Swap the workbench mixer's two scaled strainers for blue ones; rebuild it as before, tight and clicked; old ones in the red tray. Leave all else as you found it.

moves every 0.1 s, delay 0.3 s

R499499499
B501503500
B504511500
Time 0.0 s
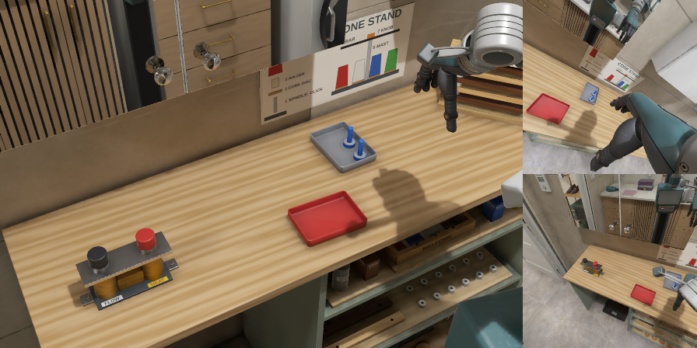C543 R572678481500600499473501596096t515488623i521606624m504606625r487607622l472604602e657657453

R498500498 B509523500
B514535500
B518546500
B521554500
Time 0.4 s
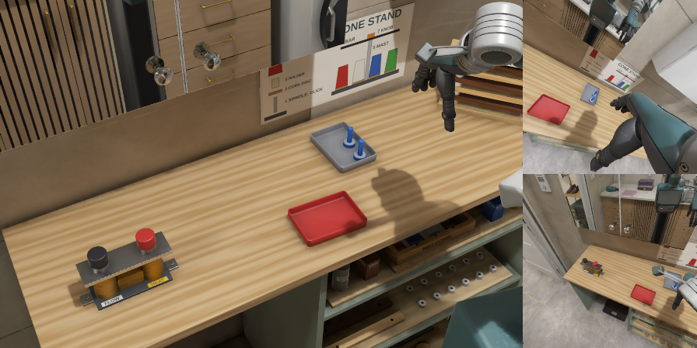C543 R571678481500600499473501596096t515488623i521606624m504606625r487607622l472604602e655657453

B523559500
B525561500
B525562500
B524561500
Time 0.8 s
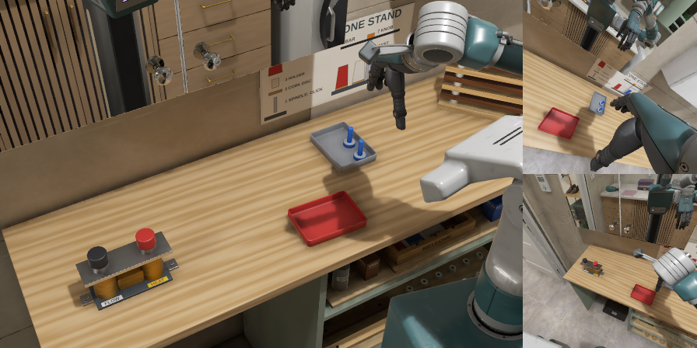C543 R548678483500600499473501596096t515488623i521606624m504606625r487607622l472604602e636657455

B522558500
B520552500
B518544500
B514535500
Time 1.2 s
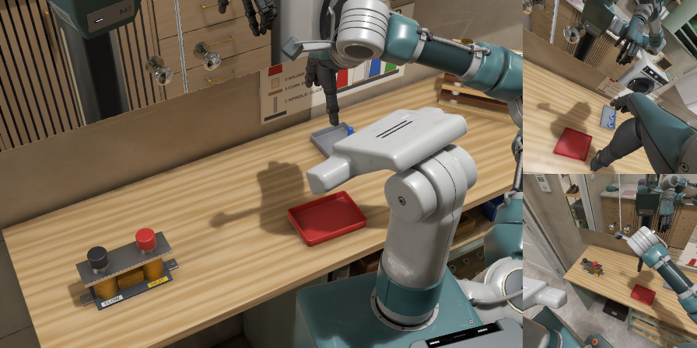C543 R521678486500600499473501596096t515488623i521606624m504606625r487607622l472604602e608657457

B509524500
B504512500
hold
hold
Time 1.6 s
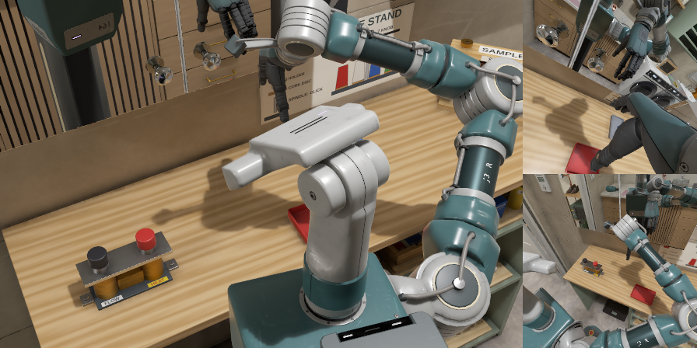C543 R501678488500600499473501596096t515488623i521606624m504606625r487607622l472604602e588657459

hold
hold
hold
hold
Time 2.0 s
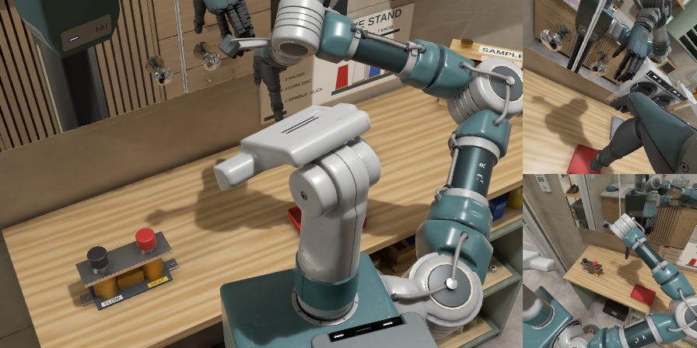C543 R501678487500600499473501596096t515488623i521606624m504606625r487607622l472604602e585657459

hold
hold
hold
Rr500498500
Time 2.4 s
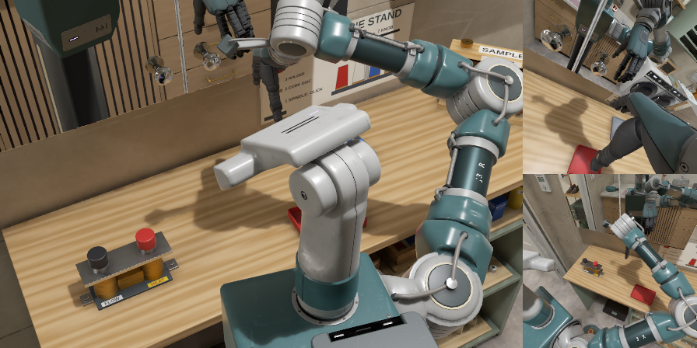C543 R500678488500600499473501596096t515488623i521606624m504606625r487607622l472604602e584657459

Ri501500500m501500500r500475500l501490505
Ri502500500m502500500r501445484l504460505
Ri502500500r502442458l507438483
Rr502464448l506450456
Rr501489463l503478457
Rr501499485l500499478
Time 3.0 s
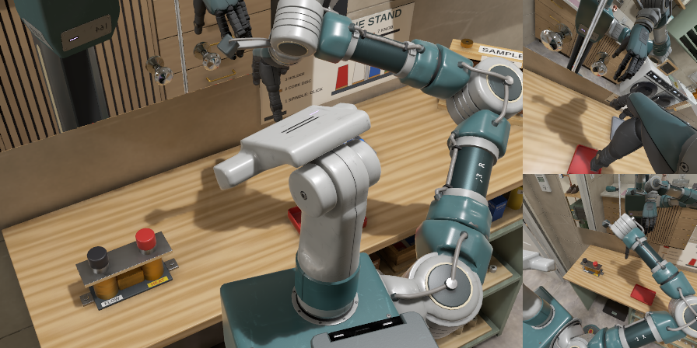C543 R500678488500600499473501596096t515488623i522605624m505606625r488576620l473588609e584657459

Rl500500494
R498499498t500503501i500494501m500497500r500500499l500501496
R497496497t500509501i500488501m500491500
R494494495500499500500t500512501i501486501m500488500
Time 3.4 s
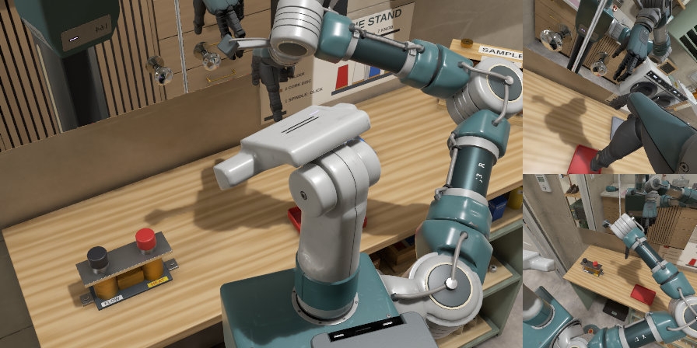C543 R500678488500600499473501596096t515488623i523606624m506606625r490540567l479539564e584657459

R486500490500498500500t500512500i501488500m500488500
R478509485500497500500t500511500i500490500m500488500
R470517481500495500500t500506500i500496500m501494500
R465522477501493500500t500506500i500497500m501495500
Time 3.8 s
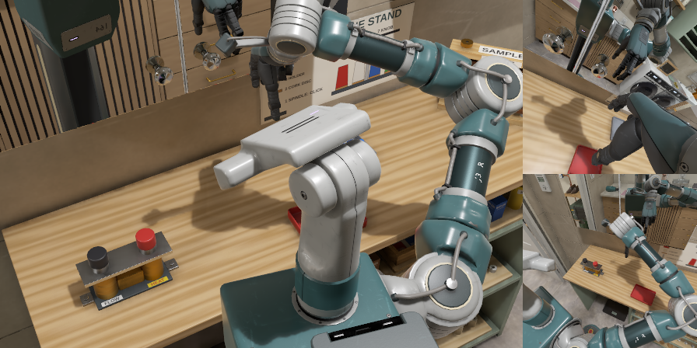C543 R499677487500600499472501596084t515497624i523593626m506598625r490540566l478539560e583656459

R463526475501491500500t500507500i500497500m500498500l501500499
R462528474500491500500t501523498i499489499m500490498r500500498l501500498e474506508
R462528475500490500500t500505500i500498500m500497500r500500499l500500499e472506507
R462529475500490500500t500494500i500504500m500501500r500500501e471510507
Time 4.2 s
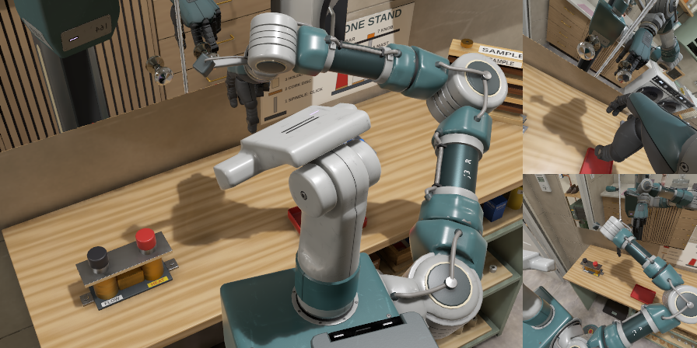C543 R488683480500600499466501594064t515507624i524585626m507587625r490540566l478539560e575657462

R462529475500490500500m500503501r500500501l500500501e469512506
R463529475500490500500i500503500e468512505
R463529476501490500500e468512504
R464530476501491500500e468514503
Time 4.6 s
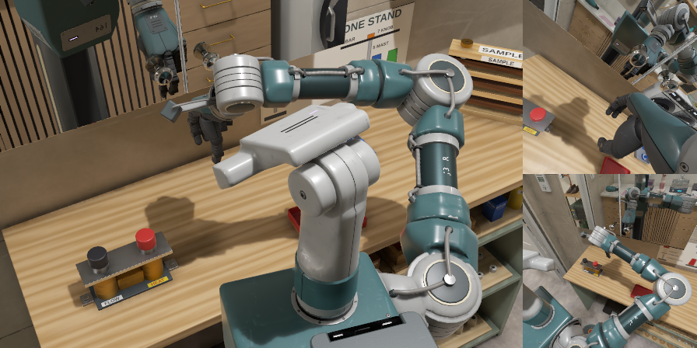C543 R472694470500600500453501588051t515516624i524581625m507583625r490540565l478539559e563660465

R467528478500492501500e470514501
R471526481500494501500
R477523485500495500500
R482519488500496500500
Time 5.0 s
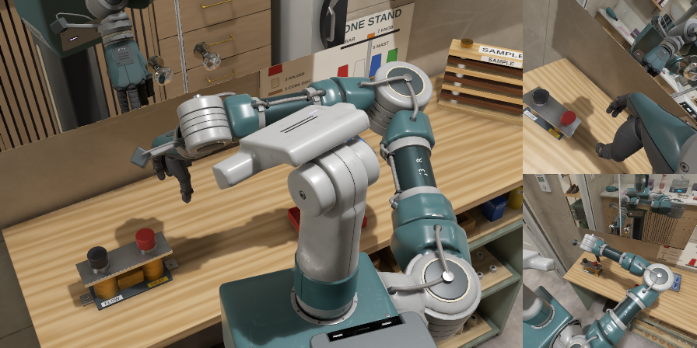C543 R457707460501600500441500581059t515510624i524584625m506584625r490540566l478539560e549665467

R489514492
R495511495
hold
hold
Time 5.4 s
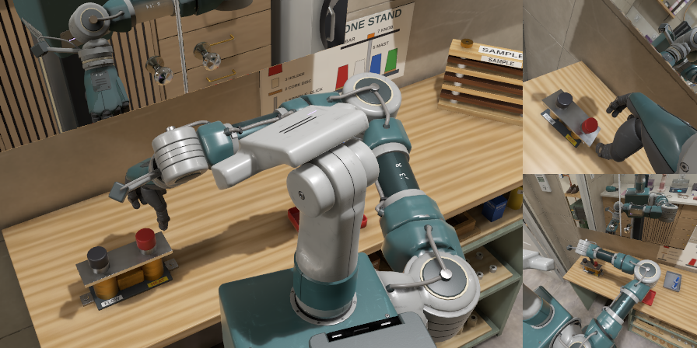C543 R447717453501600500435500576059t515510624i524584625m506584625r490540566l478539560e539670466

hold
hold
hold
hold
hold
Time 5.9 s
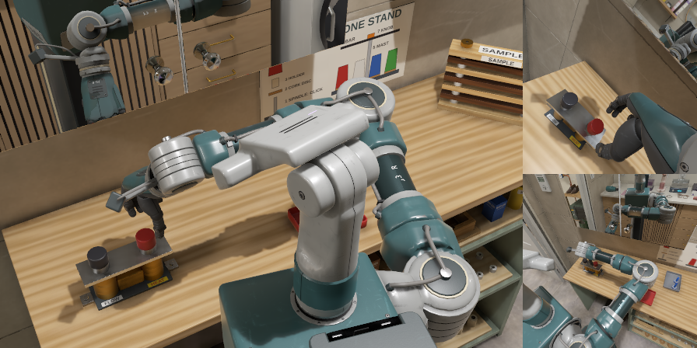C543 R445720452500600500435500576059t515510624i524584625m506584625r490540566l478539560e538672466

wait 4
R498505499t500505500i500497500m500497500
R496511499t500506500i500495500m500495500
R494517499t500506500i500495500m500495500
R495519500t500504500i500495500m500495500
R496519500t500504500i500495500m500495500
R497517500i500495500m500495500
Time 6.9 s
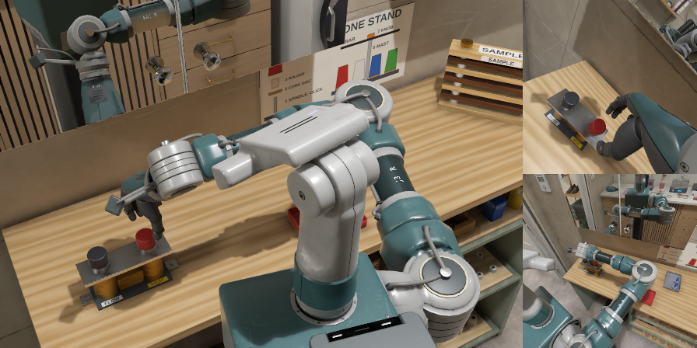C543 R444722452500600500435500576051t515514624i524580625m506580625r490540566l478539560e537673467

R498513500t500504500i500495500m500495500e499503500
R499508499t499504500i500495500m500495500e499503500
R500503499t499504500i500495500m500495500e500501500
Rt500504500i500495500m500495500
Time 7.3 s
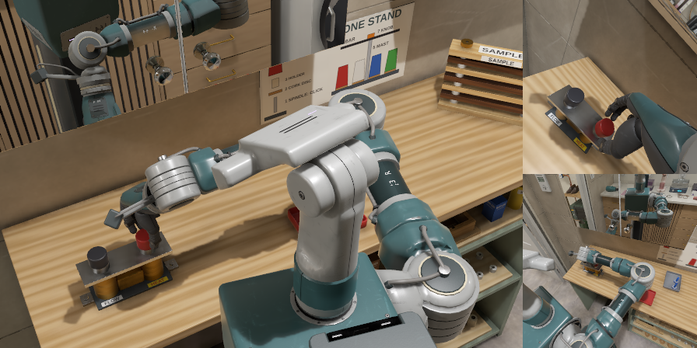C543 R443730453500600500435500576041t516518624i524574625m506574625r490540566l478539560e536678467

R500500499t500504500i500495500m500500499
Rt500504500i500499500m500501500
Rt500506499i500496499m500495499
Rt502521494i498488496m499487496r500501498l501500498
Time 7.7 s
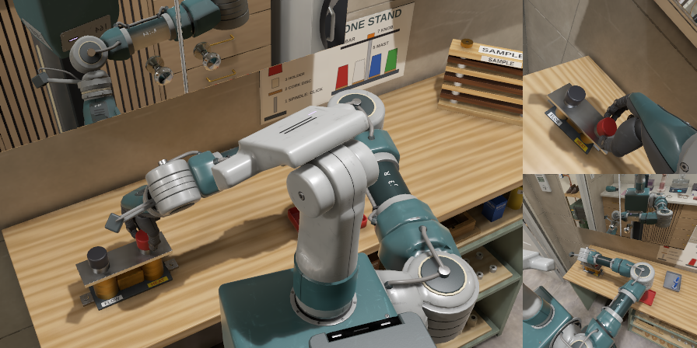C543 R443732453500600500435500576031t515523624i524569626m506569626r490540566l478539560e536678467

Rt503530489i498482494m499483493r500500497
Rm499485494r500500497l501500497
Rt504530489i498482495m500485494r500500497
Rt504531488m500484494r500500497l500500498
R500497499i497481494r500500497l500500498
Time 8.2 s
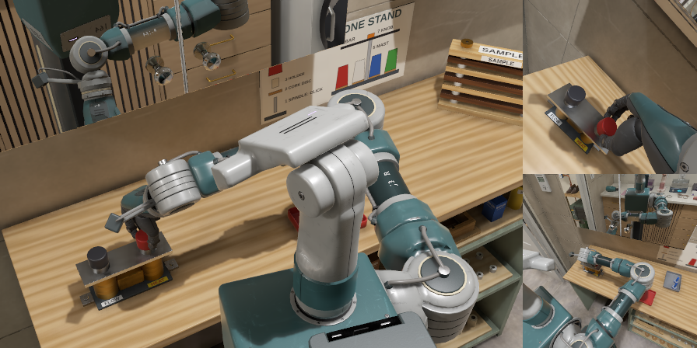C543 R443732453500600500435500576027t515526624i524568625m506568625r490540564l479540558e536678467

R499495498t504533486i497480493m500483493r500500497l500500498
R499493498t504537484i496478492m499481492r500501497l500501498
R499492498t505540482i496476492m499479491r500501497l500501498
R500494499l500501498
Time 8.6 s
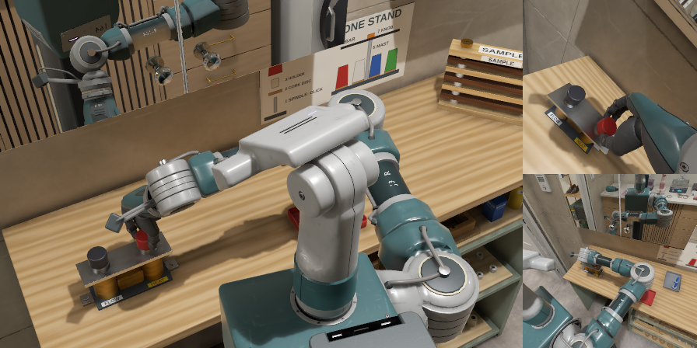C543 R443732453500600500435500576026t515527624i524568626m506568625r490540561l479540555e536678467

R500496500i498476491r500501498l500501498
Rm500480491
R500499499
Rt506540481r499502499
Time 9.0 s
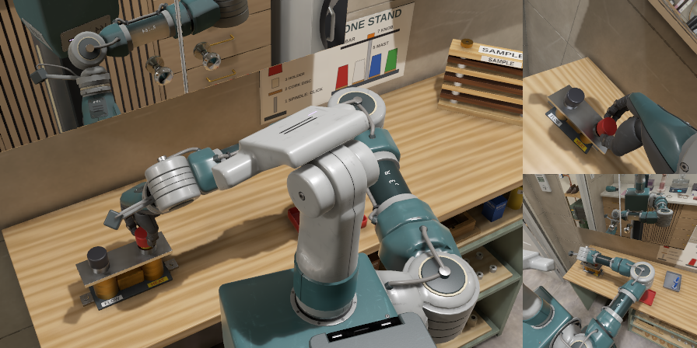C543 R443729453500600500435500576026t514527624i523567626m505567625r490541557l478541552e536677467

hold
Rt506537483i495479492m500482492
Rt505530489i496483494m500486494
Rt504523493i497486496m500489496
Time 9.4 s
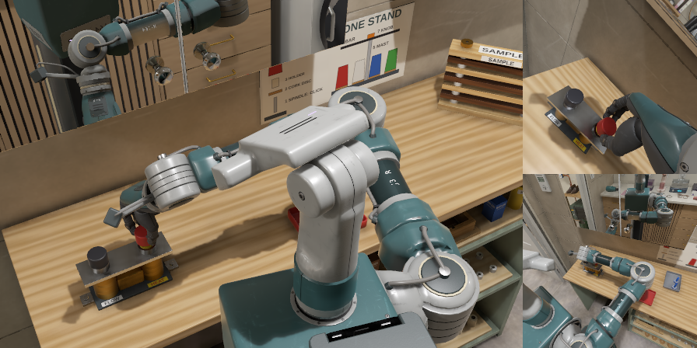C543 R443729453500600500435500576025t514526624i526566626m505566625r490542556l478542551e536676467

Rt503519495i498488497m500491497
R500498499t502517495i498490497m501493497
R501493499t502515496i498491497m501494498
R503487500t501513497i498491498
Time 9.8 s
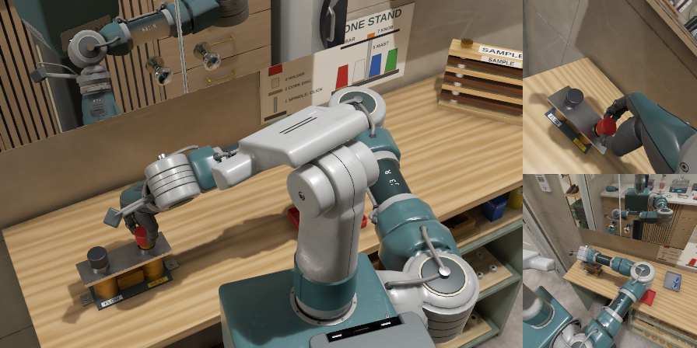C543 R443729453500600500435500576026t515526624i524567626m506566625r490543556l478542551e536676467

R511490505t501512497i498492498m500495498
R519497511t501512497
R528508516t501511498i499492498
R534516519m500496499e541509506
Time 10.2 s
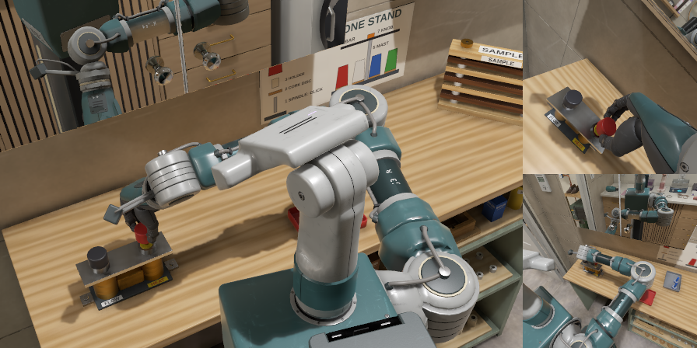C543 R443726453500600500435500576027t515525624i524567625m506567625r490543556l478542551e536675467

R537523520500499500500t501511498i499493498
R536526520t501511498
R533530518
R528532515t501510498
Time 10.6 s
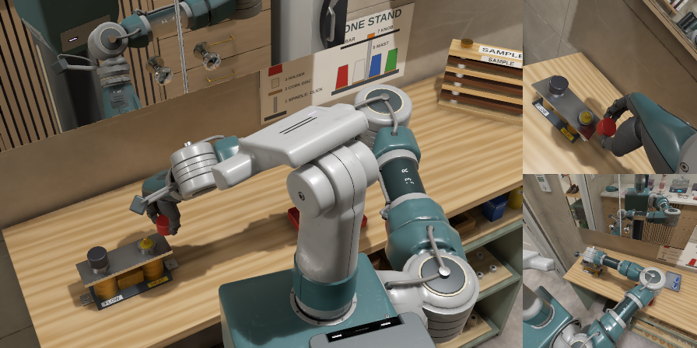C543 R454728459500600500435500576028t515524624i524567626m506567625r490543556l478542551e549677469

R520532511501500500500
R512530507e514513498
R506525503e508510499
R502520501
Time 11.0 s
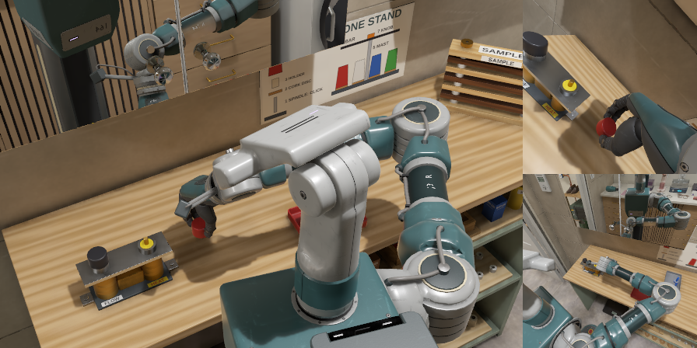C543 R468741467500600500434500575028t515524624i524567625m506567625r490543556l478542551e565685469

R500514499
R500509499
R499504499
hold
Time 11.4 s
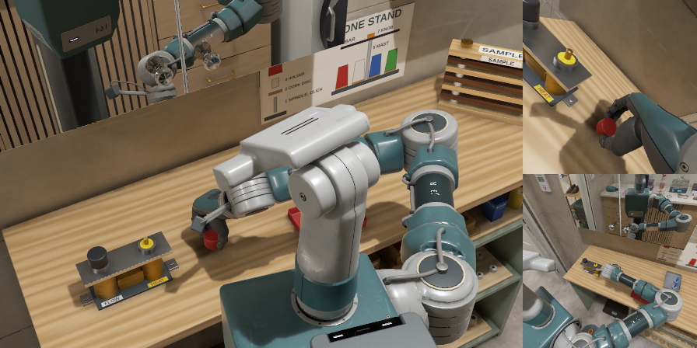C543 R472752470500600500434499575028t515524624i524567625m506567625r490543556l478542551e569690468

R499500499
hold
Rt501508498i499495499m500497499
R500499499t500503500i500498500m500499500
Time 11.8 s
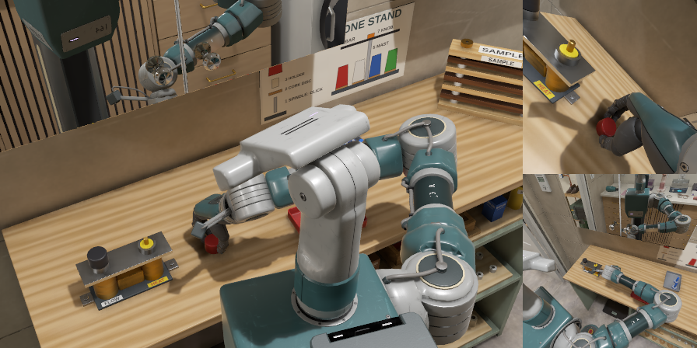C543 R472754470500600501434499575028t515524624i524567625m506567625r490543556l478542551e569692468

R500498499t500499500i500501500m500501500
Rt500499500i500501500m500501500
R499497499t500498500i500502500m500502500
R499490498t500498500i500502500m500503500
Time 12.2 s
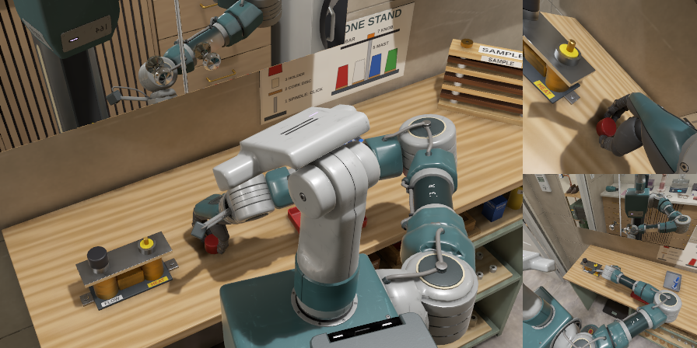C543 R472754470500600501434500575028t515524624i524568626m506567625r490543556l478542551e569692468

R498482498t500495500i500506500m500506500r500499501l500499501
R495474496t500491500i500511500m500511500r500499502l500500503
R490468493t500489500i500513500m500513500r500498506l500499504
R482466489m500509500r500499504l501497504
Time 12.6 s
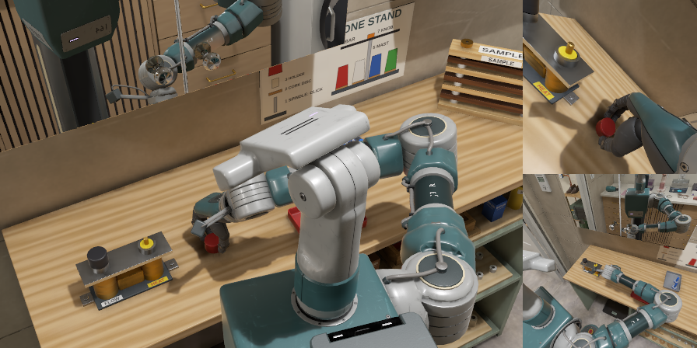C543 R472752470500600500434500575033t515521625i524570626m506570625r490543556l478542551e569691468

R476467486l501498504e473479502
R469471482r501498503l501499504e465478501
R464475479r501498503
R459480476r500499503
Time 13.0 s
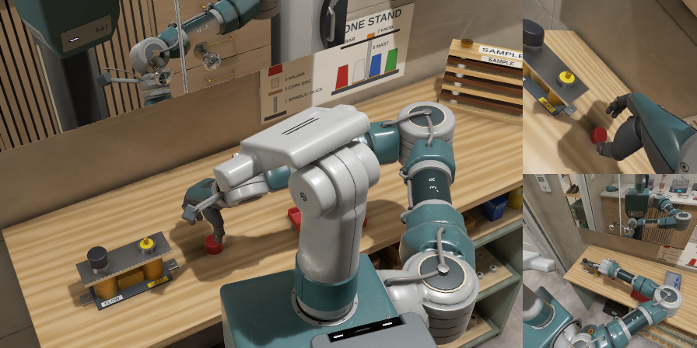C543 R468740467500600501434499575057t515511625i524583626m506583626r490541561l478540555e565685469

R456483474
R454487472r500501501
R454488473500500500500r500501501e450491488
R457490474r500501501e452491485
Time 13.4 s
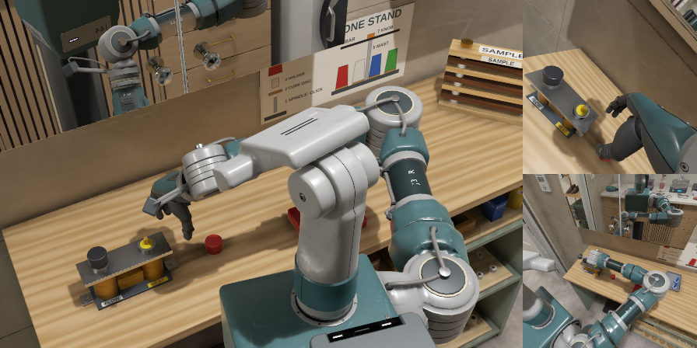C543 R454729459500600500434500575060t515509625i524584626m506584626r491539564l479539559e548677469

R460493476e457494484
R467497480r500500501
R474499485
R484503490
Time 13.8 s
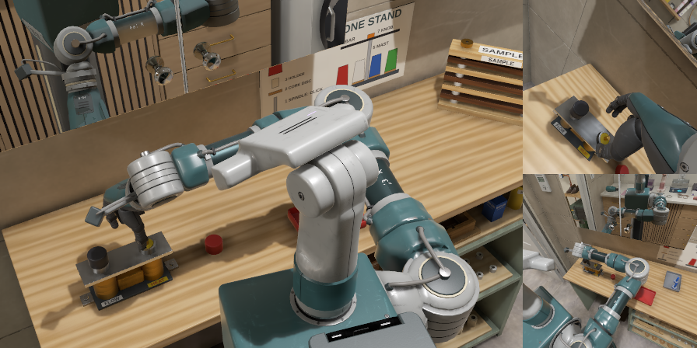C543 R435724449500600500434500575060t515509625i524584626m506584626r490540565l479539559e527674464

R492506494
R498505498
hold
hold
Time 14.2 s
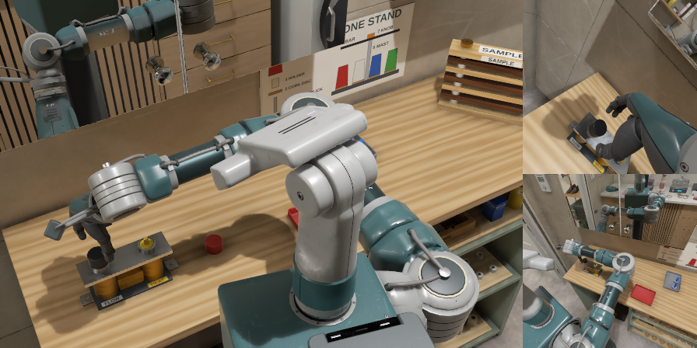C543 R423724442500600500434500575060t515509625i524584626m506584626r490540566l479539559e515674458

hold
hold
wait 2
R500503499t500504500i499496500m500495500
R500506499
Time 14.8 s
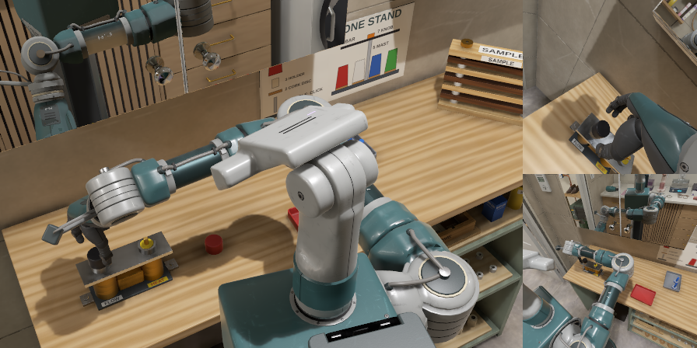C543 R423725442500600500434500575060t515509625i524584626m506584626r490540566l479539559e515675458

R500508499t500504500i500496500m500495500
R500509500t500504500i500495500m500495500
R500510500t500504500i500495500m500495500
R500509499t500504500i500495500m500495500
R501506499t500504500i500494500m500495500
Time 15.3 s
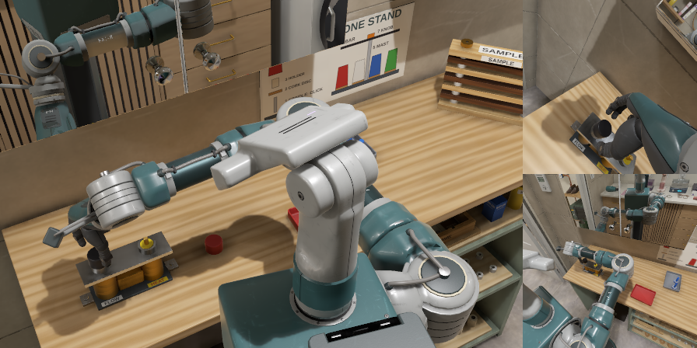C543 R423727442500600500434500575052t515513625i523580626m506579626r490540566l479539559e515676458

R501504499t500505500i500494500m500495500
Rt500505500i500494500m500494500
Rt500505500i500493500m500494500
Rt500505500i500493500m500500499
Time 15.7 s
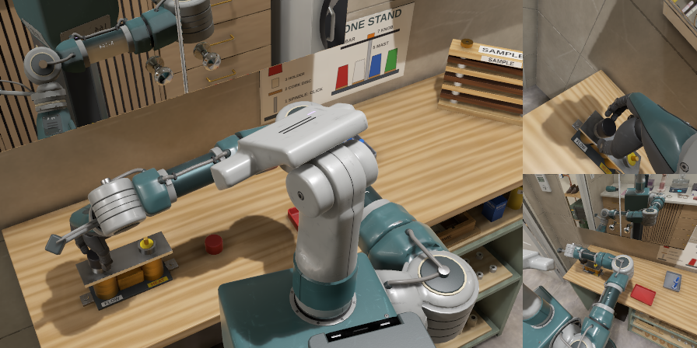C543 R423731442500600500434500575041t515517625i524574626m506573626r490540566l479539559e514678458

Rt500505499i500499499m500501499
Rt500508498i499494498m500495498
Rt502523493i498485496m500486496r500500498l500501498
Rt504536485i497477492m499479492r500500497l501500497
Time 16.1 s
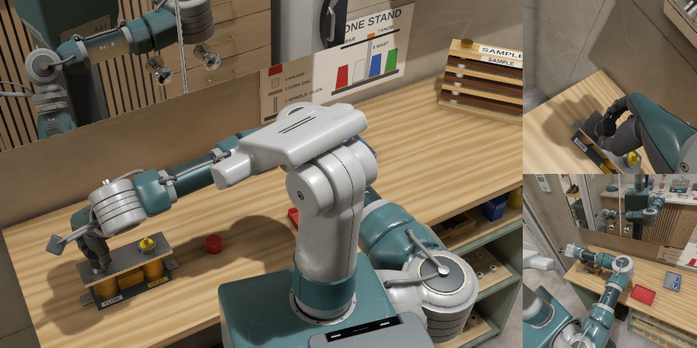C543 R423732442500600500434500575030t515523625i524568626m506568626r490540566l479539559e515678459

Rt505541482i497475491m499479491r500500497l501501497
Rr500500497l501501498
Rm500480491r500500497l500500498
R500497498t505540481r500500497l500500498
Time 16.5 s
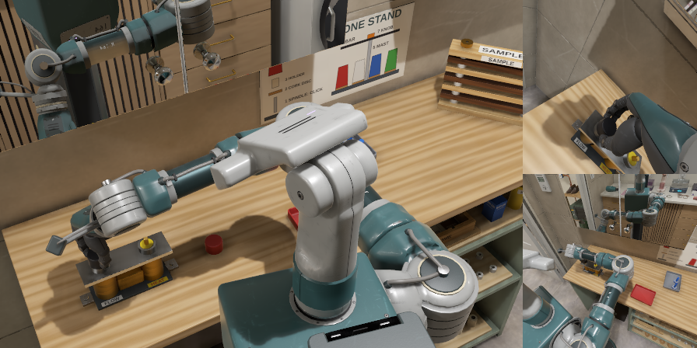C543 R423732442500600500434500575026t515526624i524567626m506567625r490540564l479539558e515678459

R500495498r500500497l500500498
R500493498
R500491498i495475491r500501497l500501498
R500493499
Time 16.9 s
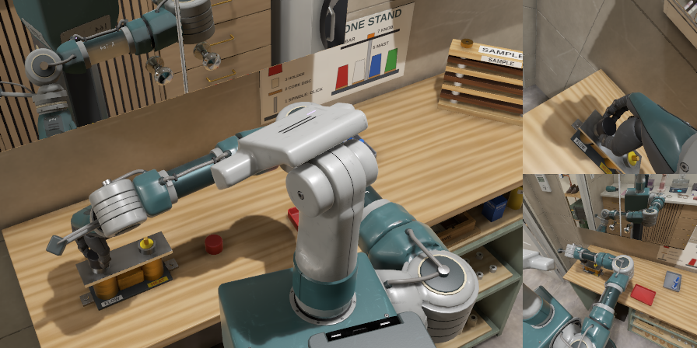C543 R423732442500600500434500575025t515526624i526567626m506566625r490540561l479540555e515678459

R500496499
R500497499t508540481i494476490r499501499l500501499
hold
hold
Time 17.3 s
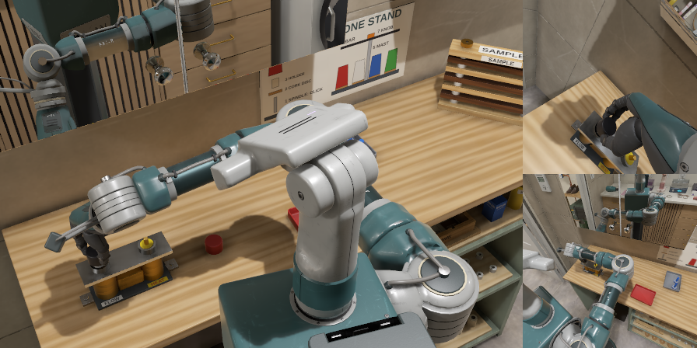C543 R423729442500600500434500575025t513526624i526566626m506566625r491541557l479541552e515677458

Rr500502499
Rt507537484i496477492m499481492
Rt506530489i497481494m499485494l500500499
Rt505524492i497484495m500488495
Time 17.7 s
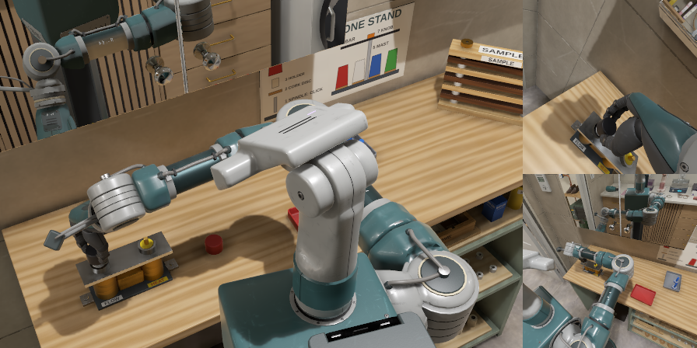C543 R423729442500600500434500575025t514526624i525566626m506566625r490541557l478542551e515677458

Rt503520494i497486495m501490496
R500498499t502517495i498487496m501492497
R500493497t502515497i498489497m500493498
R499488493t502514497m500494498e497490497
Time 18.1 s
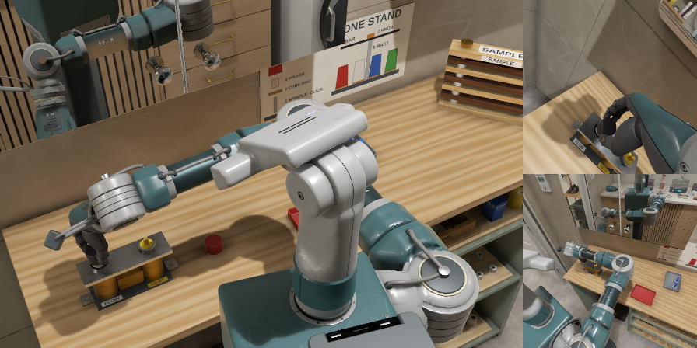C543 R423729442500600500434500575026t516526624i524567626m505566625r490543556l478542551e515677458

R496491483t502513497i498490497m500495498
R493499472t501513497
R490511462i499491498m500496499
R489521457t500512498
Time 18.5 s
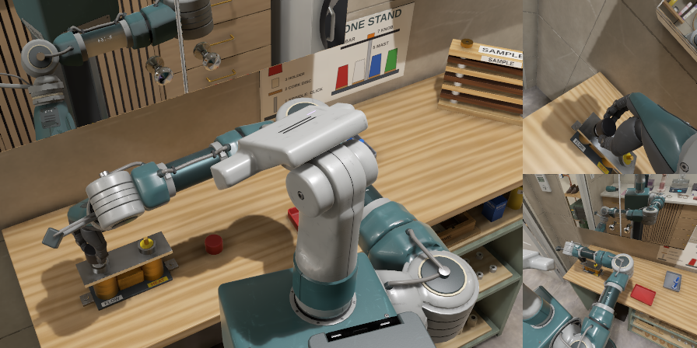C543 R422726441500600500434500575027t516524625i524566626m506565625r490543556l478542550e514675458

R490531460i499492498e476524485
R491537468
R494540479
R497538487t501511497e495559492
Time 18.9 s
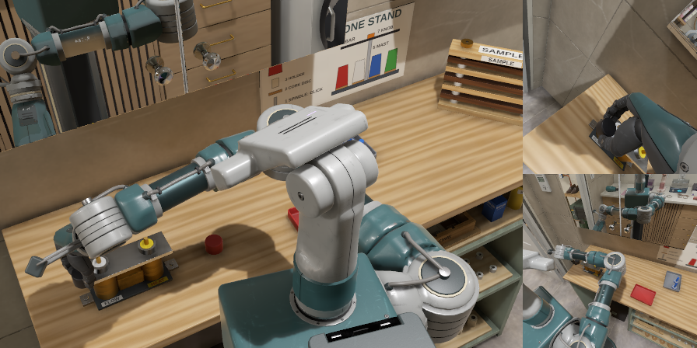C543 R419730427500600500434500575027t516524624i524566626m506566625r490543556l478542550e505676452

R500532493e501563494
R501526498499501500500e505547495
R501516500t501511498e505526497
R501511499e503518497
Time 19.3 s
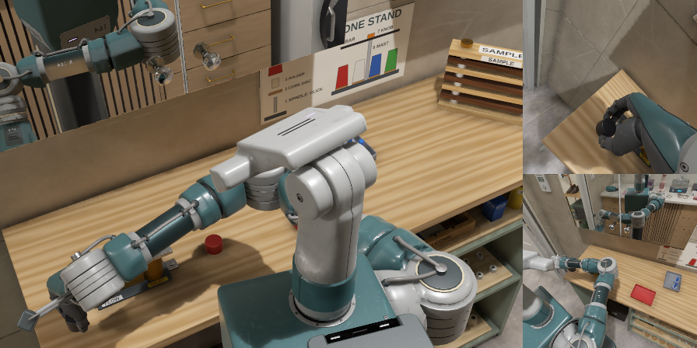C543 R415745417500600501434500575027t515524625i524566626m506566625r490543556l478542550e499692448

R501505499
hold
hold
hold
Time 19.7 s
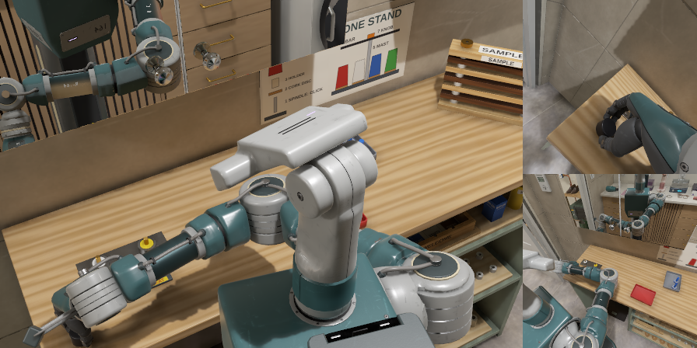C543 R416754416500600499435501576028t515523624i524566626m506565625r490543556l478542550e500706445

hold
hold
R502500500
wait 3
R500499499t501509499i499495499m500497499e501505499
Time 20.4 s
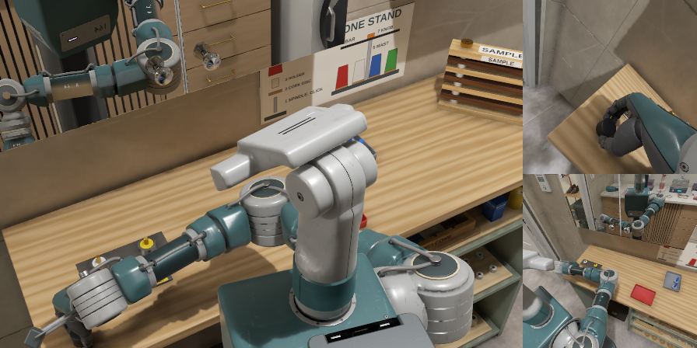C543 R416754416500600500435500576027t515523624i524566626m506565625r490543556l478542550e500707445

Rt500503500i500498500m500499500e502507499
R501498499t500499500i500501500m500501500
R501497499i500501500m500501500
R500490499500499501500t500498500i500502500m500502500
R501482499500498500500t500498500i500502500m500503500
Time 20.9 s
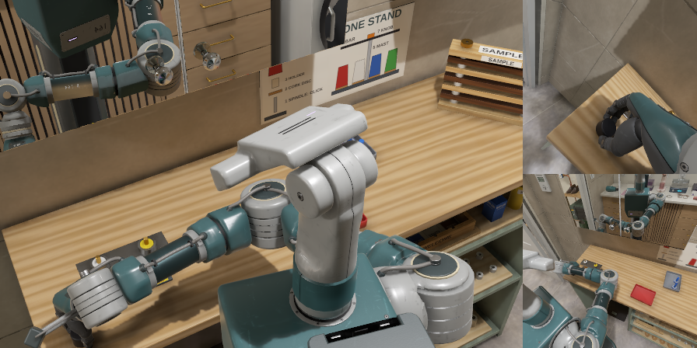C543 R416754416500600499435501576028t515523625i524566626m506566625r490543556l478542550e501708445

R502472501500496500500t500495500i500507500m500507500r500499501l500499501
R504465504500494500500t500493500i499509500m500509500r500499502l501497503e504475511
R507463508500493500500t500496500r500498506l500499504e508462516
R510464511501493500500t500499500r500499504l501499503e514454519
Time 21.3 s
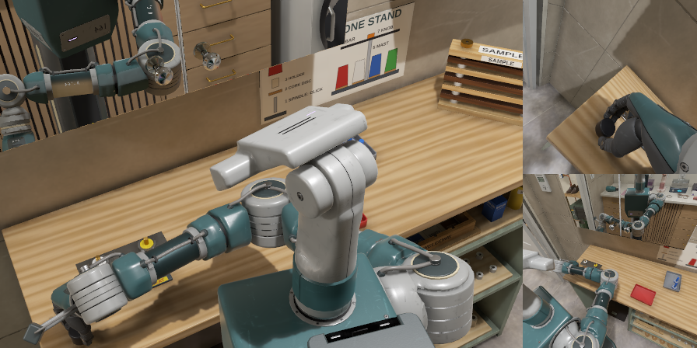C543 R416750416500600499434500575033t515520625i524569626m506568626r490543556l478542550e501707446

R513468516500492500500r500499507l501500505e520453520
R517473520500491500500
R520480524500491500500r500499503l500500504e531474519
R521486527500491500500r500500501e535482519
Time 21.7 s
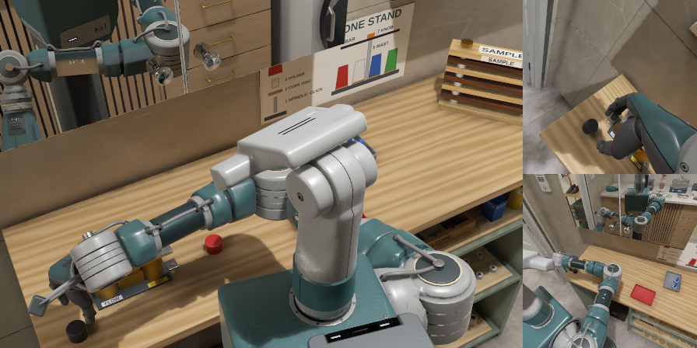C543 R418736419500600500427500568047t515515625i523577626m506577626r490541561l478540554e504693451

R524491533500491500500r500500501
R527496536500490500500
R529500538500490500500
R528502536500490500500
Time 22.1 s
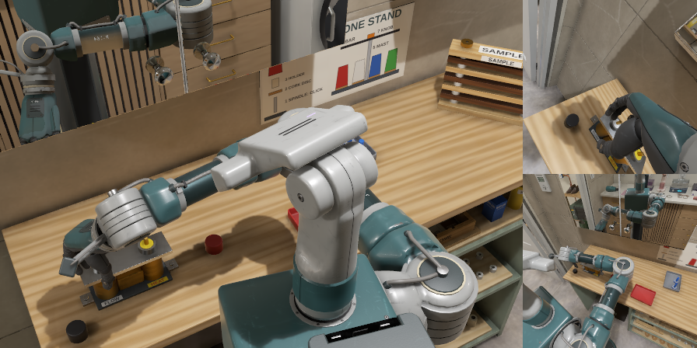C543 R426727429500600500419500558047t515516625i523578626m506577626r490540565l478539559e516681460

R524505532500492500500
R518509525500494500500
R511513515
R505516506500499499500
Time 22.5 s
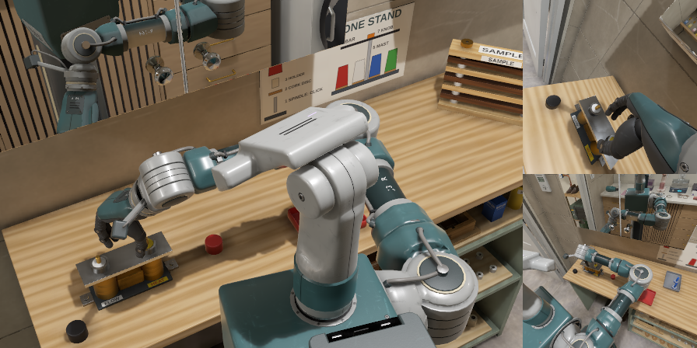C543 R437726445499600500411499546047t515516625i523578626m506577626r490540566l478539559e535683467

R501515501
R500511500
R500506499500500500500
hold
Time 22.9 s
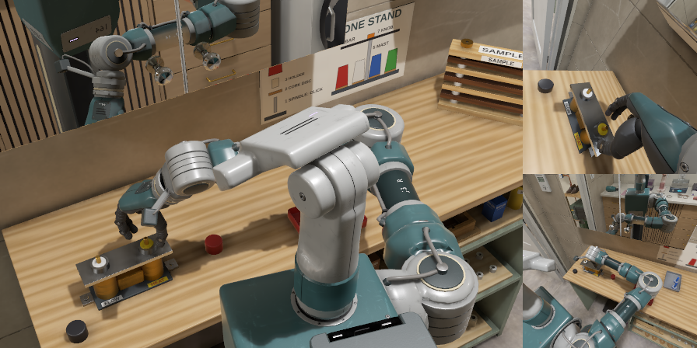C543 R443731453500600500409500541047t515516625i523578626m506577626r490540566l478539559e544687469

hold
hold
hold
hold
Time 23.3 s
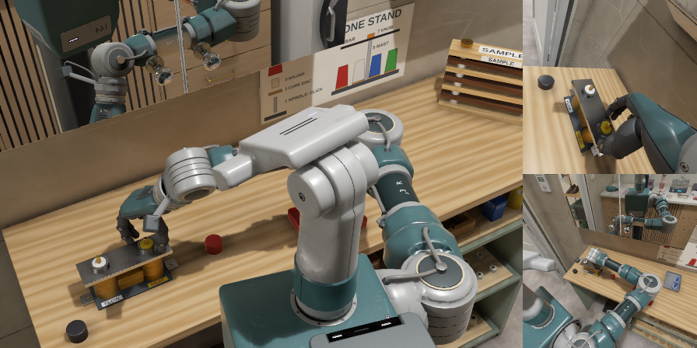C543 R443734453500600500409500541047t515516625i523578626m506577626r490540566l478539559e544689469

R498500499
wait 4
R499501499
R499503499
R500504499
R500504499e501500500
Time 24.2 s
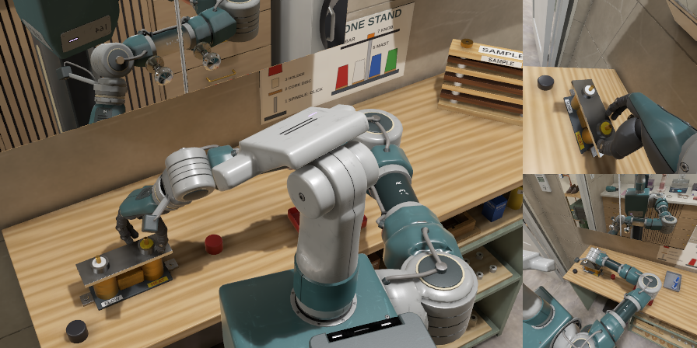C543 R443734453500600500409500541047t515516625i523578626m506577626r490540566l478539559e544689469

R500504499e501500500
R499504498e500501500
R499505498i500500499
R500500499
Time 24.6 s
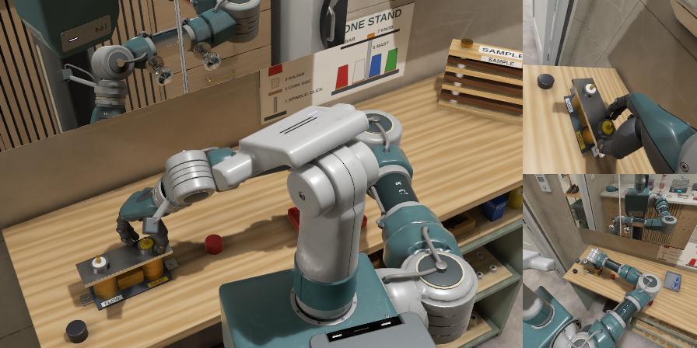C543 R443736453500600500409500540047t515516625i523578626m506577626r490540566l478539559e544690469

Rt501501500
hold
hold
hold
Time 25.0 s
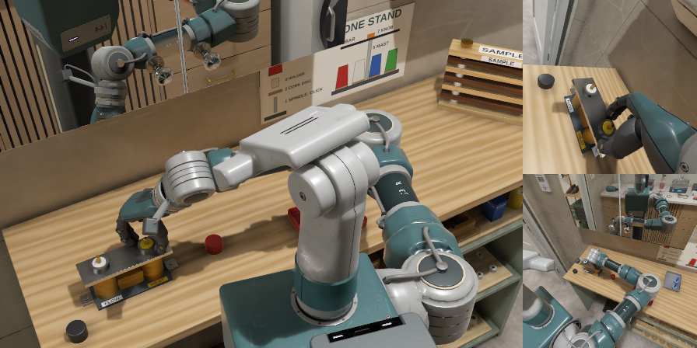C543 R443736453500600500409500541047t515516625i523578625m506577626r490540566l478539559e544689469

hold
R500499498t500505500i500496500m500495500
hold
Rt500505500i500496500m500495500
Rt500505500i500496500m500495500
Rt500505500i500496500m500495500
Rt500505500i500496500m500494500
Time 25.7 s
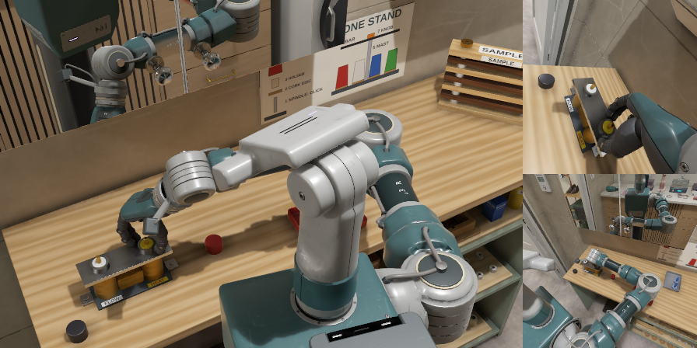C543 R443736453500600500409500540040t515519625i523575625m506573626r490540566l478539559e544689469

Rt500502500i500496501m500497500
Rt500500499i500496500m500500499
Ri500495500
Rt500505499i500498499m500497499
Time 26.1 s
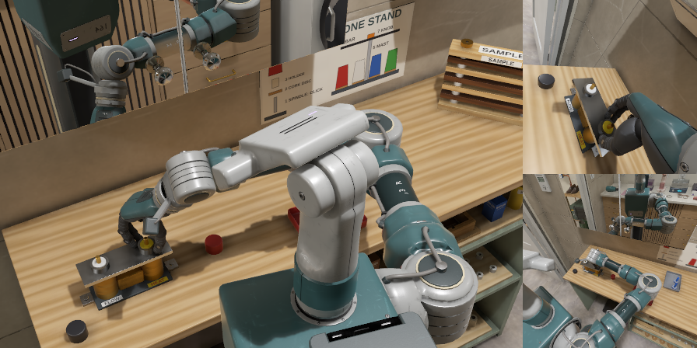C543 R443736453500600500409500541030t515524625i523570625m506568626r490540566l478539559e544689469

Rt500510498i500497499m500495499r500500498l501500499
R500499499t500509499r500500497l501500497
R500495499t501509499r500500497
R500491499i499496500m500495499r500500497l500500497
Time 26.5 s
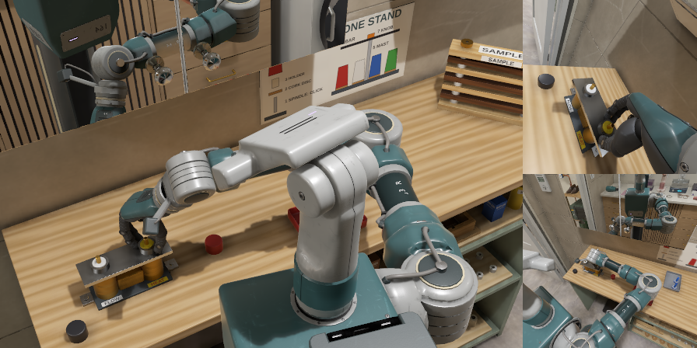C543 R443736453500600500409500541029t515523624i524567626m506568625r490540566l478539559e544689469

R499488498i499496499r500500497
R499486499t500509498r500500497l500500498
R499481500500503500500r500500497l501501498
R498477503500507500500l501501498
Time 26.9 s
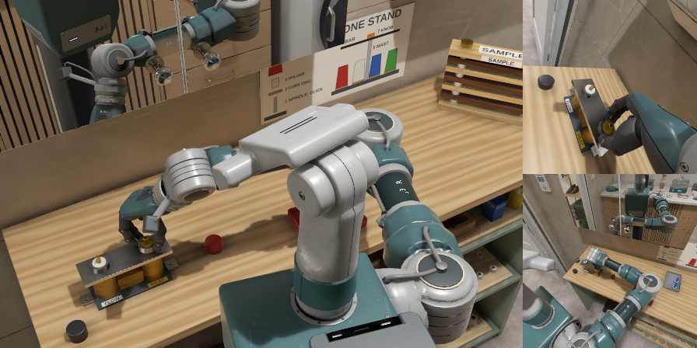C543 R443734453500600500409500541027t516525625i524567626m506568626r490540563l479539556e544688469

R494482509500509500500
R491494516500510500500m500495498r500501498l500501498
R488508522500513500500
R487519525501516500500
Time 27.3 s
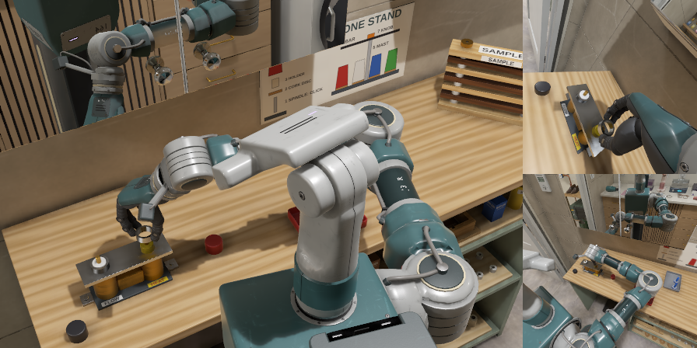C543 R443727454499600500411500545027t516525625i524567625m506567626r490540559l479540554e543684469

R486524525501517500500r499502499
R487525525500517500500t500510498m500494498e483510496
R487527524500518500500t500511498i499495499l500500499e482510495
R488530523501518500500t500512497r500501499
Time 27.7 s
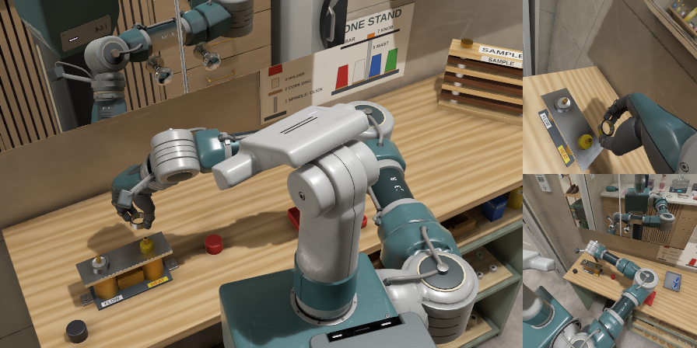C543 R438729462500600500420500560027t515525625i524567625m506567625r491541557l479541552e539685468

R491533517501516500500
R494532512501513501500
R497528506501509501500
R499522502500506500500
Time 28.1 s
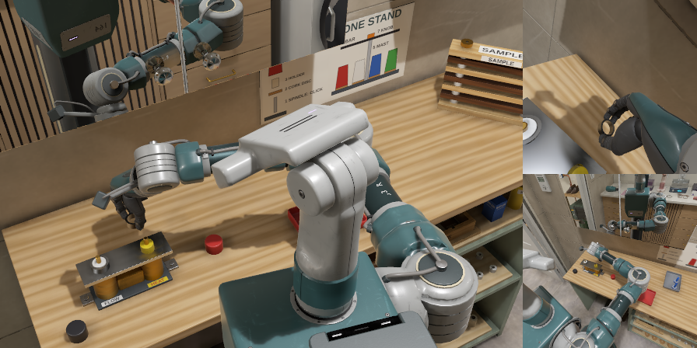C543 R433740473500600500438500579027t515525625i523567625m506567625r490543556l478541551e531690466

R500515499
R500509499
R500505499501500500500
hold
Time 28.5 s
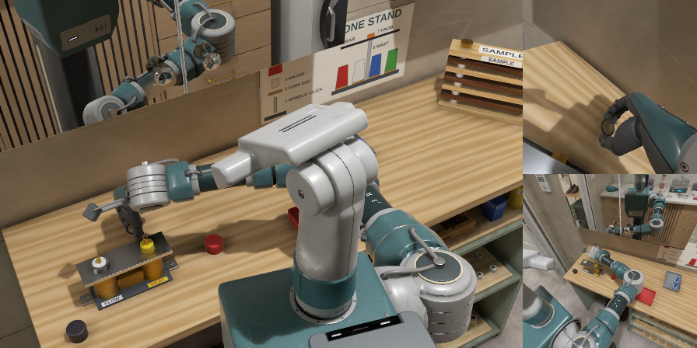C543 R431753476500600500450500587027t515525625i523567625m506567625r490543556l478541551e527697463

hold
hold
R500499500t500506499i500497500m500496499
R500498500t500501500i500499500m500499500
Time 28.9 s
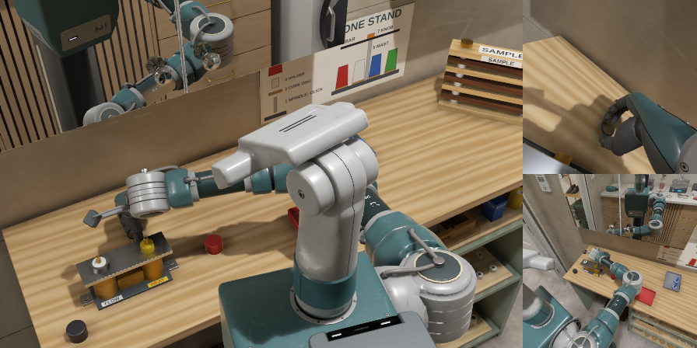C543 R431755476500600500451500587027t515525625i523567625m506567625r490543556l478541551e526699463

Rt500499500i500501500m500501500
R500497499t500499500i500502500m500502500e501495501
R500491498t500498500i500503500m500502500
R500483498500499500500t500498500i500503500m500503500
R500473496500498500500t500493500i500508500m500508500r500498503l500500502
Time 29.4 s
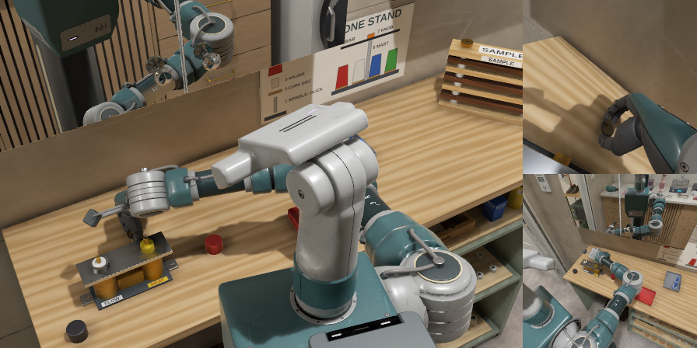C543 R431755477500600500451500587029t515524625i524568626m506568626r490543556l478541551e526698463

R499466493500497500500t500492500i500509500m500510500r500497504l500499503
R497464486500496500500r500498507l501498506
R496468480500495500500l500499504e497483500
R494474473500495500500r500500504l500500503e493485498
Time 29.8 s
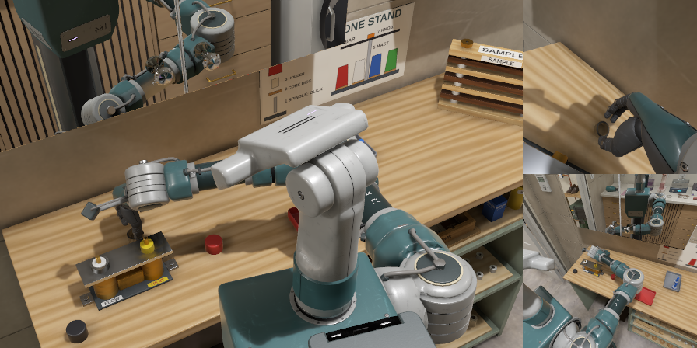C543 R431749476500600500450500587037t515521625i524573626m506573626r490543557l478541551e527694464

R492479467500495500500l500500502e491487497
R490483460500494500500r500500502
R490485456500494500500r500500502l500500502
R490485457500494500500
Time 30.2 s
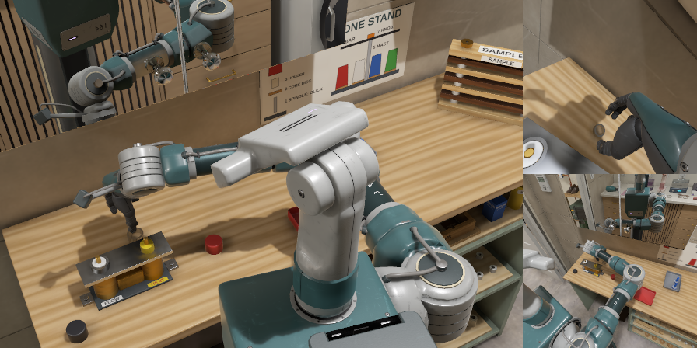C543 R430735469500600500444499583050t515515625i524579626m506580626r490540564l478540557e525687464

R491490461499495499500l501500501
R492499469499496499500
R494507478
R498511488500499500500e496504498
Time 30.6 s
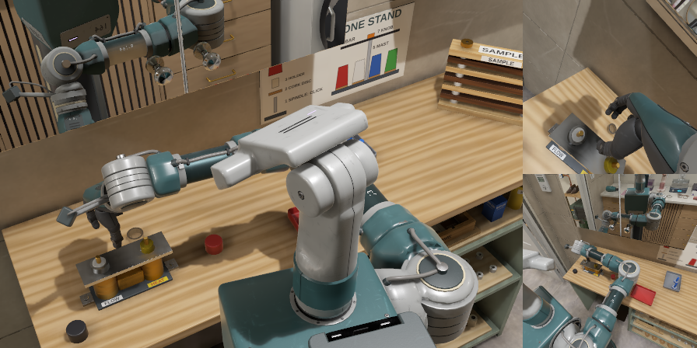C543 R425728452499600501438499578050t515514625i524579626m506580626r490540566l478540559e519684461

R500510494e499503500
R500506498
R500503499
hold
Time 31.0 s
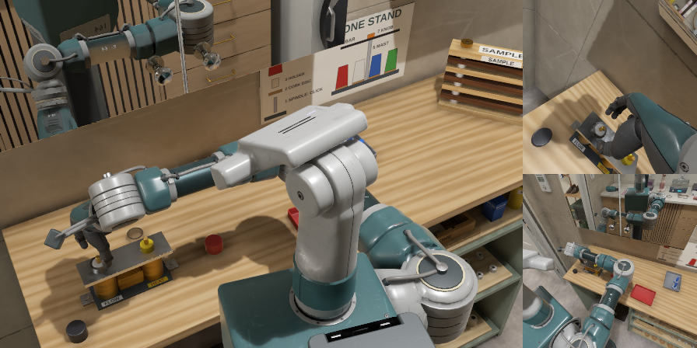C543 R423730442500600500435500576050t515514625i524579626m506580626r490540566l479539559e515685459

hold
hold
hold
R500501499t500505499i500494499m501494499
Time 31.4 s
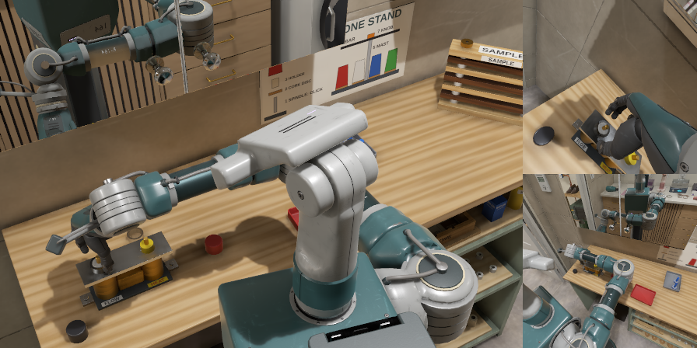C543 R423732442500600500435500576050t515514625i524579626m506580626r490540566l479539559e515685459

R500503499
R500506499t500505500i500494500m500494500
R500507500t500504500i500496500m500495500
R500507500i500496500m500495500
R500506499t500504500i500495500m500495500
R500504499i500496500m500495500
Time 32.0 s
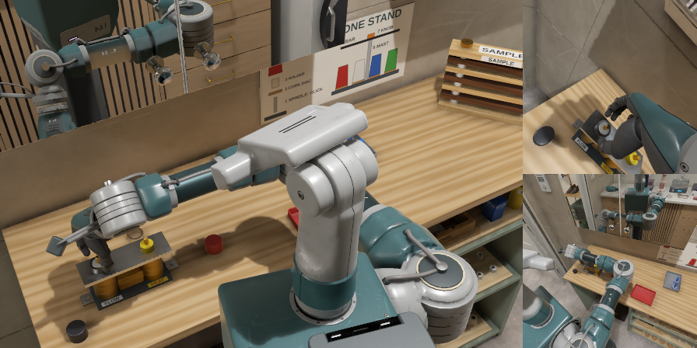C543 R423733442500600500435500576040t515519624i524573625m507574625r490540566l479539559e515686459

R500502499t499504500i500496500m500495500
R501501499t499499500i500495500m500498500
Rt500501500i499500500
Rt501506499i499499499m500497499r500500499
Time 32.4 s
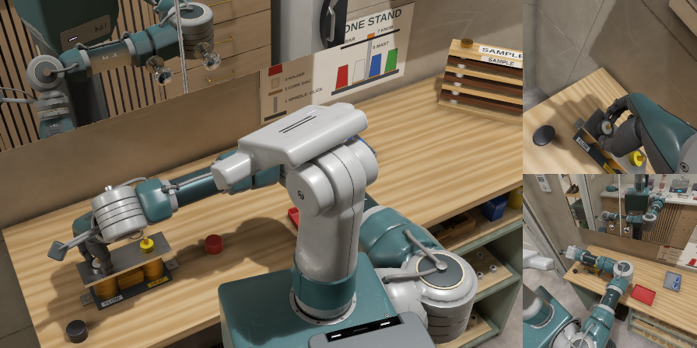C543 R423735442500600500435500576030t516523624i524568625m506568625r490540566l479539559e514687459

Rt501511498i499497499m500495498r500500497l500500497
R500500499t501507498m500496498
Rt500506499r500500497
Rr500500497l500500498
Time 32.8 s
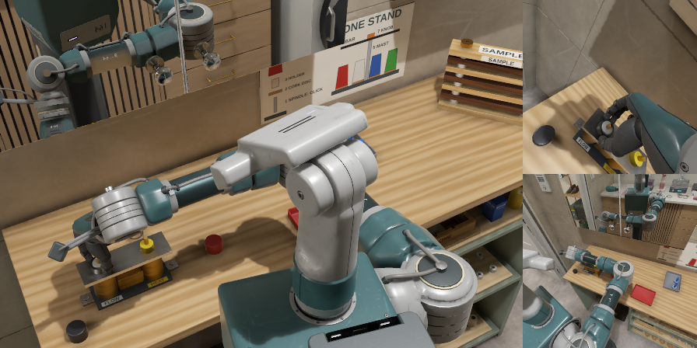C543 R423736442500600500435500576029t515523624i523567625m506567626r490540566l479539559e515688459

R500499499t500507499r500500497l501501498
R501495499m500497499r500500497l501501498
R501491499r500500497l500501498
R501488499
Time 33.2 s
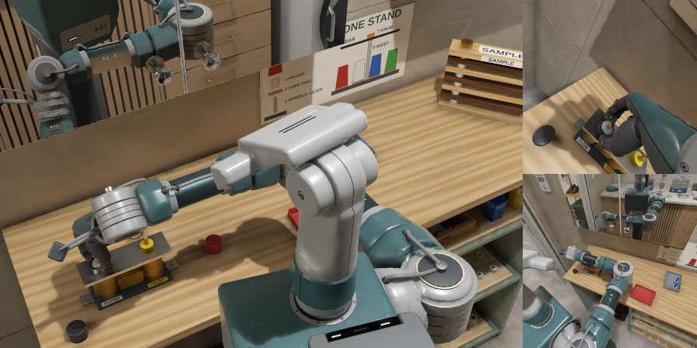C543 R423736442500600500435500576028t515524624i523567625m506566625r490540562l479540556e514688459

R500487499r500501498l500501498
R499482500
R498479502501501500500e499480499
R495484509501503500500r499501499e499474498
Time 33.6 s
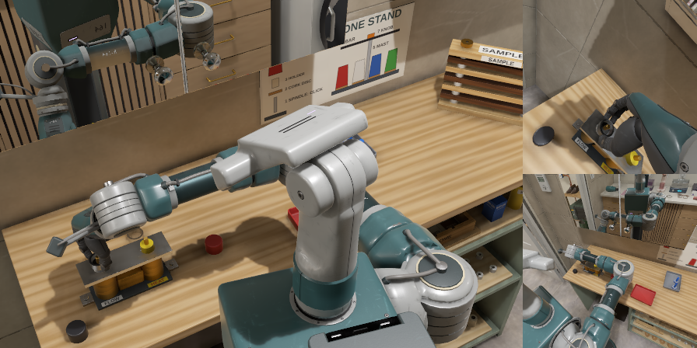C543 R423732442500600500435500576028t515524624i523567625m507566625r490540559l479541553e515686459

R490493516500504500500e497483497
R483501525500506500500e490498494
R479505532500508501500e487506493
R478508533500508501500r500501500e484507491
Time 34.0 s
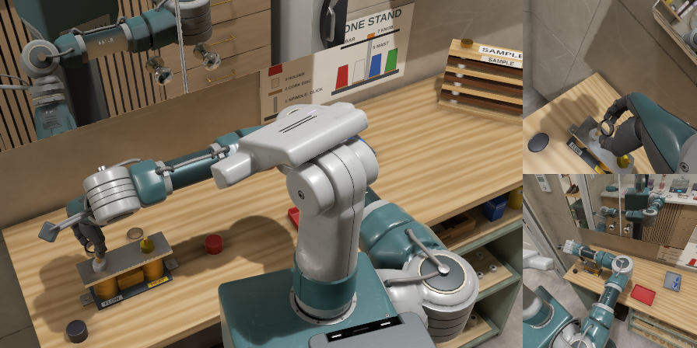C543 R421726445500600501437500577028t515524624i523567625m507566625r490542557l479542552e514679458

R481508531500508500500t500508498i500496499m500496499r500501499l500500499
R485512523501506500500t500510498
R489517516501505501500r500501499e489517493
R494528508m499495499
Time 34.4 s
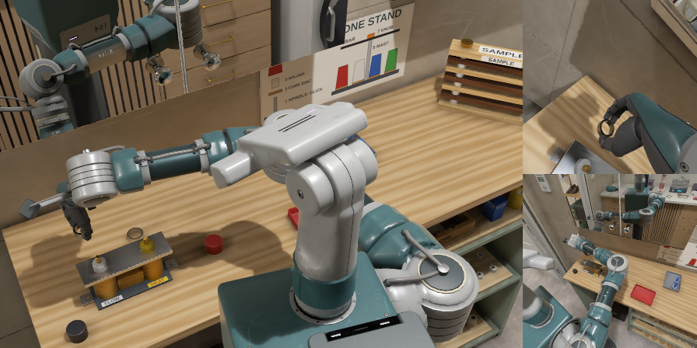C543 R412728458500600500445500584028t515524624i523567625m507566625r490542557l478542552e509679455

R499537503t501509498
R501539500
R501535499
R500528499
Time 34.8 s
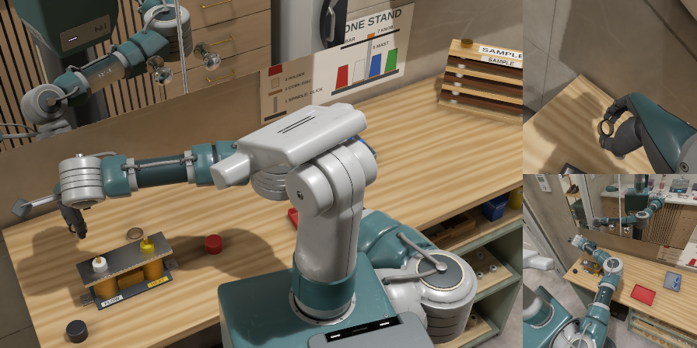C543 R408738464500600500450500587027t515525624i524567625m506567626r490543556l478542551e504685452

R500520499e498521496
R500514499e501519497
R501510499e499516497
hold
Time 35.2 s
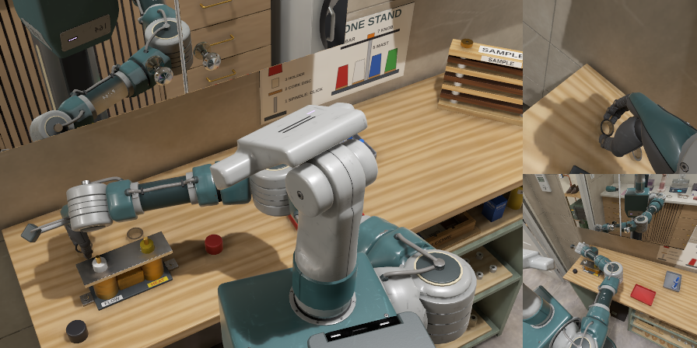C543 R408752464500600500450500587027t515525624i524567625m506566626r490543556l478542551e504694451

hold
hold
hold
hold
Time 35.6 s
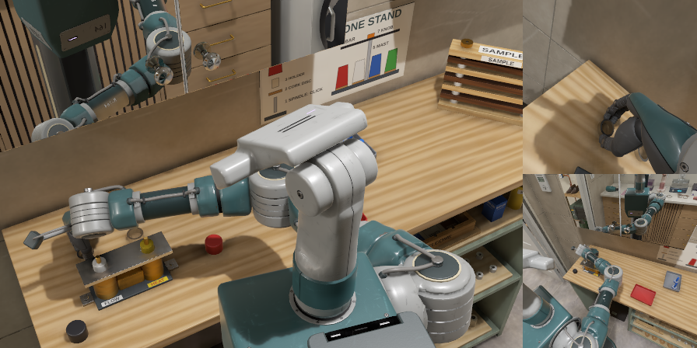C543 R408755464500600500450500587027t515525624i524567625m506566626r490543556l478542551e504700450

hold
R502499500
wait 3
Rt500506499m500496498
R501499499t500502500i500499500m500499500
R501498499t500499500i500501500m500501500
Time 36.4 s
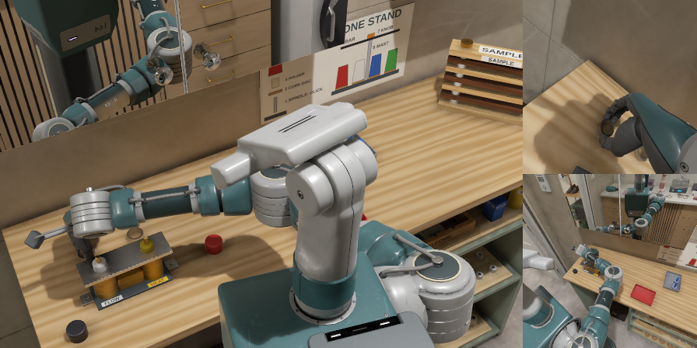C543 R409755464500600500450500587027t515525624i524567625m506566626r490543556l478542551e504700451

R501496499t500499500i500502500m500502500
R501490499t500499500i500502500m500502500
R501481499500501500500t500498500i500503500m500502500
R503469497t500495500i500506500m500507500r500499502l500499501
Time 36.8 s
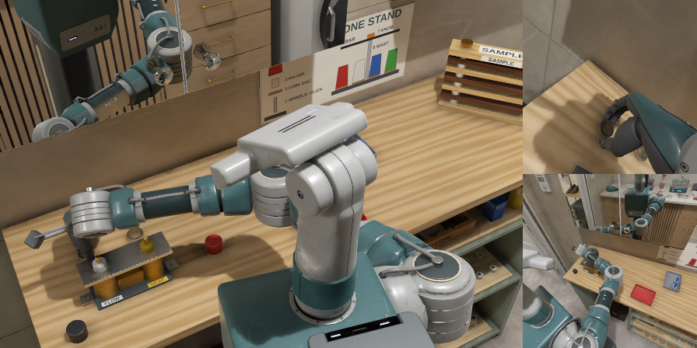C543 R409755464500600500450500587030t515523624i524568625m506567626r490543556l478542551e505700451

R506460495t500489500i500511500m500512500r500497503l501498503
R512459492t500485500i500515500m500516500r500498506l501498505e508478509
R517464488t500483500i500516500m500516500r500499505l500500504e511479510
R522474484t500490500r500499504l500500502e514478511
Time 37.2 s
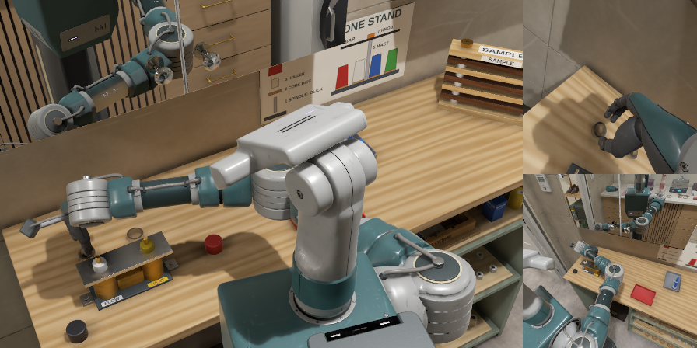C543 R409745463500600500451499587038t515520624i524573625m506573626r490542557l478541552e505697451

R526483481499501499500r500499503l500500502e517479512
R531492478r500500502e520488512
R534498476r500500502l500500502e522497512
R532503478
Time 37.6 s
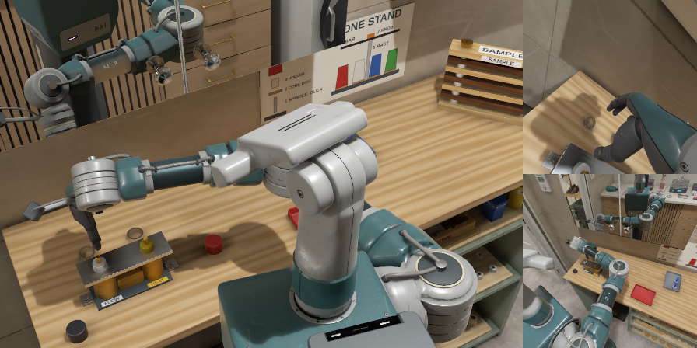C543 R417732458499600501451499587073t515503624i524590626m506591626r490540563l478540556e509688456

R526507482r500500501l501500501
R516510488l501500501
R507510494
R502507497l500499501
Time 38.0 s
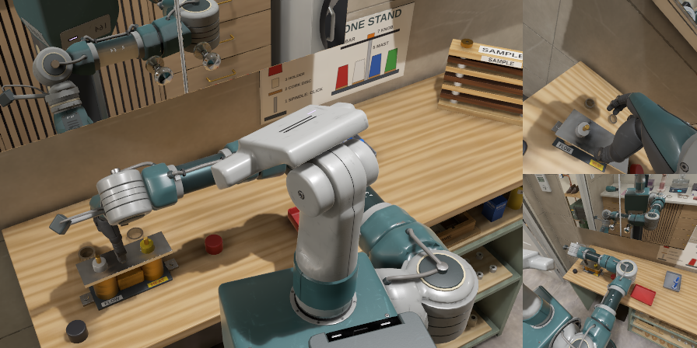C543 R430731450500600500452500587074t515502624i524591626m506591626r490540566l478540558e518685460

hold
hold
hold
hold
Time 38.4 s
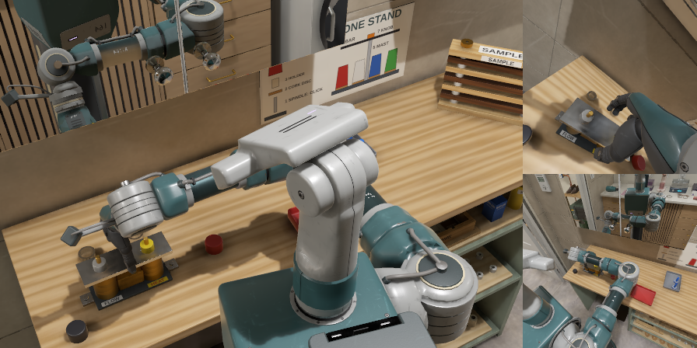C543 R433734447500600500452500588074t515502624i524591626m506591626r490540566l479539559e520687462

hold
R499500499
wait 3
R500501499t500505500i500496500m501495500
R500504499
R501506500t500505500i500496500m500495500
R501507500t500504500i500496500m500495500
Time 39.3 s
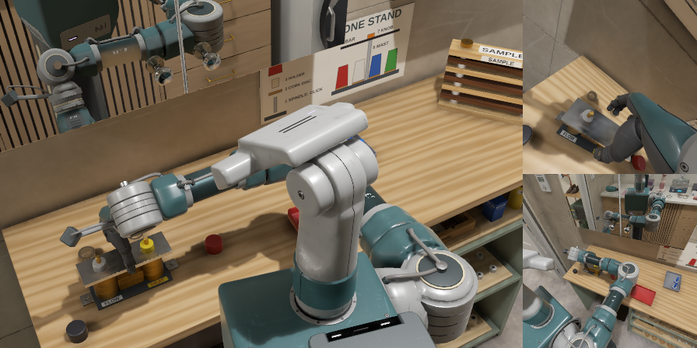C543 R433735447500600500452500588073t515502624i524591626m506591626r490540566l478539560e520687461

R501506499t500504500i500495500m500495500
R500506499t500504500i500495500m500495500
R500504499t500504500i500495500m500494500
R500503499t500504500i500495500m500499499
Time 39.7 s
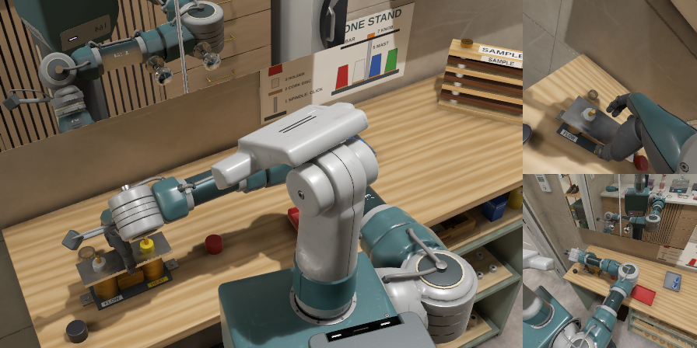C543 R433737447500600500452500588061t515509624i524585626m506584626r490540566l478539560e520688462

Rt500499500i500495500
Rt500502500i499499500m500497499
Rt500507500i499497500m500495500r500501498l500501498
Rt501511499i499496499m500494499r500500497l501500497
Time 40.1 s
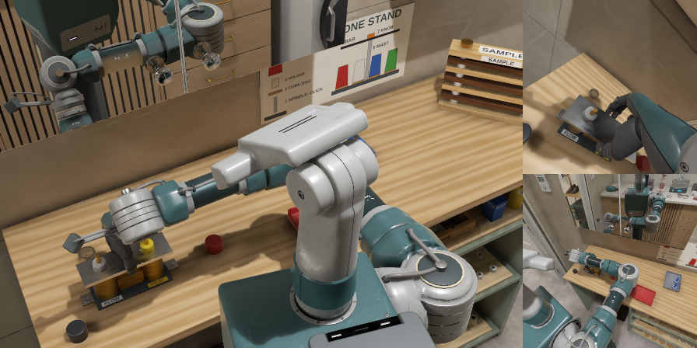C543 R433739447500600500452500588054t515511624i524580626m506580625r490540566l478539560e520690461

R501500499r500500497l501501497
Rt501511499i500495499m500494499r500500497l501501497
Rt500510499m500493499r500500497
R500499499r500500497l500500498
R500495499r500500497l500500498
R500491499
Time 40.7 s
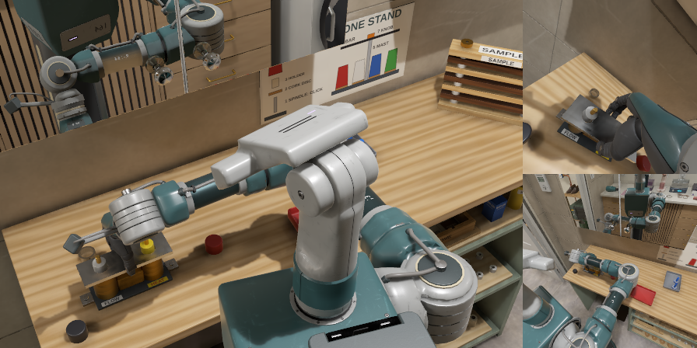C543 R433739447500600500452500587052t515513624i524580625m507579625r490540562l479540556e520690462

R500488499r500501498l500501498
R500486499
R500480499e499486501
R500476500r500501498l500501498
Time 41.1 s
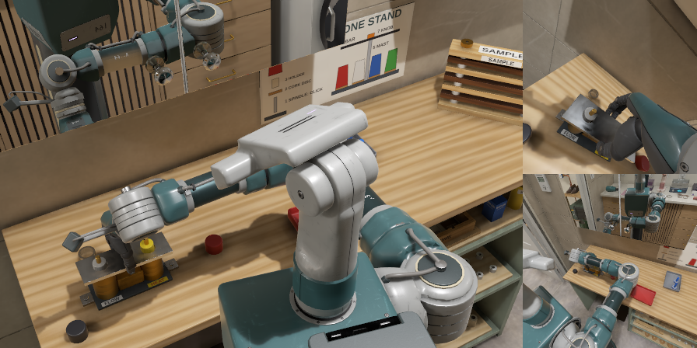C543 R433737447500600500452500588052t515512624i524579625m507579625r490540559l479540553e520689462

R497479505e500473499
R493486512e500478499
R487495522r499502499
R483503529
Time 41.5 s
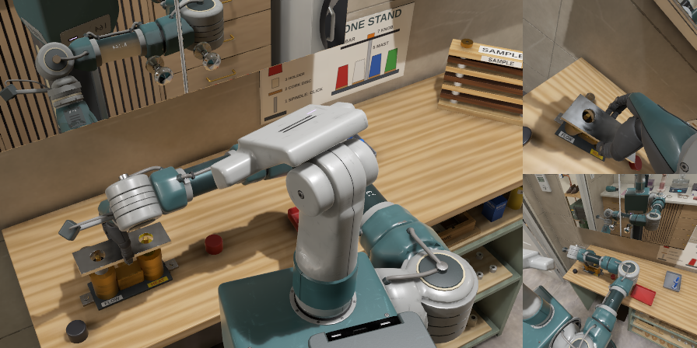C543 R433730448500600500452500587052t515512624i524579625m507579625r490541557l478541552e520684462

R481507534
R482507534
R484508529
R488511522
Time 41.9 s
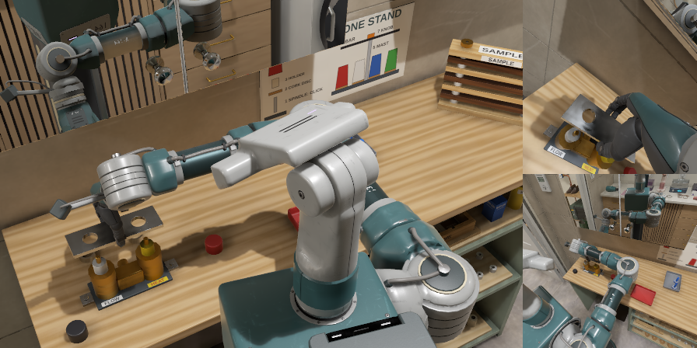C543 R428727456500600499452501587052t515512624i524579625m507579625r490543556l478542550e519679461

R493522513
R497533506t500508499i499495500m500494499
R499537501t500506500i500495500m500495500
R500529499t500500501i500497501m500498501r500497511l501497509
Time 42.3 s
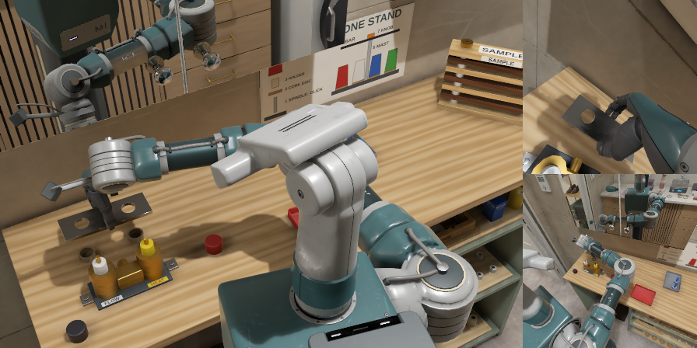C543 R421731469501600499452501587044t515517624i524577625m507575625r490543555l478542550e515683459

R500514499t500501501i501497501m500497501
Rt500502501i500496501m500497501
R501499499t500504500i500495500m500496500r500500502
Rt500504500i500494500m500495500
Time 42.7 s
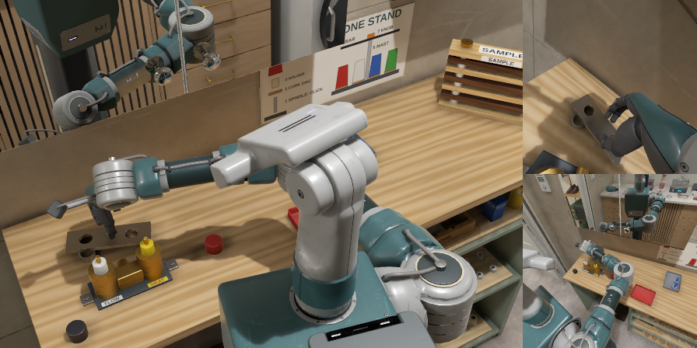C543 R420745470501600499452501587030t515525624i523571625m506569624r490542558l478541553e515691459

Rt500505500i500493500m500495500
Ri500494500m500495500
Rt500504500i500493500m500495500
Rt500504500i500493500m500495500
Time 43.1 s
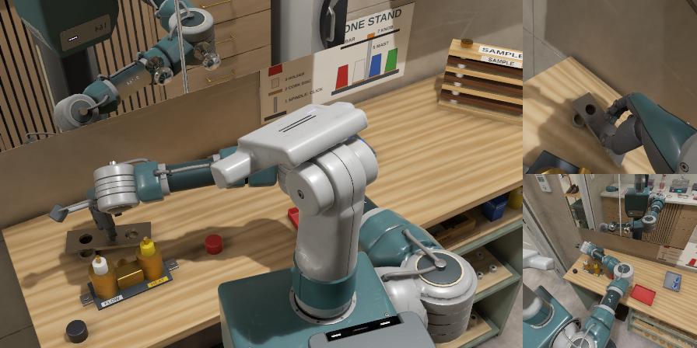C543 R420746470500600500452501587023t515528624i524566626m506565625r490540566l479539559e515691459

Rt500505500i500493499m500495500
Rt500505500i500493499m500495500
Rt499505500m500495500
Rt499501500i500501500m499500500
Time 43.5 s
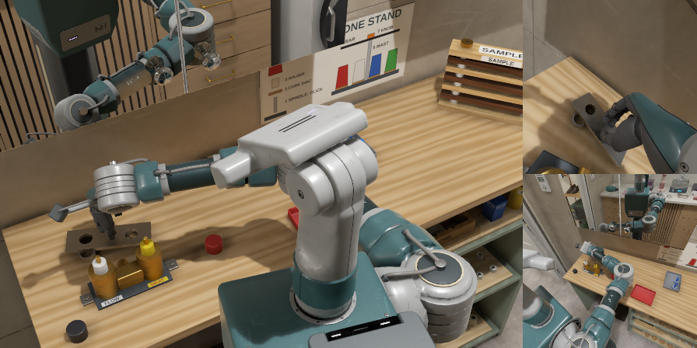C543 R420746470500600500452501588010t515533624i524557626m506558625r490540566l479539559e515691459

R500494499t500494500i500512500m500509500
R500485499t500487500i501517500m500515500
R500473498t500483500i500519500m500518500
R501465498500499500500t500482500i500518500m500518500
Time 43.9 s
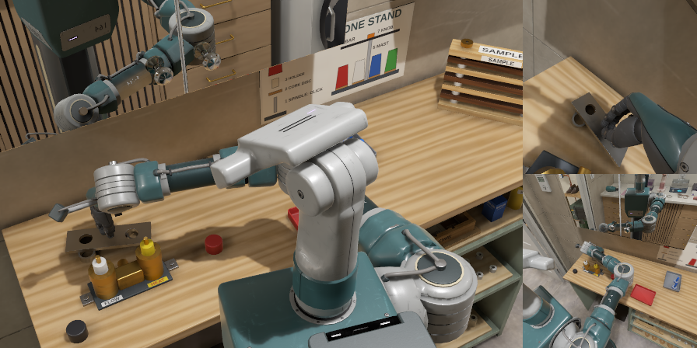C543 R420746470500600500452501588000t515538625i524551625m506553625r490540566l479539559e515691459

R506466495500498500500t500482500i499518500m500517500
R512474491500496500500t500482500i500518500m500517500
R522483484500494500500t500485500i500514500m500514500
R530488477500492500500i500508500e528490512
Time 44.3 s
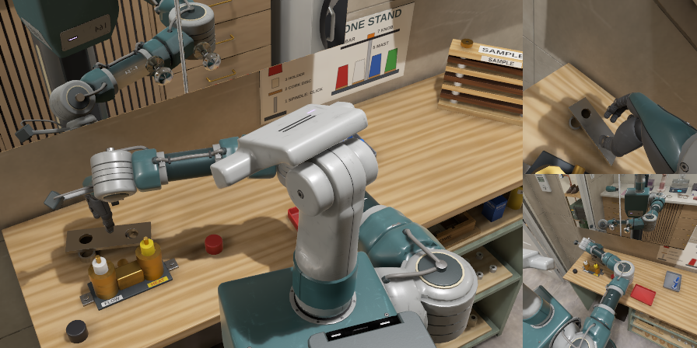C543 R420736470500600500451500587038t515521625i524573625m506574625r490540566l479539559e515687459

R535491474500491500500
R534492475500492500500
R528497479500493499500
R521502483500495499500
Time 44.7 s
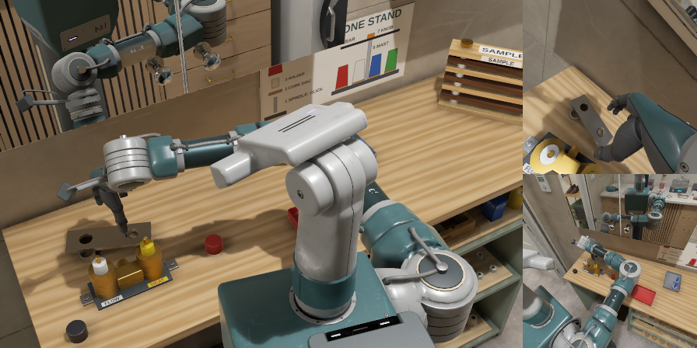C543 R428728464500600500444500583076t515501625i524592625m506592626r490540566l479539559e523682463

R513514489500496499500
R506527494
R502534498499499500500
R500531499
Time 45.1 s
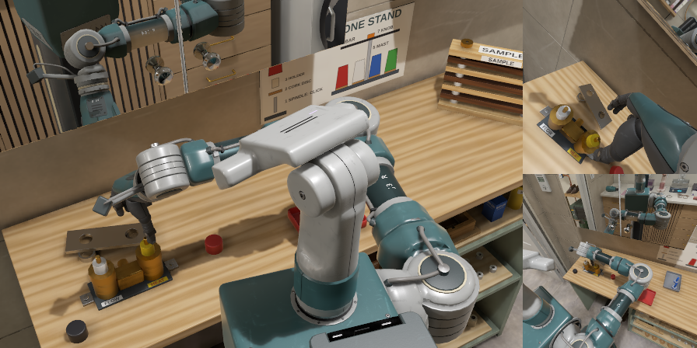C543 R440726456500600501436499577078t515500625i524593625m506593625r490540566l479539559e534681466

R500524499e502512500
R499516499e498505499
R499509499e500502500
Re500502500
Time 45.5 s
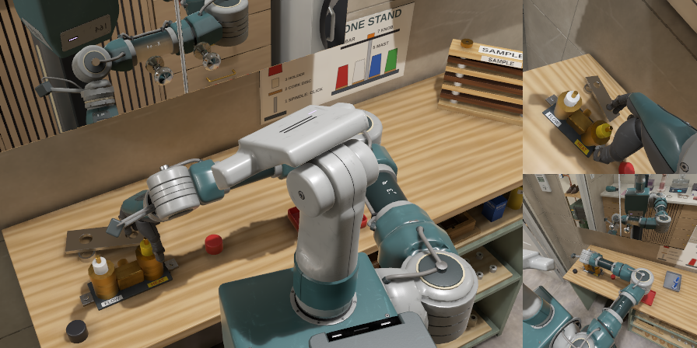C543 R442738454500600500435500576078t515500625i524593625m506593625r490540566l479539559e536689467

hold
hold
R496499504
R493499510501499499500
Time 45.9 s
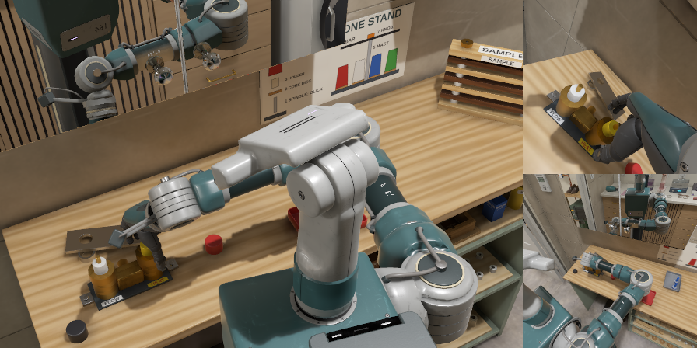C543 R442743454500600500435500576078t515500625i524593625m506593625r490540566l479539559e536690467

R493500512
R497500512
R500499515t499504500
R501499520t498508501
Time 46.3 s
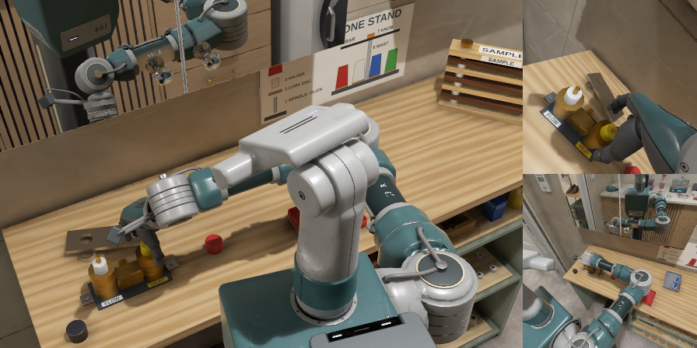C543 R441742456500600500434500575078t515500625i524593625m506593625r490540566l479539559e535690467

R494499522t499512501
R485499520t502513501
R476499508t505512501
R474499496t506508501
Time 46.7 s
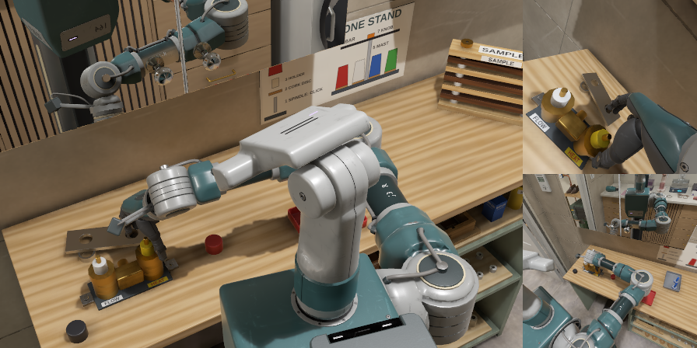C543 R441742462501600500434500575086t513492623i524593625m506593625r490540566l479539559e536690467

R480500483t506503501e480498494
R489500476t507498501
R501500474t506494501
R513501477t504489500
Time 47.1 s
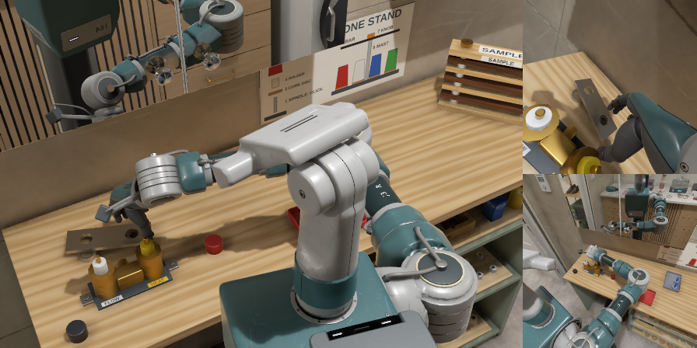C543 R433742468501600500434500575071t511507624i524593625m506593625r490540566l479539559e531691466

R522501487t500485499
R527502500t494483499
R523501514500500500500t490485498
R516500524t485492499
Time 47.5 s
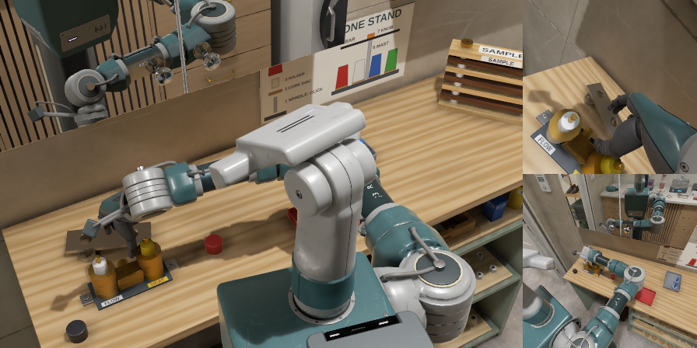C543 R431742459500600501434500575064t524514625i524593625m506593625r490540566l479539559e528690465

R501500527t484503500
R488499525t485510501e495496499
R476500511t494512501
R474499497t500510501
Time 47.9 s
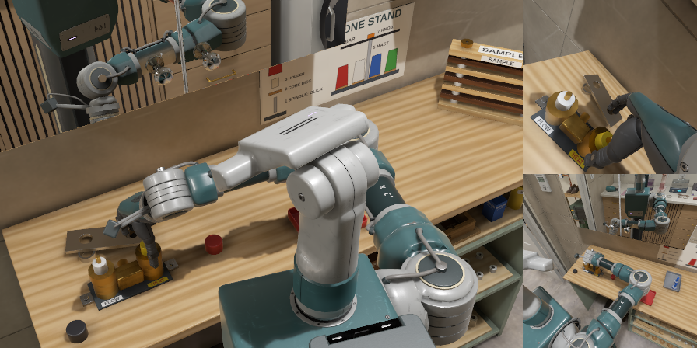C543 R440742461500600500434500575092t525487622i524593625m506593625r490540566l479539559e536691467

R480500483t504506501
R489499475t509503502
R501500472t513497502
R513502475t513488501
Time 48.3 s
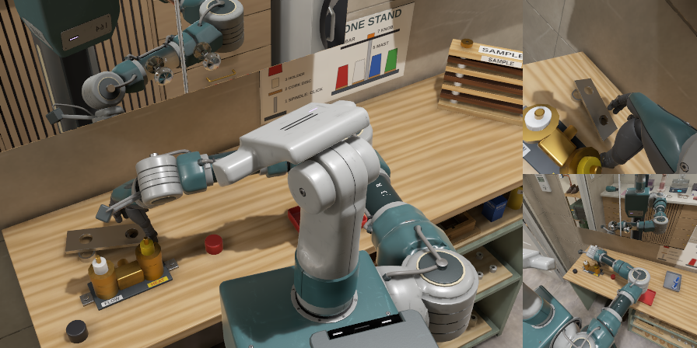C543 R433743468501600500434500575078t504500623i524593625m506593625r490540566l479539559e531690466

R523503484t509480500
R528504498t500475499e523499507
R524502514t492479498
R515501524t490488498
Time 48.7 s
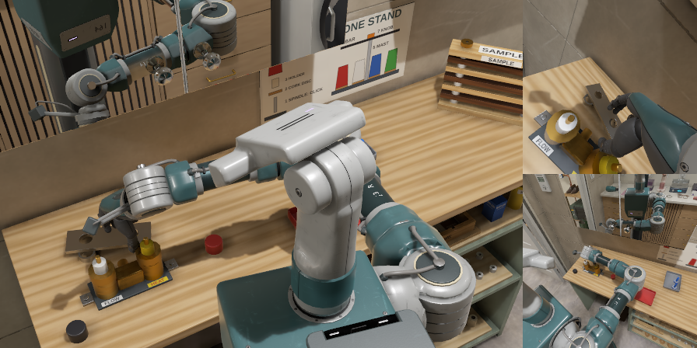C543 R431741459500600500433500575059t520519625i524593625m506593625r490540566l479539559e528690465

R501500526t489500500
R487499524t487508501
R476499512t492513502
R473500497t499513502
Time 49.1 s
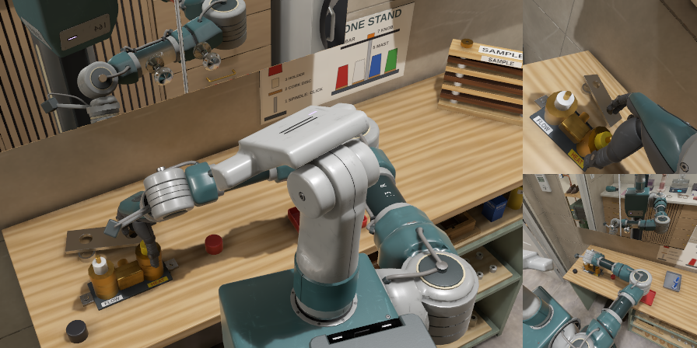C543 R440742461500600500434500575093t525486622i524593625m506593625r490540566l479539559e536690467

R479500483t505510502
R488500474t510505502
R501500471t513498501e494500498
R513502474t513489500e506500502
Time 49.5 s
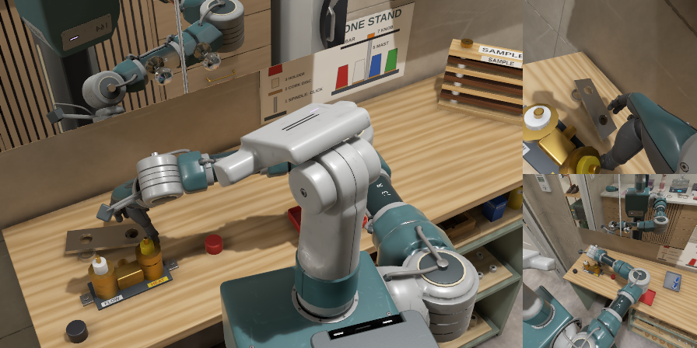C543 R433742468501600500434500575080t503498622i524593625m506593625r490540566l479539559e531690466

R524503485t509481500e516502505
R529503499t500477499e524503507
R524502515t492481498e525500507
R514501524t488490499
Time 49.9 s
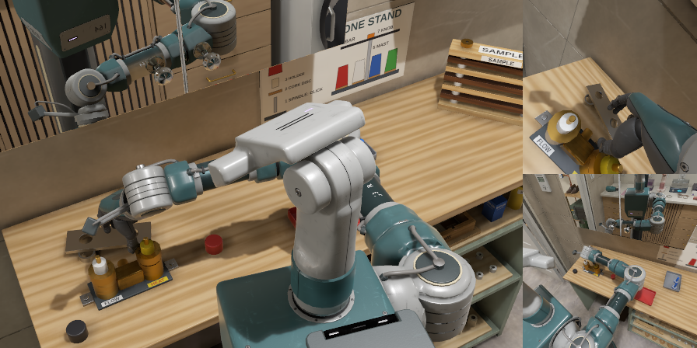C543 R431741459500600500433500575060t520518624i524593625m506593625r490540566l479539559e528690465

R500500527t488500500
R487500524t487508501
R476500512t494513502
R473500496t500512502
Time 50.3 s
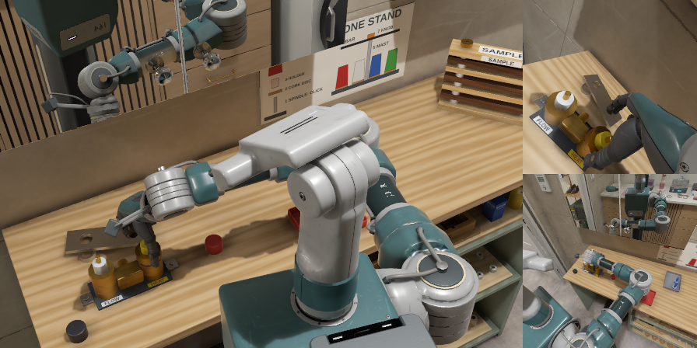C543 R440742461500600500434500575092t525486621i524593625m506593625r490540566l479539559e536690467

R479499482t505509502
R489500474t509502501
R503501472t510495500e497500499
R515502474t509488500e506500502
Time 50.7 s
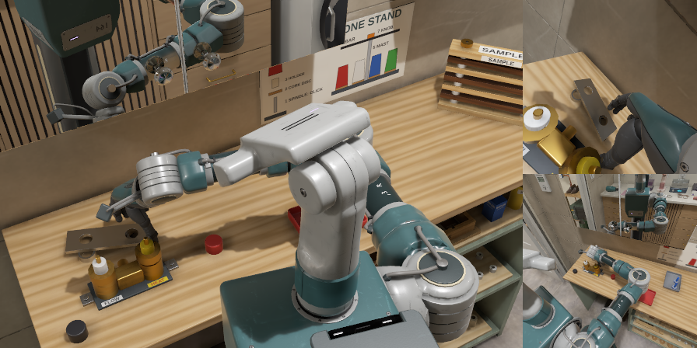C543 R433742468501600500434500575079t505500623i524593625m506593625r490540566l479539559e531690466

R528502478t502483499e518498506
R534501484t495485499e523499507
R524500492t493492499e518502505
Rt496499500e508502502
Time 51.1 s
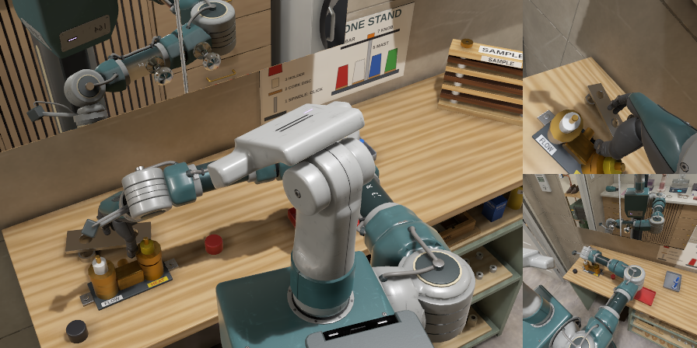C543 R431742458500600500434500575067t522511625i524593625m506593625r490540566l479539559e527690465

R500500498t498503501
Rt499504501
hold
hold
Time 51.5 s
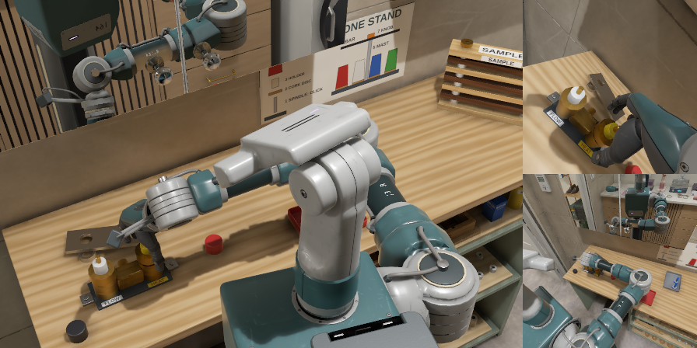C543 R441742454500600501434500575082t516496624i524593625m506593625r490540566l479539559e534690466

R501499499t500505500i500495500m500495500
R503499498
R504499497t500504500i500495500m500495500
R504499497t500504500i500495500m500495500
R503498498499500500500t499504500i500495500m500495500
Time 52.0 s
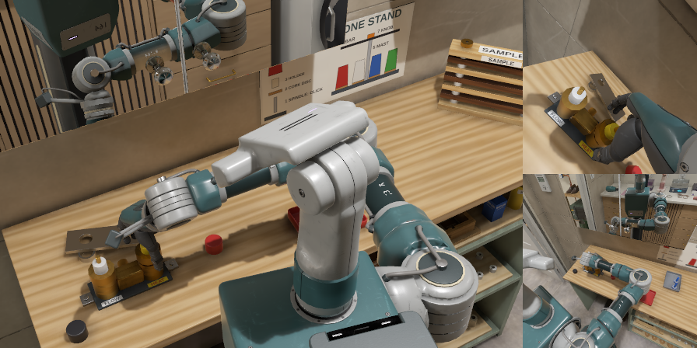C543 R441742454500600500434500575076t515501625i524592625m506592625r490540566l479539559e534690467

R503498498t499504500i500495500m500495500
R502499498t500504500i500495500m500495500
R501499498t500504500i500495500m500495500
R500499499500497500500t500504500i500495500m500495500
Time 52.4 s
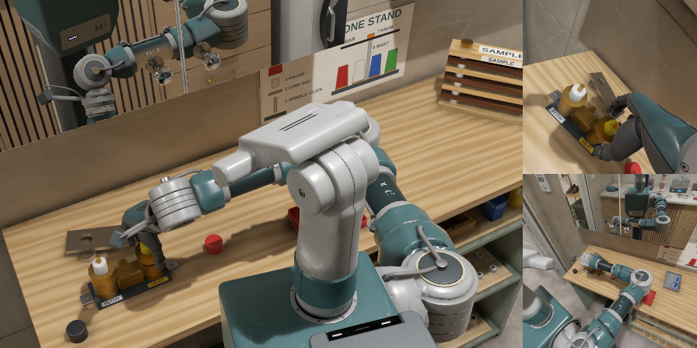C543 R442742453500600500434500575063t515506625i524585625m506585625r490540566l479539559e536690467

R500499499500494500500t500504500i500495500m500495500
R500499499500493500500t500504500i500495500m500495500
R500500499500493500500t500504500i500495500m500495500
R500500498500493500500t500504500i500499500m500494500
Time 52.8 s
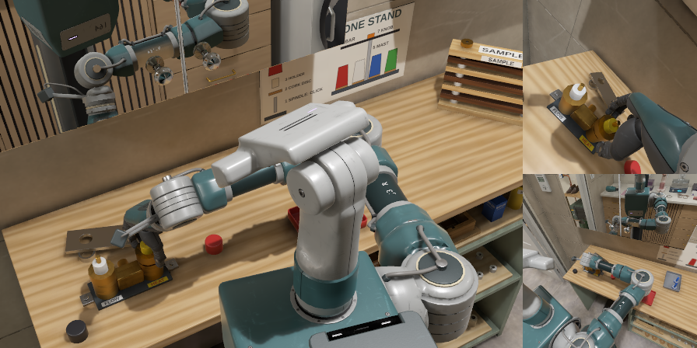C543 R443741453500600499433501574053t515511625i524578625m506579626r490540566l479539559e536690467

R500500498500493500500t500505500i500501500m500500499
R500500498500493500500t500502500i500497500m500498499
R500500499500493500500t501506499i499494499m500495498r500500499l500500499
R500500499500493500500t501510498i499491498m500492498r500500497l500500497
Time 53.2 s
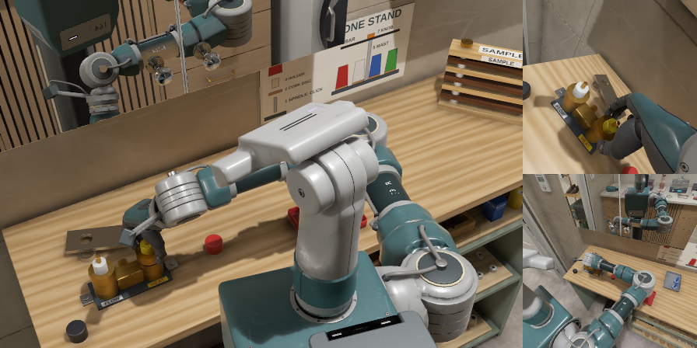C543 R443741453500600499426500567044t515515625i524575626m506574626r490540566l479539559e539690468

R500499499500493500500t501512498m500491498l501500497
R500497499500493500500m500492498r500500497
R500495498500493500500r500500497l501501498
R500492498500493500500l501501498e504493501
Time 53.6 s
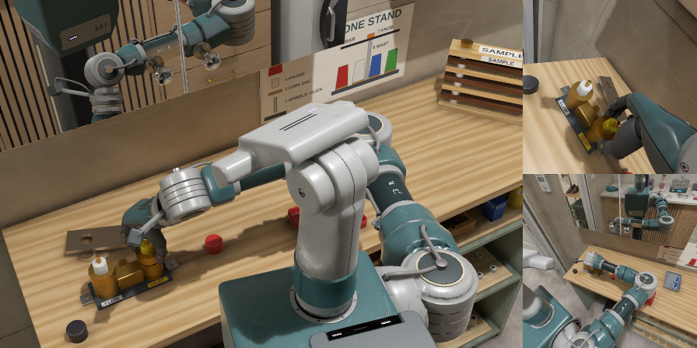C543 R443741453500600499419500559042t515517624i524574625m506574625r490540565l479539558e541690468

R500490498500493500500r500500497l500500498e504492501
R500488499i499493499l500500498e504493501
R500487499500498500500m500493498r500501497l500500498
R500484499
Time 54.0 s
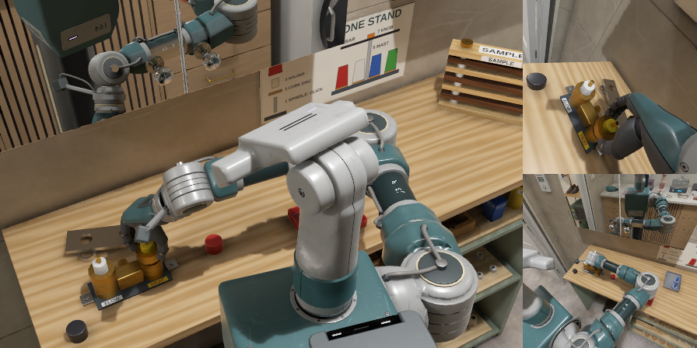C543 R443740453500600499413500550042t515517624i524574625m506573625r490540561l479540555e543689468

R500479499r500501498l500501498
R501473502500503500500
R503471506501505500500
R507482513500506500500r500501499l500501499
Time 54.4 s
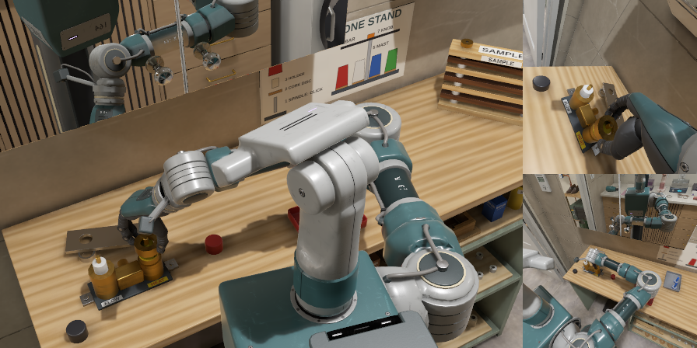C543 R443734453500600499411501546042t515517624i524574625m506573625r490541558l479540553e543685469

R511498520500507500500e512497501
R514516529500510500500e517507502
R516527533500512500500r499502499e518514502
R517534534500513500500e516518502
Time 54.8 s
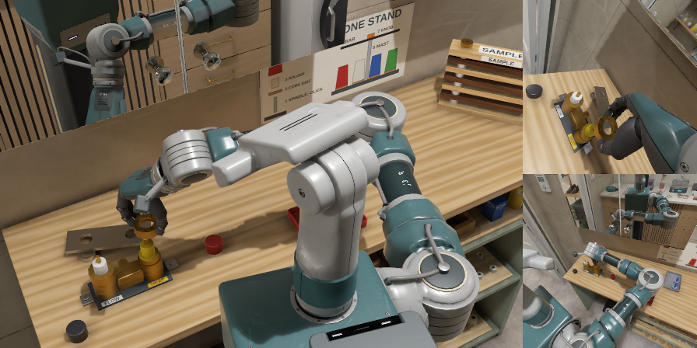C543 R444724456500600500414500551042t515517624i524574625m506573625r490541557l478541551e545680469

R516537532501513500500
R512538523501512500500
R507537514500509500500
R503532506500506500500
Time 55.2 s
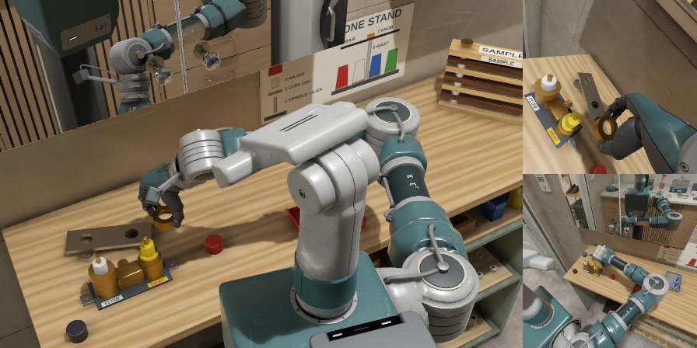C543 R451734469500600499423500564042t515517624i524574625m506573625r490543556l478542551e552685469

R501525502500504500500
R500517499
R499511499e498504499
R499505499501500500500
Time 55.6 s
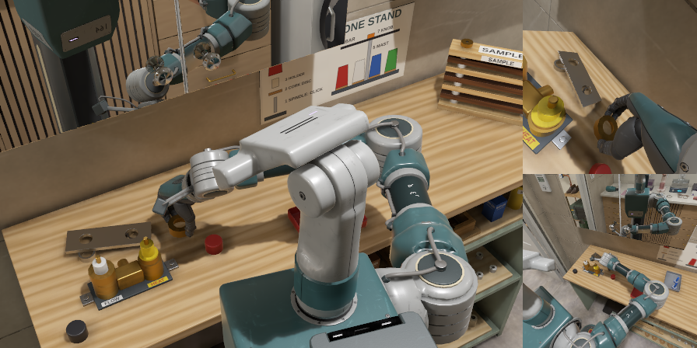C543 R455750477500600499433501574042t515517624i524574625m506573625r490543556l478542550e554694469

R499501499
hold
hold
Rt500509499i500495499m500495499
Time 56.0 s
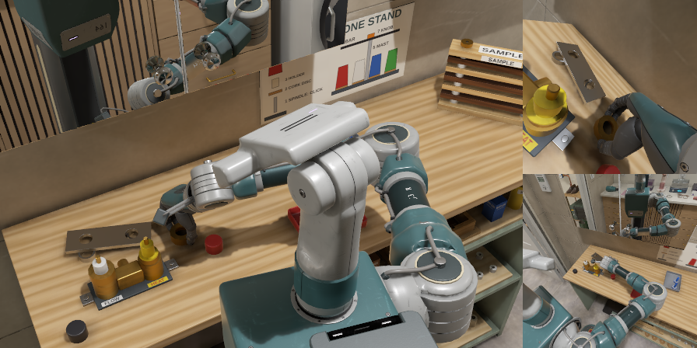C543 R455755477500600500434500575042t515517624i524574625m506573625r490543556l478542550e553696469

R500499499t500503500i500498500m500498500
R500498499t500499500i500501500m500501500
R499497499t500499500i500501500m500501500
R499490498t500499500i500502500m500502500
R498481497t500498500i500503500m500502500
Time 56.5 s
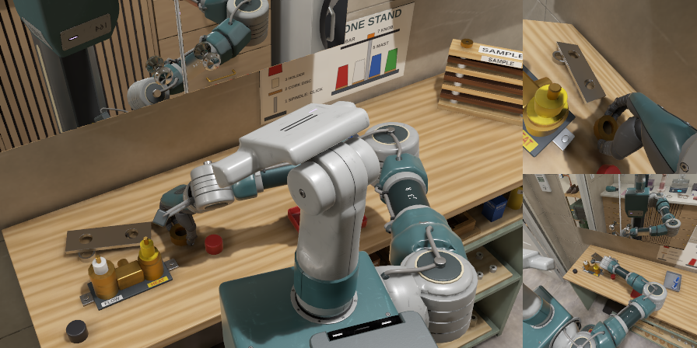C543 R455755477500600500434500575043t515516624i524574625m506574625r490543556l478542550e554696469

R496471492t500495500i500506500m500507500r500499501l500499501
R493465486i500507500m500507500r500499502l501497503e491480501
R489464477t500497500r500498506l500499504e485478501
R485468469r500499504l501499503
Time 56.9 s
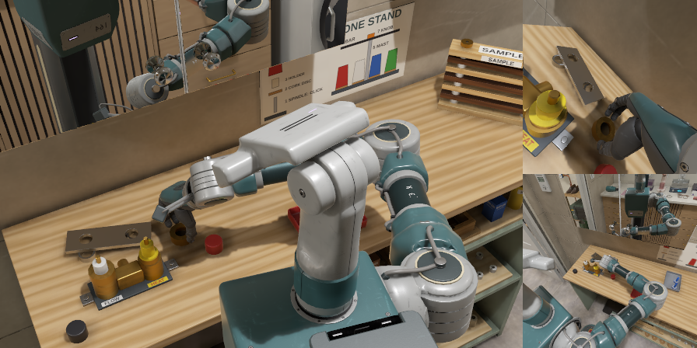C543 R455751477500600500434500575047t515514624i524576625m506576625r490543556l478542550e554694469

R482474463m500501500r501497504l501500506
R481477464r501498504
R484487467t500501500r500499503
R487493473
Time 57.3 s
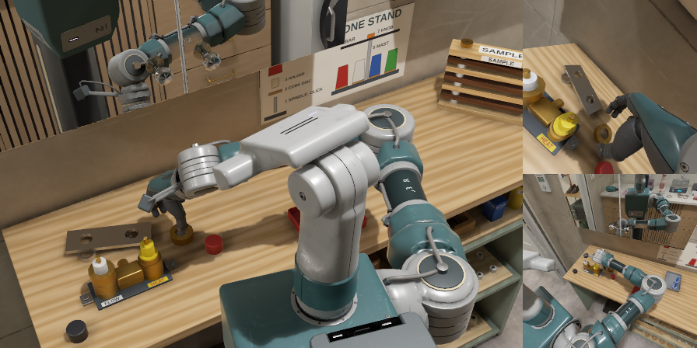C543 R451737468500600500434500575058t515510624i524583625m506582625r490541561l478540554e548687469

R491501483r500501501
R495506491r500501501
R499506497r500501502
hold
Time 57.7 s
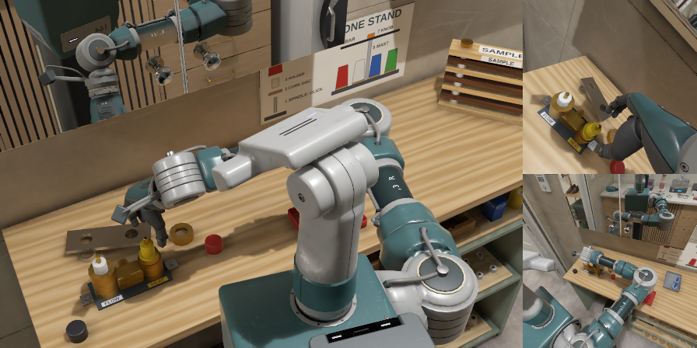C543 R444730455500600500434500575058t515510624i524583625m506583625r490539564l479539559e538683468

R500500499
hold
Rt500503500i499497500m500497500
R500502499t500505500i500495500m500495500
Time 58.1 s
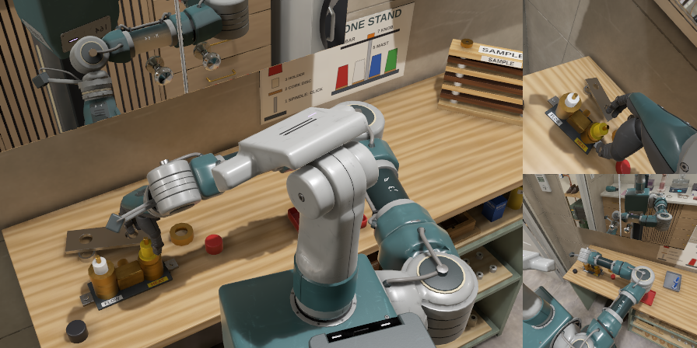C543 R443732453500600500434500575058t515510624i524583625m506583625r490540566l479539559e536684467

R500504499i500495500m500495500
R500505499t500504500i500495500m500495500
R499506499t500504500i500495500m500495500
R500507499500500499500t500504500i500495500m500495500
R500508499t500504500i500495500m500495500
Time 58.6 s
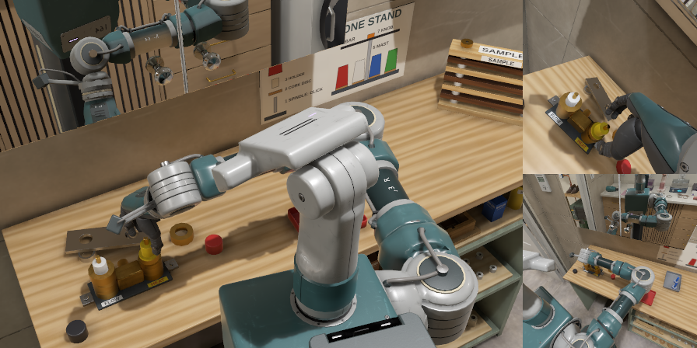C543 R443733453500600500434500575049t515514624i524579625m506579626r490541566l479539559e536685467

R500507499t500504500i500495500m500495500
R499507499t500504500i500495500m500495500
R499506499t500505500i500495500m500495500
R500505499t500505500i500495500m500495500
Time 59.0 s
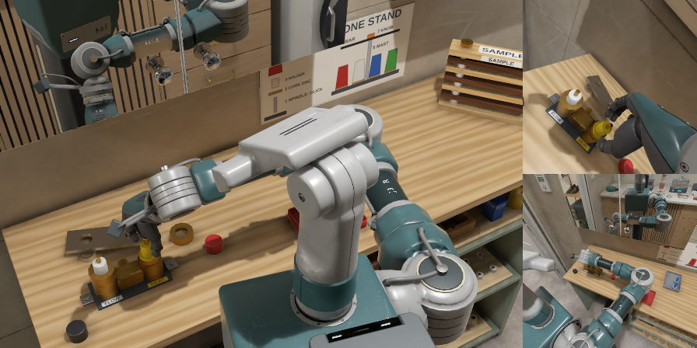C543 R443736453501600500434500575039t515519624i524573625m506572626r490541566l479539559e536686467

R500503499t500505500i500495500m500495500
Rt500505500i500495500m500494500
Rt500505500i500495500m500494500
Rt500505500i500499500m500499500
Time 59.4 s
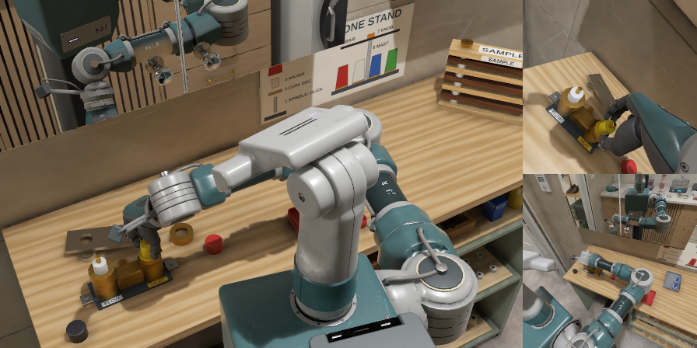C543 R443738453501600500434501575027t515524625i524566625m506566626r490541566l479539559e536688467

R500500498t501513496i499494498m500494497r500500499l500500499
Rt502526490i498487495m499487493r500500497l500500497
Rt504535484i497481493m499482491
Rr500500497l501500497
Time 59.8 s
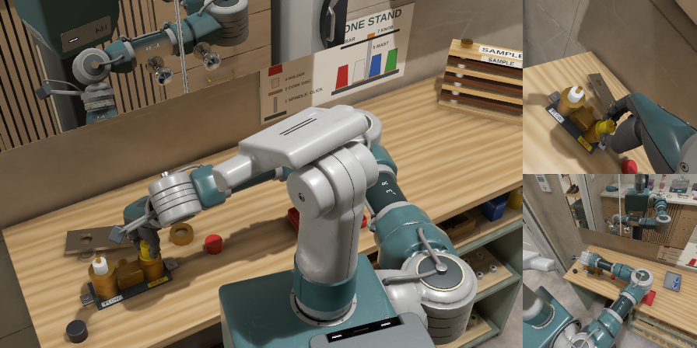C543 R443739453501600500434500575019t515528625i524563626m506562626r490541566l479539559e536688467

Rt504534485i496481493m499482491r500500497
Rr500500497l501501498
Rr500500497l500500498
hold
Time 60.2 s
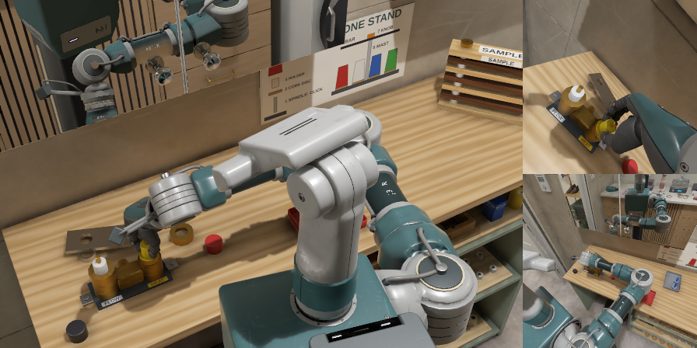C543 R443739453501600500434501575015t515531624i525561625m506561625r490540563l479539556e536688467

R500496500r500500497l500500498
R500494500
R500491500
R500490499i496482492r499501499l500501499
R500489499
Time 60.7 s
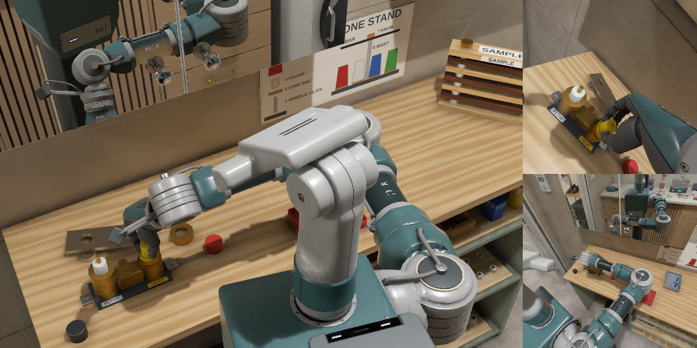C543 R443739453501600500434501575014t514531624i525560625m502560625r491540559l479540553e536688467

R500488499
R500484499m503483491r500501499l500501499
R500485499
R500489499
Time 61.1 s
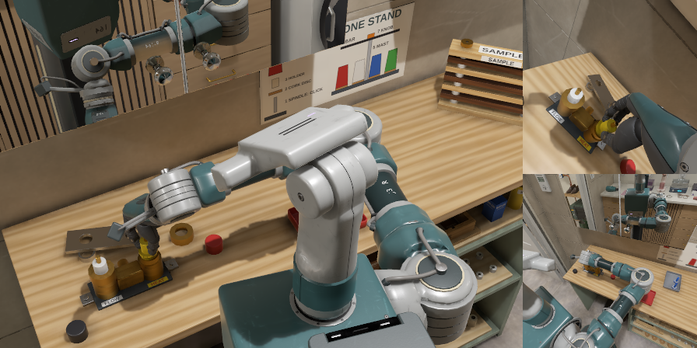C543 R443737453501600500434501575014t515531624i525560625m502560625r490541557l479541552e536687467

R500496498m499482491r500502499
hold
hold
Rt504530487i495483493m500484492
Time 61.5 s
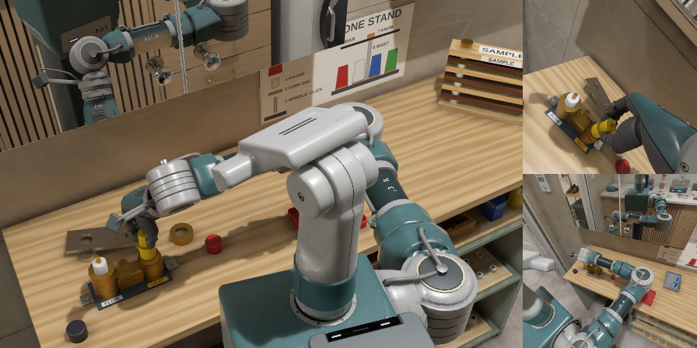C543 R443731453500600500434500575014t515531624i526560625m507561626r490542556l478542551e536684467

R500499499t503524491i496486495m501487494
R500492499t502519493i496488496m501489495
R501484499t501516495i497490496m501491496e501491500
R505483499t501514496m501492497e506488501
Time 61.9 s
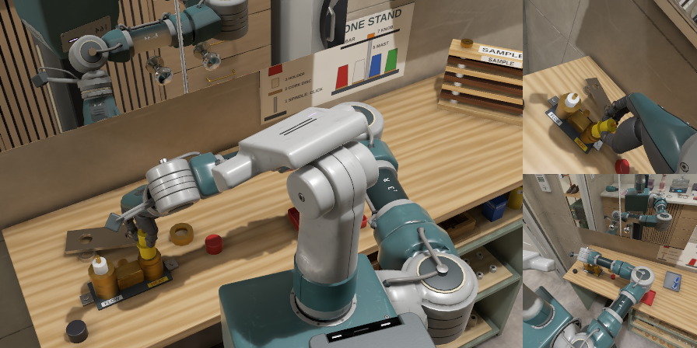C543 R443731453500600500434500575014t515532624i525560625m504560625r490543556l478542551e536684467

R512490499t500513496i498491497m501493497
R525501500t500512496i498492497m501494497
R536509501t500512497i498493498
R542517502t500511498m501494498
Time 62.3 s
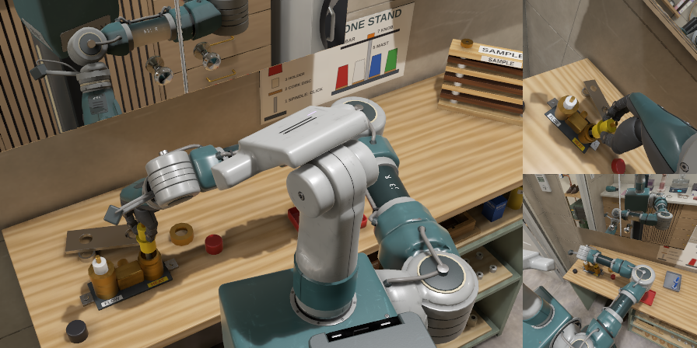C543 R444727453500600500434500575015t515530624i524561625m505560625r490543556l478542551e536681467

R541523501t500511497
R533530500m500495498
R522532500t501511497i498494498e523517499
R510529500e512513499
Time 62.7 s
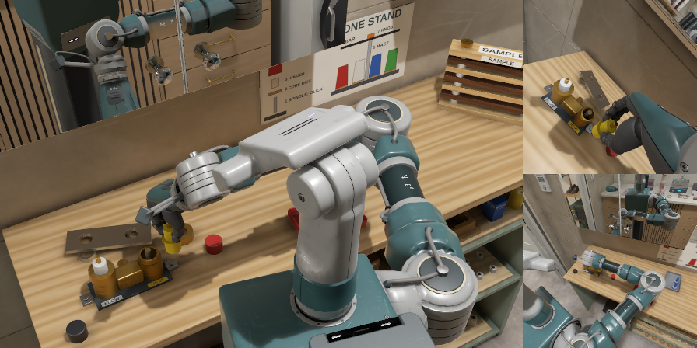C543 R457730454500600500434500575016t515530624i524561625m506561626r490543556l478542551e549684469

R504524499t501510497e505511499
R501518499
R500511499
R499505499
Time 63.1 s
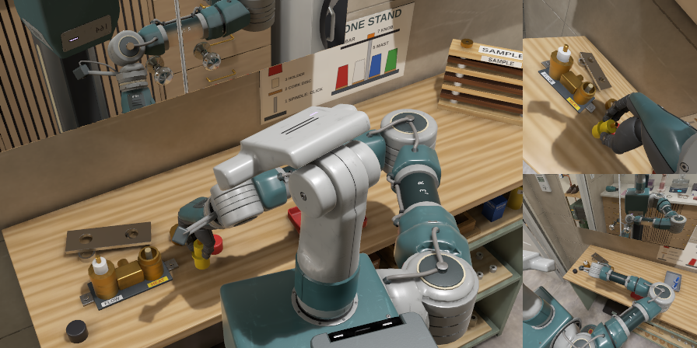C543 R467742454500600500434500575017t515529624i524561625m506561626r490543556l478542551e560690469

hold
hold
R499500499
hold
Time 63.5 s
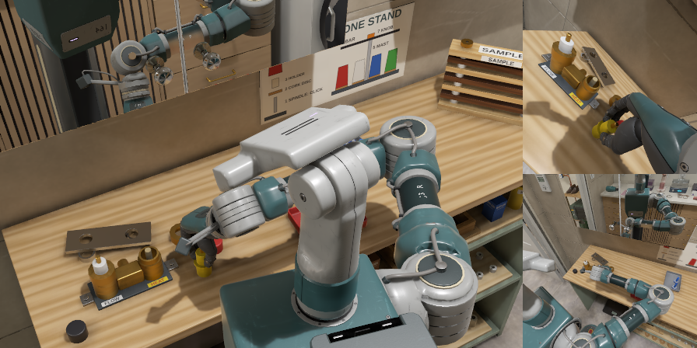C543 R468747454500600500434500575017t515529624i524560625m506561625r490543556l478542551e560693469

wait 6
Rt500507499i499497499m500496499
R500501499t500502500i500499500m500499500
R500502499t500499500i500501500m500501500
Rt500499500i500501500m500502500
Rt500498500i500502500m500503500
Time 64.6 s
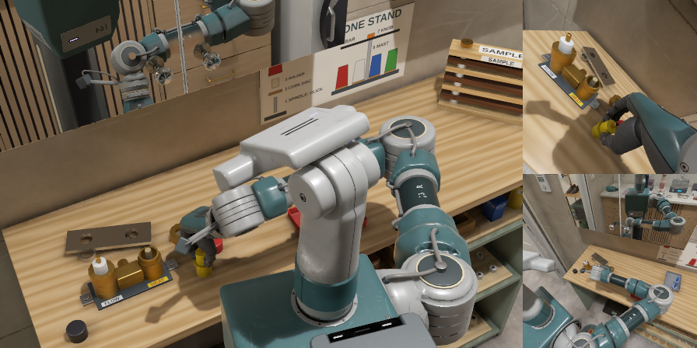C543 R468747454501600500434500575017t515529624i524560625m506561625r490543556l478542551e560693469

R500502499t500498500i500503500m500503500
Rt500494500i500508500m500510501r500499502l500499501
Rt500495500i500508500m500512501r500498504l500499504
Rt500498500m501512501r500496505l501498506
Rm501509501r500499506l500500504
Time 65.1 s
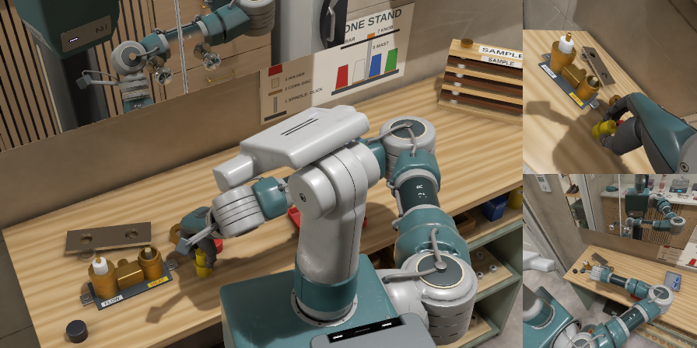C543 R468747454500600500434500575021t515526624i524563625m506562624r490543556l478542551e560693469

Rr500500504l500500503
Rm500499500r500501503l500500502
R499499499m500495500r500500502
Rr500500502l500500501
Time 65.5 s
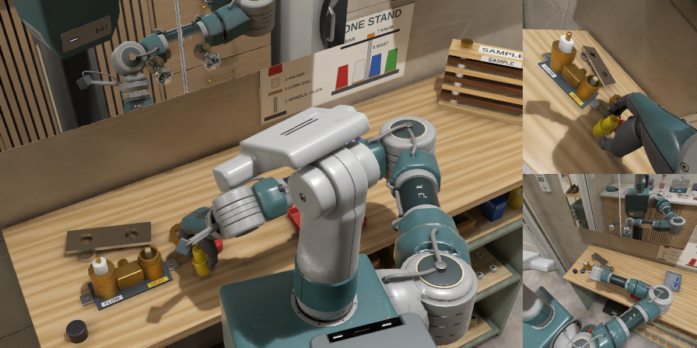C543 R468748454501600500434500575036t515522624i524571625m506575625r490540561l478540556e560694469

R499497499
R499490499l501500501
R499482499
R499474498
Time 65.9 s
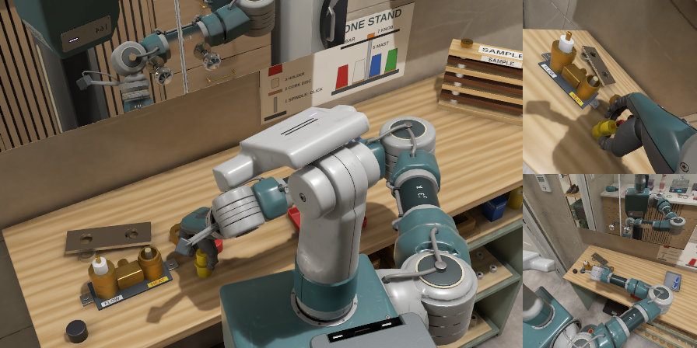C543 R468747454501600500434500575034t515522624i524571625m507573626r490541565l478540558e560694469

R497470498l500499501
R490475498
R481484498e482489501
R470492497e470492499
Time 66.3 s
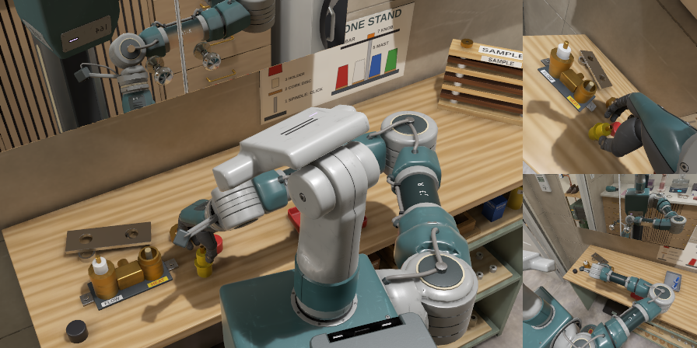C543 R468741454500600500434500575034t515522625i524571625m507572626r490541566l479540559e560690469

R462496497e463495498
R460498497
R463498498
R471502498
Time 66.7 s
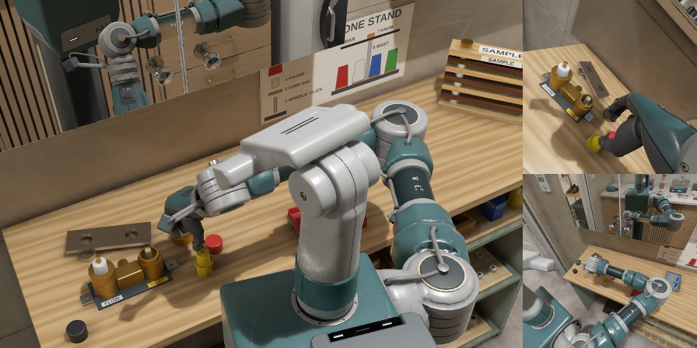C543 R461733454501600500434500575034t515522625i524571625m507572626r490541566l479539560e552685469

R480508498
R490511499
R496510499
hold
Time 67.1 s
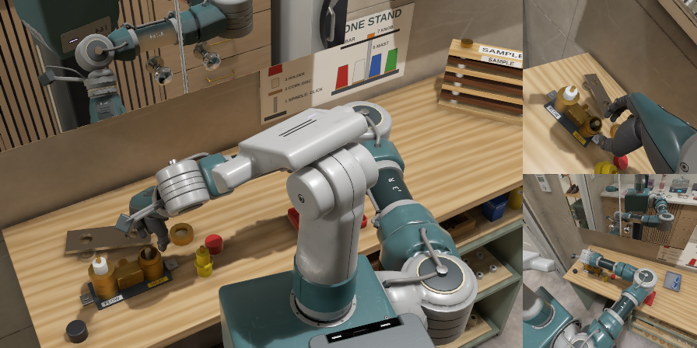C543 R445733453501600500434501575034t515522625i524571625m507572626r490541566l479539560e538685468

hold
hold
R500501499t500504500i500497500m500496500
R500502499t500505500i500496500m500494500
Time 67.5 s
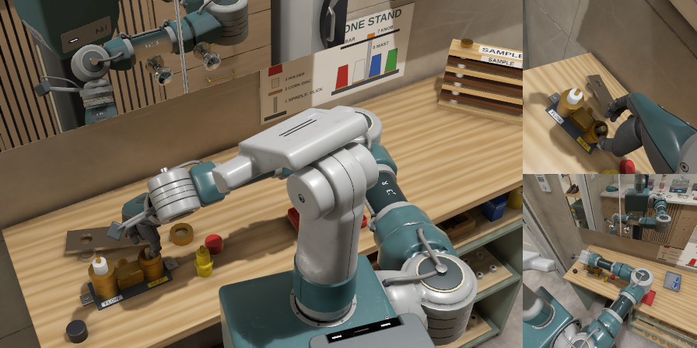C543 R443737453501600500434501575034t515522625i524571625m507572626r490541566l479539560e535687467

R500503499t500505500i500496500m500494500
R501504499500500501500t500505500i500496500m500494500
R501504499t500505500i500496500m500494500
R500504499t500505500i500496500m500494500
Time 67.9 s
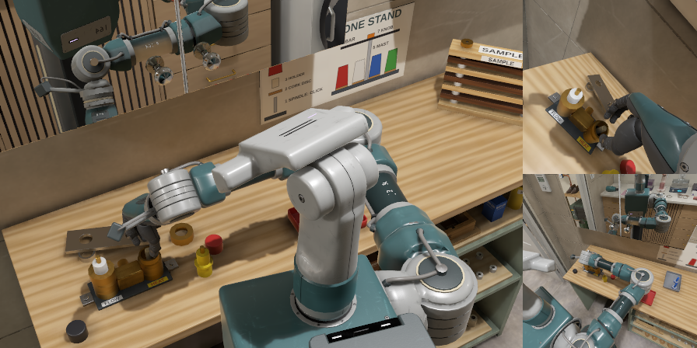C543 R443737453501600500434500575026t515526625i524568625m507567626r490541566l479539560e536688467

R500504499t500505500i500496500m500494500
R500504498t500505500i500496500m500494500
R500503499t500505500i500495500m500494500
R499502499t500505500i500495500m500494500
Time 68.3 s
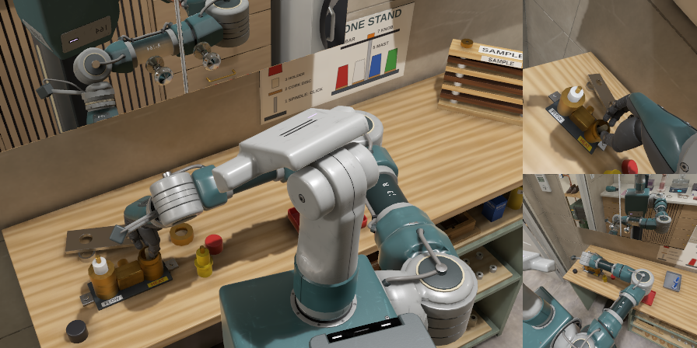C543 R443739453500600500434500575014t515532625i524563625m507560626r490541566l479539560e536689467

Rt500505500i500495500m500495499
R500501499t500503499i499499500m500498499
R500501499t501508497i499498499m499498498r500500499l500500498
Ri499497498m499497498r500500497l501500497
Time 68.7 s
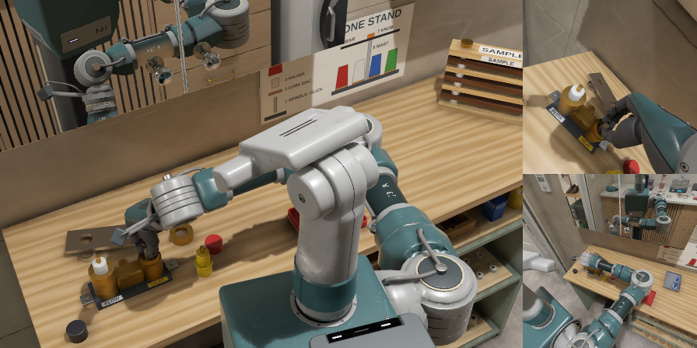C543 R443740453500600500434500575004t515536625i524558626m507553626r490541566l479539560e536690467

Rt501509497i499495498m500496498
Rt501506499i499495499m500498500r500500497l501501497
Ri499496499r500500497
Rt501506498
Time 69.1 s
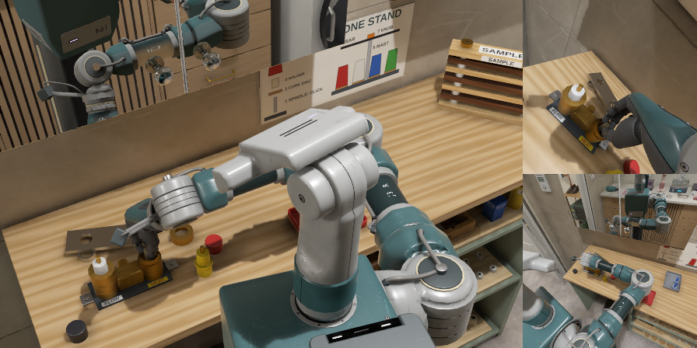C543 R443740453500600500434500575002t515538624i524559625m506551625r490541564l479539557e536690467

Rt501507498i499495499r500501498l500501498
Ri499494498
R499496499t501508497i499495498r499501498
R499492499r499501498l500500499
R500488498t501505498m500501500e499489500
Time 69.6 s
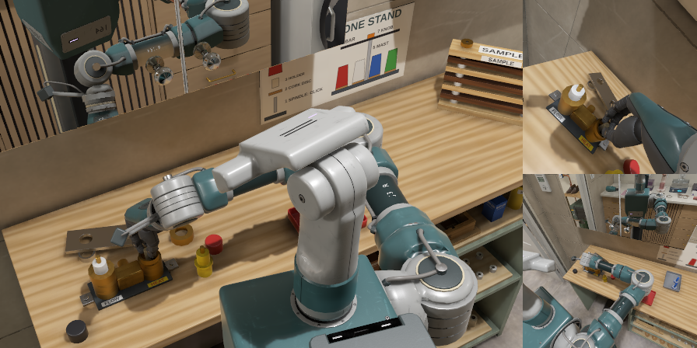C543 R443740453500600500434500575001t515538624i524559626m506550625r490541560l479540554e536690467

R500486498r500501500e499488500
R500481499i498494498r500500501l500500501
R501477500
R506477501
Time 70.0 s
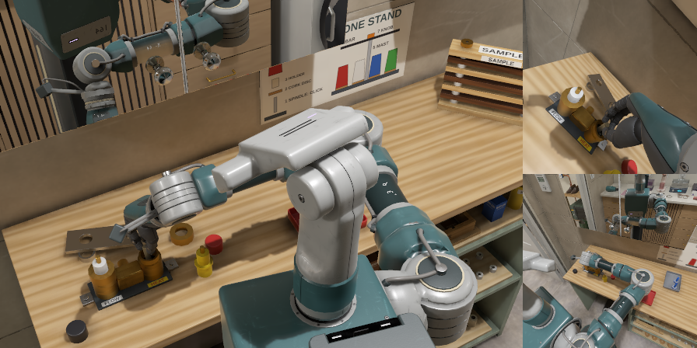C543 R443737453500600500434500575001t514539624i524559626m506551625r490542558l478541553e536688467

R513480503
R524485508
R534490512
R543495515
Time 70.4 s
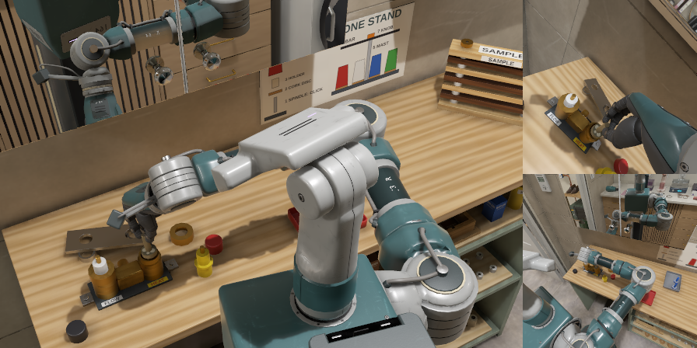C543 R444729453500600500434500575001t514538624i524559626m506551625r490542559l478541554e537683467

R547498517e552499501
R549501518
R549503518
R549505518
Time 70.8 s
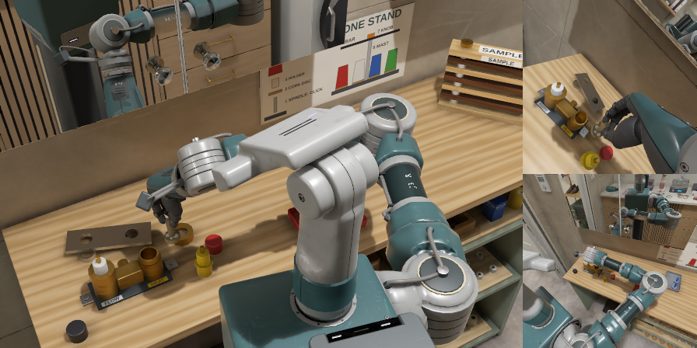C543 R457724458499600500434500575001t514538624i524559626m506551625r490542559l478541554e551682469

R549506518
R549507518e558506481
R549507518e555505477
R549507518e553504473
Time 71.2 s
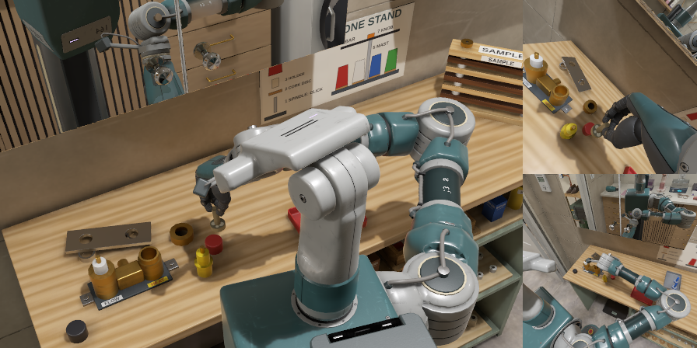C543 R478726466499600500434500575001t514538624i524559626m506551625r490542559l478541554e575683467

R549508518e549504470
R549508518e546505467
R548508517e544504465
R547508518e538503465
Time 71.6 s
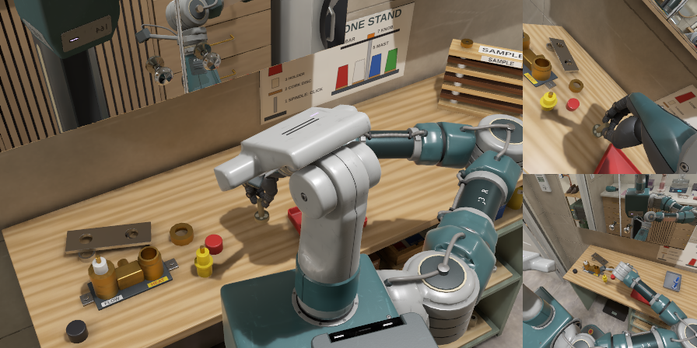C543 R499729474499600500434500575001t514538624i524559626m506551625r490542559l478541554e598686458

R546509517e534503465
R541510515e527503469
R535509513e520500475
R526508510501501500500
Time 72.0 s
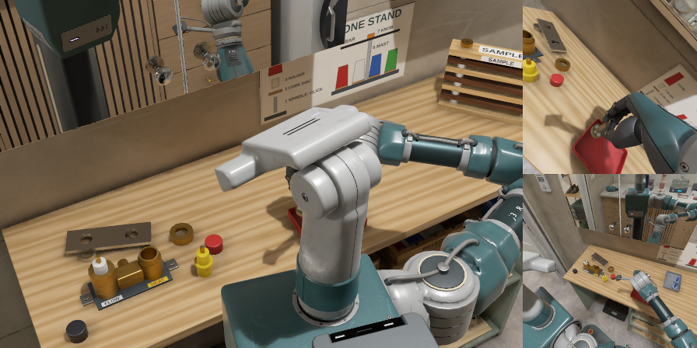C543 R520732482500600500434500575001t514538624i524559626m506551625r490542559l478541554e616687444

R519507507
R511507503
R505506501
R501504500
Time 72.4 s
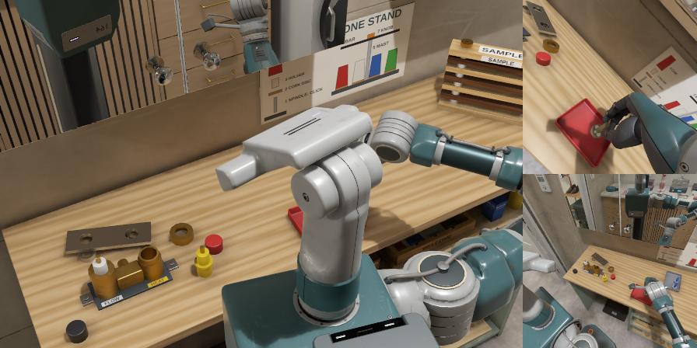C543 R535736488500600500435500576001t514538624i524559626m506551625r490542559l478541554e625688433

hold
hold
hold
hold
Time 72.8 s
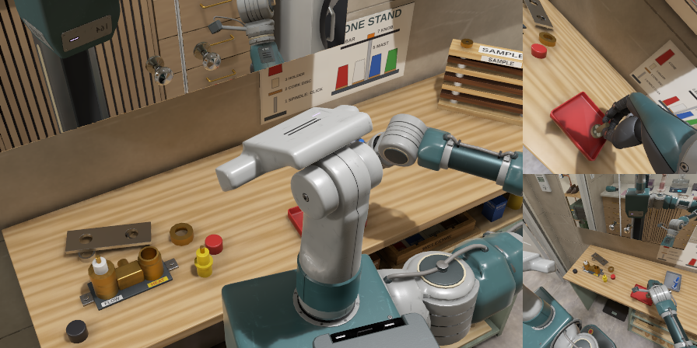C543 R538739489500600500435499576001t514538624i524559626m506551625r490542559l478541554e627688431

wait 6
R499504495
R498508491
R499510492
R499510496
R499509498
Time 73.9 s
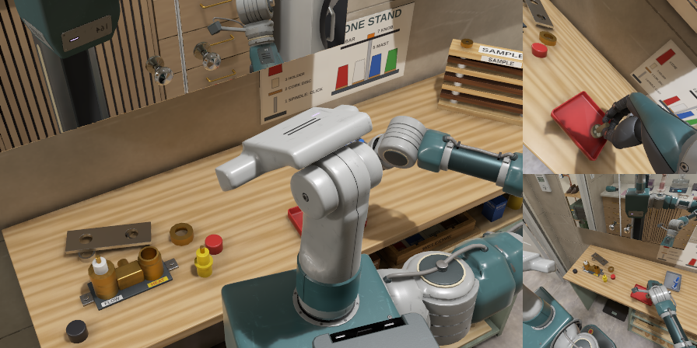C543 R538740488500600501435499576001t514538624i524559626m506551625r490542559l478541554e627688431

R499507499
R499504499
hold
Ri499494498
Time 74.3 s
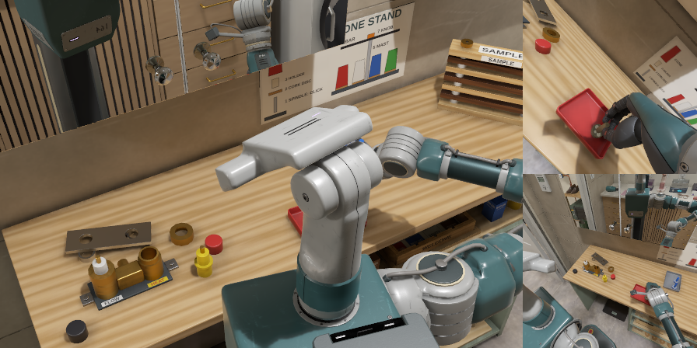C543 R538744487500600501435499576001t514538624i524559626m506551625r490542559l478541554e627689431

Rt502506499i499493498
Rt501505499i499495499
R500500499t500502499i500499499
Rt500499500i500501500
R499500499i500502500m500502500
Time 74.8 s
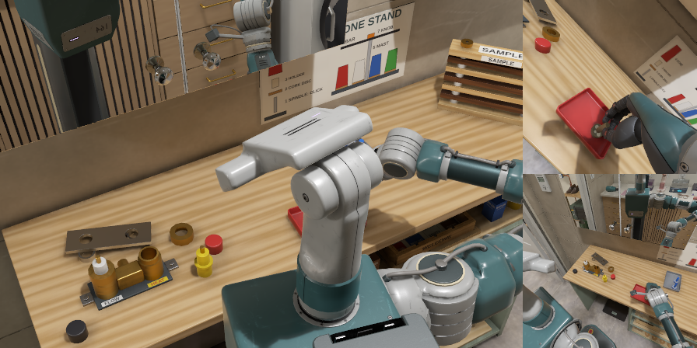C543 R538745487500600501435499576001t514538624i524558625m506550625r490542559l478541554e627690431

R499497499t500498500i499502500m500503500
R499489499t500497500i499502500m500504500
R500481501t500494500i500505500m500508501r500500501l500500501
R502477507500501500500t501492500i500507500m500512501r500500502l501499503
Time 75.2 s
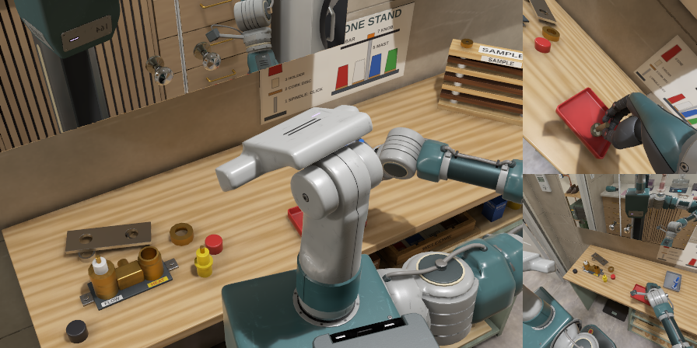C543 R538745487500600501435499576003t514537624i524560626m506551625r490542559l478541554e627690431

R504476516500502500500i500504500m500510500l501499504
R507480526499503500500t501496500i500501500m500506500r500500502l501498503
R509485536500503500500r500500502l500499502
R512493544500504500500r500500502l500500502
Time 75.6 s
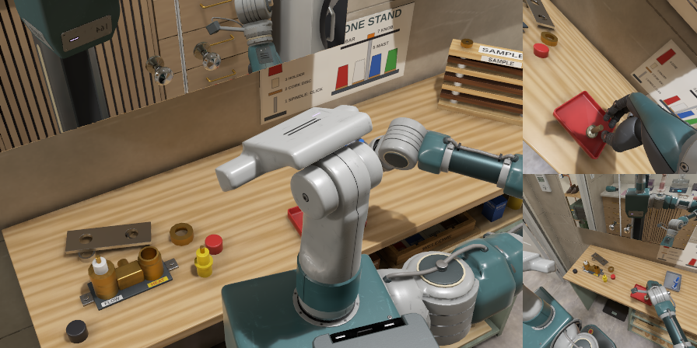C543 R539738489499600501435499576016t514531624i523566626m506560625r490542560l478540555e627688431

R513498549500505500500r500500502e488498517
R514502552500506499500m500501500
R514504552501505499500r500499501
R513508548501505500500r500499501
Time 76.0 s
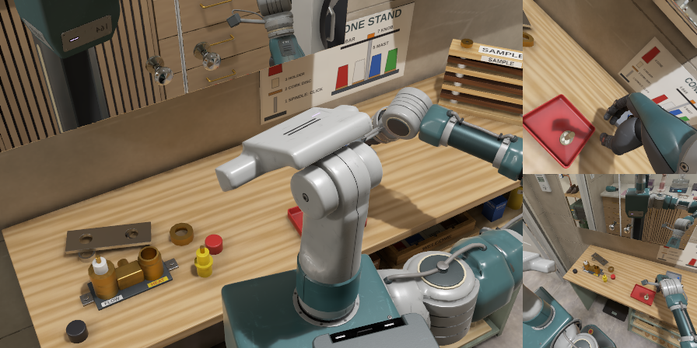C543 R543732503499600500439500579023t515528624i523567626m506566625r490542563l478539559e624688435

R512509544501504500500
R510509536501503500500r500499501
R507509528501502499500
R505510516501502499500
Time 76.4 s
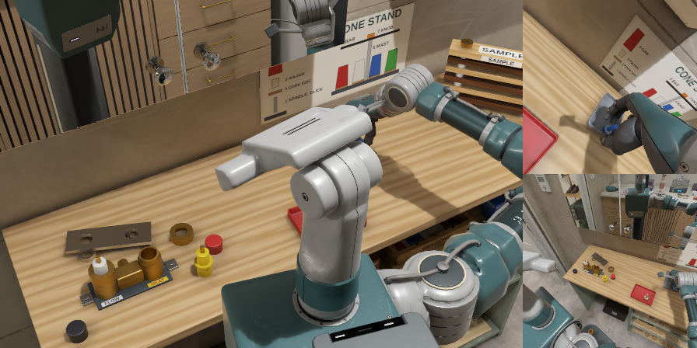C543 R548735525500600499445501583024t515528624i523567626m506567625r490541565l478539559e616688444

R502509507
R500506502
R499501500500500500500
hold
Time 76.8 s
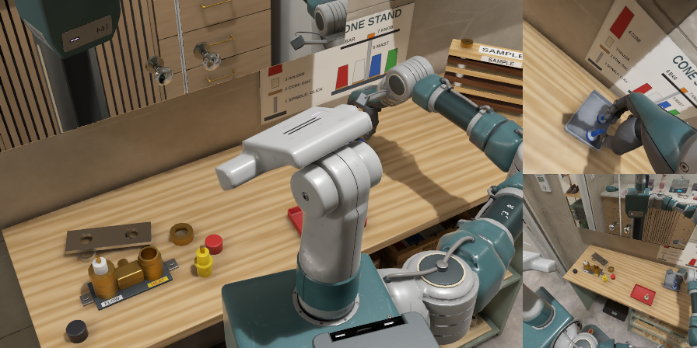C543 R552739538500600499448501585024t515528624i523567626m506567625r490540566l478539559e610690449

hold
hold
hold
hold
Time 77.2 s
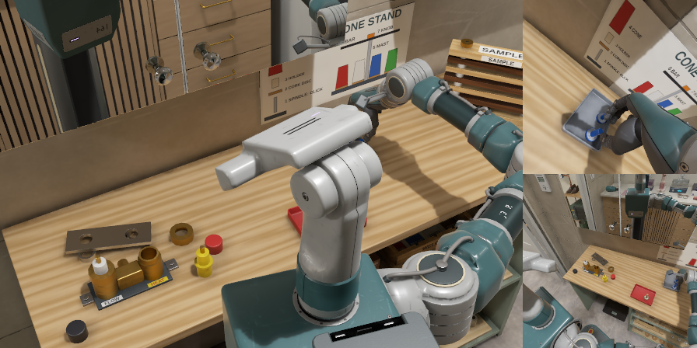C543 R552740539500600499448501585024t515528624i523567626m506567625r490540566l478539559e610691450

R499500495
R499500492
R500500492
R500500494
R499500496
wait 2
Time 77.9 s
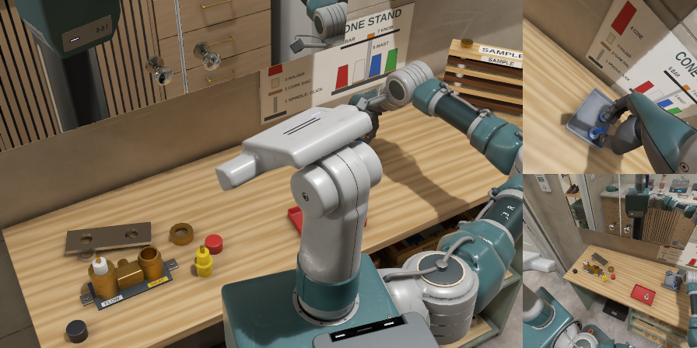C543 R552741537500600500448500585024t515528624i523567626m506567625r490540566l478539559e611691449

hold
R500501499t500505500i500495500m500495500
R500502499
R499504499i500494500m500495500
R499505499501500500500t500504500i500494500m500495500
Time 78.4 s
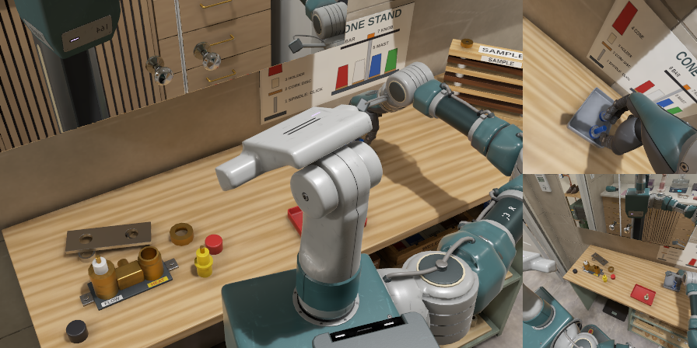C543 R552741536500600499448501585024t515528624i523566626m506566625r490540566l478539559e612691448

R499506499t500504500i500494500m500495500
R500505499t500504500i500494500m500495500e500499500
R500503499t500504500i500494500m500495500
Rt500501500i500498500m500499500
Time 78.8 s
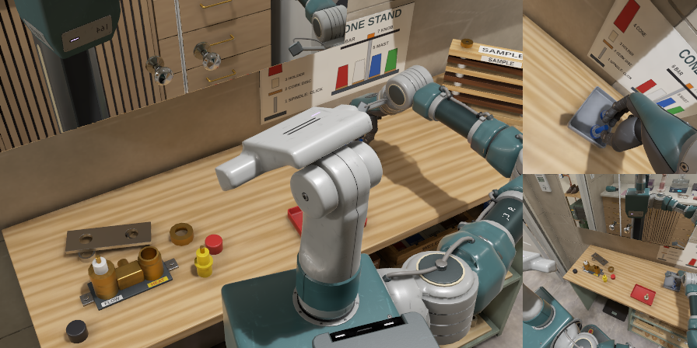C543 R552743536500600500448500585010t515534624i524559626m506559625r490540566l478539559e612691448

R499501498t500505498i499498498m500498498r500500499l500500499
Rt501508497i499497498m500498498r500500497l501500497
Rt501508497i499496498m500496498
Rt501507498m500496499r500500497l501500497
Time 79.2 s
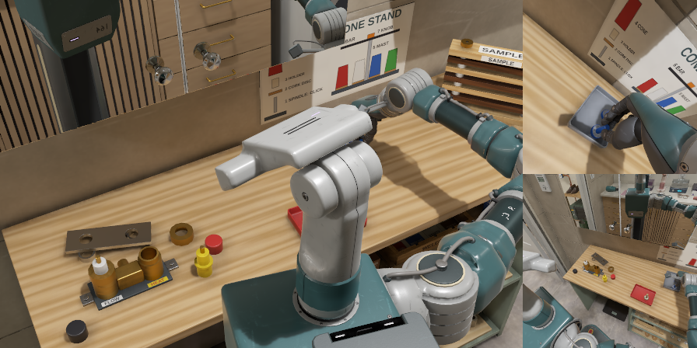C543 R552744536500600500448500585005t515535625i524555626m506556626r490540566l478539559e612691448

Rr500500497
Rl500500498
Rr500500497l500500498
R499499499
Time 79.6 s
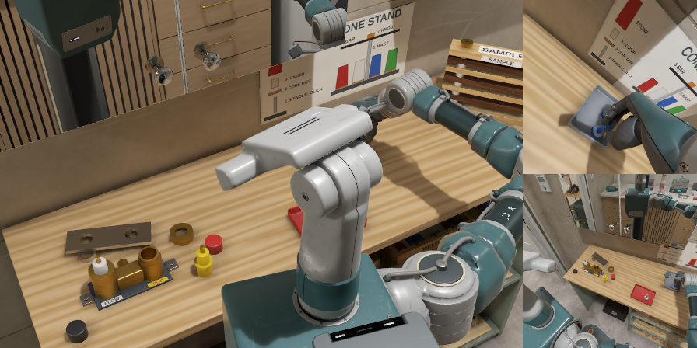C543 R552744536500600500448500585004t515537624i524555625m506556625r490540562l479539556e612691448

R499495499r500501498l500501498
R499488499
R497479497
R495473494r500501499l500501499
R488470490
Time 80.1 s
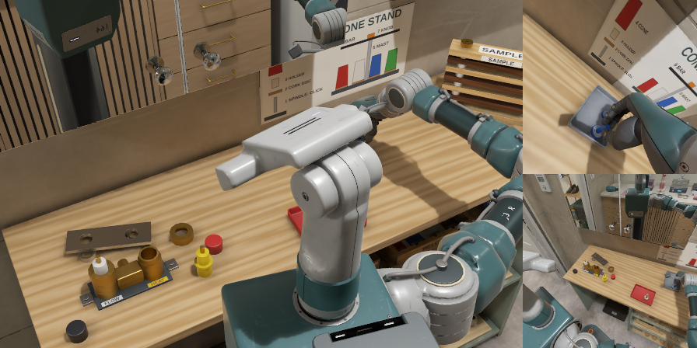C543 R552744536500600500448500585004t515536624i524555625m506556625r490540559l479540553e612691448

R480472484500499500500
R471479478500498500500
R465487473
R459493469500498500500e495495505
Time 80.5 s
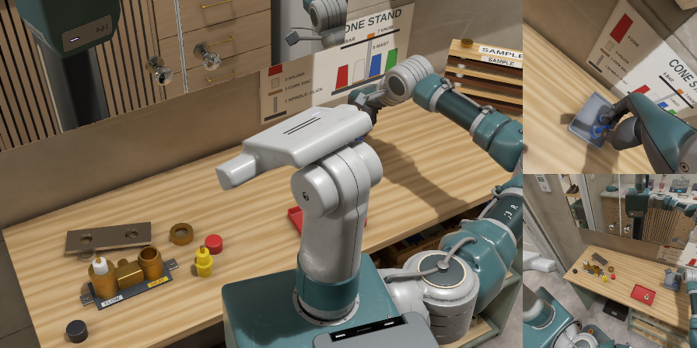C543 R550734534500600500448500586004t515536624i524555625m506556625r490541558l478541552e612688448

R456496466500498500500e492496507
R454497464499498500500e490495508
R454497464499498500500
R454497464500498500500
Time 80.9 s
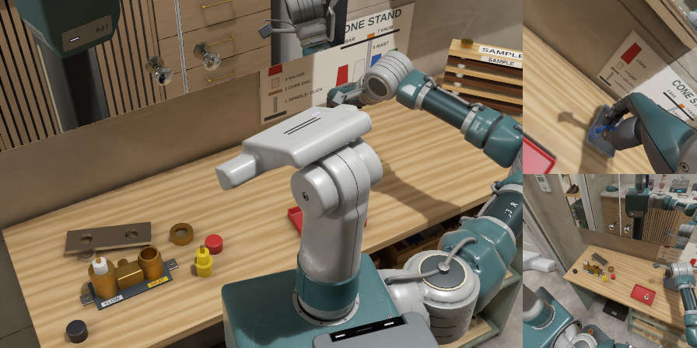C543 R536728524500600500446499584004t515536624i524555625m506556625r490542557l478541552e611686449

R454498464500497500500
R454498465500497500500
R454498465500498500500
R453497464500498500500e469494517
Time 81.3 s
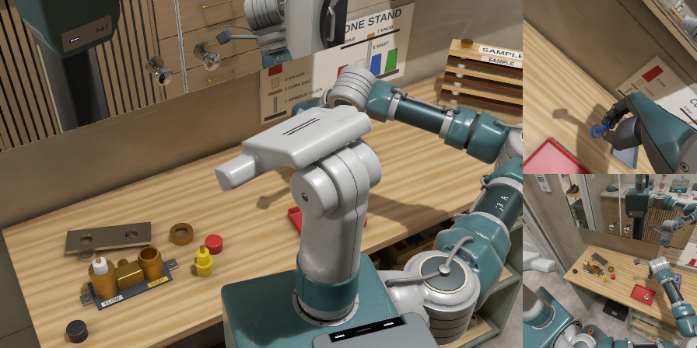C543 R517727509500600500444500583004t515536624i524555625m506556625r490542557l478541552e605684453

R454497464500497500500
R454497465500497500500
R454498465
R454498465500498500500
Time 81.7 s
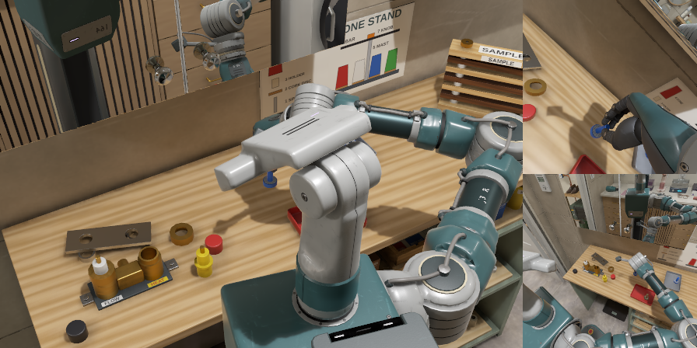C543 R498726495500600500441500581004t515536624i524555625m506556625r490542557l478541552e594683460

R454497464500497500500e454493511
R454497464
R455497464500498500500
R455498465
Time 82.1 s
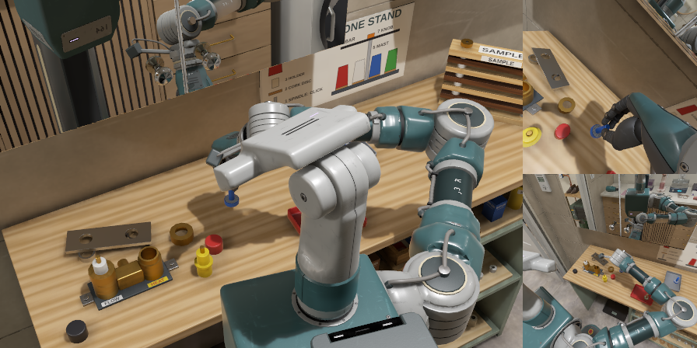C543 R479725481500600500438500579004t515536624i524555625m506556625r490542557l478541552e577682467

R456498466500498500500
R459500469e453496497
R465502473e459496495
R474505479500499500500
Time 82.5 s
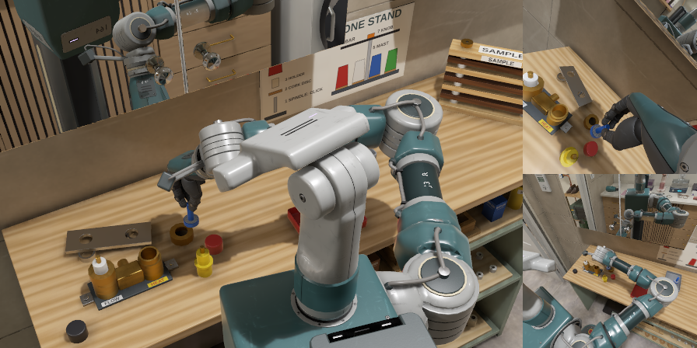C543 R460724466500600500436500577004t515536624i524555625m506556625r490542557l478541552e556680469

R481508485
R490509492
R496508496
R499505498
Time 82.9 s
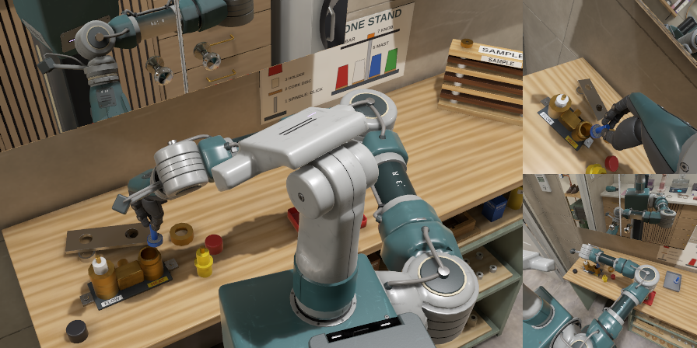C543 R445725455500600500435500576004t515536624i524555625m506556625r490542557l478541552e539679467

R500502499
hold
R500500499
hold
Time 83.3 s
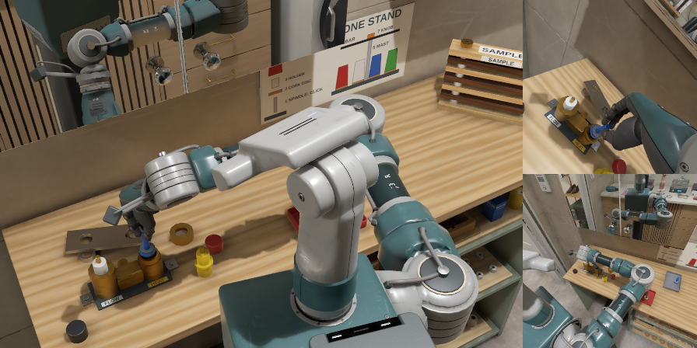C543 R443728453500600500434500576004t515536624i524555625m506556625r490542557l478541552e536681467

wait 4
R501500499
hold
Rt500507498i500497499m500495497r499501500
hold
hold
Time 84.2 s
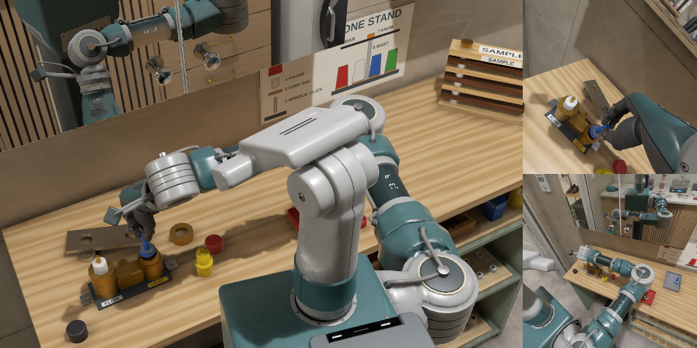C543 R443728453500600500434500575004t515536624i524555625m506556625r490542557l478541552e536681467

R500500500501500500500
R500501500t500505499i499498500m500497499l501500501
R500502499501500500500r500500501
R500502499501500500500l501499502
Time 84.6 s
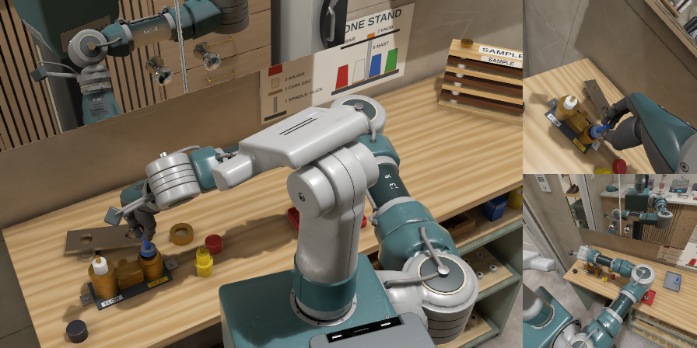C543 R443728453500600500434500575004t515536624i524554625m506555625r490542557l478541552e536681467

R500502499r500499501
R500502499
R499503499
R499505499
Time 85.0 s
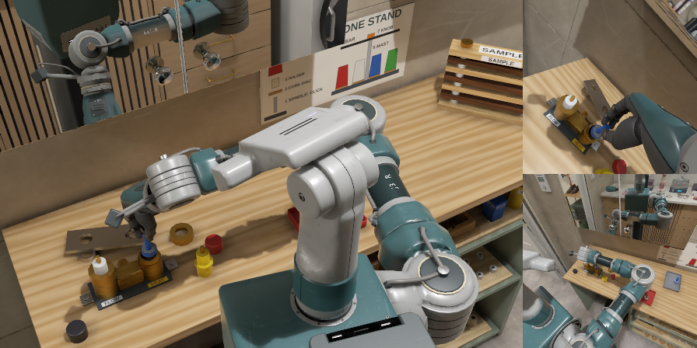C543 R443729453500600501434499575004t515536624i524555626m506556625r490542558l479541553e536681467

R500506499
R500499499t500506498
Rt501507498i499497499
hold
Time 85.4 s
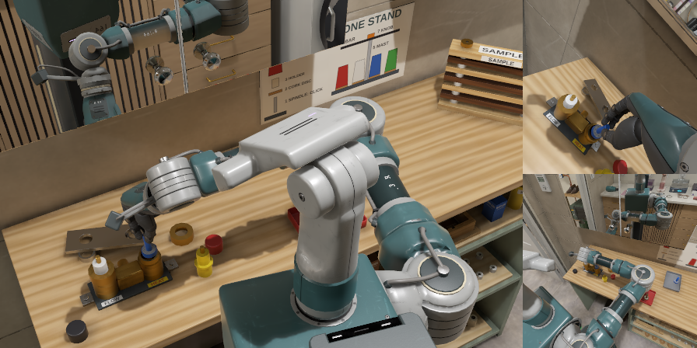C543 R443730453500600501434499575004t515536624i524554626m506555625r490541559l479540554e536682467

Rl500500499
hold
hold
R500497499
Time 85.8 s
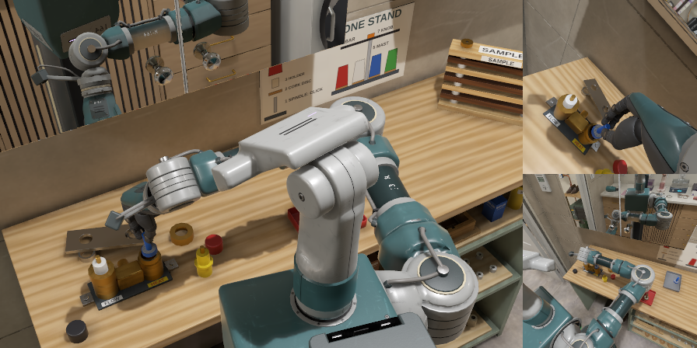C543 R443730453500600501434499575004t515536624i524555626m506555625r490541559l479540554e536682467

R500495499r500501499
hold
Ri499496498
Rt501507498l500501500
hold
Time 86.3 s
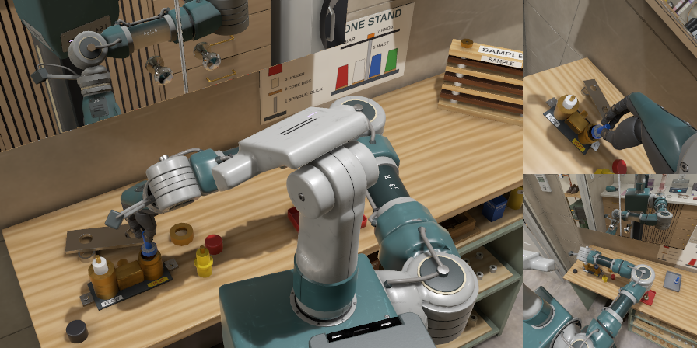C543 R443729453500600501434499575004t515536624i524555626m506555625r490541559l478540553e536681467

hold
hold
Rr500500499l501500499
hold
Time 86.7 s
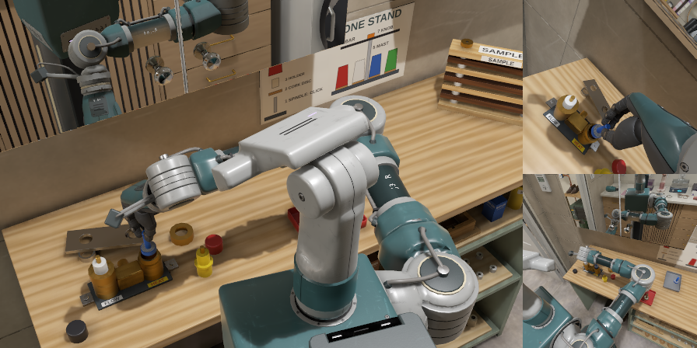C543 R443729453500600501434499575004t515536624i524555625m506555625r490542558l478541553e536681467

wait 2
R500500498499500501500
R500501497499500502500
R500502498499500502500
R499502498
R499502499
R500503498
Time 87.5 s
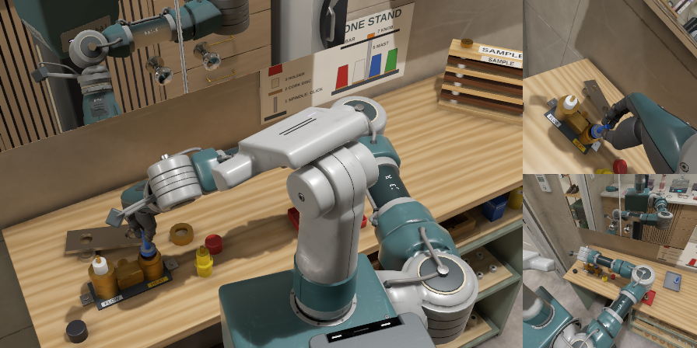C543 R443729453498600500434499575004t515536624i524555625m506555625r490542557l479541552e536682467

R500505499
R500505499
R499505499
R500505499
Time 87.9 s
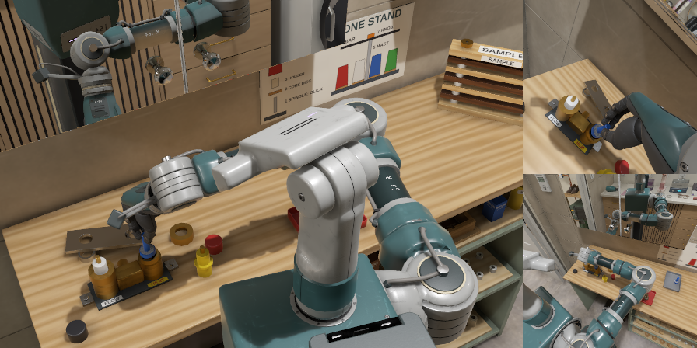C543 R443730453498600500434499575004t515536624i524555625m506555625r490542557l479541552e537683467

R500506499
R500505499
R499505499
R499505499
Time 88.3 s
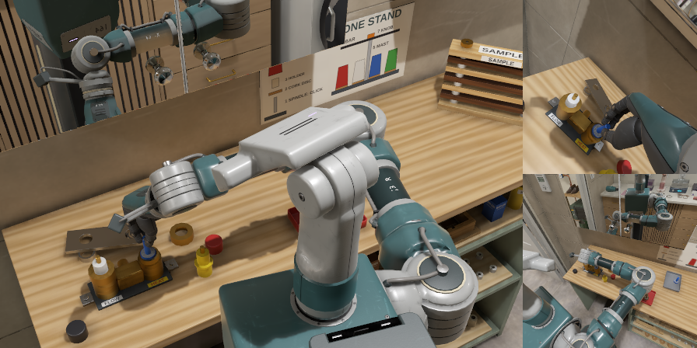C543 R443732453498600500434499575004t515536624i524555625m506555625r490542557l479541552e537684467

R500506499
R500506499
R500505499
R500505499
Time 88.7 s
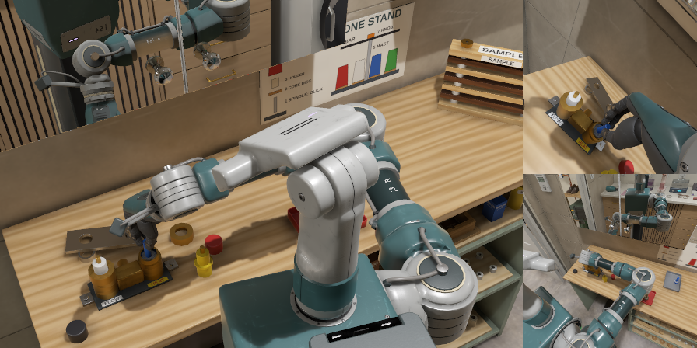C543 R443735453498600500434499575004t515536624i524555625m506555625r490542557l479541552e537686467

R500505499
R499505499
R499505499
R500506499
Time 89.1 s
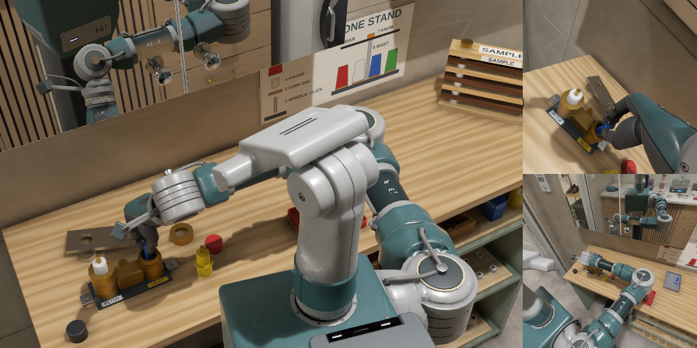C543 R443737453498600500434499575004t515536624i524555625m506555625r490542557l479541552e537687467

R500506499
R500504499
hold
hold
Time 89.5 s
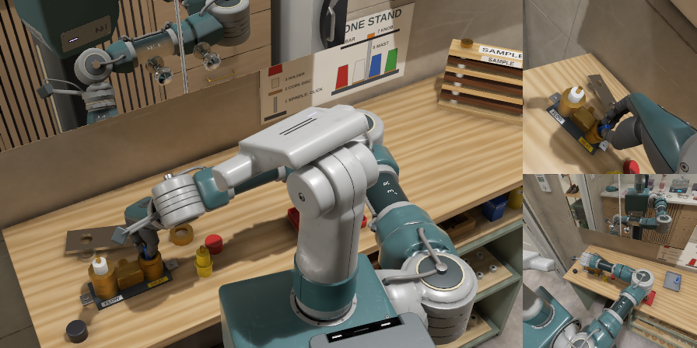C543 R443739453498600500434499575004t515536624i524555625m506555625r490542557l479541552e537688467

Rt501504499i500498500m500499500
R500499499t500499500i500499500m500499500
Ri500501500m500501500
R499498499t500498500i499502500m500502500
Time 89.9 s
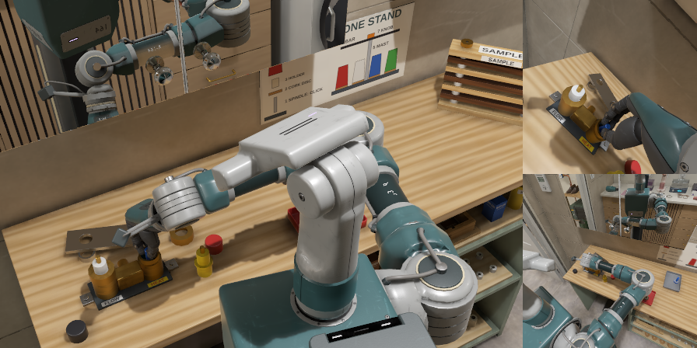C543 R443740453498600500434499575004t515537624i524555625m506555625r490542557l479541552e537689467

R499492499t500497500i500503500m500503500
R501485499t500497500i500503500m500503500e500488501
R505482499t500492500i500509499m500508500r500499502l500499502
R511483499500500499500t500487500i500514499m500513500r500499504l500499504
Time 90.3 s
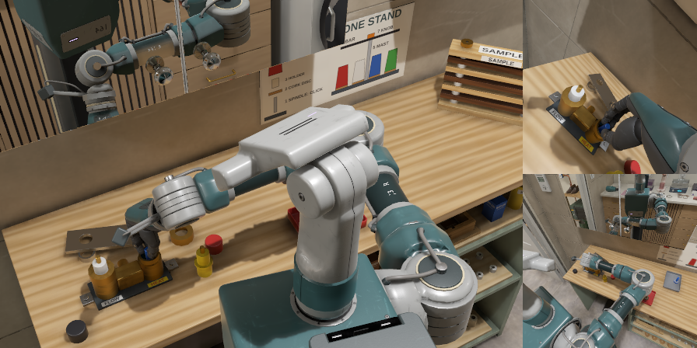C543 R443740453498600500434499575008t515535624i524557626m506557625r490542557l479541552e537689467

R521489500t500486500i500516500m500515500l500499503
R530496501t500491500i500510500l501498503
R536500501500500499500r500500502l501498503
R538501500r500500502
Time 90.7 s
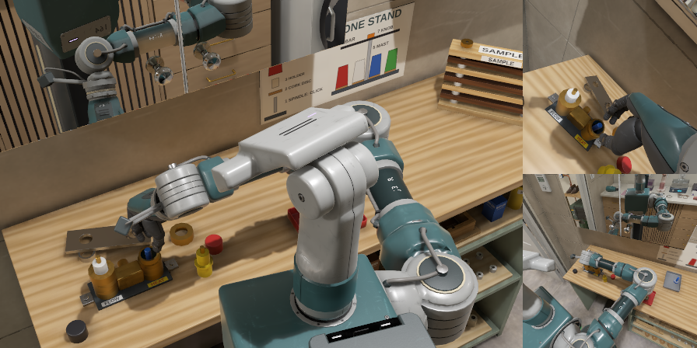C543 R446733453498600500434499575029t515524624i524568625m506568625r490541560l478540555e539684468

R534501500r500500502e534497501
R527504500500500499500r500500502l500501501e527500500
R516510500r500500502e517506500
R508517500r500500502l500501501e509509501
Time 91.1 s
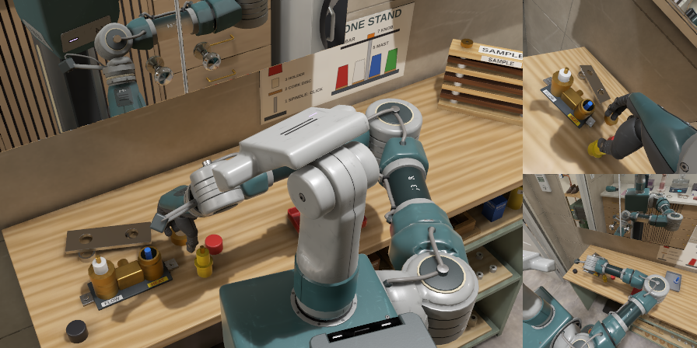C543 R461733454499600500434499576043t515518624i524575625m507576625r490541563l479538558e552684469

R503517499e503509499
R501511499r500499501
R500505499
hold
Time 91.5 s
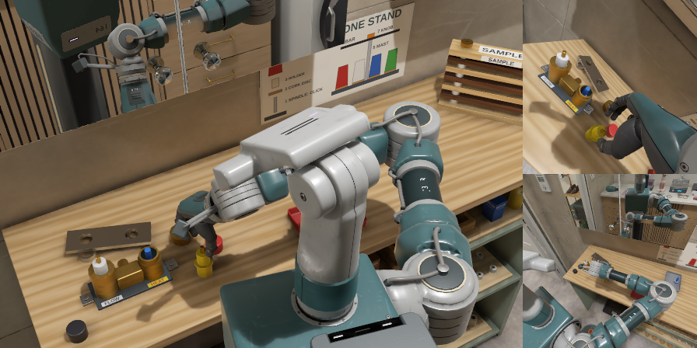C543 R468738454500600500434500576043t515518624i524575625m507576625r490541565l479539559e560686469

R499500499500500499500
hold
hold
hold
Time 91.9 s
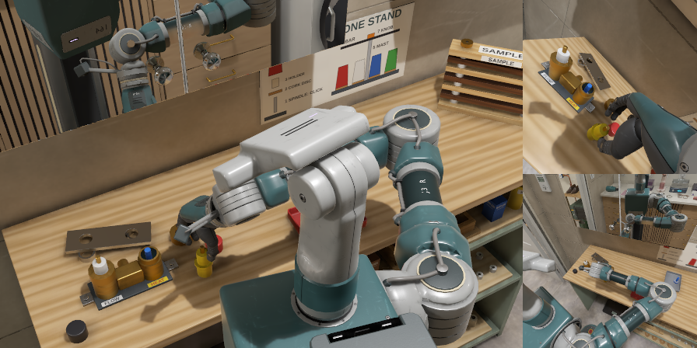C543 R468740454500600500434500575043t515518624i524575625m507576625r490540566l479539559e560688469

hold
R500504498t500505500i500496500m500495500
R500509498
R501513498500500501500t500505500i500496500m500495500
R501513498t500504500i500496500m500495500
R500511498t500504500i500496500m500495500
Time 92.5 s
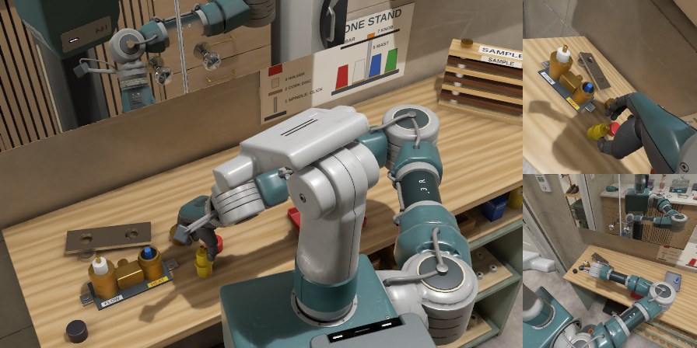C543 R468740454501600500434501575041t515519624i524575625m506575625r490540566l479539559e560688469

R499507498t500504500i500496500m500495500
R499504499t500504500i500496500m500495500
Rt500504500i500496500m500495500
Rt500505500i500496500m500495500
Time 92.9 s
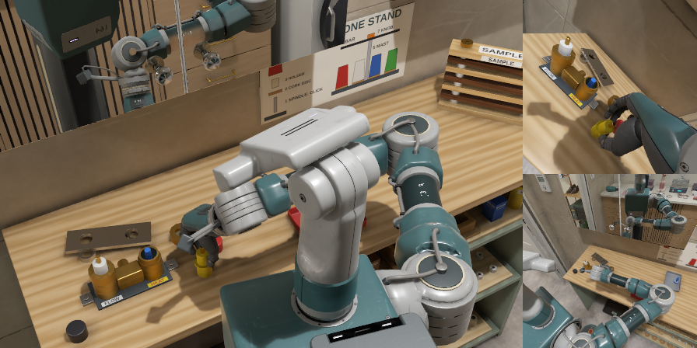C543 R468745454500600500434500576029t515524624i524569625m506568625r490540566l479539559e561691469

Rt499500500i500496500m500499500
Ri500496500m500500499
Rt500503499i499500500m500498499
Rt501510497i499499499m500495498r500500499
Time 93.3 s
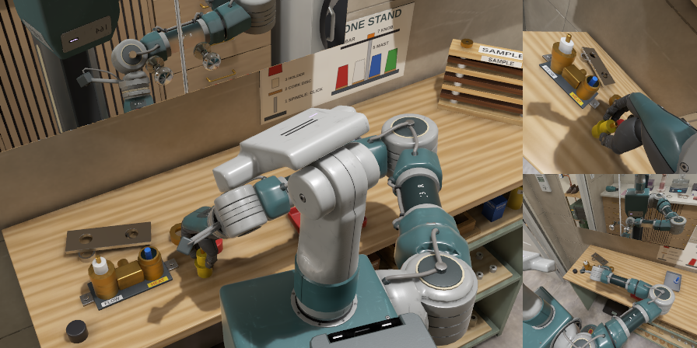C543 R468746454500600500434500575020t516528625i524564625m507563626r490540566l479539559e561692469

R499499499t502517495i499496498m499492497r500500497l500500497
R499495499t502519494i499492497m499490496l501500497
R499490498t501517495r500500497
R497483498m500490496r500500497l501501498
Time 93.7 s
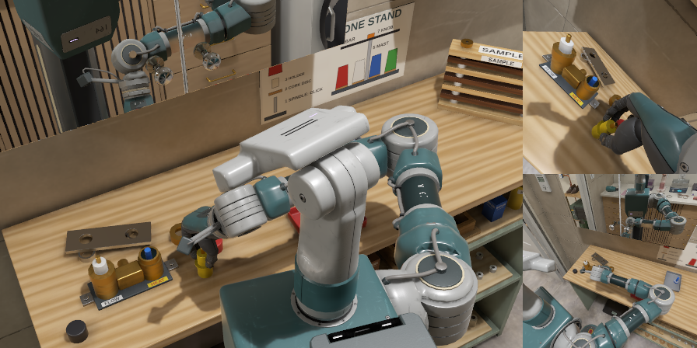C543 R468746454500600500434500575019t515528624i524563625m507563625r490540566l479539559e561692469

R494478498l501501498
R485472499r500500497l500500498e485482501
R475469498r500500497l500500498
R466470498
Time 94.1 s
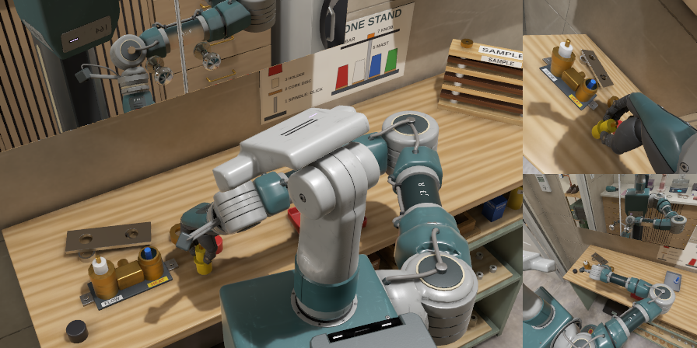C543 R468743453499600500434500575017t516531624i524562625m506562625r490540562l479539556e560690469

R462474498r500501498l500501498
R464479498
R468485498501500500500e470489495
R475492499r499501499l500501499e476492495
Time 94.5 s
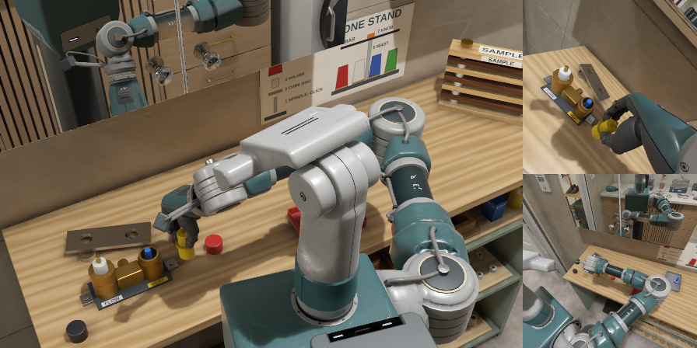C543 R459731453500600500434500575017t516531624i524562625m506562625r490540559l479540553e551683469

R481498499
R490504499
R496507499r500501499
hold
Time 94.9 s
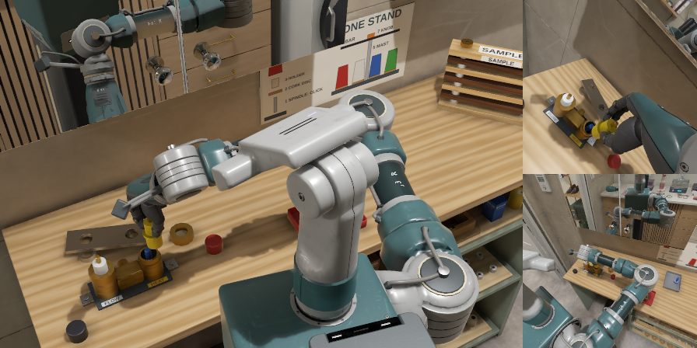C543 R445724453500600500434500575017t516531624i524562625m506562625r490541557l478541552e538678467

hold
R500500498
hold
hold
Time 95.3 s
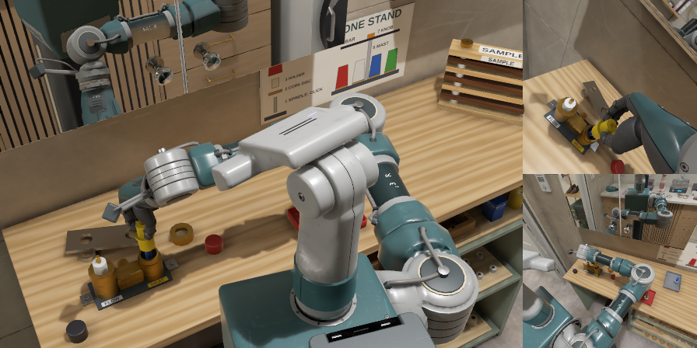C543 R443726453500600500434500575017t516531624i524562625m506562625r490542556l478542551e536680467

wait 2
R500500499
R500502499501500502500
R501505498
R501506498501500501500
R500505499501500501500
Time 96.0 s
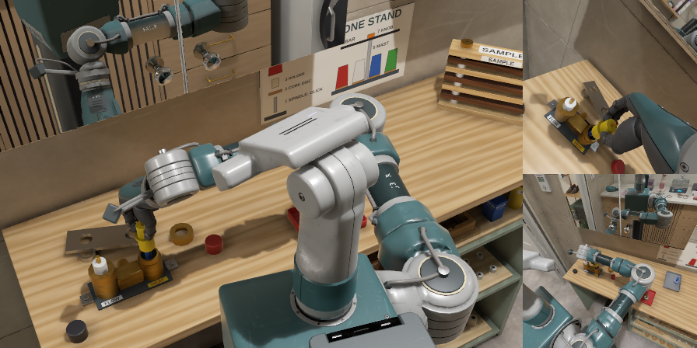C543 R443726453500600500434500575017t516531624i524562625m506562625r490542556l478542551e536680467

R500505499t500516495r500501499
R500506499
R500506499
R499505499
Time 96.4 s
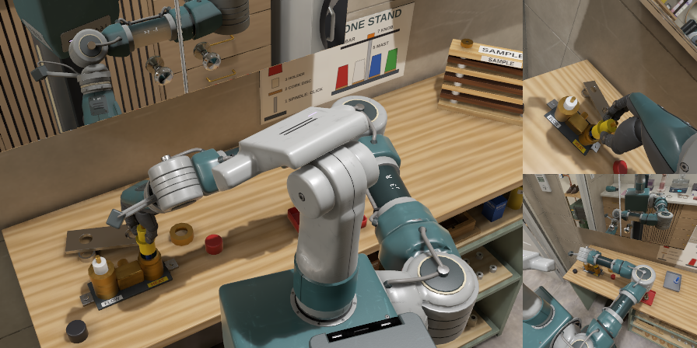C543 R443729453497600501434497575017t516531624i524562625m506562625r490542556l478542551e536682467

R499505499
R500505499
R500505499
R500505499
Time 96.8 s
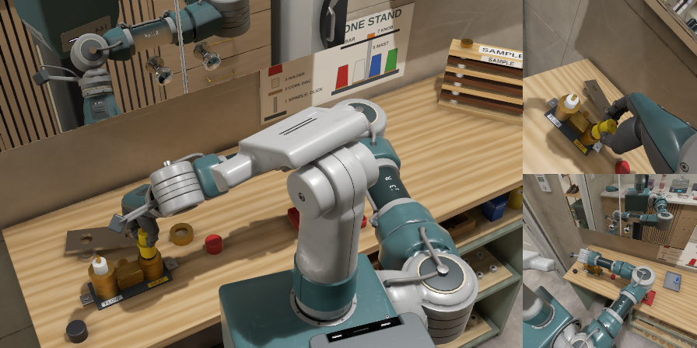C543 R443731453497600502434497575017t515531624i524562625m506562625r490543556l478542551e537683467

R500506499
R499500499
hold
hold
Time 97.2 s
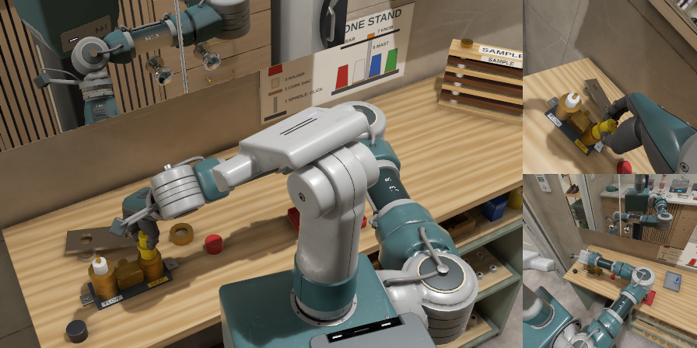C543 R443733453497600502434497575016t515531624i524562624m506562625r490543556l478542551e537684467

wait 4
R500501499
R500503499
R500505499500497500500
R500507499500494500500
R500509499500492499500
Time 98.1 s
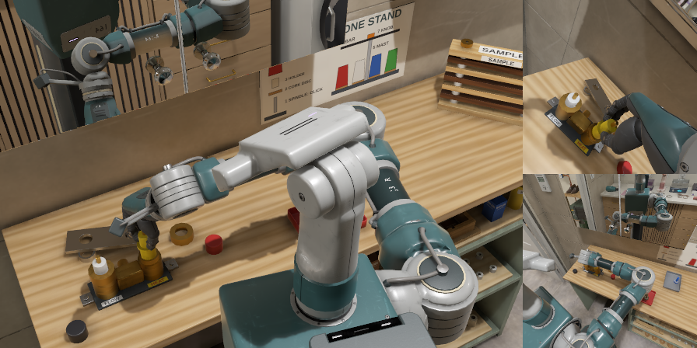C543 R443733453497600502434497575016t515531624i524562624m506562625r490543556l478542551e537684467

R500510499500491499500
R500510499500491499500
R501511499500491500500
R500512499500490500500
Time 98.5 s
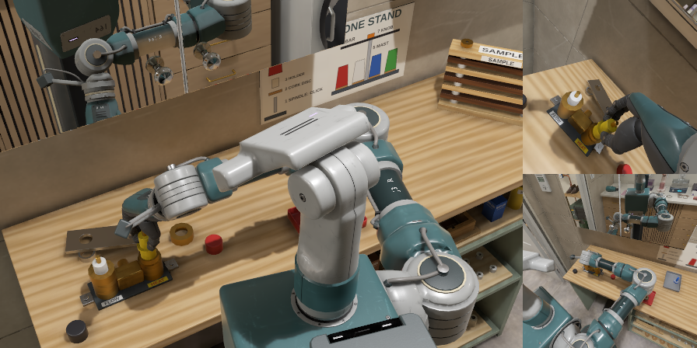C543 R443734453497600502429496570016t515531624i524562624m506562625r490543556l478542551e538685468

R500512499500490499500
R500512499500490499500
R500512499500491499500t498516496
R501513499499491499500
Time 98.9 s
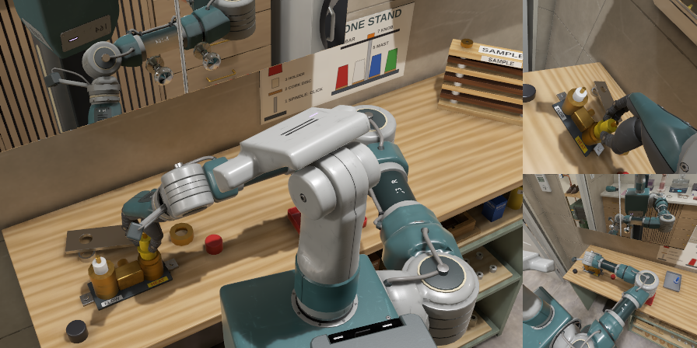C543 R443736453496600502420496560016t516531624i524562624m506561625r490543556l478542551e541687468

R500513499499490499500
R500513500500491499500
R501512500500494499500e504504500
R501512499500496499500e502502500
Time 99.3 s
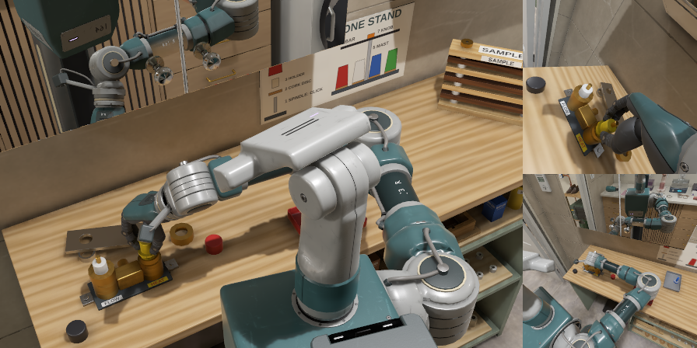C543 R443738453496600501413496549016t516531624i524562624m506561625r490543556l478542551e544688469

R500513499
R501514500t501517495
R500516500
R500517500
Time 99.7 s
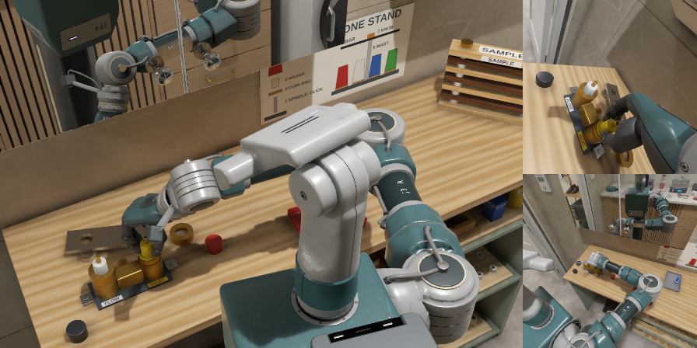C543 R443740453496600501409496541016t516531624i524561624m506561625r490543556l478542551e546689469

hold
hold
R500508499t500511497i499496499m500494498
R500500499t500503500i500499500m500499500
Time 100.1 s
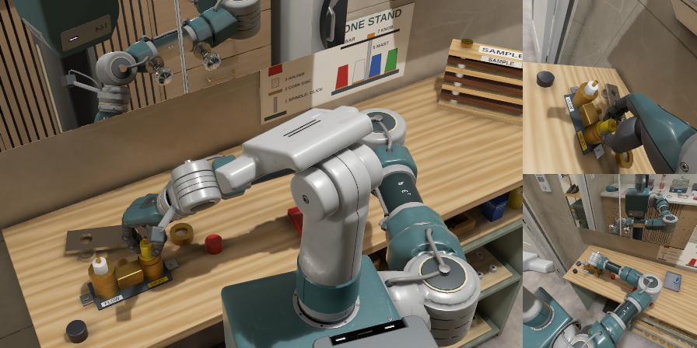C543 R443740453496600501408496540016t516531624i524561624m506561625r490543556l478542551e545689469

R500498499t500499500i500501500m500501500
Rt500499500i500501500
Rt500499500i500502500m500502500
R500497498t500498500i500502500m500502500
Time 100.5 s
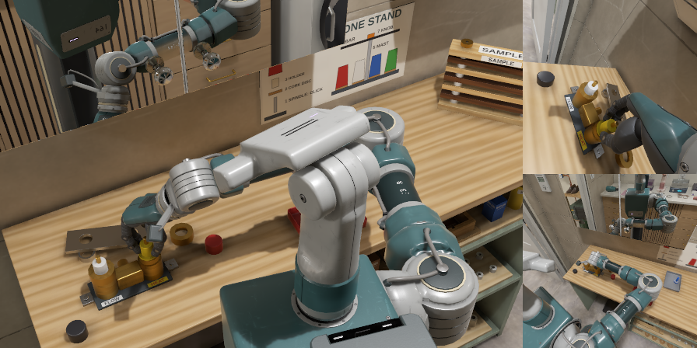C543 R443739453497600501408497540018t516529625i524562625m506562625r490543556l478542551e545688469

R500490498t499493500i500508500m500509500r500499502l500499501
R500482498t499488500i500513501m500515500r500498506l501497503
R500475499500501500500t499484500i500517501m500517500r500498506l501498505
R500472499t500484500i499516500m500516500r500498504l500499503
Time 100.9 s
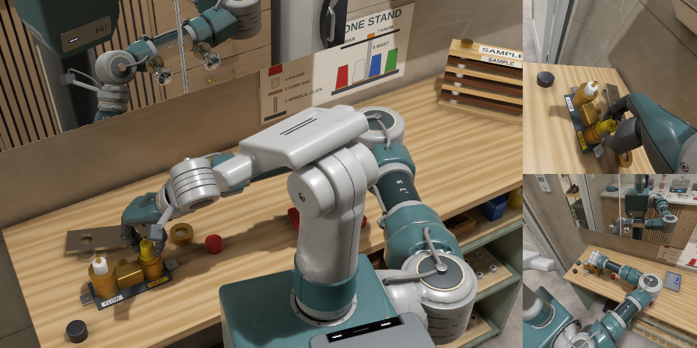C543 R443739453497600501408497540023t516527625i524565625m506565625r490543556l478542551e546688469

R501477503500502500500r500500504l500500502e503485500
R503487508500504500500l500500502
R507503515500508499500m500501500r500500502
R511515521500511499500r500500502l500500502
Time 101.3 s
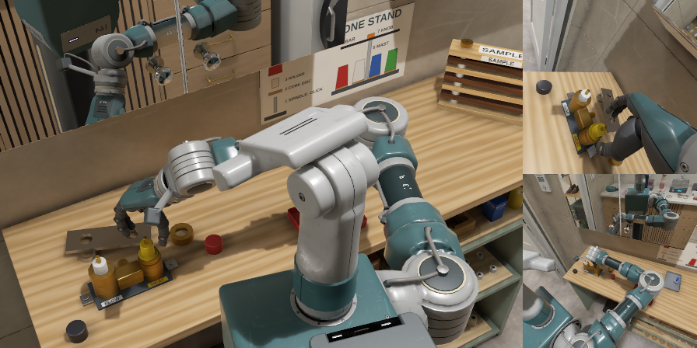C543 R443728453497600501409497541061t515509625i524585625m506585625r490540562l478539555e546683469

R514524527500514499500
R516527531500516499500l501500502
R516528532500517499500
R515527529500516499500
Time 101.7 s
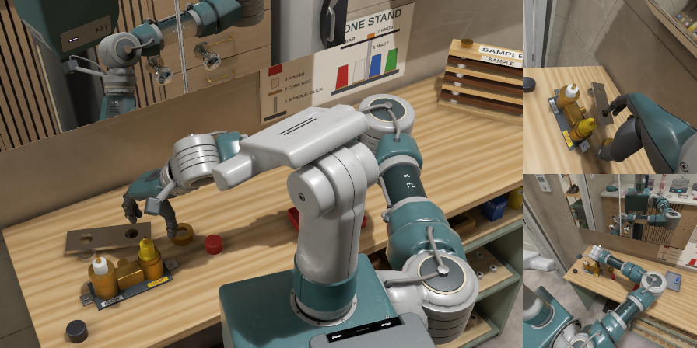C543 R447730461498600501415498552067t515506625i523587625m506588625r490540565l478539558e548682469

R511525523500512499500e507512500
R508522516500509499500e504508500
R503517508500505500500
R501512502500503500500
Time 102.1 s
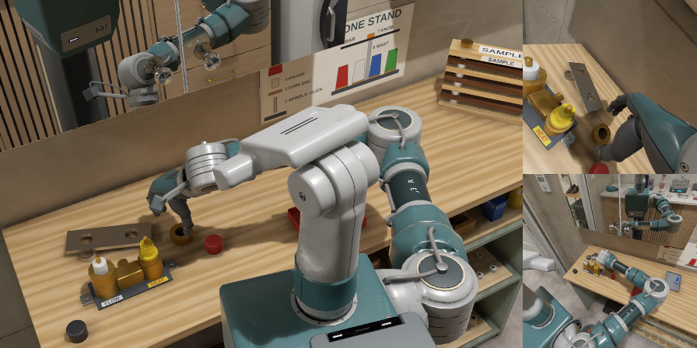C543 R453742474500600500429499571067t515506625i523587625m506588625r490540566l479539559e553688469

R500507499
hold
hold
hold
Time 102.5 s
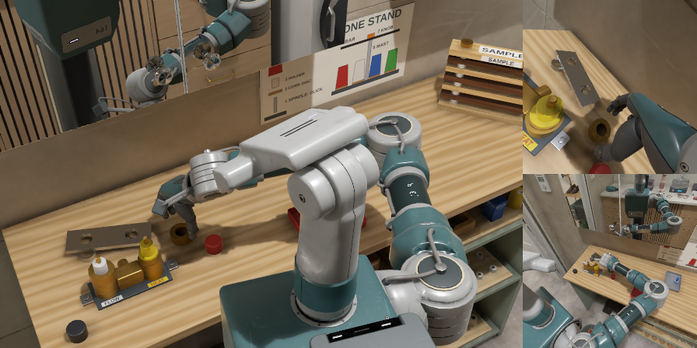C543 R455749477500600500434500575067t515506625i523587625m506588625r490540566l479539559e554691469

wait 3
R499501499t500504500i500494500m500495500
R499503498
R499506498t500504500i500494500m500495500
R499507498t500504500i500495500m500495500
R500507498t500504500i500495500m500495500
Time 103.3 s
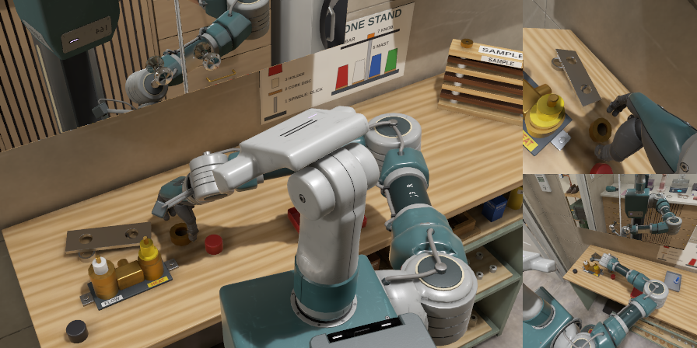C543 R455749477500600500434500575062t515507625i523584625m506585625r490540566l479539559e554692469

R500507498t500504500i500495500m500495500
R500506498t500504500i500495500m500495500
R499505499t500504500i500496500m500495500
R499504499t500504500i500501500m500495500
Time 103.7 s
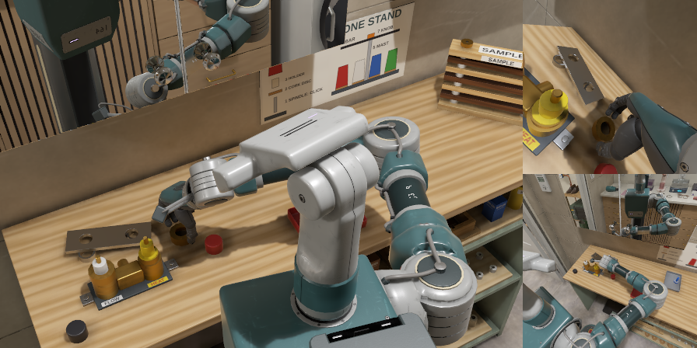C543 R455752476500600500434500575051t515512625i523577625m506579625r490540566l479539559e553694469

R500503499t499500500i500501500m501500500
Rt500505500i500498500m500499500r500500499
Rt501509499i500495500m500496499r500500497l500500498
R499500499t501510498i500495499
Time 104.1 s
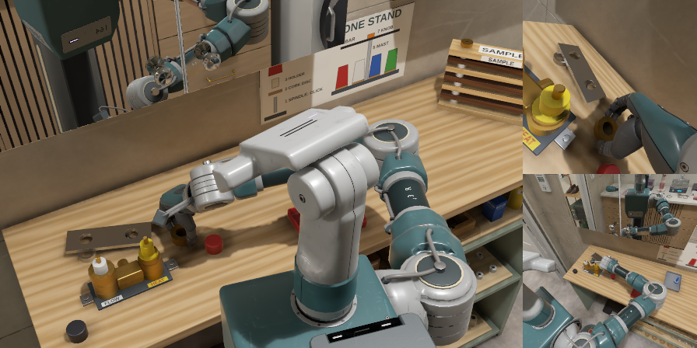C543 R455754476500600500434500575045t515515625i523575625m506574625r490540566l479539559e553695469

Rt501511498i500494499m500494498r500500497l501500497
Ri499494499m500494498r500500497
Rm500494499r500500497l501501498
Rr500500497l500500498
R499499499
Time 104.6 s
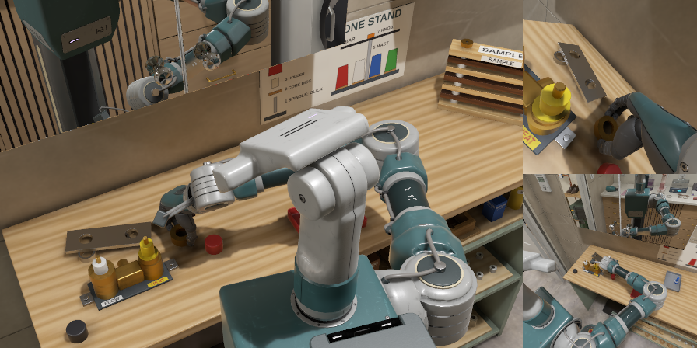C543 R455755476500600500434500575042t515516624i524574625m506574625r490540563l479539557e553695469

R499495499r500501497l500500498
R499490498
R500482498500497500500
R499475497500493500500r499501498l500501498
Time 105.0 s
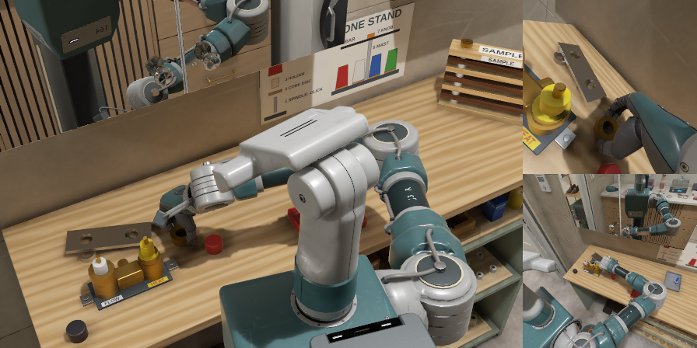C543 R455755476500600500434500575042t515516624i523574625m506574625r490540559l479539554e553695469

R497468494500488500500e504479501
R495464490501484500500
R493465487501483500500r500502499l500501499
R491469483500483499500
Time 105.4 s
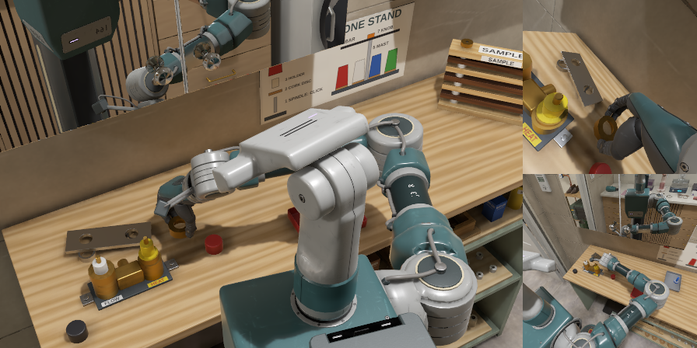C543 R455746476500600500429500571042t515516624i523574625m506574625r490541557l479540552e554692469

R489473479499482499500
R486476475500482500500
R485481472500482500500
R484484470500483500500
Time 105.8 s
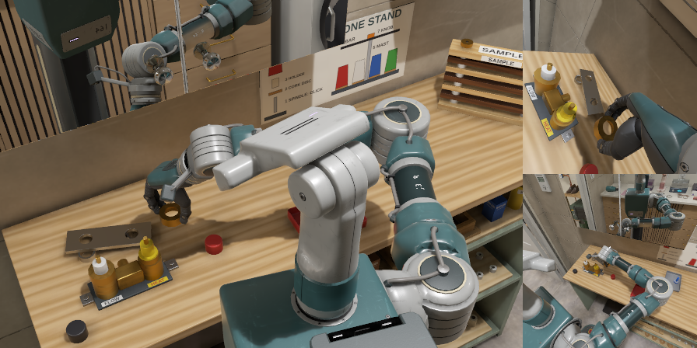C543 R452733470500600501414500551042t515516624i523574625m506574625r490543556l478541551e555684469

R484489471500486500500e486494499
R486495475500490500500e486497499
R491505483500493500500e489502499
R495514491499496500500
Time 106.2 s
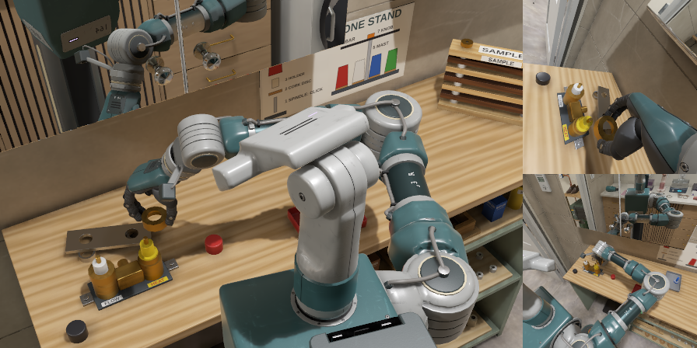C543 R446725459500600501404500528042t515516624i523574625m506574625r490543556l478541551e551680469

R498519496
R499518498500500500500
R500515499
R500510499
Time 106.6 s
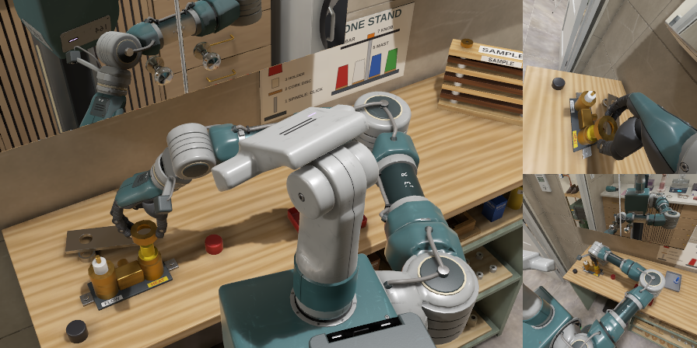C543 R442728453500600500402500519042t515516624i523574625m506574625r490543556l478541551e546680469

R500505499
hold
hold
hold
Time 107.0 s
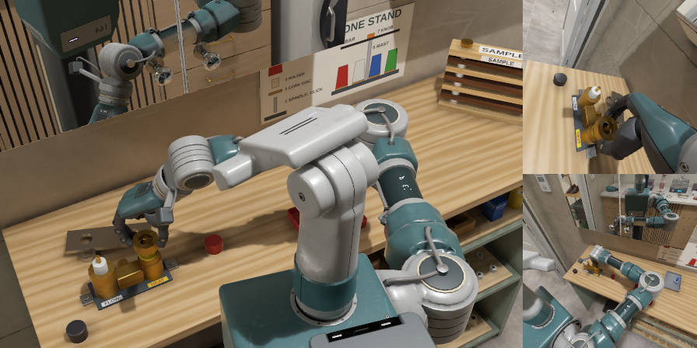C543 R442734453500600500402500519042t515516624i523574625m506574625r490543556l478541551e546684469

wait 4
R499500500
R499501500501500500500
R500502499
R500502498
R500502499
R499503499
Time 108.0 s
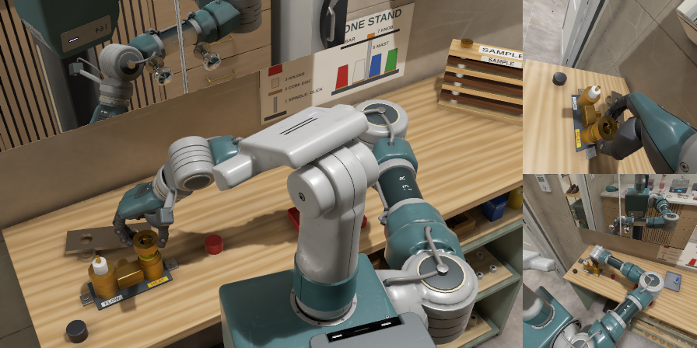C543 R442734453500600501402500519042t515516624i523574625m506574625r490543556l478541551e546685469

R499504499
R499505499
R500505499
R500505499
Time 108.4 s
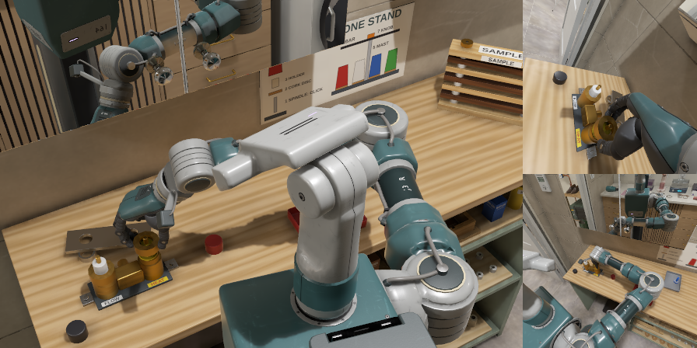C543 R442735453500600501402500519042t515516624i523574625m506574625r490543556l478541551e546685469

R500504499
R499504499
R499504499
R500505499
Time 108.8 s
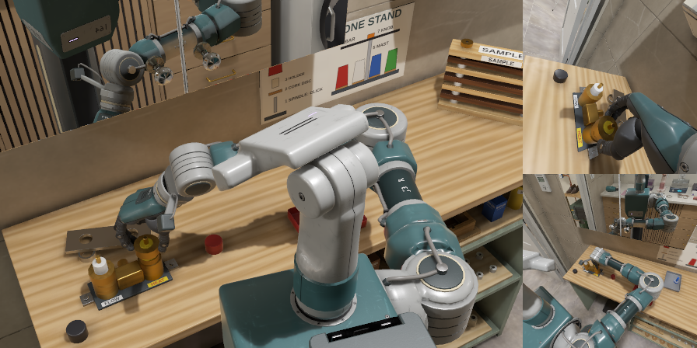C543 R442737453500600501402500519042t515516624i523574625m506574625r490543556l478541551e546687469

R500505499
R500505499
R499505499
R499504499
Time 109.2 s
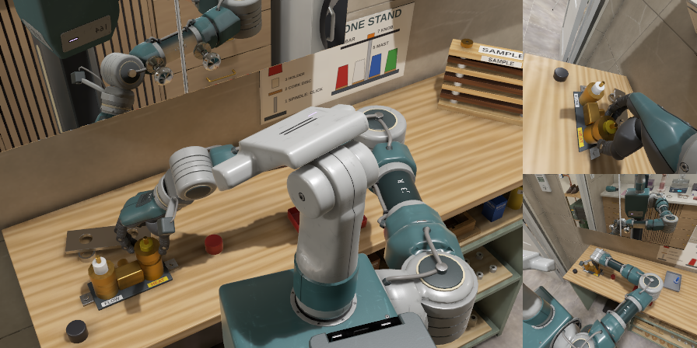C543 R442739453500600501402500519042t515516624i523574625m506574625r490543556l478541551e546688469

hold
hold
R499502499500504500500t502514498i500494499m499494498
R500502499500512500500t502515498
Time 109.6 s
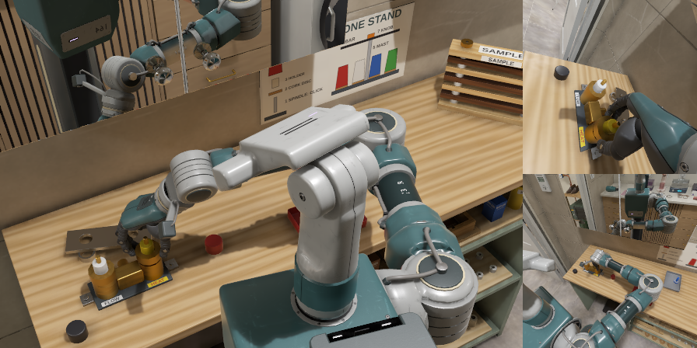C543 R442741453500600501402500519042t516516624i523573625m506573625r490543556l478541551e546689469

R500501499500523500500
R499501498500533500500
R499502498500539501500t501514498i499493499
R499502498501542501500
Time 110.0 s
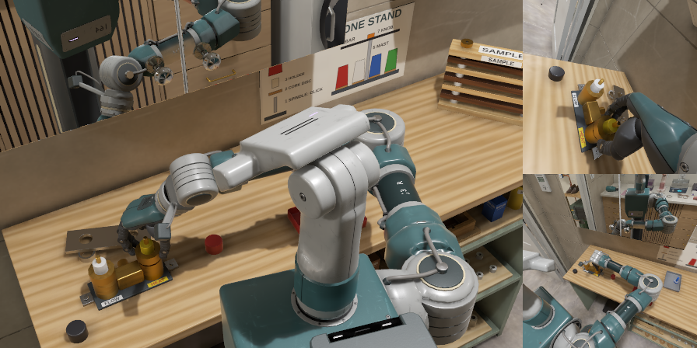C543 R442741453500600501405500530042t516516624i524573625m505572625r490543556l478541551e546689469

R499501499500542500500
R498501499500542500500
R499501498501533501500
R499501498501518500500
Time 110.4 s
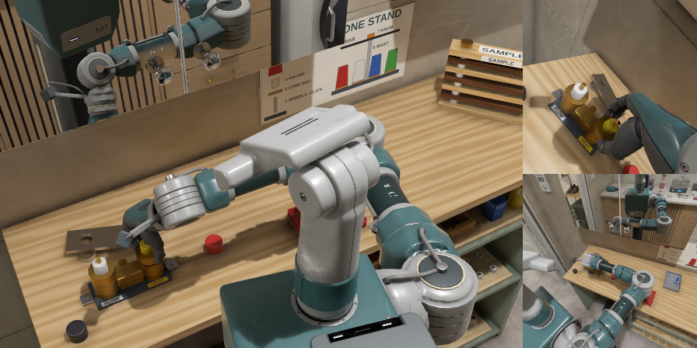C543 R443741453500600501435499576042t515516624i524573625m505573625r490543556l478541551e537691467

Rt505514498m501494498
hold
hold
R499500499t502507499i499497499m500497499
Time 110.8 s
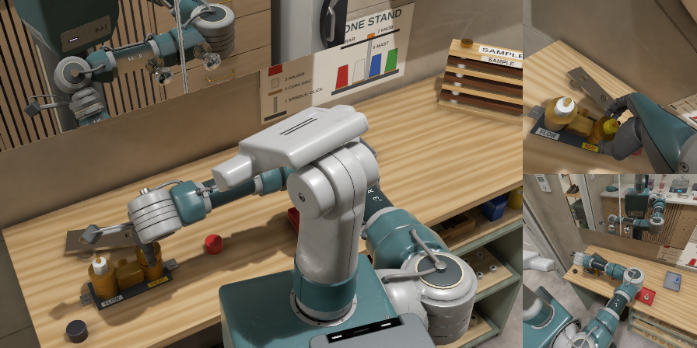C543 R443741453500600501468499595042t514516624i524573625m505573625r490543556l478541551e526693464

Rt499500500i499500500m499500500
Rt499499500i500501500m499501500
Rt500499500i500502500m500502500
Rt500498500i500502500m500502500
R500501499500496500500t500498500i500503500m500503500
R498503502500478500500t501493500i500510500m500509500r500498504l500499503
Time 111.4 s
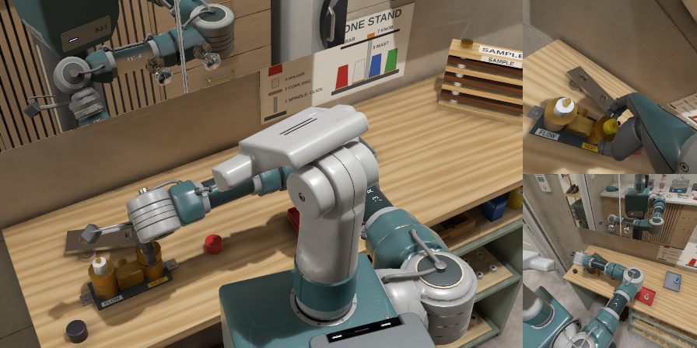C543 R442741453500600501468499595044t514514624i523574625m505574625r490543556l478541551e526693464

R497504505499463500500t501488500i500514500m501515500
R496502507499470500500t501488500i500514500m501515500r500498507l501498506
R494500506t501493500i500509500r500500504l501499504
R490500505r500500504l500500502
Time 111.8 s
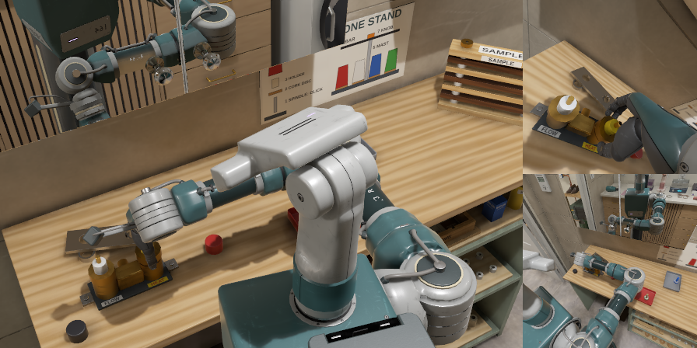C543 R442742454500600501456499590053t514511624i524579625m505578625r490543557l478541551e529693465

R486500503l500500502e491497498
R483500502r500500502
R479499503t501506501r500500502
R478499511t499509501l501500501
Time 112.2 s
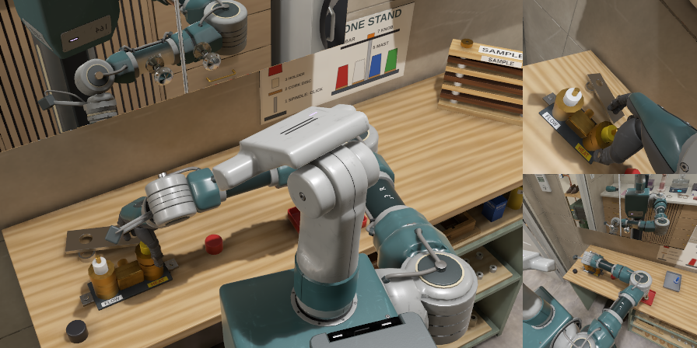C543 R440743457500600500434500575081t515497624i524593625m506593625r490541563l478539557e534693466

R482499519t496511501r500499501l501500501
R494499525501500500500t494512501
R506499526t491510501l500500501
R519500520t488505500
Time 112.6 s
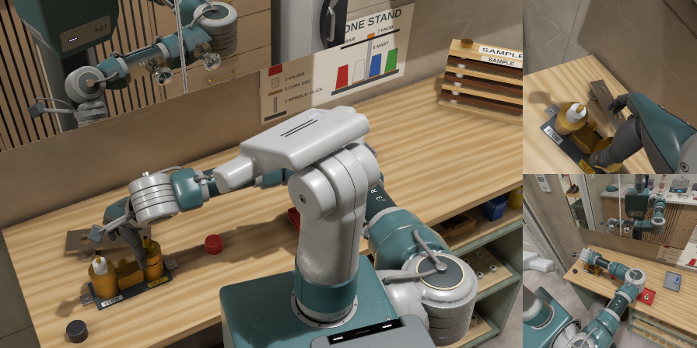C543 R432743457500600499434501575085t520494624i524593625m506593625r490541566l479539559e528693464

R525500509t488499499e524499507
R525500494t492494499e522499506
R520500483t496491499e515498504
R508501476t500489500
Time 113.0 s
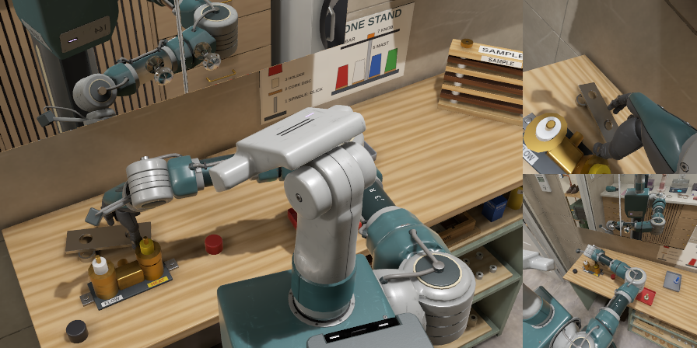C543 R432742467500600500435500576068t517510625i524593625m506593625r490540566l479539560e530693465

R495500474t504489500
R483500478t509491500
R475500487t515497501
R473499503t519504503
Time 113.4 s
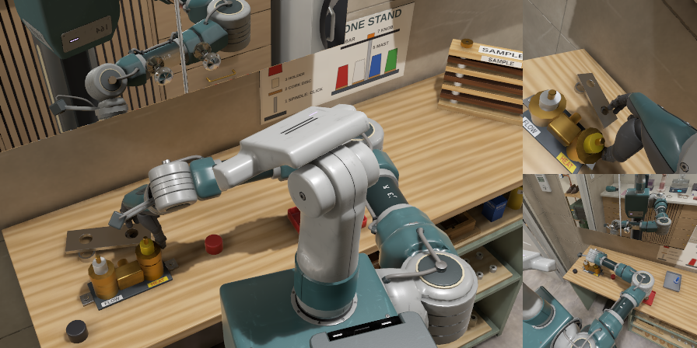C543 R440742463500600500434500575073t504506624i524593625m506593625r490540566l479539560e537692467

R475499517t518512503
R490500526t505514502
R505499525t498512501
R518499518t494507501
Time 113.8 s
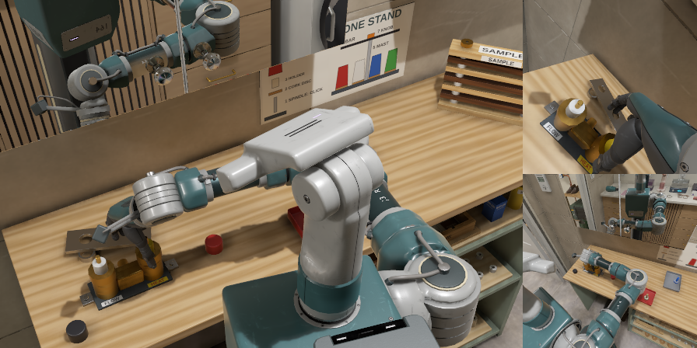C543 R433742457500600500433500575090t517488623i524593625m506593625r490540566l479539560e528693464

R525499509e523498507
R526500495t489495500e522499506
R521501483t489488499e516500504
R509502473t493483499e504501501
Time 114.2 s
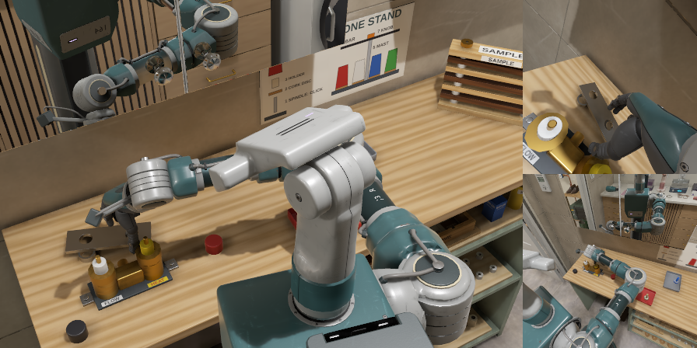C543 R431742467500600500434500575070t527509625i524593625m506593625r490540566l479539560e530693465

R496502471t500480499
R482501477t507484499
R474500488t513493500
R473499503t516501501
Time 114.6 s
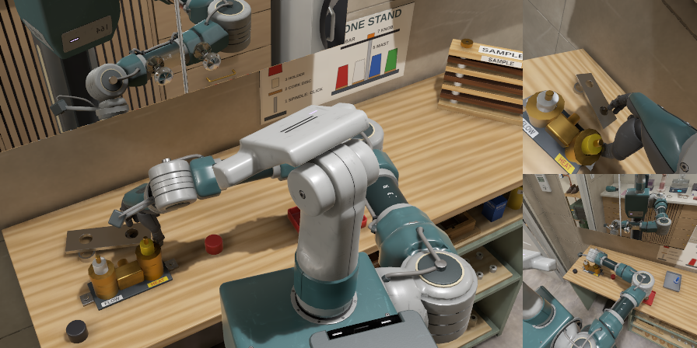C543 R440742464500600500434500576069t506509624i524593625m506593625r490540566l479539560e537692467

R478499517t512509502
R492499525t503511502
R505499525t497511502
R518499519t493508501e518499506
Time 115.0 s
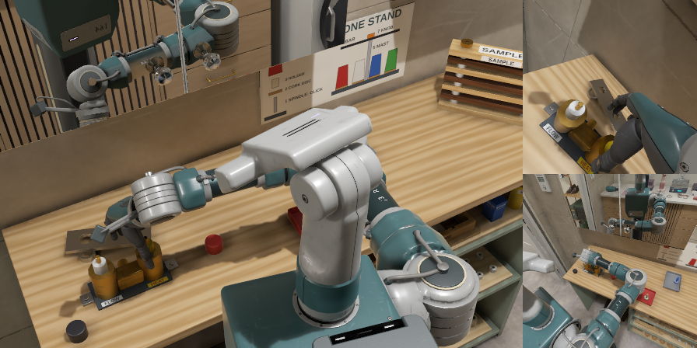C543 R432743457500600500433500575091t517487622i524593625m506593625r490540566l479539560e528693464

R525500510t487505501e526497508
R527501497t485497500
R522502483t485488499
R510502474t492483499
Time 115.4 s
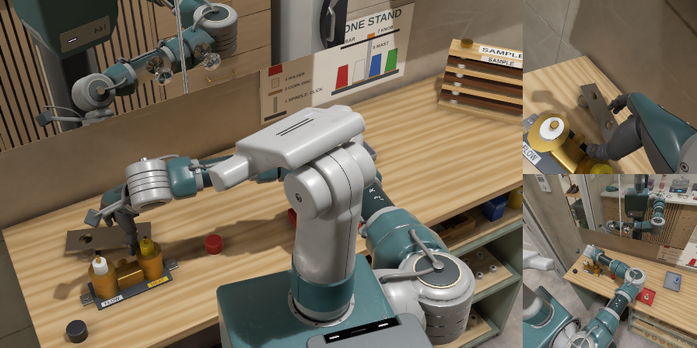C543 R431742466500600500435500576072t530506624i524593625m506593625r490540566l479539560e530693465

R499502470t499482499
R499500472t506487499
R506499476t511493500
R509499484500499500500t508500501
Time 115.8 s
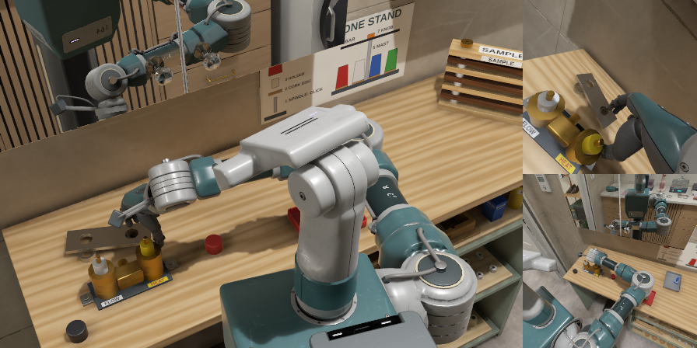C543 R440742464500600500435500576072t505507623i524593625m506593625r490540566l479539560e537692467

R508500491500497500500t504505501
R504500495t502506501
hold
Rt500502501
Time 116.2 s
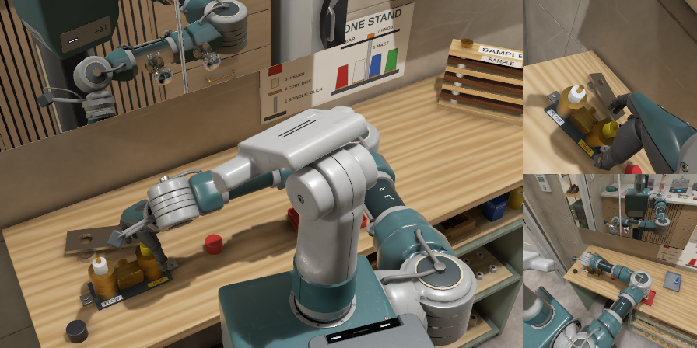C543 R442742454500600500433500575085t513494623i524593625m506593625r490540566l479539560e536693467

hold
Rt500505500i500497500m500497500
Ri500495500m500495500
Rt500504500i500495500m500495500
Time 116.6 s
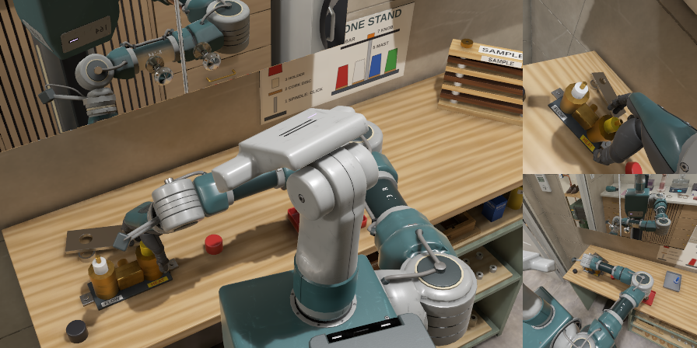C543 R443742453500600500432500573079t515499624i524593625m506593625r490540566l479539560e537693467

Rt500505500i500495500m500495500
Rt500505500i500495500m500495500
Rt500505500i500495500m500495500
Rt500505500i500495500m500495500
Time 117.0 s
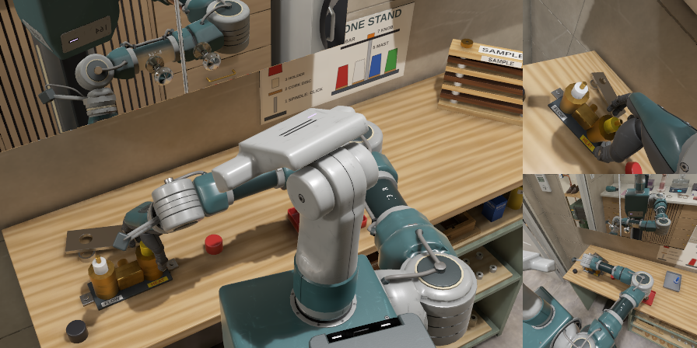C543 R443742453500600500432500573069t515505624i524588625m506588625r490540566l479539560e537693467

Rt500505500i500495500m500495500
Rt500504500i500495500m500495500
Rt500504500i500495500m500495500
Rt500504500i500495500m500495500
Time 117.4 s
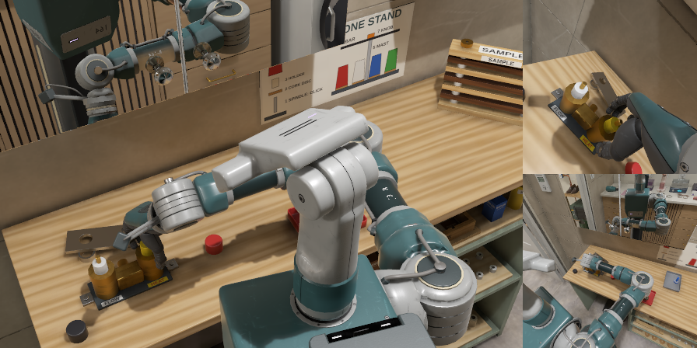C543 R443742453500600500432500573056t515511624i524582625m506582625r490540566l479539560e537693467

Rt500504500i500495500m500495500
Rt500504500i500495500m500499500
Rt500507499i500497499m500497499
Rt502523495i499490498m500490497r500500497l500500498
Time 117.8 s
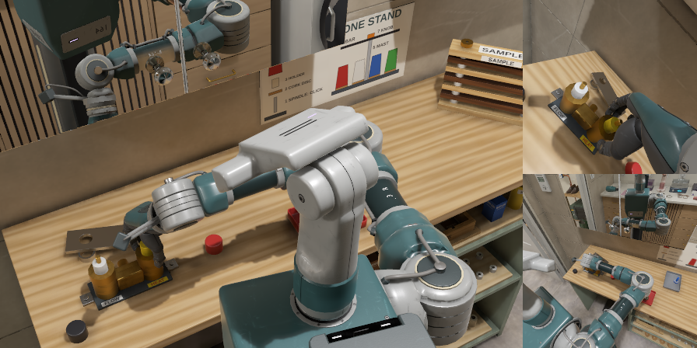C543 R443742453500600500432500573045t515516624i524575625m506576625r490540566l479539560e537693467

Rt503537488i498482495m500482494
Rt504540486i498479495m500480493r500500497l501500497
R499499500500506500500t503541485i498477494m499479492r500500497
R499499500500513500500r500500497l501501497e488497497
R500499499500522500500m499479493r500500497
R500499499500529500500t505541485i497479494r500500497l500500498
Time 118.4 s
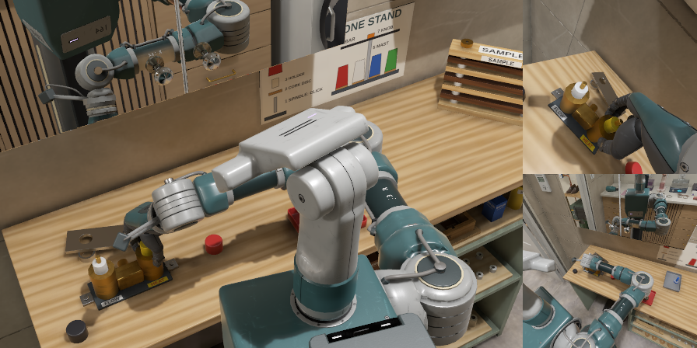C543 R443742453500600500432500573040t516519624i524574625m506575625r490540563l479539558e537693467

R500499500500532500500t507541485r500501497l500500498
R501499500501531500500
R502499499501524500500t510541485m499478492l500501498
R501499499500496500500r499501498
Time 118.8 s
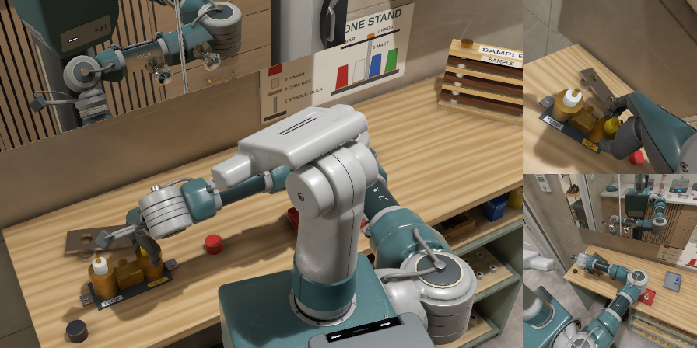C543 R442742453500600500455500590039t512519624i525572625m506575625r490540560l479540554e530693465

hold
hold
R499500499500500500500m500480493r500502499l500501499
hold
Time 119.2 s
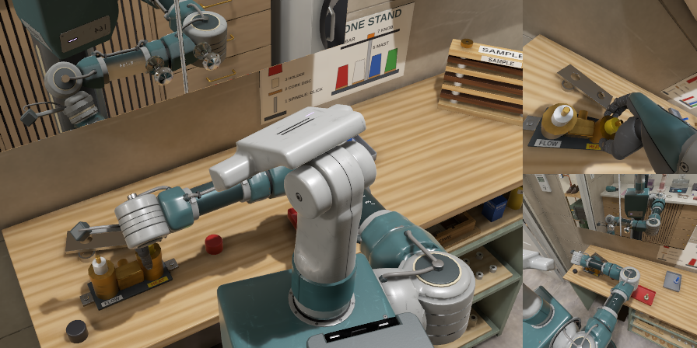C543 R442742453500600500479500598039t514519624i525572625m505574625r490541557l479541552e523695463

Rt503539487i497481495m501482494
R500499498500502500500t502531491i497485496m501486495
R500499498500505500500t501530492
R500500498500509500500e492499497
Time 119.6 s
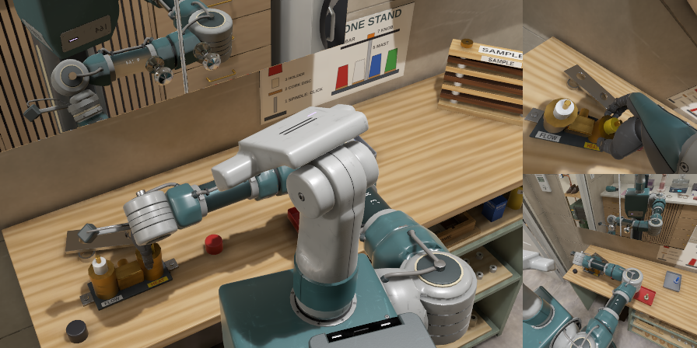C543 R443742453500600500473500596039t517519624i524572625m505573625r490543556l478542551e525695463

R500500498500512500500t503534490i498483496m500483495e491494497
R500499499501514500500t505538487i498481495m500481493e488488496
R500499499501513500500t507541484i497479494m499478492
R501500499500509500500
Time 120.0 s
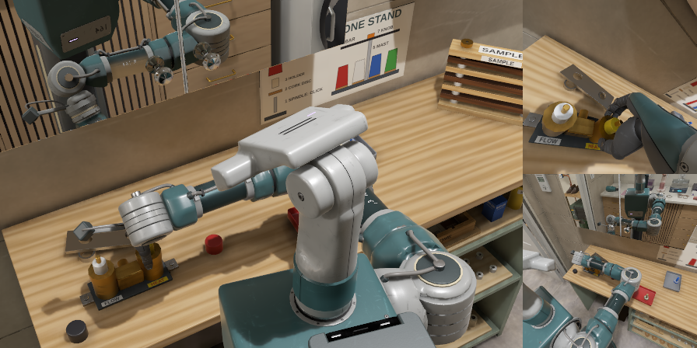C543 R442742453500600499482501598040t514519624i524573625m506575625r490543556l478542551e523695462

hold
R501499499
hold
R501500499500500500500
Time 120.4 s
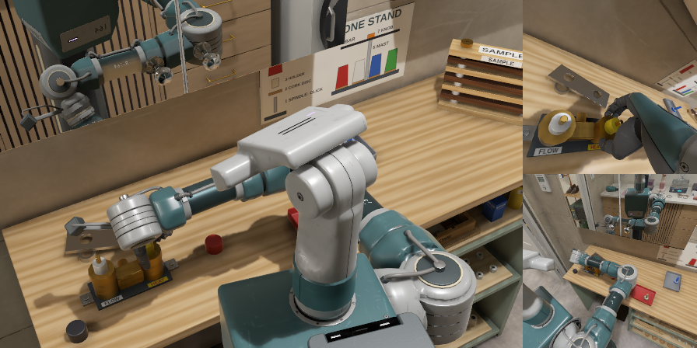C543 R442742453499600500497500600039t513519624i524573625m506575625r490543556l478542551e519693461

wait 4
R501499499t505528493i498486497m500485496
Rt501507499i499497499m500496499
R501498499t500499500i500501500m500501500
Rt500499500i500501500m500501500
Rt500499500i500501500m500501500
R500497499t500498500i500502500m500502500
R500490499t500493500i500506500m500506500r500499502l500499501e500486501
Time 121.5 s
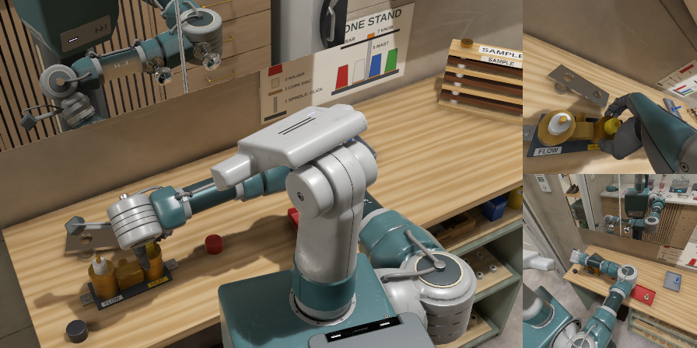C543 R442742453500600500497500600042t514518624i524574625m506576625r490543556l478542551e519693461

R500482499t501489500i499512500m500511500r500496503l501497503e499476501
R499474499500497500500t501487500i499515500m500515500r500499505l500499504
R497471497500494500500t501489500i500512500m500512500r500499504l500499503e502468500
R491478495500489500500t500494500i500506500m500505500r500501505l500501504e499470498
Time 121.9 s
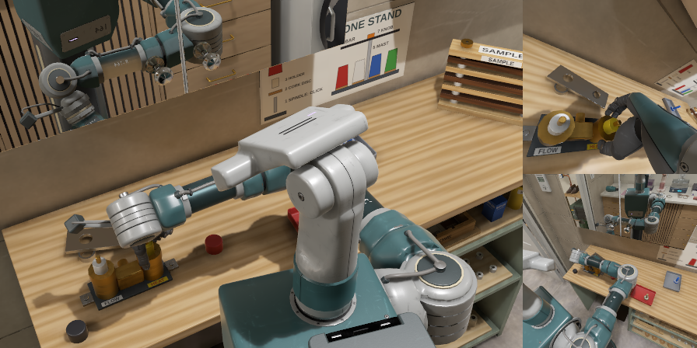C543 R442740453500600500497500600049t514514624i524578625m506579626r490543556l478542551e519690461

R484488491500485500500l501499504e496484497
R479497489500483500500r500500503l501499504e495496497
R478499490501482500500r500500502
R479500490501481500500
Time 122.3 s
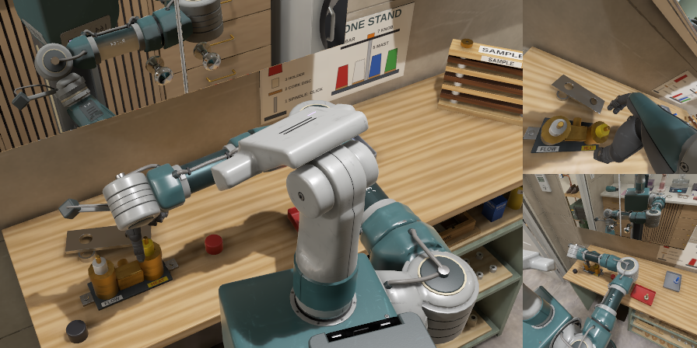C543 R441730452499600500488500599078t515501624i524593626m506594626r490541562l478540556e519678461

R480499489500481500500r500499501e494509498
R479499489500482500500
R479502489500482500500
R482509491500483500500
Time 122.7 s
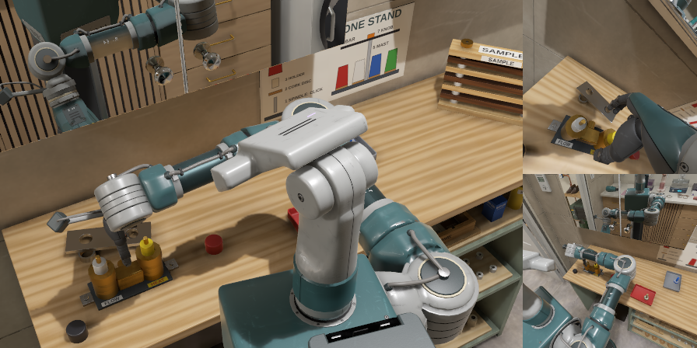C543 R432729448500600500463500593079t515500624i524593626m506594626r490541565l479539560e517677459

R488518493500486500500
R495524497500492501500
R499526499
R500521499
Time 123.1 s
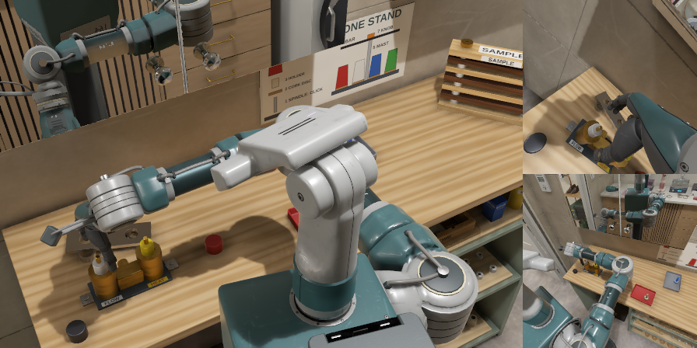C543 R423731444500600500440500580079t515500624i524593626m506594626r490540566l479539560e514680458

R500514499e501514500
R501507499
hold
hold
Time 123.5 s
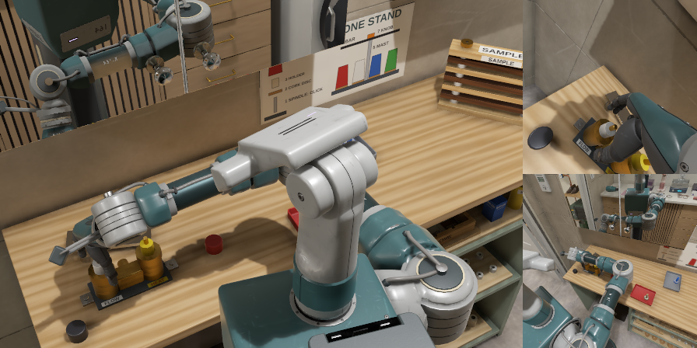C543 R422741443500600500435500576079t515500624i524593626m506594626r490540566l479539560e514686459

R500499499
R499499500
R496499504
R493499509500499499500
R494499511
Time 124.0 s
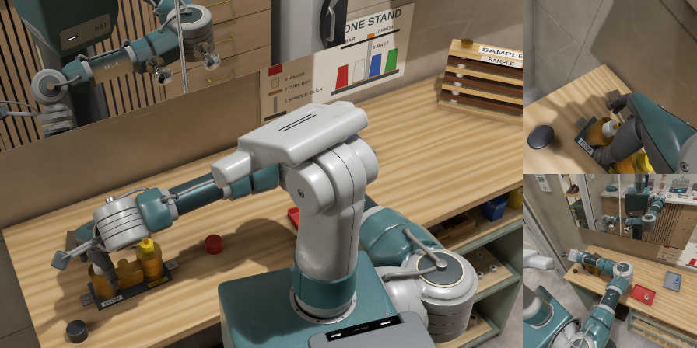C543 R422742443500600500435500576079t515500624i524593626m506594626r490540566l479539560e514689459

R498499512
R501499516
R501499521t499508501
R494499523t499511502
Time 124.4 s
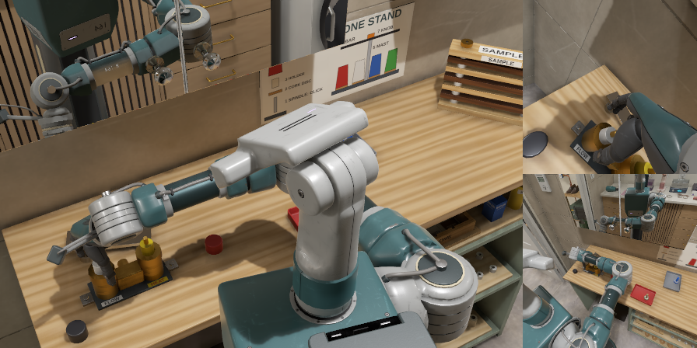C543 R420742446501600500434501575082t515497624i524593626m506594626r490540566l479539560e513689458

R485499521t502513502
R477499508t505513502
R475499496t507510501e480497488
R480500483t507504500
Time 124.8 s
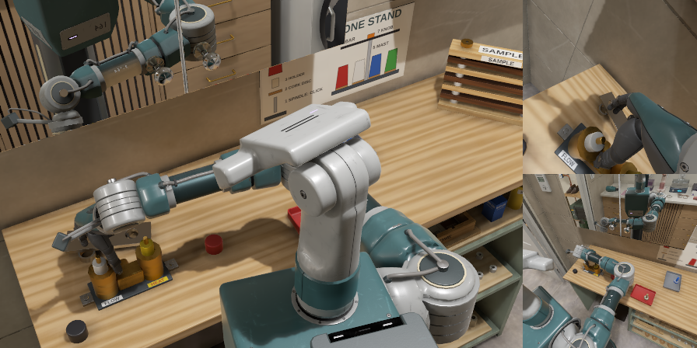C543 R420742454501600500434501575085t510493623i524593626m506594626r490540566l479539560e515689459

R489500476t506499500
R502500474t505494500
R513500477t503490500
R523501488t499486500
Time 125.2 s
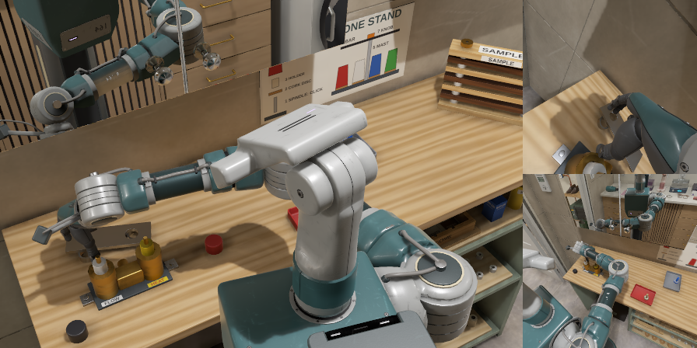C543 R411742455501600500434501575068t514510625i524593626m506594626r490540566l479539560e508689455

R527501501t494484499
R523501515t489487499
R515500524t489493499
R501499527t487504500e507496504
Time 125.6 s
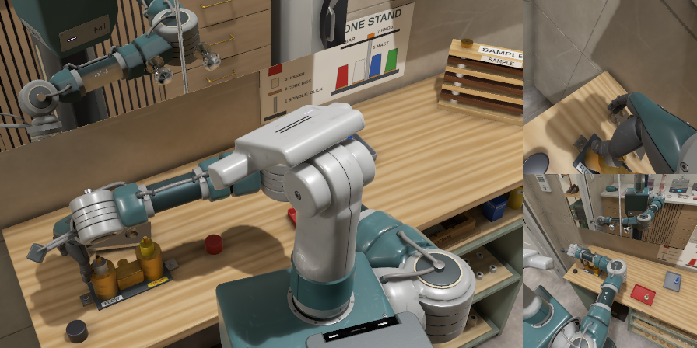C543 R413742446500600500434500575070t526508625i524593626m506594626r490540566l479539560e509689455

R488499526t486511501
R477500514t493515502
R474500496t500511501
R480499483t503507501
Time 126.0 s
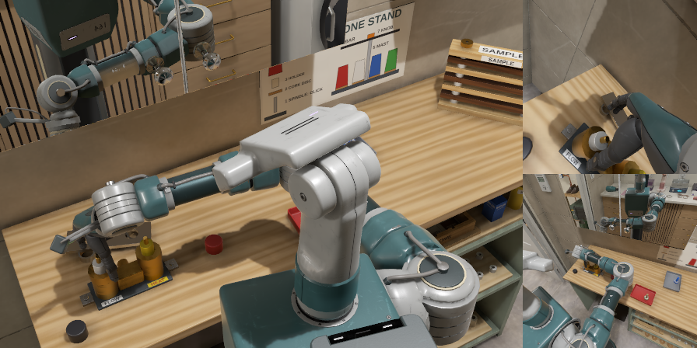C543 R420742453501600500434501575093t515486622i524593626m506594626r490540566l479539560e515689459

R489499475t508503501
R502500473t511497501
R513501475t511489501
R523503485t507481500
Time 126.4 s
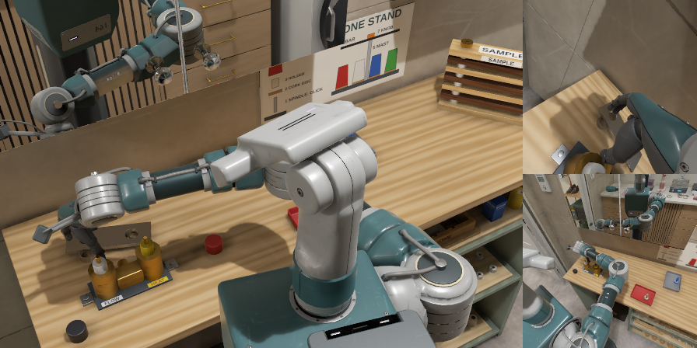C543 R411742455501600500434501575071t504507623i524593626m506594626r490540566l479539560e508689455

R528503498t499475499e521499513
R525502514t491478498
R516501525t490487498
R500500527t489498500
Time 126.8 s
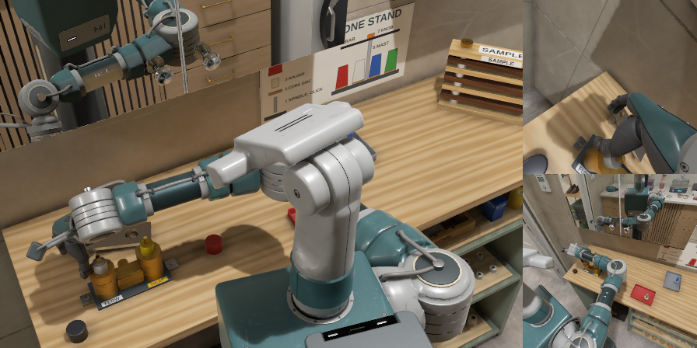C543 R413742446500600499434501575065t526514625i524593626m506594626r490540566l479539560e509689455

R487499524t488506501
R477499512t493512502
R474500497t500512502
R479500483t505510502
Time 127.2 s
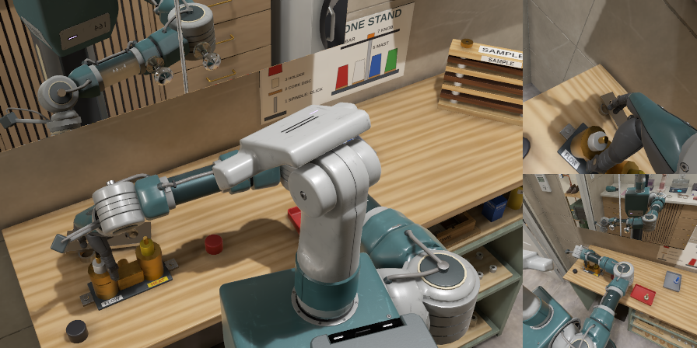C543 R420742453501600500434501575094t517484621i524593626m506594626r490540566l479539560e515689459

R488500474t511506502
R501501471t515499501e496499497
R513502473t515490501e504497503
R524503484t510481500
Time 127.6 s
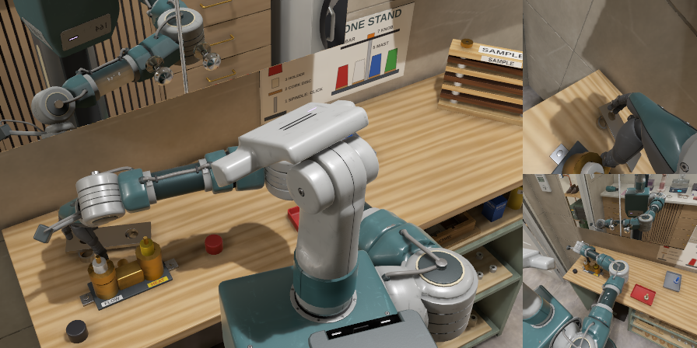C543 R411742456501600500434501575075t502504623i524593626m506594626r490540566l479539560e509689455

R528502499t500477499
R524501515t493482498
R514501525t492490499
R500500527t490499500
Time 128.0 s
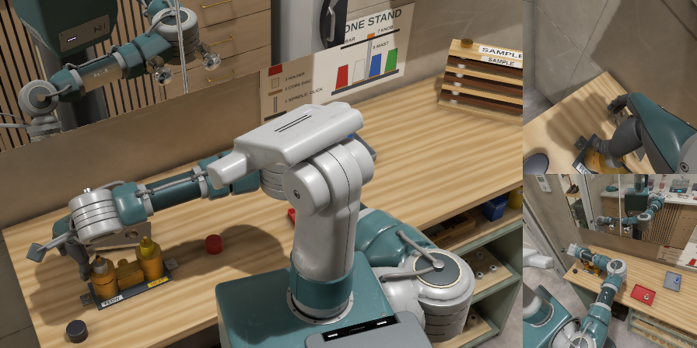C543 R413742446501600500434501575068t526510625i524593626m506594626r490540566l479539560e509688455

R488499525t489508502
R477500514t491515502
R472500497t499514502
R478500482t503510501
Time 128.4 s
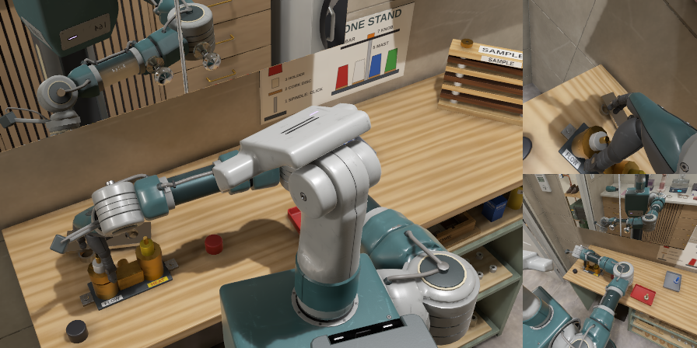C543 R420742452501600499434501575096t520483621i524593626m506594626r490540566l479539560e515689459

R489500473501501501500t508503501e487499491
R503501472t509495501e495497497
R515502474t508488500
R528502479t502483499
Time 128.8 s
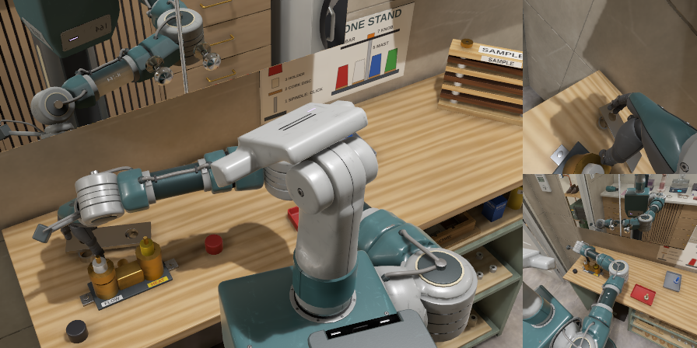C543 R411742456501600500434501575072t507506623i524593626m506594626r490540566l479539560e508689455

R534500485t495485499
R524499492t493492499
Rt496500500
Rt498503501
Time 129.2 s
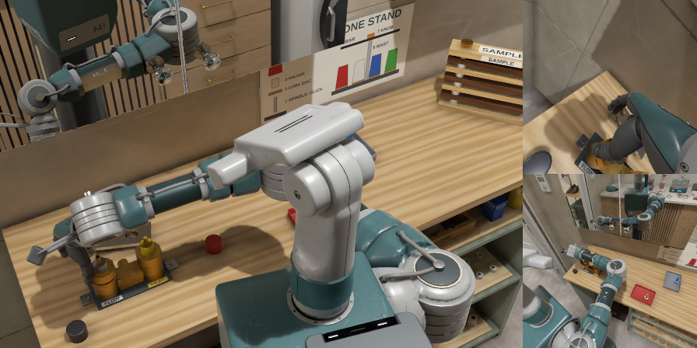C543 R414742445500600500434500575076t522503624i524593626m506594626r490540566l479539560e509688455

Rt499504501
hold
hold
R502499499t500505500i500496500m500496500
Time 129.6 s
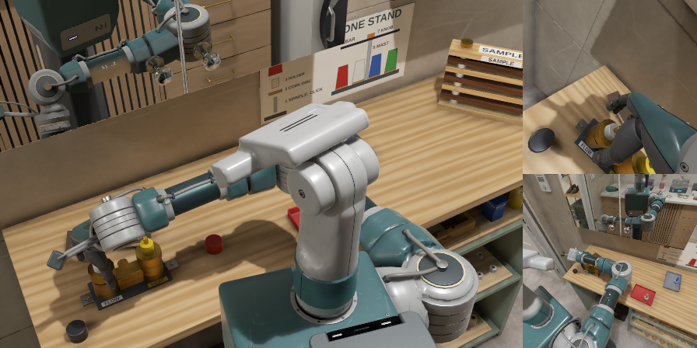C543 R420742443500600500435500576081t515498624i524593626m506594626r490540566l479539560e513688458

R503499498
R504499498t500504500i500496500m500496500
R504499498t500504500i500496500m500495500
R504499498t500504500i500496500m500495500
R504499498t500504500i500496500m500495500
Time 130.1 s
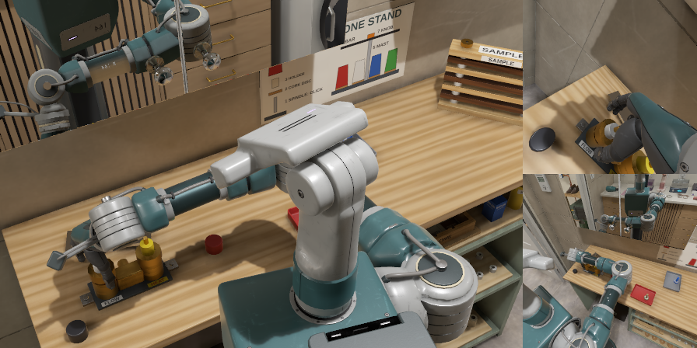C543 R421742443500600500434500576072t515503624i524590626m506591626r490540566l479539560e513688458

R503499498t500504500i500496500m500495500
R503498498t500504500i500496500m500495500
Rt500504500i500496500m500495500
R501499499500499500500t500504500i500495500m500494500
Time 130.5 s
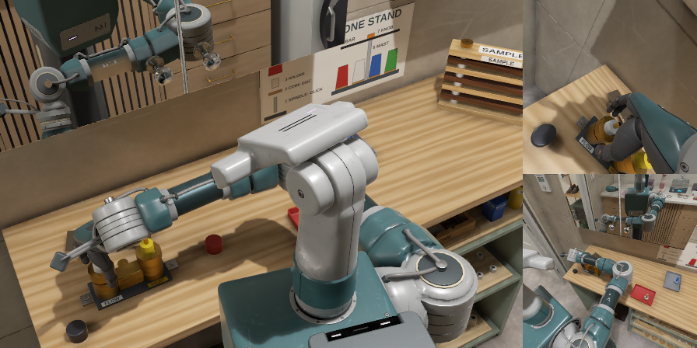C543 R422742442500600500434500576063t515507624i524586626m506585626r490540566l479539560e514688459

R500499499500497500500t500504500i500495500m500494500
R500499499500494500500t500504500i500495500m500494500
R500500499500493500500t500504500i500495500m500494500
R501500499500493500500t500504500i500495500m500499499
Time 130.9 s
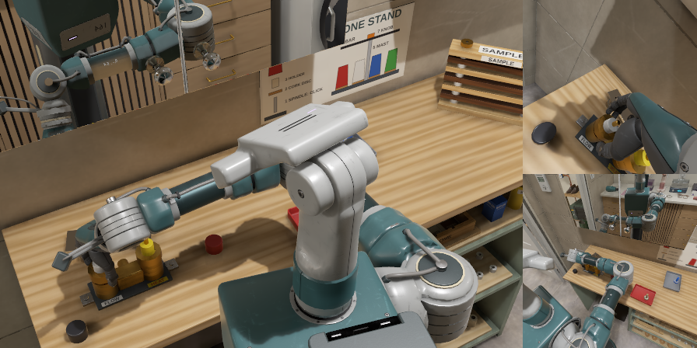C543 R423741442500600500434500575052t515512624i524580626m506578626r490540566l479539560e515688459

R501500498500493500500t500501500i500499500m500498499
R501500498500493500500t500505499i500497499m500495498l500500499
R500500499500493500500t501509499i499494499m500492498r500500497l500500498
R500500499500493500500t501512498i499492499m500491498l501500497
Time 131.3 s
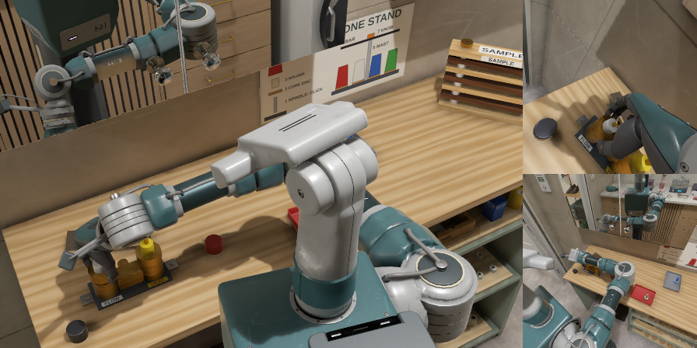C543 R423741442500600500428500569044t515516625i524575626m506574626r490540566l479539560e516688460

R501499499500493500500r500500497
R501499498500492500500t501513498m500491498r500500497l501501497e506496503
R501497498500492500500r500500497
R501495498500493500500i499492499r500500497l500500498
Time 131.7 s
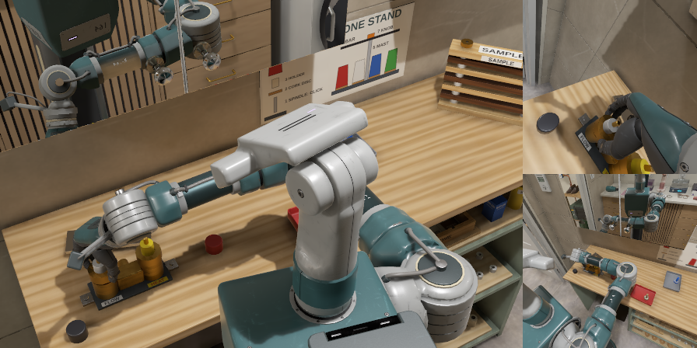C543 R423741442500600500421500561042t515517624i524575625m506574625r490540564l479539558e518688461

R501492498500493500500t501512498r500500497l500500498
R500490499500493500500
R500489499r500501498l500501498
R501488499
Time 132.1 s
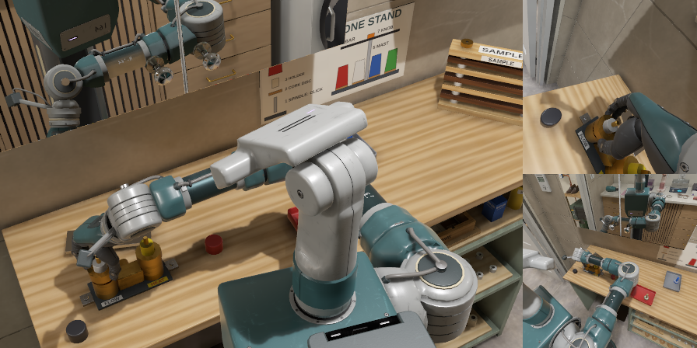C543 R423740442500600500415500552042t515518624i524575626m506574626r490540560l479540555e520687462

R501484499
R501480499r499501499l500501499
R502474501500501500500t501511499i500495499m500494498
R504470504500503500500t501509499i500496499m500495499r500501499l500501499
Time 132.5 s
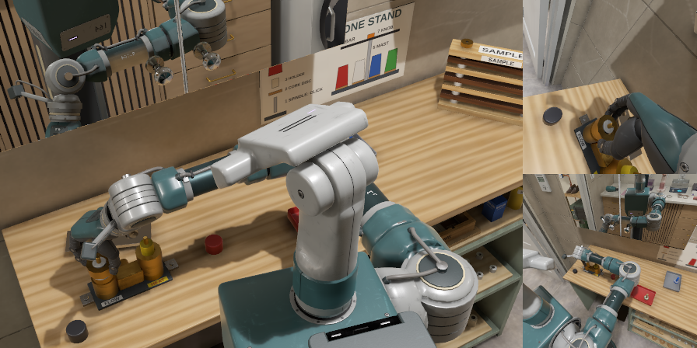C543 R423736442500600500412500547042t515517624i523574626m506573626r491541558l479540552e522685462

R511476511500504500500t501511499i500495499r500502499
R518487518500505500500t501513498m500494498e517491506
R526499528500507500500t500514498i499494499m500493498e526497509
R532505533500509500500e532501510
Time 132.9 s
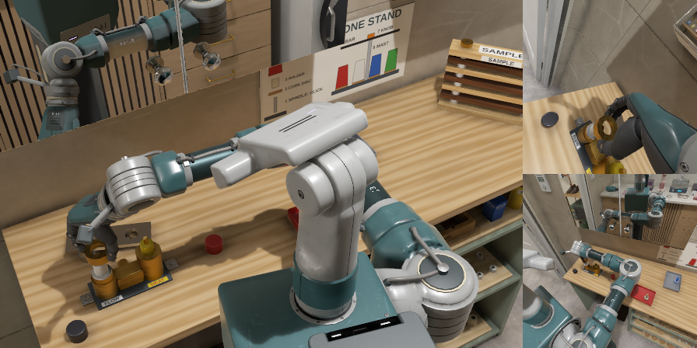C543 R424726443500600500413500549042t515516624i524574626m506573626r490541557l478541551e522680462

R535508537500511500500
R536508538500511500500t501514498
R535508537500510499500
R533508535500510499500
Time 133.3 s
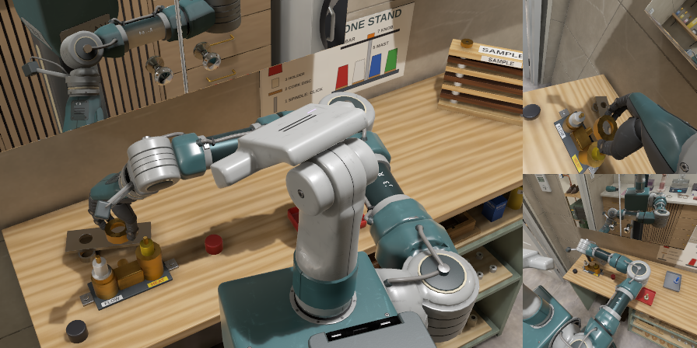C543 R433724454500600500418500557042t515517624i524574625m506573626r490543556l478542551e533678466

R528511530500509500500
R522516523500507500500
R514527514500505500500
R506537507501504500500e506516500
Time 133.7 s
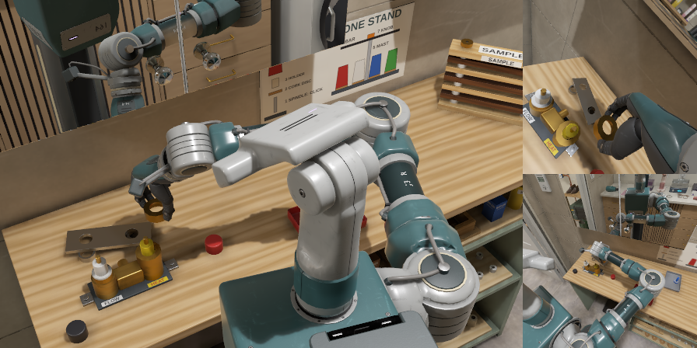C543 R448728470500600500428500569042t515517624i524574625m506573626r490543556l478542551e548681469

R501541502
R500537500
R500530499
R500523499500500500500
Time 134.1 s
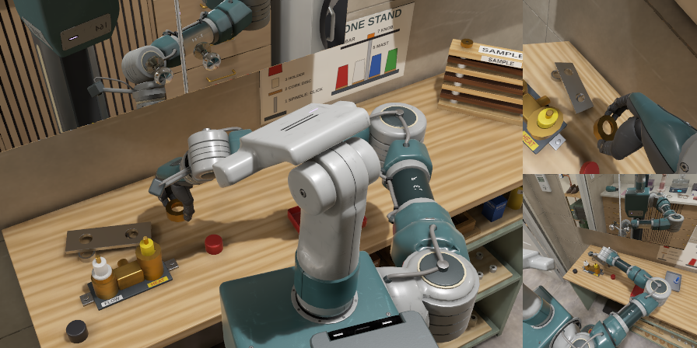C543 R455739477500600500434500575042t515517624i524574625m506573626r490543556l478542551e554687469

R499516499
R499510499
R499504498
hold
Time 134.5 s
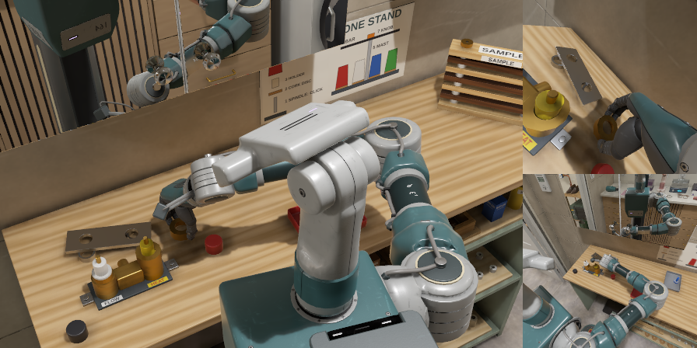C543 R455752477500600500434500575042t515517624i524574625m506573626r490543556l478542551e554694469

hold
hold
Rt501507499i500497499m500497499
Rt500501500i500499500m500499500
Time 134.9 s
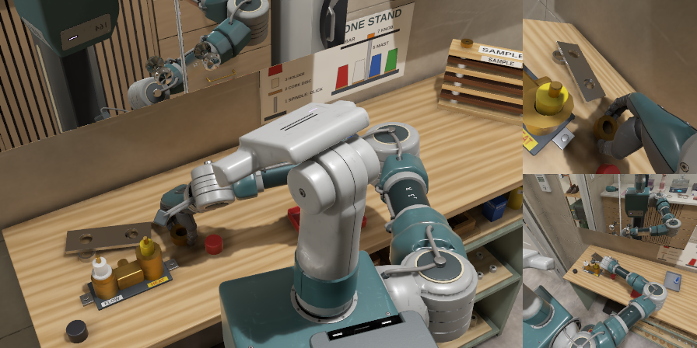C543 R455755477500600500434500575042t515516624i524574625m506573626r490543556l478542551e554696469

R499498499t500499500i500501500m500501500
R499496499t500499500i500502500m500502500
R499489499t500498500i500503500m500502500
R499481499t500497500i500503500m500503500e501486502
R498470497t500494500i500507500m500509500r500499504l500499503
R496463494t500497500
R492460489m500505499r500498507l501498506
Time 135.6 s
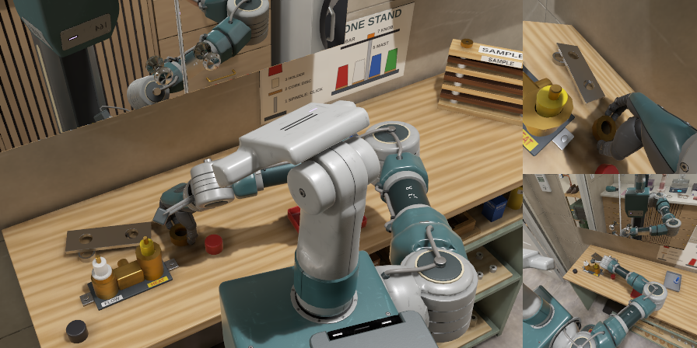C543 R455753477500600500434500575046t515514624i524576625m506575626r490543556l478542551e554695469

R488463486
R484469482r500501503l500500503
R480475479r500500502l500500502
R477482475e471486496
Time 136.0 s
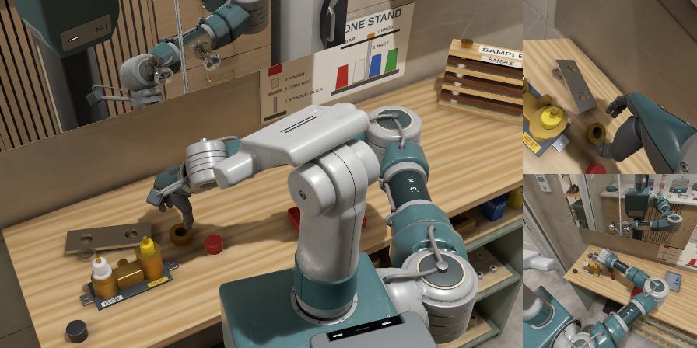C543 R453739475500600500434500575058t515510624i524583625m506583626r490541561l478540555e552687469

R474487471
R469494466r500499501l501500501
R465499462
R464502461
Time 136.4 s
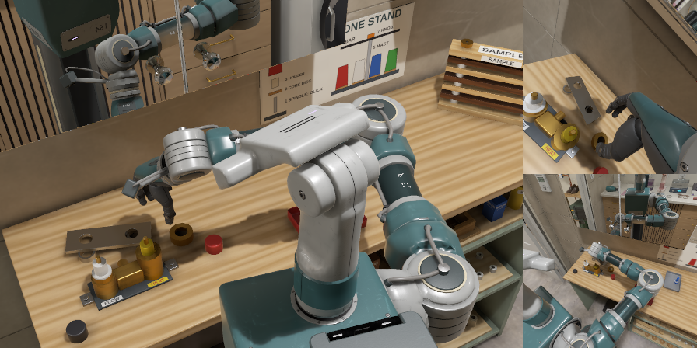C543 R446728467500600500434500575058t515510624i524583625m506583625r490541565l478539559e543681468

R466505463e460498485
R473508470e467501486
R480509477e474505488
R488511486e486506493
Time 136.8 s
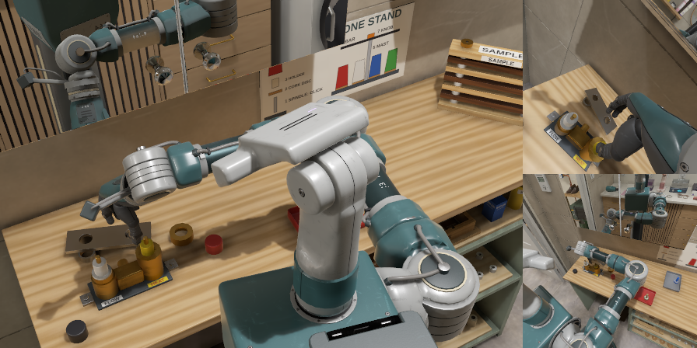C543 R432726452500600500434500575058t515510624i524583625m506583625r490540566l479539559e526680464

R494510493e492505496
R499506498
R501502499
hold
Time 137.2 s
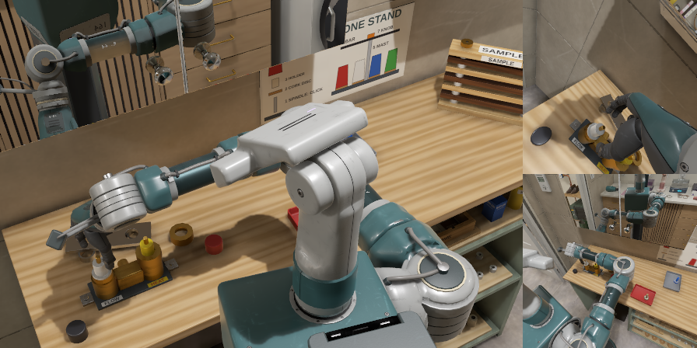C543 R423730442500600500434500575058t515510624i524583625m506583625r490540566l479539559e515680459

hold
R500501499t500503500i500497500m500498500
R501503499t500505500i500495500m500495500
R501505499t500505500i500495500
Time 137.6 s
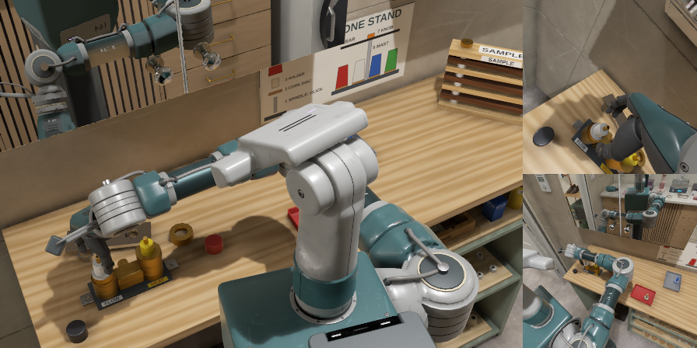C543 R422732442500600500434500575058t515510624i524583625m506583625r490540566l479539559e514681459

R501506500t500504500i500495500m500495500
R501507500t500504500i500495500m500495500
R501507499t500504500i500495500m500495500
R500507499t500504500i500495500m500495500
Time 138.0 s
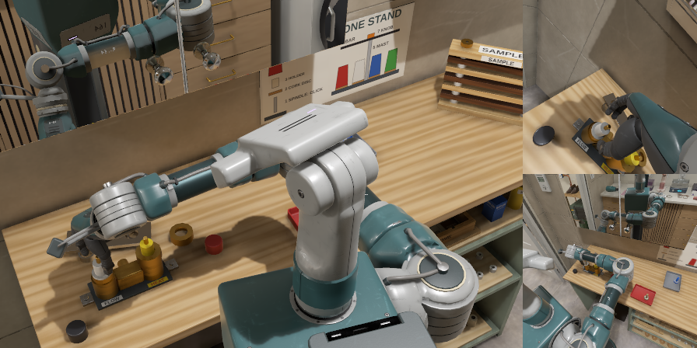C543 R423734442500600500434500575049t515515624i524578625m506579625r490540566l479539559e514682459

R500506499t500504500i500495500m500495500
R500505499t500504500i500495500m500496500
R501505499t500504500i500495500m500496500
Rt500505500i500495500m500496500
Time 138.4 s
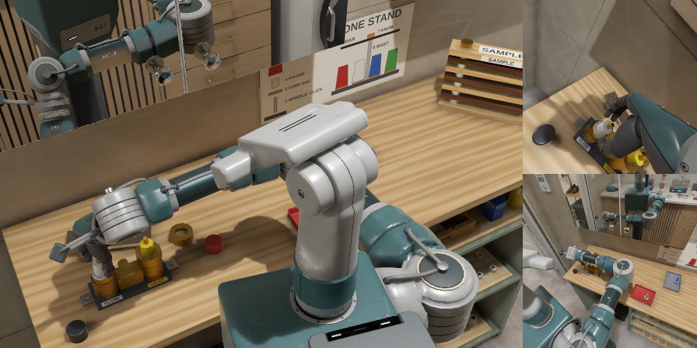C543 R423737442500600500434500575038t515519624i524572625m506572625r490540566l479539559e515684459

R501502499t500505500i500495500m500496500
R500500499t500505500i500494500m500496500
Rt500505500i500494500m501496500
Rt500505500i499500500m501496500
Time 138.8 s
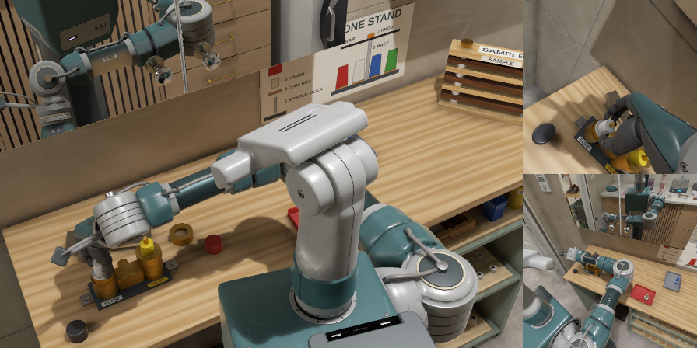C543 R423739442500600500434500575027t515525625i524565626m506567625r490540566l479539559e515685459

Rt500500499i499501499m500495500
Rt500503499i499496499m499500500
Rt501516495i499488497m499494497r500500499l500500499
Rt502527491i498484495m500489494r500500497l500500497
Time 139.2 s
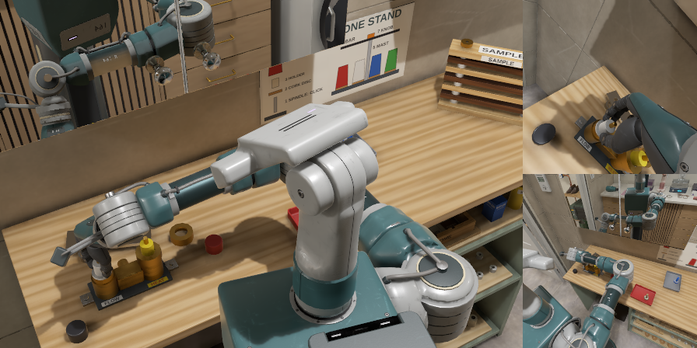C543 R423739442500600500434500575020t515528625i524563626m507563625r490540566l479539559e515685459

Rt503527491i498485495m500489495
Rt503528489i497484494m500489495r500500497l501500497
Rt503531487i497482493m499487494r500500497
R500497499t503534485i496481492m499486493l501501498
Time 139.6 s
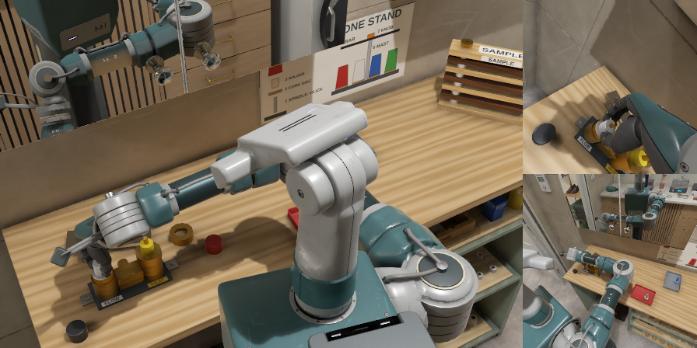C543 R423739442500600500434500575017t515529624i524561626m506561624r490540564l479539557e515685459

R500494499t504535484i496480492m499485493r500500497l500500498
R500492499l500500498
R500490499r500501497l500500498
R501488499
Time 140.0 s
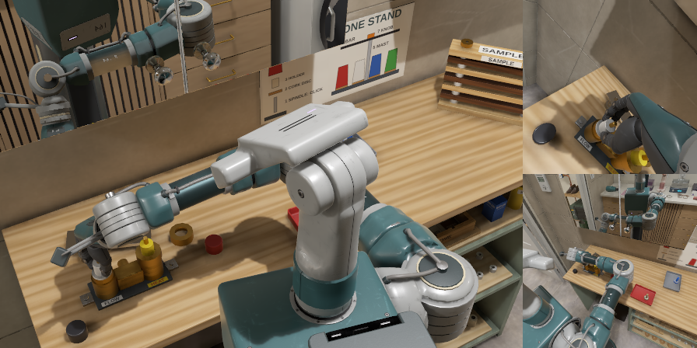C543 R423739442500600500434500575016t515530624i525561626m506561625r490540560l479540555e515685459

R501488499
R501485499m499483492r499501499l500501499
R500484499
hold
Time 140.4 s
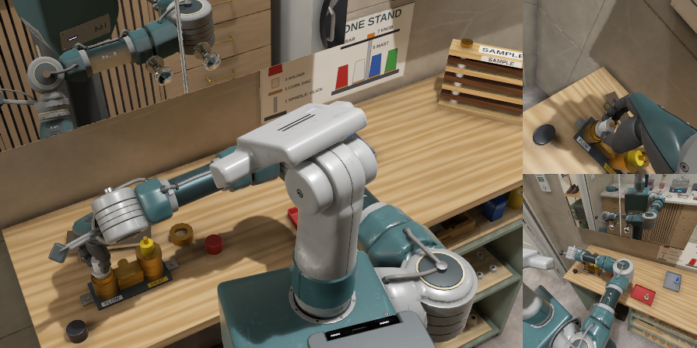C543 R423736442500600500434500575015t515531624i526561626m506562625r491541557l479540552e515684459

R501495499r500501499l500501499
hold
hold
Rt505531487i495482493m500486493r500501499
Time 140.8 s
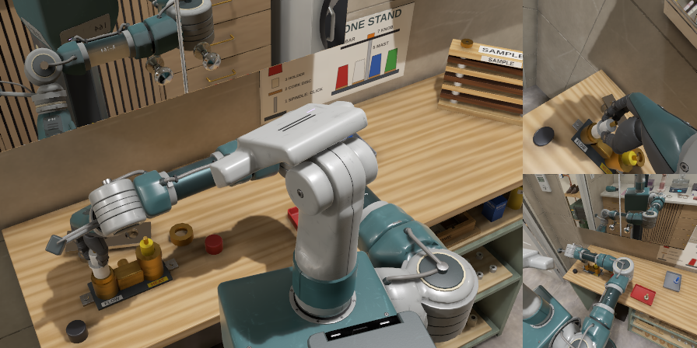C543 R423731442500600500434500575015t514531624i526560625m505561625r490541557l478541552e515682459

R501499500t504525491i495485494m501489494
R501491499t504520493i495487495m501491495
R501483499t504517494i496489496m501492496
R504477500t503515496i497490497m500493498e503488501
R511478502t502514496m500494498e510485504
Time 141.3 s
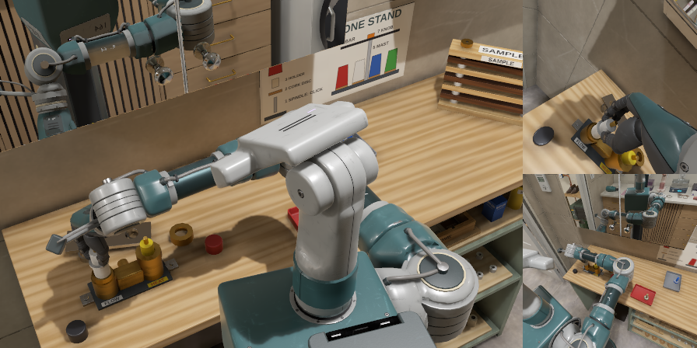C543 R423731442500600500434500575015t514531624i526561626m505562625r490543556l478542551e515682459

R522480505t502513497i498491497m500495498e520483508
R533485508e531484512
R542489510t502512497e539489514
R547493512i498493498m500496498
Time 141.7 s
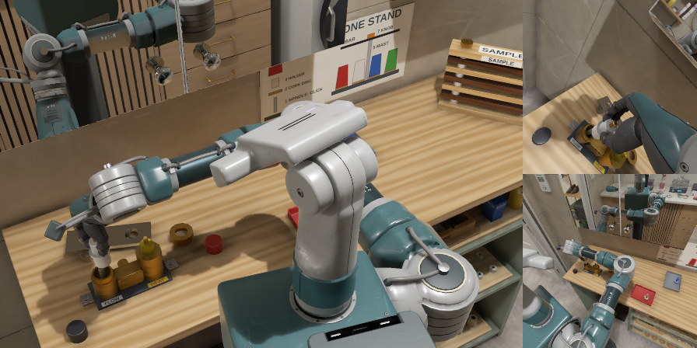C543 R425723443500600500434500575017t515529624i524561626m506562625r490543555l478542551e516677460

R547498511
R543502510t501512497
R537507509
R533511508500501499500t501511497
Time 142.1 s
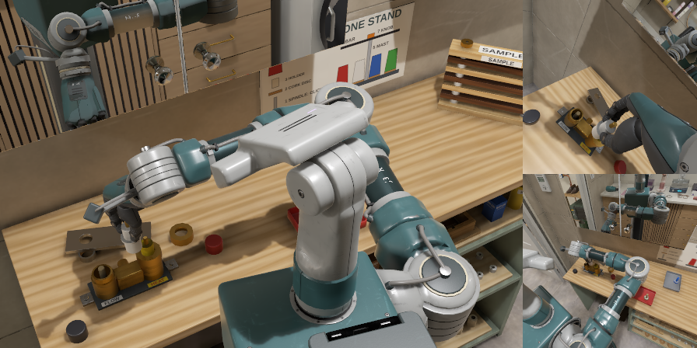C543 R441718447500600500434500575017t516529625i524561626m506562625r490543555l478542551e532673465

R528517507t501510498i499493498m500497499e532509504
R524523505t501508498i499494498r500500501e526512502
R519529504l500500501e523517502
R515532503e518519501
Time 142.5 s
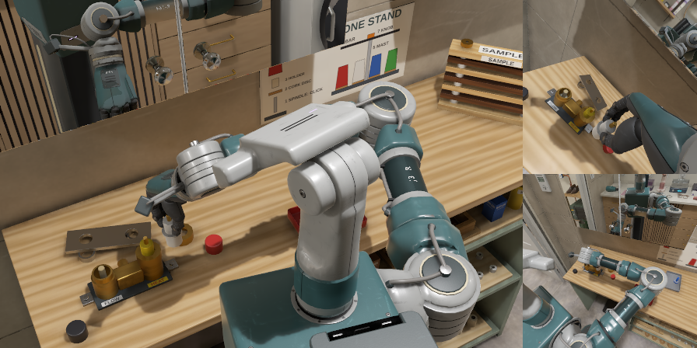C543 R457721451500600500434500576018t515529625i524561626m506562625r490543555l478542551e549676469

R510534502e512519501
R506534501
R502529500
R501522499
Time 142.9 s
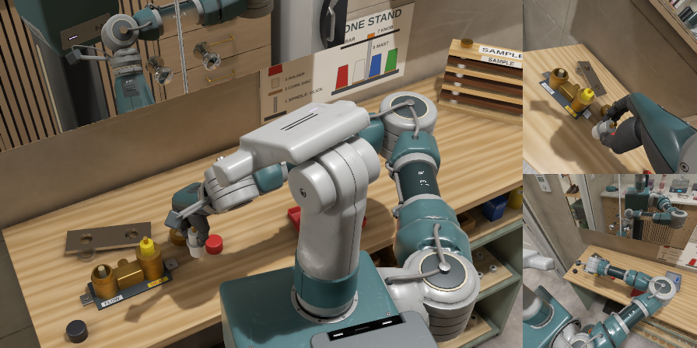C543 R466732454500600500435500576018t515528625i524561626m506562625r490543556l478542551e558682469

R500515499
R499510499
R499505499
Rt501509498
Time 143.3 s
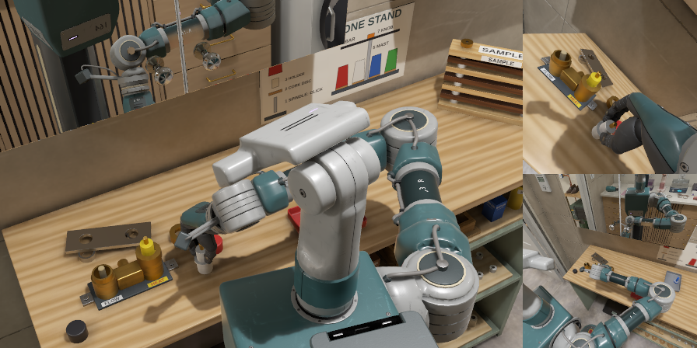C543 R468745454500600500435500576018t515528625i524561626m506562625r490543556l478542552e560689469

Rt501511497
Rt501512497m500496499
R499500499l501500499
hold
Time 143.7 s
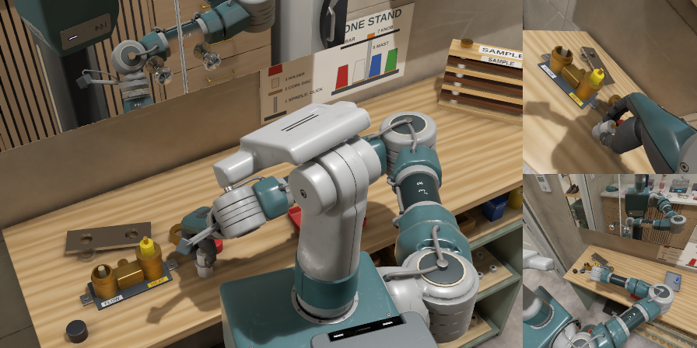C543 R468747454500600500435500576017t515529625i524560625m506562624r490543556l478542552e560691469

Rt501511497
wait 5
Rt500510498r500501499
Rt500505499i500498499m500498499
R501502499t501500500i500501500m500501500r500499500
Rt500499500r500499501
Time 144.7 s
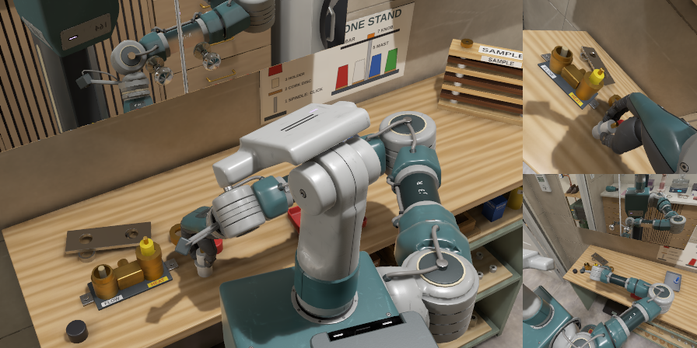C543 R468747454500600500435500576017t515529624i524560625m506562625r490543556l479542551e560691469

Rt500499500i500502500m500502500
Rt500498500i500503500m500502500
Rt500497500i500504500m500503500
Rt500494500i500512501m500507501r500499504l500499501
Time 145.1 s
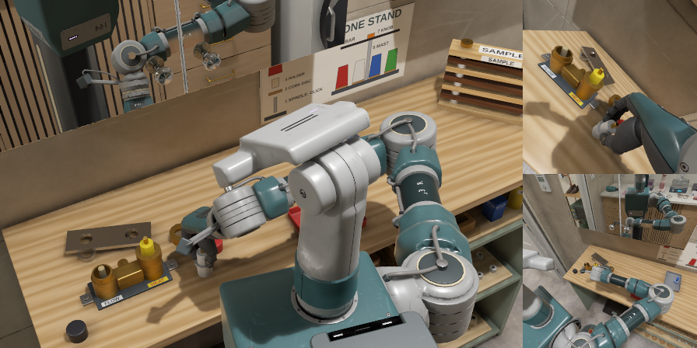C543 R468747454500600500435500576019t515528625i524561625m506563625r490542556l479542551e560691469

Rt500496500i500513501m500508501l500498505
Ri500507501m500508501l500499504
Ri500501500m501506500r500498504l500500504
Ri500498500l501499504
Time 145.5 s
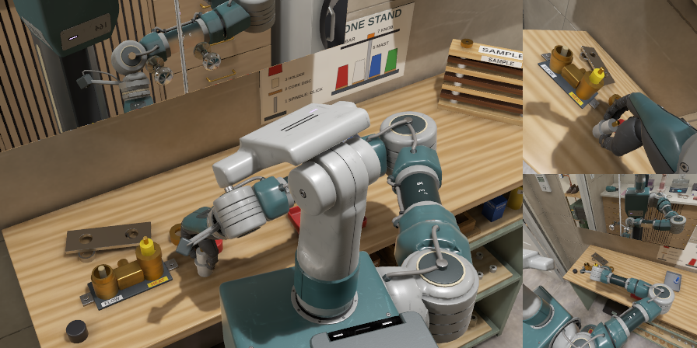C543 R468747454500600500435500576030t515523625i524569625m506568625r490541559l478541552e560691469

Rm501500500r500499503
Rm500497500r500500502l500499503
hold
R499499499r500501501l500500501
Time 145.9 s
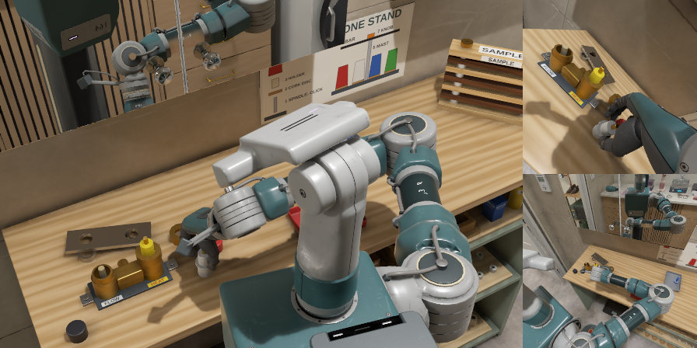C543 R468747454500600500435500576037t515522625i524572626m507575625r491539563l479539557e560691469

hold
R499493499r499501501
R500485499
R500473499
R499464498
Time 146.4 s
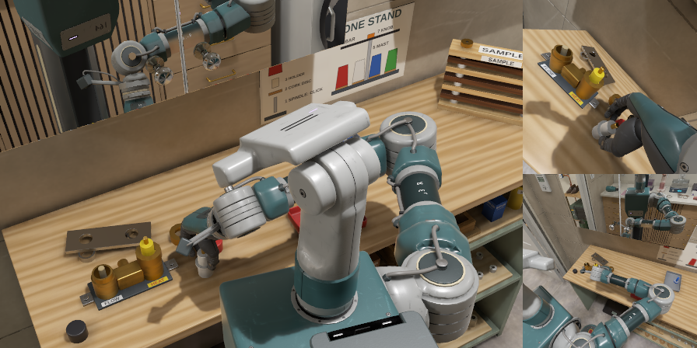C543 R468747454500600500435500576035t515522625i524572626m507572625r491540565l479539560e560691469

R494461497
R486466495e488478501
R474477492e473484500
R462489489e461492499
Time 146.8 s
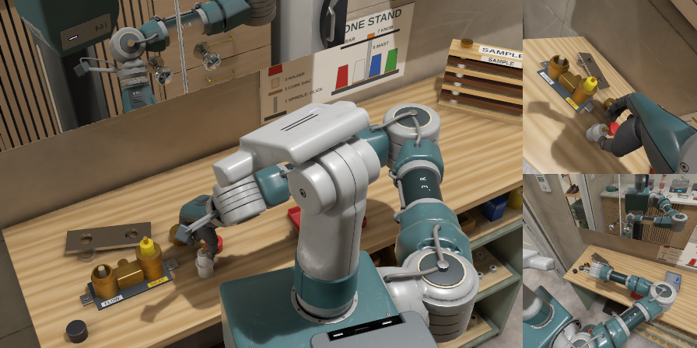C543 R468737454500600500435500576035t515522625i524572626m507572625r490540566l479539560e560686469

R453498487e452496496
R448500486500500500500
R447500484
R447500484
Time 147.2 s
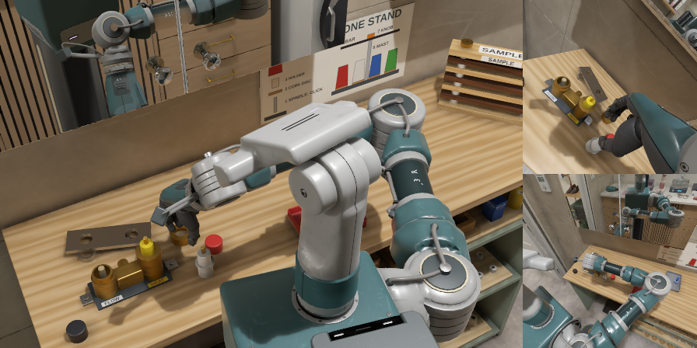C543 R459727452500600500435500576035t515522625i524572626m507572625r490540566l479539560e549679469

R452502486
R460504488e464500485
R471511492
R482519495
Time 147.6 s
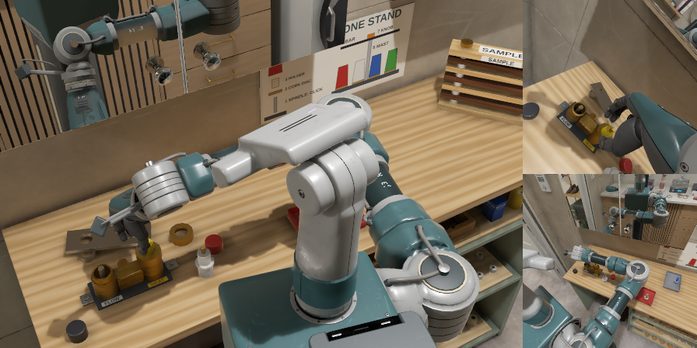C543 R437727446501600500435501576035t515522625i524572626m507572625r490540566l479539560e527679464

R492521497
R498517499
R500510499
hold
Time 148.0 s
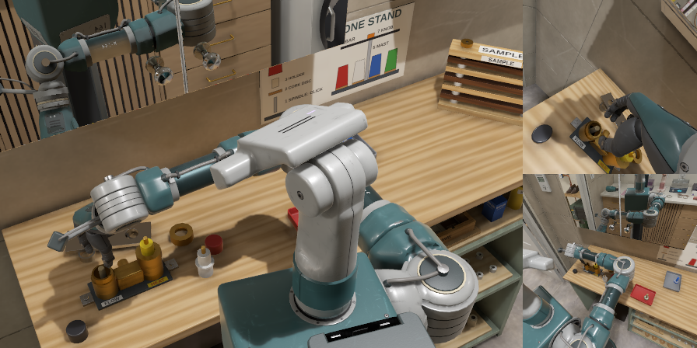C543 R423732442501600500435501576035t515522625i524572626m507572625r490540566l479539560e515681459

hold
hold
hold
hold
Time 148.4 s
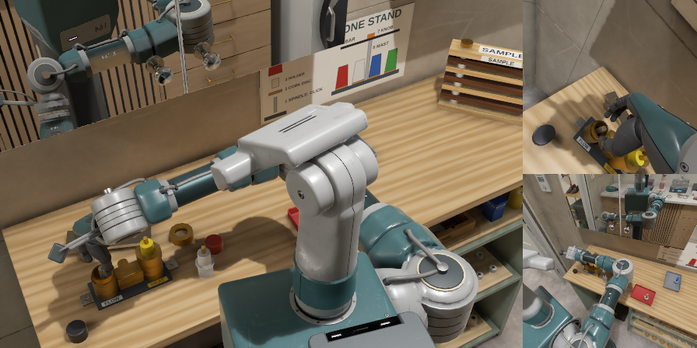C543 R423737442500600500435500576035t515522625i524572626m507572625r490540566l479539560e514684459

R501499500
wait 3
R501501498t500504500i500495500m500497500
R501502498t500506500i500494500m500495500
R500503499i500493500
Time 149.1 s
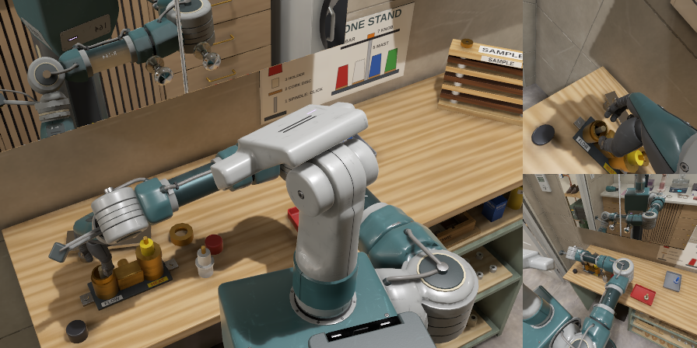C543 R423736442500600500435500576035t515522625i524572626m507572625r490540566l479539560e515684459

R500504499t500505500i500493500m500495500
R500504498t500505500i500493500m500495500
R500504498t500505500i500493500m500495500
R500504499t500505500i500493500m500495500
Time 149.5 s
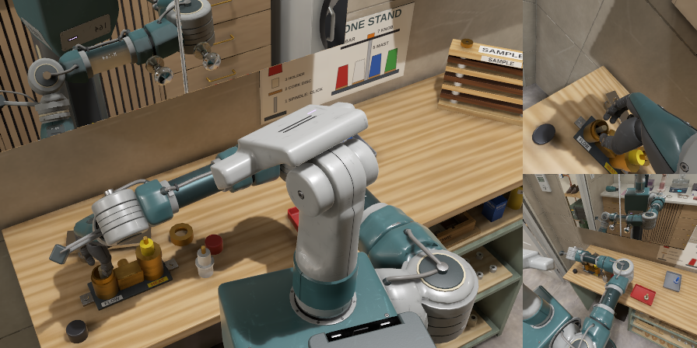C543 R423737442500600500435500576024t515527625i524565626m507567625r490540566l479539560e514684459

R500504499t500505500i500493499m500495500
R500503499t500505500i500493499m500495500e501510500
R501502499t500505500m500495500e500507500
R501502499t500502500i499499500m500499500e500503500
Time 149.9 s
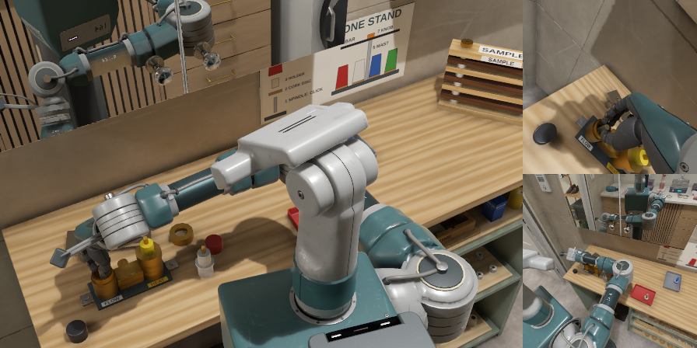C543 R423739442500600500435500576010t515533625i524556626m507561625r490540566l479539560e514685459

Rt500506498i499499499m499498499r500500499l500500499
Rt500508497i499497499m499497498r500500497l501500497
Rt501507497
Rt501508498i499495499m500495498r500500497l501501497
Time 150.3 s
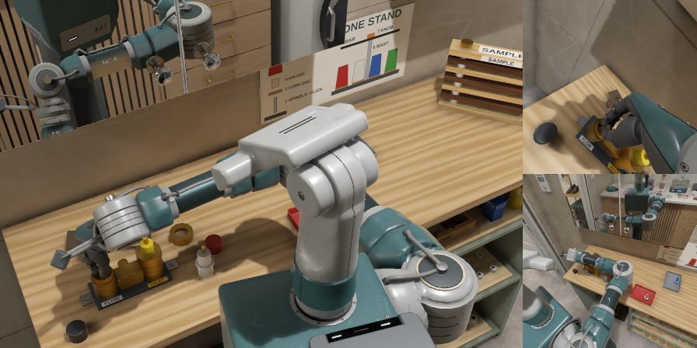C543 R423740441500600500435500576004t515536625i524552626m507558626r490540566l479539560e514687459

R500501500r500500497
Rl500500498
Ri499497499m500495498r500500497l500500498
hold
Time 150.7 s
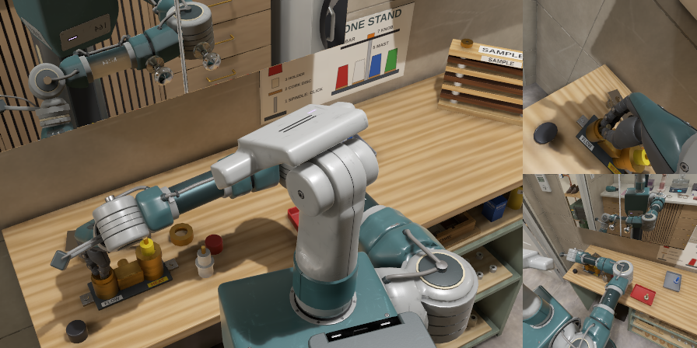C543 R423740441500600500435500576002t515538624i524551626m506558625r490540562l479540556e514687459

R501500499r500501498l500501498
R501496499
R500491499
R500487499r500501499
R501484499
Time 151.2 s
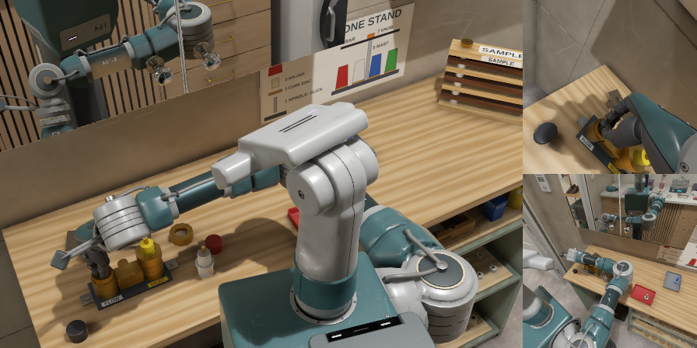C543 R423740442500600500435500576002t515538625i524551626m506558625r490541559l478540553e514687459

R501477499
R501471500
R505470500
R510472502
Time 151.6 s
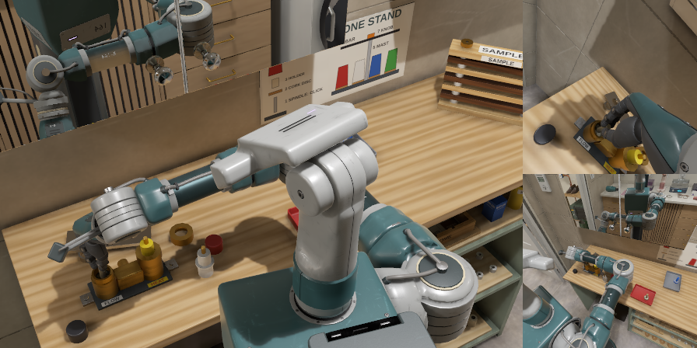C543 R423735442500600500435500576002t515538625i524551626m506558625r490542558l478541553e514685459

R516476505e514496507
R522480508e521498510
R530486511e528497512
R536489513e534497513
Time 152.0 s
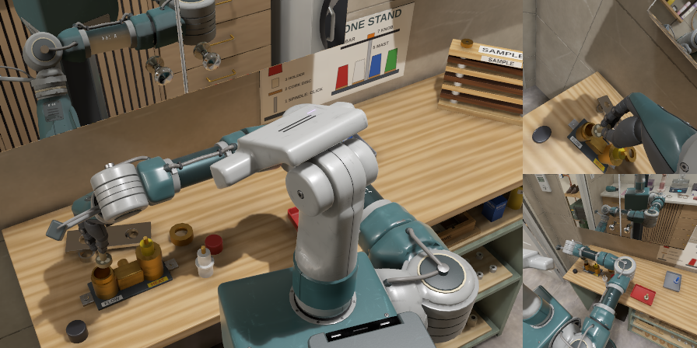C543 R426723442500600500435500576002t515538625i524551626m506558625r490542558l478541553e516680460

R541493515e542499514
R545498516e547502513
R549502517e552504511
R551504518
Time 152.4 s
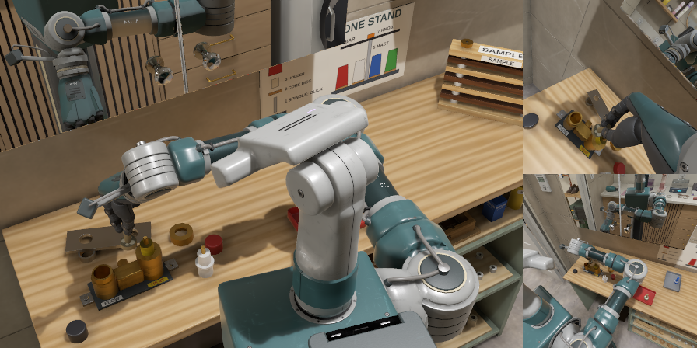C543 R438717448500600500435500576002t515538625i524551626m506558625r490542558l478541553e527678464

R552507519
R552509519
R551511519t500507498r500501499
R550512519e562509491
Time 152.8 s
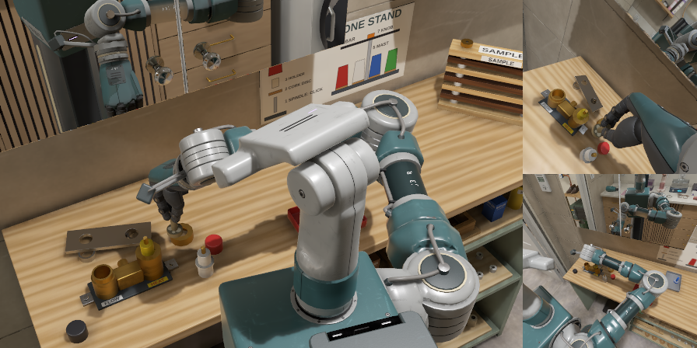C543 R459718456500600500435500576002t515538625i524551626m506558625r490542558l478541553e548680469

R550513519
R550512519
R550512518
R550513518
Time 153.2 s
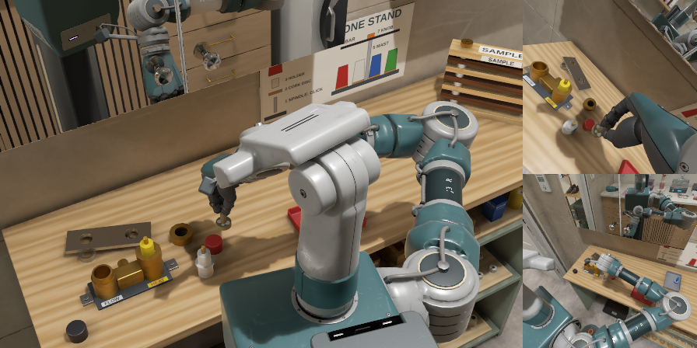C543 R481723464500600500435500576002t515538625i524551626m506558625r490543557l478541553e574685468

R550514518
R548515518e549502465
R543515516500500500500
R537513514
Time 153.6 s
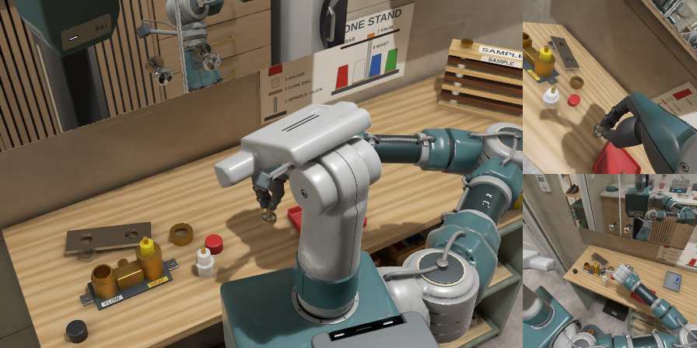C543 R503728472500600500435500576002t515538625i524551626m506558625r490543557l478541553e598689458

R528512511
R520511508
R512510504
R506508501
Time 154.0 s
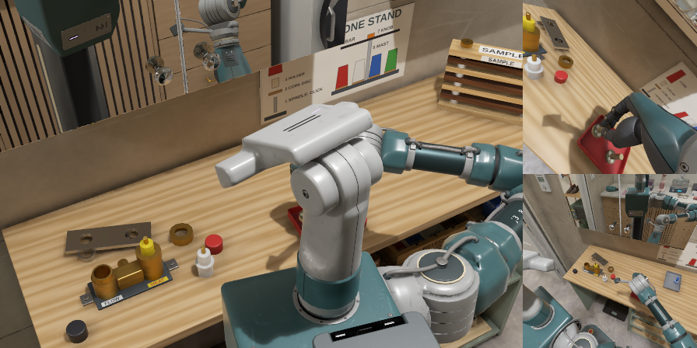C543 R520734479500600500435500576002t515537625i524551626m506558625r490543557l478541553e616690444

R501505499
hold
hold
hold
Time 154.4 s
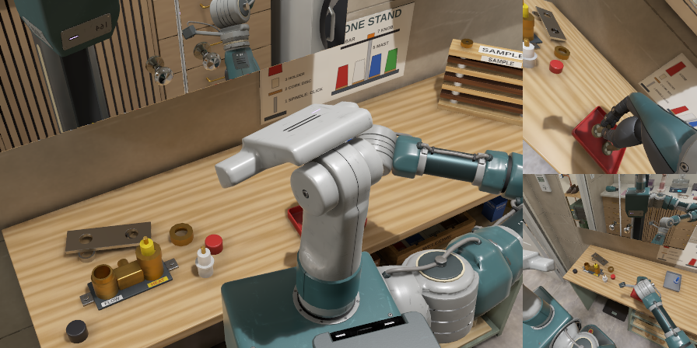C543 R525738481500600500434500576002t515538625i524551626m506558625r490543557l478541553e620691439

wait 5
R498499499
hold
hold
hold
R500506499
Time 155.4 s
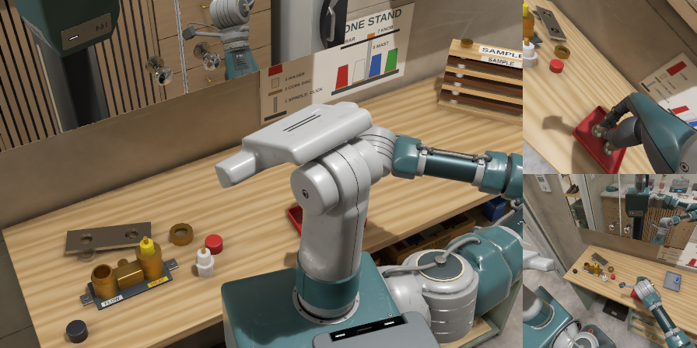C543 R525739481500600500435500576002t515538625i524551626m506558625r490543557l478541553e620691440

R499512499
R499513500
R499510499
R500507499
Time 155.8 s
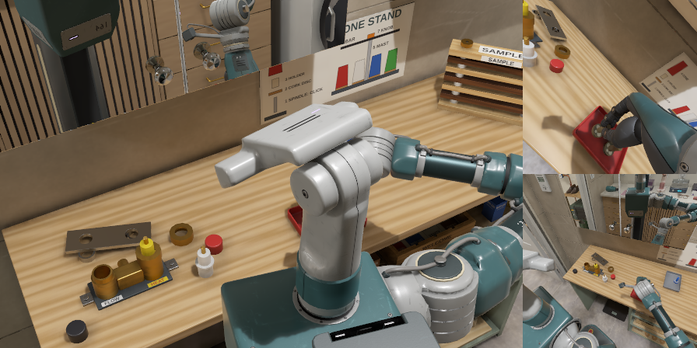C543 R525740481500600500435500576002t515538625i524551626m506558625r490543557l478541553e620691440

R500506499
R499504499
hold
hold
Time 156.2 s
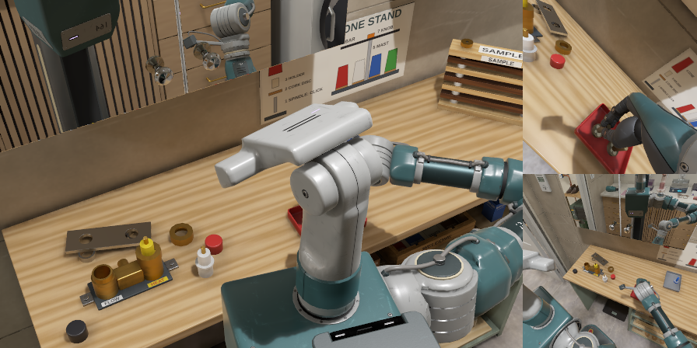C543 R525744481500600500435500576002t515538625i524551626m506558625r490543557l478541553e620693440

hold
R500500498t499503499i499499499m500498499
R499498498t500501500i500501500m500500501
Rt500499500m500501500
R499497499t500498500i500501500m500501500
R500491499t500498500i500502500m500502499
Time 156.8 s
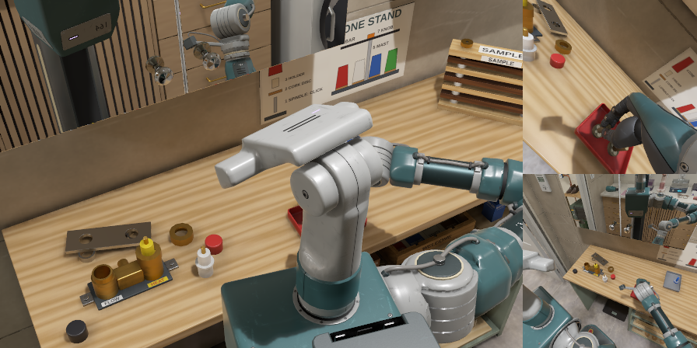C543 R525744481500600500435500576002t515537625i524551625m506558625r490543557l478541553e620693439

R500483501t500497500i500503500m500503500
R502478507t500493500i500513500m500508500r500499502l500500502
R505477515t501493500i500513500m500508500r500500504
R509483526m500504500r500500504l501497503
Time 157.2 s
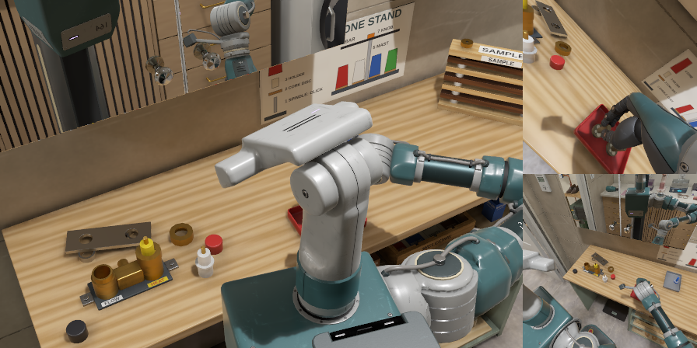C543 R525742481500600500434500576007t514535625i524553625m506560625r490543557l478541553e620693440

R512492535m500499500r500500504l501498503e499493502
R514498543m500499500l501499503e497496504
R515499547m500499500
R516500548r500500502l500500502
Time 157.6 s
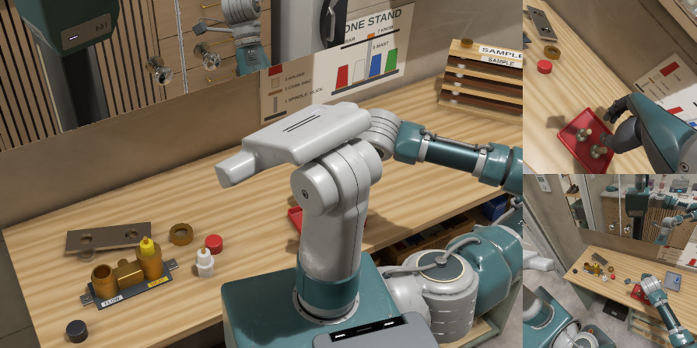C543 R528734489500600500434500576024t515528625i524565625m506568625r490542561l479539556e620690440

R516500547501500500500
R516500547r500499501
R516500548r500499501l500501501
R516500548
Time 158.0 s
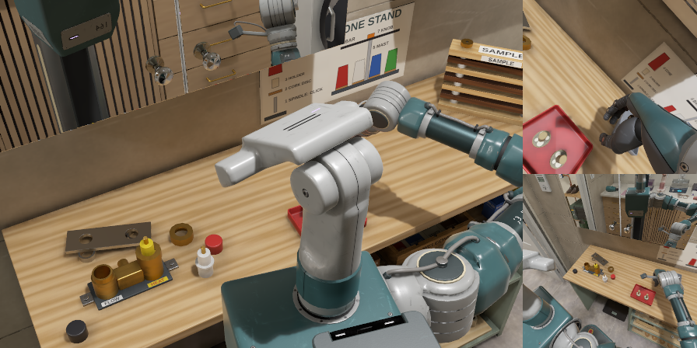C543 R534734509500600499434501575024t515527625i524566625m506566625r490542564l479539558e617689443

R515500546r500499501
R514500543501500500500e479501516
R513500538e479500515
R511503530e481501513
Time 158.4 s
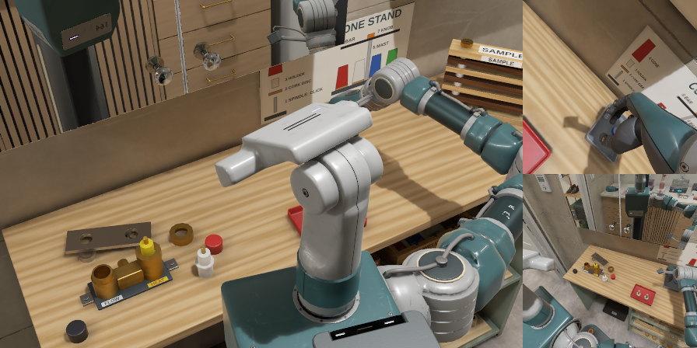C543 R541735530500600499434501575024t515527625i524566625m506566625r490541565l479539560e611691449

R508507522
R504509513
R501509505
R499505500
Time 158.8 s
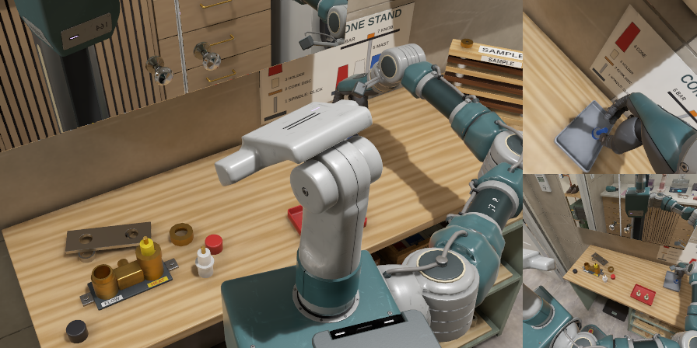C543 R546737545500600499434500575024t515527625i524566625m506566625r490540566l479539560e602691455

hold
hold
hold
R500500498
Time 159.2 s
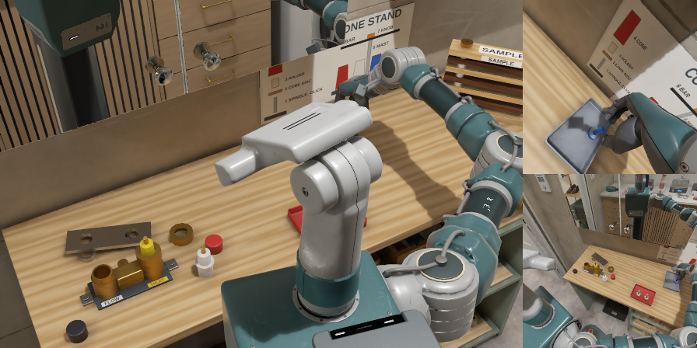C543 R547740548500600500434500575024t515527625i524566625m506566625r490540566l479539560e599693457

hold
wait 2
R499502498t500507500i500495500m500495500
R500505498
R500508498t500507500i500495500m500495500
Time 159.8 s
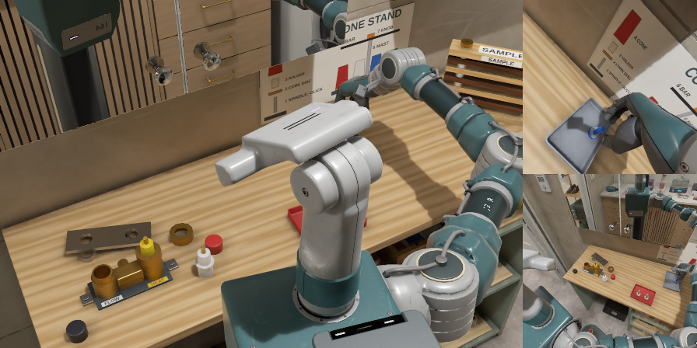C543 R547740548500600500434500575024t515527625i524566625m506566625r490540566l479539560e599693457

R500508498t500506500i500494500m500495500
R500507498t500506500i500495500m500495500
R500504499t500506500i500494500m500494500
R499502499t499501500i500494500m500499500
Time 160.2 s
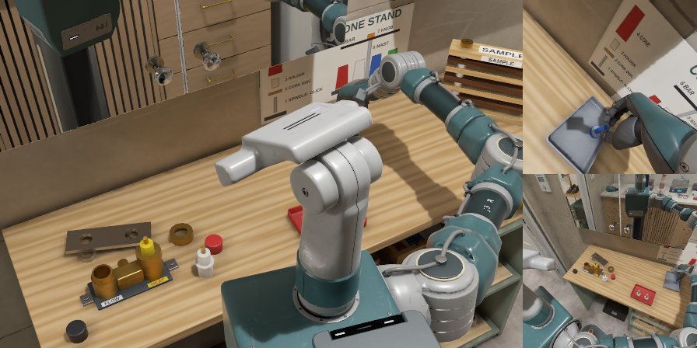C543 R547743547500600500434500575011t515535625i524561626m506561626r490540566l479539560e600694457

Rt500505498i499498499m500498499
Rt500511497i499498499m500496498r500500499l500500499
Rt501512496r500500497l501500497
Ri499497499
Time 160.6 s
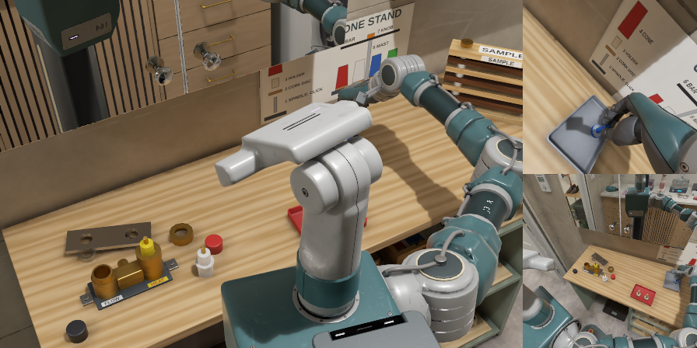C543 R547744547500600500434500575004t515537626i524554626m506558626r490540566l479539560e599694457

Rr500500497l501500497
Rt500509497r500500497
R500499498r500500497l500500498
R500495498
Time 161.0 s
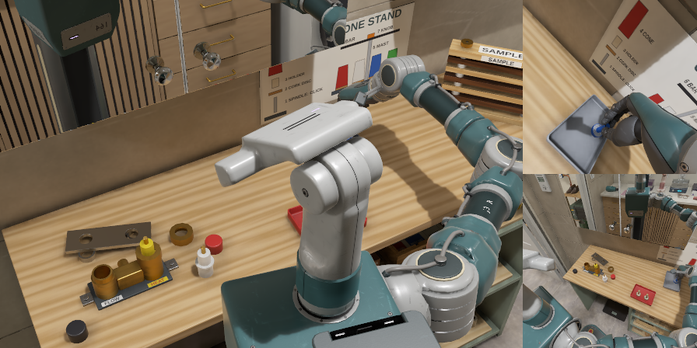C543 R547744547500600500434500575003t516539625i524556626m507558626r490540563l479539557e599695457

R499490498r500501497l500500498
R497480497t500507498i499498499r500501498l500501498
R496474495r499501499l500501499
R492470493
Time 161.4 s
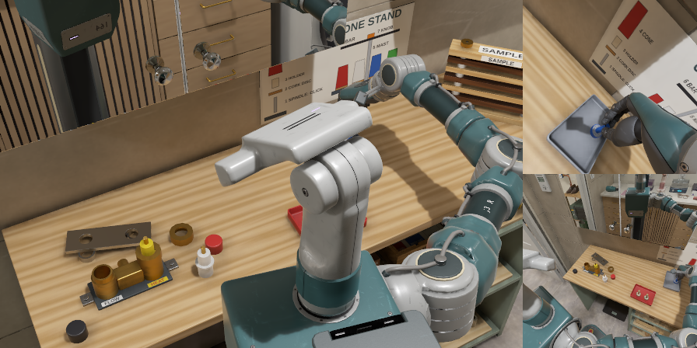C543 R547743547500600500434500575003t516539625i524556626m507558626r490540560l479540555e600694457

R488471489r500501501l500500501
R483473485
R480476481e503489499
R474478477e502487500
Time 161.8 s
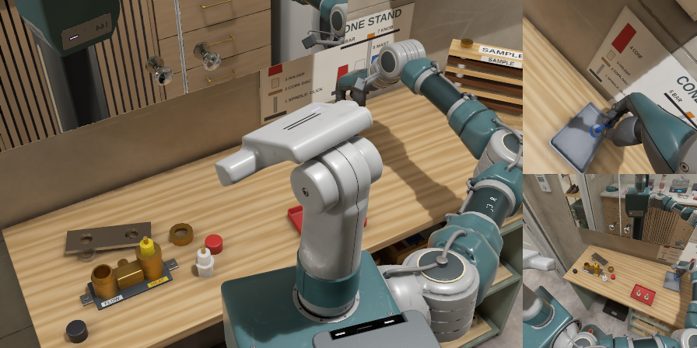C543 R545733546500600500434500575004t516538625i523556626m507558626r490541559l478540553e600691456

R470481474e500490499
R465484471
R462487468t500508498i500497499
R459490465m499495498
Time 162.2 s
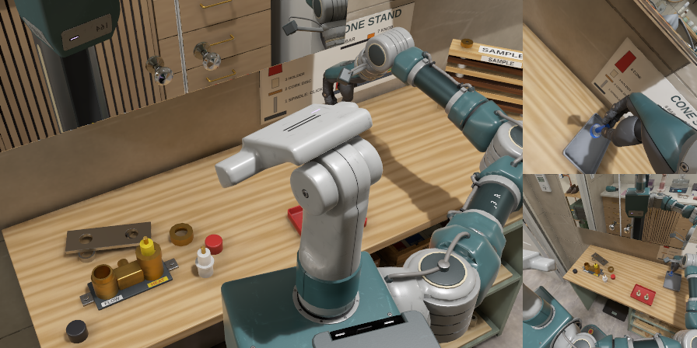C543 R536723538500600500434500575004t516538625i523556626m507558626r490542559l478540554e602686456

R458492464t500509497m499494497r499500499l500501499
R458495463i499496499
R457497463r500501498e486496508
R457498464l501500499e484495509
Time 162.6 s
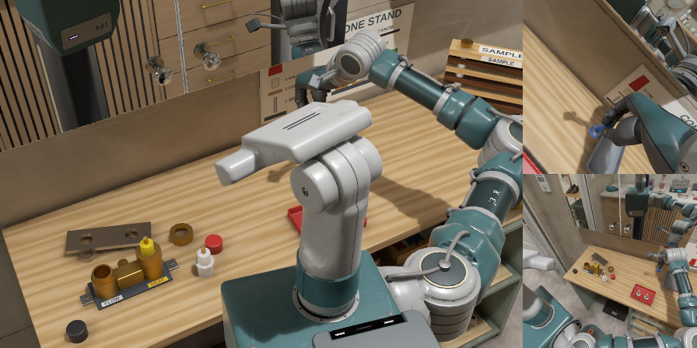C543 R520718525500600500434500575003t516539625i524556626m506558626r490542559l478540554e601684456

R457498464e480494510
R457498463
R458498463
R457497464
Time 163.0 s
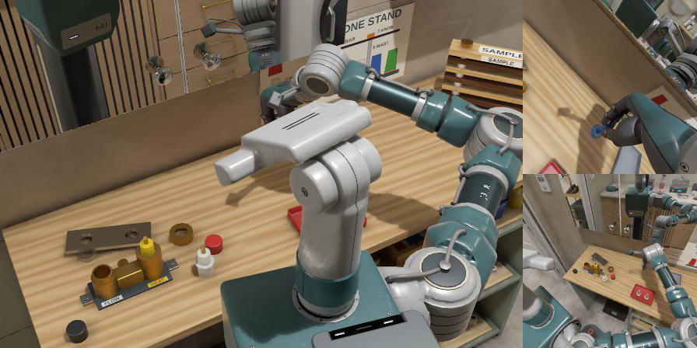C543 R503717510500600500434500575003t516539625i524555626m506558626r490543558l479541553e595682460

R457499464t500508498i499497499m500495498
R457499463t500507498i499498499m500496498r500499501
R458499463l500499501e462493509
R458498464e459490507
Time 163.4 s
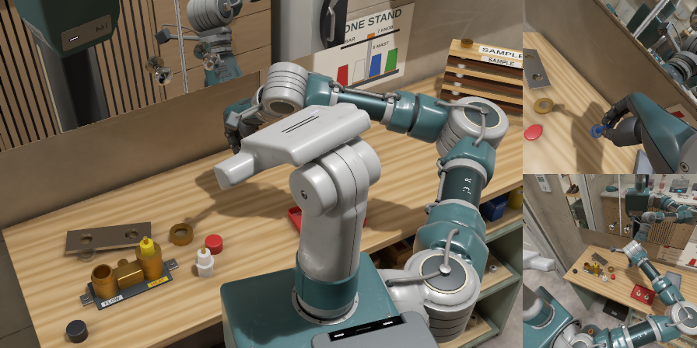C543 R485716495500600500434500575003t516539625i524555626m506558626r490543557l479541552e584680464

R458499463r500500501
R457499463
R457499464
R457500464
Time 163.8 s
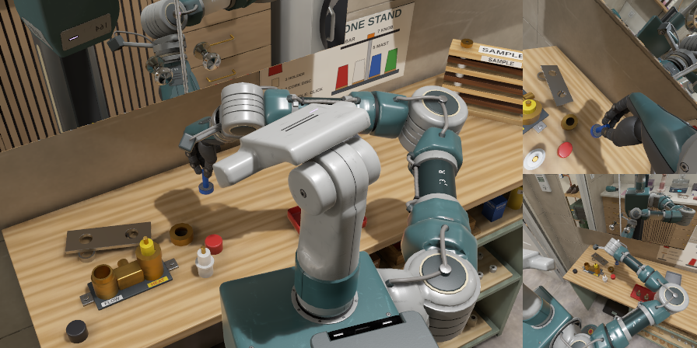C543 R467716480500600500434500575003t516539625i524556626m506558626r490542558l479540553e568677468

R458501464
R458502463e452493492
R458504464
R459506465
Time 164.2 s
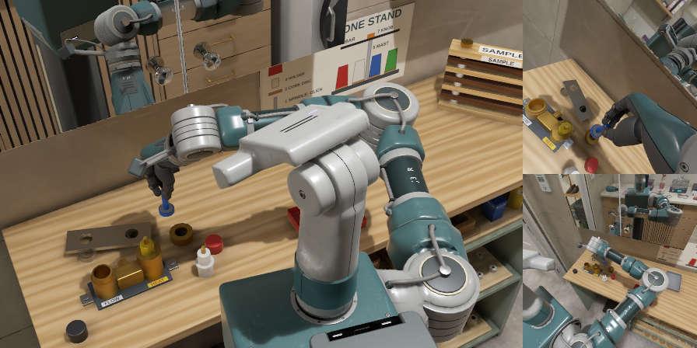C543 R449716465500600500434500575003t516539625i524556626m506558626r490542559l479540553e548676469

R463510468e458497485
R469513473e464497485
R475515478
R483517485
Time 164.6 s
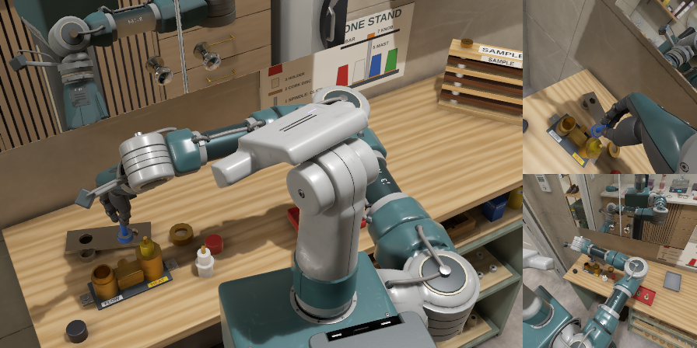C543 R432718451500600500434500575003t516539625i524556626m506558626r490542559l479540553e528674464

R490517491t499507498l500500501
R496514496
R499510498
R501505499
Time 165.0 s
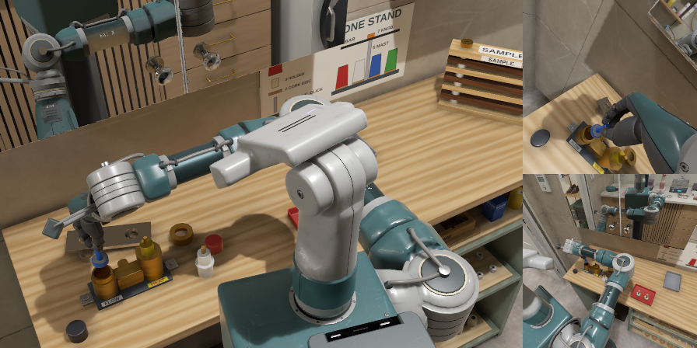C543 R423724443500600500434500575003t516539625i524556626m506558626r490542559l479540553e516675459

hold
hold
hold
hold
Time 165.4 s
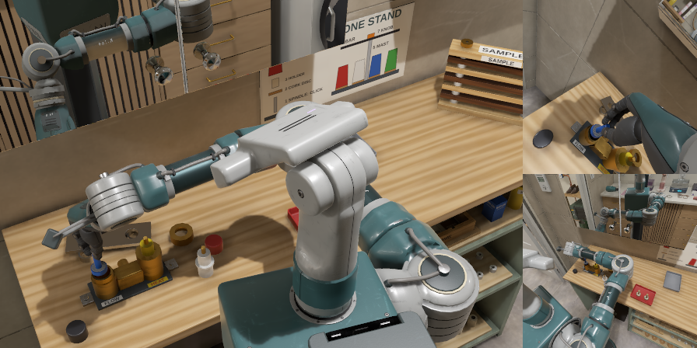C543 R422728442500600500434500575003t515539625i524556626m506558626r490542559l478540554e514678458

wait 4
R501500500
hold
R501500499
hold
hold
R501500499
R502500498
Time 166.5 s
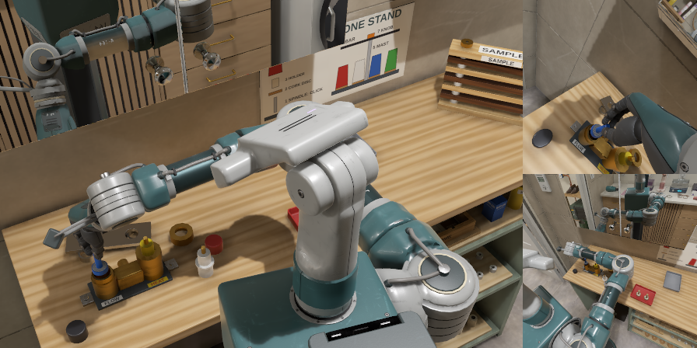C543 R422728442500600500434500575003t515539625i524556626m506558626r490542559l478540554e515678459

R503501498501500500500
R502502498
R501502498
R501502499
R501502499
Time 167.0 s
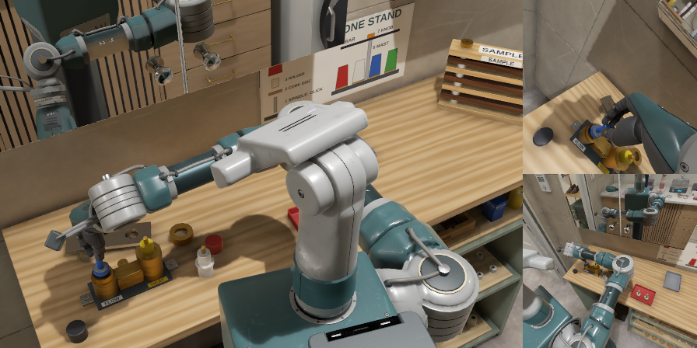C543 R423729442500600501434499575003t515539625i524556626m506558626r490542559l478540554e515678459

R500503499
R500505499
R500505499
R501505499
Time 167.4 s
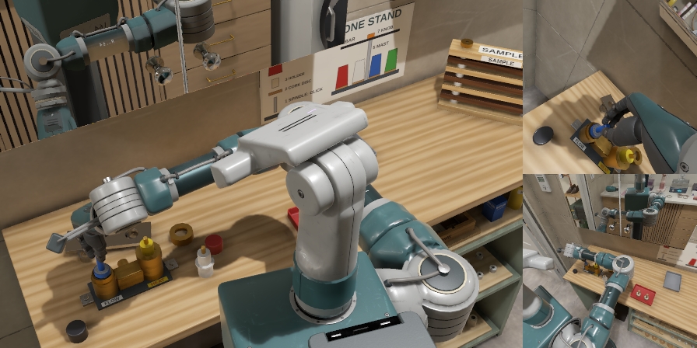C543 R423730442500600501434499575003t515539625i524556626m506558626r490542559l478540554e515678459

R500505499
R500506499
R500506499
R501505499
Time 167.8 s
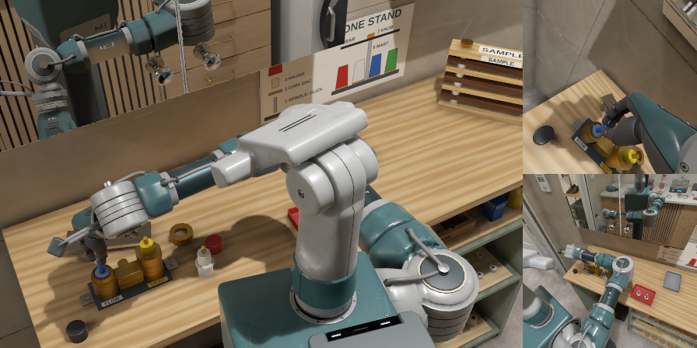C543 R423732442500600501434499575003t515539625i524556626m506558626r490542559l478540554e515679459

R501505499
R500505499e500508502
R500505499e501513501
R500505499
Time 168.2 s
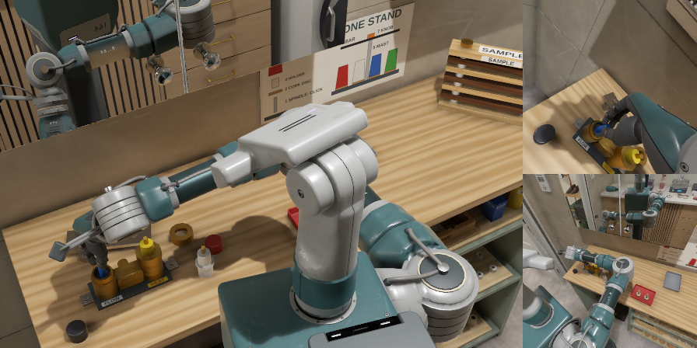C543 R423734441500600501434499575003t515539625i524556626m506558626r490542559l478540554e515681459

R501506500
R501505500
R501505499
R500505499
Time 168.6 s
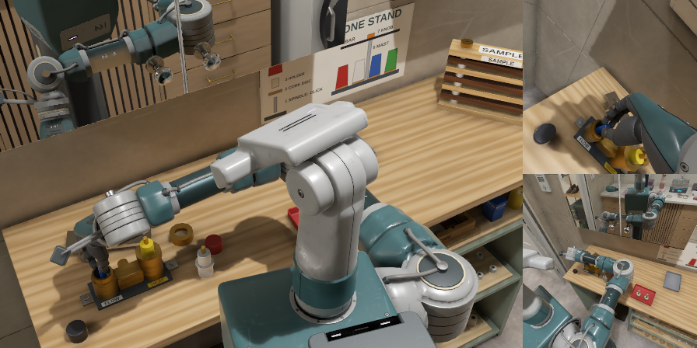C543 R423737442500600501434499575003t515539625i524556626m506558626r490542559l478540554e515685459

R500505499
R500505499
hold
R500499500t499508498i499496499
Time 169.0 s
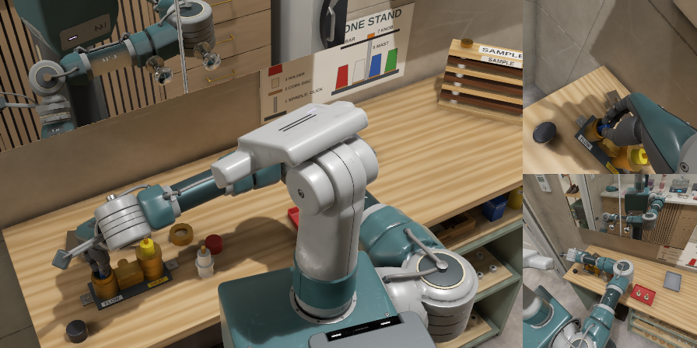C543 R423739442500600501434499575003t515539625i524556626m506558626r490542559l478540554e515686459

R501499500l501500499
hold
hold
hold
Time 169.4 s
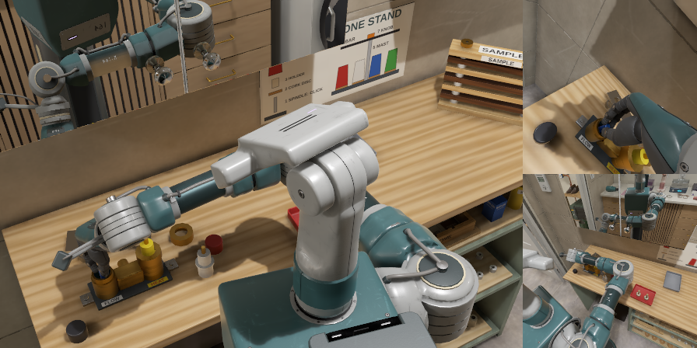C543 R423739442500600501434499575003t515539625i524555626m506558625r490542559l478540554e515686459

hold
Rt500505498i500498499m500497499
R500499499t500501500i500499500m500499500
Rt500499500i500501500m500501500
R500497499t500499500i500502500m500502500
R501489499t500498500i500502500m500502500
R503481500t500497500i500503500m500503500
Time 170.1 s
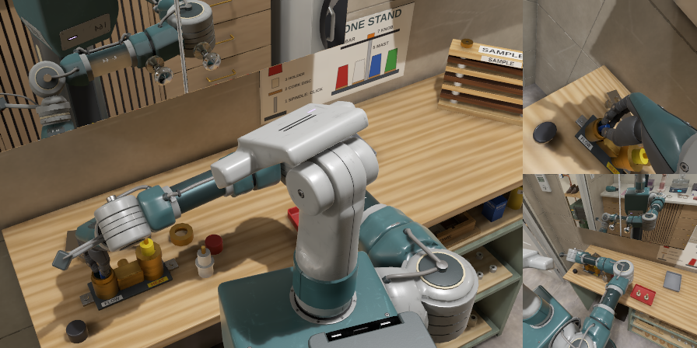C543 R423739442500600501434499575004t515538625i524555626m506558626r490542559l479540553e515686459

R511475502t500492500i499506500m500506500r500500502l500500502
R520473504t500489499i500511500m500511500r500498503
R532479508t500486499i500514500m500515500r500498503
R541488510t500488499i500513499m500512499r500498503l500500502e538492515
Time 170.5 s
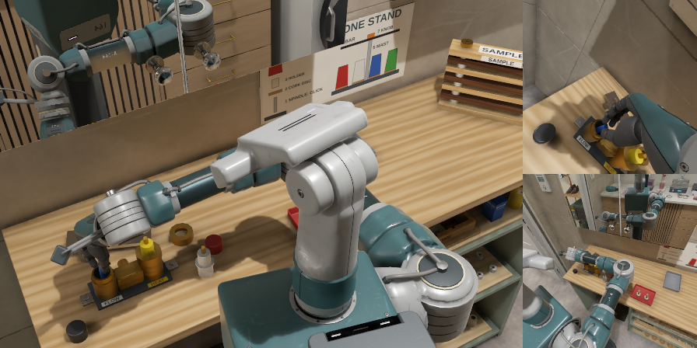C543 R424735442500600501434499575009t515536626i524558626m506561626r490542559l479540553e515684459

R548495513i500508500m500506500r500500502e547496516
R552498514i500503500m501500500r500500502l500500502e552498514
R552501514l500500502
R548503512r500500502
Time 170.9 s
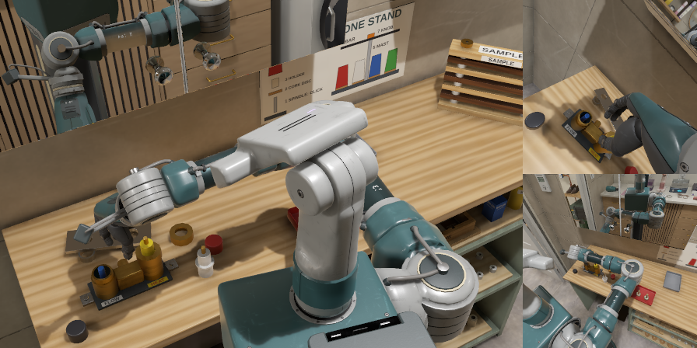C543 R436727445499600501434499575038t515521625i524573625m506576626r491540563l479540556e526680464

R541509510499500499500m500499500
R533517508l500499501
R522524506
R512526503
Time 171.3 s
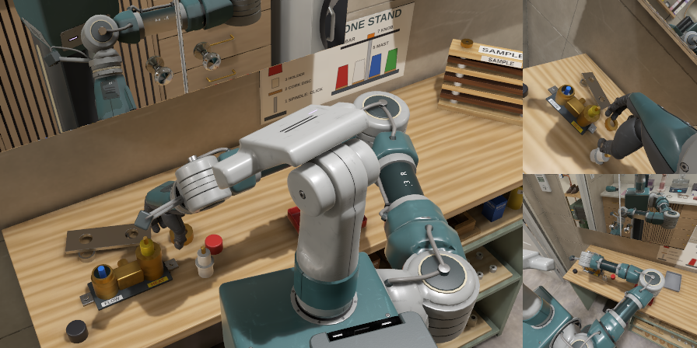C543 R457727451499600501434498575043t515518624i524576626m507576626r491540565l479540558e548681469

R505522501e506509499
R501515499
R500507499
R499503499
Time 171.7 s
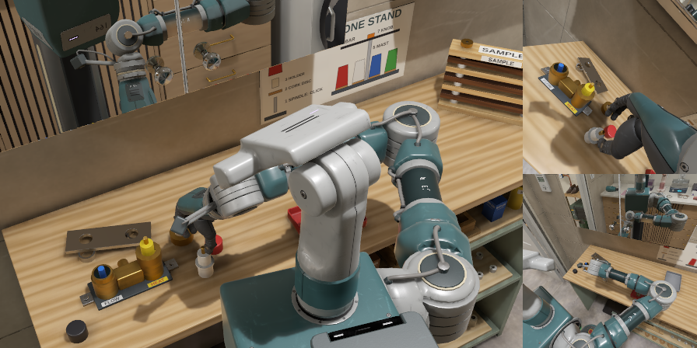C543 R468736454500600500434500575043t515518624i524576626m507576626r491540566l478539559e560687469

hold
hold
hold
hold
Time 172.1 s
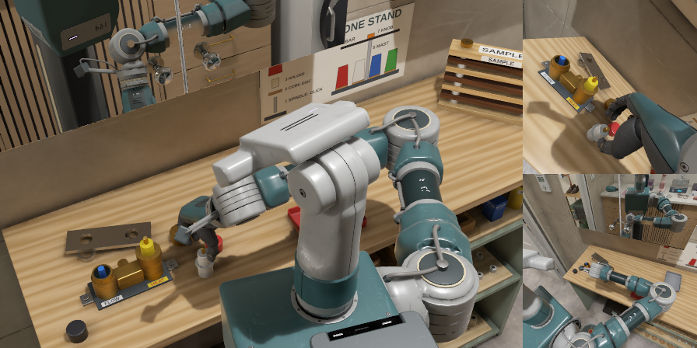C543 R468740454500600500434500575043t515518624i524576626m507576626r491540566l478539559e560688469

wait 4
R498500499
hold
hold
hold
R501504498t500505500i500495500m500494500
R502509497
R502512497t500505500i500495500m500494500
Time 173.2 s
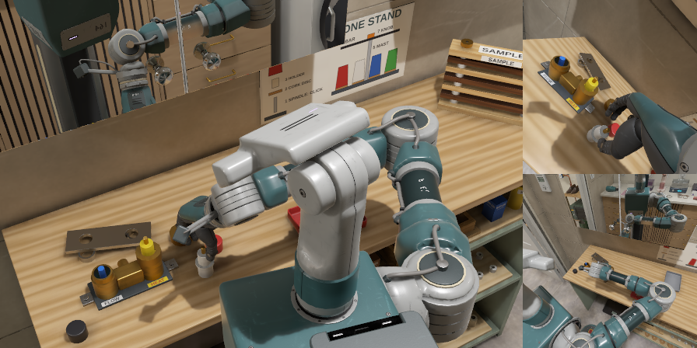C543 R468740454500600500434500575043t515518624i524576626m507576626r491540566l478539559e560688469

R502512497t500504500i500495500m500494500
R501511498t500504500i500495500m500494500
R500508499t500504500i500494500m500494500
Rt500504500i500494500m500494500
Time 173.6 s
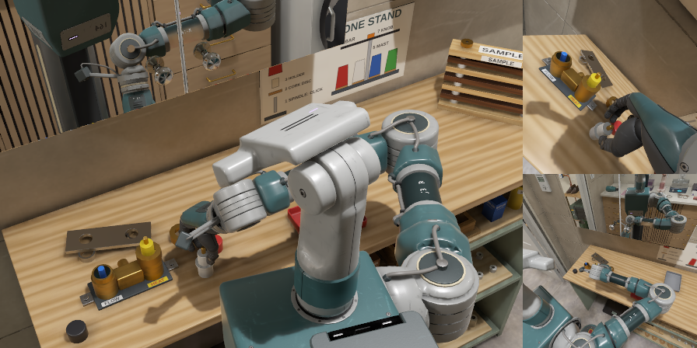C543 R468744454500600500434500575032t515523624i524570626m507569626r491540566l478539559e560690469

Rt500504500i500494500m500494500
Rt500499500i500494500m500499499
Rt500502500i500499500m500498499
Rt501509498i499497499m499495498r499501499
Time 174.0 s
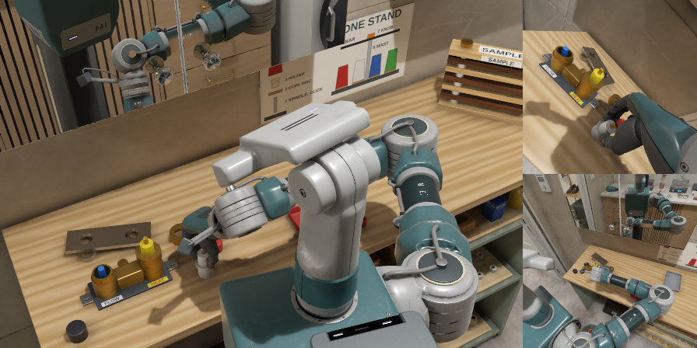C543 R469746454500600500434500575021t515527625i524563626m507562626r491540566l478539559e561692469

Rt501515496i499496498m499493498r500500497l501500497
Ri499495498r500500497
Rt501514497i499494498m500492497r500500497
R499495498i499493498r500500497l501501498
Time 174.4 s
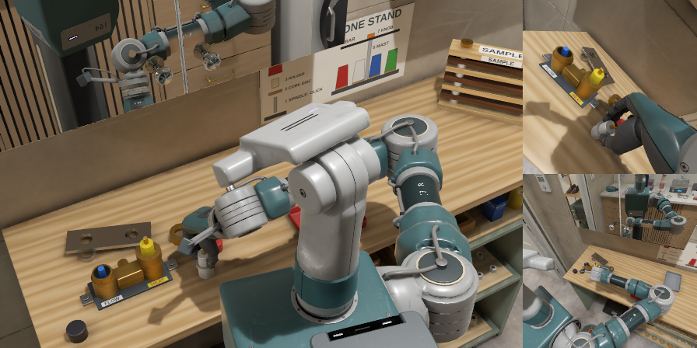C543 R469746454500600500434500575019t515527625i524561626m506561626r490540565l478539559e561692469

R499489498t500513497r500500497l501501498
R499480499
R498472499i499494498r500500497l500500498
R494465497e496478502
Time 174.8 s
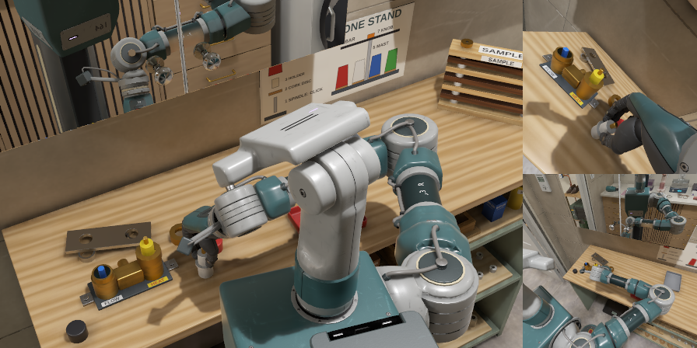C543 R469745453500600500434500575018t515528625i524561625m506561626r490540561l479540555e561692469

R489461496t501514496r500501498l500500498
R483461495t501516496i499493498m500491497r499501498l500501498
R477465493t501518495i499492498m500490496
R471473491t501518494i498492497r500501499e470482498
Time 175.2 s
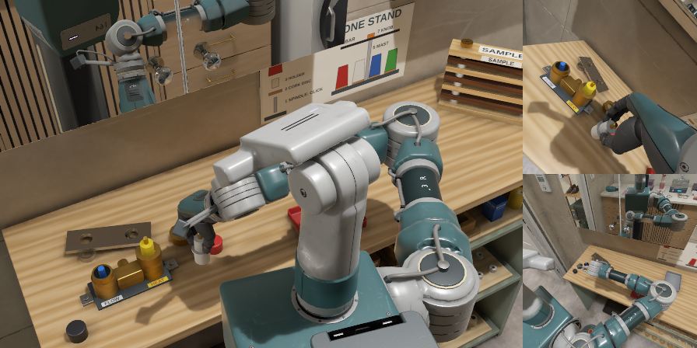C543 R467733453500600500434500575017t515528625i524560625m506561626r491540558l479540553e560686469

R466480490r500502499l500501499e465485496
R461487489e461489494
R457493489
R452499488
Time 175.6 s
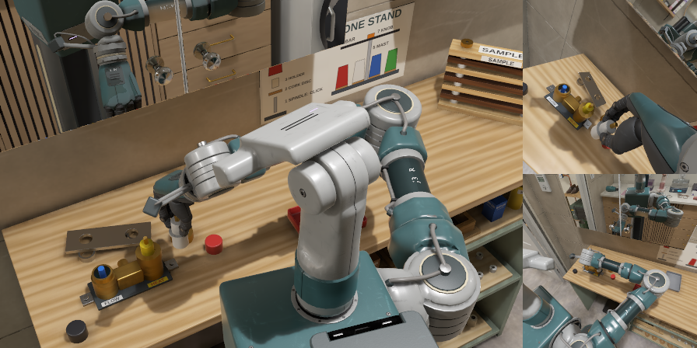C543 R457720450500600500434500575017t515529624i524560625m507561626r490541557l479541551e550677469

R450503486e453494485
R453508487e458488483
R461510489e465493484
R473514493e476503489
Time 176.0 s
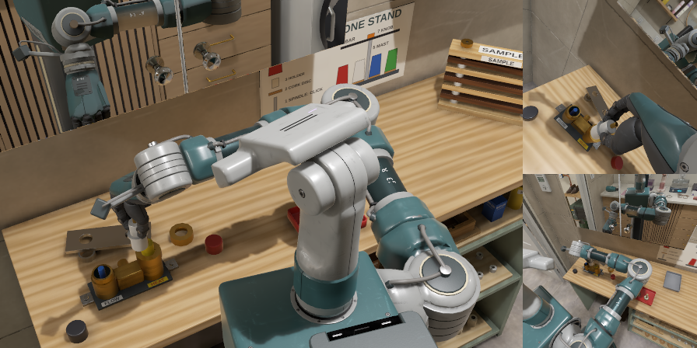C543 R439718446500600500434500575017t515529624i523560625m507561626r490542556l478542551e532674465

R483516496
R493514498t501515496i499493498m499491496r500501500
R498509498t501512497i499494498m499492496e498515501
R501505499e501511502
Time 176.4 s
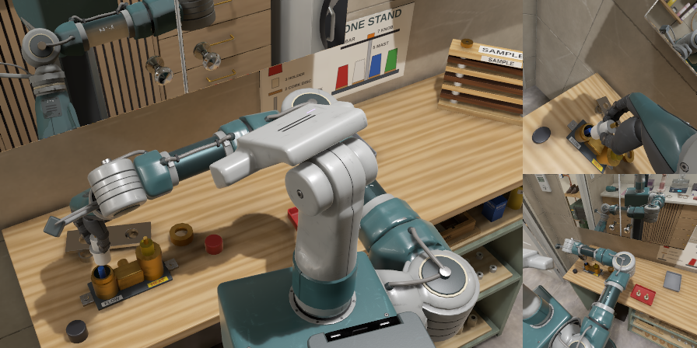C543 R424723442501600500434500575017t515529624i523560625m507561626r490542556l478542551e516671459

R501502499
Rm500493497
hold
hold
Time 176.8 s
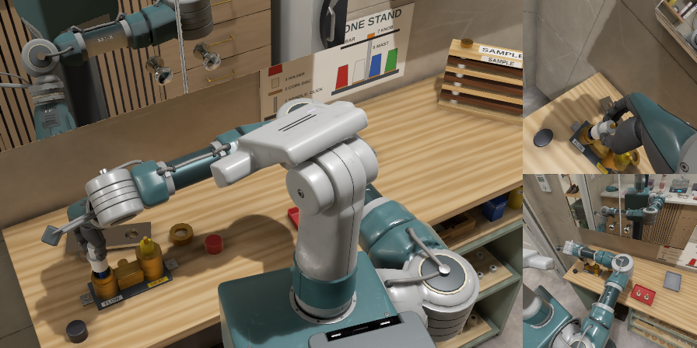C543 R422726442500600500434500575017t515528624i524560625m506560626r490543556l478542551e514676458

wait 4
R501499500
hold
hold
hold
R501501499
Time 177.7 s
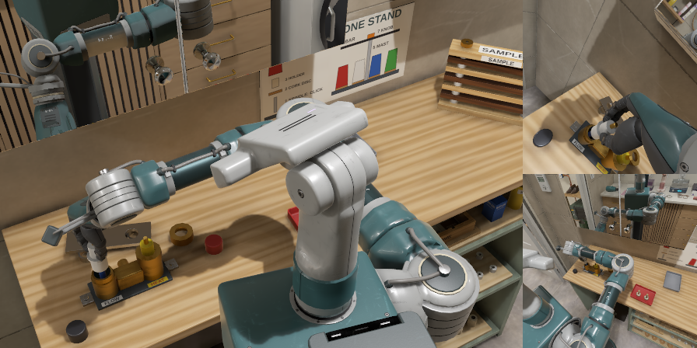C543 R423726442500600500434500575017t515528624i524560625m507561626r490543556l478542551e515676458

R500503499501500500500
R500504500
R500505500501500500500
R500506500t500513496
R500506499501500501500
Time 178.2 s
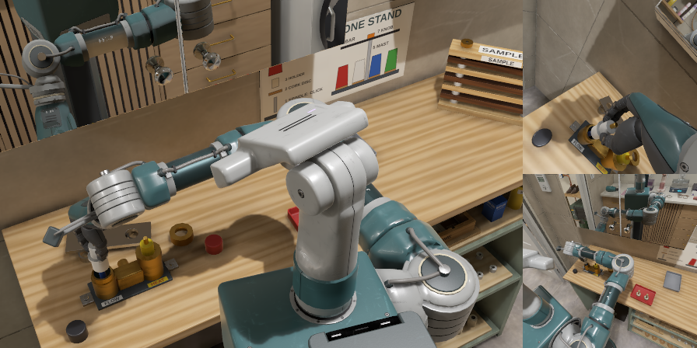C543 R423727442500600501434499575017t515528624i524560625m507561626r490543556l478542551e515676458

R500505499
R501505499
R500505499
R500505499
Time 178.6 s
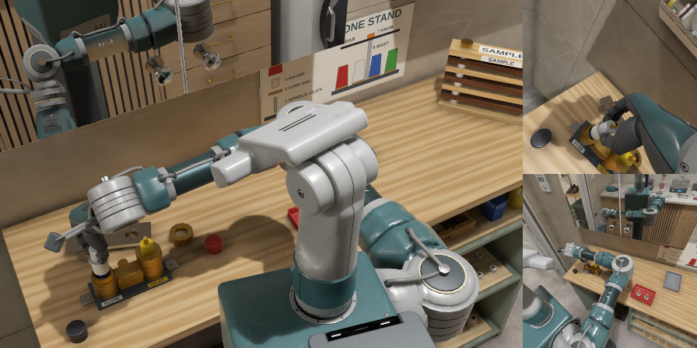C543 R422730442499600502434498575017t515528624i524560625m507561626r490543556l478542551e514677458

R500505499
R501505499
R501505499
R501506500t501514497
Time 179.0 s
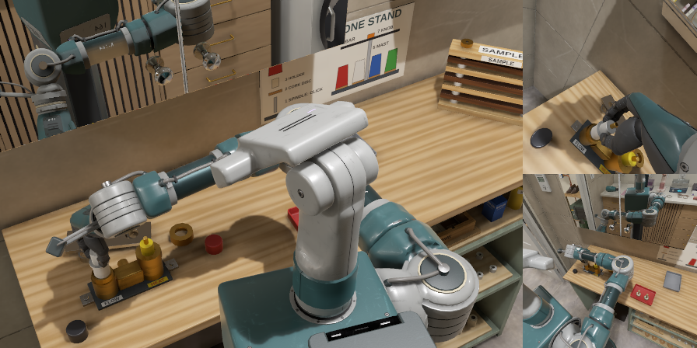C543 R422732442499600502434498575017t515528624i524560625m507561626r490543556l478542551e514679459

R500500499t501516496i499494498m499492497
R500499499t501517495i499493498m499491497
hold
hold
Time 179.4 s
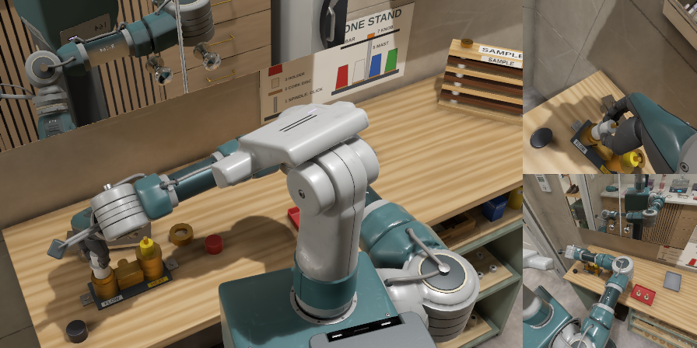C543 R422733442499600502434497575017t515528624i524560625m507560625r490543556l478542551e514680459

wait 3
R501501499
R501503500
R501505500500497499500
R501507499500494499500
R500509499500492499500
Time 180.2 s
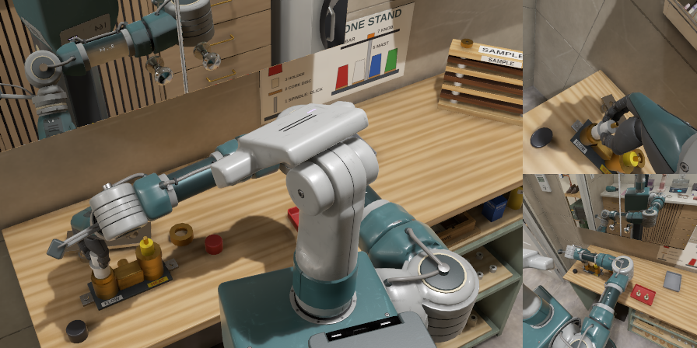C543 R422733442499600502434498575016t515529624i524560625m506560626r490543556l478542551e514680459

R500511499500491500500
R501510499500490500500
R501510499499490499500e507513504
R500512498499490499500e506517503
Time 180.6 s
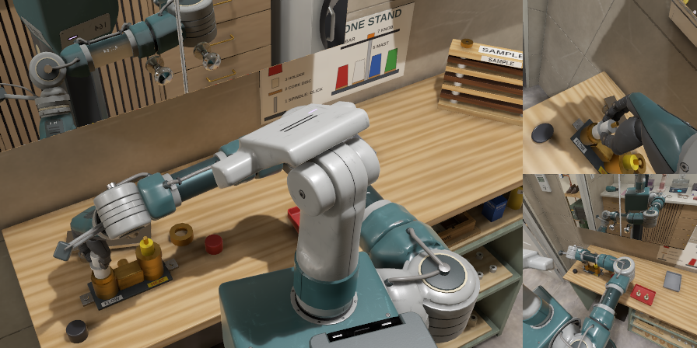C543 R422734442499600502428498569016t515529624i524560625m506560626r490543556l478542551e516681459

R500513498500490499500
R501513499500490499500e507515503
R501513499500490499500e507512503
R501514499500490500500
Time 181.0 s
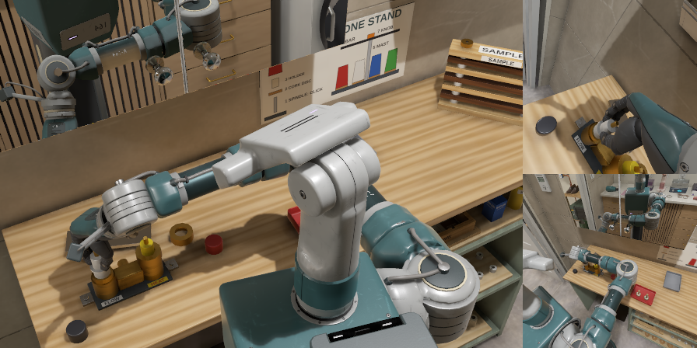C543 R422736442499600502419498559016t516530624i524560625m506560625r490543556l478542551e518684461

R501513499500491500500i498491497
R502513499499492499500
R501513499499494499500
R501514499500497499500
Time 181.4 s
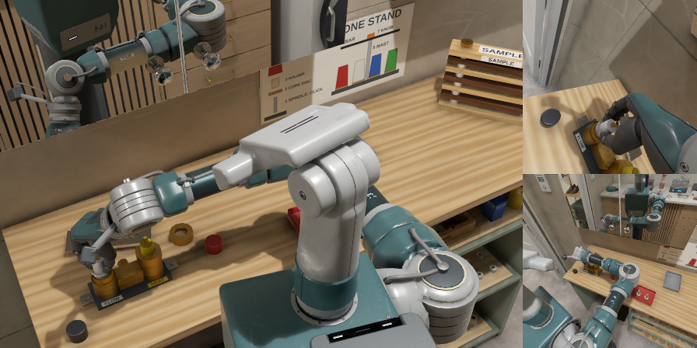C543 R422738442498600502412497547016t516530624i524560625m506560625r490543556l478542551e521687462

R501514499t498516495
R501515499t500517495
R501517500
R502518500
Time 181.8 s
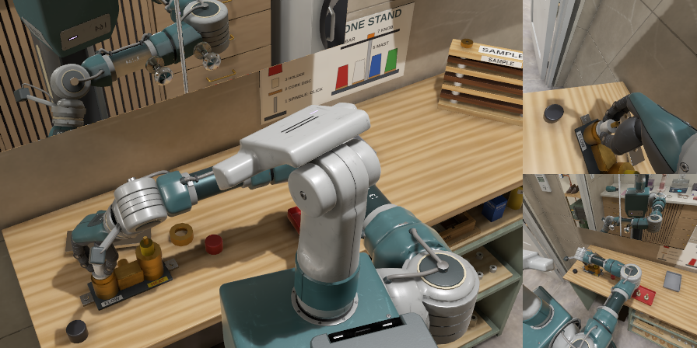C543 R422739442497600502409497541016t516529624i524560625m506559625r490543556l478542551e523689463

hold
hold
R501509500t500512497i499495499m500495498
R501501500t500503500i500499500m500499500
R501499499t500499500i500501500m500501500
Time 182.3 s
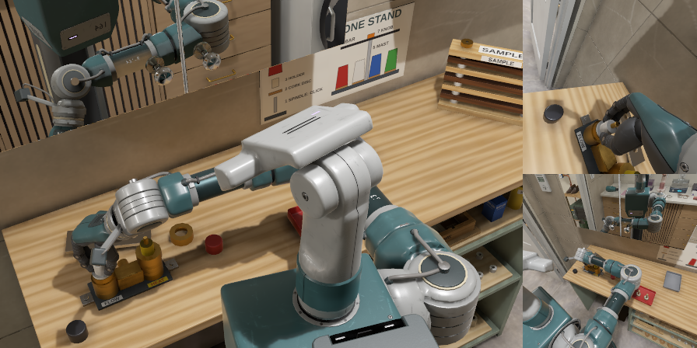C543 R422740442496600502409496541016t516529624i524559625m506559625r490543556l478542551e523689463

R501499499t500499500i500502500m500501500
Rt500499500i500502500m500502500
R501497499t500498500i500502500m500502500
R500490499t499493500i500509500m500510500r500499502l500499501
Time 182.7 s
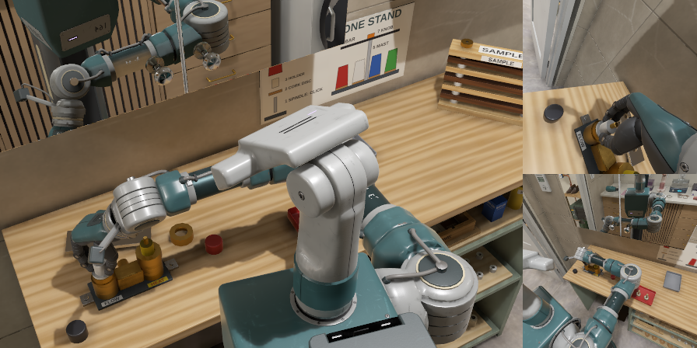C543 R422739442498600501409498541018t517527624i524560625m506560625r490543556l478542551e523689463

R500481499t499488500i500516500m500515500r500500504l501497503
R501471499500501500500t499485500i500518500m500518500r500499504l501498505
R503466501500503500500t499484500i500517500m500517500e503478501
R509471509500504500500t500490500r500497504l500500502
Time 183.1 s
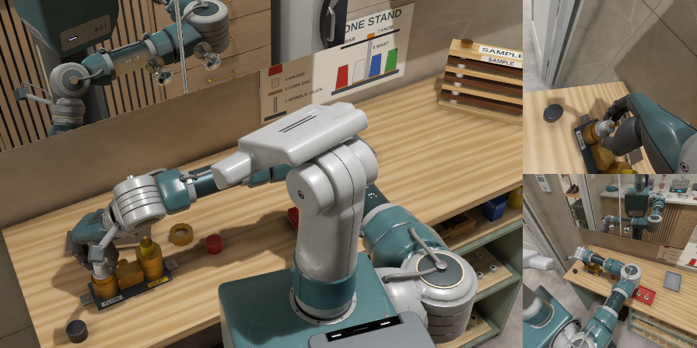C543 R422738443499600501409498541026t516524624i524565625m506564625r490543557l478542551e523688463

R516483516500506499500t500496500r500498504l500500503
R526496526499508499500r500499505
R532503533499511500500r500500502l500500503
R537507538500513500500r500500501
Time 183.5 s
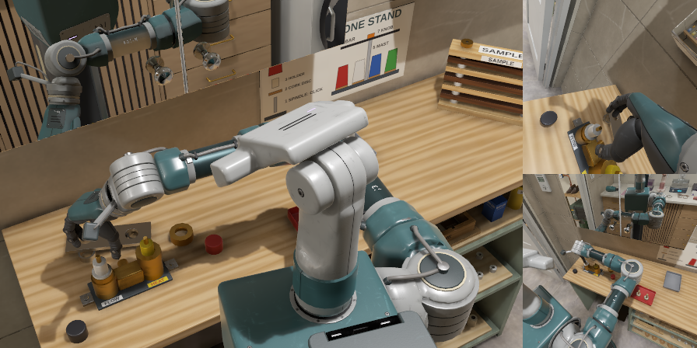C543 R424725444498600502410498544065t515506624i524587625m506586625r490541561l479539556e524680463

R537508538500513499500
R536508537500513499500e535503506
R534508535500512499500e532501504
R530510530500510500500e530505503
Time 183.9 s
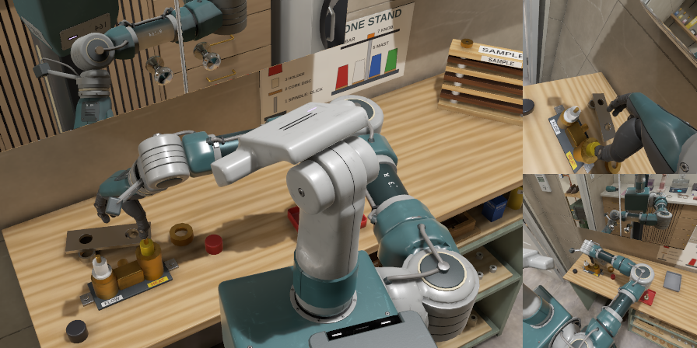C543 R437725457499600501418499557067t515506624i524588625m506587625r490540565l478539559e537681467

R524514524500508500500e521507501
R515526516500507499500
R507536508500505499500
R501536502500503500500
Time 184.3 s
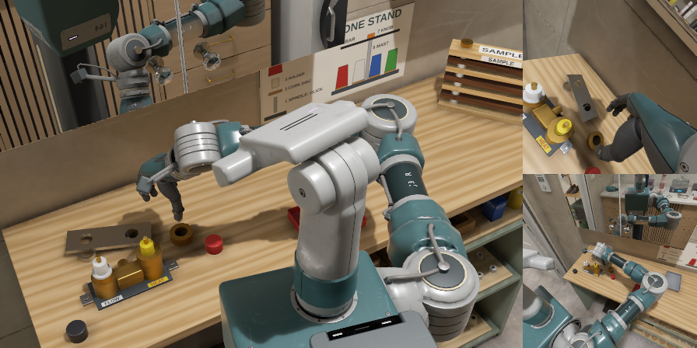C543 R451729472500600500429500570067t515506624i524588625m506587625r490540566l478539559e551683469

R500531500
R499522499
R499515498
R499507498
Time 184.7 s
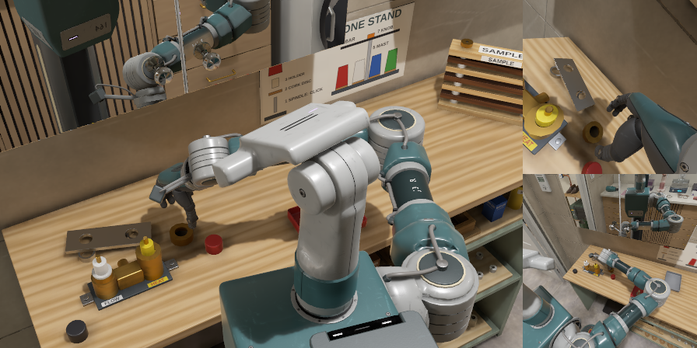C543 R455742477501600500434500575067t515506624i524588625m506587625r490540566l478539559e554689469

hold
hold
hold
hold
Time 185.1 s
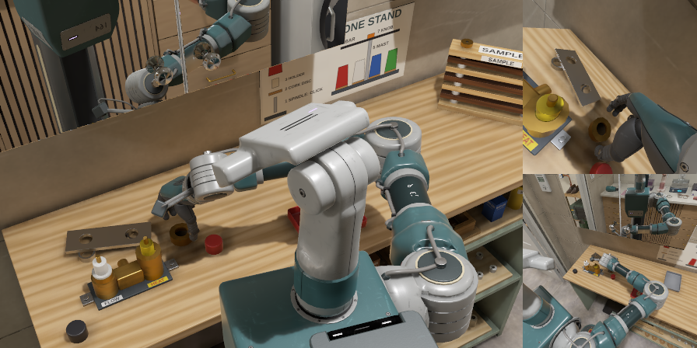C543 R455749477500600500434500576067t515506624i524588625m506587625r490540566l478539559e554694469

R500500499
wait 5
R499500499
hold
hold
hold
R499502498t500505500i500495500m500495500
R498505497
R498507497t500505500i500495500m500495500
R499508497t500504500i500495500m501495500
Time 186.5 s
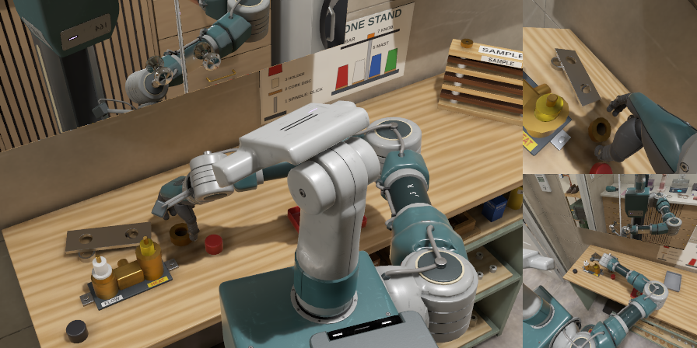C543 R455749477500600500434500576067t515506624i524588625m506587625r490540566l478539559e554694469

R499508498t500504500i500495500m501495500e500501500
R499508498t500504500i500495500m500495500
R499505498t500504500i500495500m500495500
R500504498t500504500i500495500m500495500
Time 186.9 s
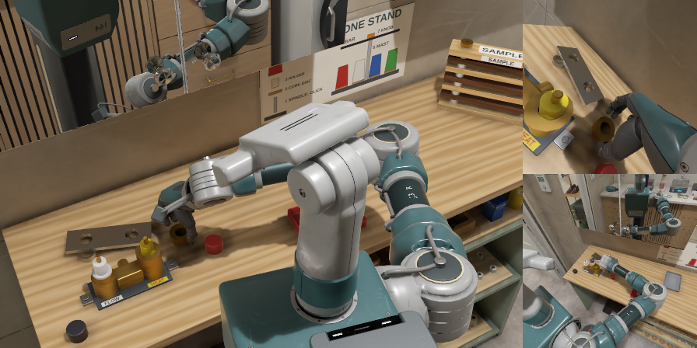C543 R455752476500600500434500575053t515512624i524581625m506580625r490540566l478539559e553696469

Rt500504500i500495500m500498500
Rt500499500i500498500m500501500
Rt500504499m500498499
Rt501509499i499497500m500495499r500501498l501500498
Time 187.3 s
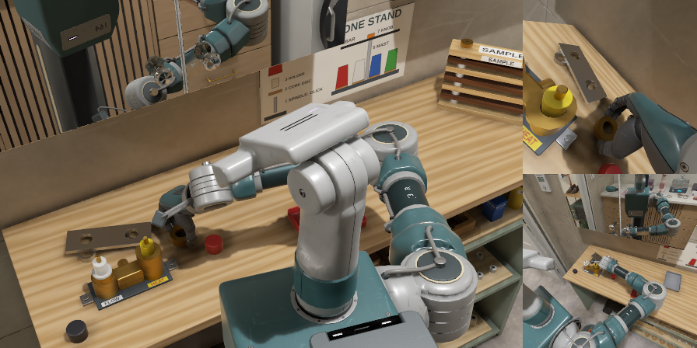C543 R455754476500600500434500575045t515515625i524575625m506575626r490540566l478539559e553696469

Rt501511499i499496499m500494499r500500497
Rt501511499i499495499m500494499l501500497
Ri499494499r500500497
R499499499r500500497l500500498
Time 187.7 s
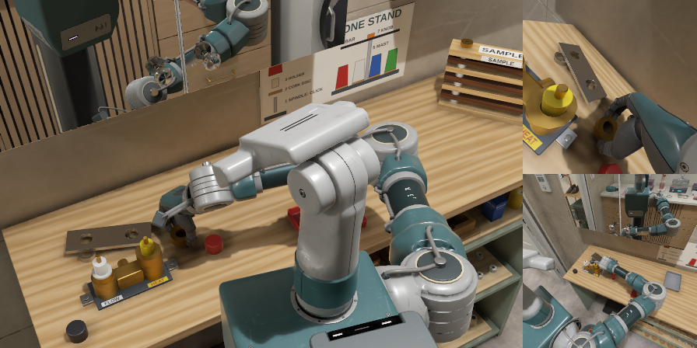C543 R455755476500600500434500576043t515516624i524574626m506574625r490540564l479539558e553696469

R499495499r500500497l500500498
R499489499500499500500
R499480498500497500500r500500497l500501498
R498472497500494500500
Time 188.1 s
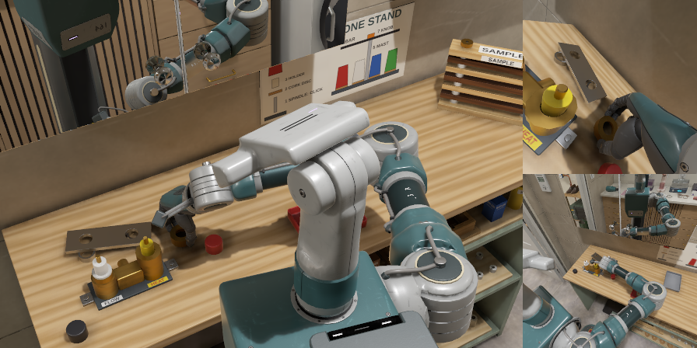C543 R455754476500600500434500576043t515516624i524574625m506574625r491540561l479539555e553696469

R494465493500491500500
R490462489500489500500t500511498i500495499r499501499l500501498e497478501
R486464485500488500500e494478501
R483468482500487500500
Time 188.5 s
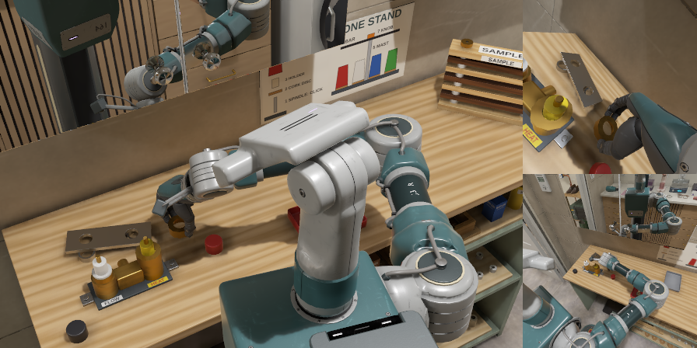C543 R454745476500600500430500571043t515516624i524574625m506574625r491540558l479540553e554692469

R480475477500486500500t500511499r500501499l500501499
R475476473500486500500
R470483468500484500500
R465487464500483500500r500502499
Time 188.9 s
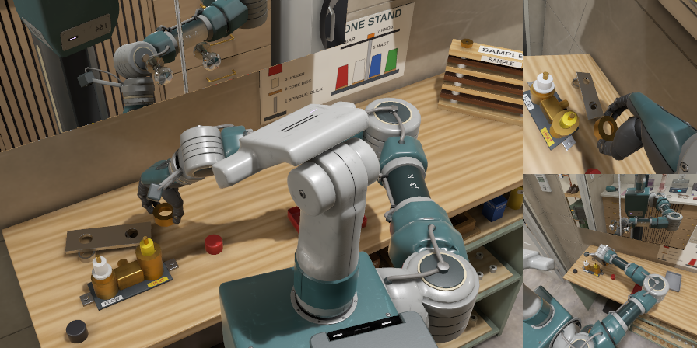C543 R448731469500600500418500558042t515516624i524574625m506574625r490541557l478541551e551684469

R464492462500483500500e467496494
R465494463500484500500
R470497467500487500500
R475501473500491500500
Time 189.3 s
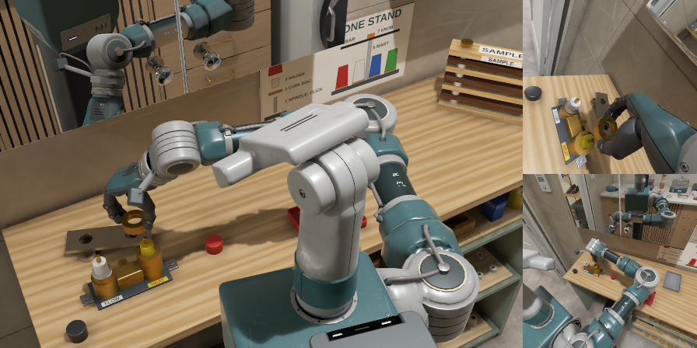C543 R436725456500600500407500537043t515516624i524574625m506574625r490543556l478542551e540681468

R483506482500494501500
R491513489500497501500
R497518495
R499519498
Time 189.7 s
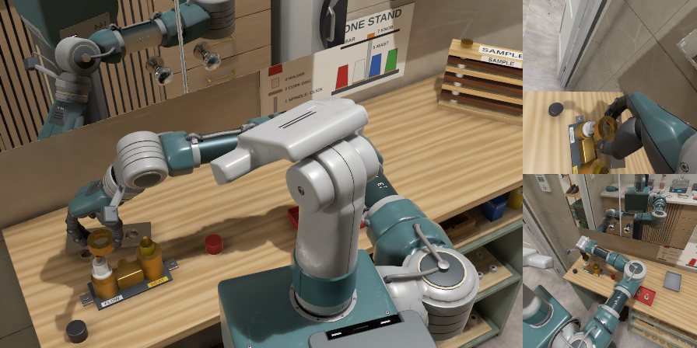C543 R424724444500600500402500521043t515516624i524574625m506574625r490543556l478542551e527680464

R500517499
R500511500
R501505499
Rt502511498
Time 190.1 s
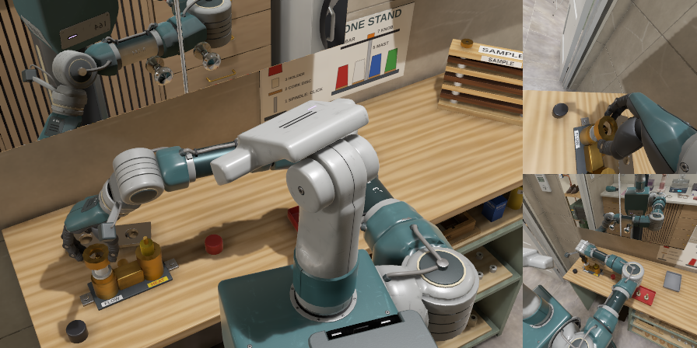C543 R422731442500600500402500519043t515516624i524574625m506574625r490543556l478542551e525684464

hold
hold
hold
hold
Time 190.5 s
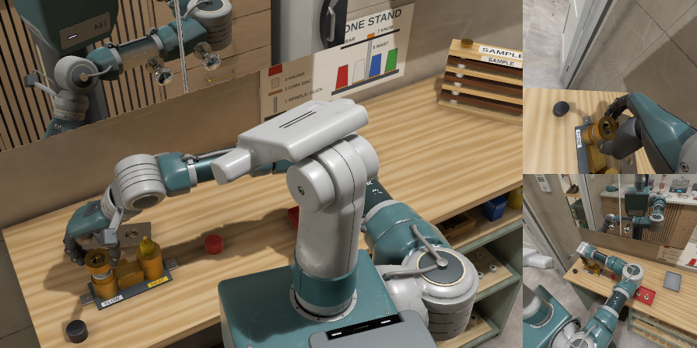C543 R422734442500600500402500519042t515516624i524574625m506574625r490543556l478542551e525686464

hold
R500500500
R500501500501500499500
R500502500
R500502499501500500500
R501502500
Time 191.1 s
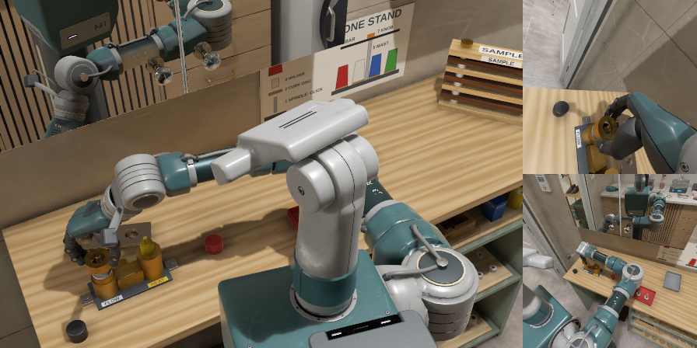C543 R422734442500600500402500519042t516516624i524574625m506574625r490543556l478542551e525686464

R501502500t500511499
R500503499e499497500
R500504499e500499500
R500503499
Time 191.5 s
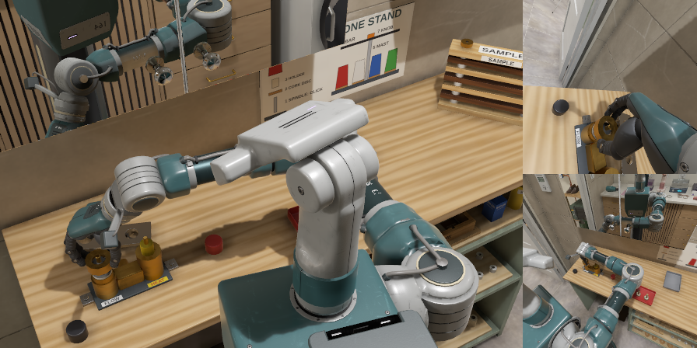C543 R422735442500600501402500519042t516516624i524574625m506574625r490543556l478542551e525687464

R500503499
R500506499
R500505499
R500504499
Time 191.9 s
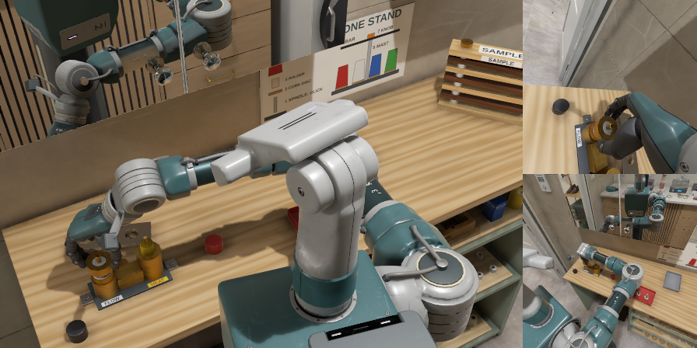C543 R422736442500600501402500519043t516516624i524574625m506574625r490543556l478542551e525686464

R500504499
R500505499
R501505499
R501504500
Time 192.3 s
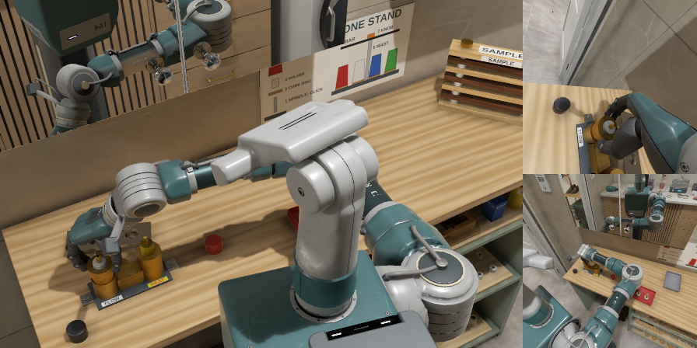C543 R422738442500600501402500519043t516516624i524574625m506574625r490543556l478542551e525688464

R500506500
R500504500
hold
R500500500
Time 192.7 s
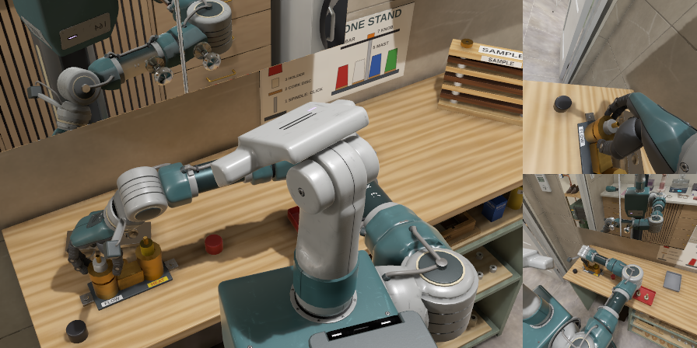C543 R422741442500600501402500519042t516516624i524574625m506574625r490543556l478542551e525689463

hold
Rt499511499
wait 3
R500500500501504500500t499514497i499494499m500494498
R500501500501512500500
R500501499500523500500i499493499
R500501499500533500500t500514498
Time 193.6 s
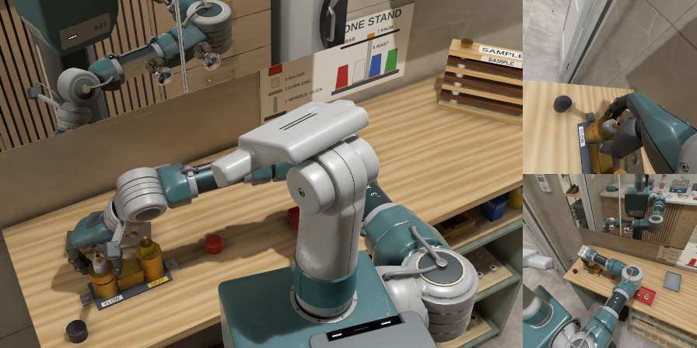C543 R422741442500600501402500519042t516516625i524574625m506573625r490543556l478542551e525689463

R500501499500539501500
R500501499501541501500
R500501499501541501500
R499501499500542501500
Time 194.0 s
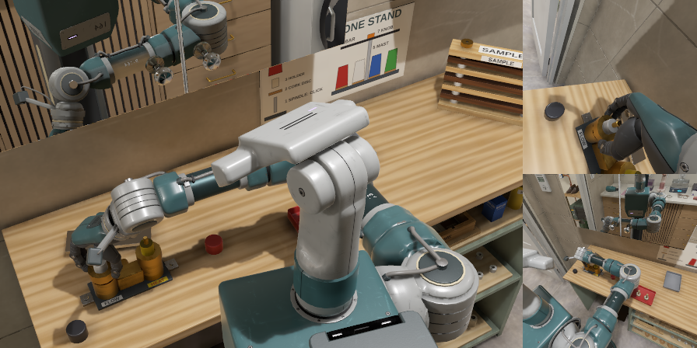C543 R422741442501600501412500548041t514517624i524573625m507573625r490543556l478542551e521689462

R499501499500533500500t504514498
R499501499501517500500
hold
R500501499500500500500
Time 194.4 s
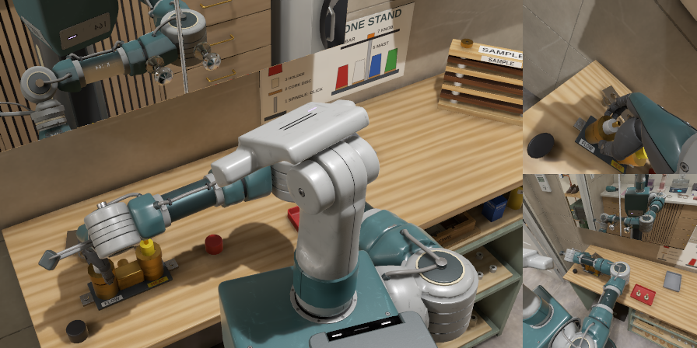C543 R422741442500600501454499589041t512516624i524573625m507573625r490543556l478542551e509691455

hold
R500500499500500500500t502507500i499497500m500497500
Rt499500500i500499500m500500501
R500500499500499500500t499499500i500501500m500501500
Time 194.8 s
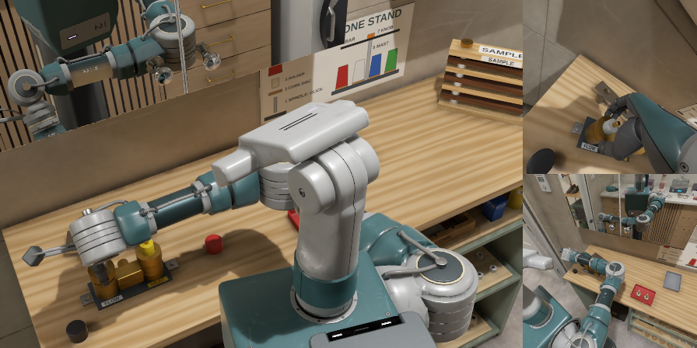C543 R423741442500600502468499595042t513516624i524573625m507573625r490543556l478542551e506692453

Rt500499500i500502500m500502500
R500501499t500498500i500502500m500502499
Rt500498500i500503500m500503500
R499502501500488500500t501492500i500510500m500509500r500498504l500498503
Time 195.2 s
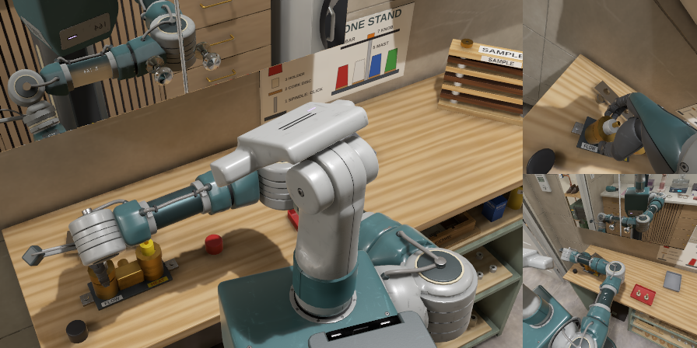C543 R423741443500600501468499595045t512514624i524574625m507574625r490543556l478542551e506692453

R498504504499468499500t502488500i500515500m500514500l500499503
R498504507499464500500t502488500i500515500m500515500r500498507l501498506
R496501507500479500500t501494500l500500504
R492499505t501498500r500500504l500500503
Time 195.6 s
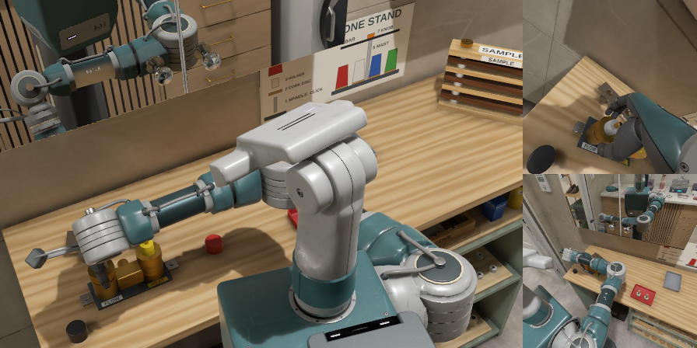C543 R422742443501600501456499590057t513509624i524581626m507581625r490542558l478541552e507692454

R488499504i499501500r500500502l500500502
R485500503r500500502e492499495
R481500502t502505501e487497492
R480499507t502508501r500500501l501500501
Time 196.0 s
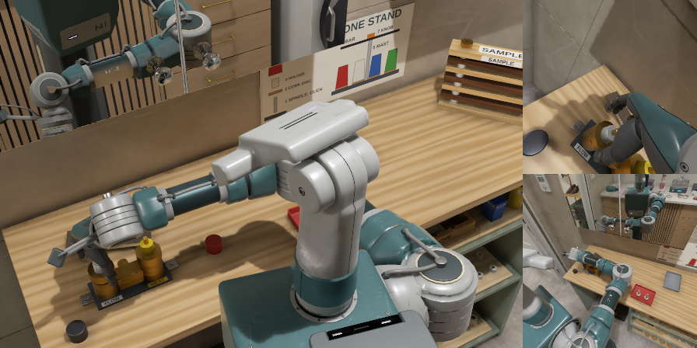C543 R420743446501600501434500575081t513497624i524593626m507593625r490541564l478540557e513693458

R480499516t499512501
R488499523t496513501l500499501
R500500527t492512501l500499501
R513500523t489507501
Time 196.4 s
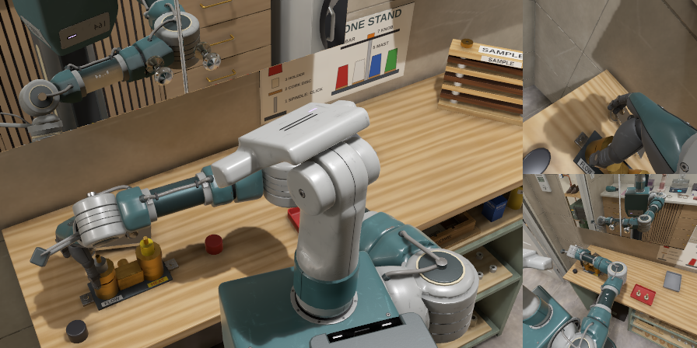C543 R412743446501600500434500575085t521493623i523594626m507593625r490540565l479540559e508692454

R523500515t488501500
R526500501t490496499
R524500488t494492499e517499510
R514500479t498490499e507499504
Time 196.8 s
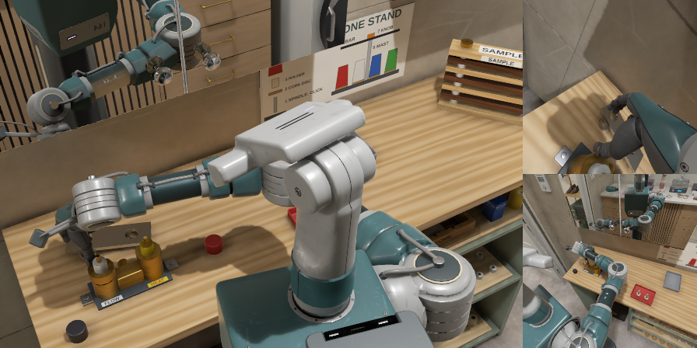C543 R412743456501600501435500576068t517511625i523594626m507593625r490540566l479539560e509692455

R502500474t502489500e497501498
R490501476499500500500t505491500e486501492
R479500482t511494500
R474500495t515501502
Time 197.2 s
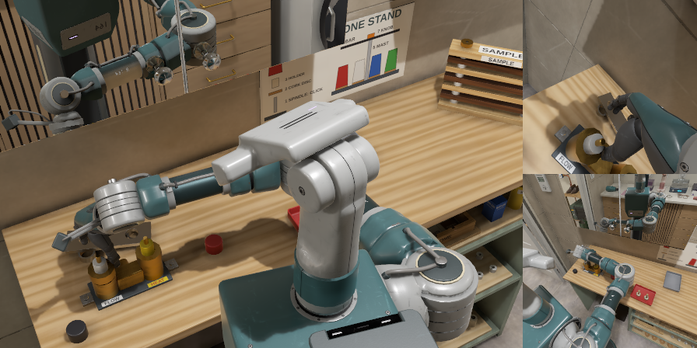C543 R420742453500600501434499575073t505505624i523594626m507593625r490540566l479539560e516692459

R473499509t519508503
R482500524t512514503
R497500528t500515502
R512499523t495511501
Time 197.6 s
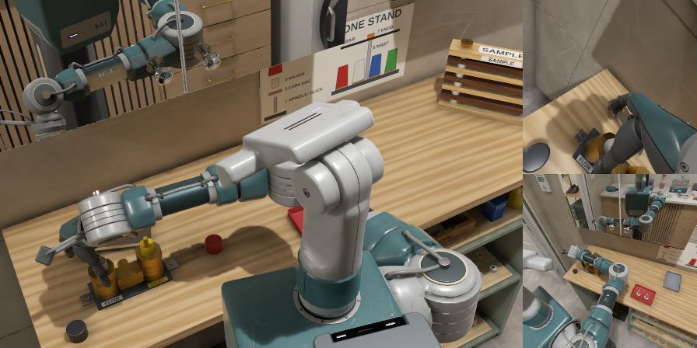C543 R413742446500600500433500574091t516487622i523594626m507593625r490540566l479539560e509692455

R523499515t493506500
R527499502t490500500e523498514
R524500489t489493500
R515501478t491488499
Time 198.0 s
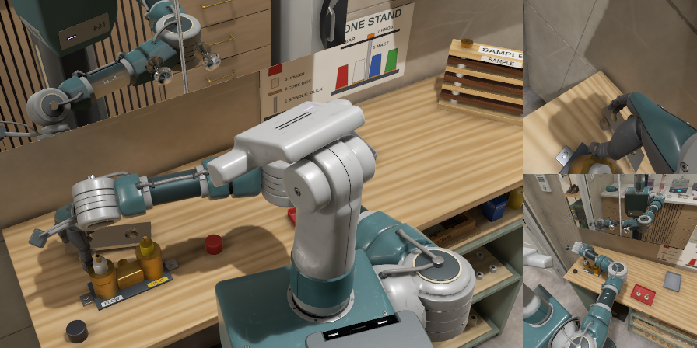C543 R412743456501600500434500575070t526508625i523594626m507593625r490540566l479539560e509692455

R503502472t497485499
R490501474t502486499
R478500481t509489500
R473500494t515497501
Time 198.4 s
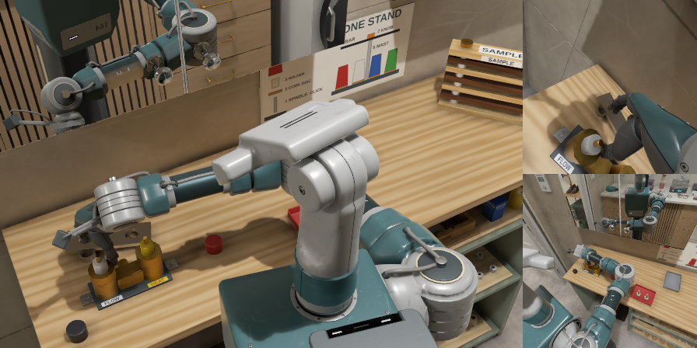C543 R420742453500600501434500575070t507508624i523594626m507593625r490540566l479539560e516692459

R473499508t519504503
R482500523t514513503
R497500528t502514502e504496503
R512499524t496512501
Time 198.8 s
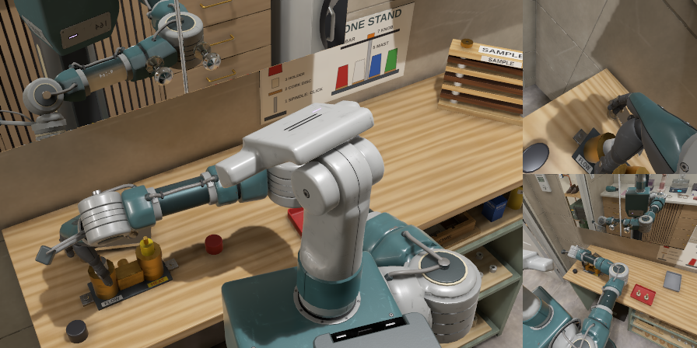C543 R413742446500600500433500574092t515486622i523594626m507593625r490540566l479539560e509693455

R523499516t494507501
R527500503t491500500
R525501489t488493500
R515502477t487487500
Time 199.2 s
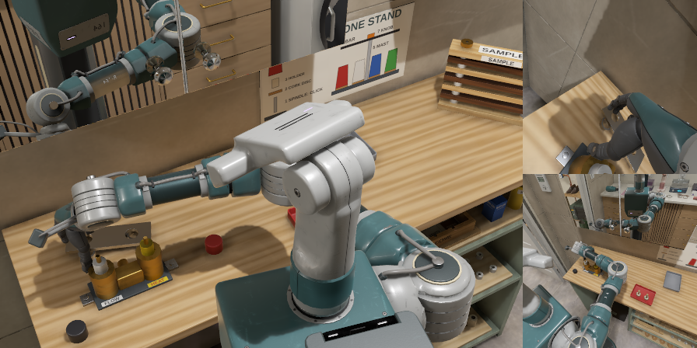C543 R411743456500600500434500575072t528507624i523594626m507593625r490540566l479539560e508692455

R503502471t493482499
R499501470t500483499
R504500472t508488499e496498498
R508500479500489500500t511495500e509498505
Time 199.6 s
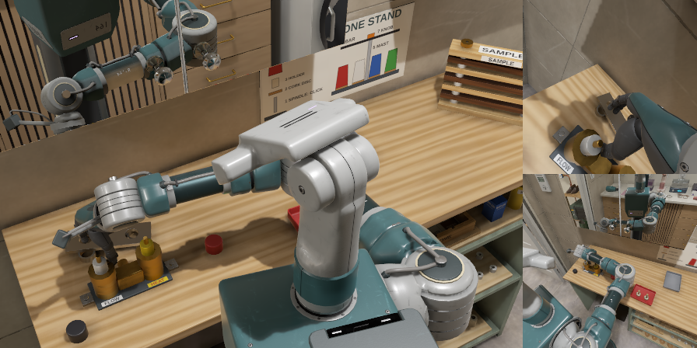C543 R420742453500600500435500576070t507509624i523594626m507593625r490540566l479539560e516692459

R509500488500468499500t506502501e523498512
R507500494500454499500t503505501e532500515
R504499498500451500500t501506501e527497512
R501499499499453500500e519494508
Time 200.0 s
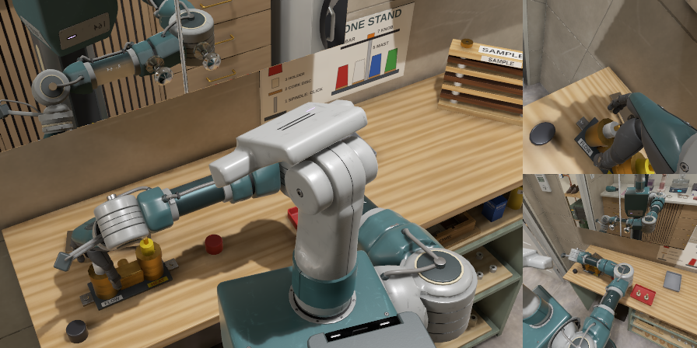C543 R421743443500600501425500567084t513494623i523594626m507593625r490540566l479539560e515692459

R499499500499456500500
R499498500500458500500
R499499499500468501500
hold
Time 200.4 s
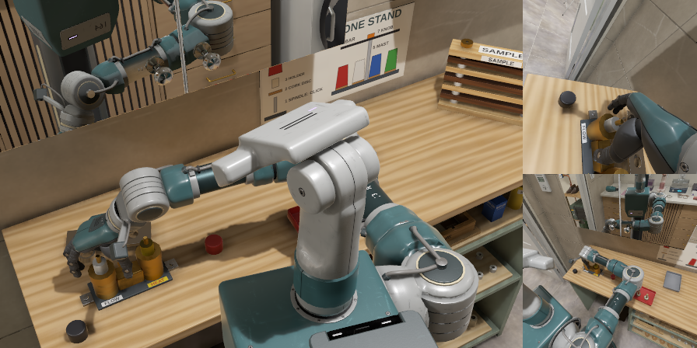C543 R423743442501600501400501504079t515500624i523594626m507593625r490540566l479539560e525690464

R500500499500496500500
hold
R500500499500500500500
R500500499
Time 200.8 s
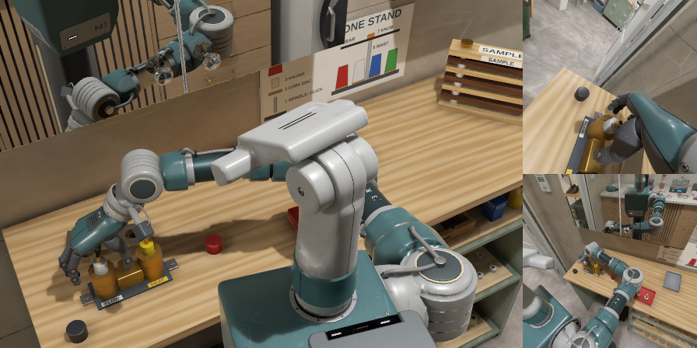C543 R423742442500600500405500469078t515500624i523594626m507593625r490540566l479539560e525693463

hold
hold
R501500500
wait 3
Rt500505500i500498500m500497500
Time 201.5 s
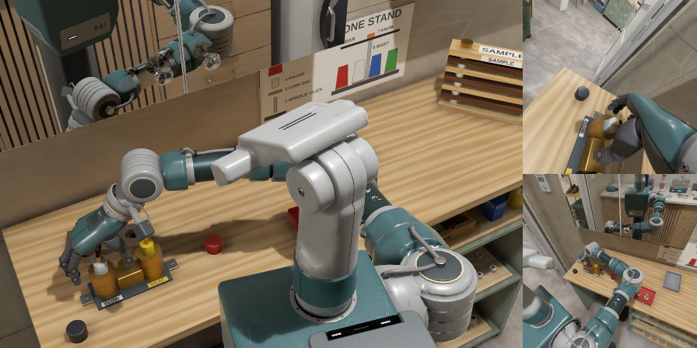C543 R423742442500600500405500469078t515500624i523594626m507593625r490540566l479539560e525693463

Rt500506500i500496500m500495500
Rt500506500m500495500
Rt500506500i500496500m500495500
Rt500506500i500496500m500495500
Rt500505500i500496500m500495500
Rt500505500i500496500m500495500
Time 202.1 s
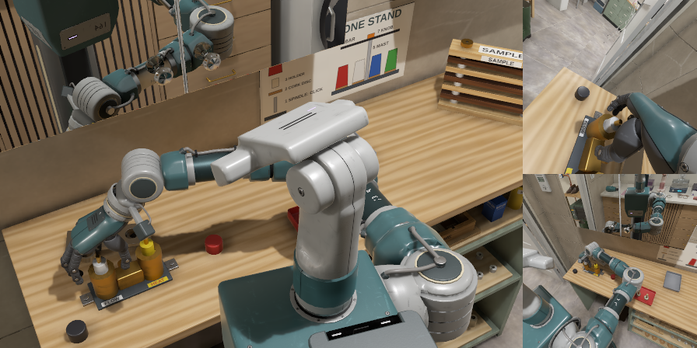C543 R423742442500600500405500469068t515506624i523590626m507588625r490540566l479539560e526693463

Rt500504500i500496500m500495500
Rt500504500i500496500m500495500
Rt500504500i500496500m500495500
Rt500504500i500495500m500495500
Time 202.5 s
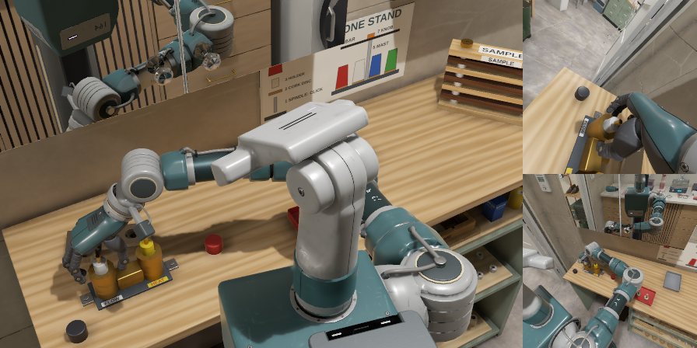C543 R423742442500600500405500469056t515513624i523585626m507582625r490540566l479539560e526693463

Rt500503500i500495500m500495500
Rt500503500i500495500m499500500
Rt500498500i500495500m500501500
Rt500501500i500499500m500498500
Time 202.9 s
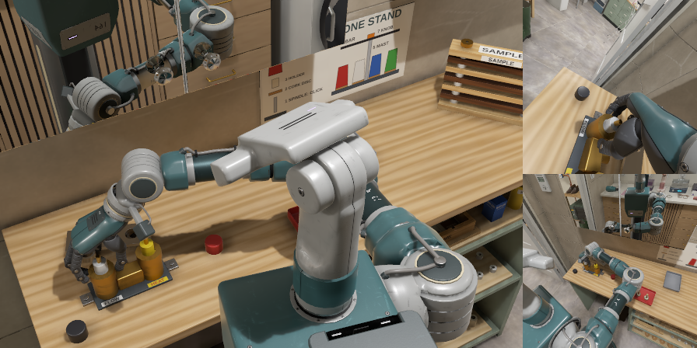C543 R423742442500600500405500469046t515517624i523579626m506576625r490540566l479539560e526693463

Rt501518497i500492499m500490498r500500499l500500498
Rt503533491i499484497m500483495r500500497l501500497
Rt504541485i498478494m499479492
R501499499500501500500r500500497l501501497
R501499499500507500500t503540485i498477494m499478492r500500497
R501499499500514500500l500500498
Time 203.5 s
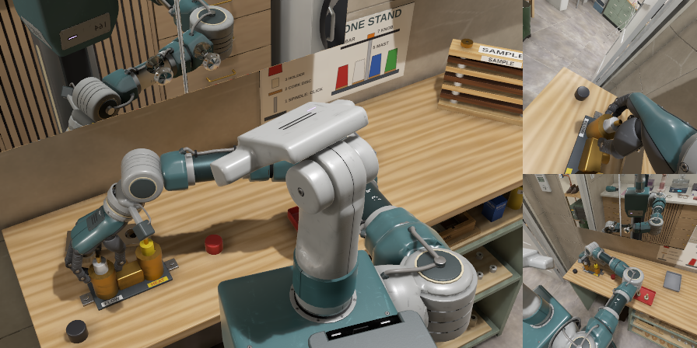C543 R423742442500600500405500469041t516520624i524576626m506575625r490540564l479539558e526693463

R501499499500523500500i497477494r500500497l500500498
R500500499500529500500t507540485l500500498
R500500500500532500500
R500499500500531500500t510540484r500501498l500501498
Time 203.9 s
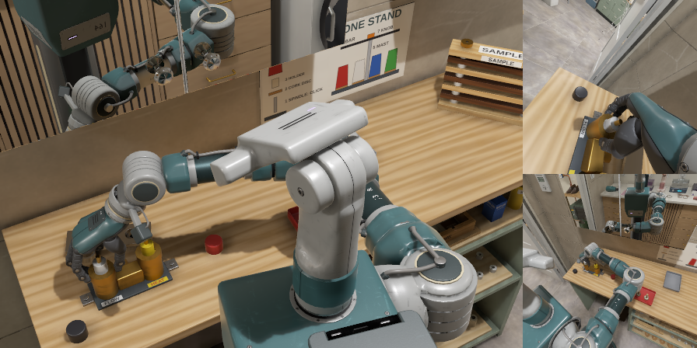C543 R423742442500600500402500478039t513521624i525575625m505574625r490540561l479540555e526692464

R500499500501524500500e494494498
R500499500501516500500
R500499499500512500500t509541484r499501499l500501499e496506498
R500499499500512500500e495513497
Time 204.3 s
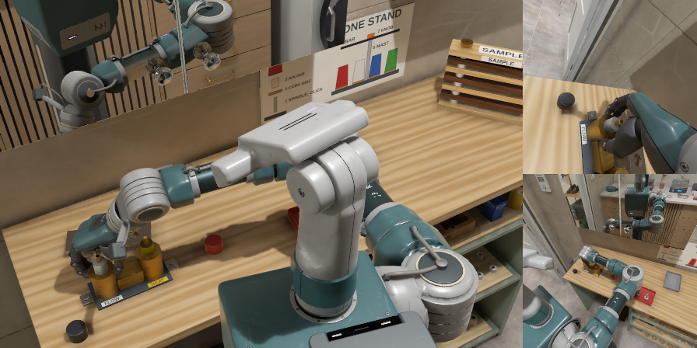C543 R423742442500600500402500520039t511521624i525575625m505574625r491541558l479540553e525689464

R500499499500512500500
R500499499500511500500t510541484r500501499
R500499500500511501500
R500500499500499500500
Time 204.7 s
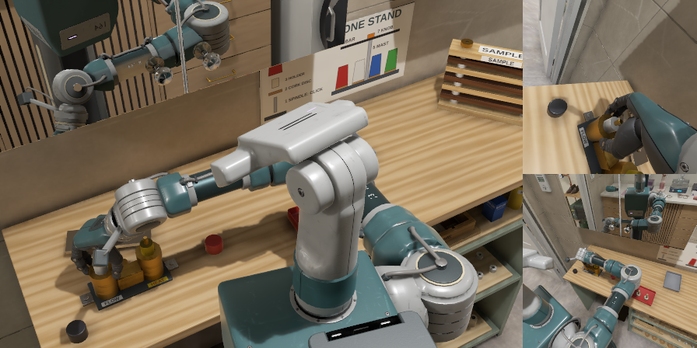C543 R423742442500600500408500539039t513520624i525575625m505574625r490542557l478541551e523691463

hold
hold
hold
hold
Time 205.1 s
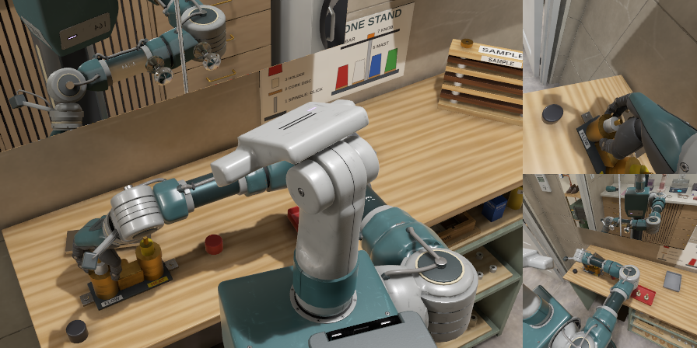C543 R423742442500600500412500548039t513520624i524575625m505573625r490543556l478541551e522692462

R500500499500503500500
R500500499500506500500
R500500499500510500500
R500500499501512500500
R500500499501511500500t511542484i496477494
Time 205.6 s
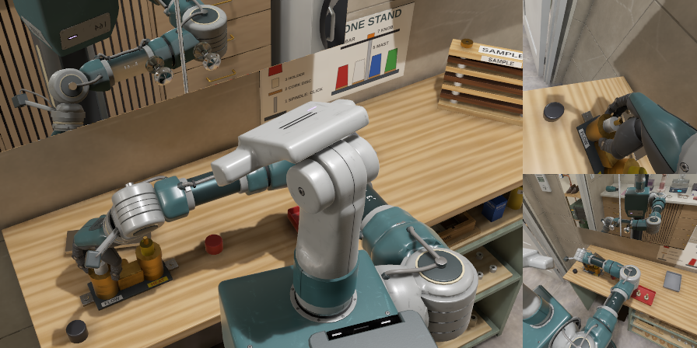C543 R423742442501600500412501547039t514520624i524575625m505573625r490543556l478541551e522692462

R500499499500508500500
R500500499500497500500
hold
Rt512542483
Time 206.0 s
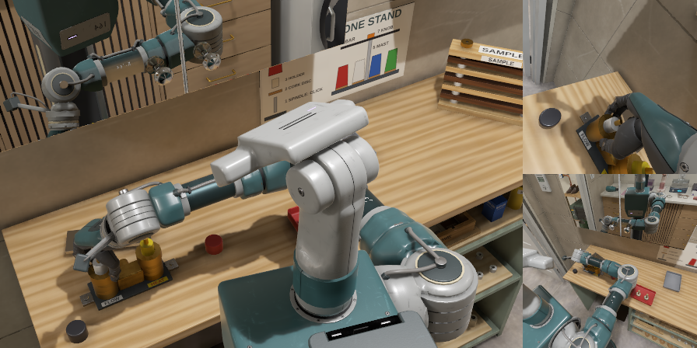C543 R423742442501600501419500558039t512520624i524574625m505574625r490543556l478541551e519692461

R500500499
hold
Rt506525494i498487498m501488497
R500499499t501502500i500499500m500499500
Rt500499500i500501500m500501500
Rt500499500i500501500m499501500
R500499499t500499500i500502500m500501500
Rt500498500i500502500m500502500
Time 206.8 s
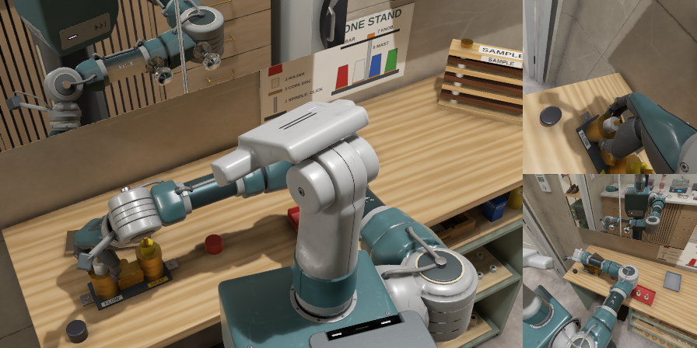C543 R423742442501600501416500555041t514519624i523576626m506574626r490543556l478541551e520692461

R500494499t501492499i500507499m500508499r500498502l500499502
R500487499t502488499i500512499m501512499r500498506l501498505
R500477499500502500500t501487500i500515500m501515500l500499504
R500469501500507500500i500509500m501509500
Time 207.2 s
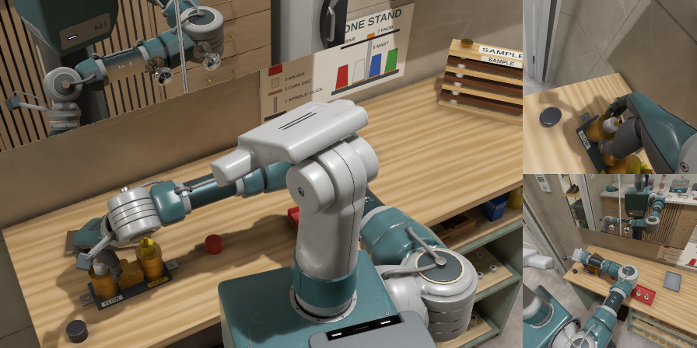C543 R423742442501600501417500555047t513516624i523578626m505577626r490542556l478541551e520692461

R500466505500511500500i500502500r500500502l500500502e495479499
R499473512500513500500r500500502
R498485520500515500500t501501500r500500502e494483497
R497500526500517500500r500500502l500500502e494492497
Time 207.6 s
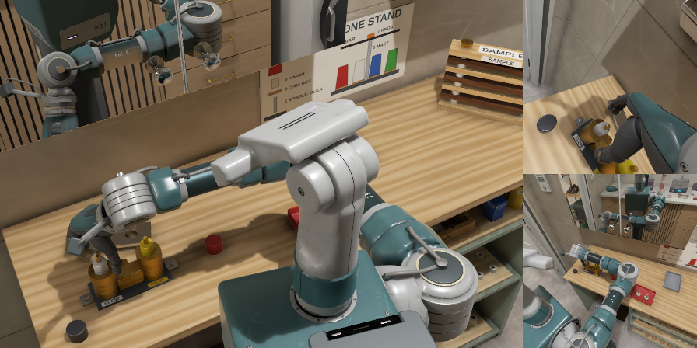C543 R423732443500600500420500560076t515502624i523593625m506592625r490541562l478540555e519688461

R497509528500518500500t500501500r500500502e492499496
R497515527500518500500r500500502
R497514527501519501500l501500501
R497514527501519501500
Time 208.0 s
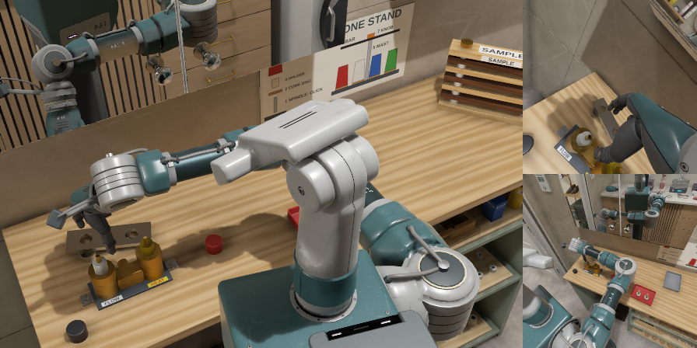C543 R422727452501600500436501577075t515502624i523592625m506592625r490540564l478540558e517681460

R497517527500518500500
R497520526500518500500l500499501
R497524522501517501500
R498526515501515501500e487512491
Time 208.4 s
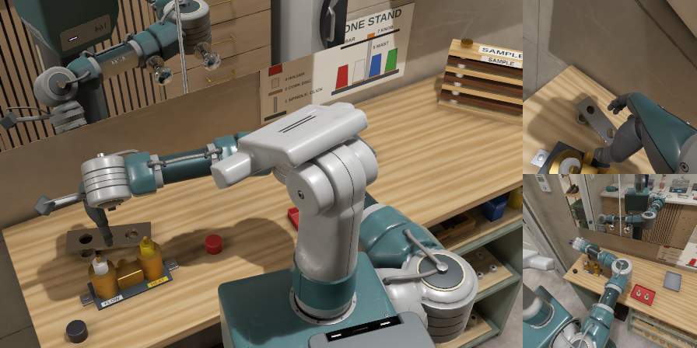C543 R420734464500600500459500591075t515502624i523592625m506592625r490540566l479540559e513684458

R499524508500511500500
R500517503500507500500
R501511501
hold
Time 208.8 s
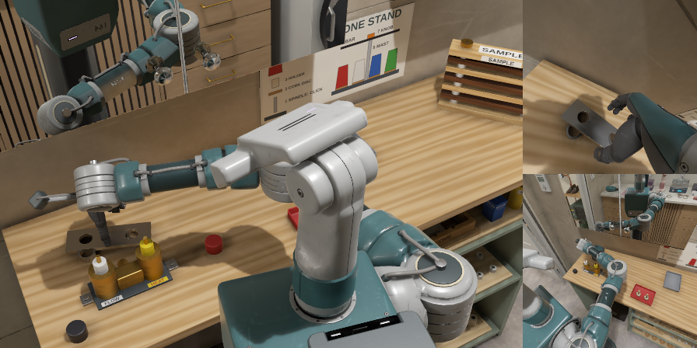C543 R419744472500600500481500598075t515502624i523592625m506592625r490540566l478539560e508689455

hold
hold
hold
hold
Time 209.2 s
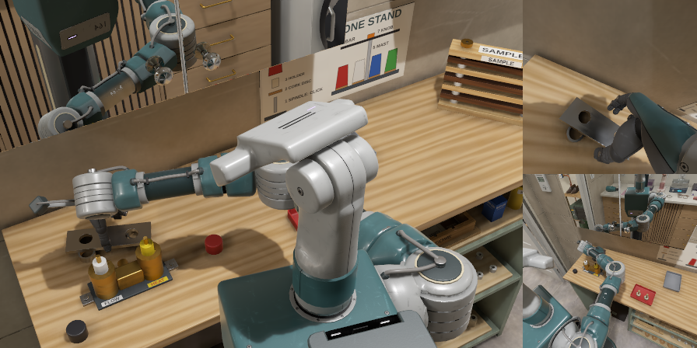C543 R419748473500600500485500599075t515502624i523592625m506592625r490540566l478539560e506692453

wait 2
R500502499t500506500i500495500m500495500
R499504499e499508498
R499506499t500505500i500495500m500495500e498513497
R499507499501500500500t500505500i500495500m500495500e499513497
R499507499t500505500i500495500m500495500
R500506499t500505500i500495500m500495500
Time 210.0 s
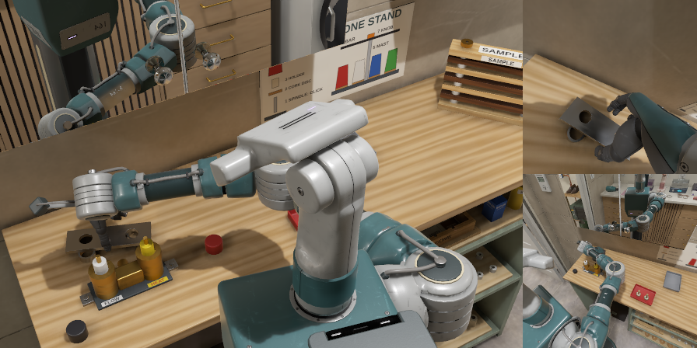C543 R419749473500600500485500599067t515506624i523588625m506588625r490540566l478539560e506693453

R500504499t500504500i500495500m500495500
Rt500504500i500495500m500495500
R501501499t500501500i500499500m500499500
Rt500507500i500499500m500499500r500500499l501501498
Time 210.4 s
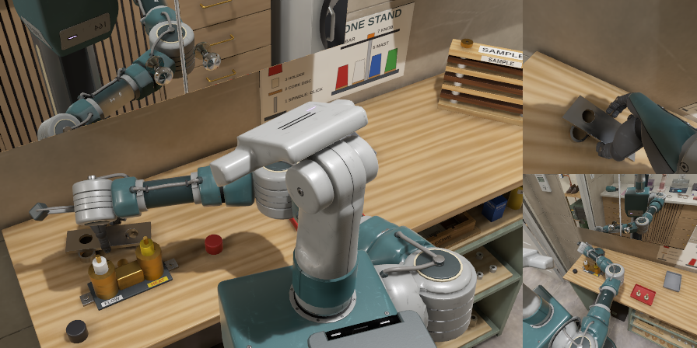C543 R418752473500600500485500599055t515512624i523582625m506583625r490540566l478539560e505697452

Rt501511499i500497500m500497499r500500497
Rl501500497
Rt501510499i500494500m500494499r500500497l501500497
Rr500500497
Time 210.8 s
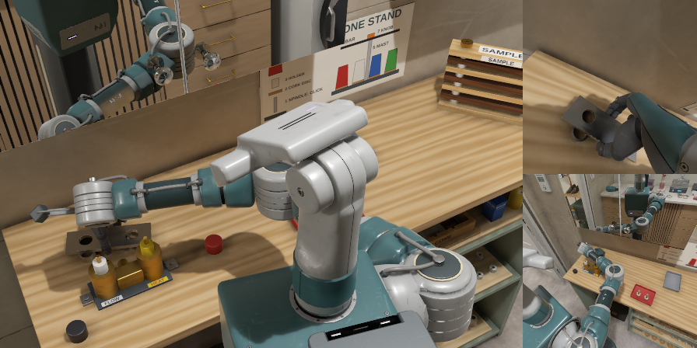C543 R418753472500600500485500599053t515512624i524581625m506581625r490540566l479539559e505697452

Rr500500497l500500498
R500499499i499494499r500500497l500500498
R500495499
R500490499500499500500t500510499r500501497l500501498
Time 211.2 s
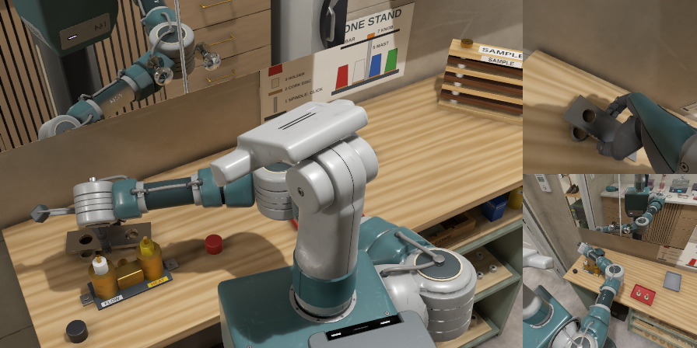C543 R418753472500600500485500599052t515514624i524581626m506581625r490540562l479539556e506697452

R501482499500498500500
R502475497500496500500
R504467493500493500500r499501498l500501498
R506463489500491500500e511475510
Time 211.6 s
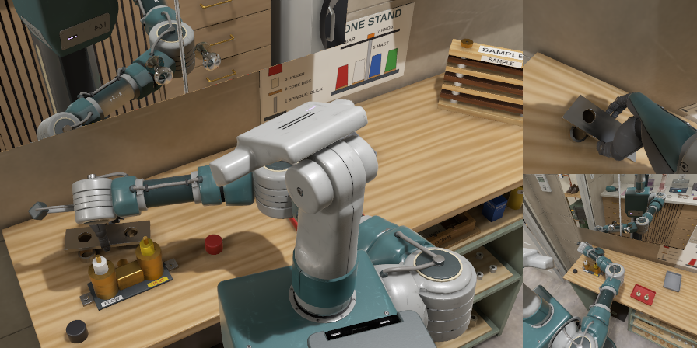C543 R418750472500600500484500599052t515514624i523580625m506580625r490541558l479540553e506696452

R510464484500490500500e514475511
R513469478500490500500r500502499e516479511
R516476472500489500500
R519482467500489499500
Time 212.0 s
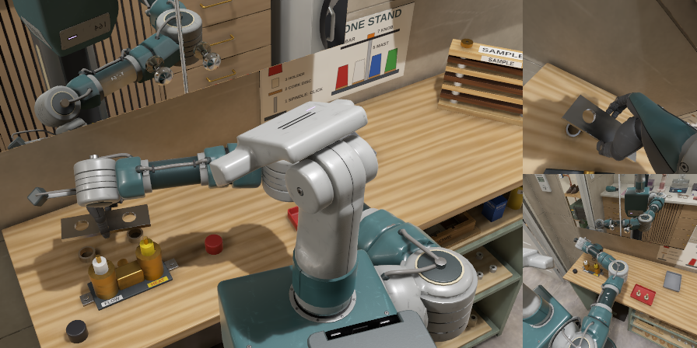C543 R420737470500600501474499597052t515514624i523580625m506580625r490542556l478541551e509690455

R519487466500490500500e516490508
R518492468499492500500e513489506
R514498475499494499500
R510504482499496499500
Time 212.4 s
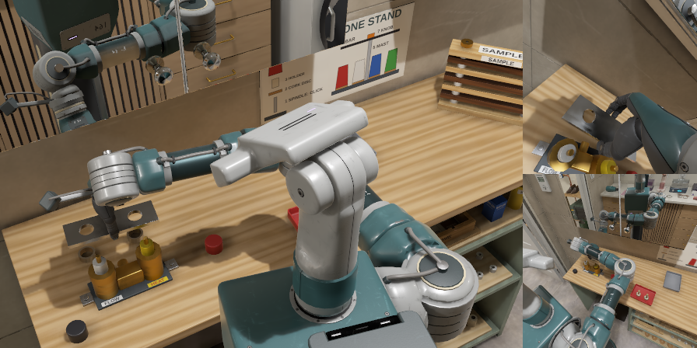C543 R427727458500600501459499591052t515514624i523580625m506580625r490543556l478541551e516683459

R505507490
R502507495500499500500
R500505498
hold
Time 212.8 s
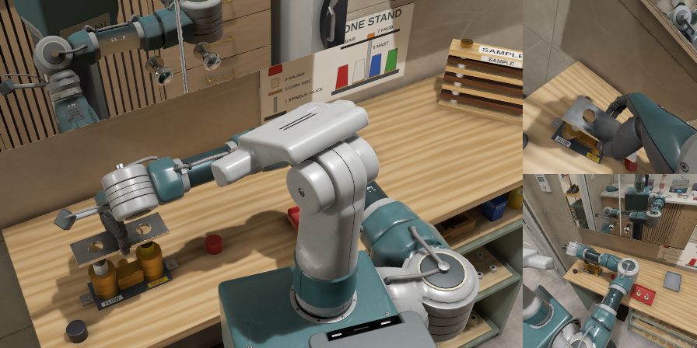C543 R432727449500600500452500588052t515514624i523580625m506580625r490543556l478541551e520681461

hold
hold
hold
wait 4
R500499499
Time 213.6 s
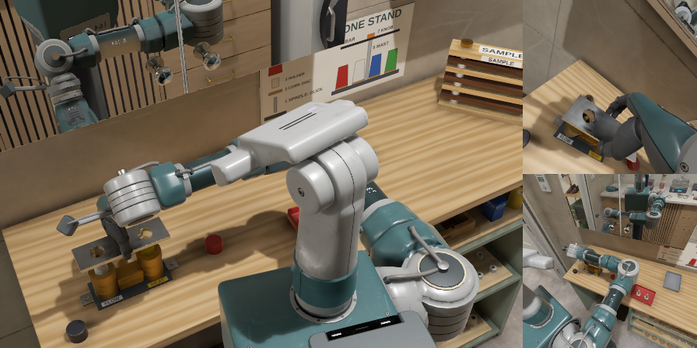C543 R432729448500600500452500588052t515514624i523580625m506580625r490543556l478541551e520682461

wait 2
R500500498
R500502497
R500504497501500500500
R500505498
R501505499
R501505499
R500505499
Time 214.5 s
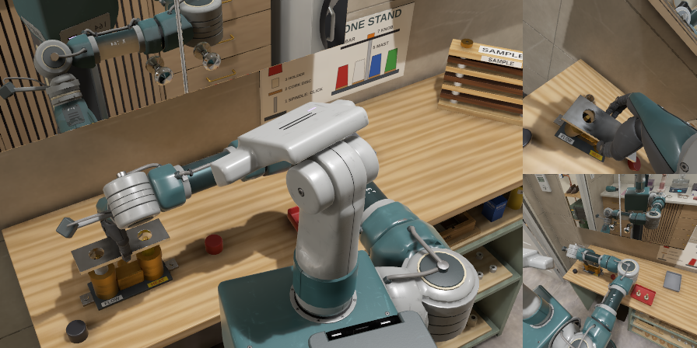C543 R432730448500600500452500588052t515514624i523580625m506580625r490543556l478541551e519682461

R500505499
R500505499
R501505500
R500504500
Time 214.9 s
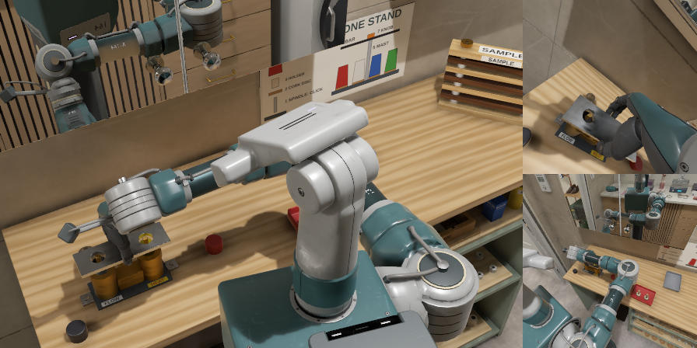C543 R432732447500600501452499588052t515514624i523580625m506580625r490543556l478541551e519684461

R500504499
R500504499
R500505499
R501505499
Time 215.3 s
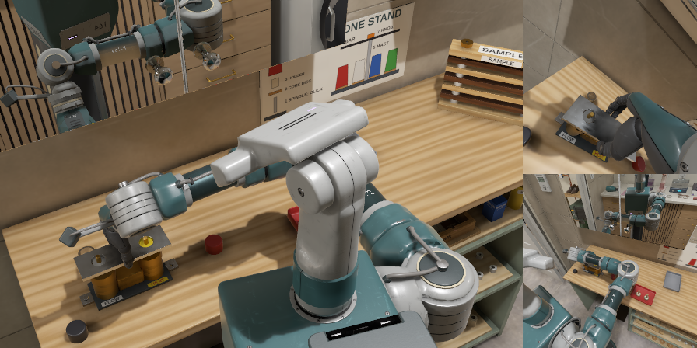C543 R432734448500600501452499588052t515514624i523580625m506580625r490543556l478541551e519685461

R501505499
R500504499
R500504499
R500504499
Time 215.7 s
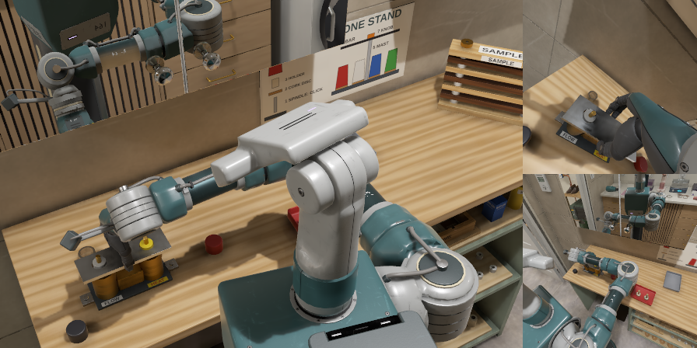C543 R432736448500600501452499588052t515514624i523580625m506580625r490543556l478541551e519686461

hold
hold
Rt501509499i500495500m500496499
R500499499t500504500i500498500m500498500
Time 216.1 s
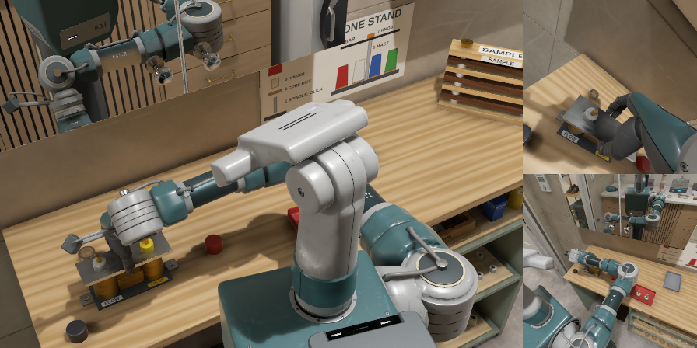C543 R432738447500600501452499588052t515514624i523580625m506580625r490543556l478541551e519687461

Rt500499500i500501500m500501500
R500497499
R499490500t500499500i500502500m500502500e499491500
R497482501t500498500i500502500m500502500
R489480506t500496500i500504500m500504500r500499501l500499501
R480482513t500494500i500505500m500505500r500499502l501498503
R471491520r500498506l500499505
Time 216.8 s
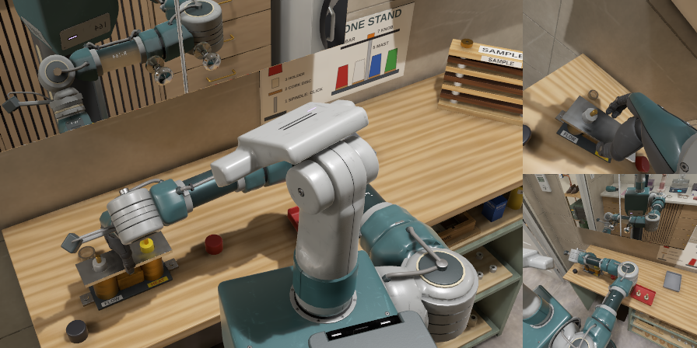C543 R432737448500600501452499588055t515512624i524582625m506582625r490543556l478541551e519686461

R466499523r500499504l500499503
R466509523i500501500m500501500r500499507l500500502
R470516520500499500500r500499505l501500502
R477525516r500499503e484511489
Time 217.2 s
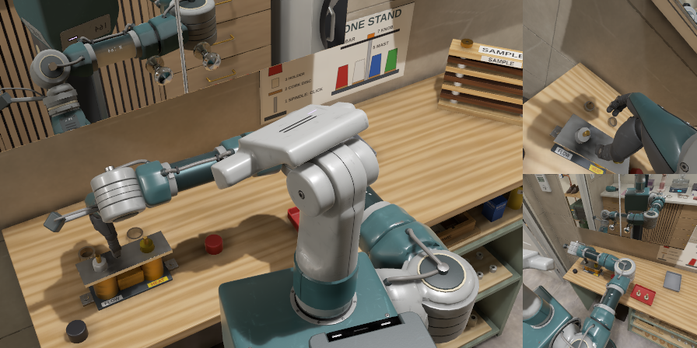C543 R425730453500600501452499588065t515507624i524587625m506587625r490542559l478540554e515682459

R483531512r500500502l500500502
R490532507r500500501l500500502
R495529503e495523494
R498522501e500522496
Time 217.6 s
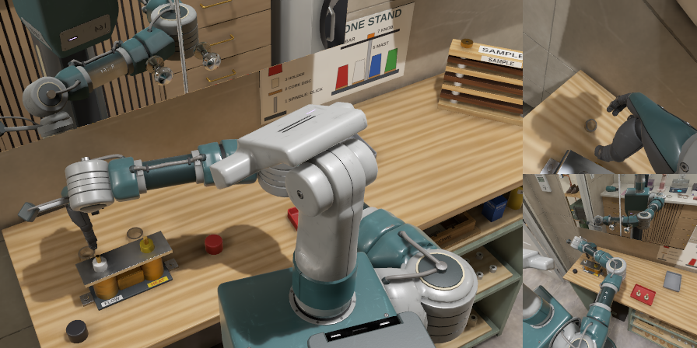C543 R412737462501600500451501587067t515506624i524588625m506588625r490540565l479539557e506686454

R500515500500500501500l500500501e501517498
R501508499
hold
hold
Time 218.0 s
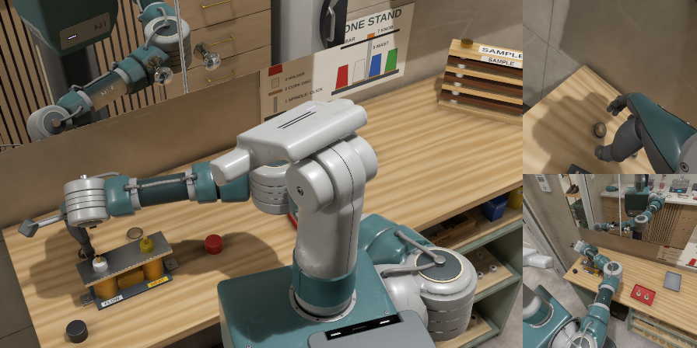C543 R409748464501600500451500587067t515506624i524588625m506588625r490540566l478539559e504694451

hold
hold
hold
hold
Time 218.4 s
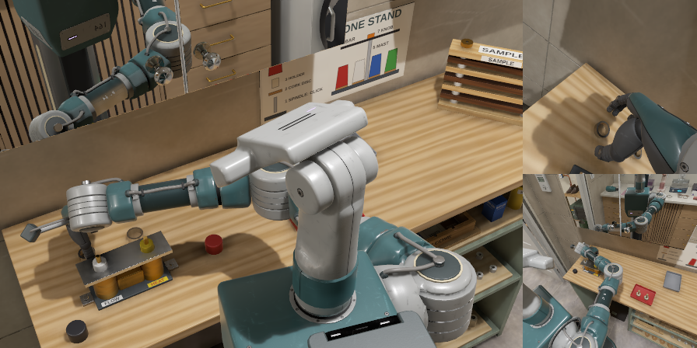C543 R409751464500600500451500587067t515506624i524588625m506588625r490540566l478539559e504696451

R500500500t500505500i500495500m500495500
R500501500
R500502499t500505500i500495500m500495500
R501503498t500504500i500495500m500495500
R501503498t500504500i500495500m500495500
R501503499t500504500i500495500m500495500
R501503499t500504500i500495500m500495500
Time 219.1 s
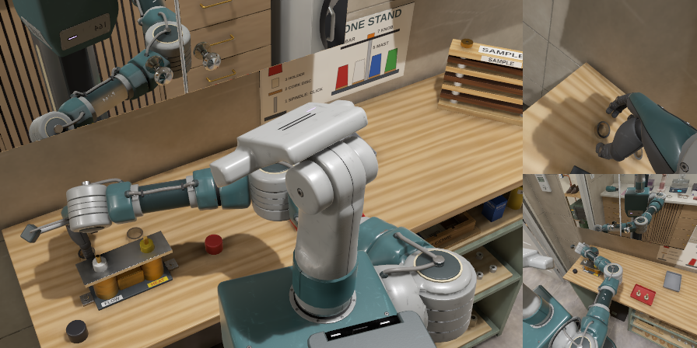C543 R408751464500600500451500587057t515511624i524582625m506582625r490540566l478539559e504696451

R501503499t500504500i500495500m500495500
R501503499t500504500i500495500m500495500
R500503499t500504500i500495500m500495500
R500502499t500504500i500495500m500495500
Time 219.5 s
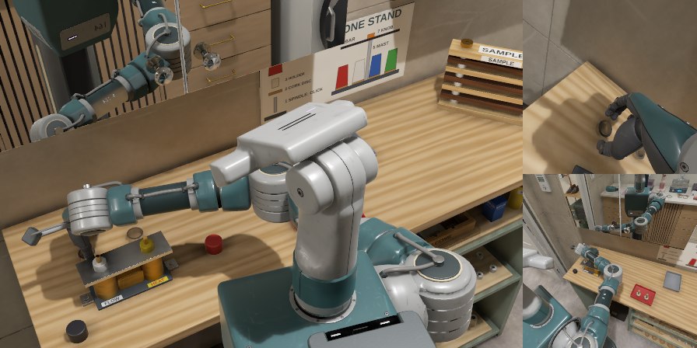C543 R409753464500600500451500587045t515515624i524576625m506576625r490540566l478539559e504697451

R501502499t500505500i500495500m500495500
R501502500t500505500i500495500m500495500
Rt500505500i500495500m500495500
Rt499500500i500495500m500498500
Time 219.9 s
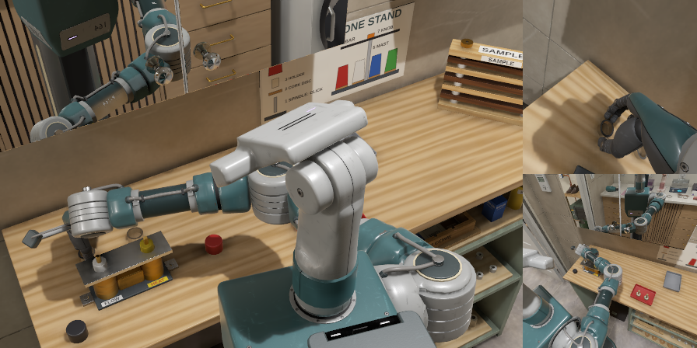C543 R408754464500600500451500587034t515520624i524569625m506569625r490540566l478539559e504698450

R501501499t500503499i500499499
Rt501508498i499498499m500497498r500500498l501500499
Rt501513498i499497499m500495498r500500497l501500497
Rt501511498i499495499r500500497
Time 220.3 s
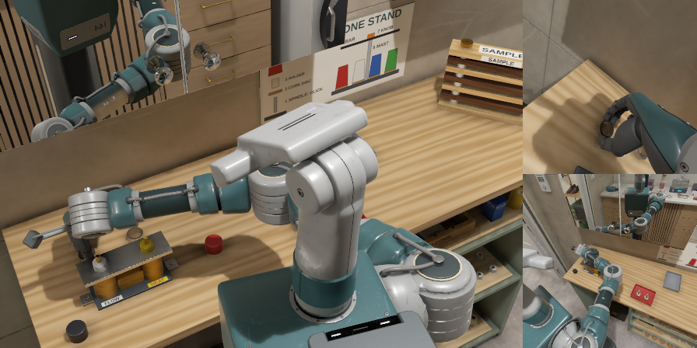C543 R409755464500600500451500587029t515521625i524565626m506566626r490540566l478539559e504698450

Rr500500497l501500497
Rr500500497
Rr500500497l500500498
hold
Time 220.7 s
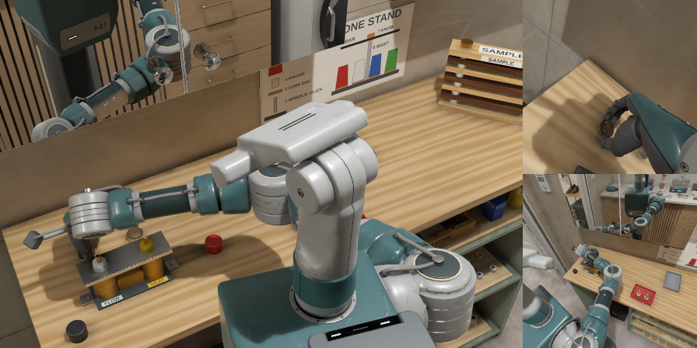C543 R409755464500600500451500587027t515524624i524565625m506566625r490540563l479539557e504699450

R500499499r500500497l500500498
R500495499
R501489499500499500500r500501498l500501498
R502480498500498500500
R502471497500497500500
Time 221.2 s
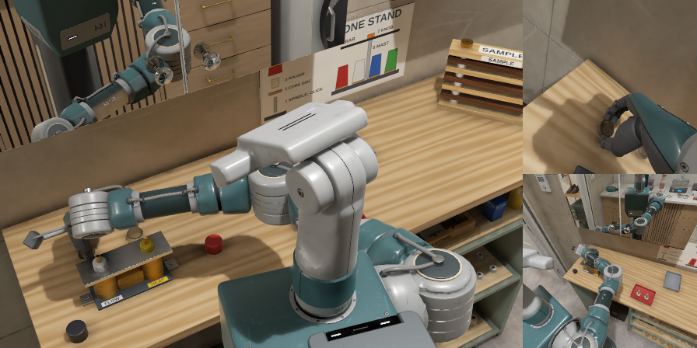C543 R409755464500600500451500587027t515524624i524565625m506566625r490540559l479540554e504699450

R505463492500495500500r499501499l500501499
R509458486500494500500e511477510
R514458478500493500500
R518462472500492500500r500501499e515475511
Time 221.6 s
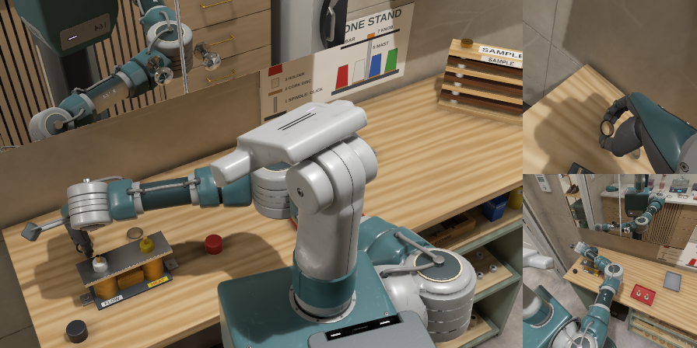C543 R409748463500600500449500586027t515524624i524565625m506566625r490541558l479541552e505695452

R521471468500492500500
R521479469500494500500
R518489472499495499500e510484505
R514496478e506487503
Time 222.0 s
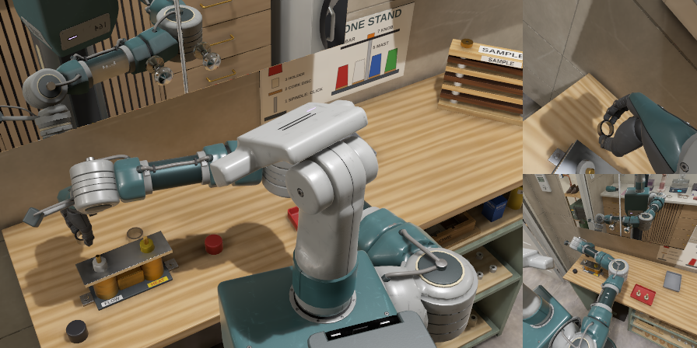C543 R414731455500600500440500580027t515524624i524565625m506566625r490542557l478541551e510686456

R508506487500498499500
R503513494500499500500
R501515498
R501510499
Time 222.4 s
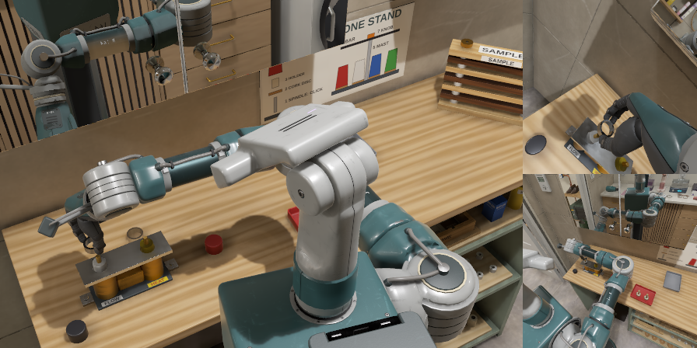C543 R421725444500600500435500576027t515524624i524565625m506566625r490542556l478541551e514680458

R501505499
R500502499
hold
hold
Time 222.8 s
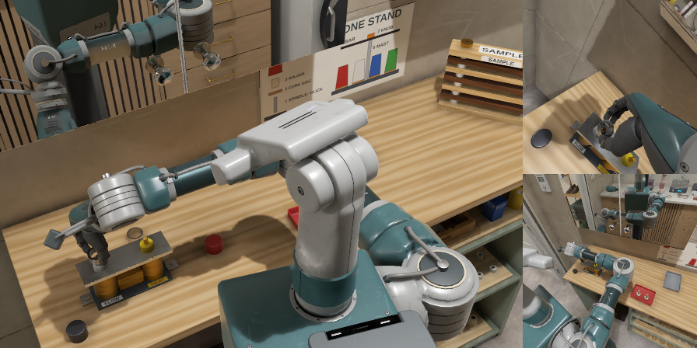C543 R422730443500600500434500575027t515524624i524565625m506566625r490542556l478541551e515682459

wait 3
R501500499
hold
R501501499500500501500
R500502499
R500502499
R500502499
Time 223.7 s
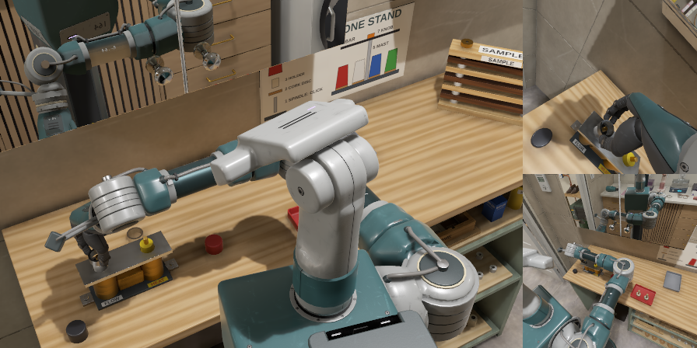C543 R422731443500600500434500575027t515524624i524565625m506566625r490542556l478541551e515683459

R501503499
R501504499
R500504499
R500504499
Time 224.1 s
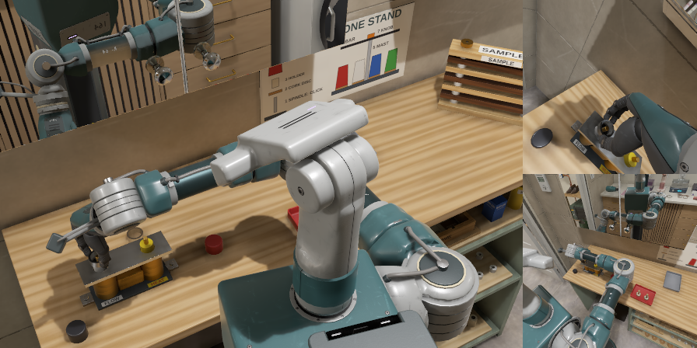C543 R422732443499600500434500575027t515524624i524565625m506566625r490542556l478541551e515684459

R500504499
R500504499
R500504499
R501504499
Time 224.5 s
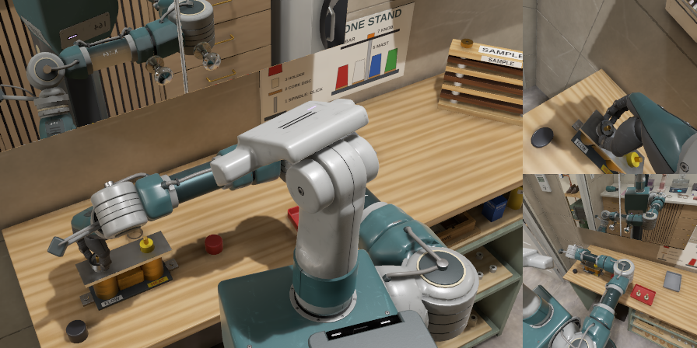C543 R422734443499600500434500575027t515524624i524565625m506566625r490542556l478541551e515685459

R501503499
hold
hold
Rt500505499i500497499m500497499
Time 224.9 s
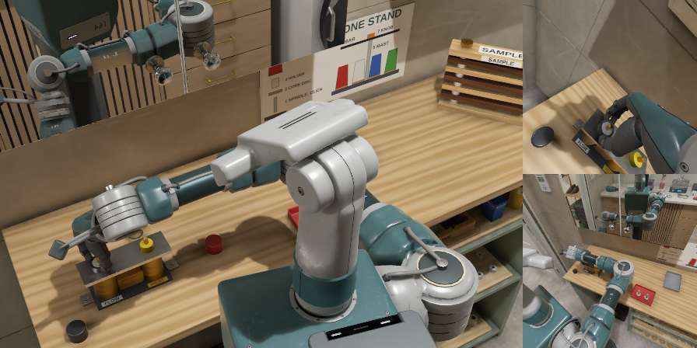C543 R422736442499600500434500575027t515524624i524565625m506566625r490542556l478541551e515686459

Rt500499500i500499500m500499500
R500499499i500501500m500501500
R500497499t500499500i500502500m500502500
R500490499t500499500i500503500m500503500
R501482500t500498500i500503500m500503500
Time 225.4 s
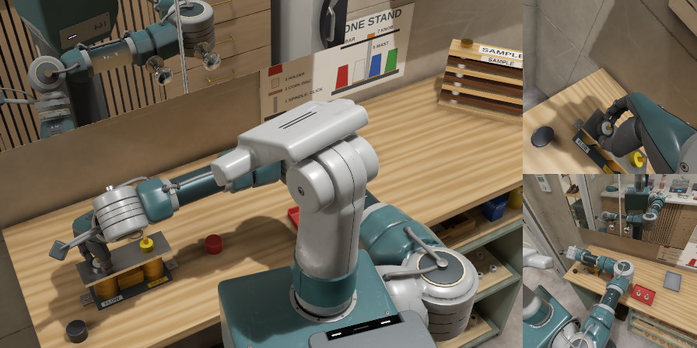C543 R422736442499600500434500575029t515522624i524566625m506566625r490542556l478541551e515686459

R502476502500501500500t500492500i500510500m500509500r500500503l500499501
R503477507500502500500t500492500i500511500m500510500r500499504l501498505
R505489517500503500500t500495500r500497505e506492503
R507503527500504500500r500499505l500499503e512499506
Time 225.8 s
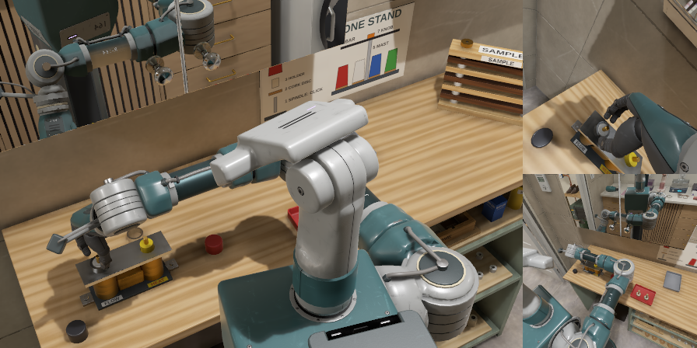C543 R422731443499600500434500575034t515520624i524569626m506570626r490542556l478541551e515684459

R510513538500506500500r500500504l500500502e516507508
R512518544500507500500r500501503l500500502e516510508
R513520547500508500500r500500502
R513521545500508500500r500500502l500500502
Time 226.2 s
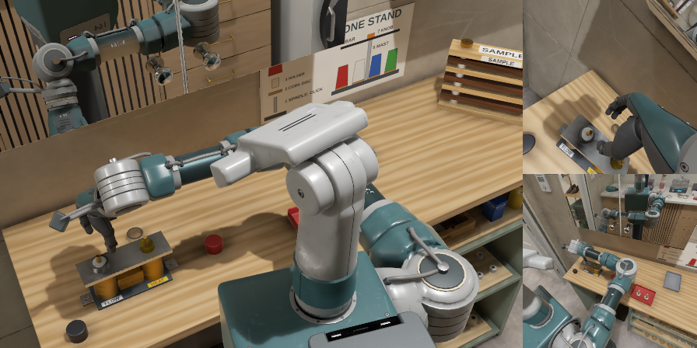C543 R425728451499600500438500579050t515514624i524579625m506579626r490540563l478539556e518681461

R511522537501506500500
R508525528501505500500
R504527516l501500501
R501527506500502500500e500511499
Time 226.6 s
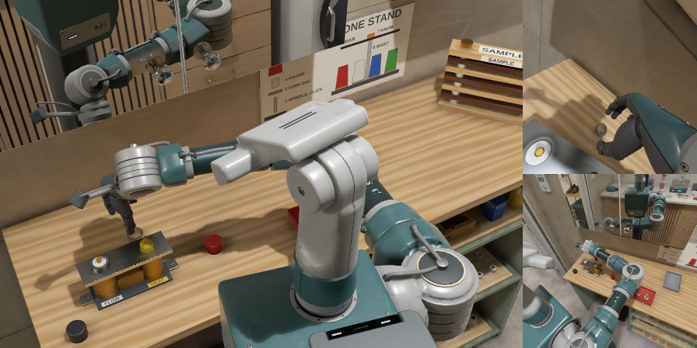C543 R430737471500600499447500585050t515514624i524579625m506579626r490540566l478539559e525686464

R500522500e497510498
R500515498e499507499
R500507498e498506499
R500502499e500501500
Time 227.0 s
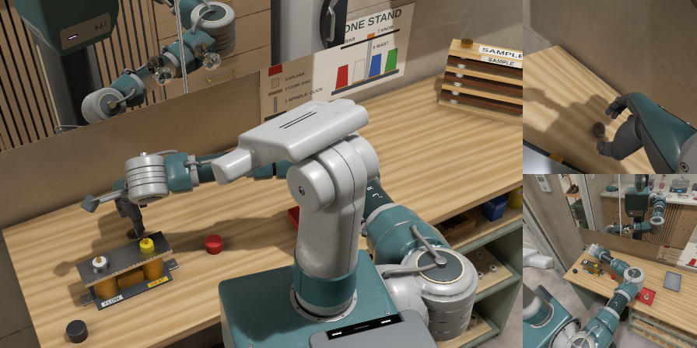C543 R431748477500600500451500587050t515514624i524579625m506579626r490541566l479539560e527692464

Re500499500
hold
hold
hold
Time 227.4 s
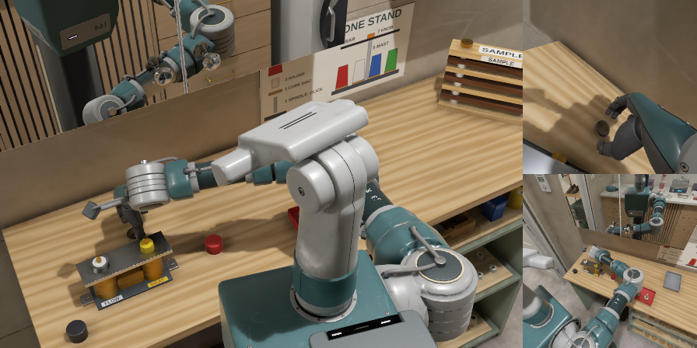C543 R431751477500600500451500587050t515514624i524579625m506579626r490541566l479539560e526694464

hold
R500501499t500505500i500495500m500495500
R499503499
R499505499t500505500i500495500m500495500
R499506499t500504500i500495500m500494500
R500506499t500504500i500494500m500494500
R500506499t500504500i500494500m500494500
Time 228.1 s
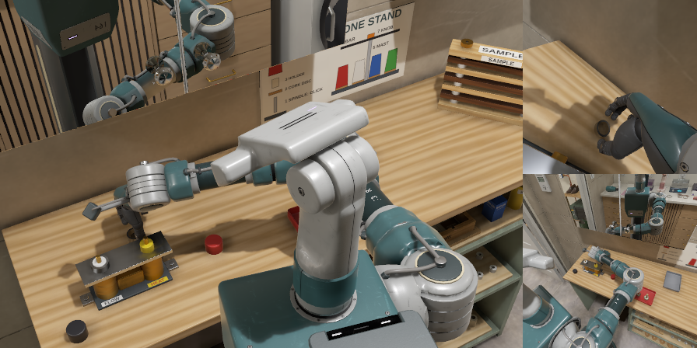C543 R431752477500600500451500587043t515517624i524576626m506575626r490541566l479539560e526694464

R500504499501501499500t500504500i500494500m500494500
R500503499t500505500i500494500m500494500
R500501498500500500500t500500499i500497500m500499500
Rt500505499m500498499r500500499
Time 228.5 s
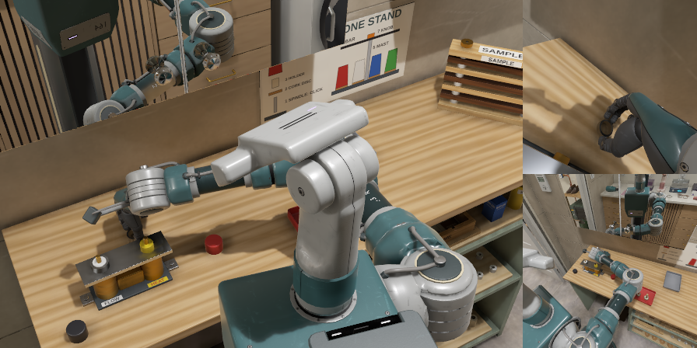C543 R431754476500600500451500587032t515522625i524569626m506569626r490541566l479539560e526695463

Rt501510498i499497499m500497498r500500497l500500498
Rt501512498m500495498
Rt501512498i499495498m500494498r500500497l501500497
Ri499494498r500500497
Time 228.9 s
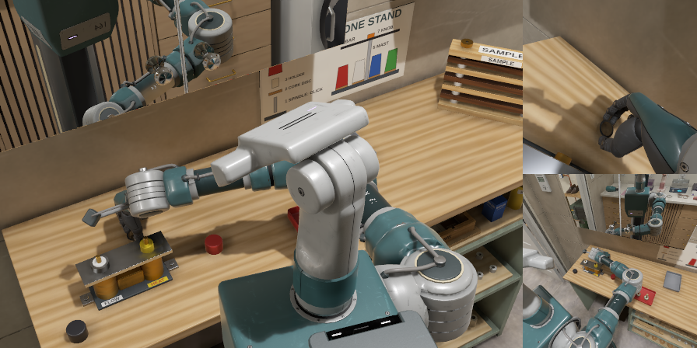C543 R431755476500600500451500587029t515522624i524566626m506566626r490541566l479539560e526696463

Rr500500497l501501498
R500499500r500500497l500500498
R500495499
R500489499r500501497l500500498
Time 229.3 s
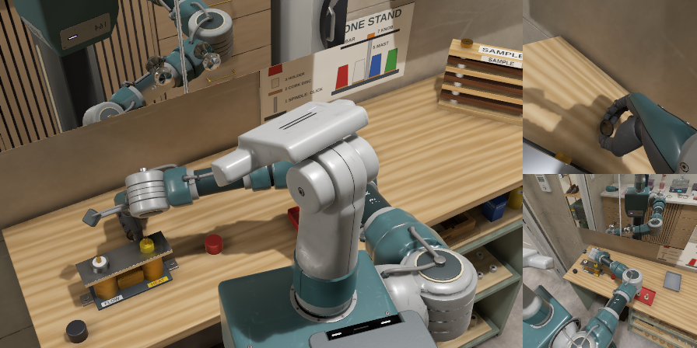C543 R431755476500600500451500587027t515524624i524566625m506566625r490540562l479539557e526696463

R501480498500499500500
R502472496500497500500r500501498l500501498
R504463490500495500500
R507458483500493500500r499501498l500501498e510477505
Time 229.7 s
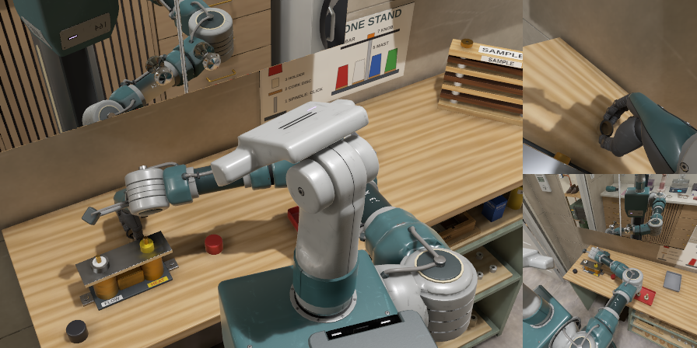C543 R431753476500600500451500587027t515524624i524566625m506566625r490541559l479539554e526695463

R512458474500492500500e512476505
R516463467500492500500
R516472465500493499500
R515480467500494499500
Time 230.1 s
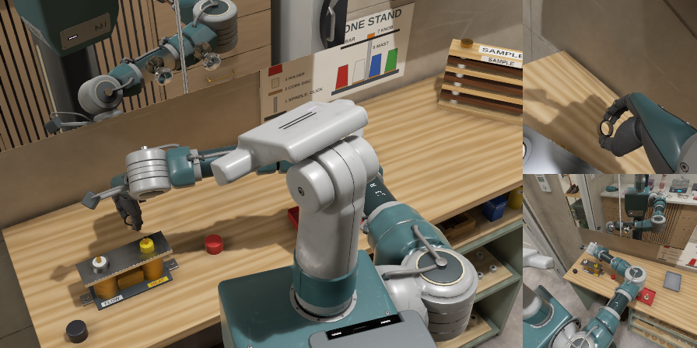C543 R433739473500600500446500584027t515524624i524566625m506566625r490542557l478541552e529688465

R513488471500495500500
R511495477500497500500e505496501
R506506486e501500500
R502514494499499499500
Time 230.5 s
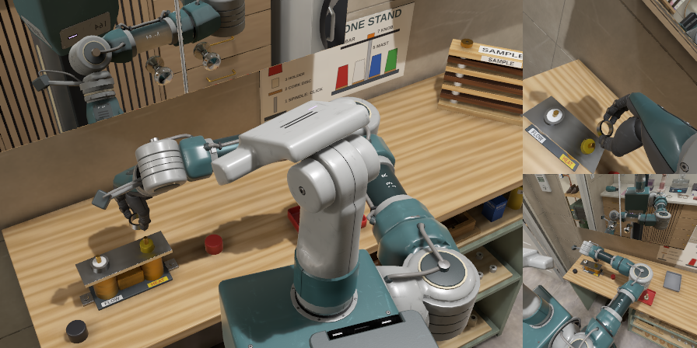C543 R439726460500600501437500578027t515524624i524566625m506565625r490542556l478541551e534681467

R500515498
R500510499
R499505499
R499502499
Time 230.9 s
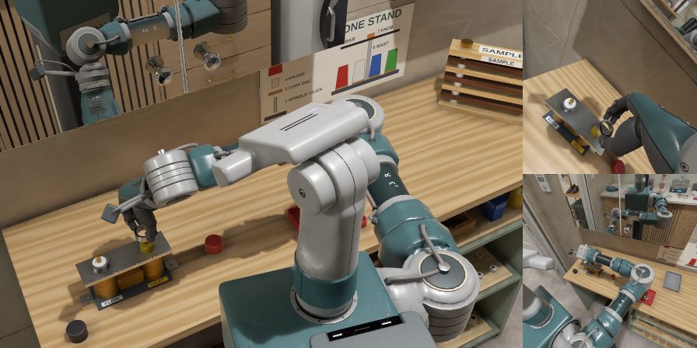C543 R442728453500600500435500576027t515524624i524566625m506565625r490542556l478541551e535681467

hold
hold
hold
hold
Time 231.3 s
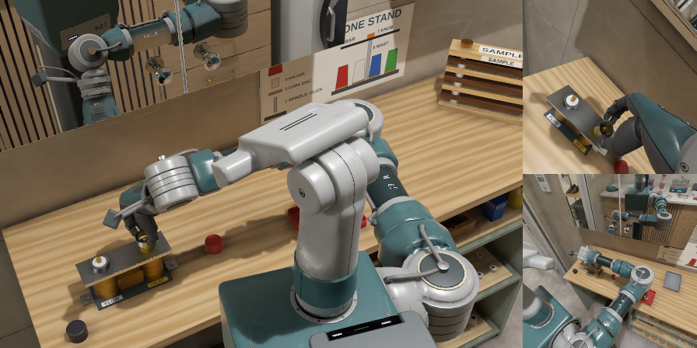C543 R442730453500600500435500576027t515524624i524566625m506565625r490542556l478541551e535683467

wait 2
R500500499
R500501499
R501502500501500499500
R500503500
R500502499
R500503498
R500504499
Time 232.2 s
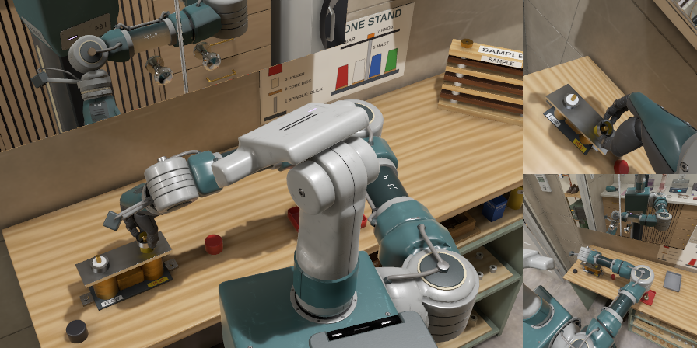C543 R443731454501600501435500576027t515524624i524566625m506565625r490542556l478541551e535683467

R500504499
R500504499
R500504499
R499505499
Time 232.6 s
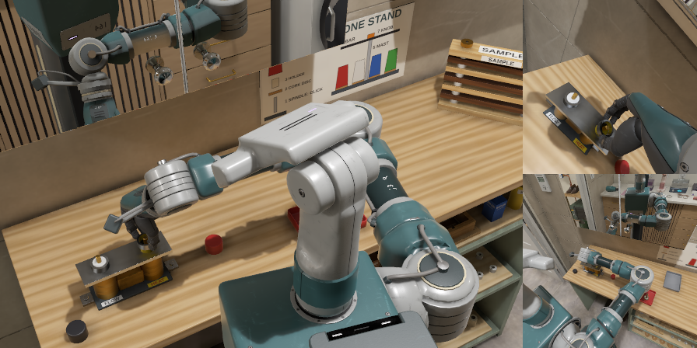C543 R443733454501600501435500576027t515524624i524566625m506565625r490542556l478541551e535684467

R499504499
R500504499
R500503499
hold
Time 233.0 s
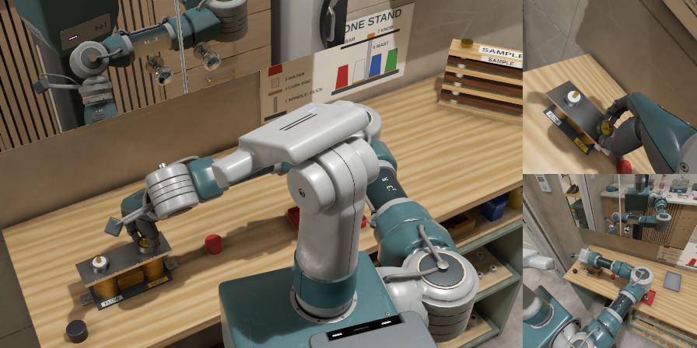C543 R442735454501600501435500576027t515524624i524566625m506565625r490542556l478541551e535685467

hold
Rt500508498i499496499m500496499r500501500l500501500
R500499499t500503500i500499500m500499500l500501500
Rt500499500i500501500m500501500r500499500l500499500
R500497499t500499500i500501500m500501500r500499500l500499500
R500491499t500498500i500502500m500502500
R499483498t500498500i500502500m500502500
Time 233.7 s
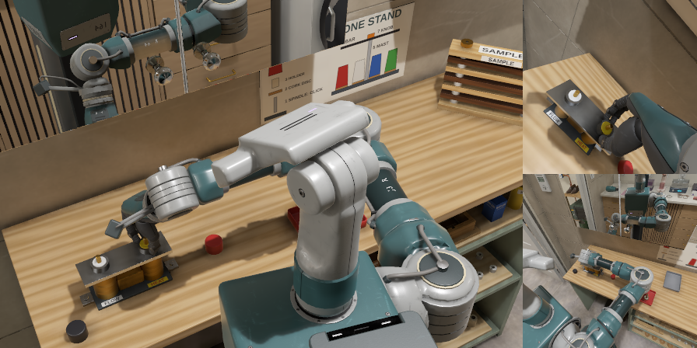C543 R442736454501600501435500576028t515523624i524566625m506566626r490543556l478542551e535686467

R497476495t500495500i500506500m500507500r500500501l501500501e497484499
R493475489t500491500i500511500m500512500r500499504l501498503
R487482481t500492500i500511500m500512500l501499505
R481492473r500499506
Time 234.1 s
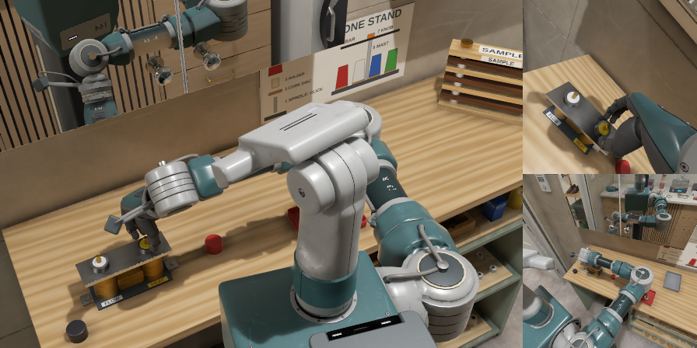C543 R443732454501600501435500576032t515521625i524568625m506568626r490542556l478541551e535684467

R475500465499500501500r500500505l500500502
R471503460r500500504l500500502
R470504457
R470504457r500500502l501500502e459499478
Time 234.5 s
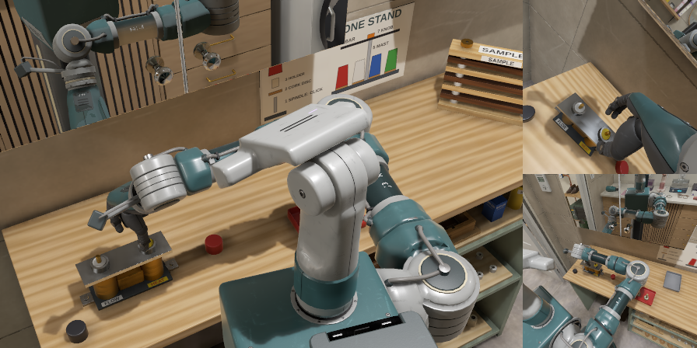C543 R438725447501600501435500576053t515513625i524580626m507581626r490540561l478540556e528679465

R472504459e464498478
R475504464l501500502
R481511471
R486519479
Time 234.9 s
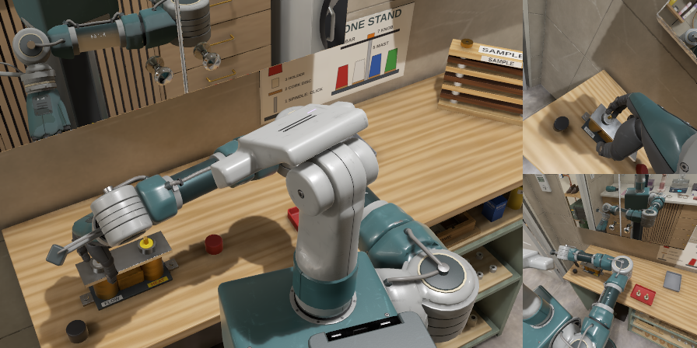C543 R425726430500600500434501576055t515512625i524581625m507582626r490540565l478539558e511680457

R493529488
R497535495
R500534499500500501500e502532500
R501528500e504537500
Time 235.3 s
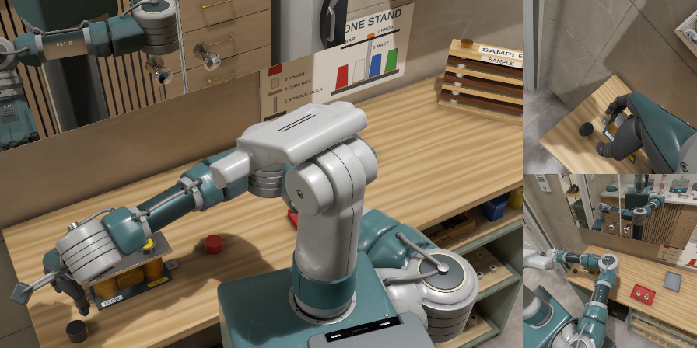C543 R417731417501600500435501576055t515512625i524581625m507582626r490540566l479539560e500681448

R502520500e503528499
R501513500e502517499
R501506499e501509499
Re501504500
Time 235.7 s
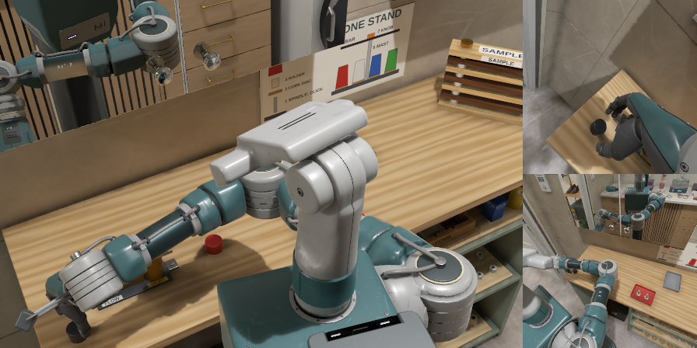C543 R416744416500600499434500576055t515512625i524581625m507582626r490540566l479539560e499693447

hold
hold
hold
hold
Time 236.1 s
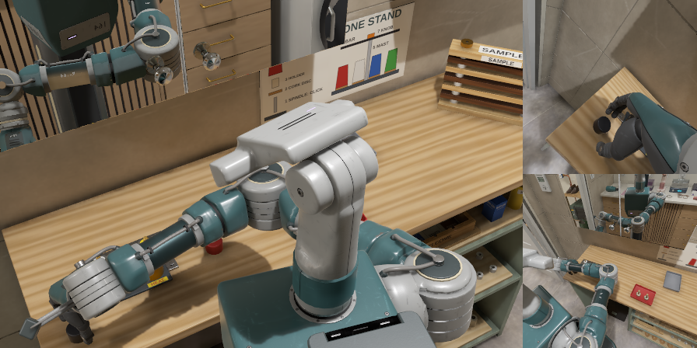C543 R416748416500600500435500576055t515512625i524581625m507582626r490540566l479539560e499698447

hold
R498504501t500505500i500495500m500494500e501507499
R496508503500499500500e502514498
R496511503t500505500i500495500m500494500e501518496
R497512504t500504500i500495500m500494500e502522495
R498510502t500504500i500494500m500494500e502520495
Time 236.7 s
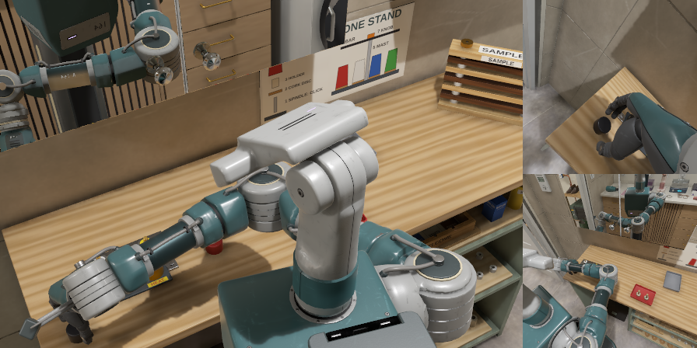C543 R415749416500600500434500576049t515514625i524578626m506579626r490540566l479539560e499699447

R499507500t500504500i500494500m500494500e501514496
R500503499t500505500i500494500m500494500e501507498
R501501499t500505500i500494500m500494500
Rt500505500i500494500m500494500
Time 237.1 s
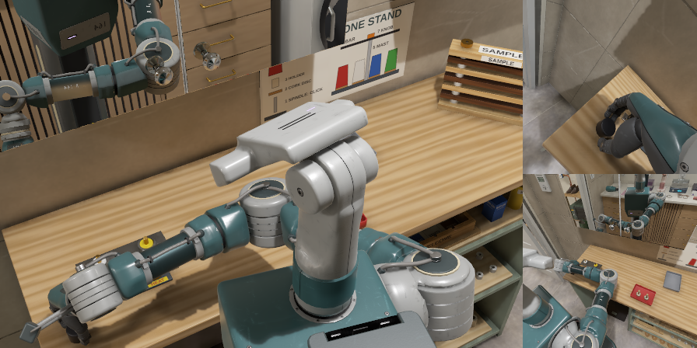C543 R414754418500600500434501575037t515519625i524571626m506571626r490540566l479539560e500707445

Rt500502500i499499500m500498499
Rt501512497i499496498m500495497r500500499l500500499
Rt502522494i498491497m499491496r500500497l500500497
Rt502528491i498487496m499487495
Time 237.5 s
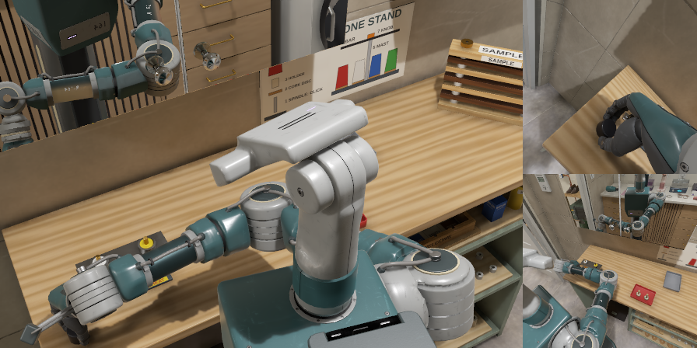C543 R414754418500600500434500575030t515521625i524565626m507566627r490540566l479539560e501709444

R501498499t502526492r500500497l501500497
R501494499t502526492i498486496m500486495r500500497
R501488500r500500497l501501498
R501480501r500500497l500500498
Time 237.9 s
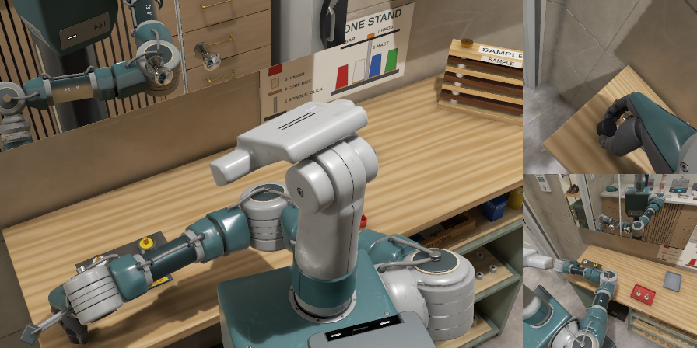C543 R414754418500600500434500575027t515524624i524566625m506566625r490540563l479539557e501709444

R502472503e499481506
R504464509r500501497l500500498e502472511
R507458517e507459516
R511459526e516449521
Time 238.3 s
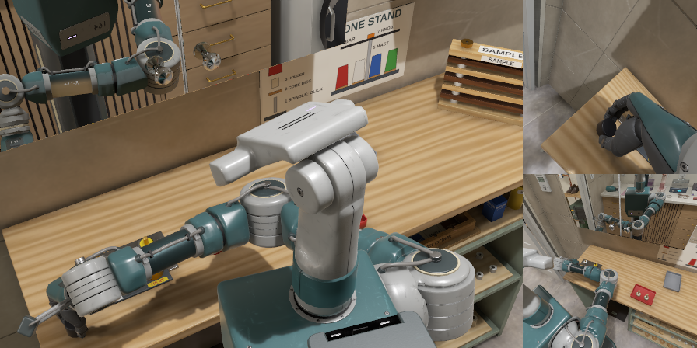C543 R414748418500600499434500575027t515524624i523566625m506565626r490540560l479540554e500707445

R514463533t501526492r500501498l500501499e521450521
R514471535
R513478533e524471515
R511487527t502526492r499502499l500501499
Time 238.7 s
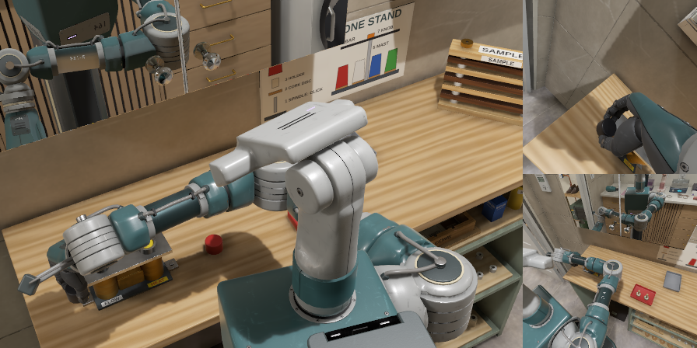C543 R417732427500600500434500575027t515524624i523566625m506565626r490541557l479540552e503691451

R508493521
R504502511
R502507504
R501506500
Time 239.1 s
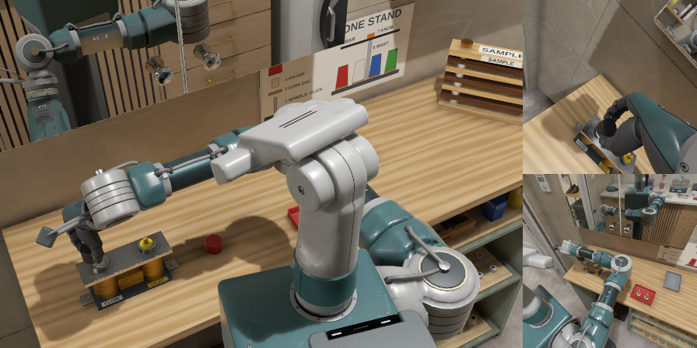C543 R422724440500600500434500575027t515524624i523565625m506566626r490543556l478542551e513678458

hold
hold
hold
hold
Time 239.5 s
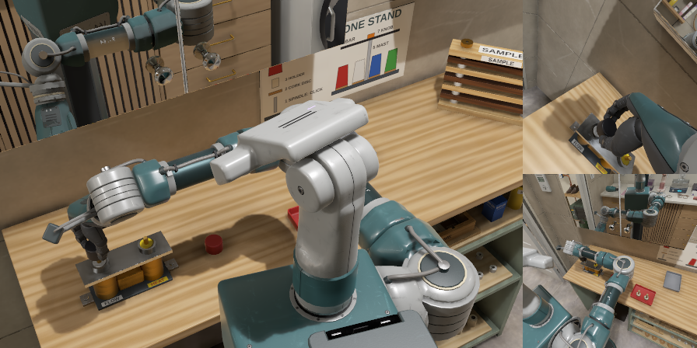C543 R422726442500600500434500575027t515524624i523565625m506566626r490543556l478542551e515679459

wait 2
R500500499
R500501500501500500500
R500502500
R500503499
R500503499
R500503499
R500503500
R501504499
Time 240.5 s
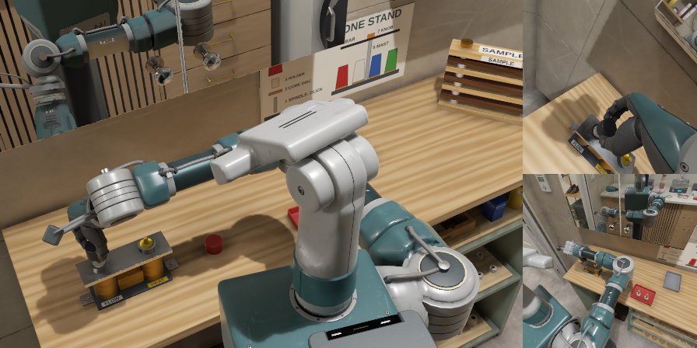C543 R422727442500600500434500575027t515524624i523565625m506566626r490543556l478542551e515679459

R501505499
R500505499
R500504499
R500504499
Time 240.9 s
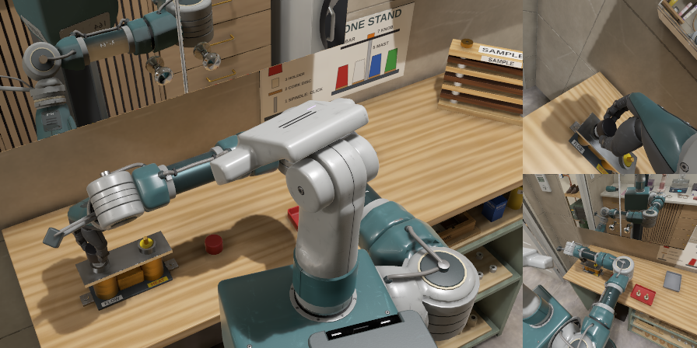C543 R422728442500600500434500575027t515524624i523565625m506566626r490543556l478542551e514680459

R501504499
R501504500
R500504499
R500504499
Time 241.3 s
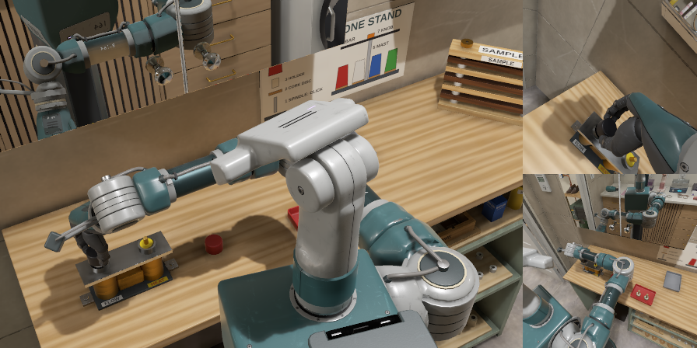C543 R422730442500600500434500575027t515524624i523565625m506566626r490543556l478542551e514682459

R500504499
R500499499
hold
R500500499
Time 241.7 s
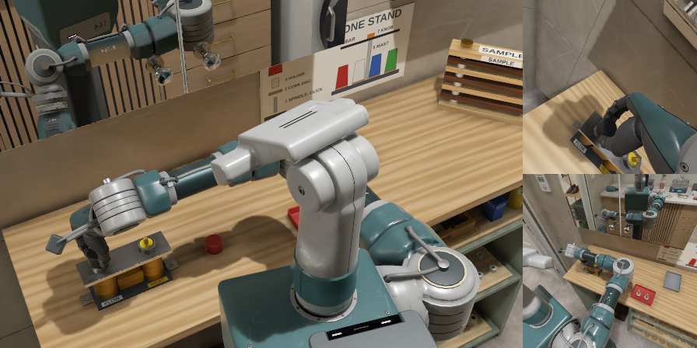C543 R422732442500600500434499575027t515524624i523565625m506566626r490543556l478542551e514682459

hold
hold
hold
Rt504537485i498481493m499481491
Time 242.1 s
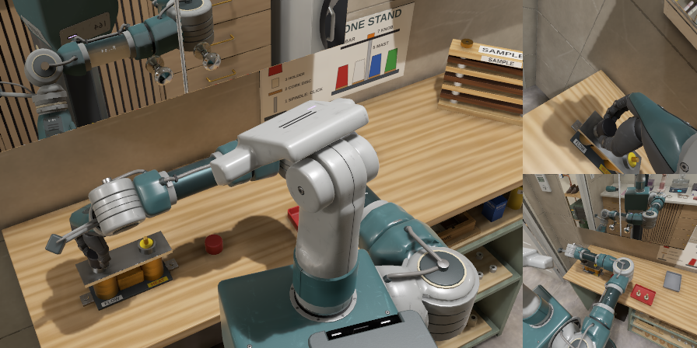C543 R422732442500600500434500575027t515524624i523565625m506565626r490543556l478542551e514682459

R500501499t505543481i497478492m499479490
R500503499t505544480i497477491m499477489
R500505499
R500508499
R500511499t508544479m495476488
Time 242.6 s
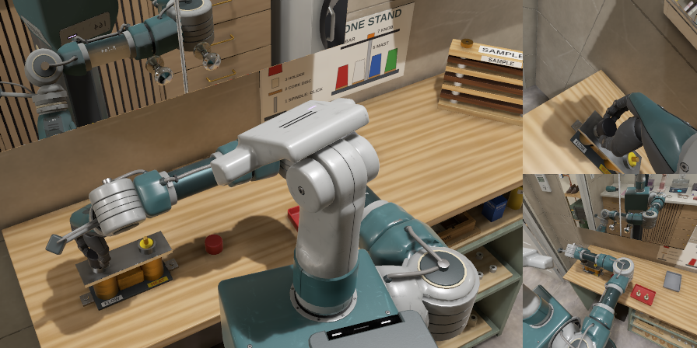C543 R422732442500600500434499575026t514525624i524565625m507565626r490543556l478542551e514683459

R500514499
R500517500
R500518500
R500516499t511543481m501480491
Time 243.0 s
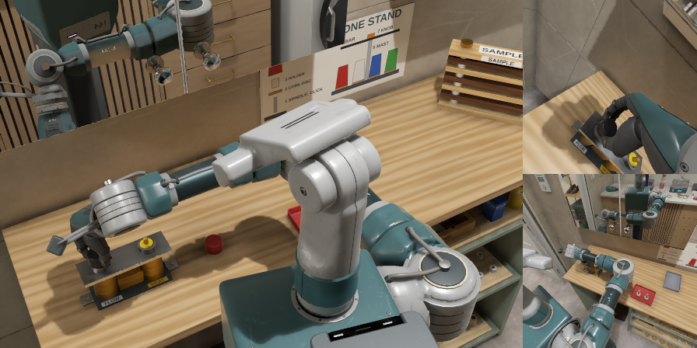C543 R422732442499600501434499575024t510525624i526563625m506565625r490543556l478542551e515683459

hold
hold
R500506499t506524494i497490497m501491497
R500500500t501500500i501500500m501500500
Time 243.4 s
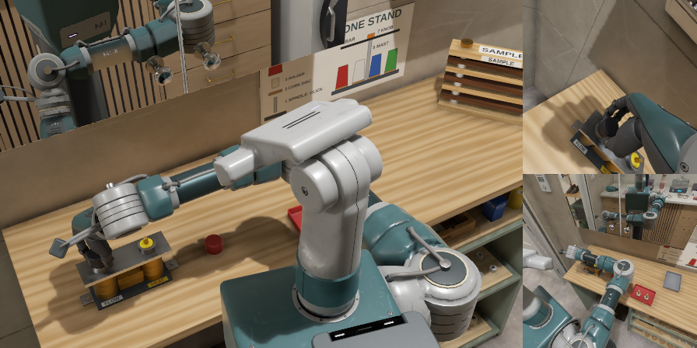C543 R422734443499600501434498575021t507525623i526563625m503561623r490543556l478542551e515684459

R500500500t500499500i500501500
R501500499t501499500i500502500m500501500
R501499498t501500500i500502500m499502500
R500498498t501499500i500503500m499503500
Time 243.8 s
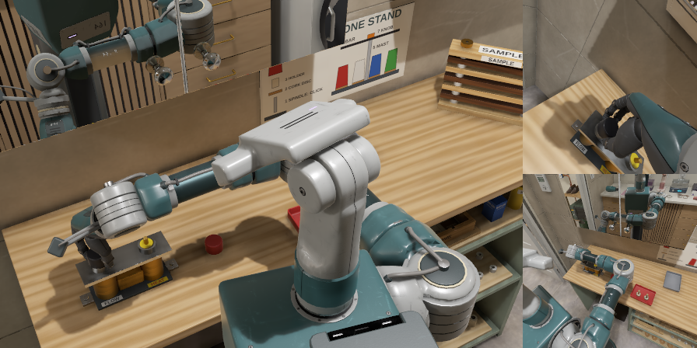C543 R422734443500600500434500575025t507523624i527563625m503562623r490543556l478542551e515684459

R500492499t503494500i499509500m501511501r500498504l500499503
R500485499t506492500i498511500m502513501r500499504
R501480499t506495500m503509501r500498507l501498506
R501479498500501500500t504499500m502504501r500500504l501499503e501486500
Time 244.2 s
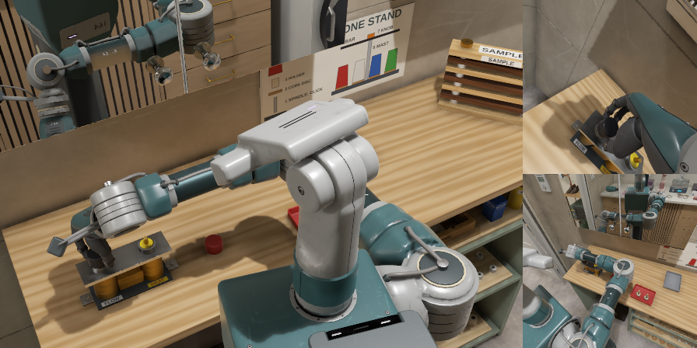C543 R422733443500600500434500575030t508521624i527567625m503565623r490543556l478542551e515684459

R501485497t502501501i499501501r500500503l500500503
R501492496r500500502l500500502
Ri499500500r500500502
R501499498r500500502
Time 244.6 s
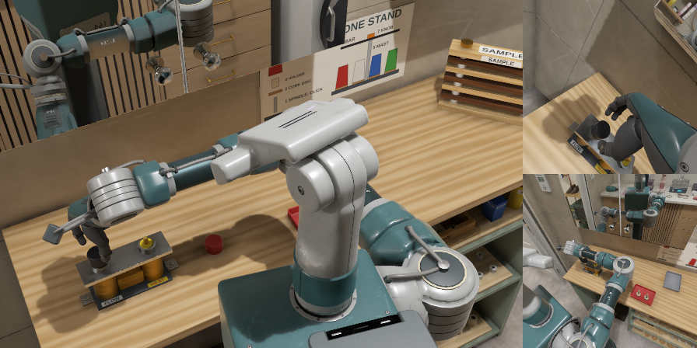C543 R422725443500600500434499576046t514515624i525577625m506576625r490541563l478540557e515680459

Rt500501500l501500501
Rr500499501
Rt500503500i500498500m500498500r500499501l501499501
Rt500509500i500492500m500492500
Rt500513500i500488500m501489500
Rt500512500i500488500m501489500
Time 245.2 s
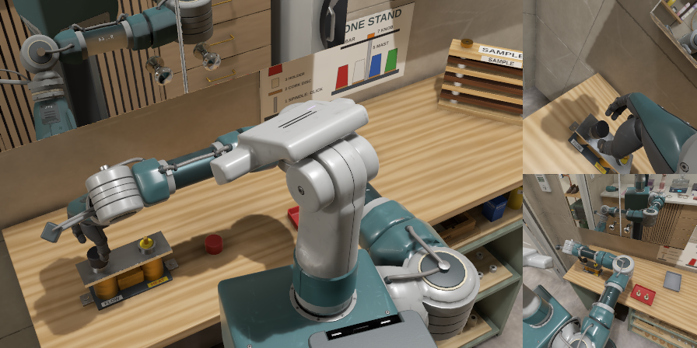C543 R423724442500600500435500576045t515517625i524577625m506577625r490541566l479540559e514678459

Rt501504499i500498500m500498500
Rt502517494i499492497m499492497r500500498l500501498
Rt500503500i500496500m500496500r501500500l500501500
Rt501510497i499494499m500494498r500500499l500500499
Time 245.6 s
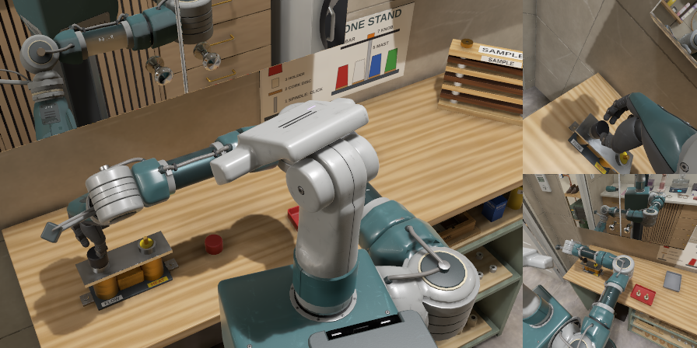C543 R423724442500600500435500576020t515530625i524564625m507565625r490540566l479539560e514678459

Rt502521491i498489496m500489495r500500498l500500498
Rt500497501i500501501m500501501r500500501l500500501
Rt500504499i500497500m500497500r500500499l501500500
Rt499487505i501504502m500505504r500500502l500500502
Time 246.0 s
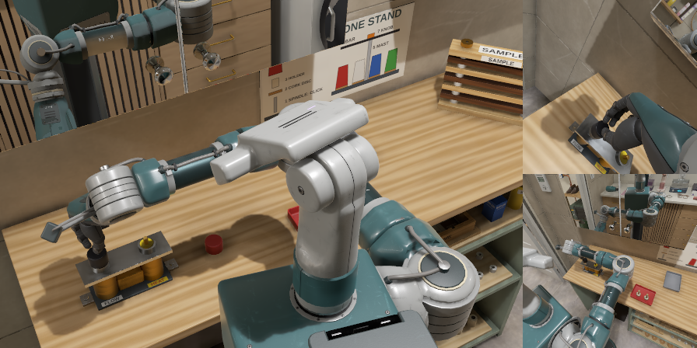C543 R423724442500600500435500576003t516540622i523558624m506559623r490540565l479539559e514678459

Ri501503501
Rm500504502
hold
hold
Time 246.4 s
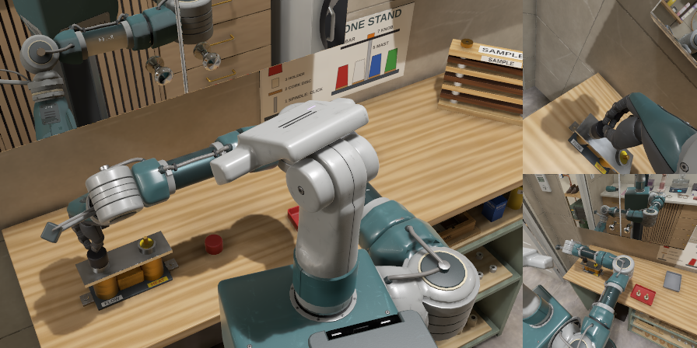C543 R423724442500600500435500576004t516539623i523558625m506558625r490540565l479539559e514678459

R500502499
R500505499
R500507499
R500507499
R501507499
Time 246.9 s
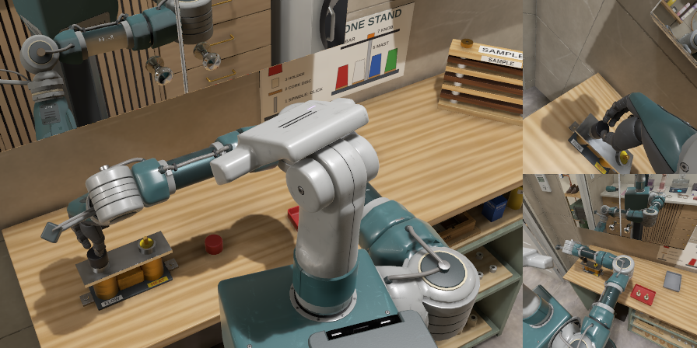C543 R423725442500600500435500576012t515533625i524560625m506560626r490540566l478539560e514679459

R501509499
R501512499499500500500i500501500
R501514499
R501517499i500502501m500502501
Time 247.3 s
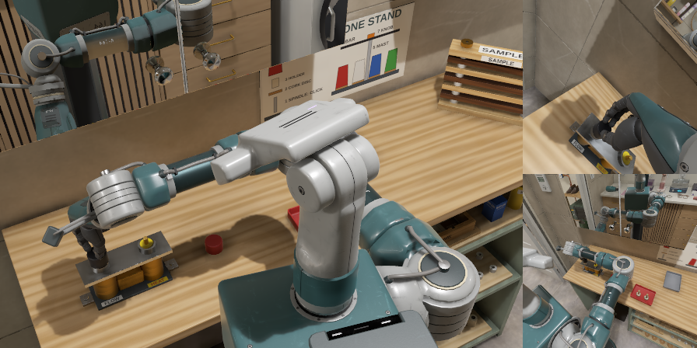C543 R423727442499600501435499576012t515533625i523560625m506560625r490540566l478539560e514680459

R501520499
Ri501502501
Rt500501499i501503501
hold
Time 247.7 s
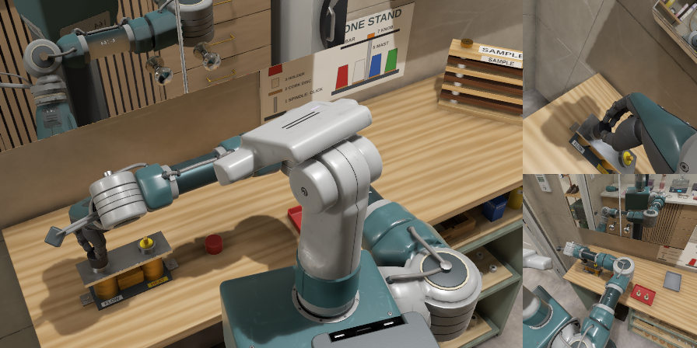C543 R423727442498600501435498576012t515532625i523559625m506560625r490540566l478539560e515681459

Ri501503502
R501517499t500504499i500503501m500501501
R501504498t501508498i500500501m500499500r500500498l501500499
R501492498i499500500l501500498
R501490499t501506499i500499500r500500497l500500497
Rt500496502i501501500m500502501r500500501l500500501
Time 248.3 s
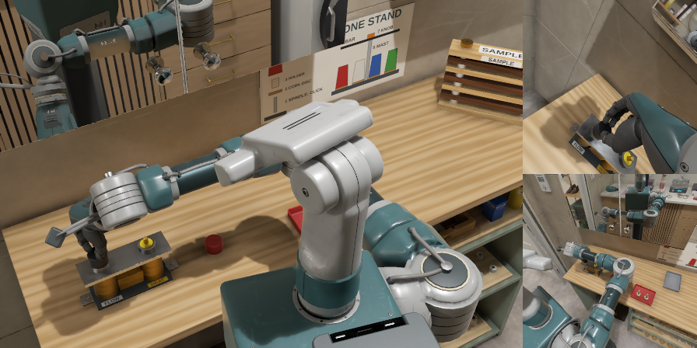C543 R422727442497600501435498576012t515532624i523559624m506559624r490540566l478539560e515681459

hold
R500499498
R500499499t500496500i500503500m500503500
R502495500t500491500i500509500m500508500
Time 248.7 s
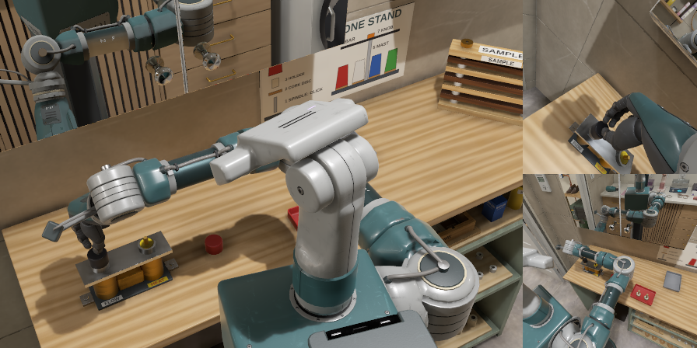C543 R423725442499600500435500576009t516536624i524559625m506560625r490540565l479539558e515680459

R507491503t500486500i500514500m500513500e506491502
R516493508t500483500i500516500m500516500e516485506
R525498513t500487500i500513500m500513500e527489511
R535503518
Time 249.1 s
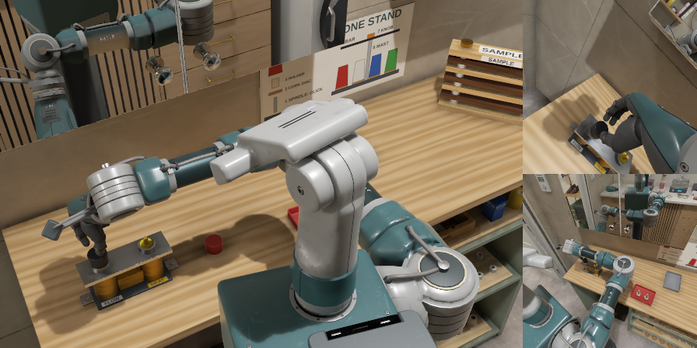C543 R423723442499600500435500576023t515528624i524566625m506566625r490540566l479539560e515679459

R541507522
R544510524500500499500e548514516
R544511523e549515513
R544513523
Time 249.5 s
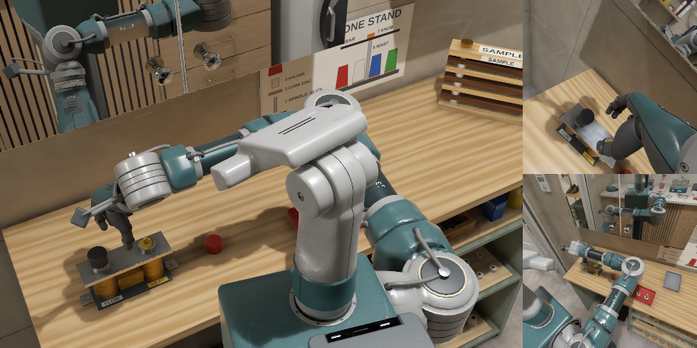C543 R435723449499600500435499576053t515513625i524581625m506581625r490540566l479539560e525675463

R543515523
R541519522
R537521520
R531524517
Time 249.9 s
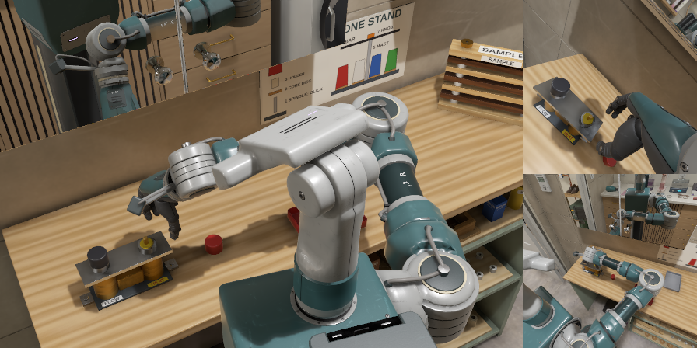C543 R453728459500600500435500576054t515512624i524581625m506581625r490540566l479539560e545681469

R525526513
R516526508e520512497
R509524505
R504518502
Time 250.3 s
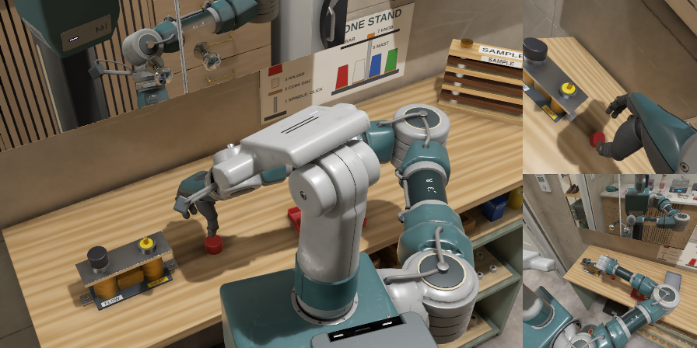C543 R468737467500600500435500576054t515512624i524581625m506581625r490540566l479539560e564687469

R501513500
R500506499
hold
R499500499
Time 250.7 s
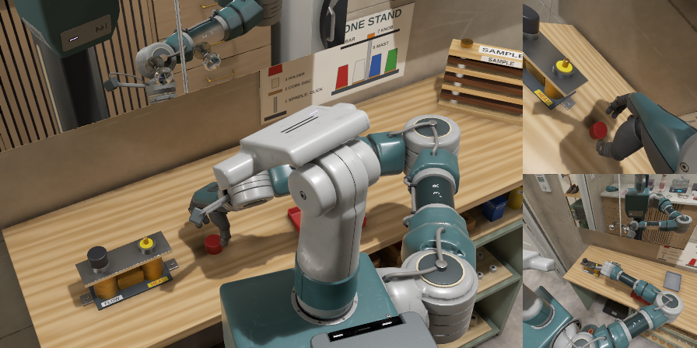C543 R472746469500600500435500576054t515512624i524581625m506581625r490540566l479539560e570692468

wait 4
R500504498500499500500t500506500i500495500m500495500
R499509497
R499513497t500505500i500495500m500495500
R499513498t500504500i500495500m500495500
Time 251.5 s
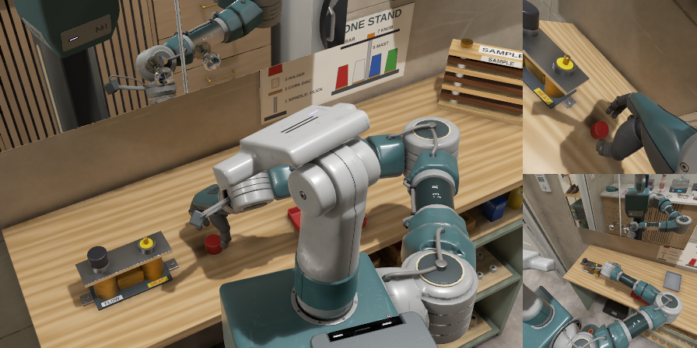C543 R472747469500600500435500576054t515512624i524581625m506581625r490540566l479539560e570693468

R500511498t500504500m500495500
R500507498t500504500i500496500m500495500
R499503499t500504500i500496500m500495500
Rt499504500i500496500m500495500
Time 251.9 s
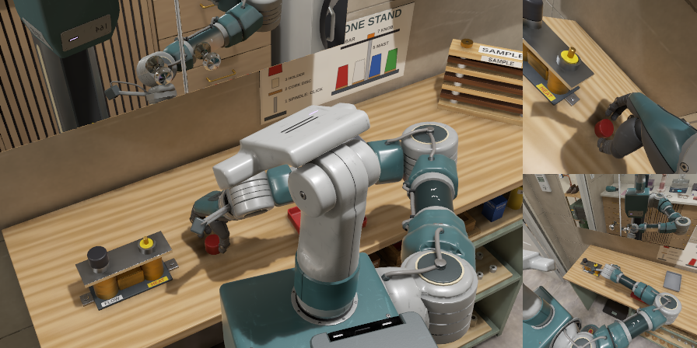C543 R472752469500600500434500575041t515519625i524575625m506575625r490540566l479539560e570696468

Rt499505500i500496500m500495500
Rt499500500i500496501m501500500
Ri500496500
Rt501507499i499499500m500496499
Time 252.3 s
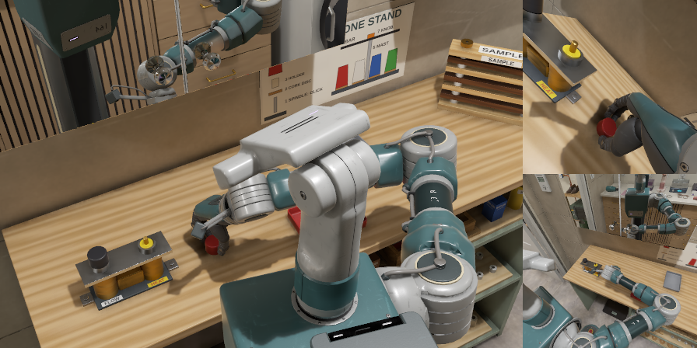C543 R472754469500600500434500575032t515523625i524570625m506569625r490540566l479539560e570697467

Rt502518496i499496498m499492497r500500498l500500498
Rt502522494i499493498m499490497r500500497
R500496499l501500497
R500490499i499491498m500490497r500500497
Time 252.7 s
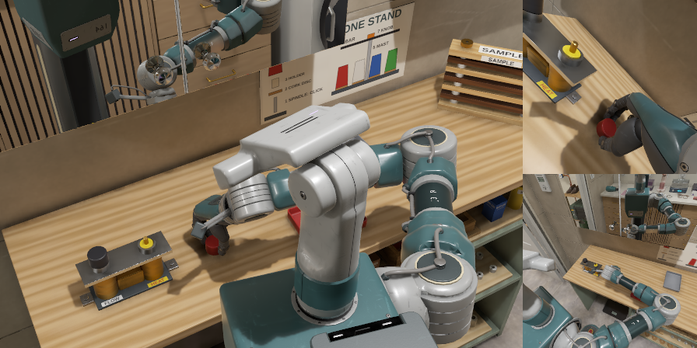C543 R472754469500600500434500575030t515522625i524567626m507568626r490540566l479539560e570697467

R498483498t501518495m500489496r500500497l501501498e499487502
R495477496r500500497l500500498
R488470492
R480465489r500500497l500500498
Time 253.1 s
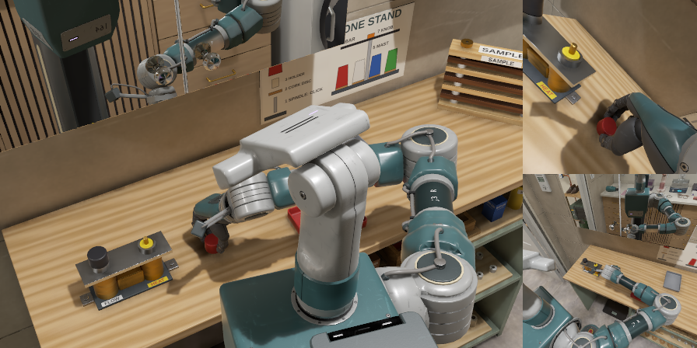C543 R472752469500600500434500575027t515526624i524568625m506568626r490540562l479539557e570696468

R472465485
R467468481l500501498
R464471479t500518495r499501498l500501498e458482500
R464474480e459483498
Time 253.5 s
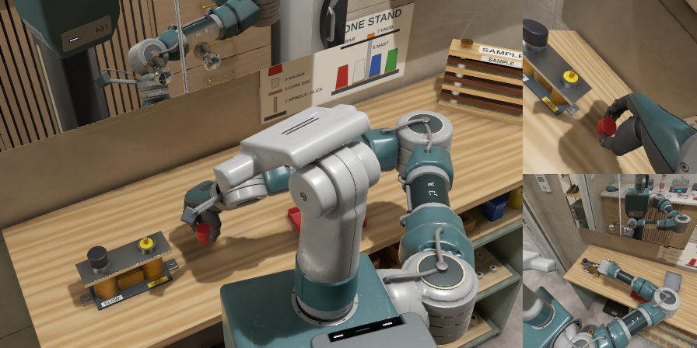C543 R468741466500600500434500575027t515526624i524568625m506568625r491540559l479540554e565689469

R467480482e463485496
R471485484r500502499l500501499e468490495
R477491487
R483497490
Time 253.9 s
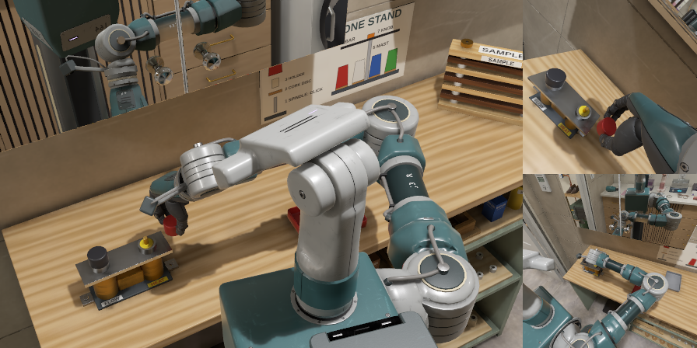C543 R453728459500600500434500575027t515526624i524568625m506568625r490541557l478541552e548682469

R491503494t501519495i498490497r500501500
R497506497t501520494m500488496
R500505499i498489497
Ri499490497
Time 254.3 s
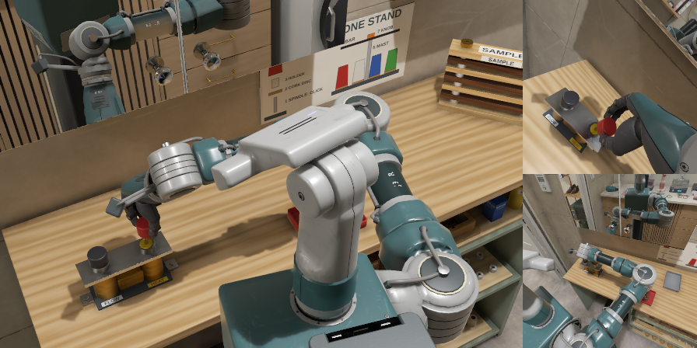C543 R443724453500600500434500575027t515526624i524568625m506568625r490542556l478542551e537679467

hold
hold
hold
hold
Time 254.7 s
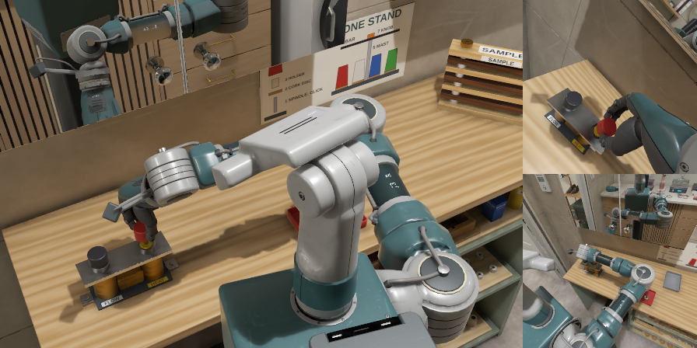C543 R443726453500600500434500575027t515525624i524567625m507568625r490543556l478542551e536680467

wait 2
R500501499
R500502500501500500500
R499503500
R499502499
R499502499
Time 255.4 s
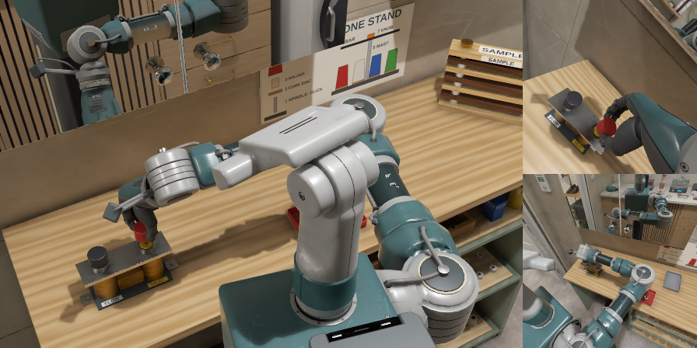C543 R443726453500600500434500575027t515525624i524567625m507568625r490543556l478542551e536680467

R500503499
R500504499
R500504499
R500504499
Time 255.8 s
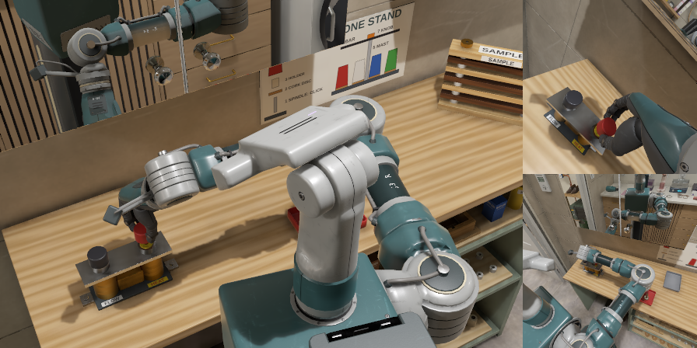C543 R443727453500600500434500575027t515525624i524567625m507568625r490543556l478542551e536681467

R500505499
R500505499
R500504499
R500504499
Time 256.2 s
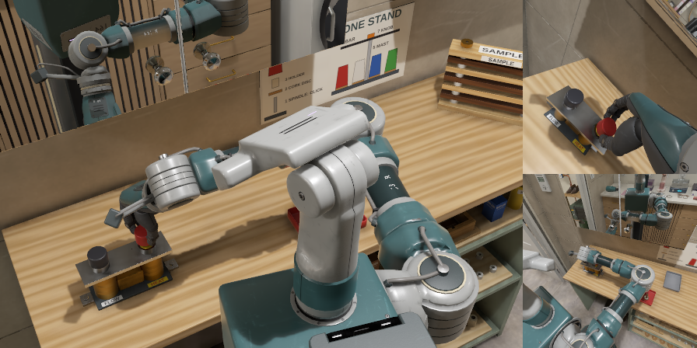C543 R443729453500600501434499575027t515525624i524567625m507568625r490543556l478542551e536682467

R500504499
R499504499
R499504499t502522494
R500500499t502525492i498489497m499487495
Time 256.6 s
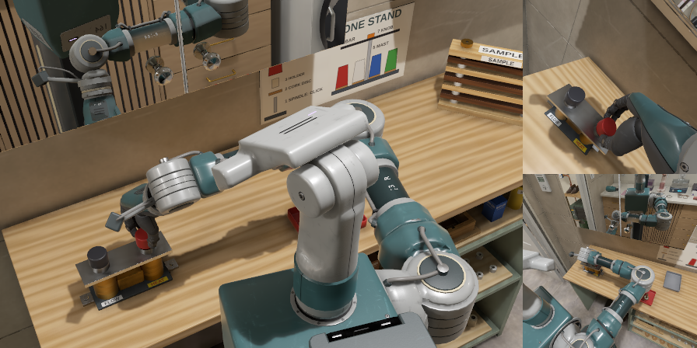C543 R443731453500600500434500575027t515525624i524567625m507568625r490543556l478542551e536683467

Rt502526492i498488497
hold
hold
hold
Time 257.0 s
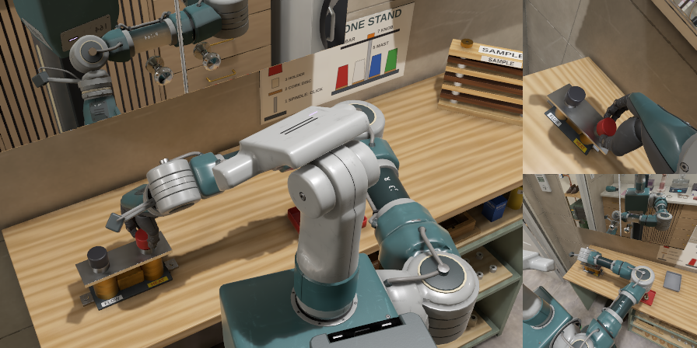C543 R443731453500600500434500575027t515525624i524567625m506567625r490543556l478542551e536683467

hold
Rt503531489i498486495m499485494
R499502499t505541482i497480493m499479491
R499503499t505543480i497479492m499478490
R500505499
R500508499i498478492
R500511500
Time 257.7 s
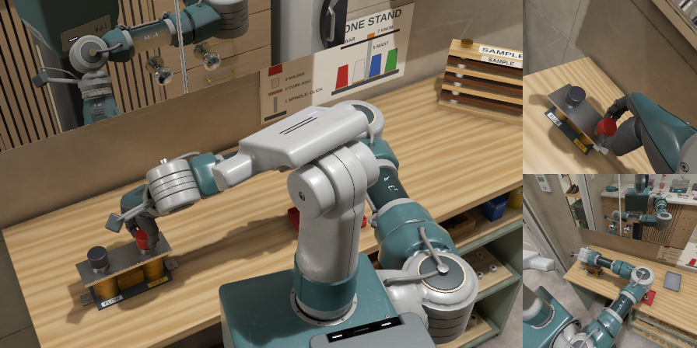C543 R443731453500600501434499575026t515526624i523567625m505566625r490543556l478542551e536684467

R500514500
R500517500t506543480i497479493
R499518500
R499519500
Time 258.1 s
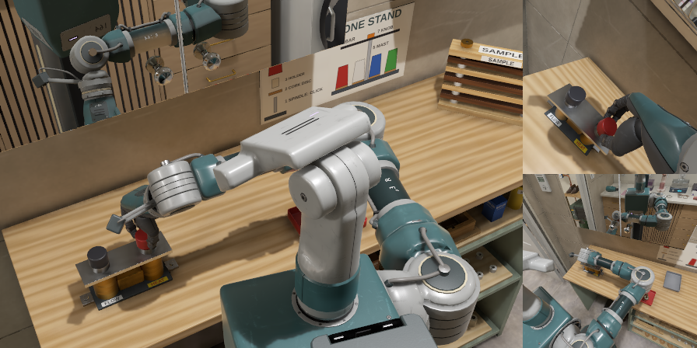C543 R443732453499600501434499575025t515526624i524567625m504566625r490543556l478542551e536684467

hold
hold
hold
R499507499t503524493i499490497m501490497
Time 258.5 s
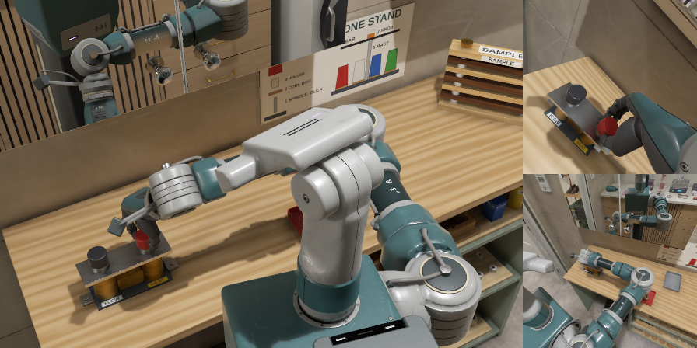C543 R443734453499600501434498575024t513526624i523566625m504564623r490543556l478542551e536685467

R500500499t501500500i500499500m500499500
R499499499t500499500i500501500m500501500
R500500499t500499500i500502500
Rt500500499i500503500m500502500
R500498498t500499499i500503500m500503500
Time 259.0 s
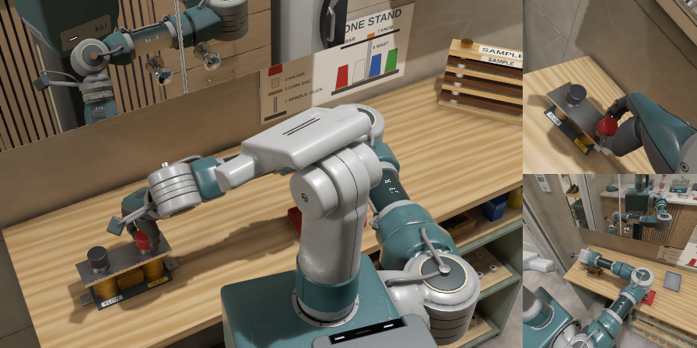C543 R443733454500600501434499575026t513524625i523566625m504564624r490543556l478542551e536685467

R499492498t501492499i500508500m500511500r500499504l500499503
R499484498t502488500i500514500m501516501
R501475496t502485500i500518500m501519501r500497504l501498506e502483500
R504469492t501487500i500515500m502515501r500499505l500499503
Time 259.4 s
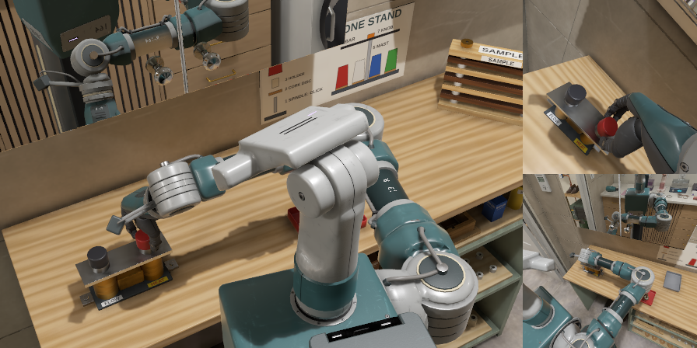C543 R443733454500600500434500575031t513522624i523569625m504567624r490543556l478542551e536685467

R509468482t500492500i500508500r500499505l500500503
R514473473m501503500r500500504l500500502
R516478469
R516483470
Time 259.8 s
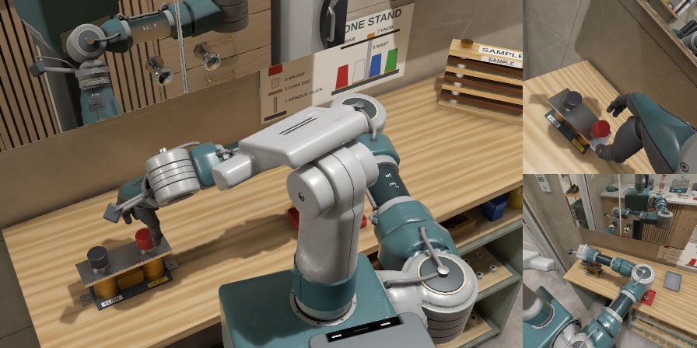C543 R443724452500600501434499575067t515506624i523588625m505588625r490540562l478540556e536679467

R514487474r500500501l501500501
R511491478
R507493484
R504496489l500499501
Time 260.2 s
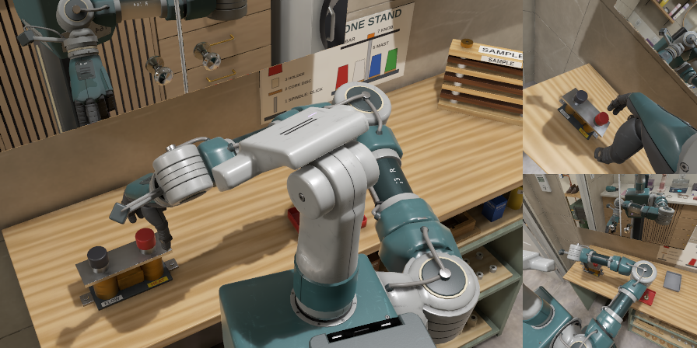C543 R450714441499600501434499575073t515503624i523591625m506591625r490540565l478540558e536673466

R502498494
hold
hold
hold
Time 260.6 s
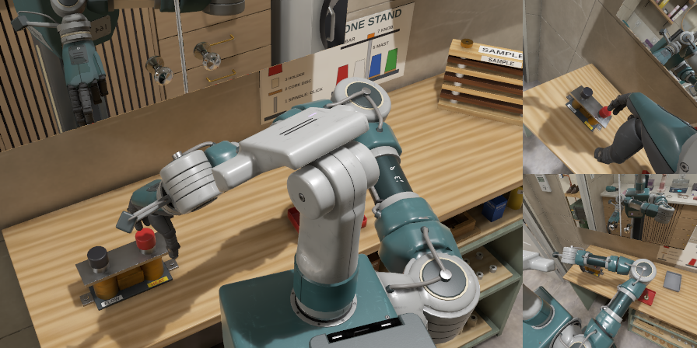C543 R453711434500600501434499575073t515502624i523591625m506591625r490540566l479539559e535671466

hold
hold
hold
hold
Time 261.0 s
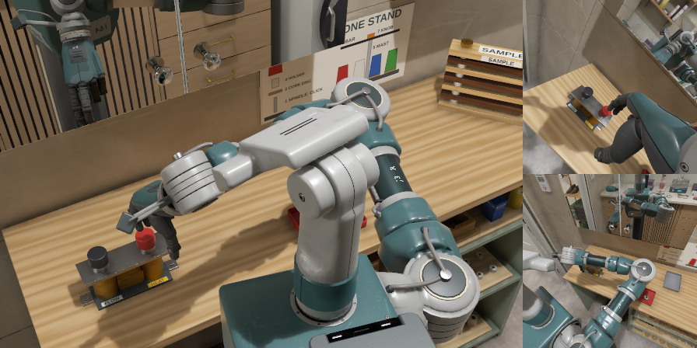C543 R454710434500600501434499575073t515502624i523591625m506591625r490540566l479539560e535671466

hold
hold
hold
hold
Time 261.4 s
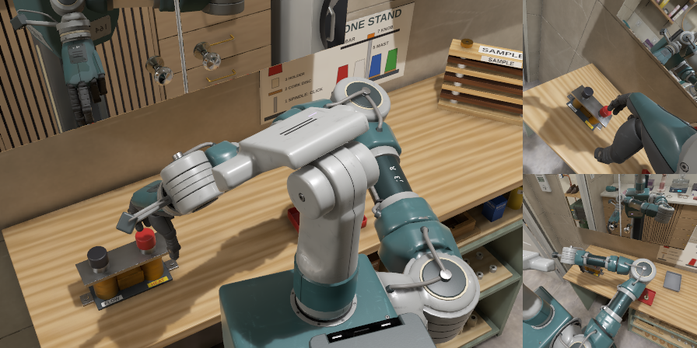C543 R453710434500600501434499575073t515502624i523591625m506591625r490540566l479539560e535671466

done
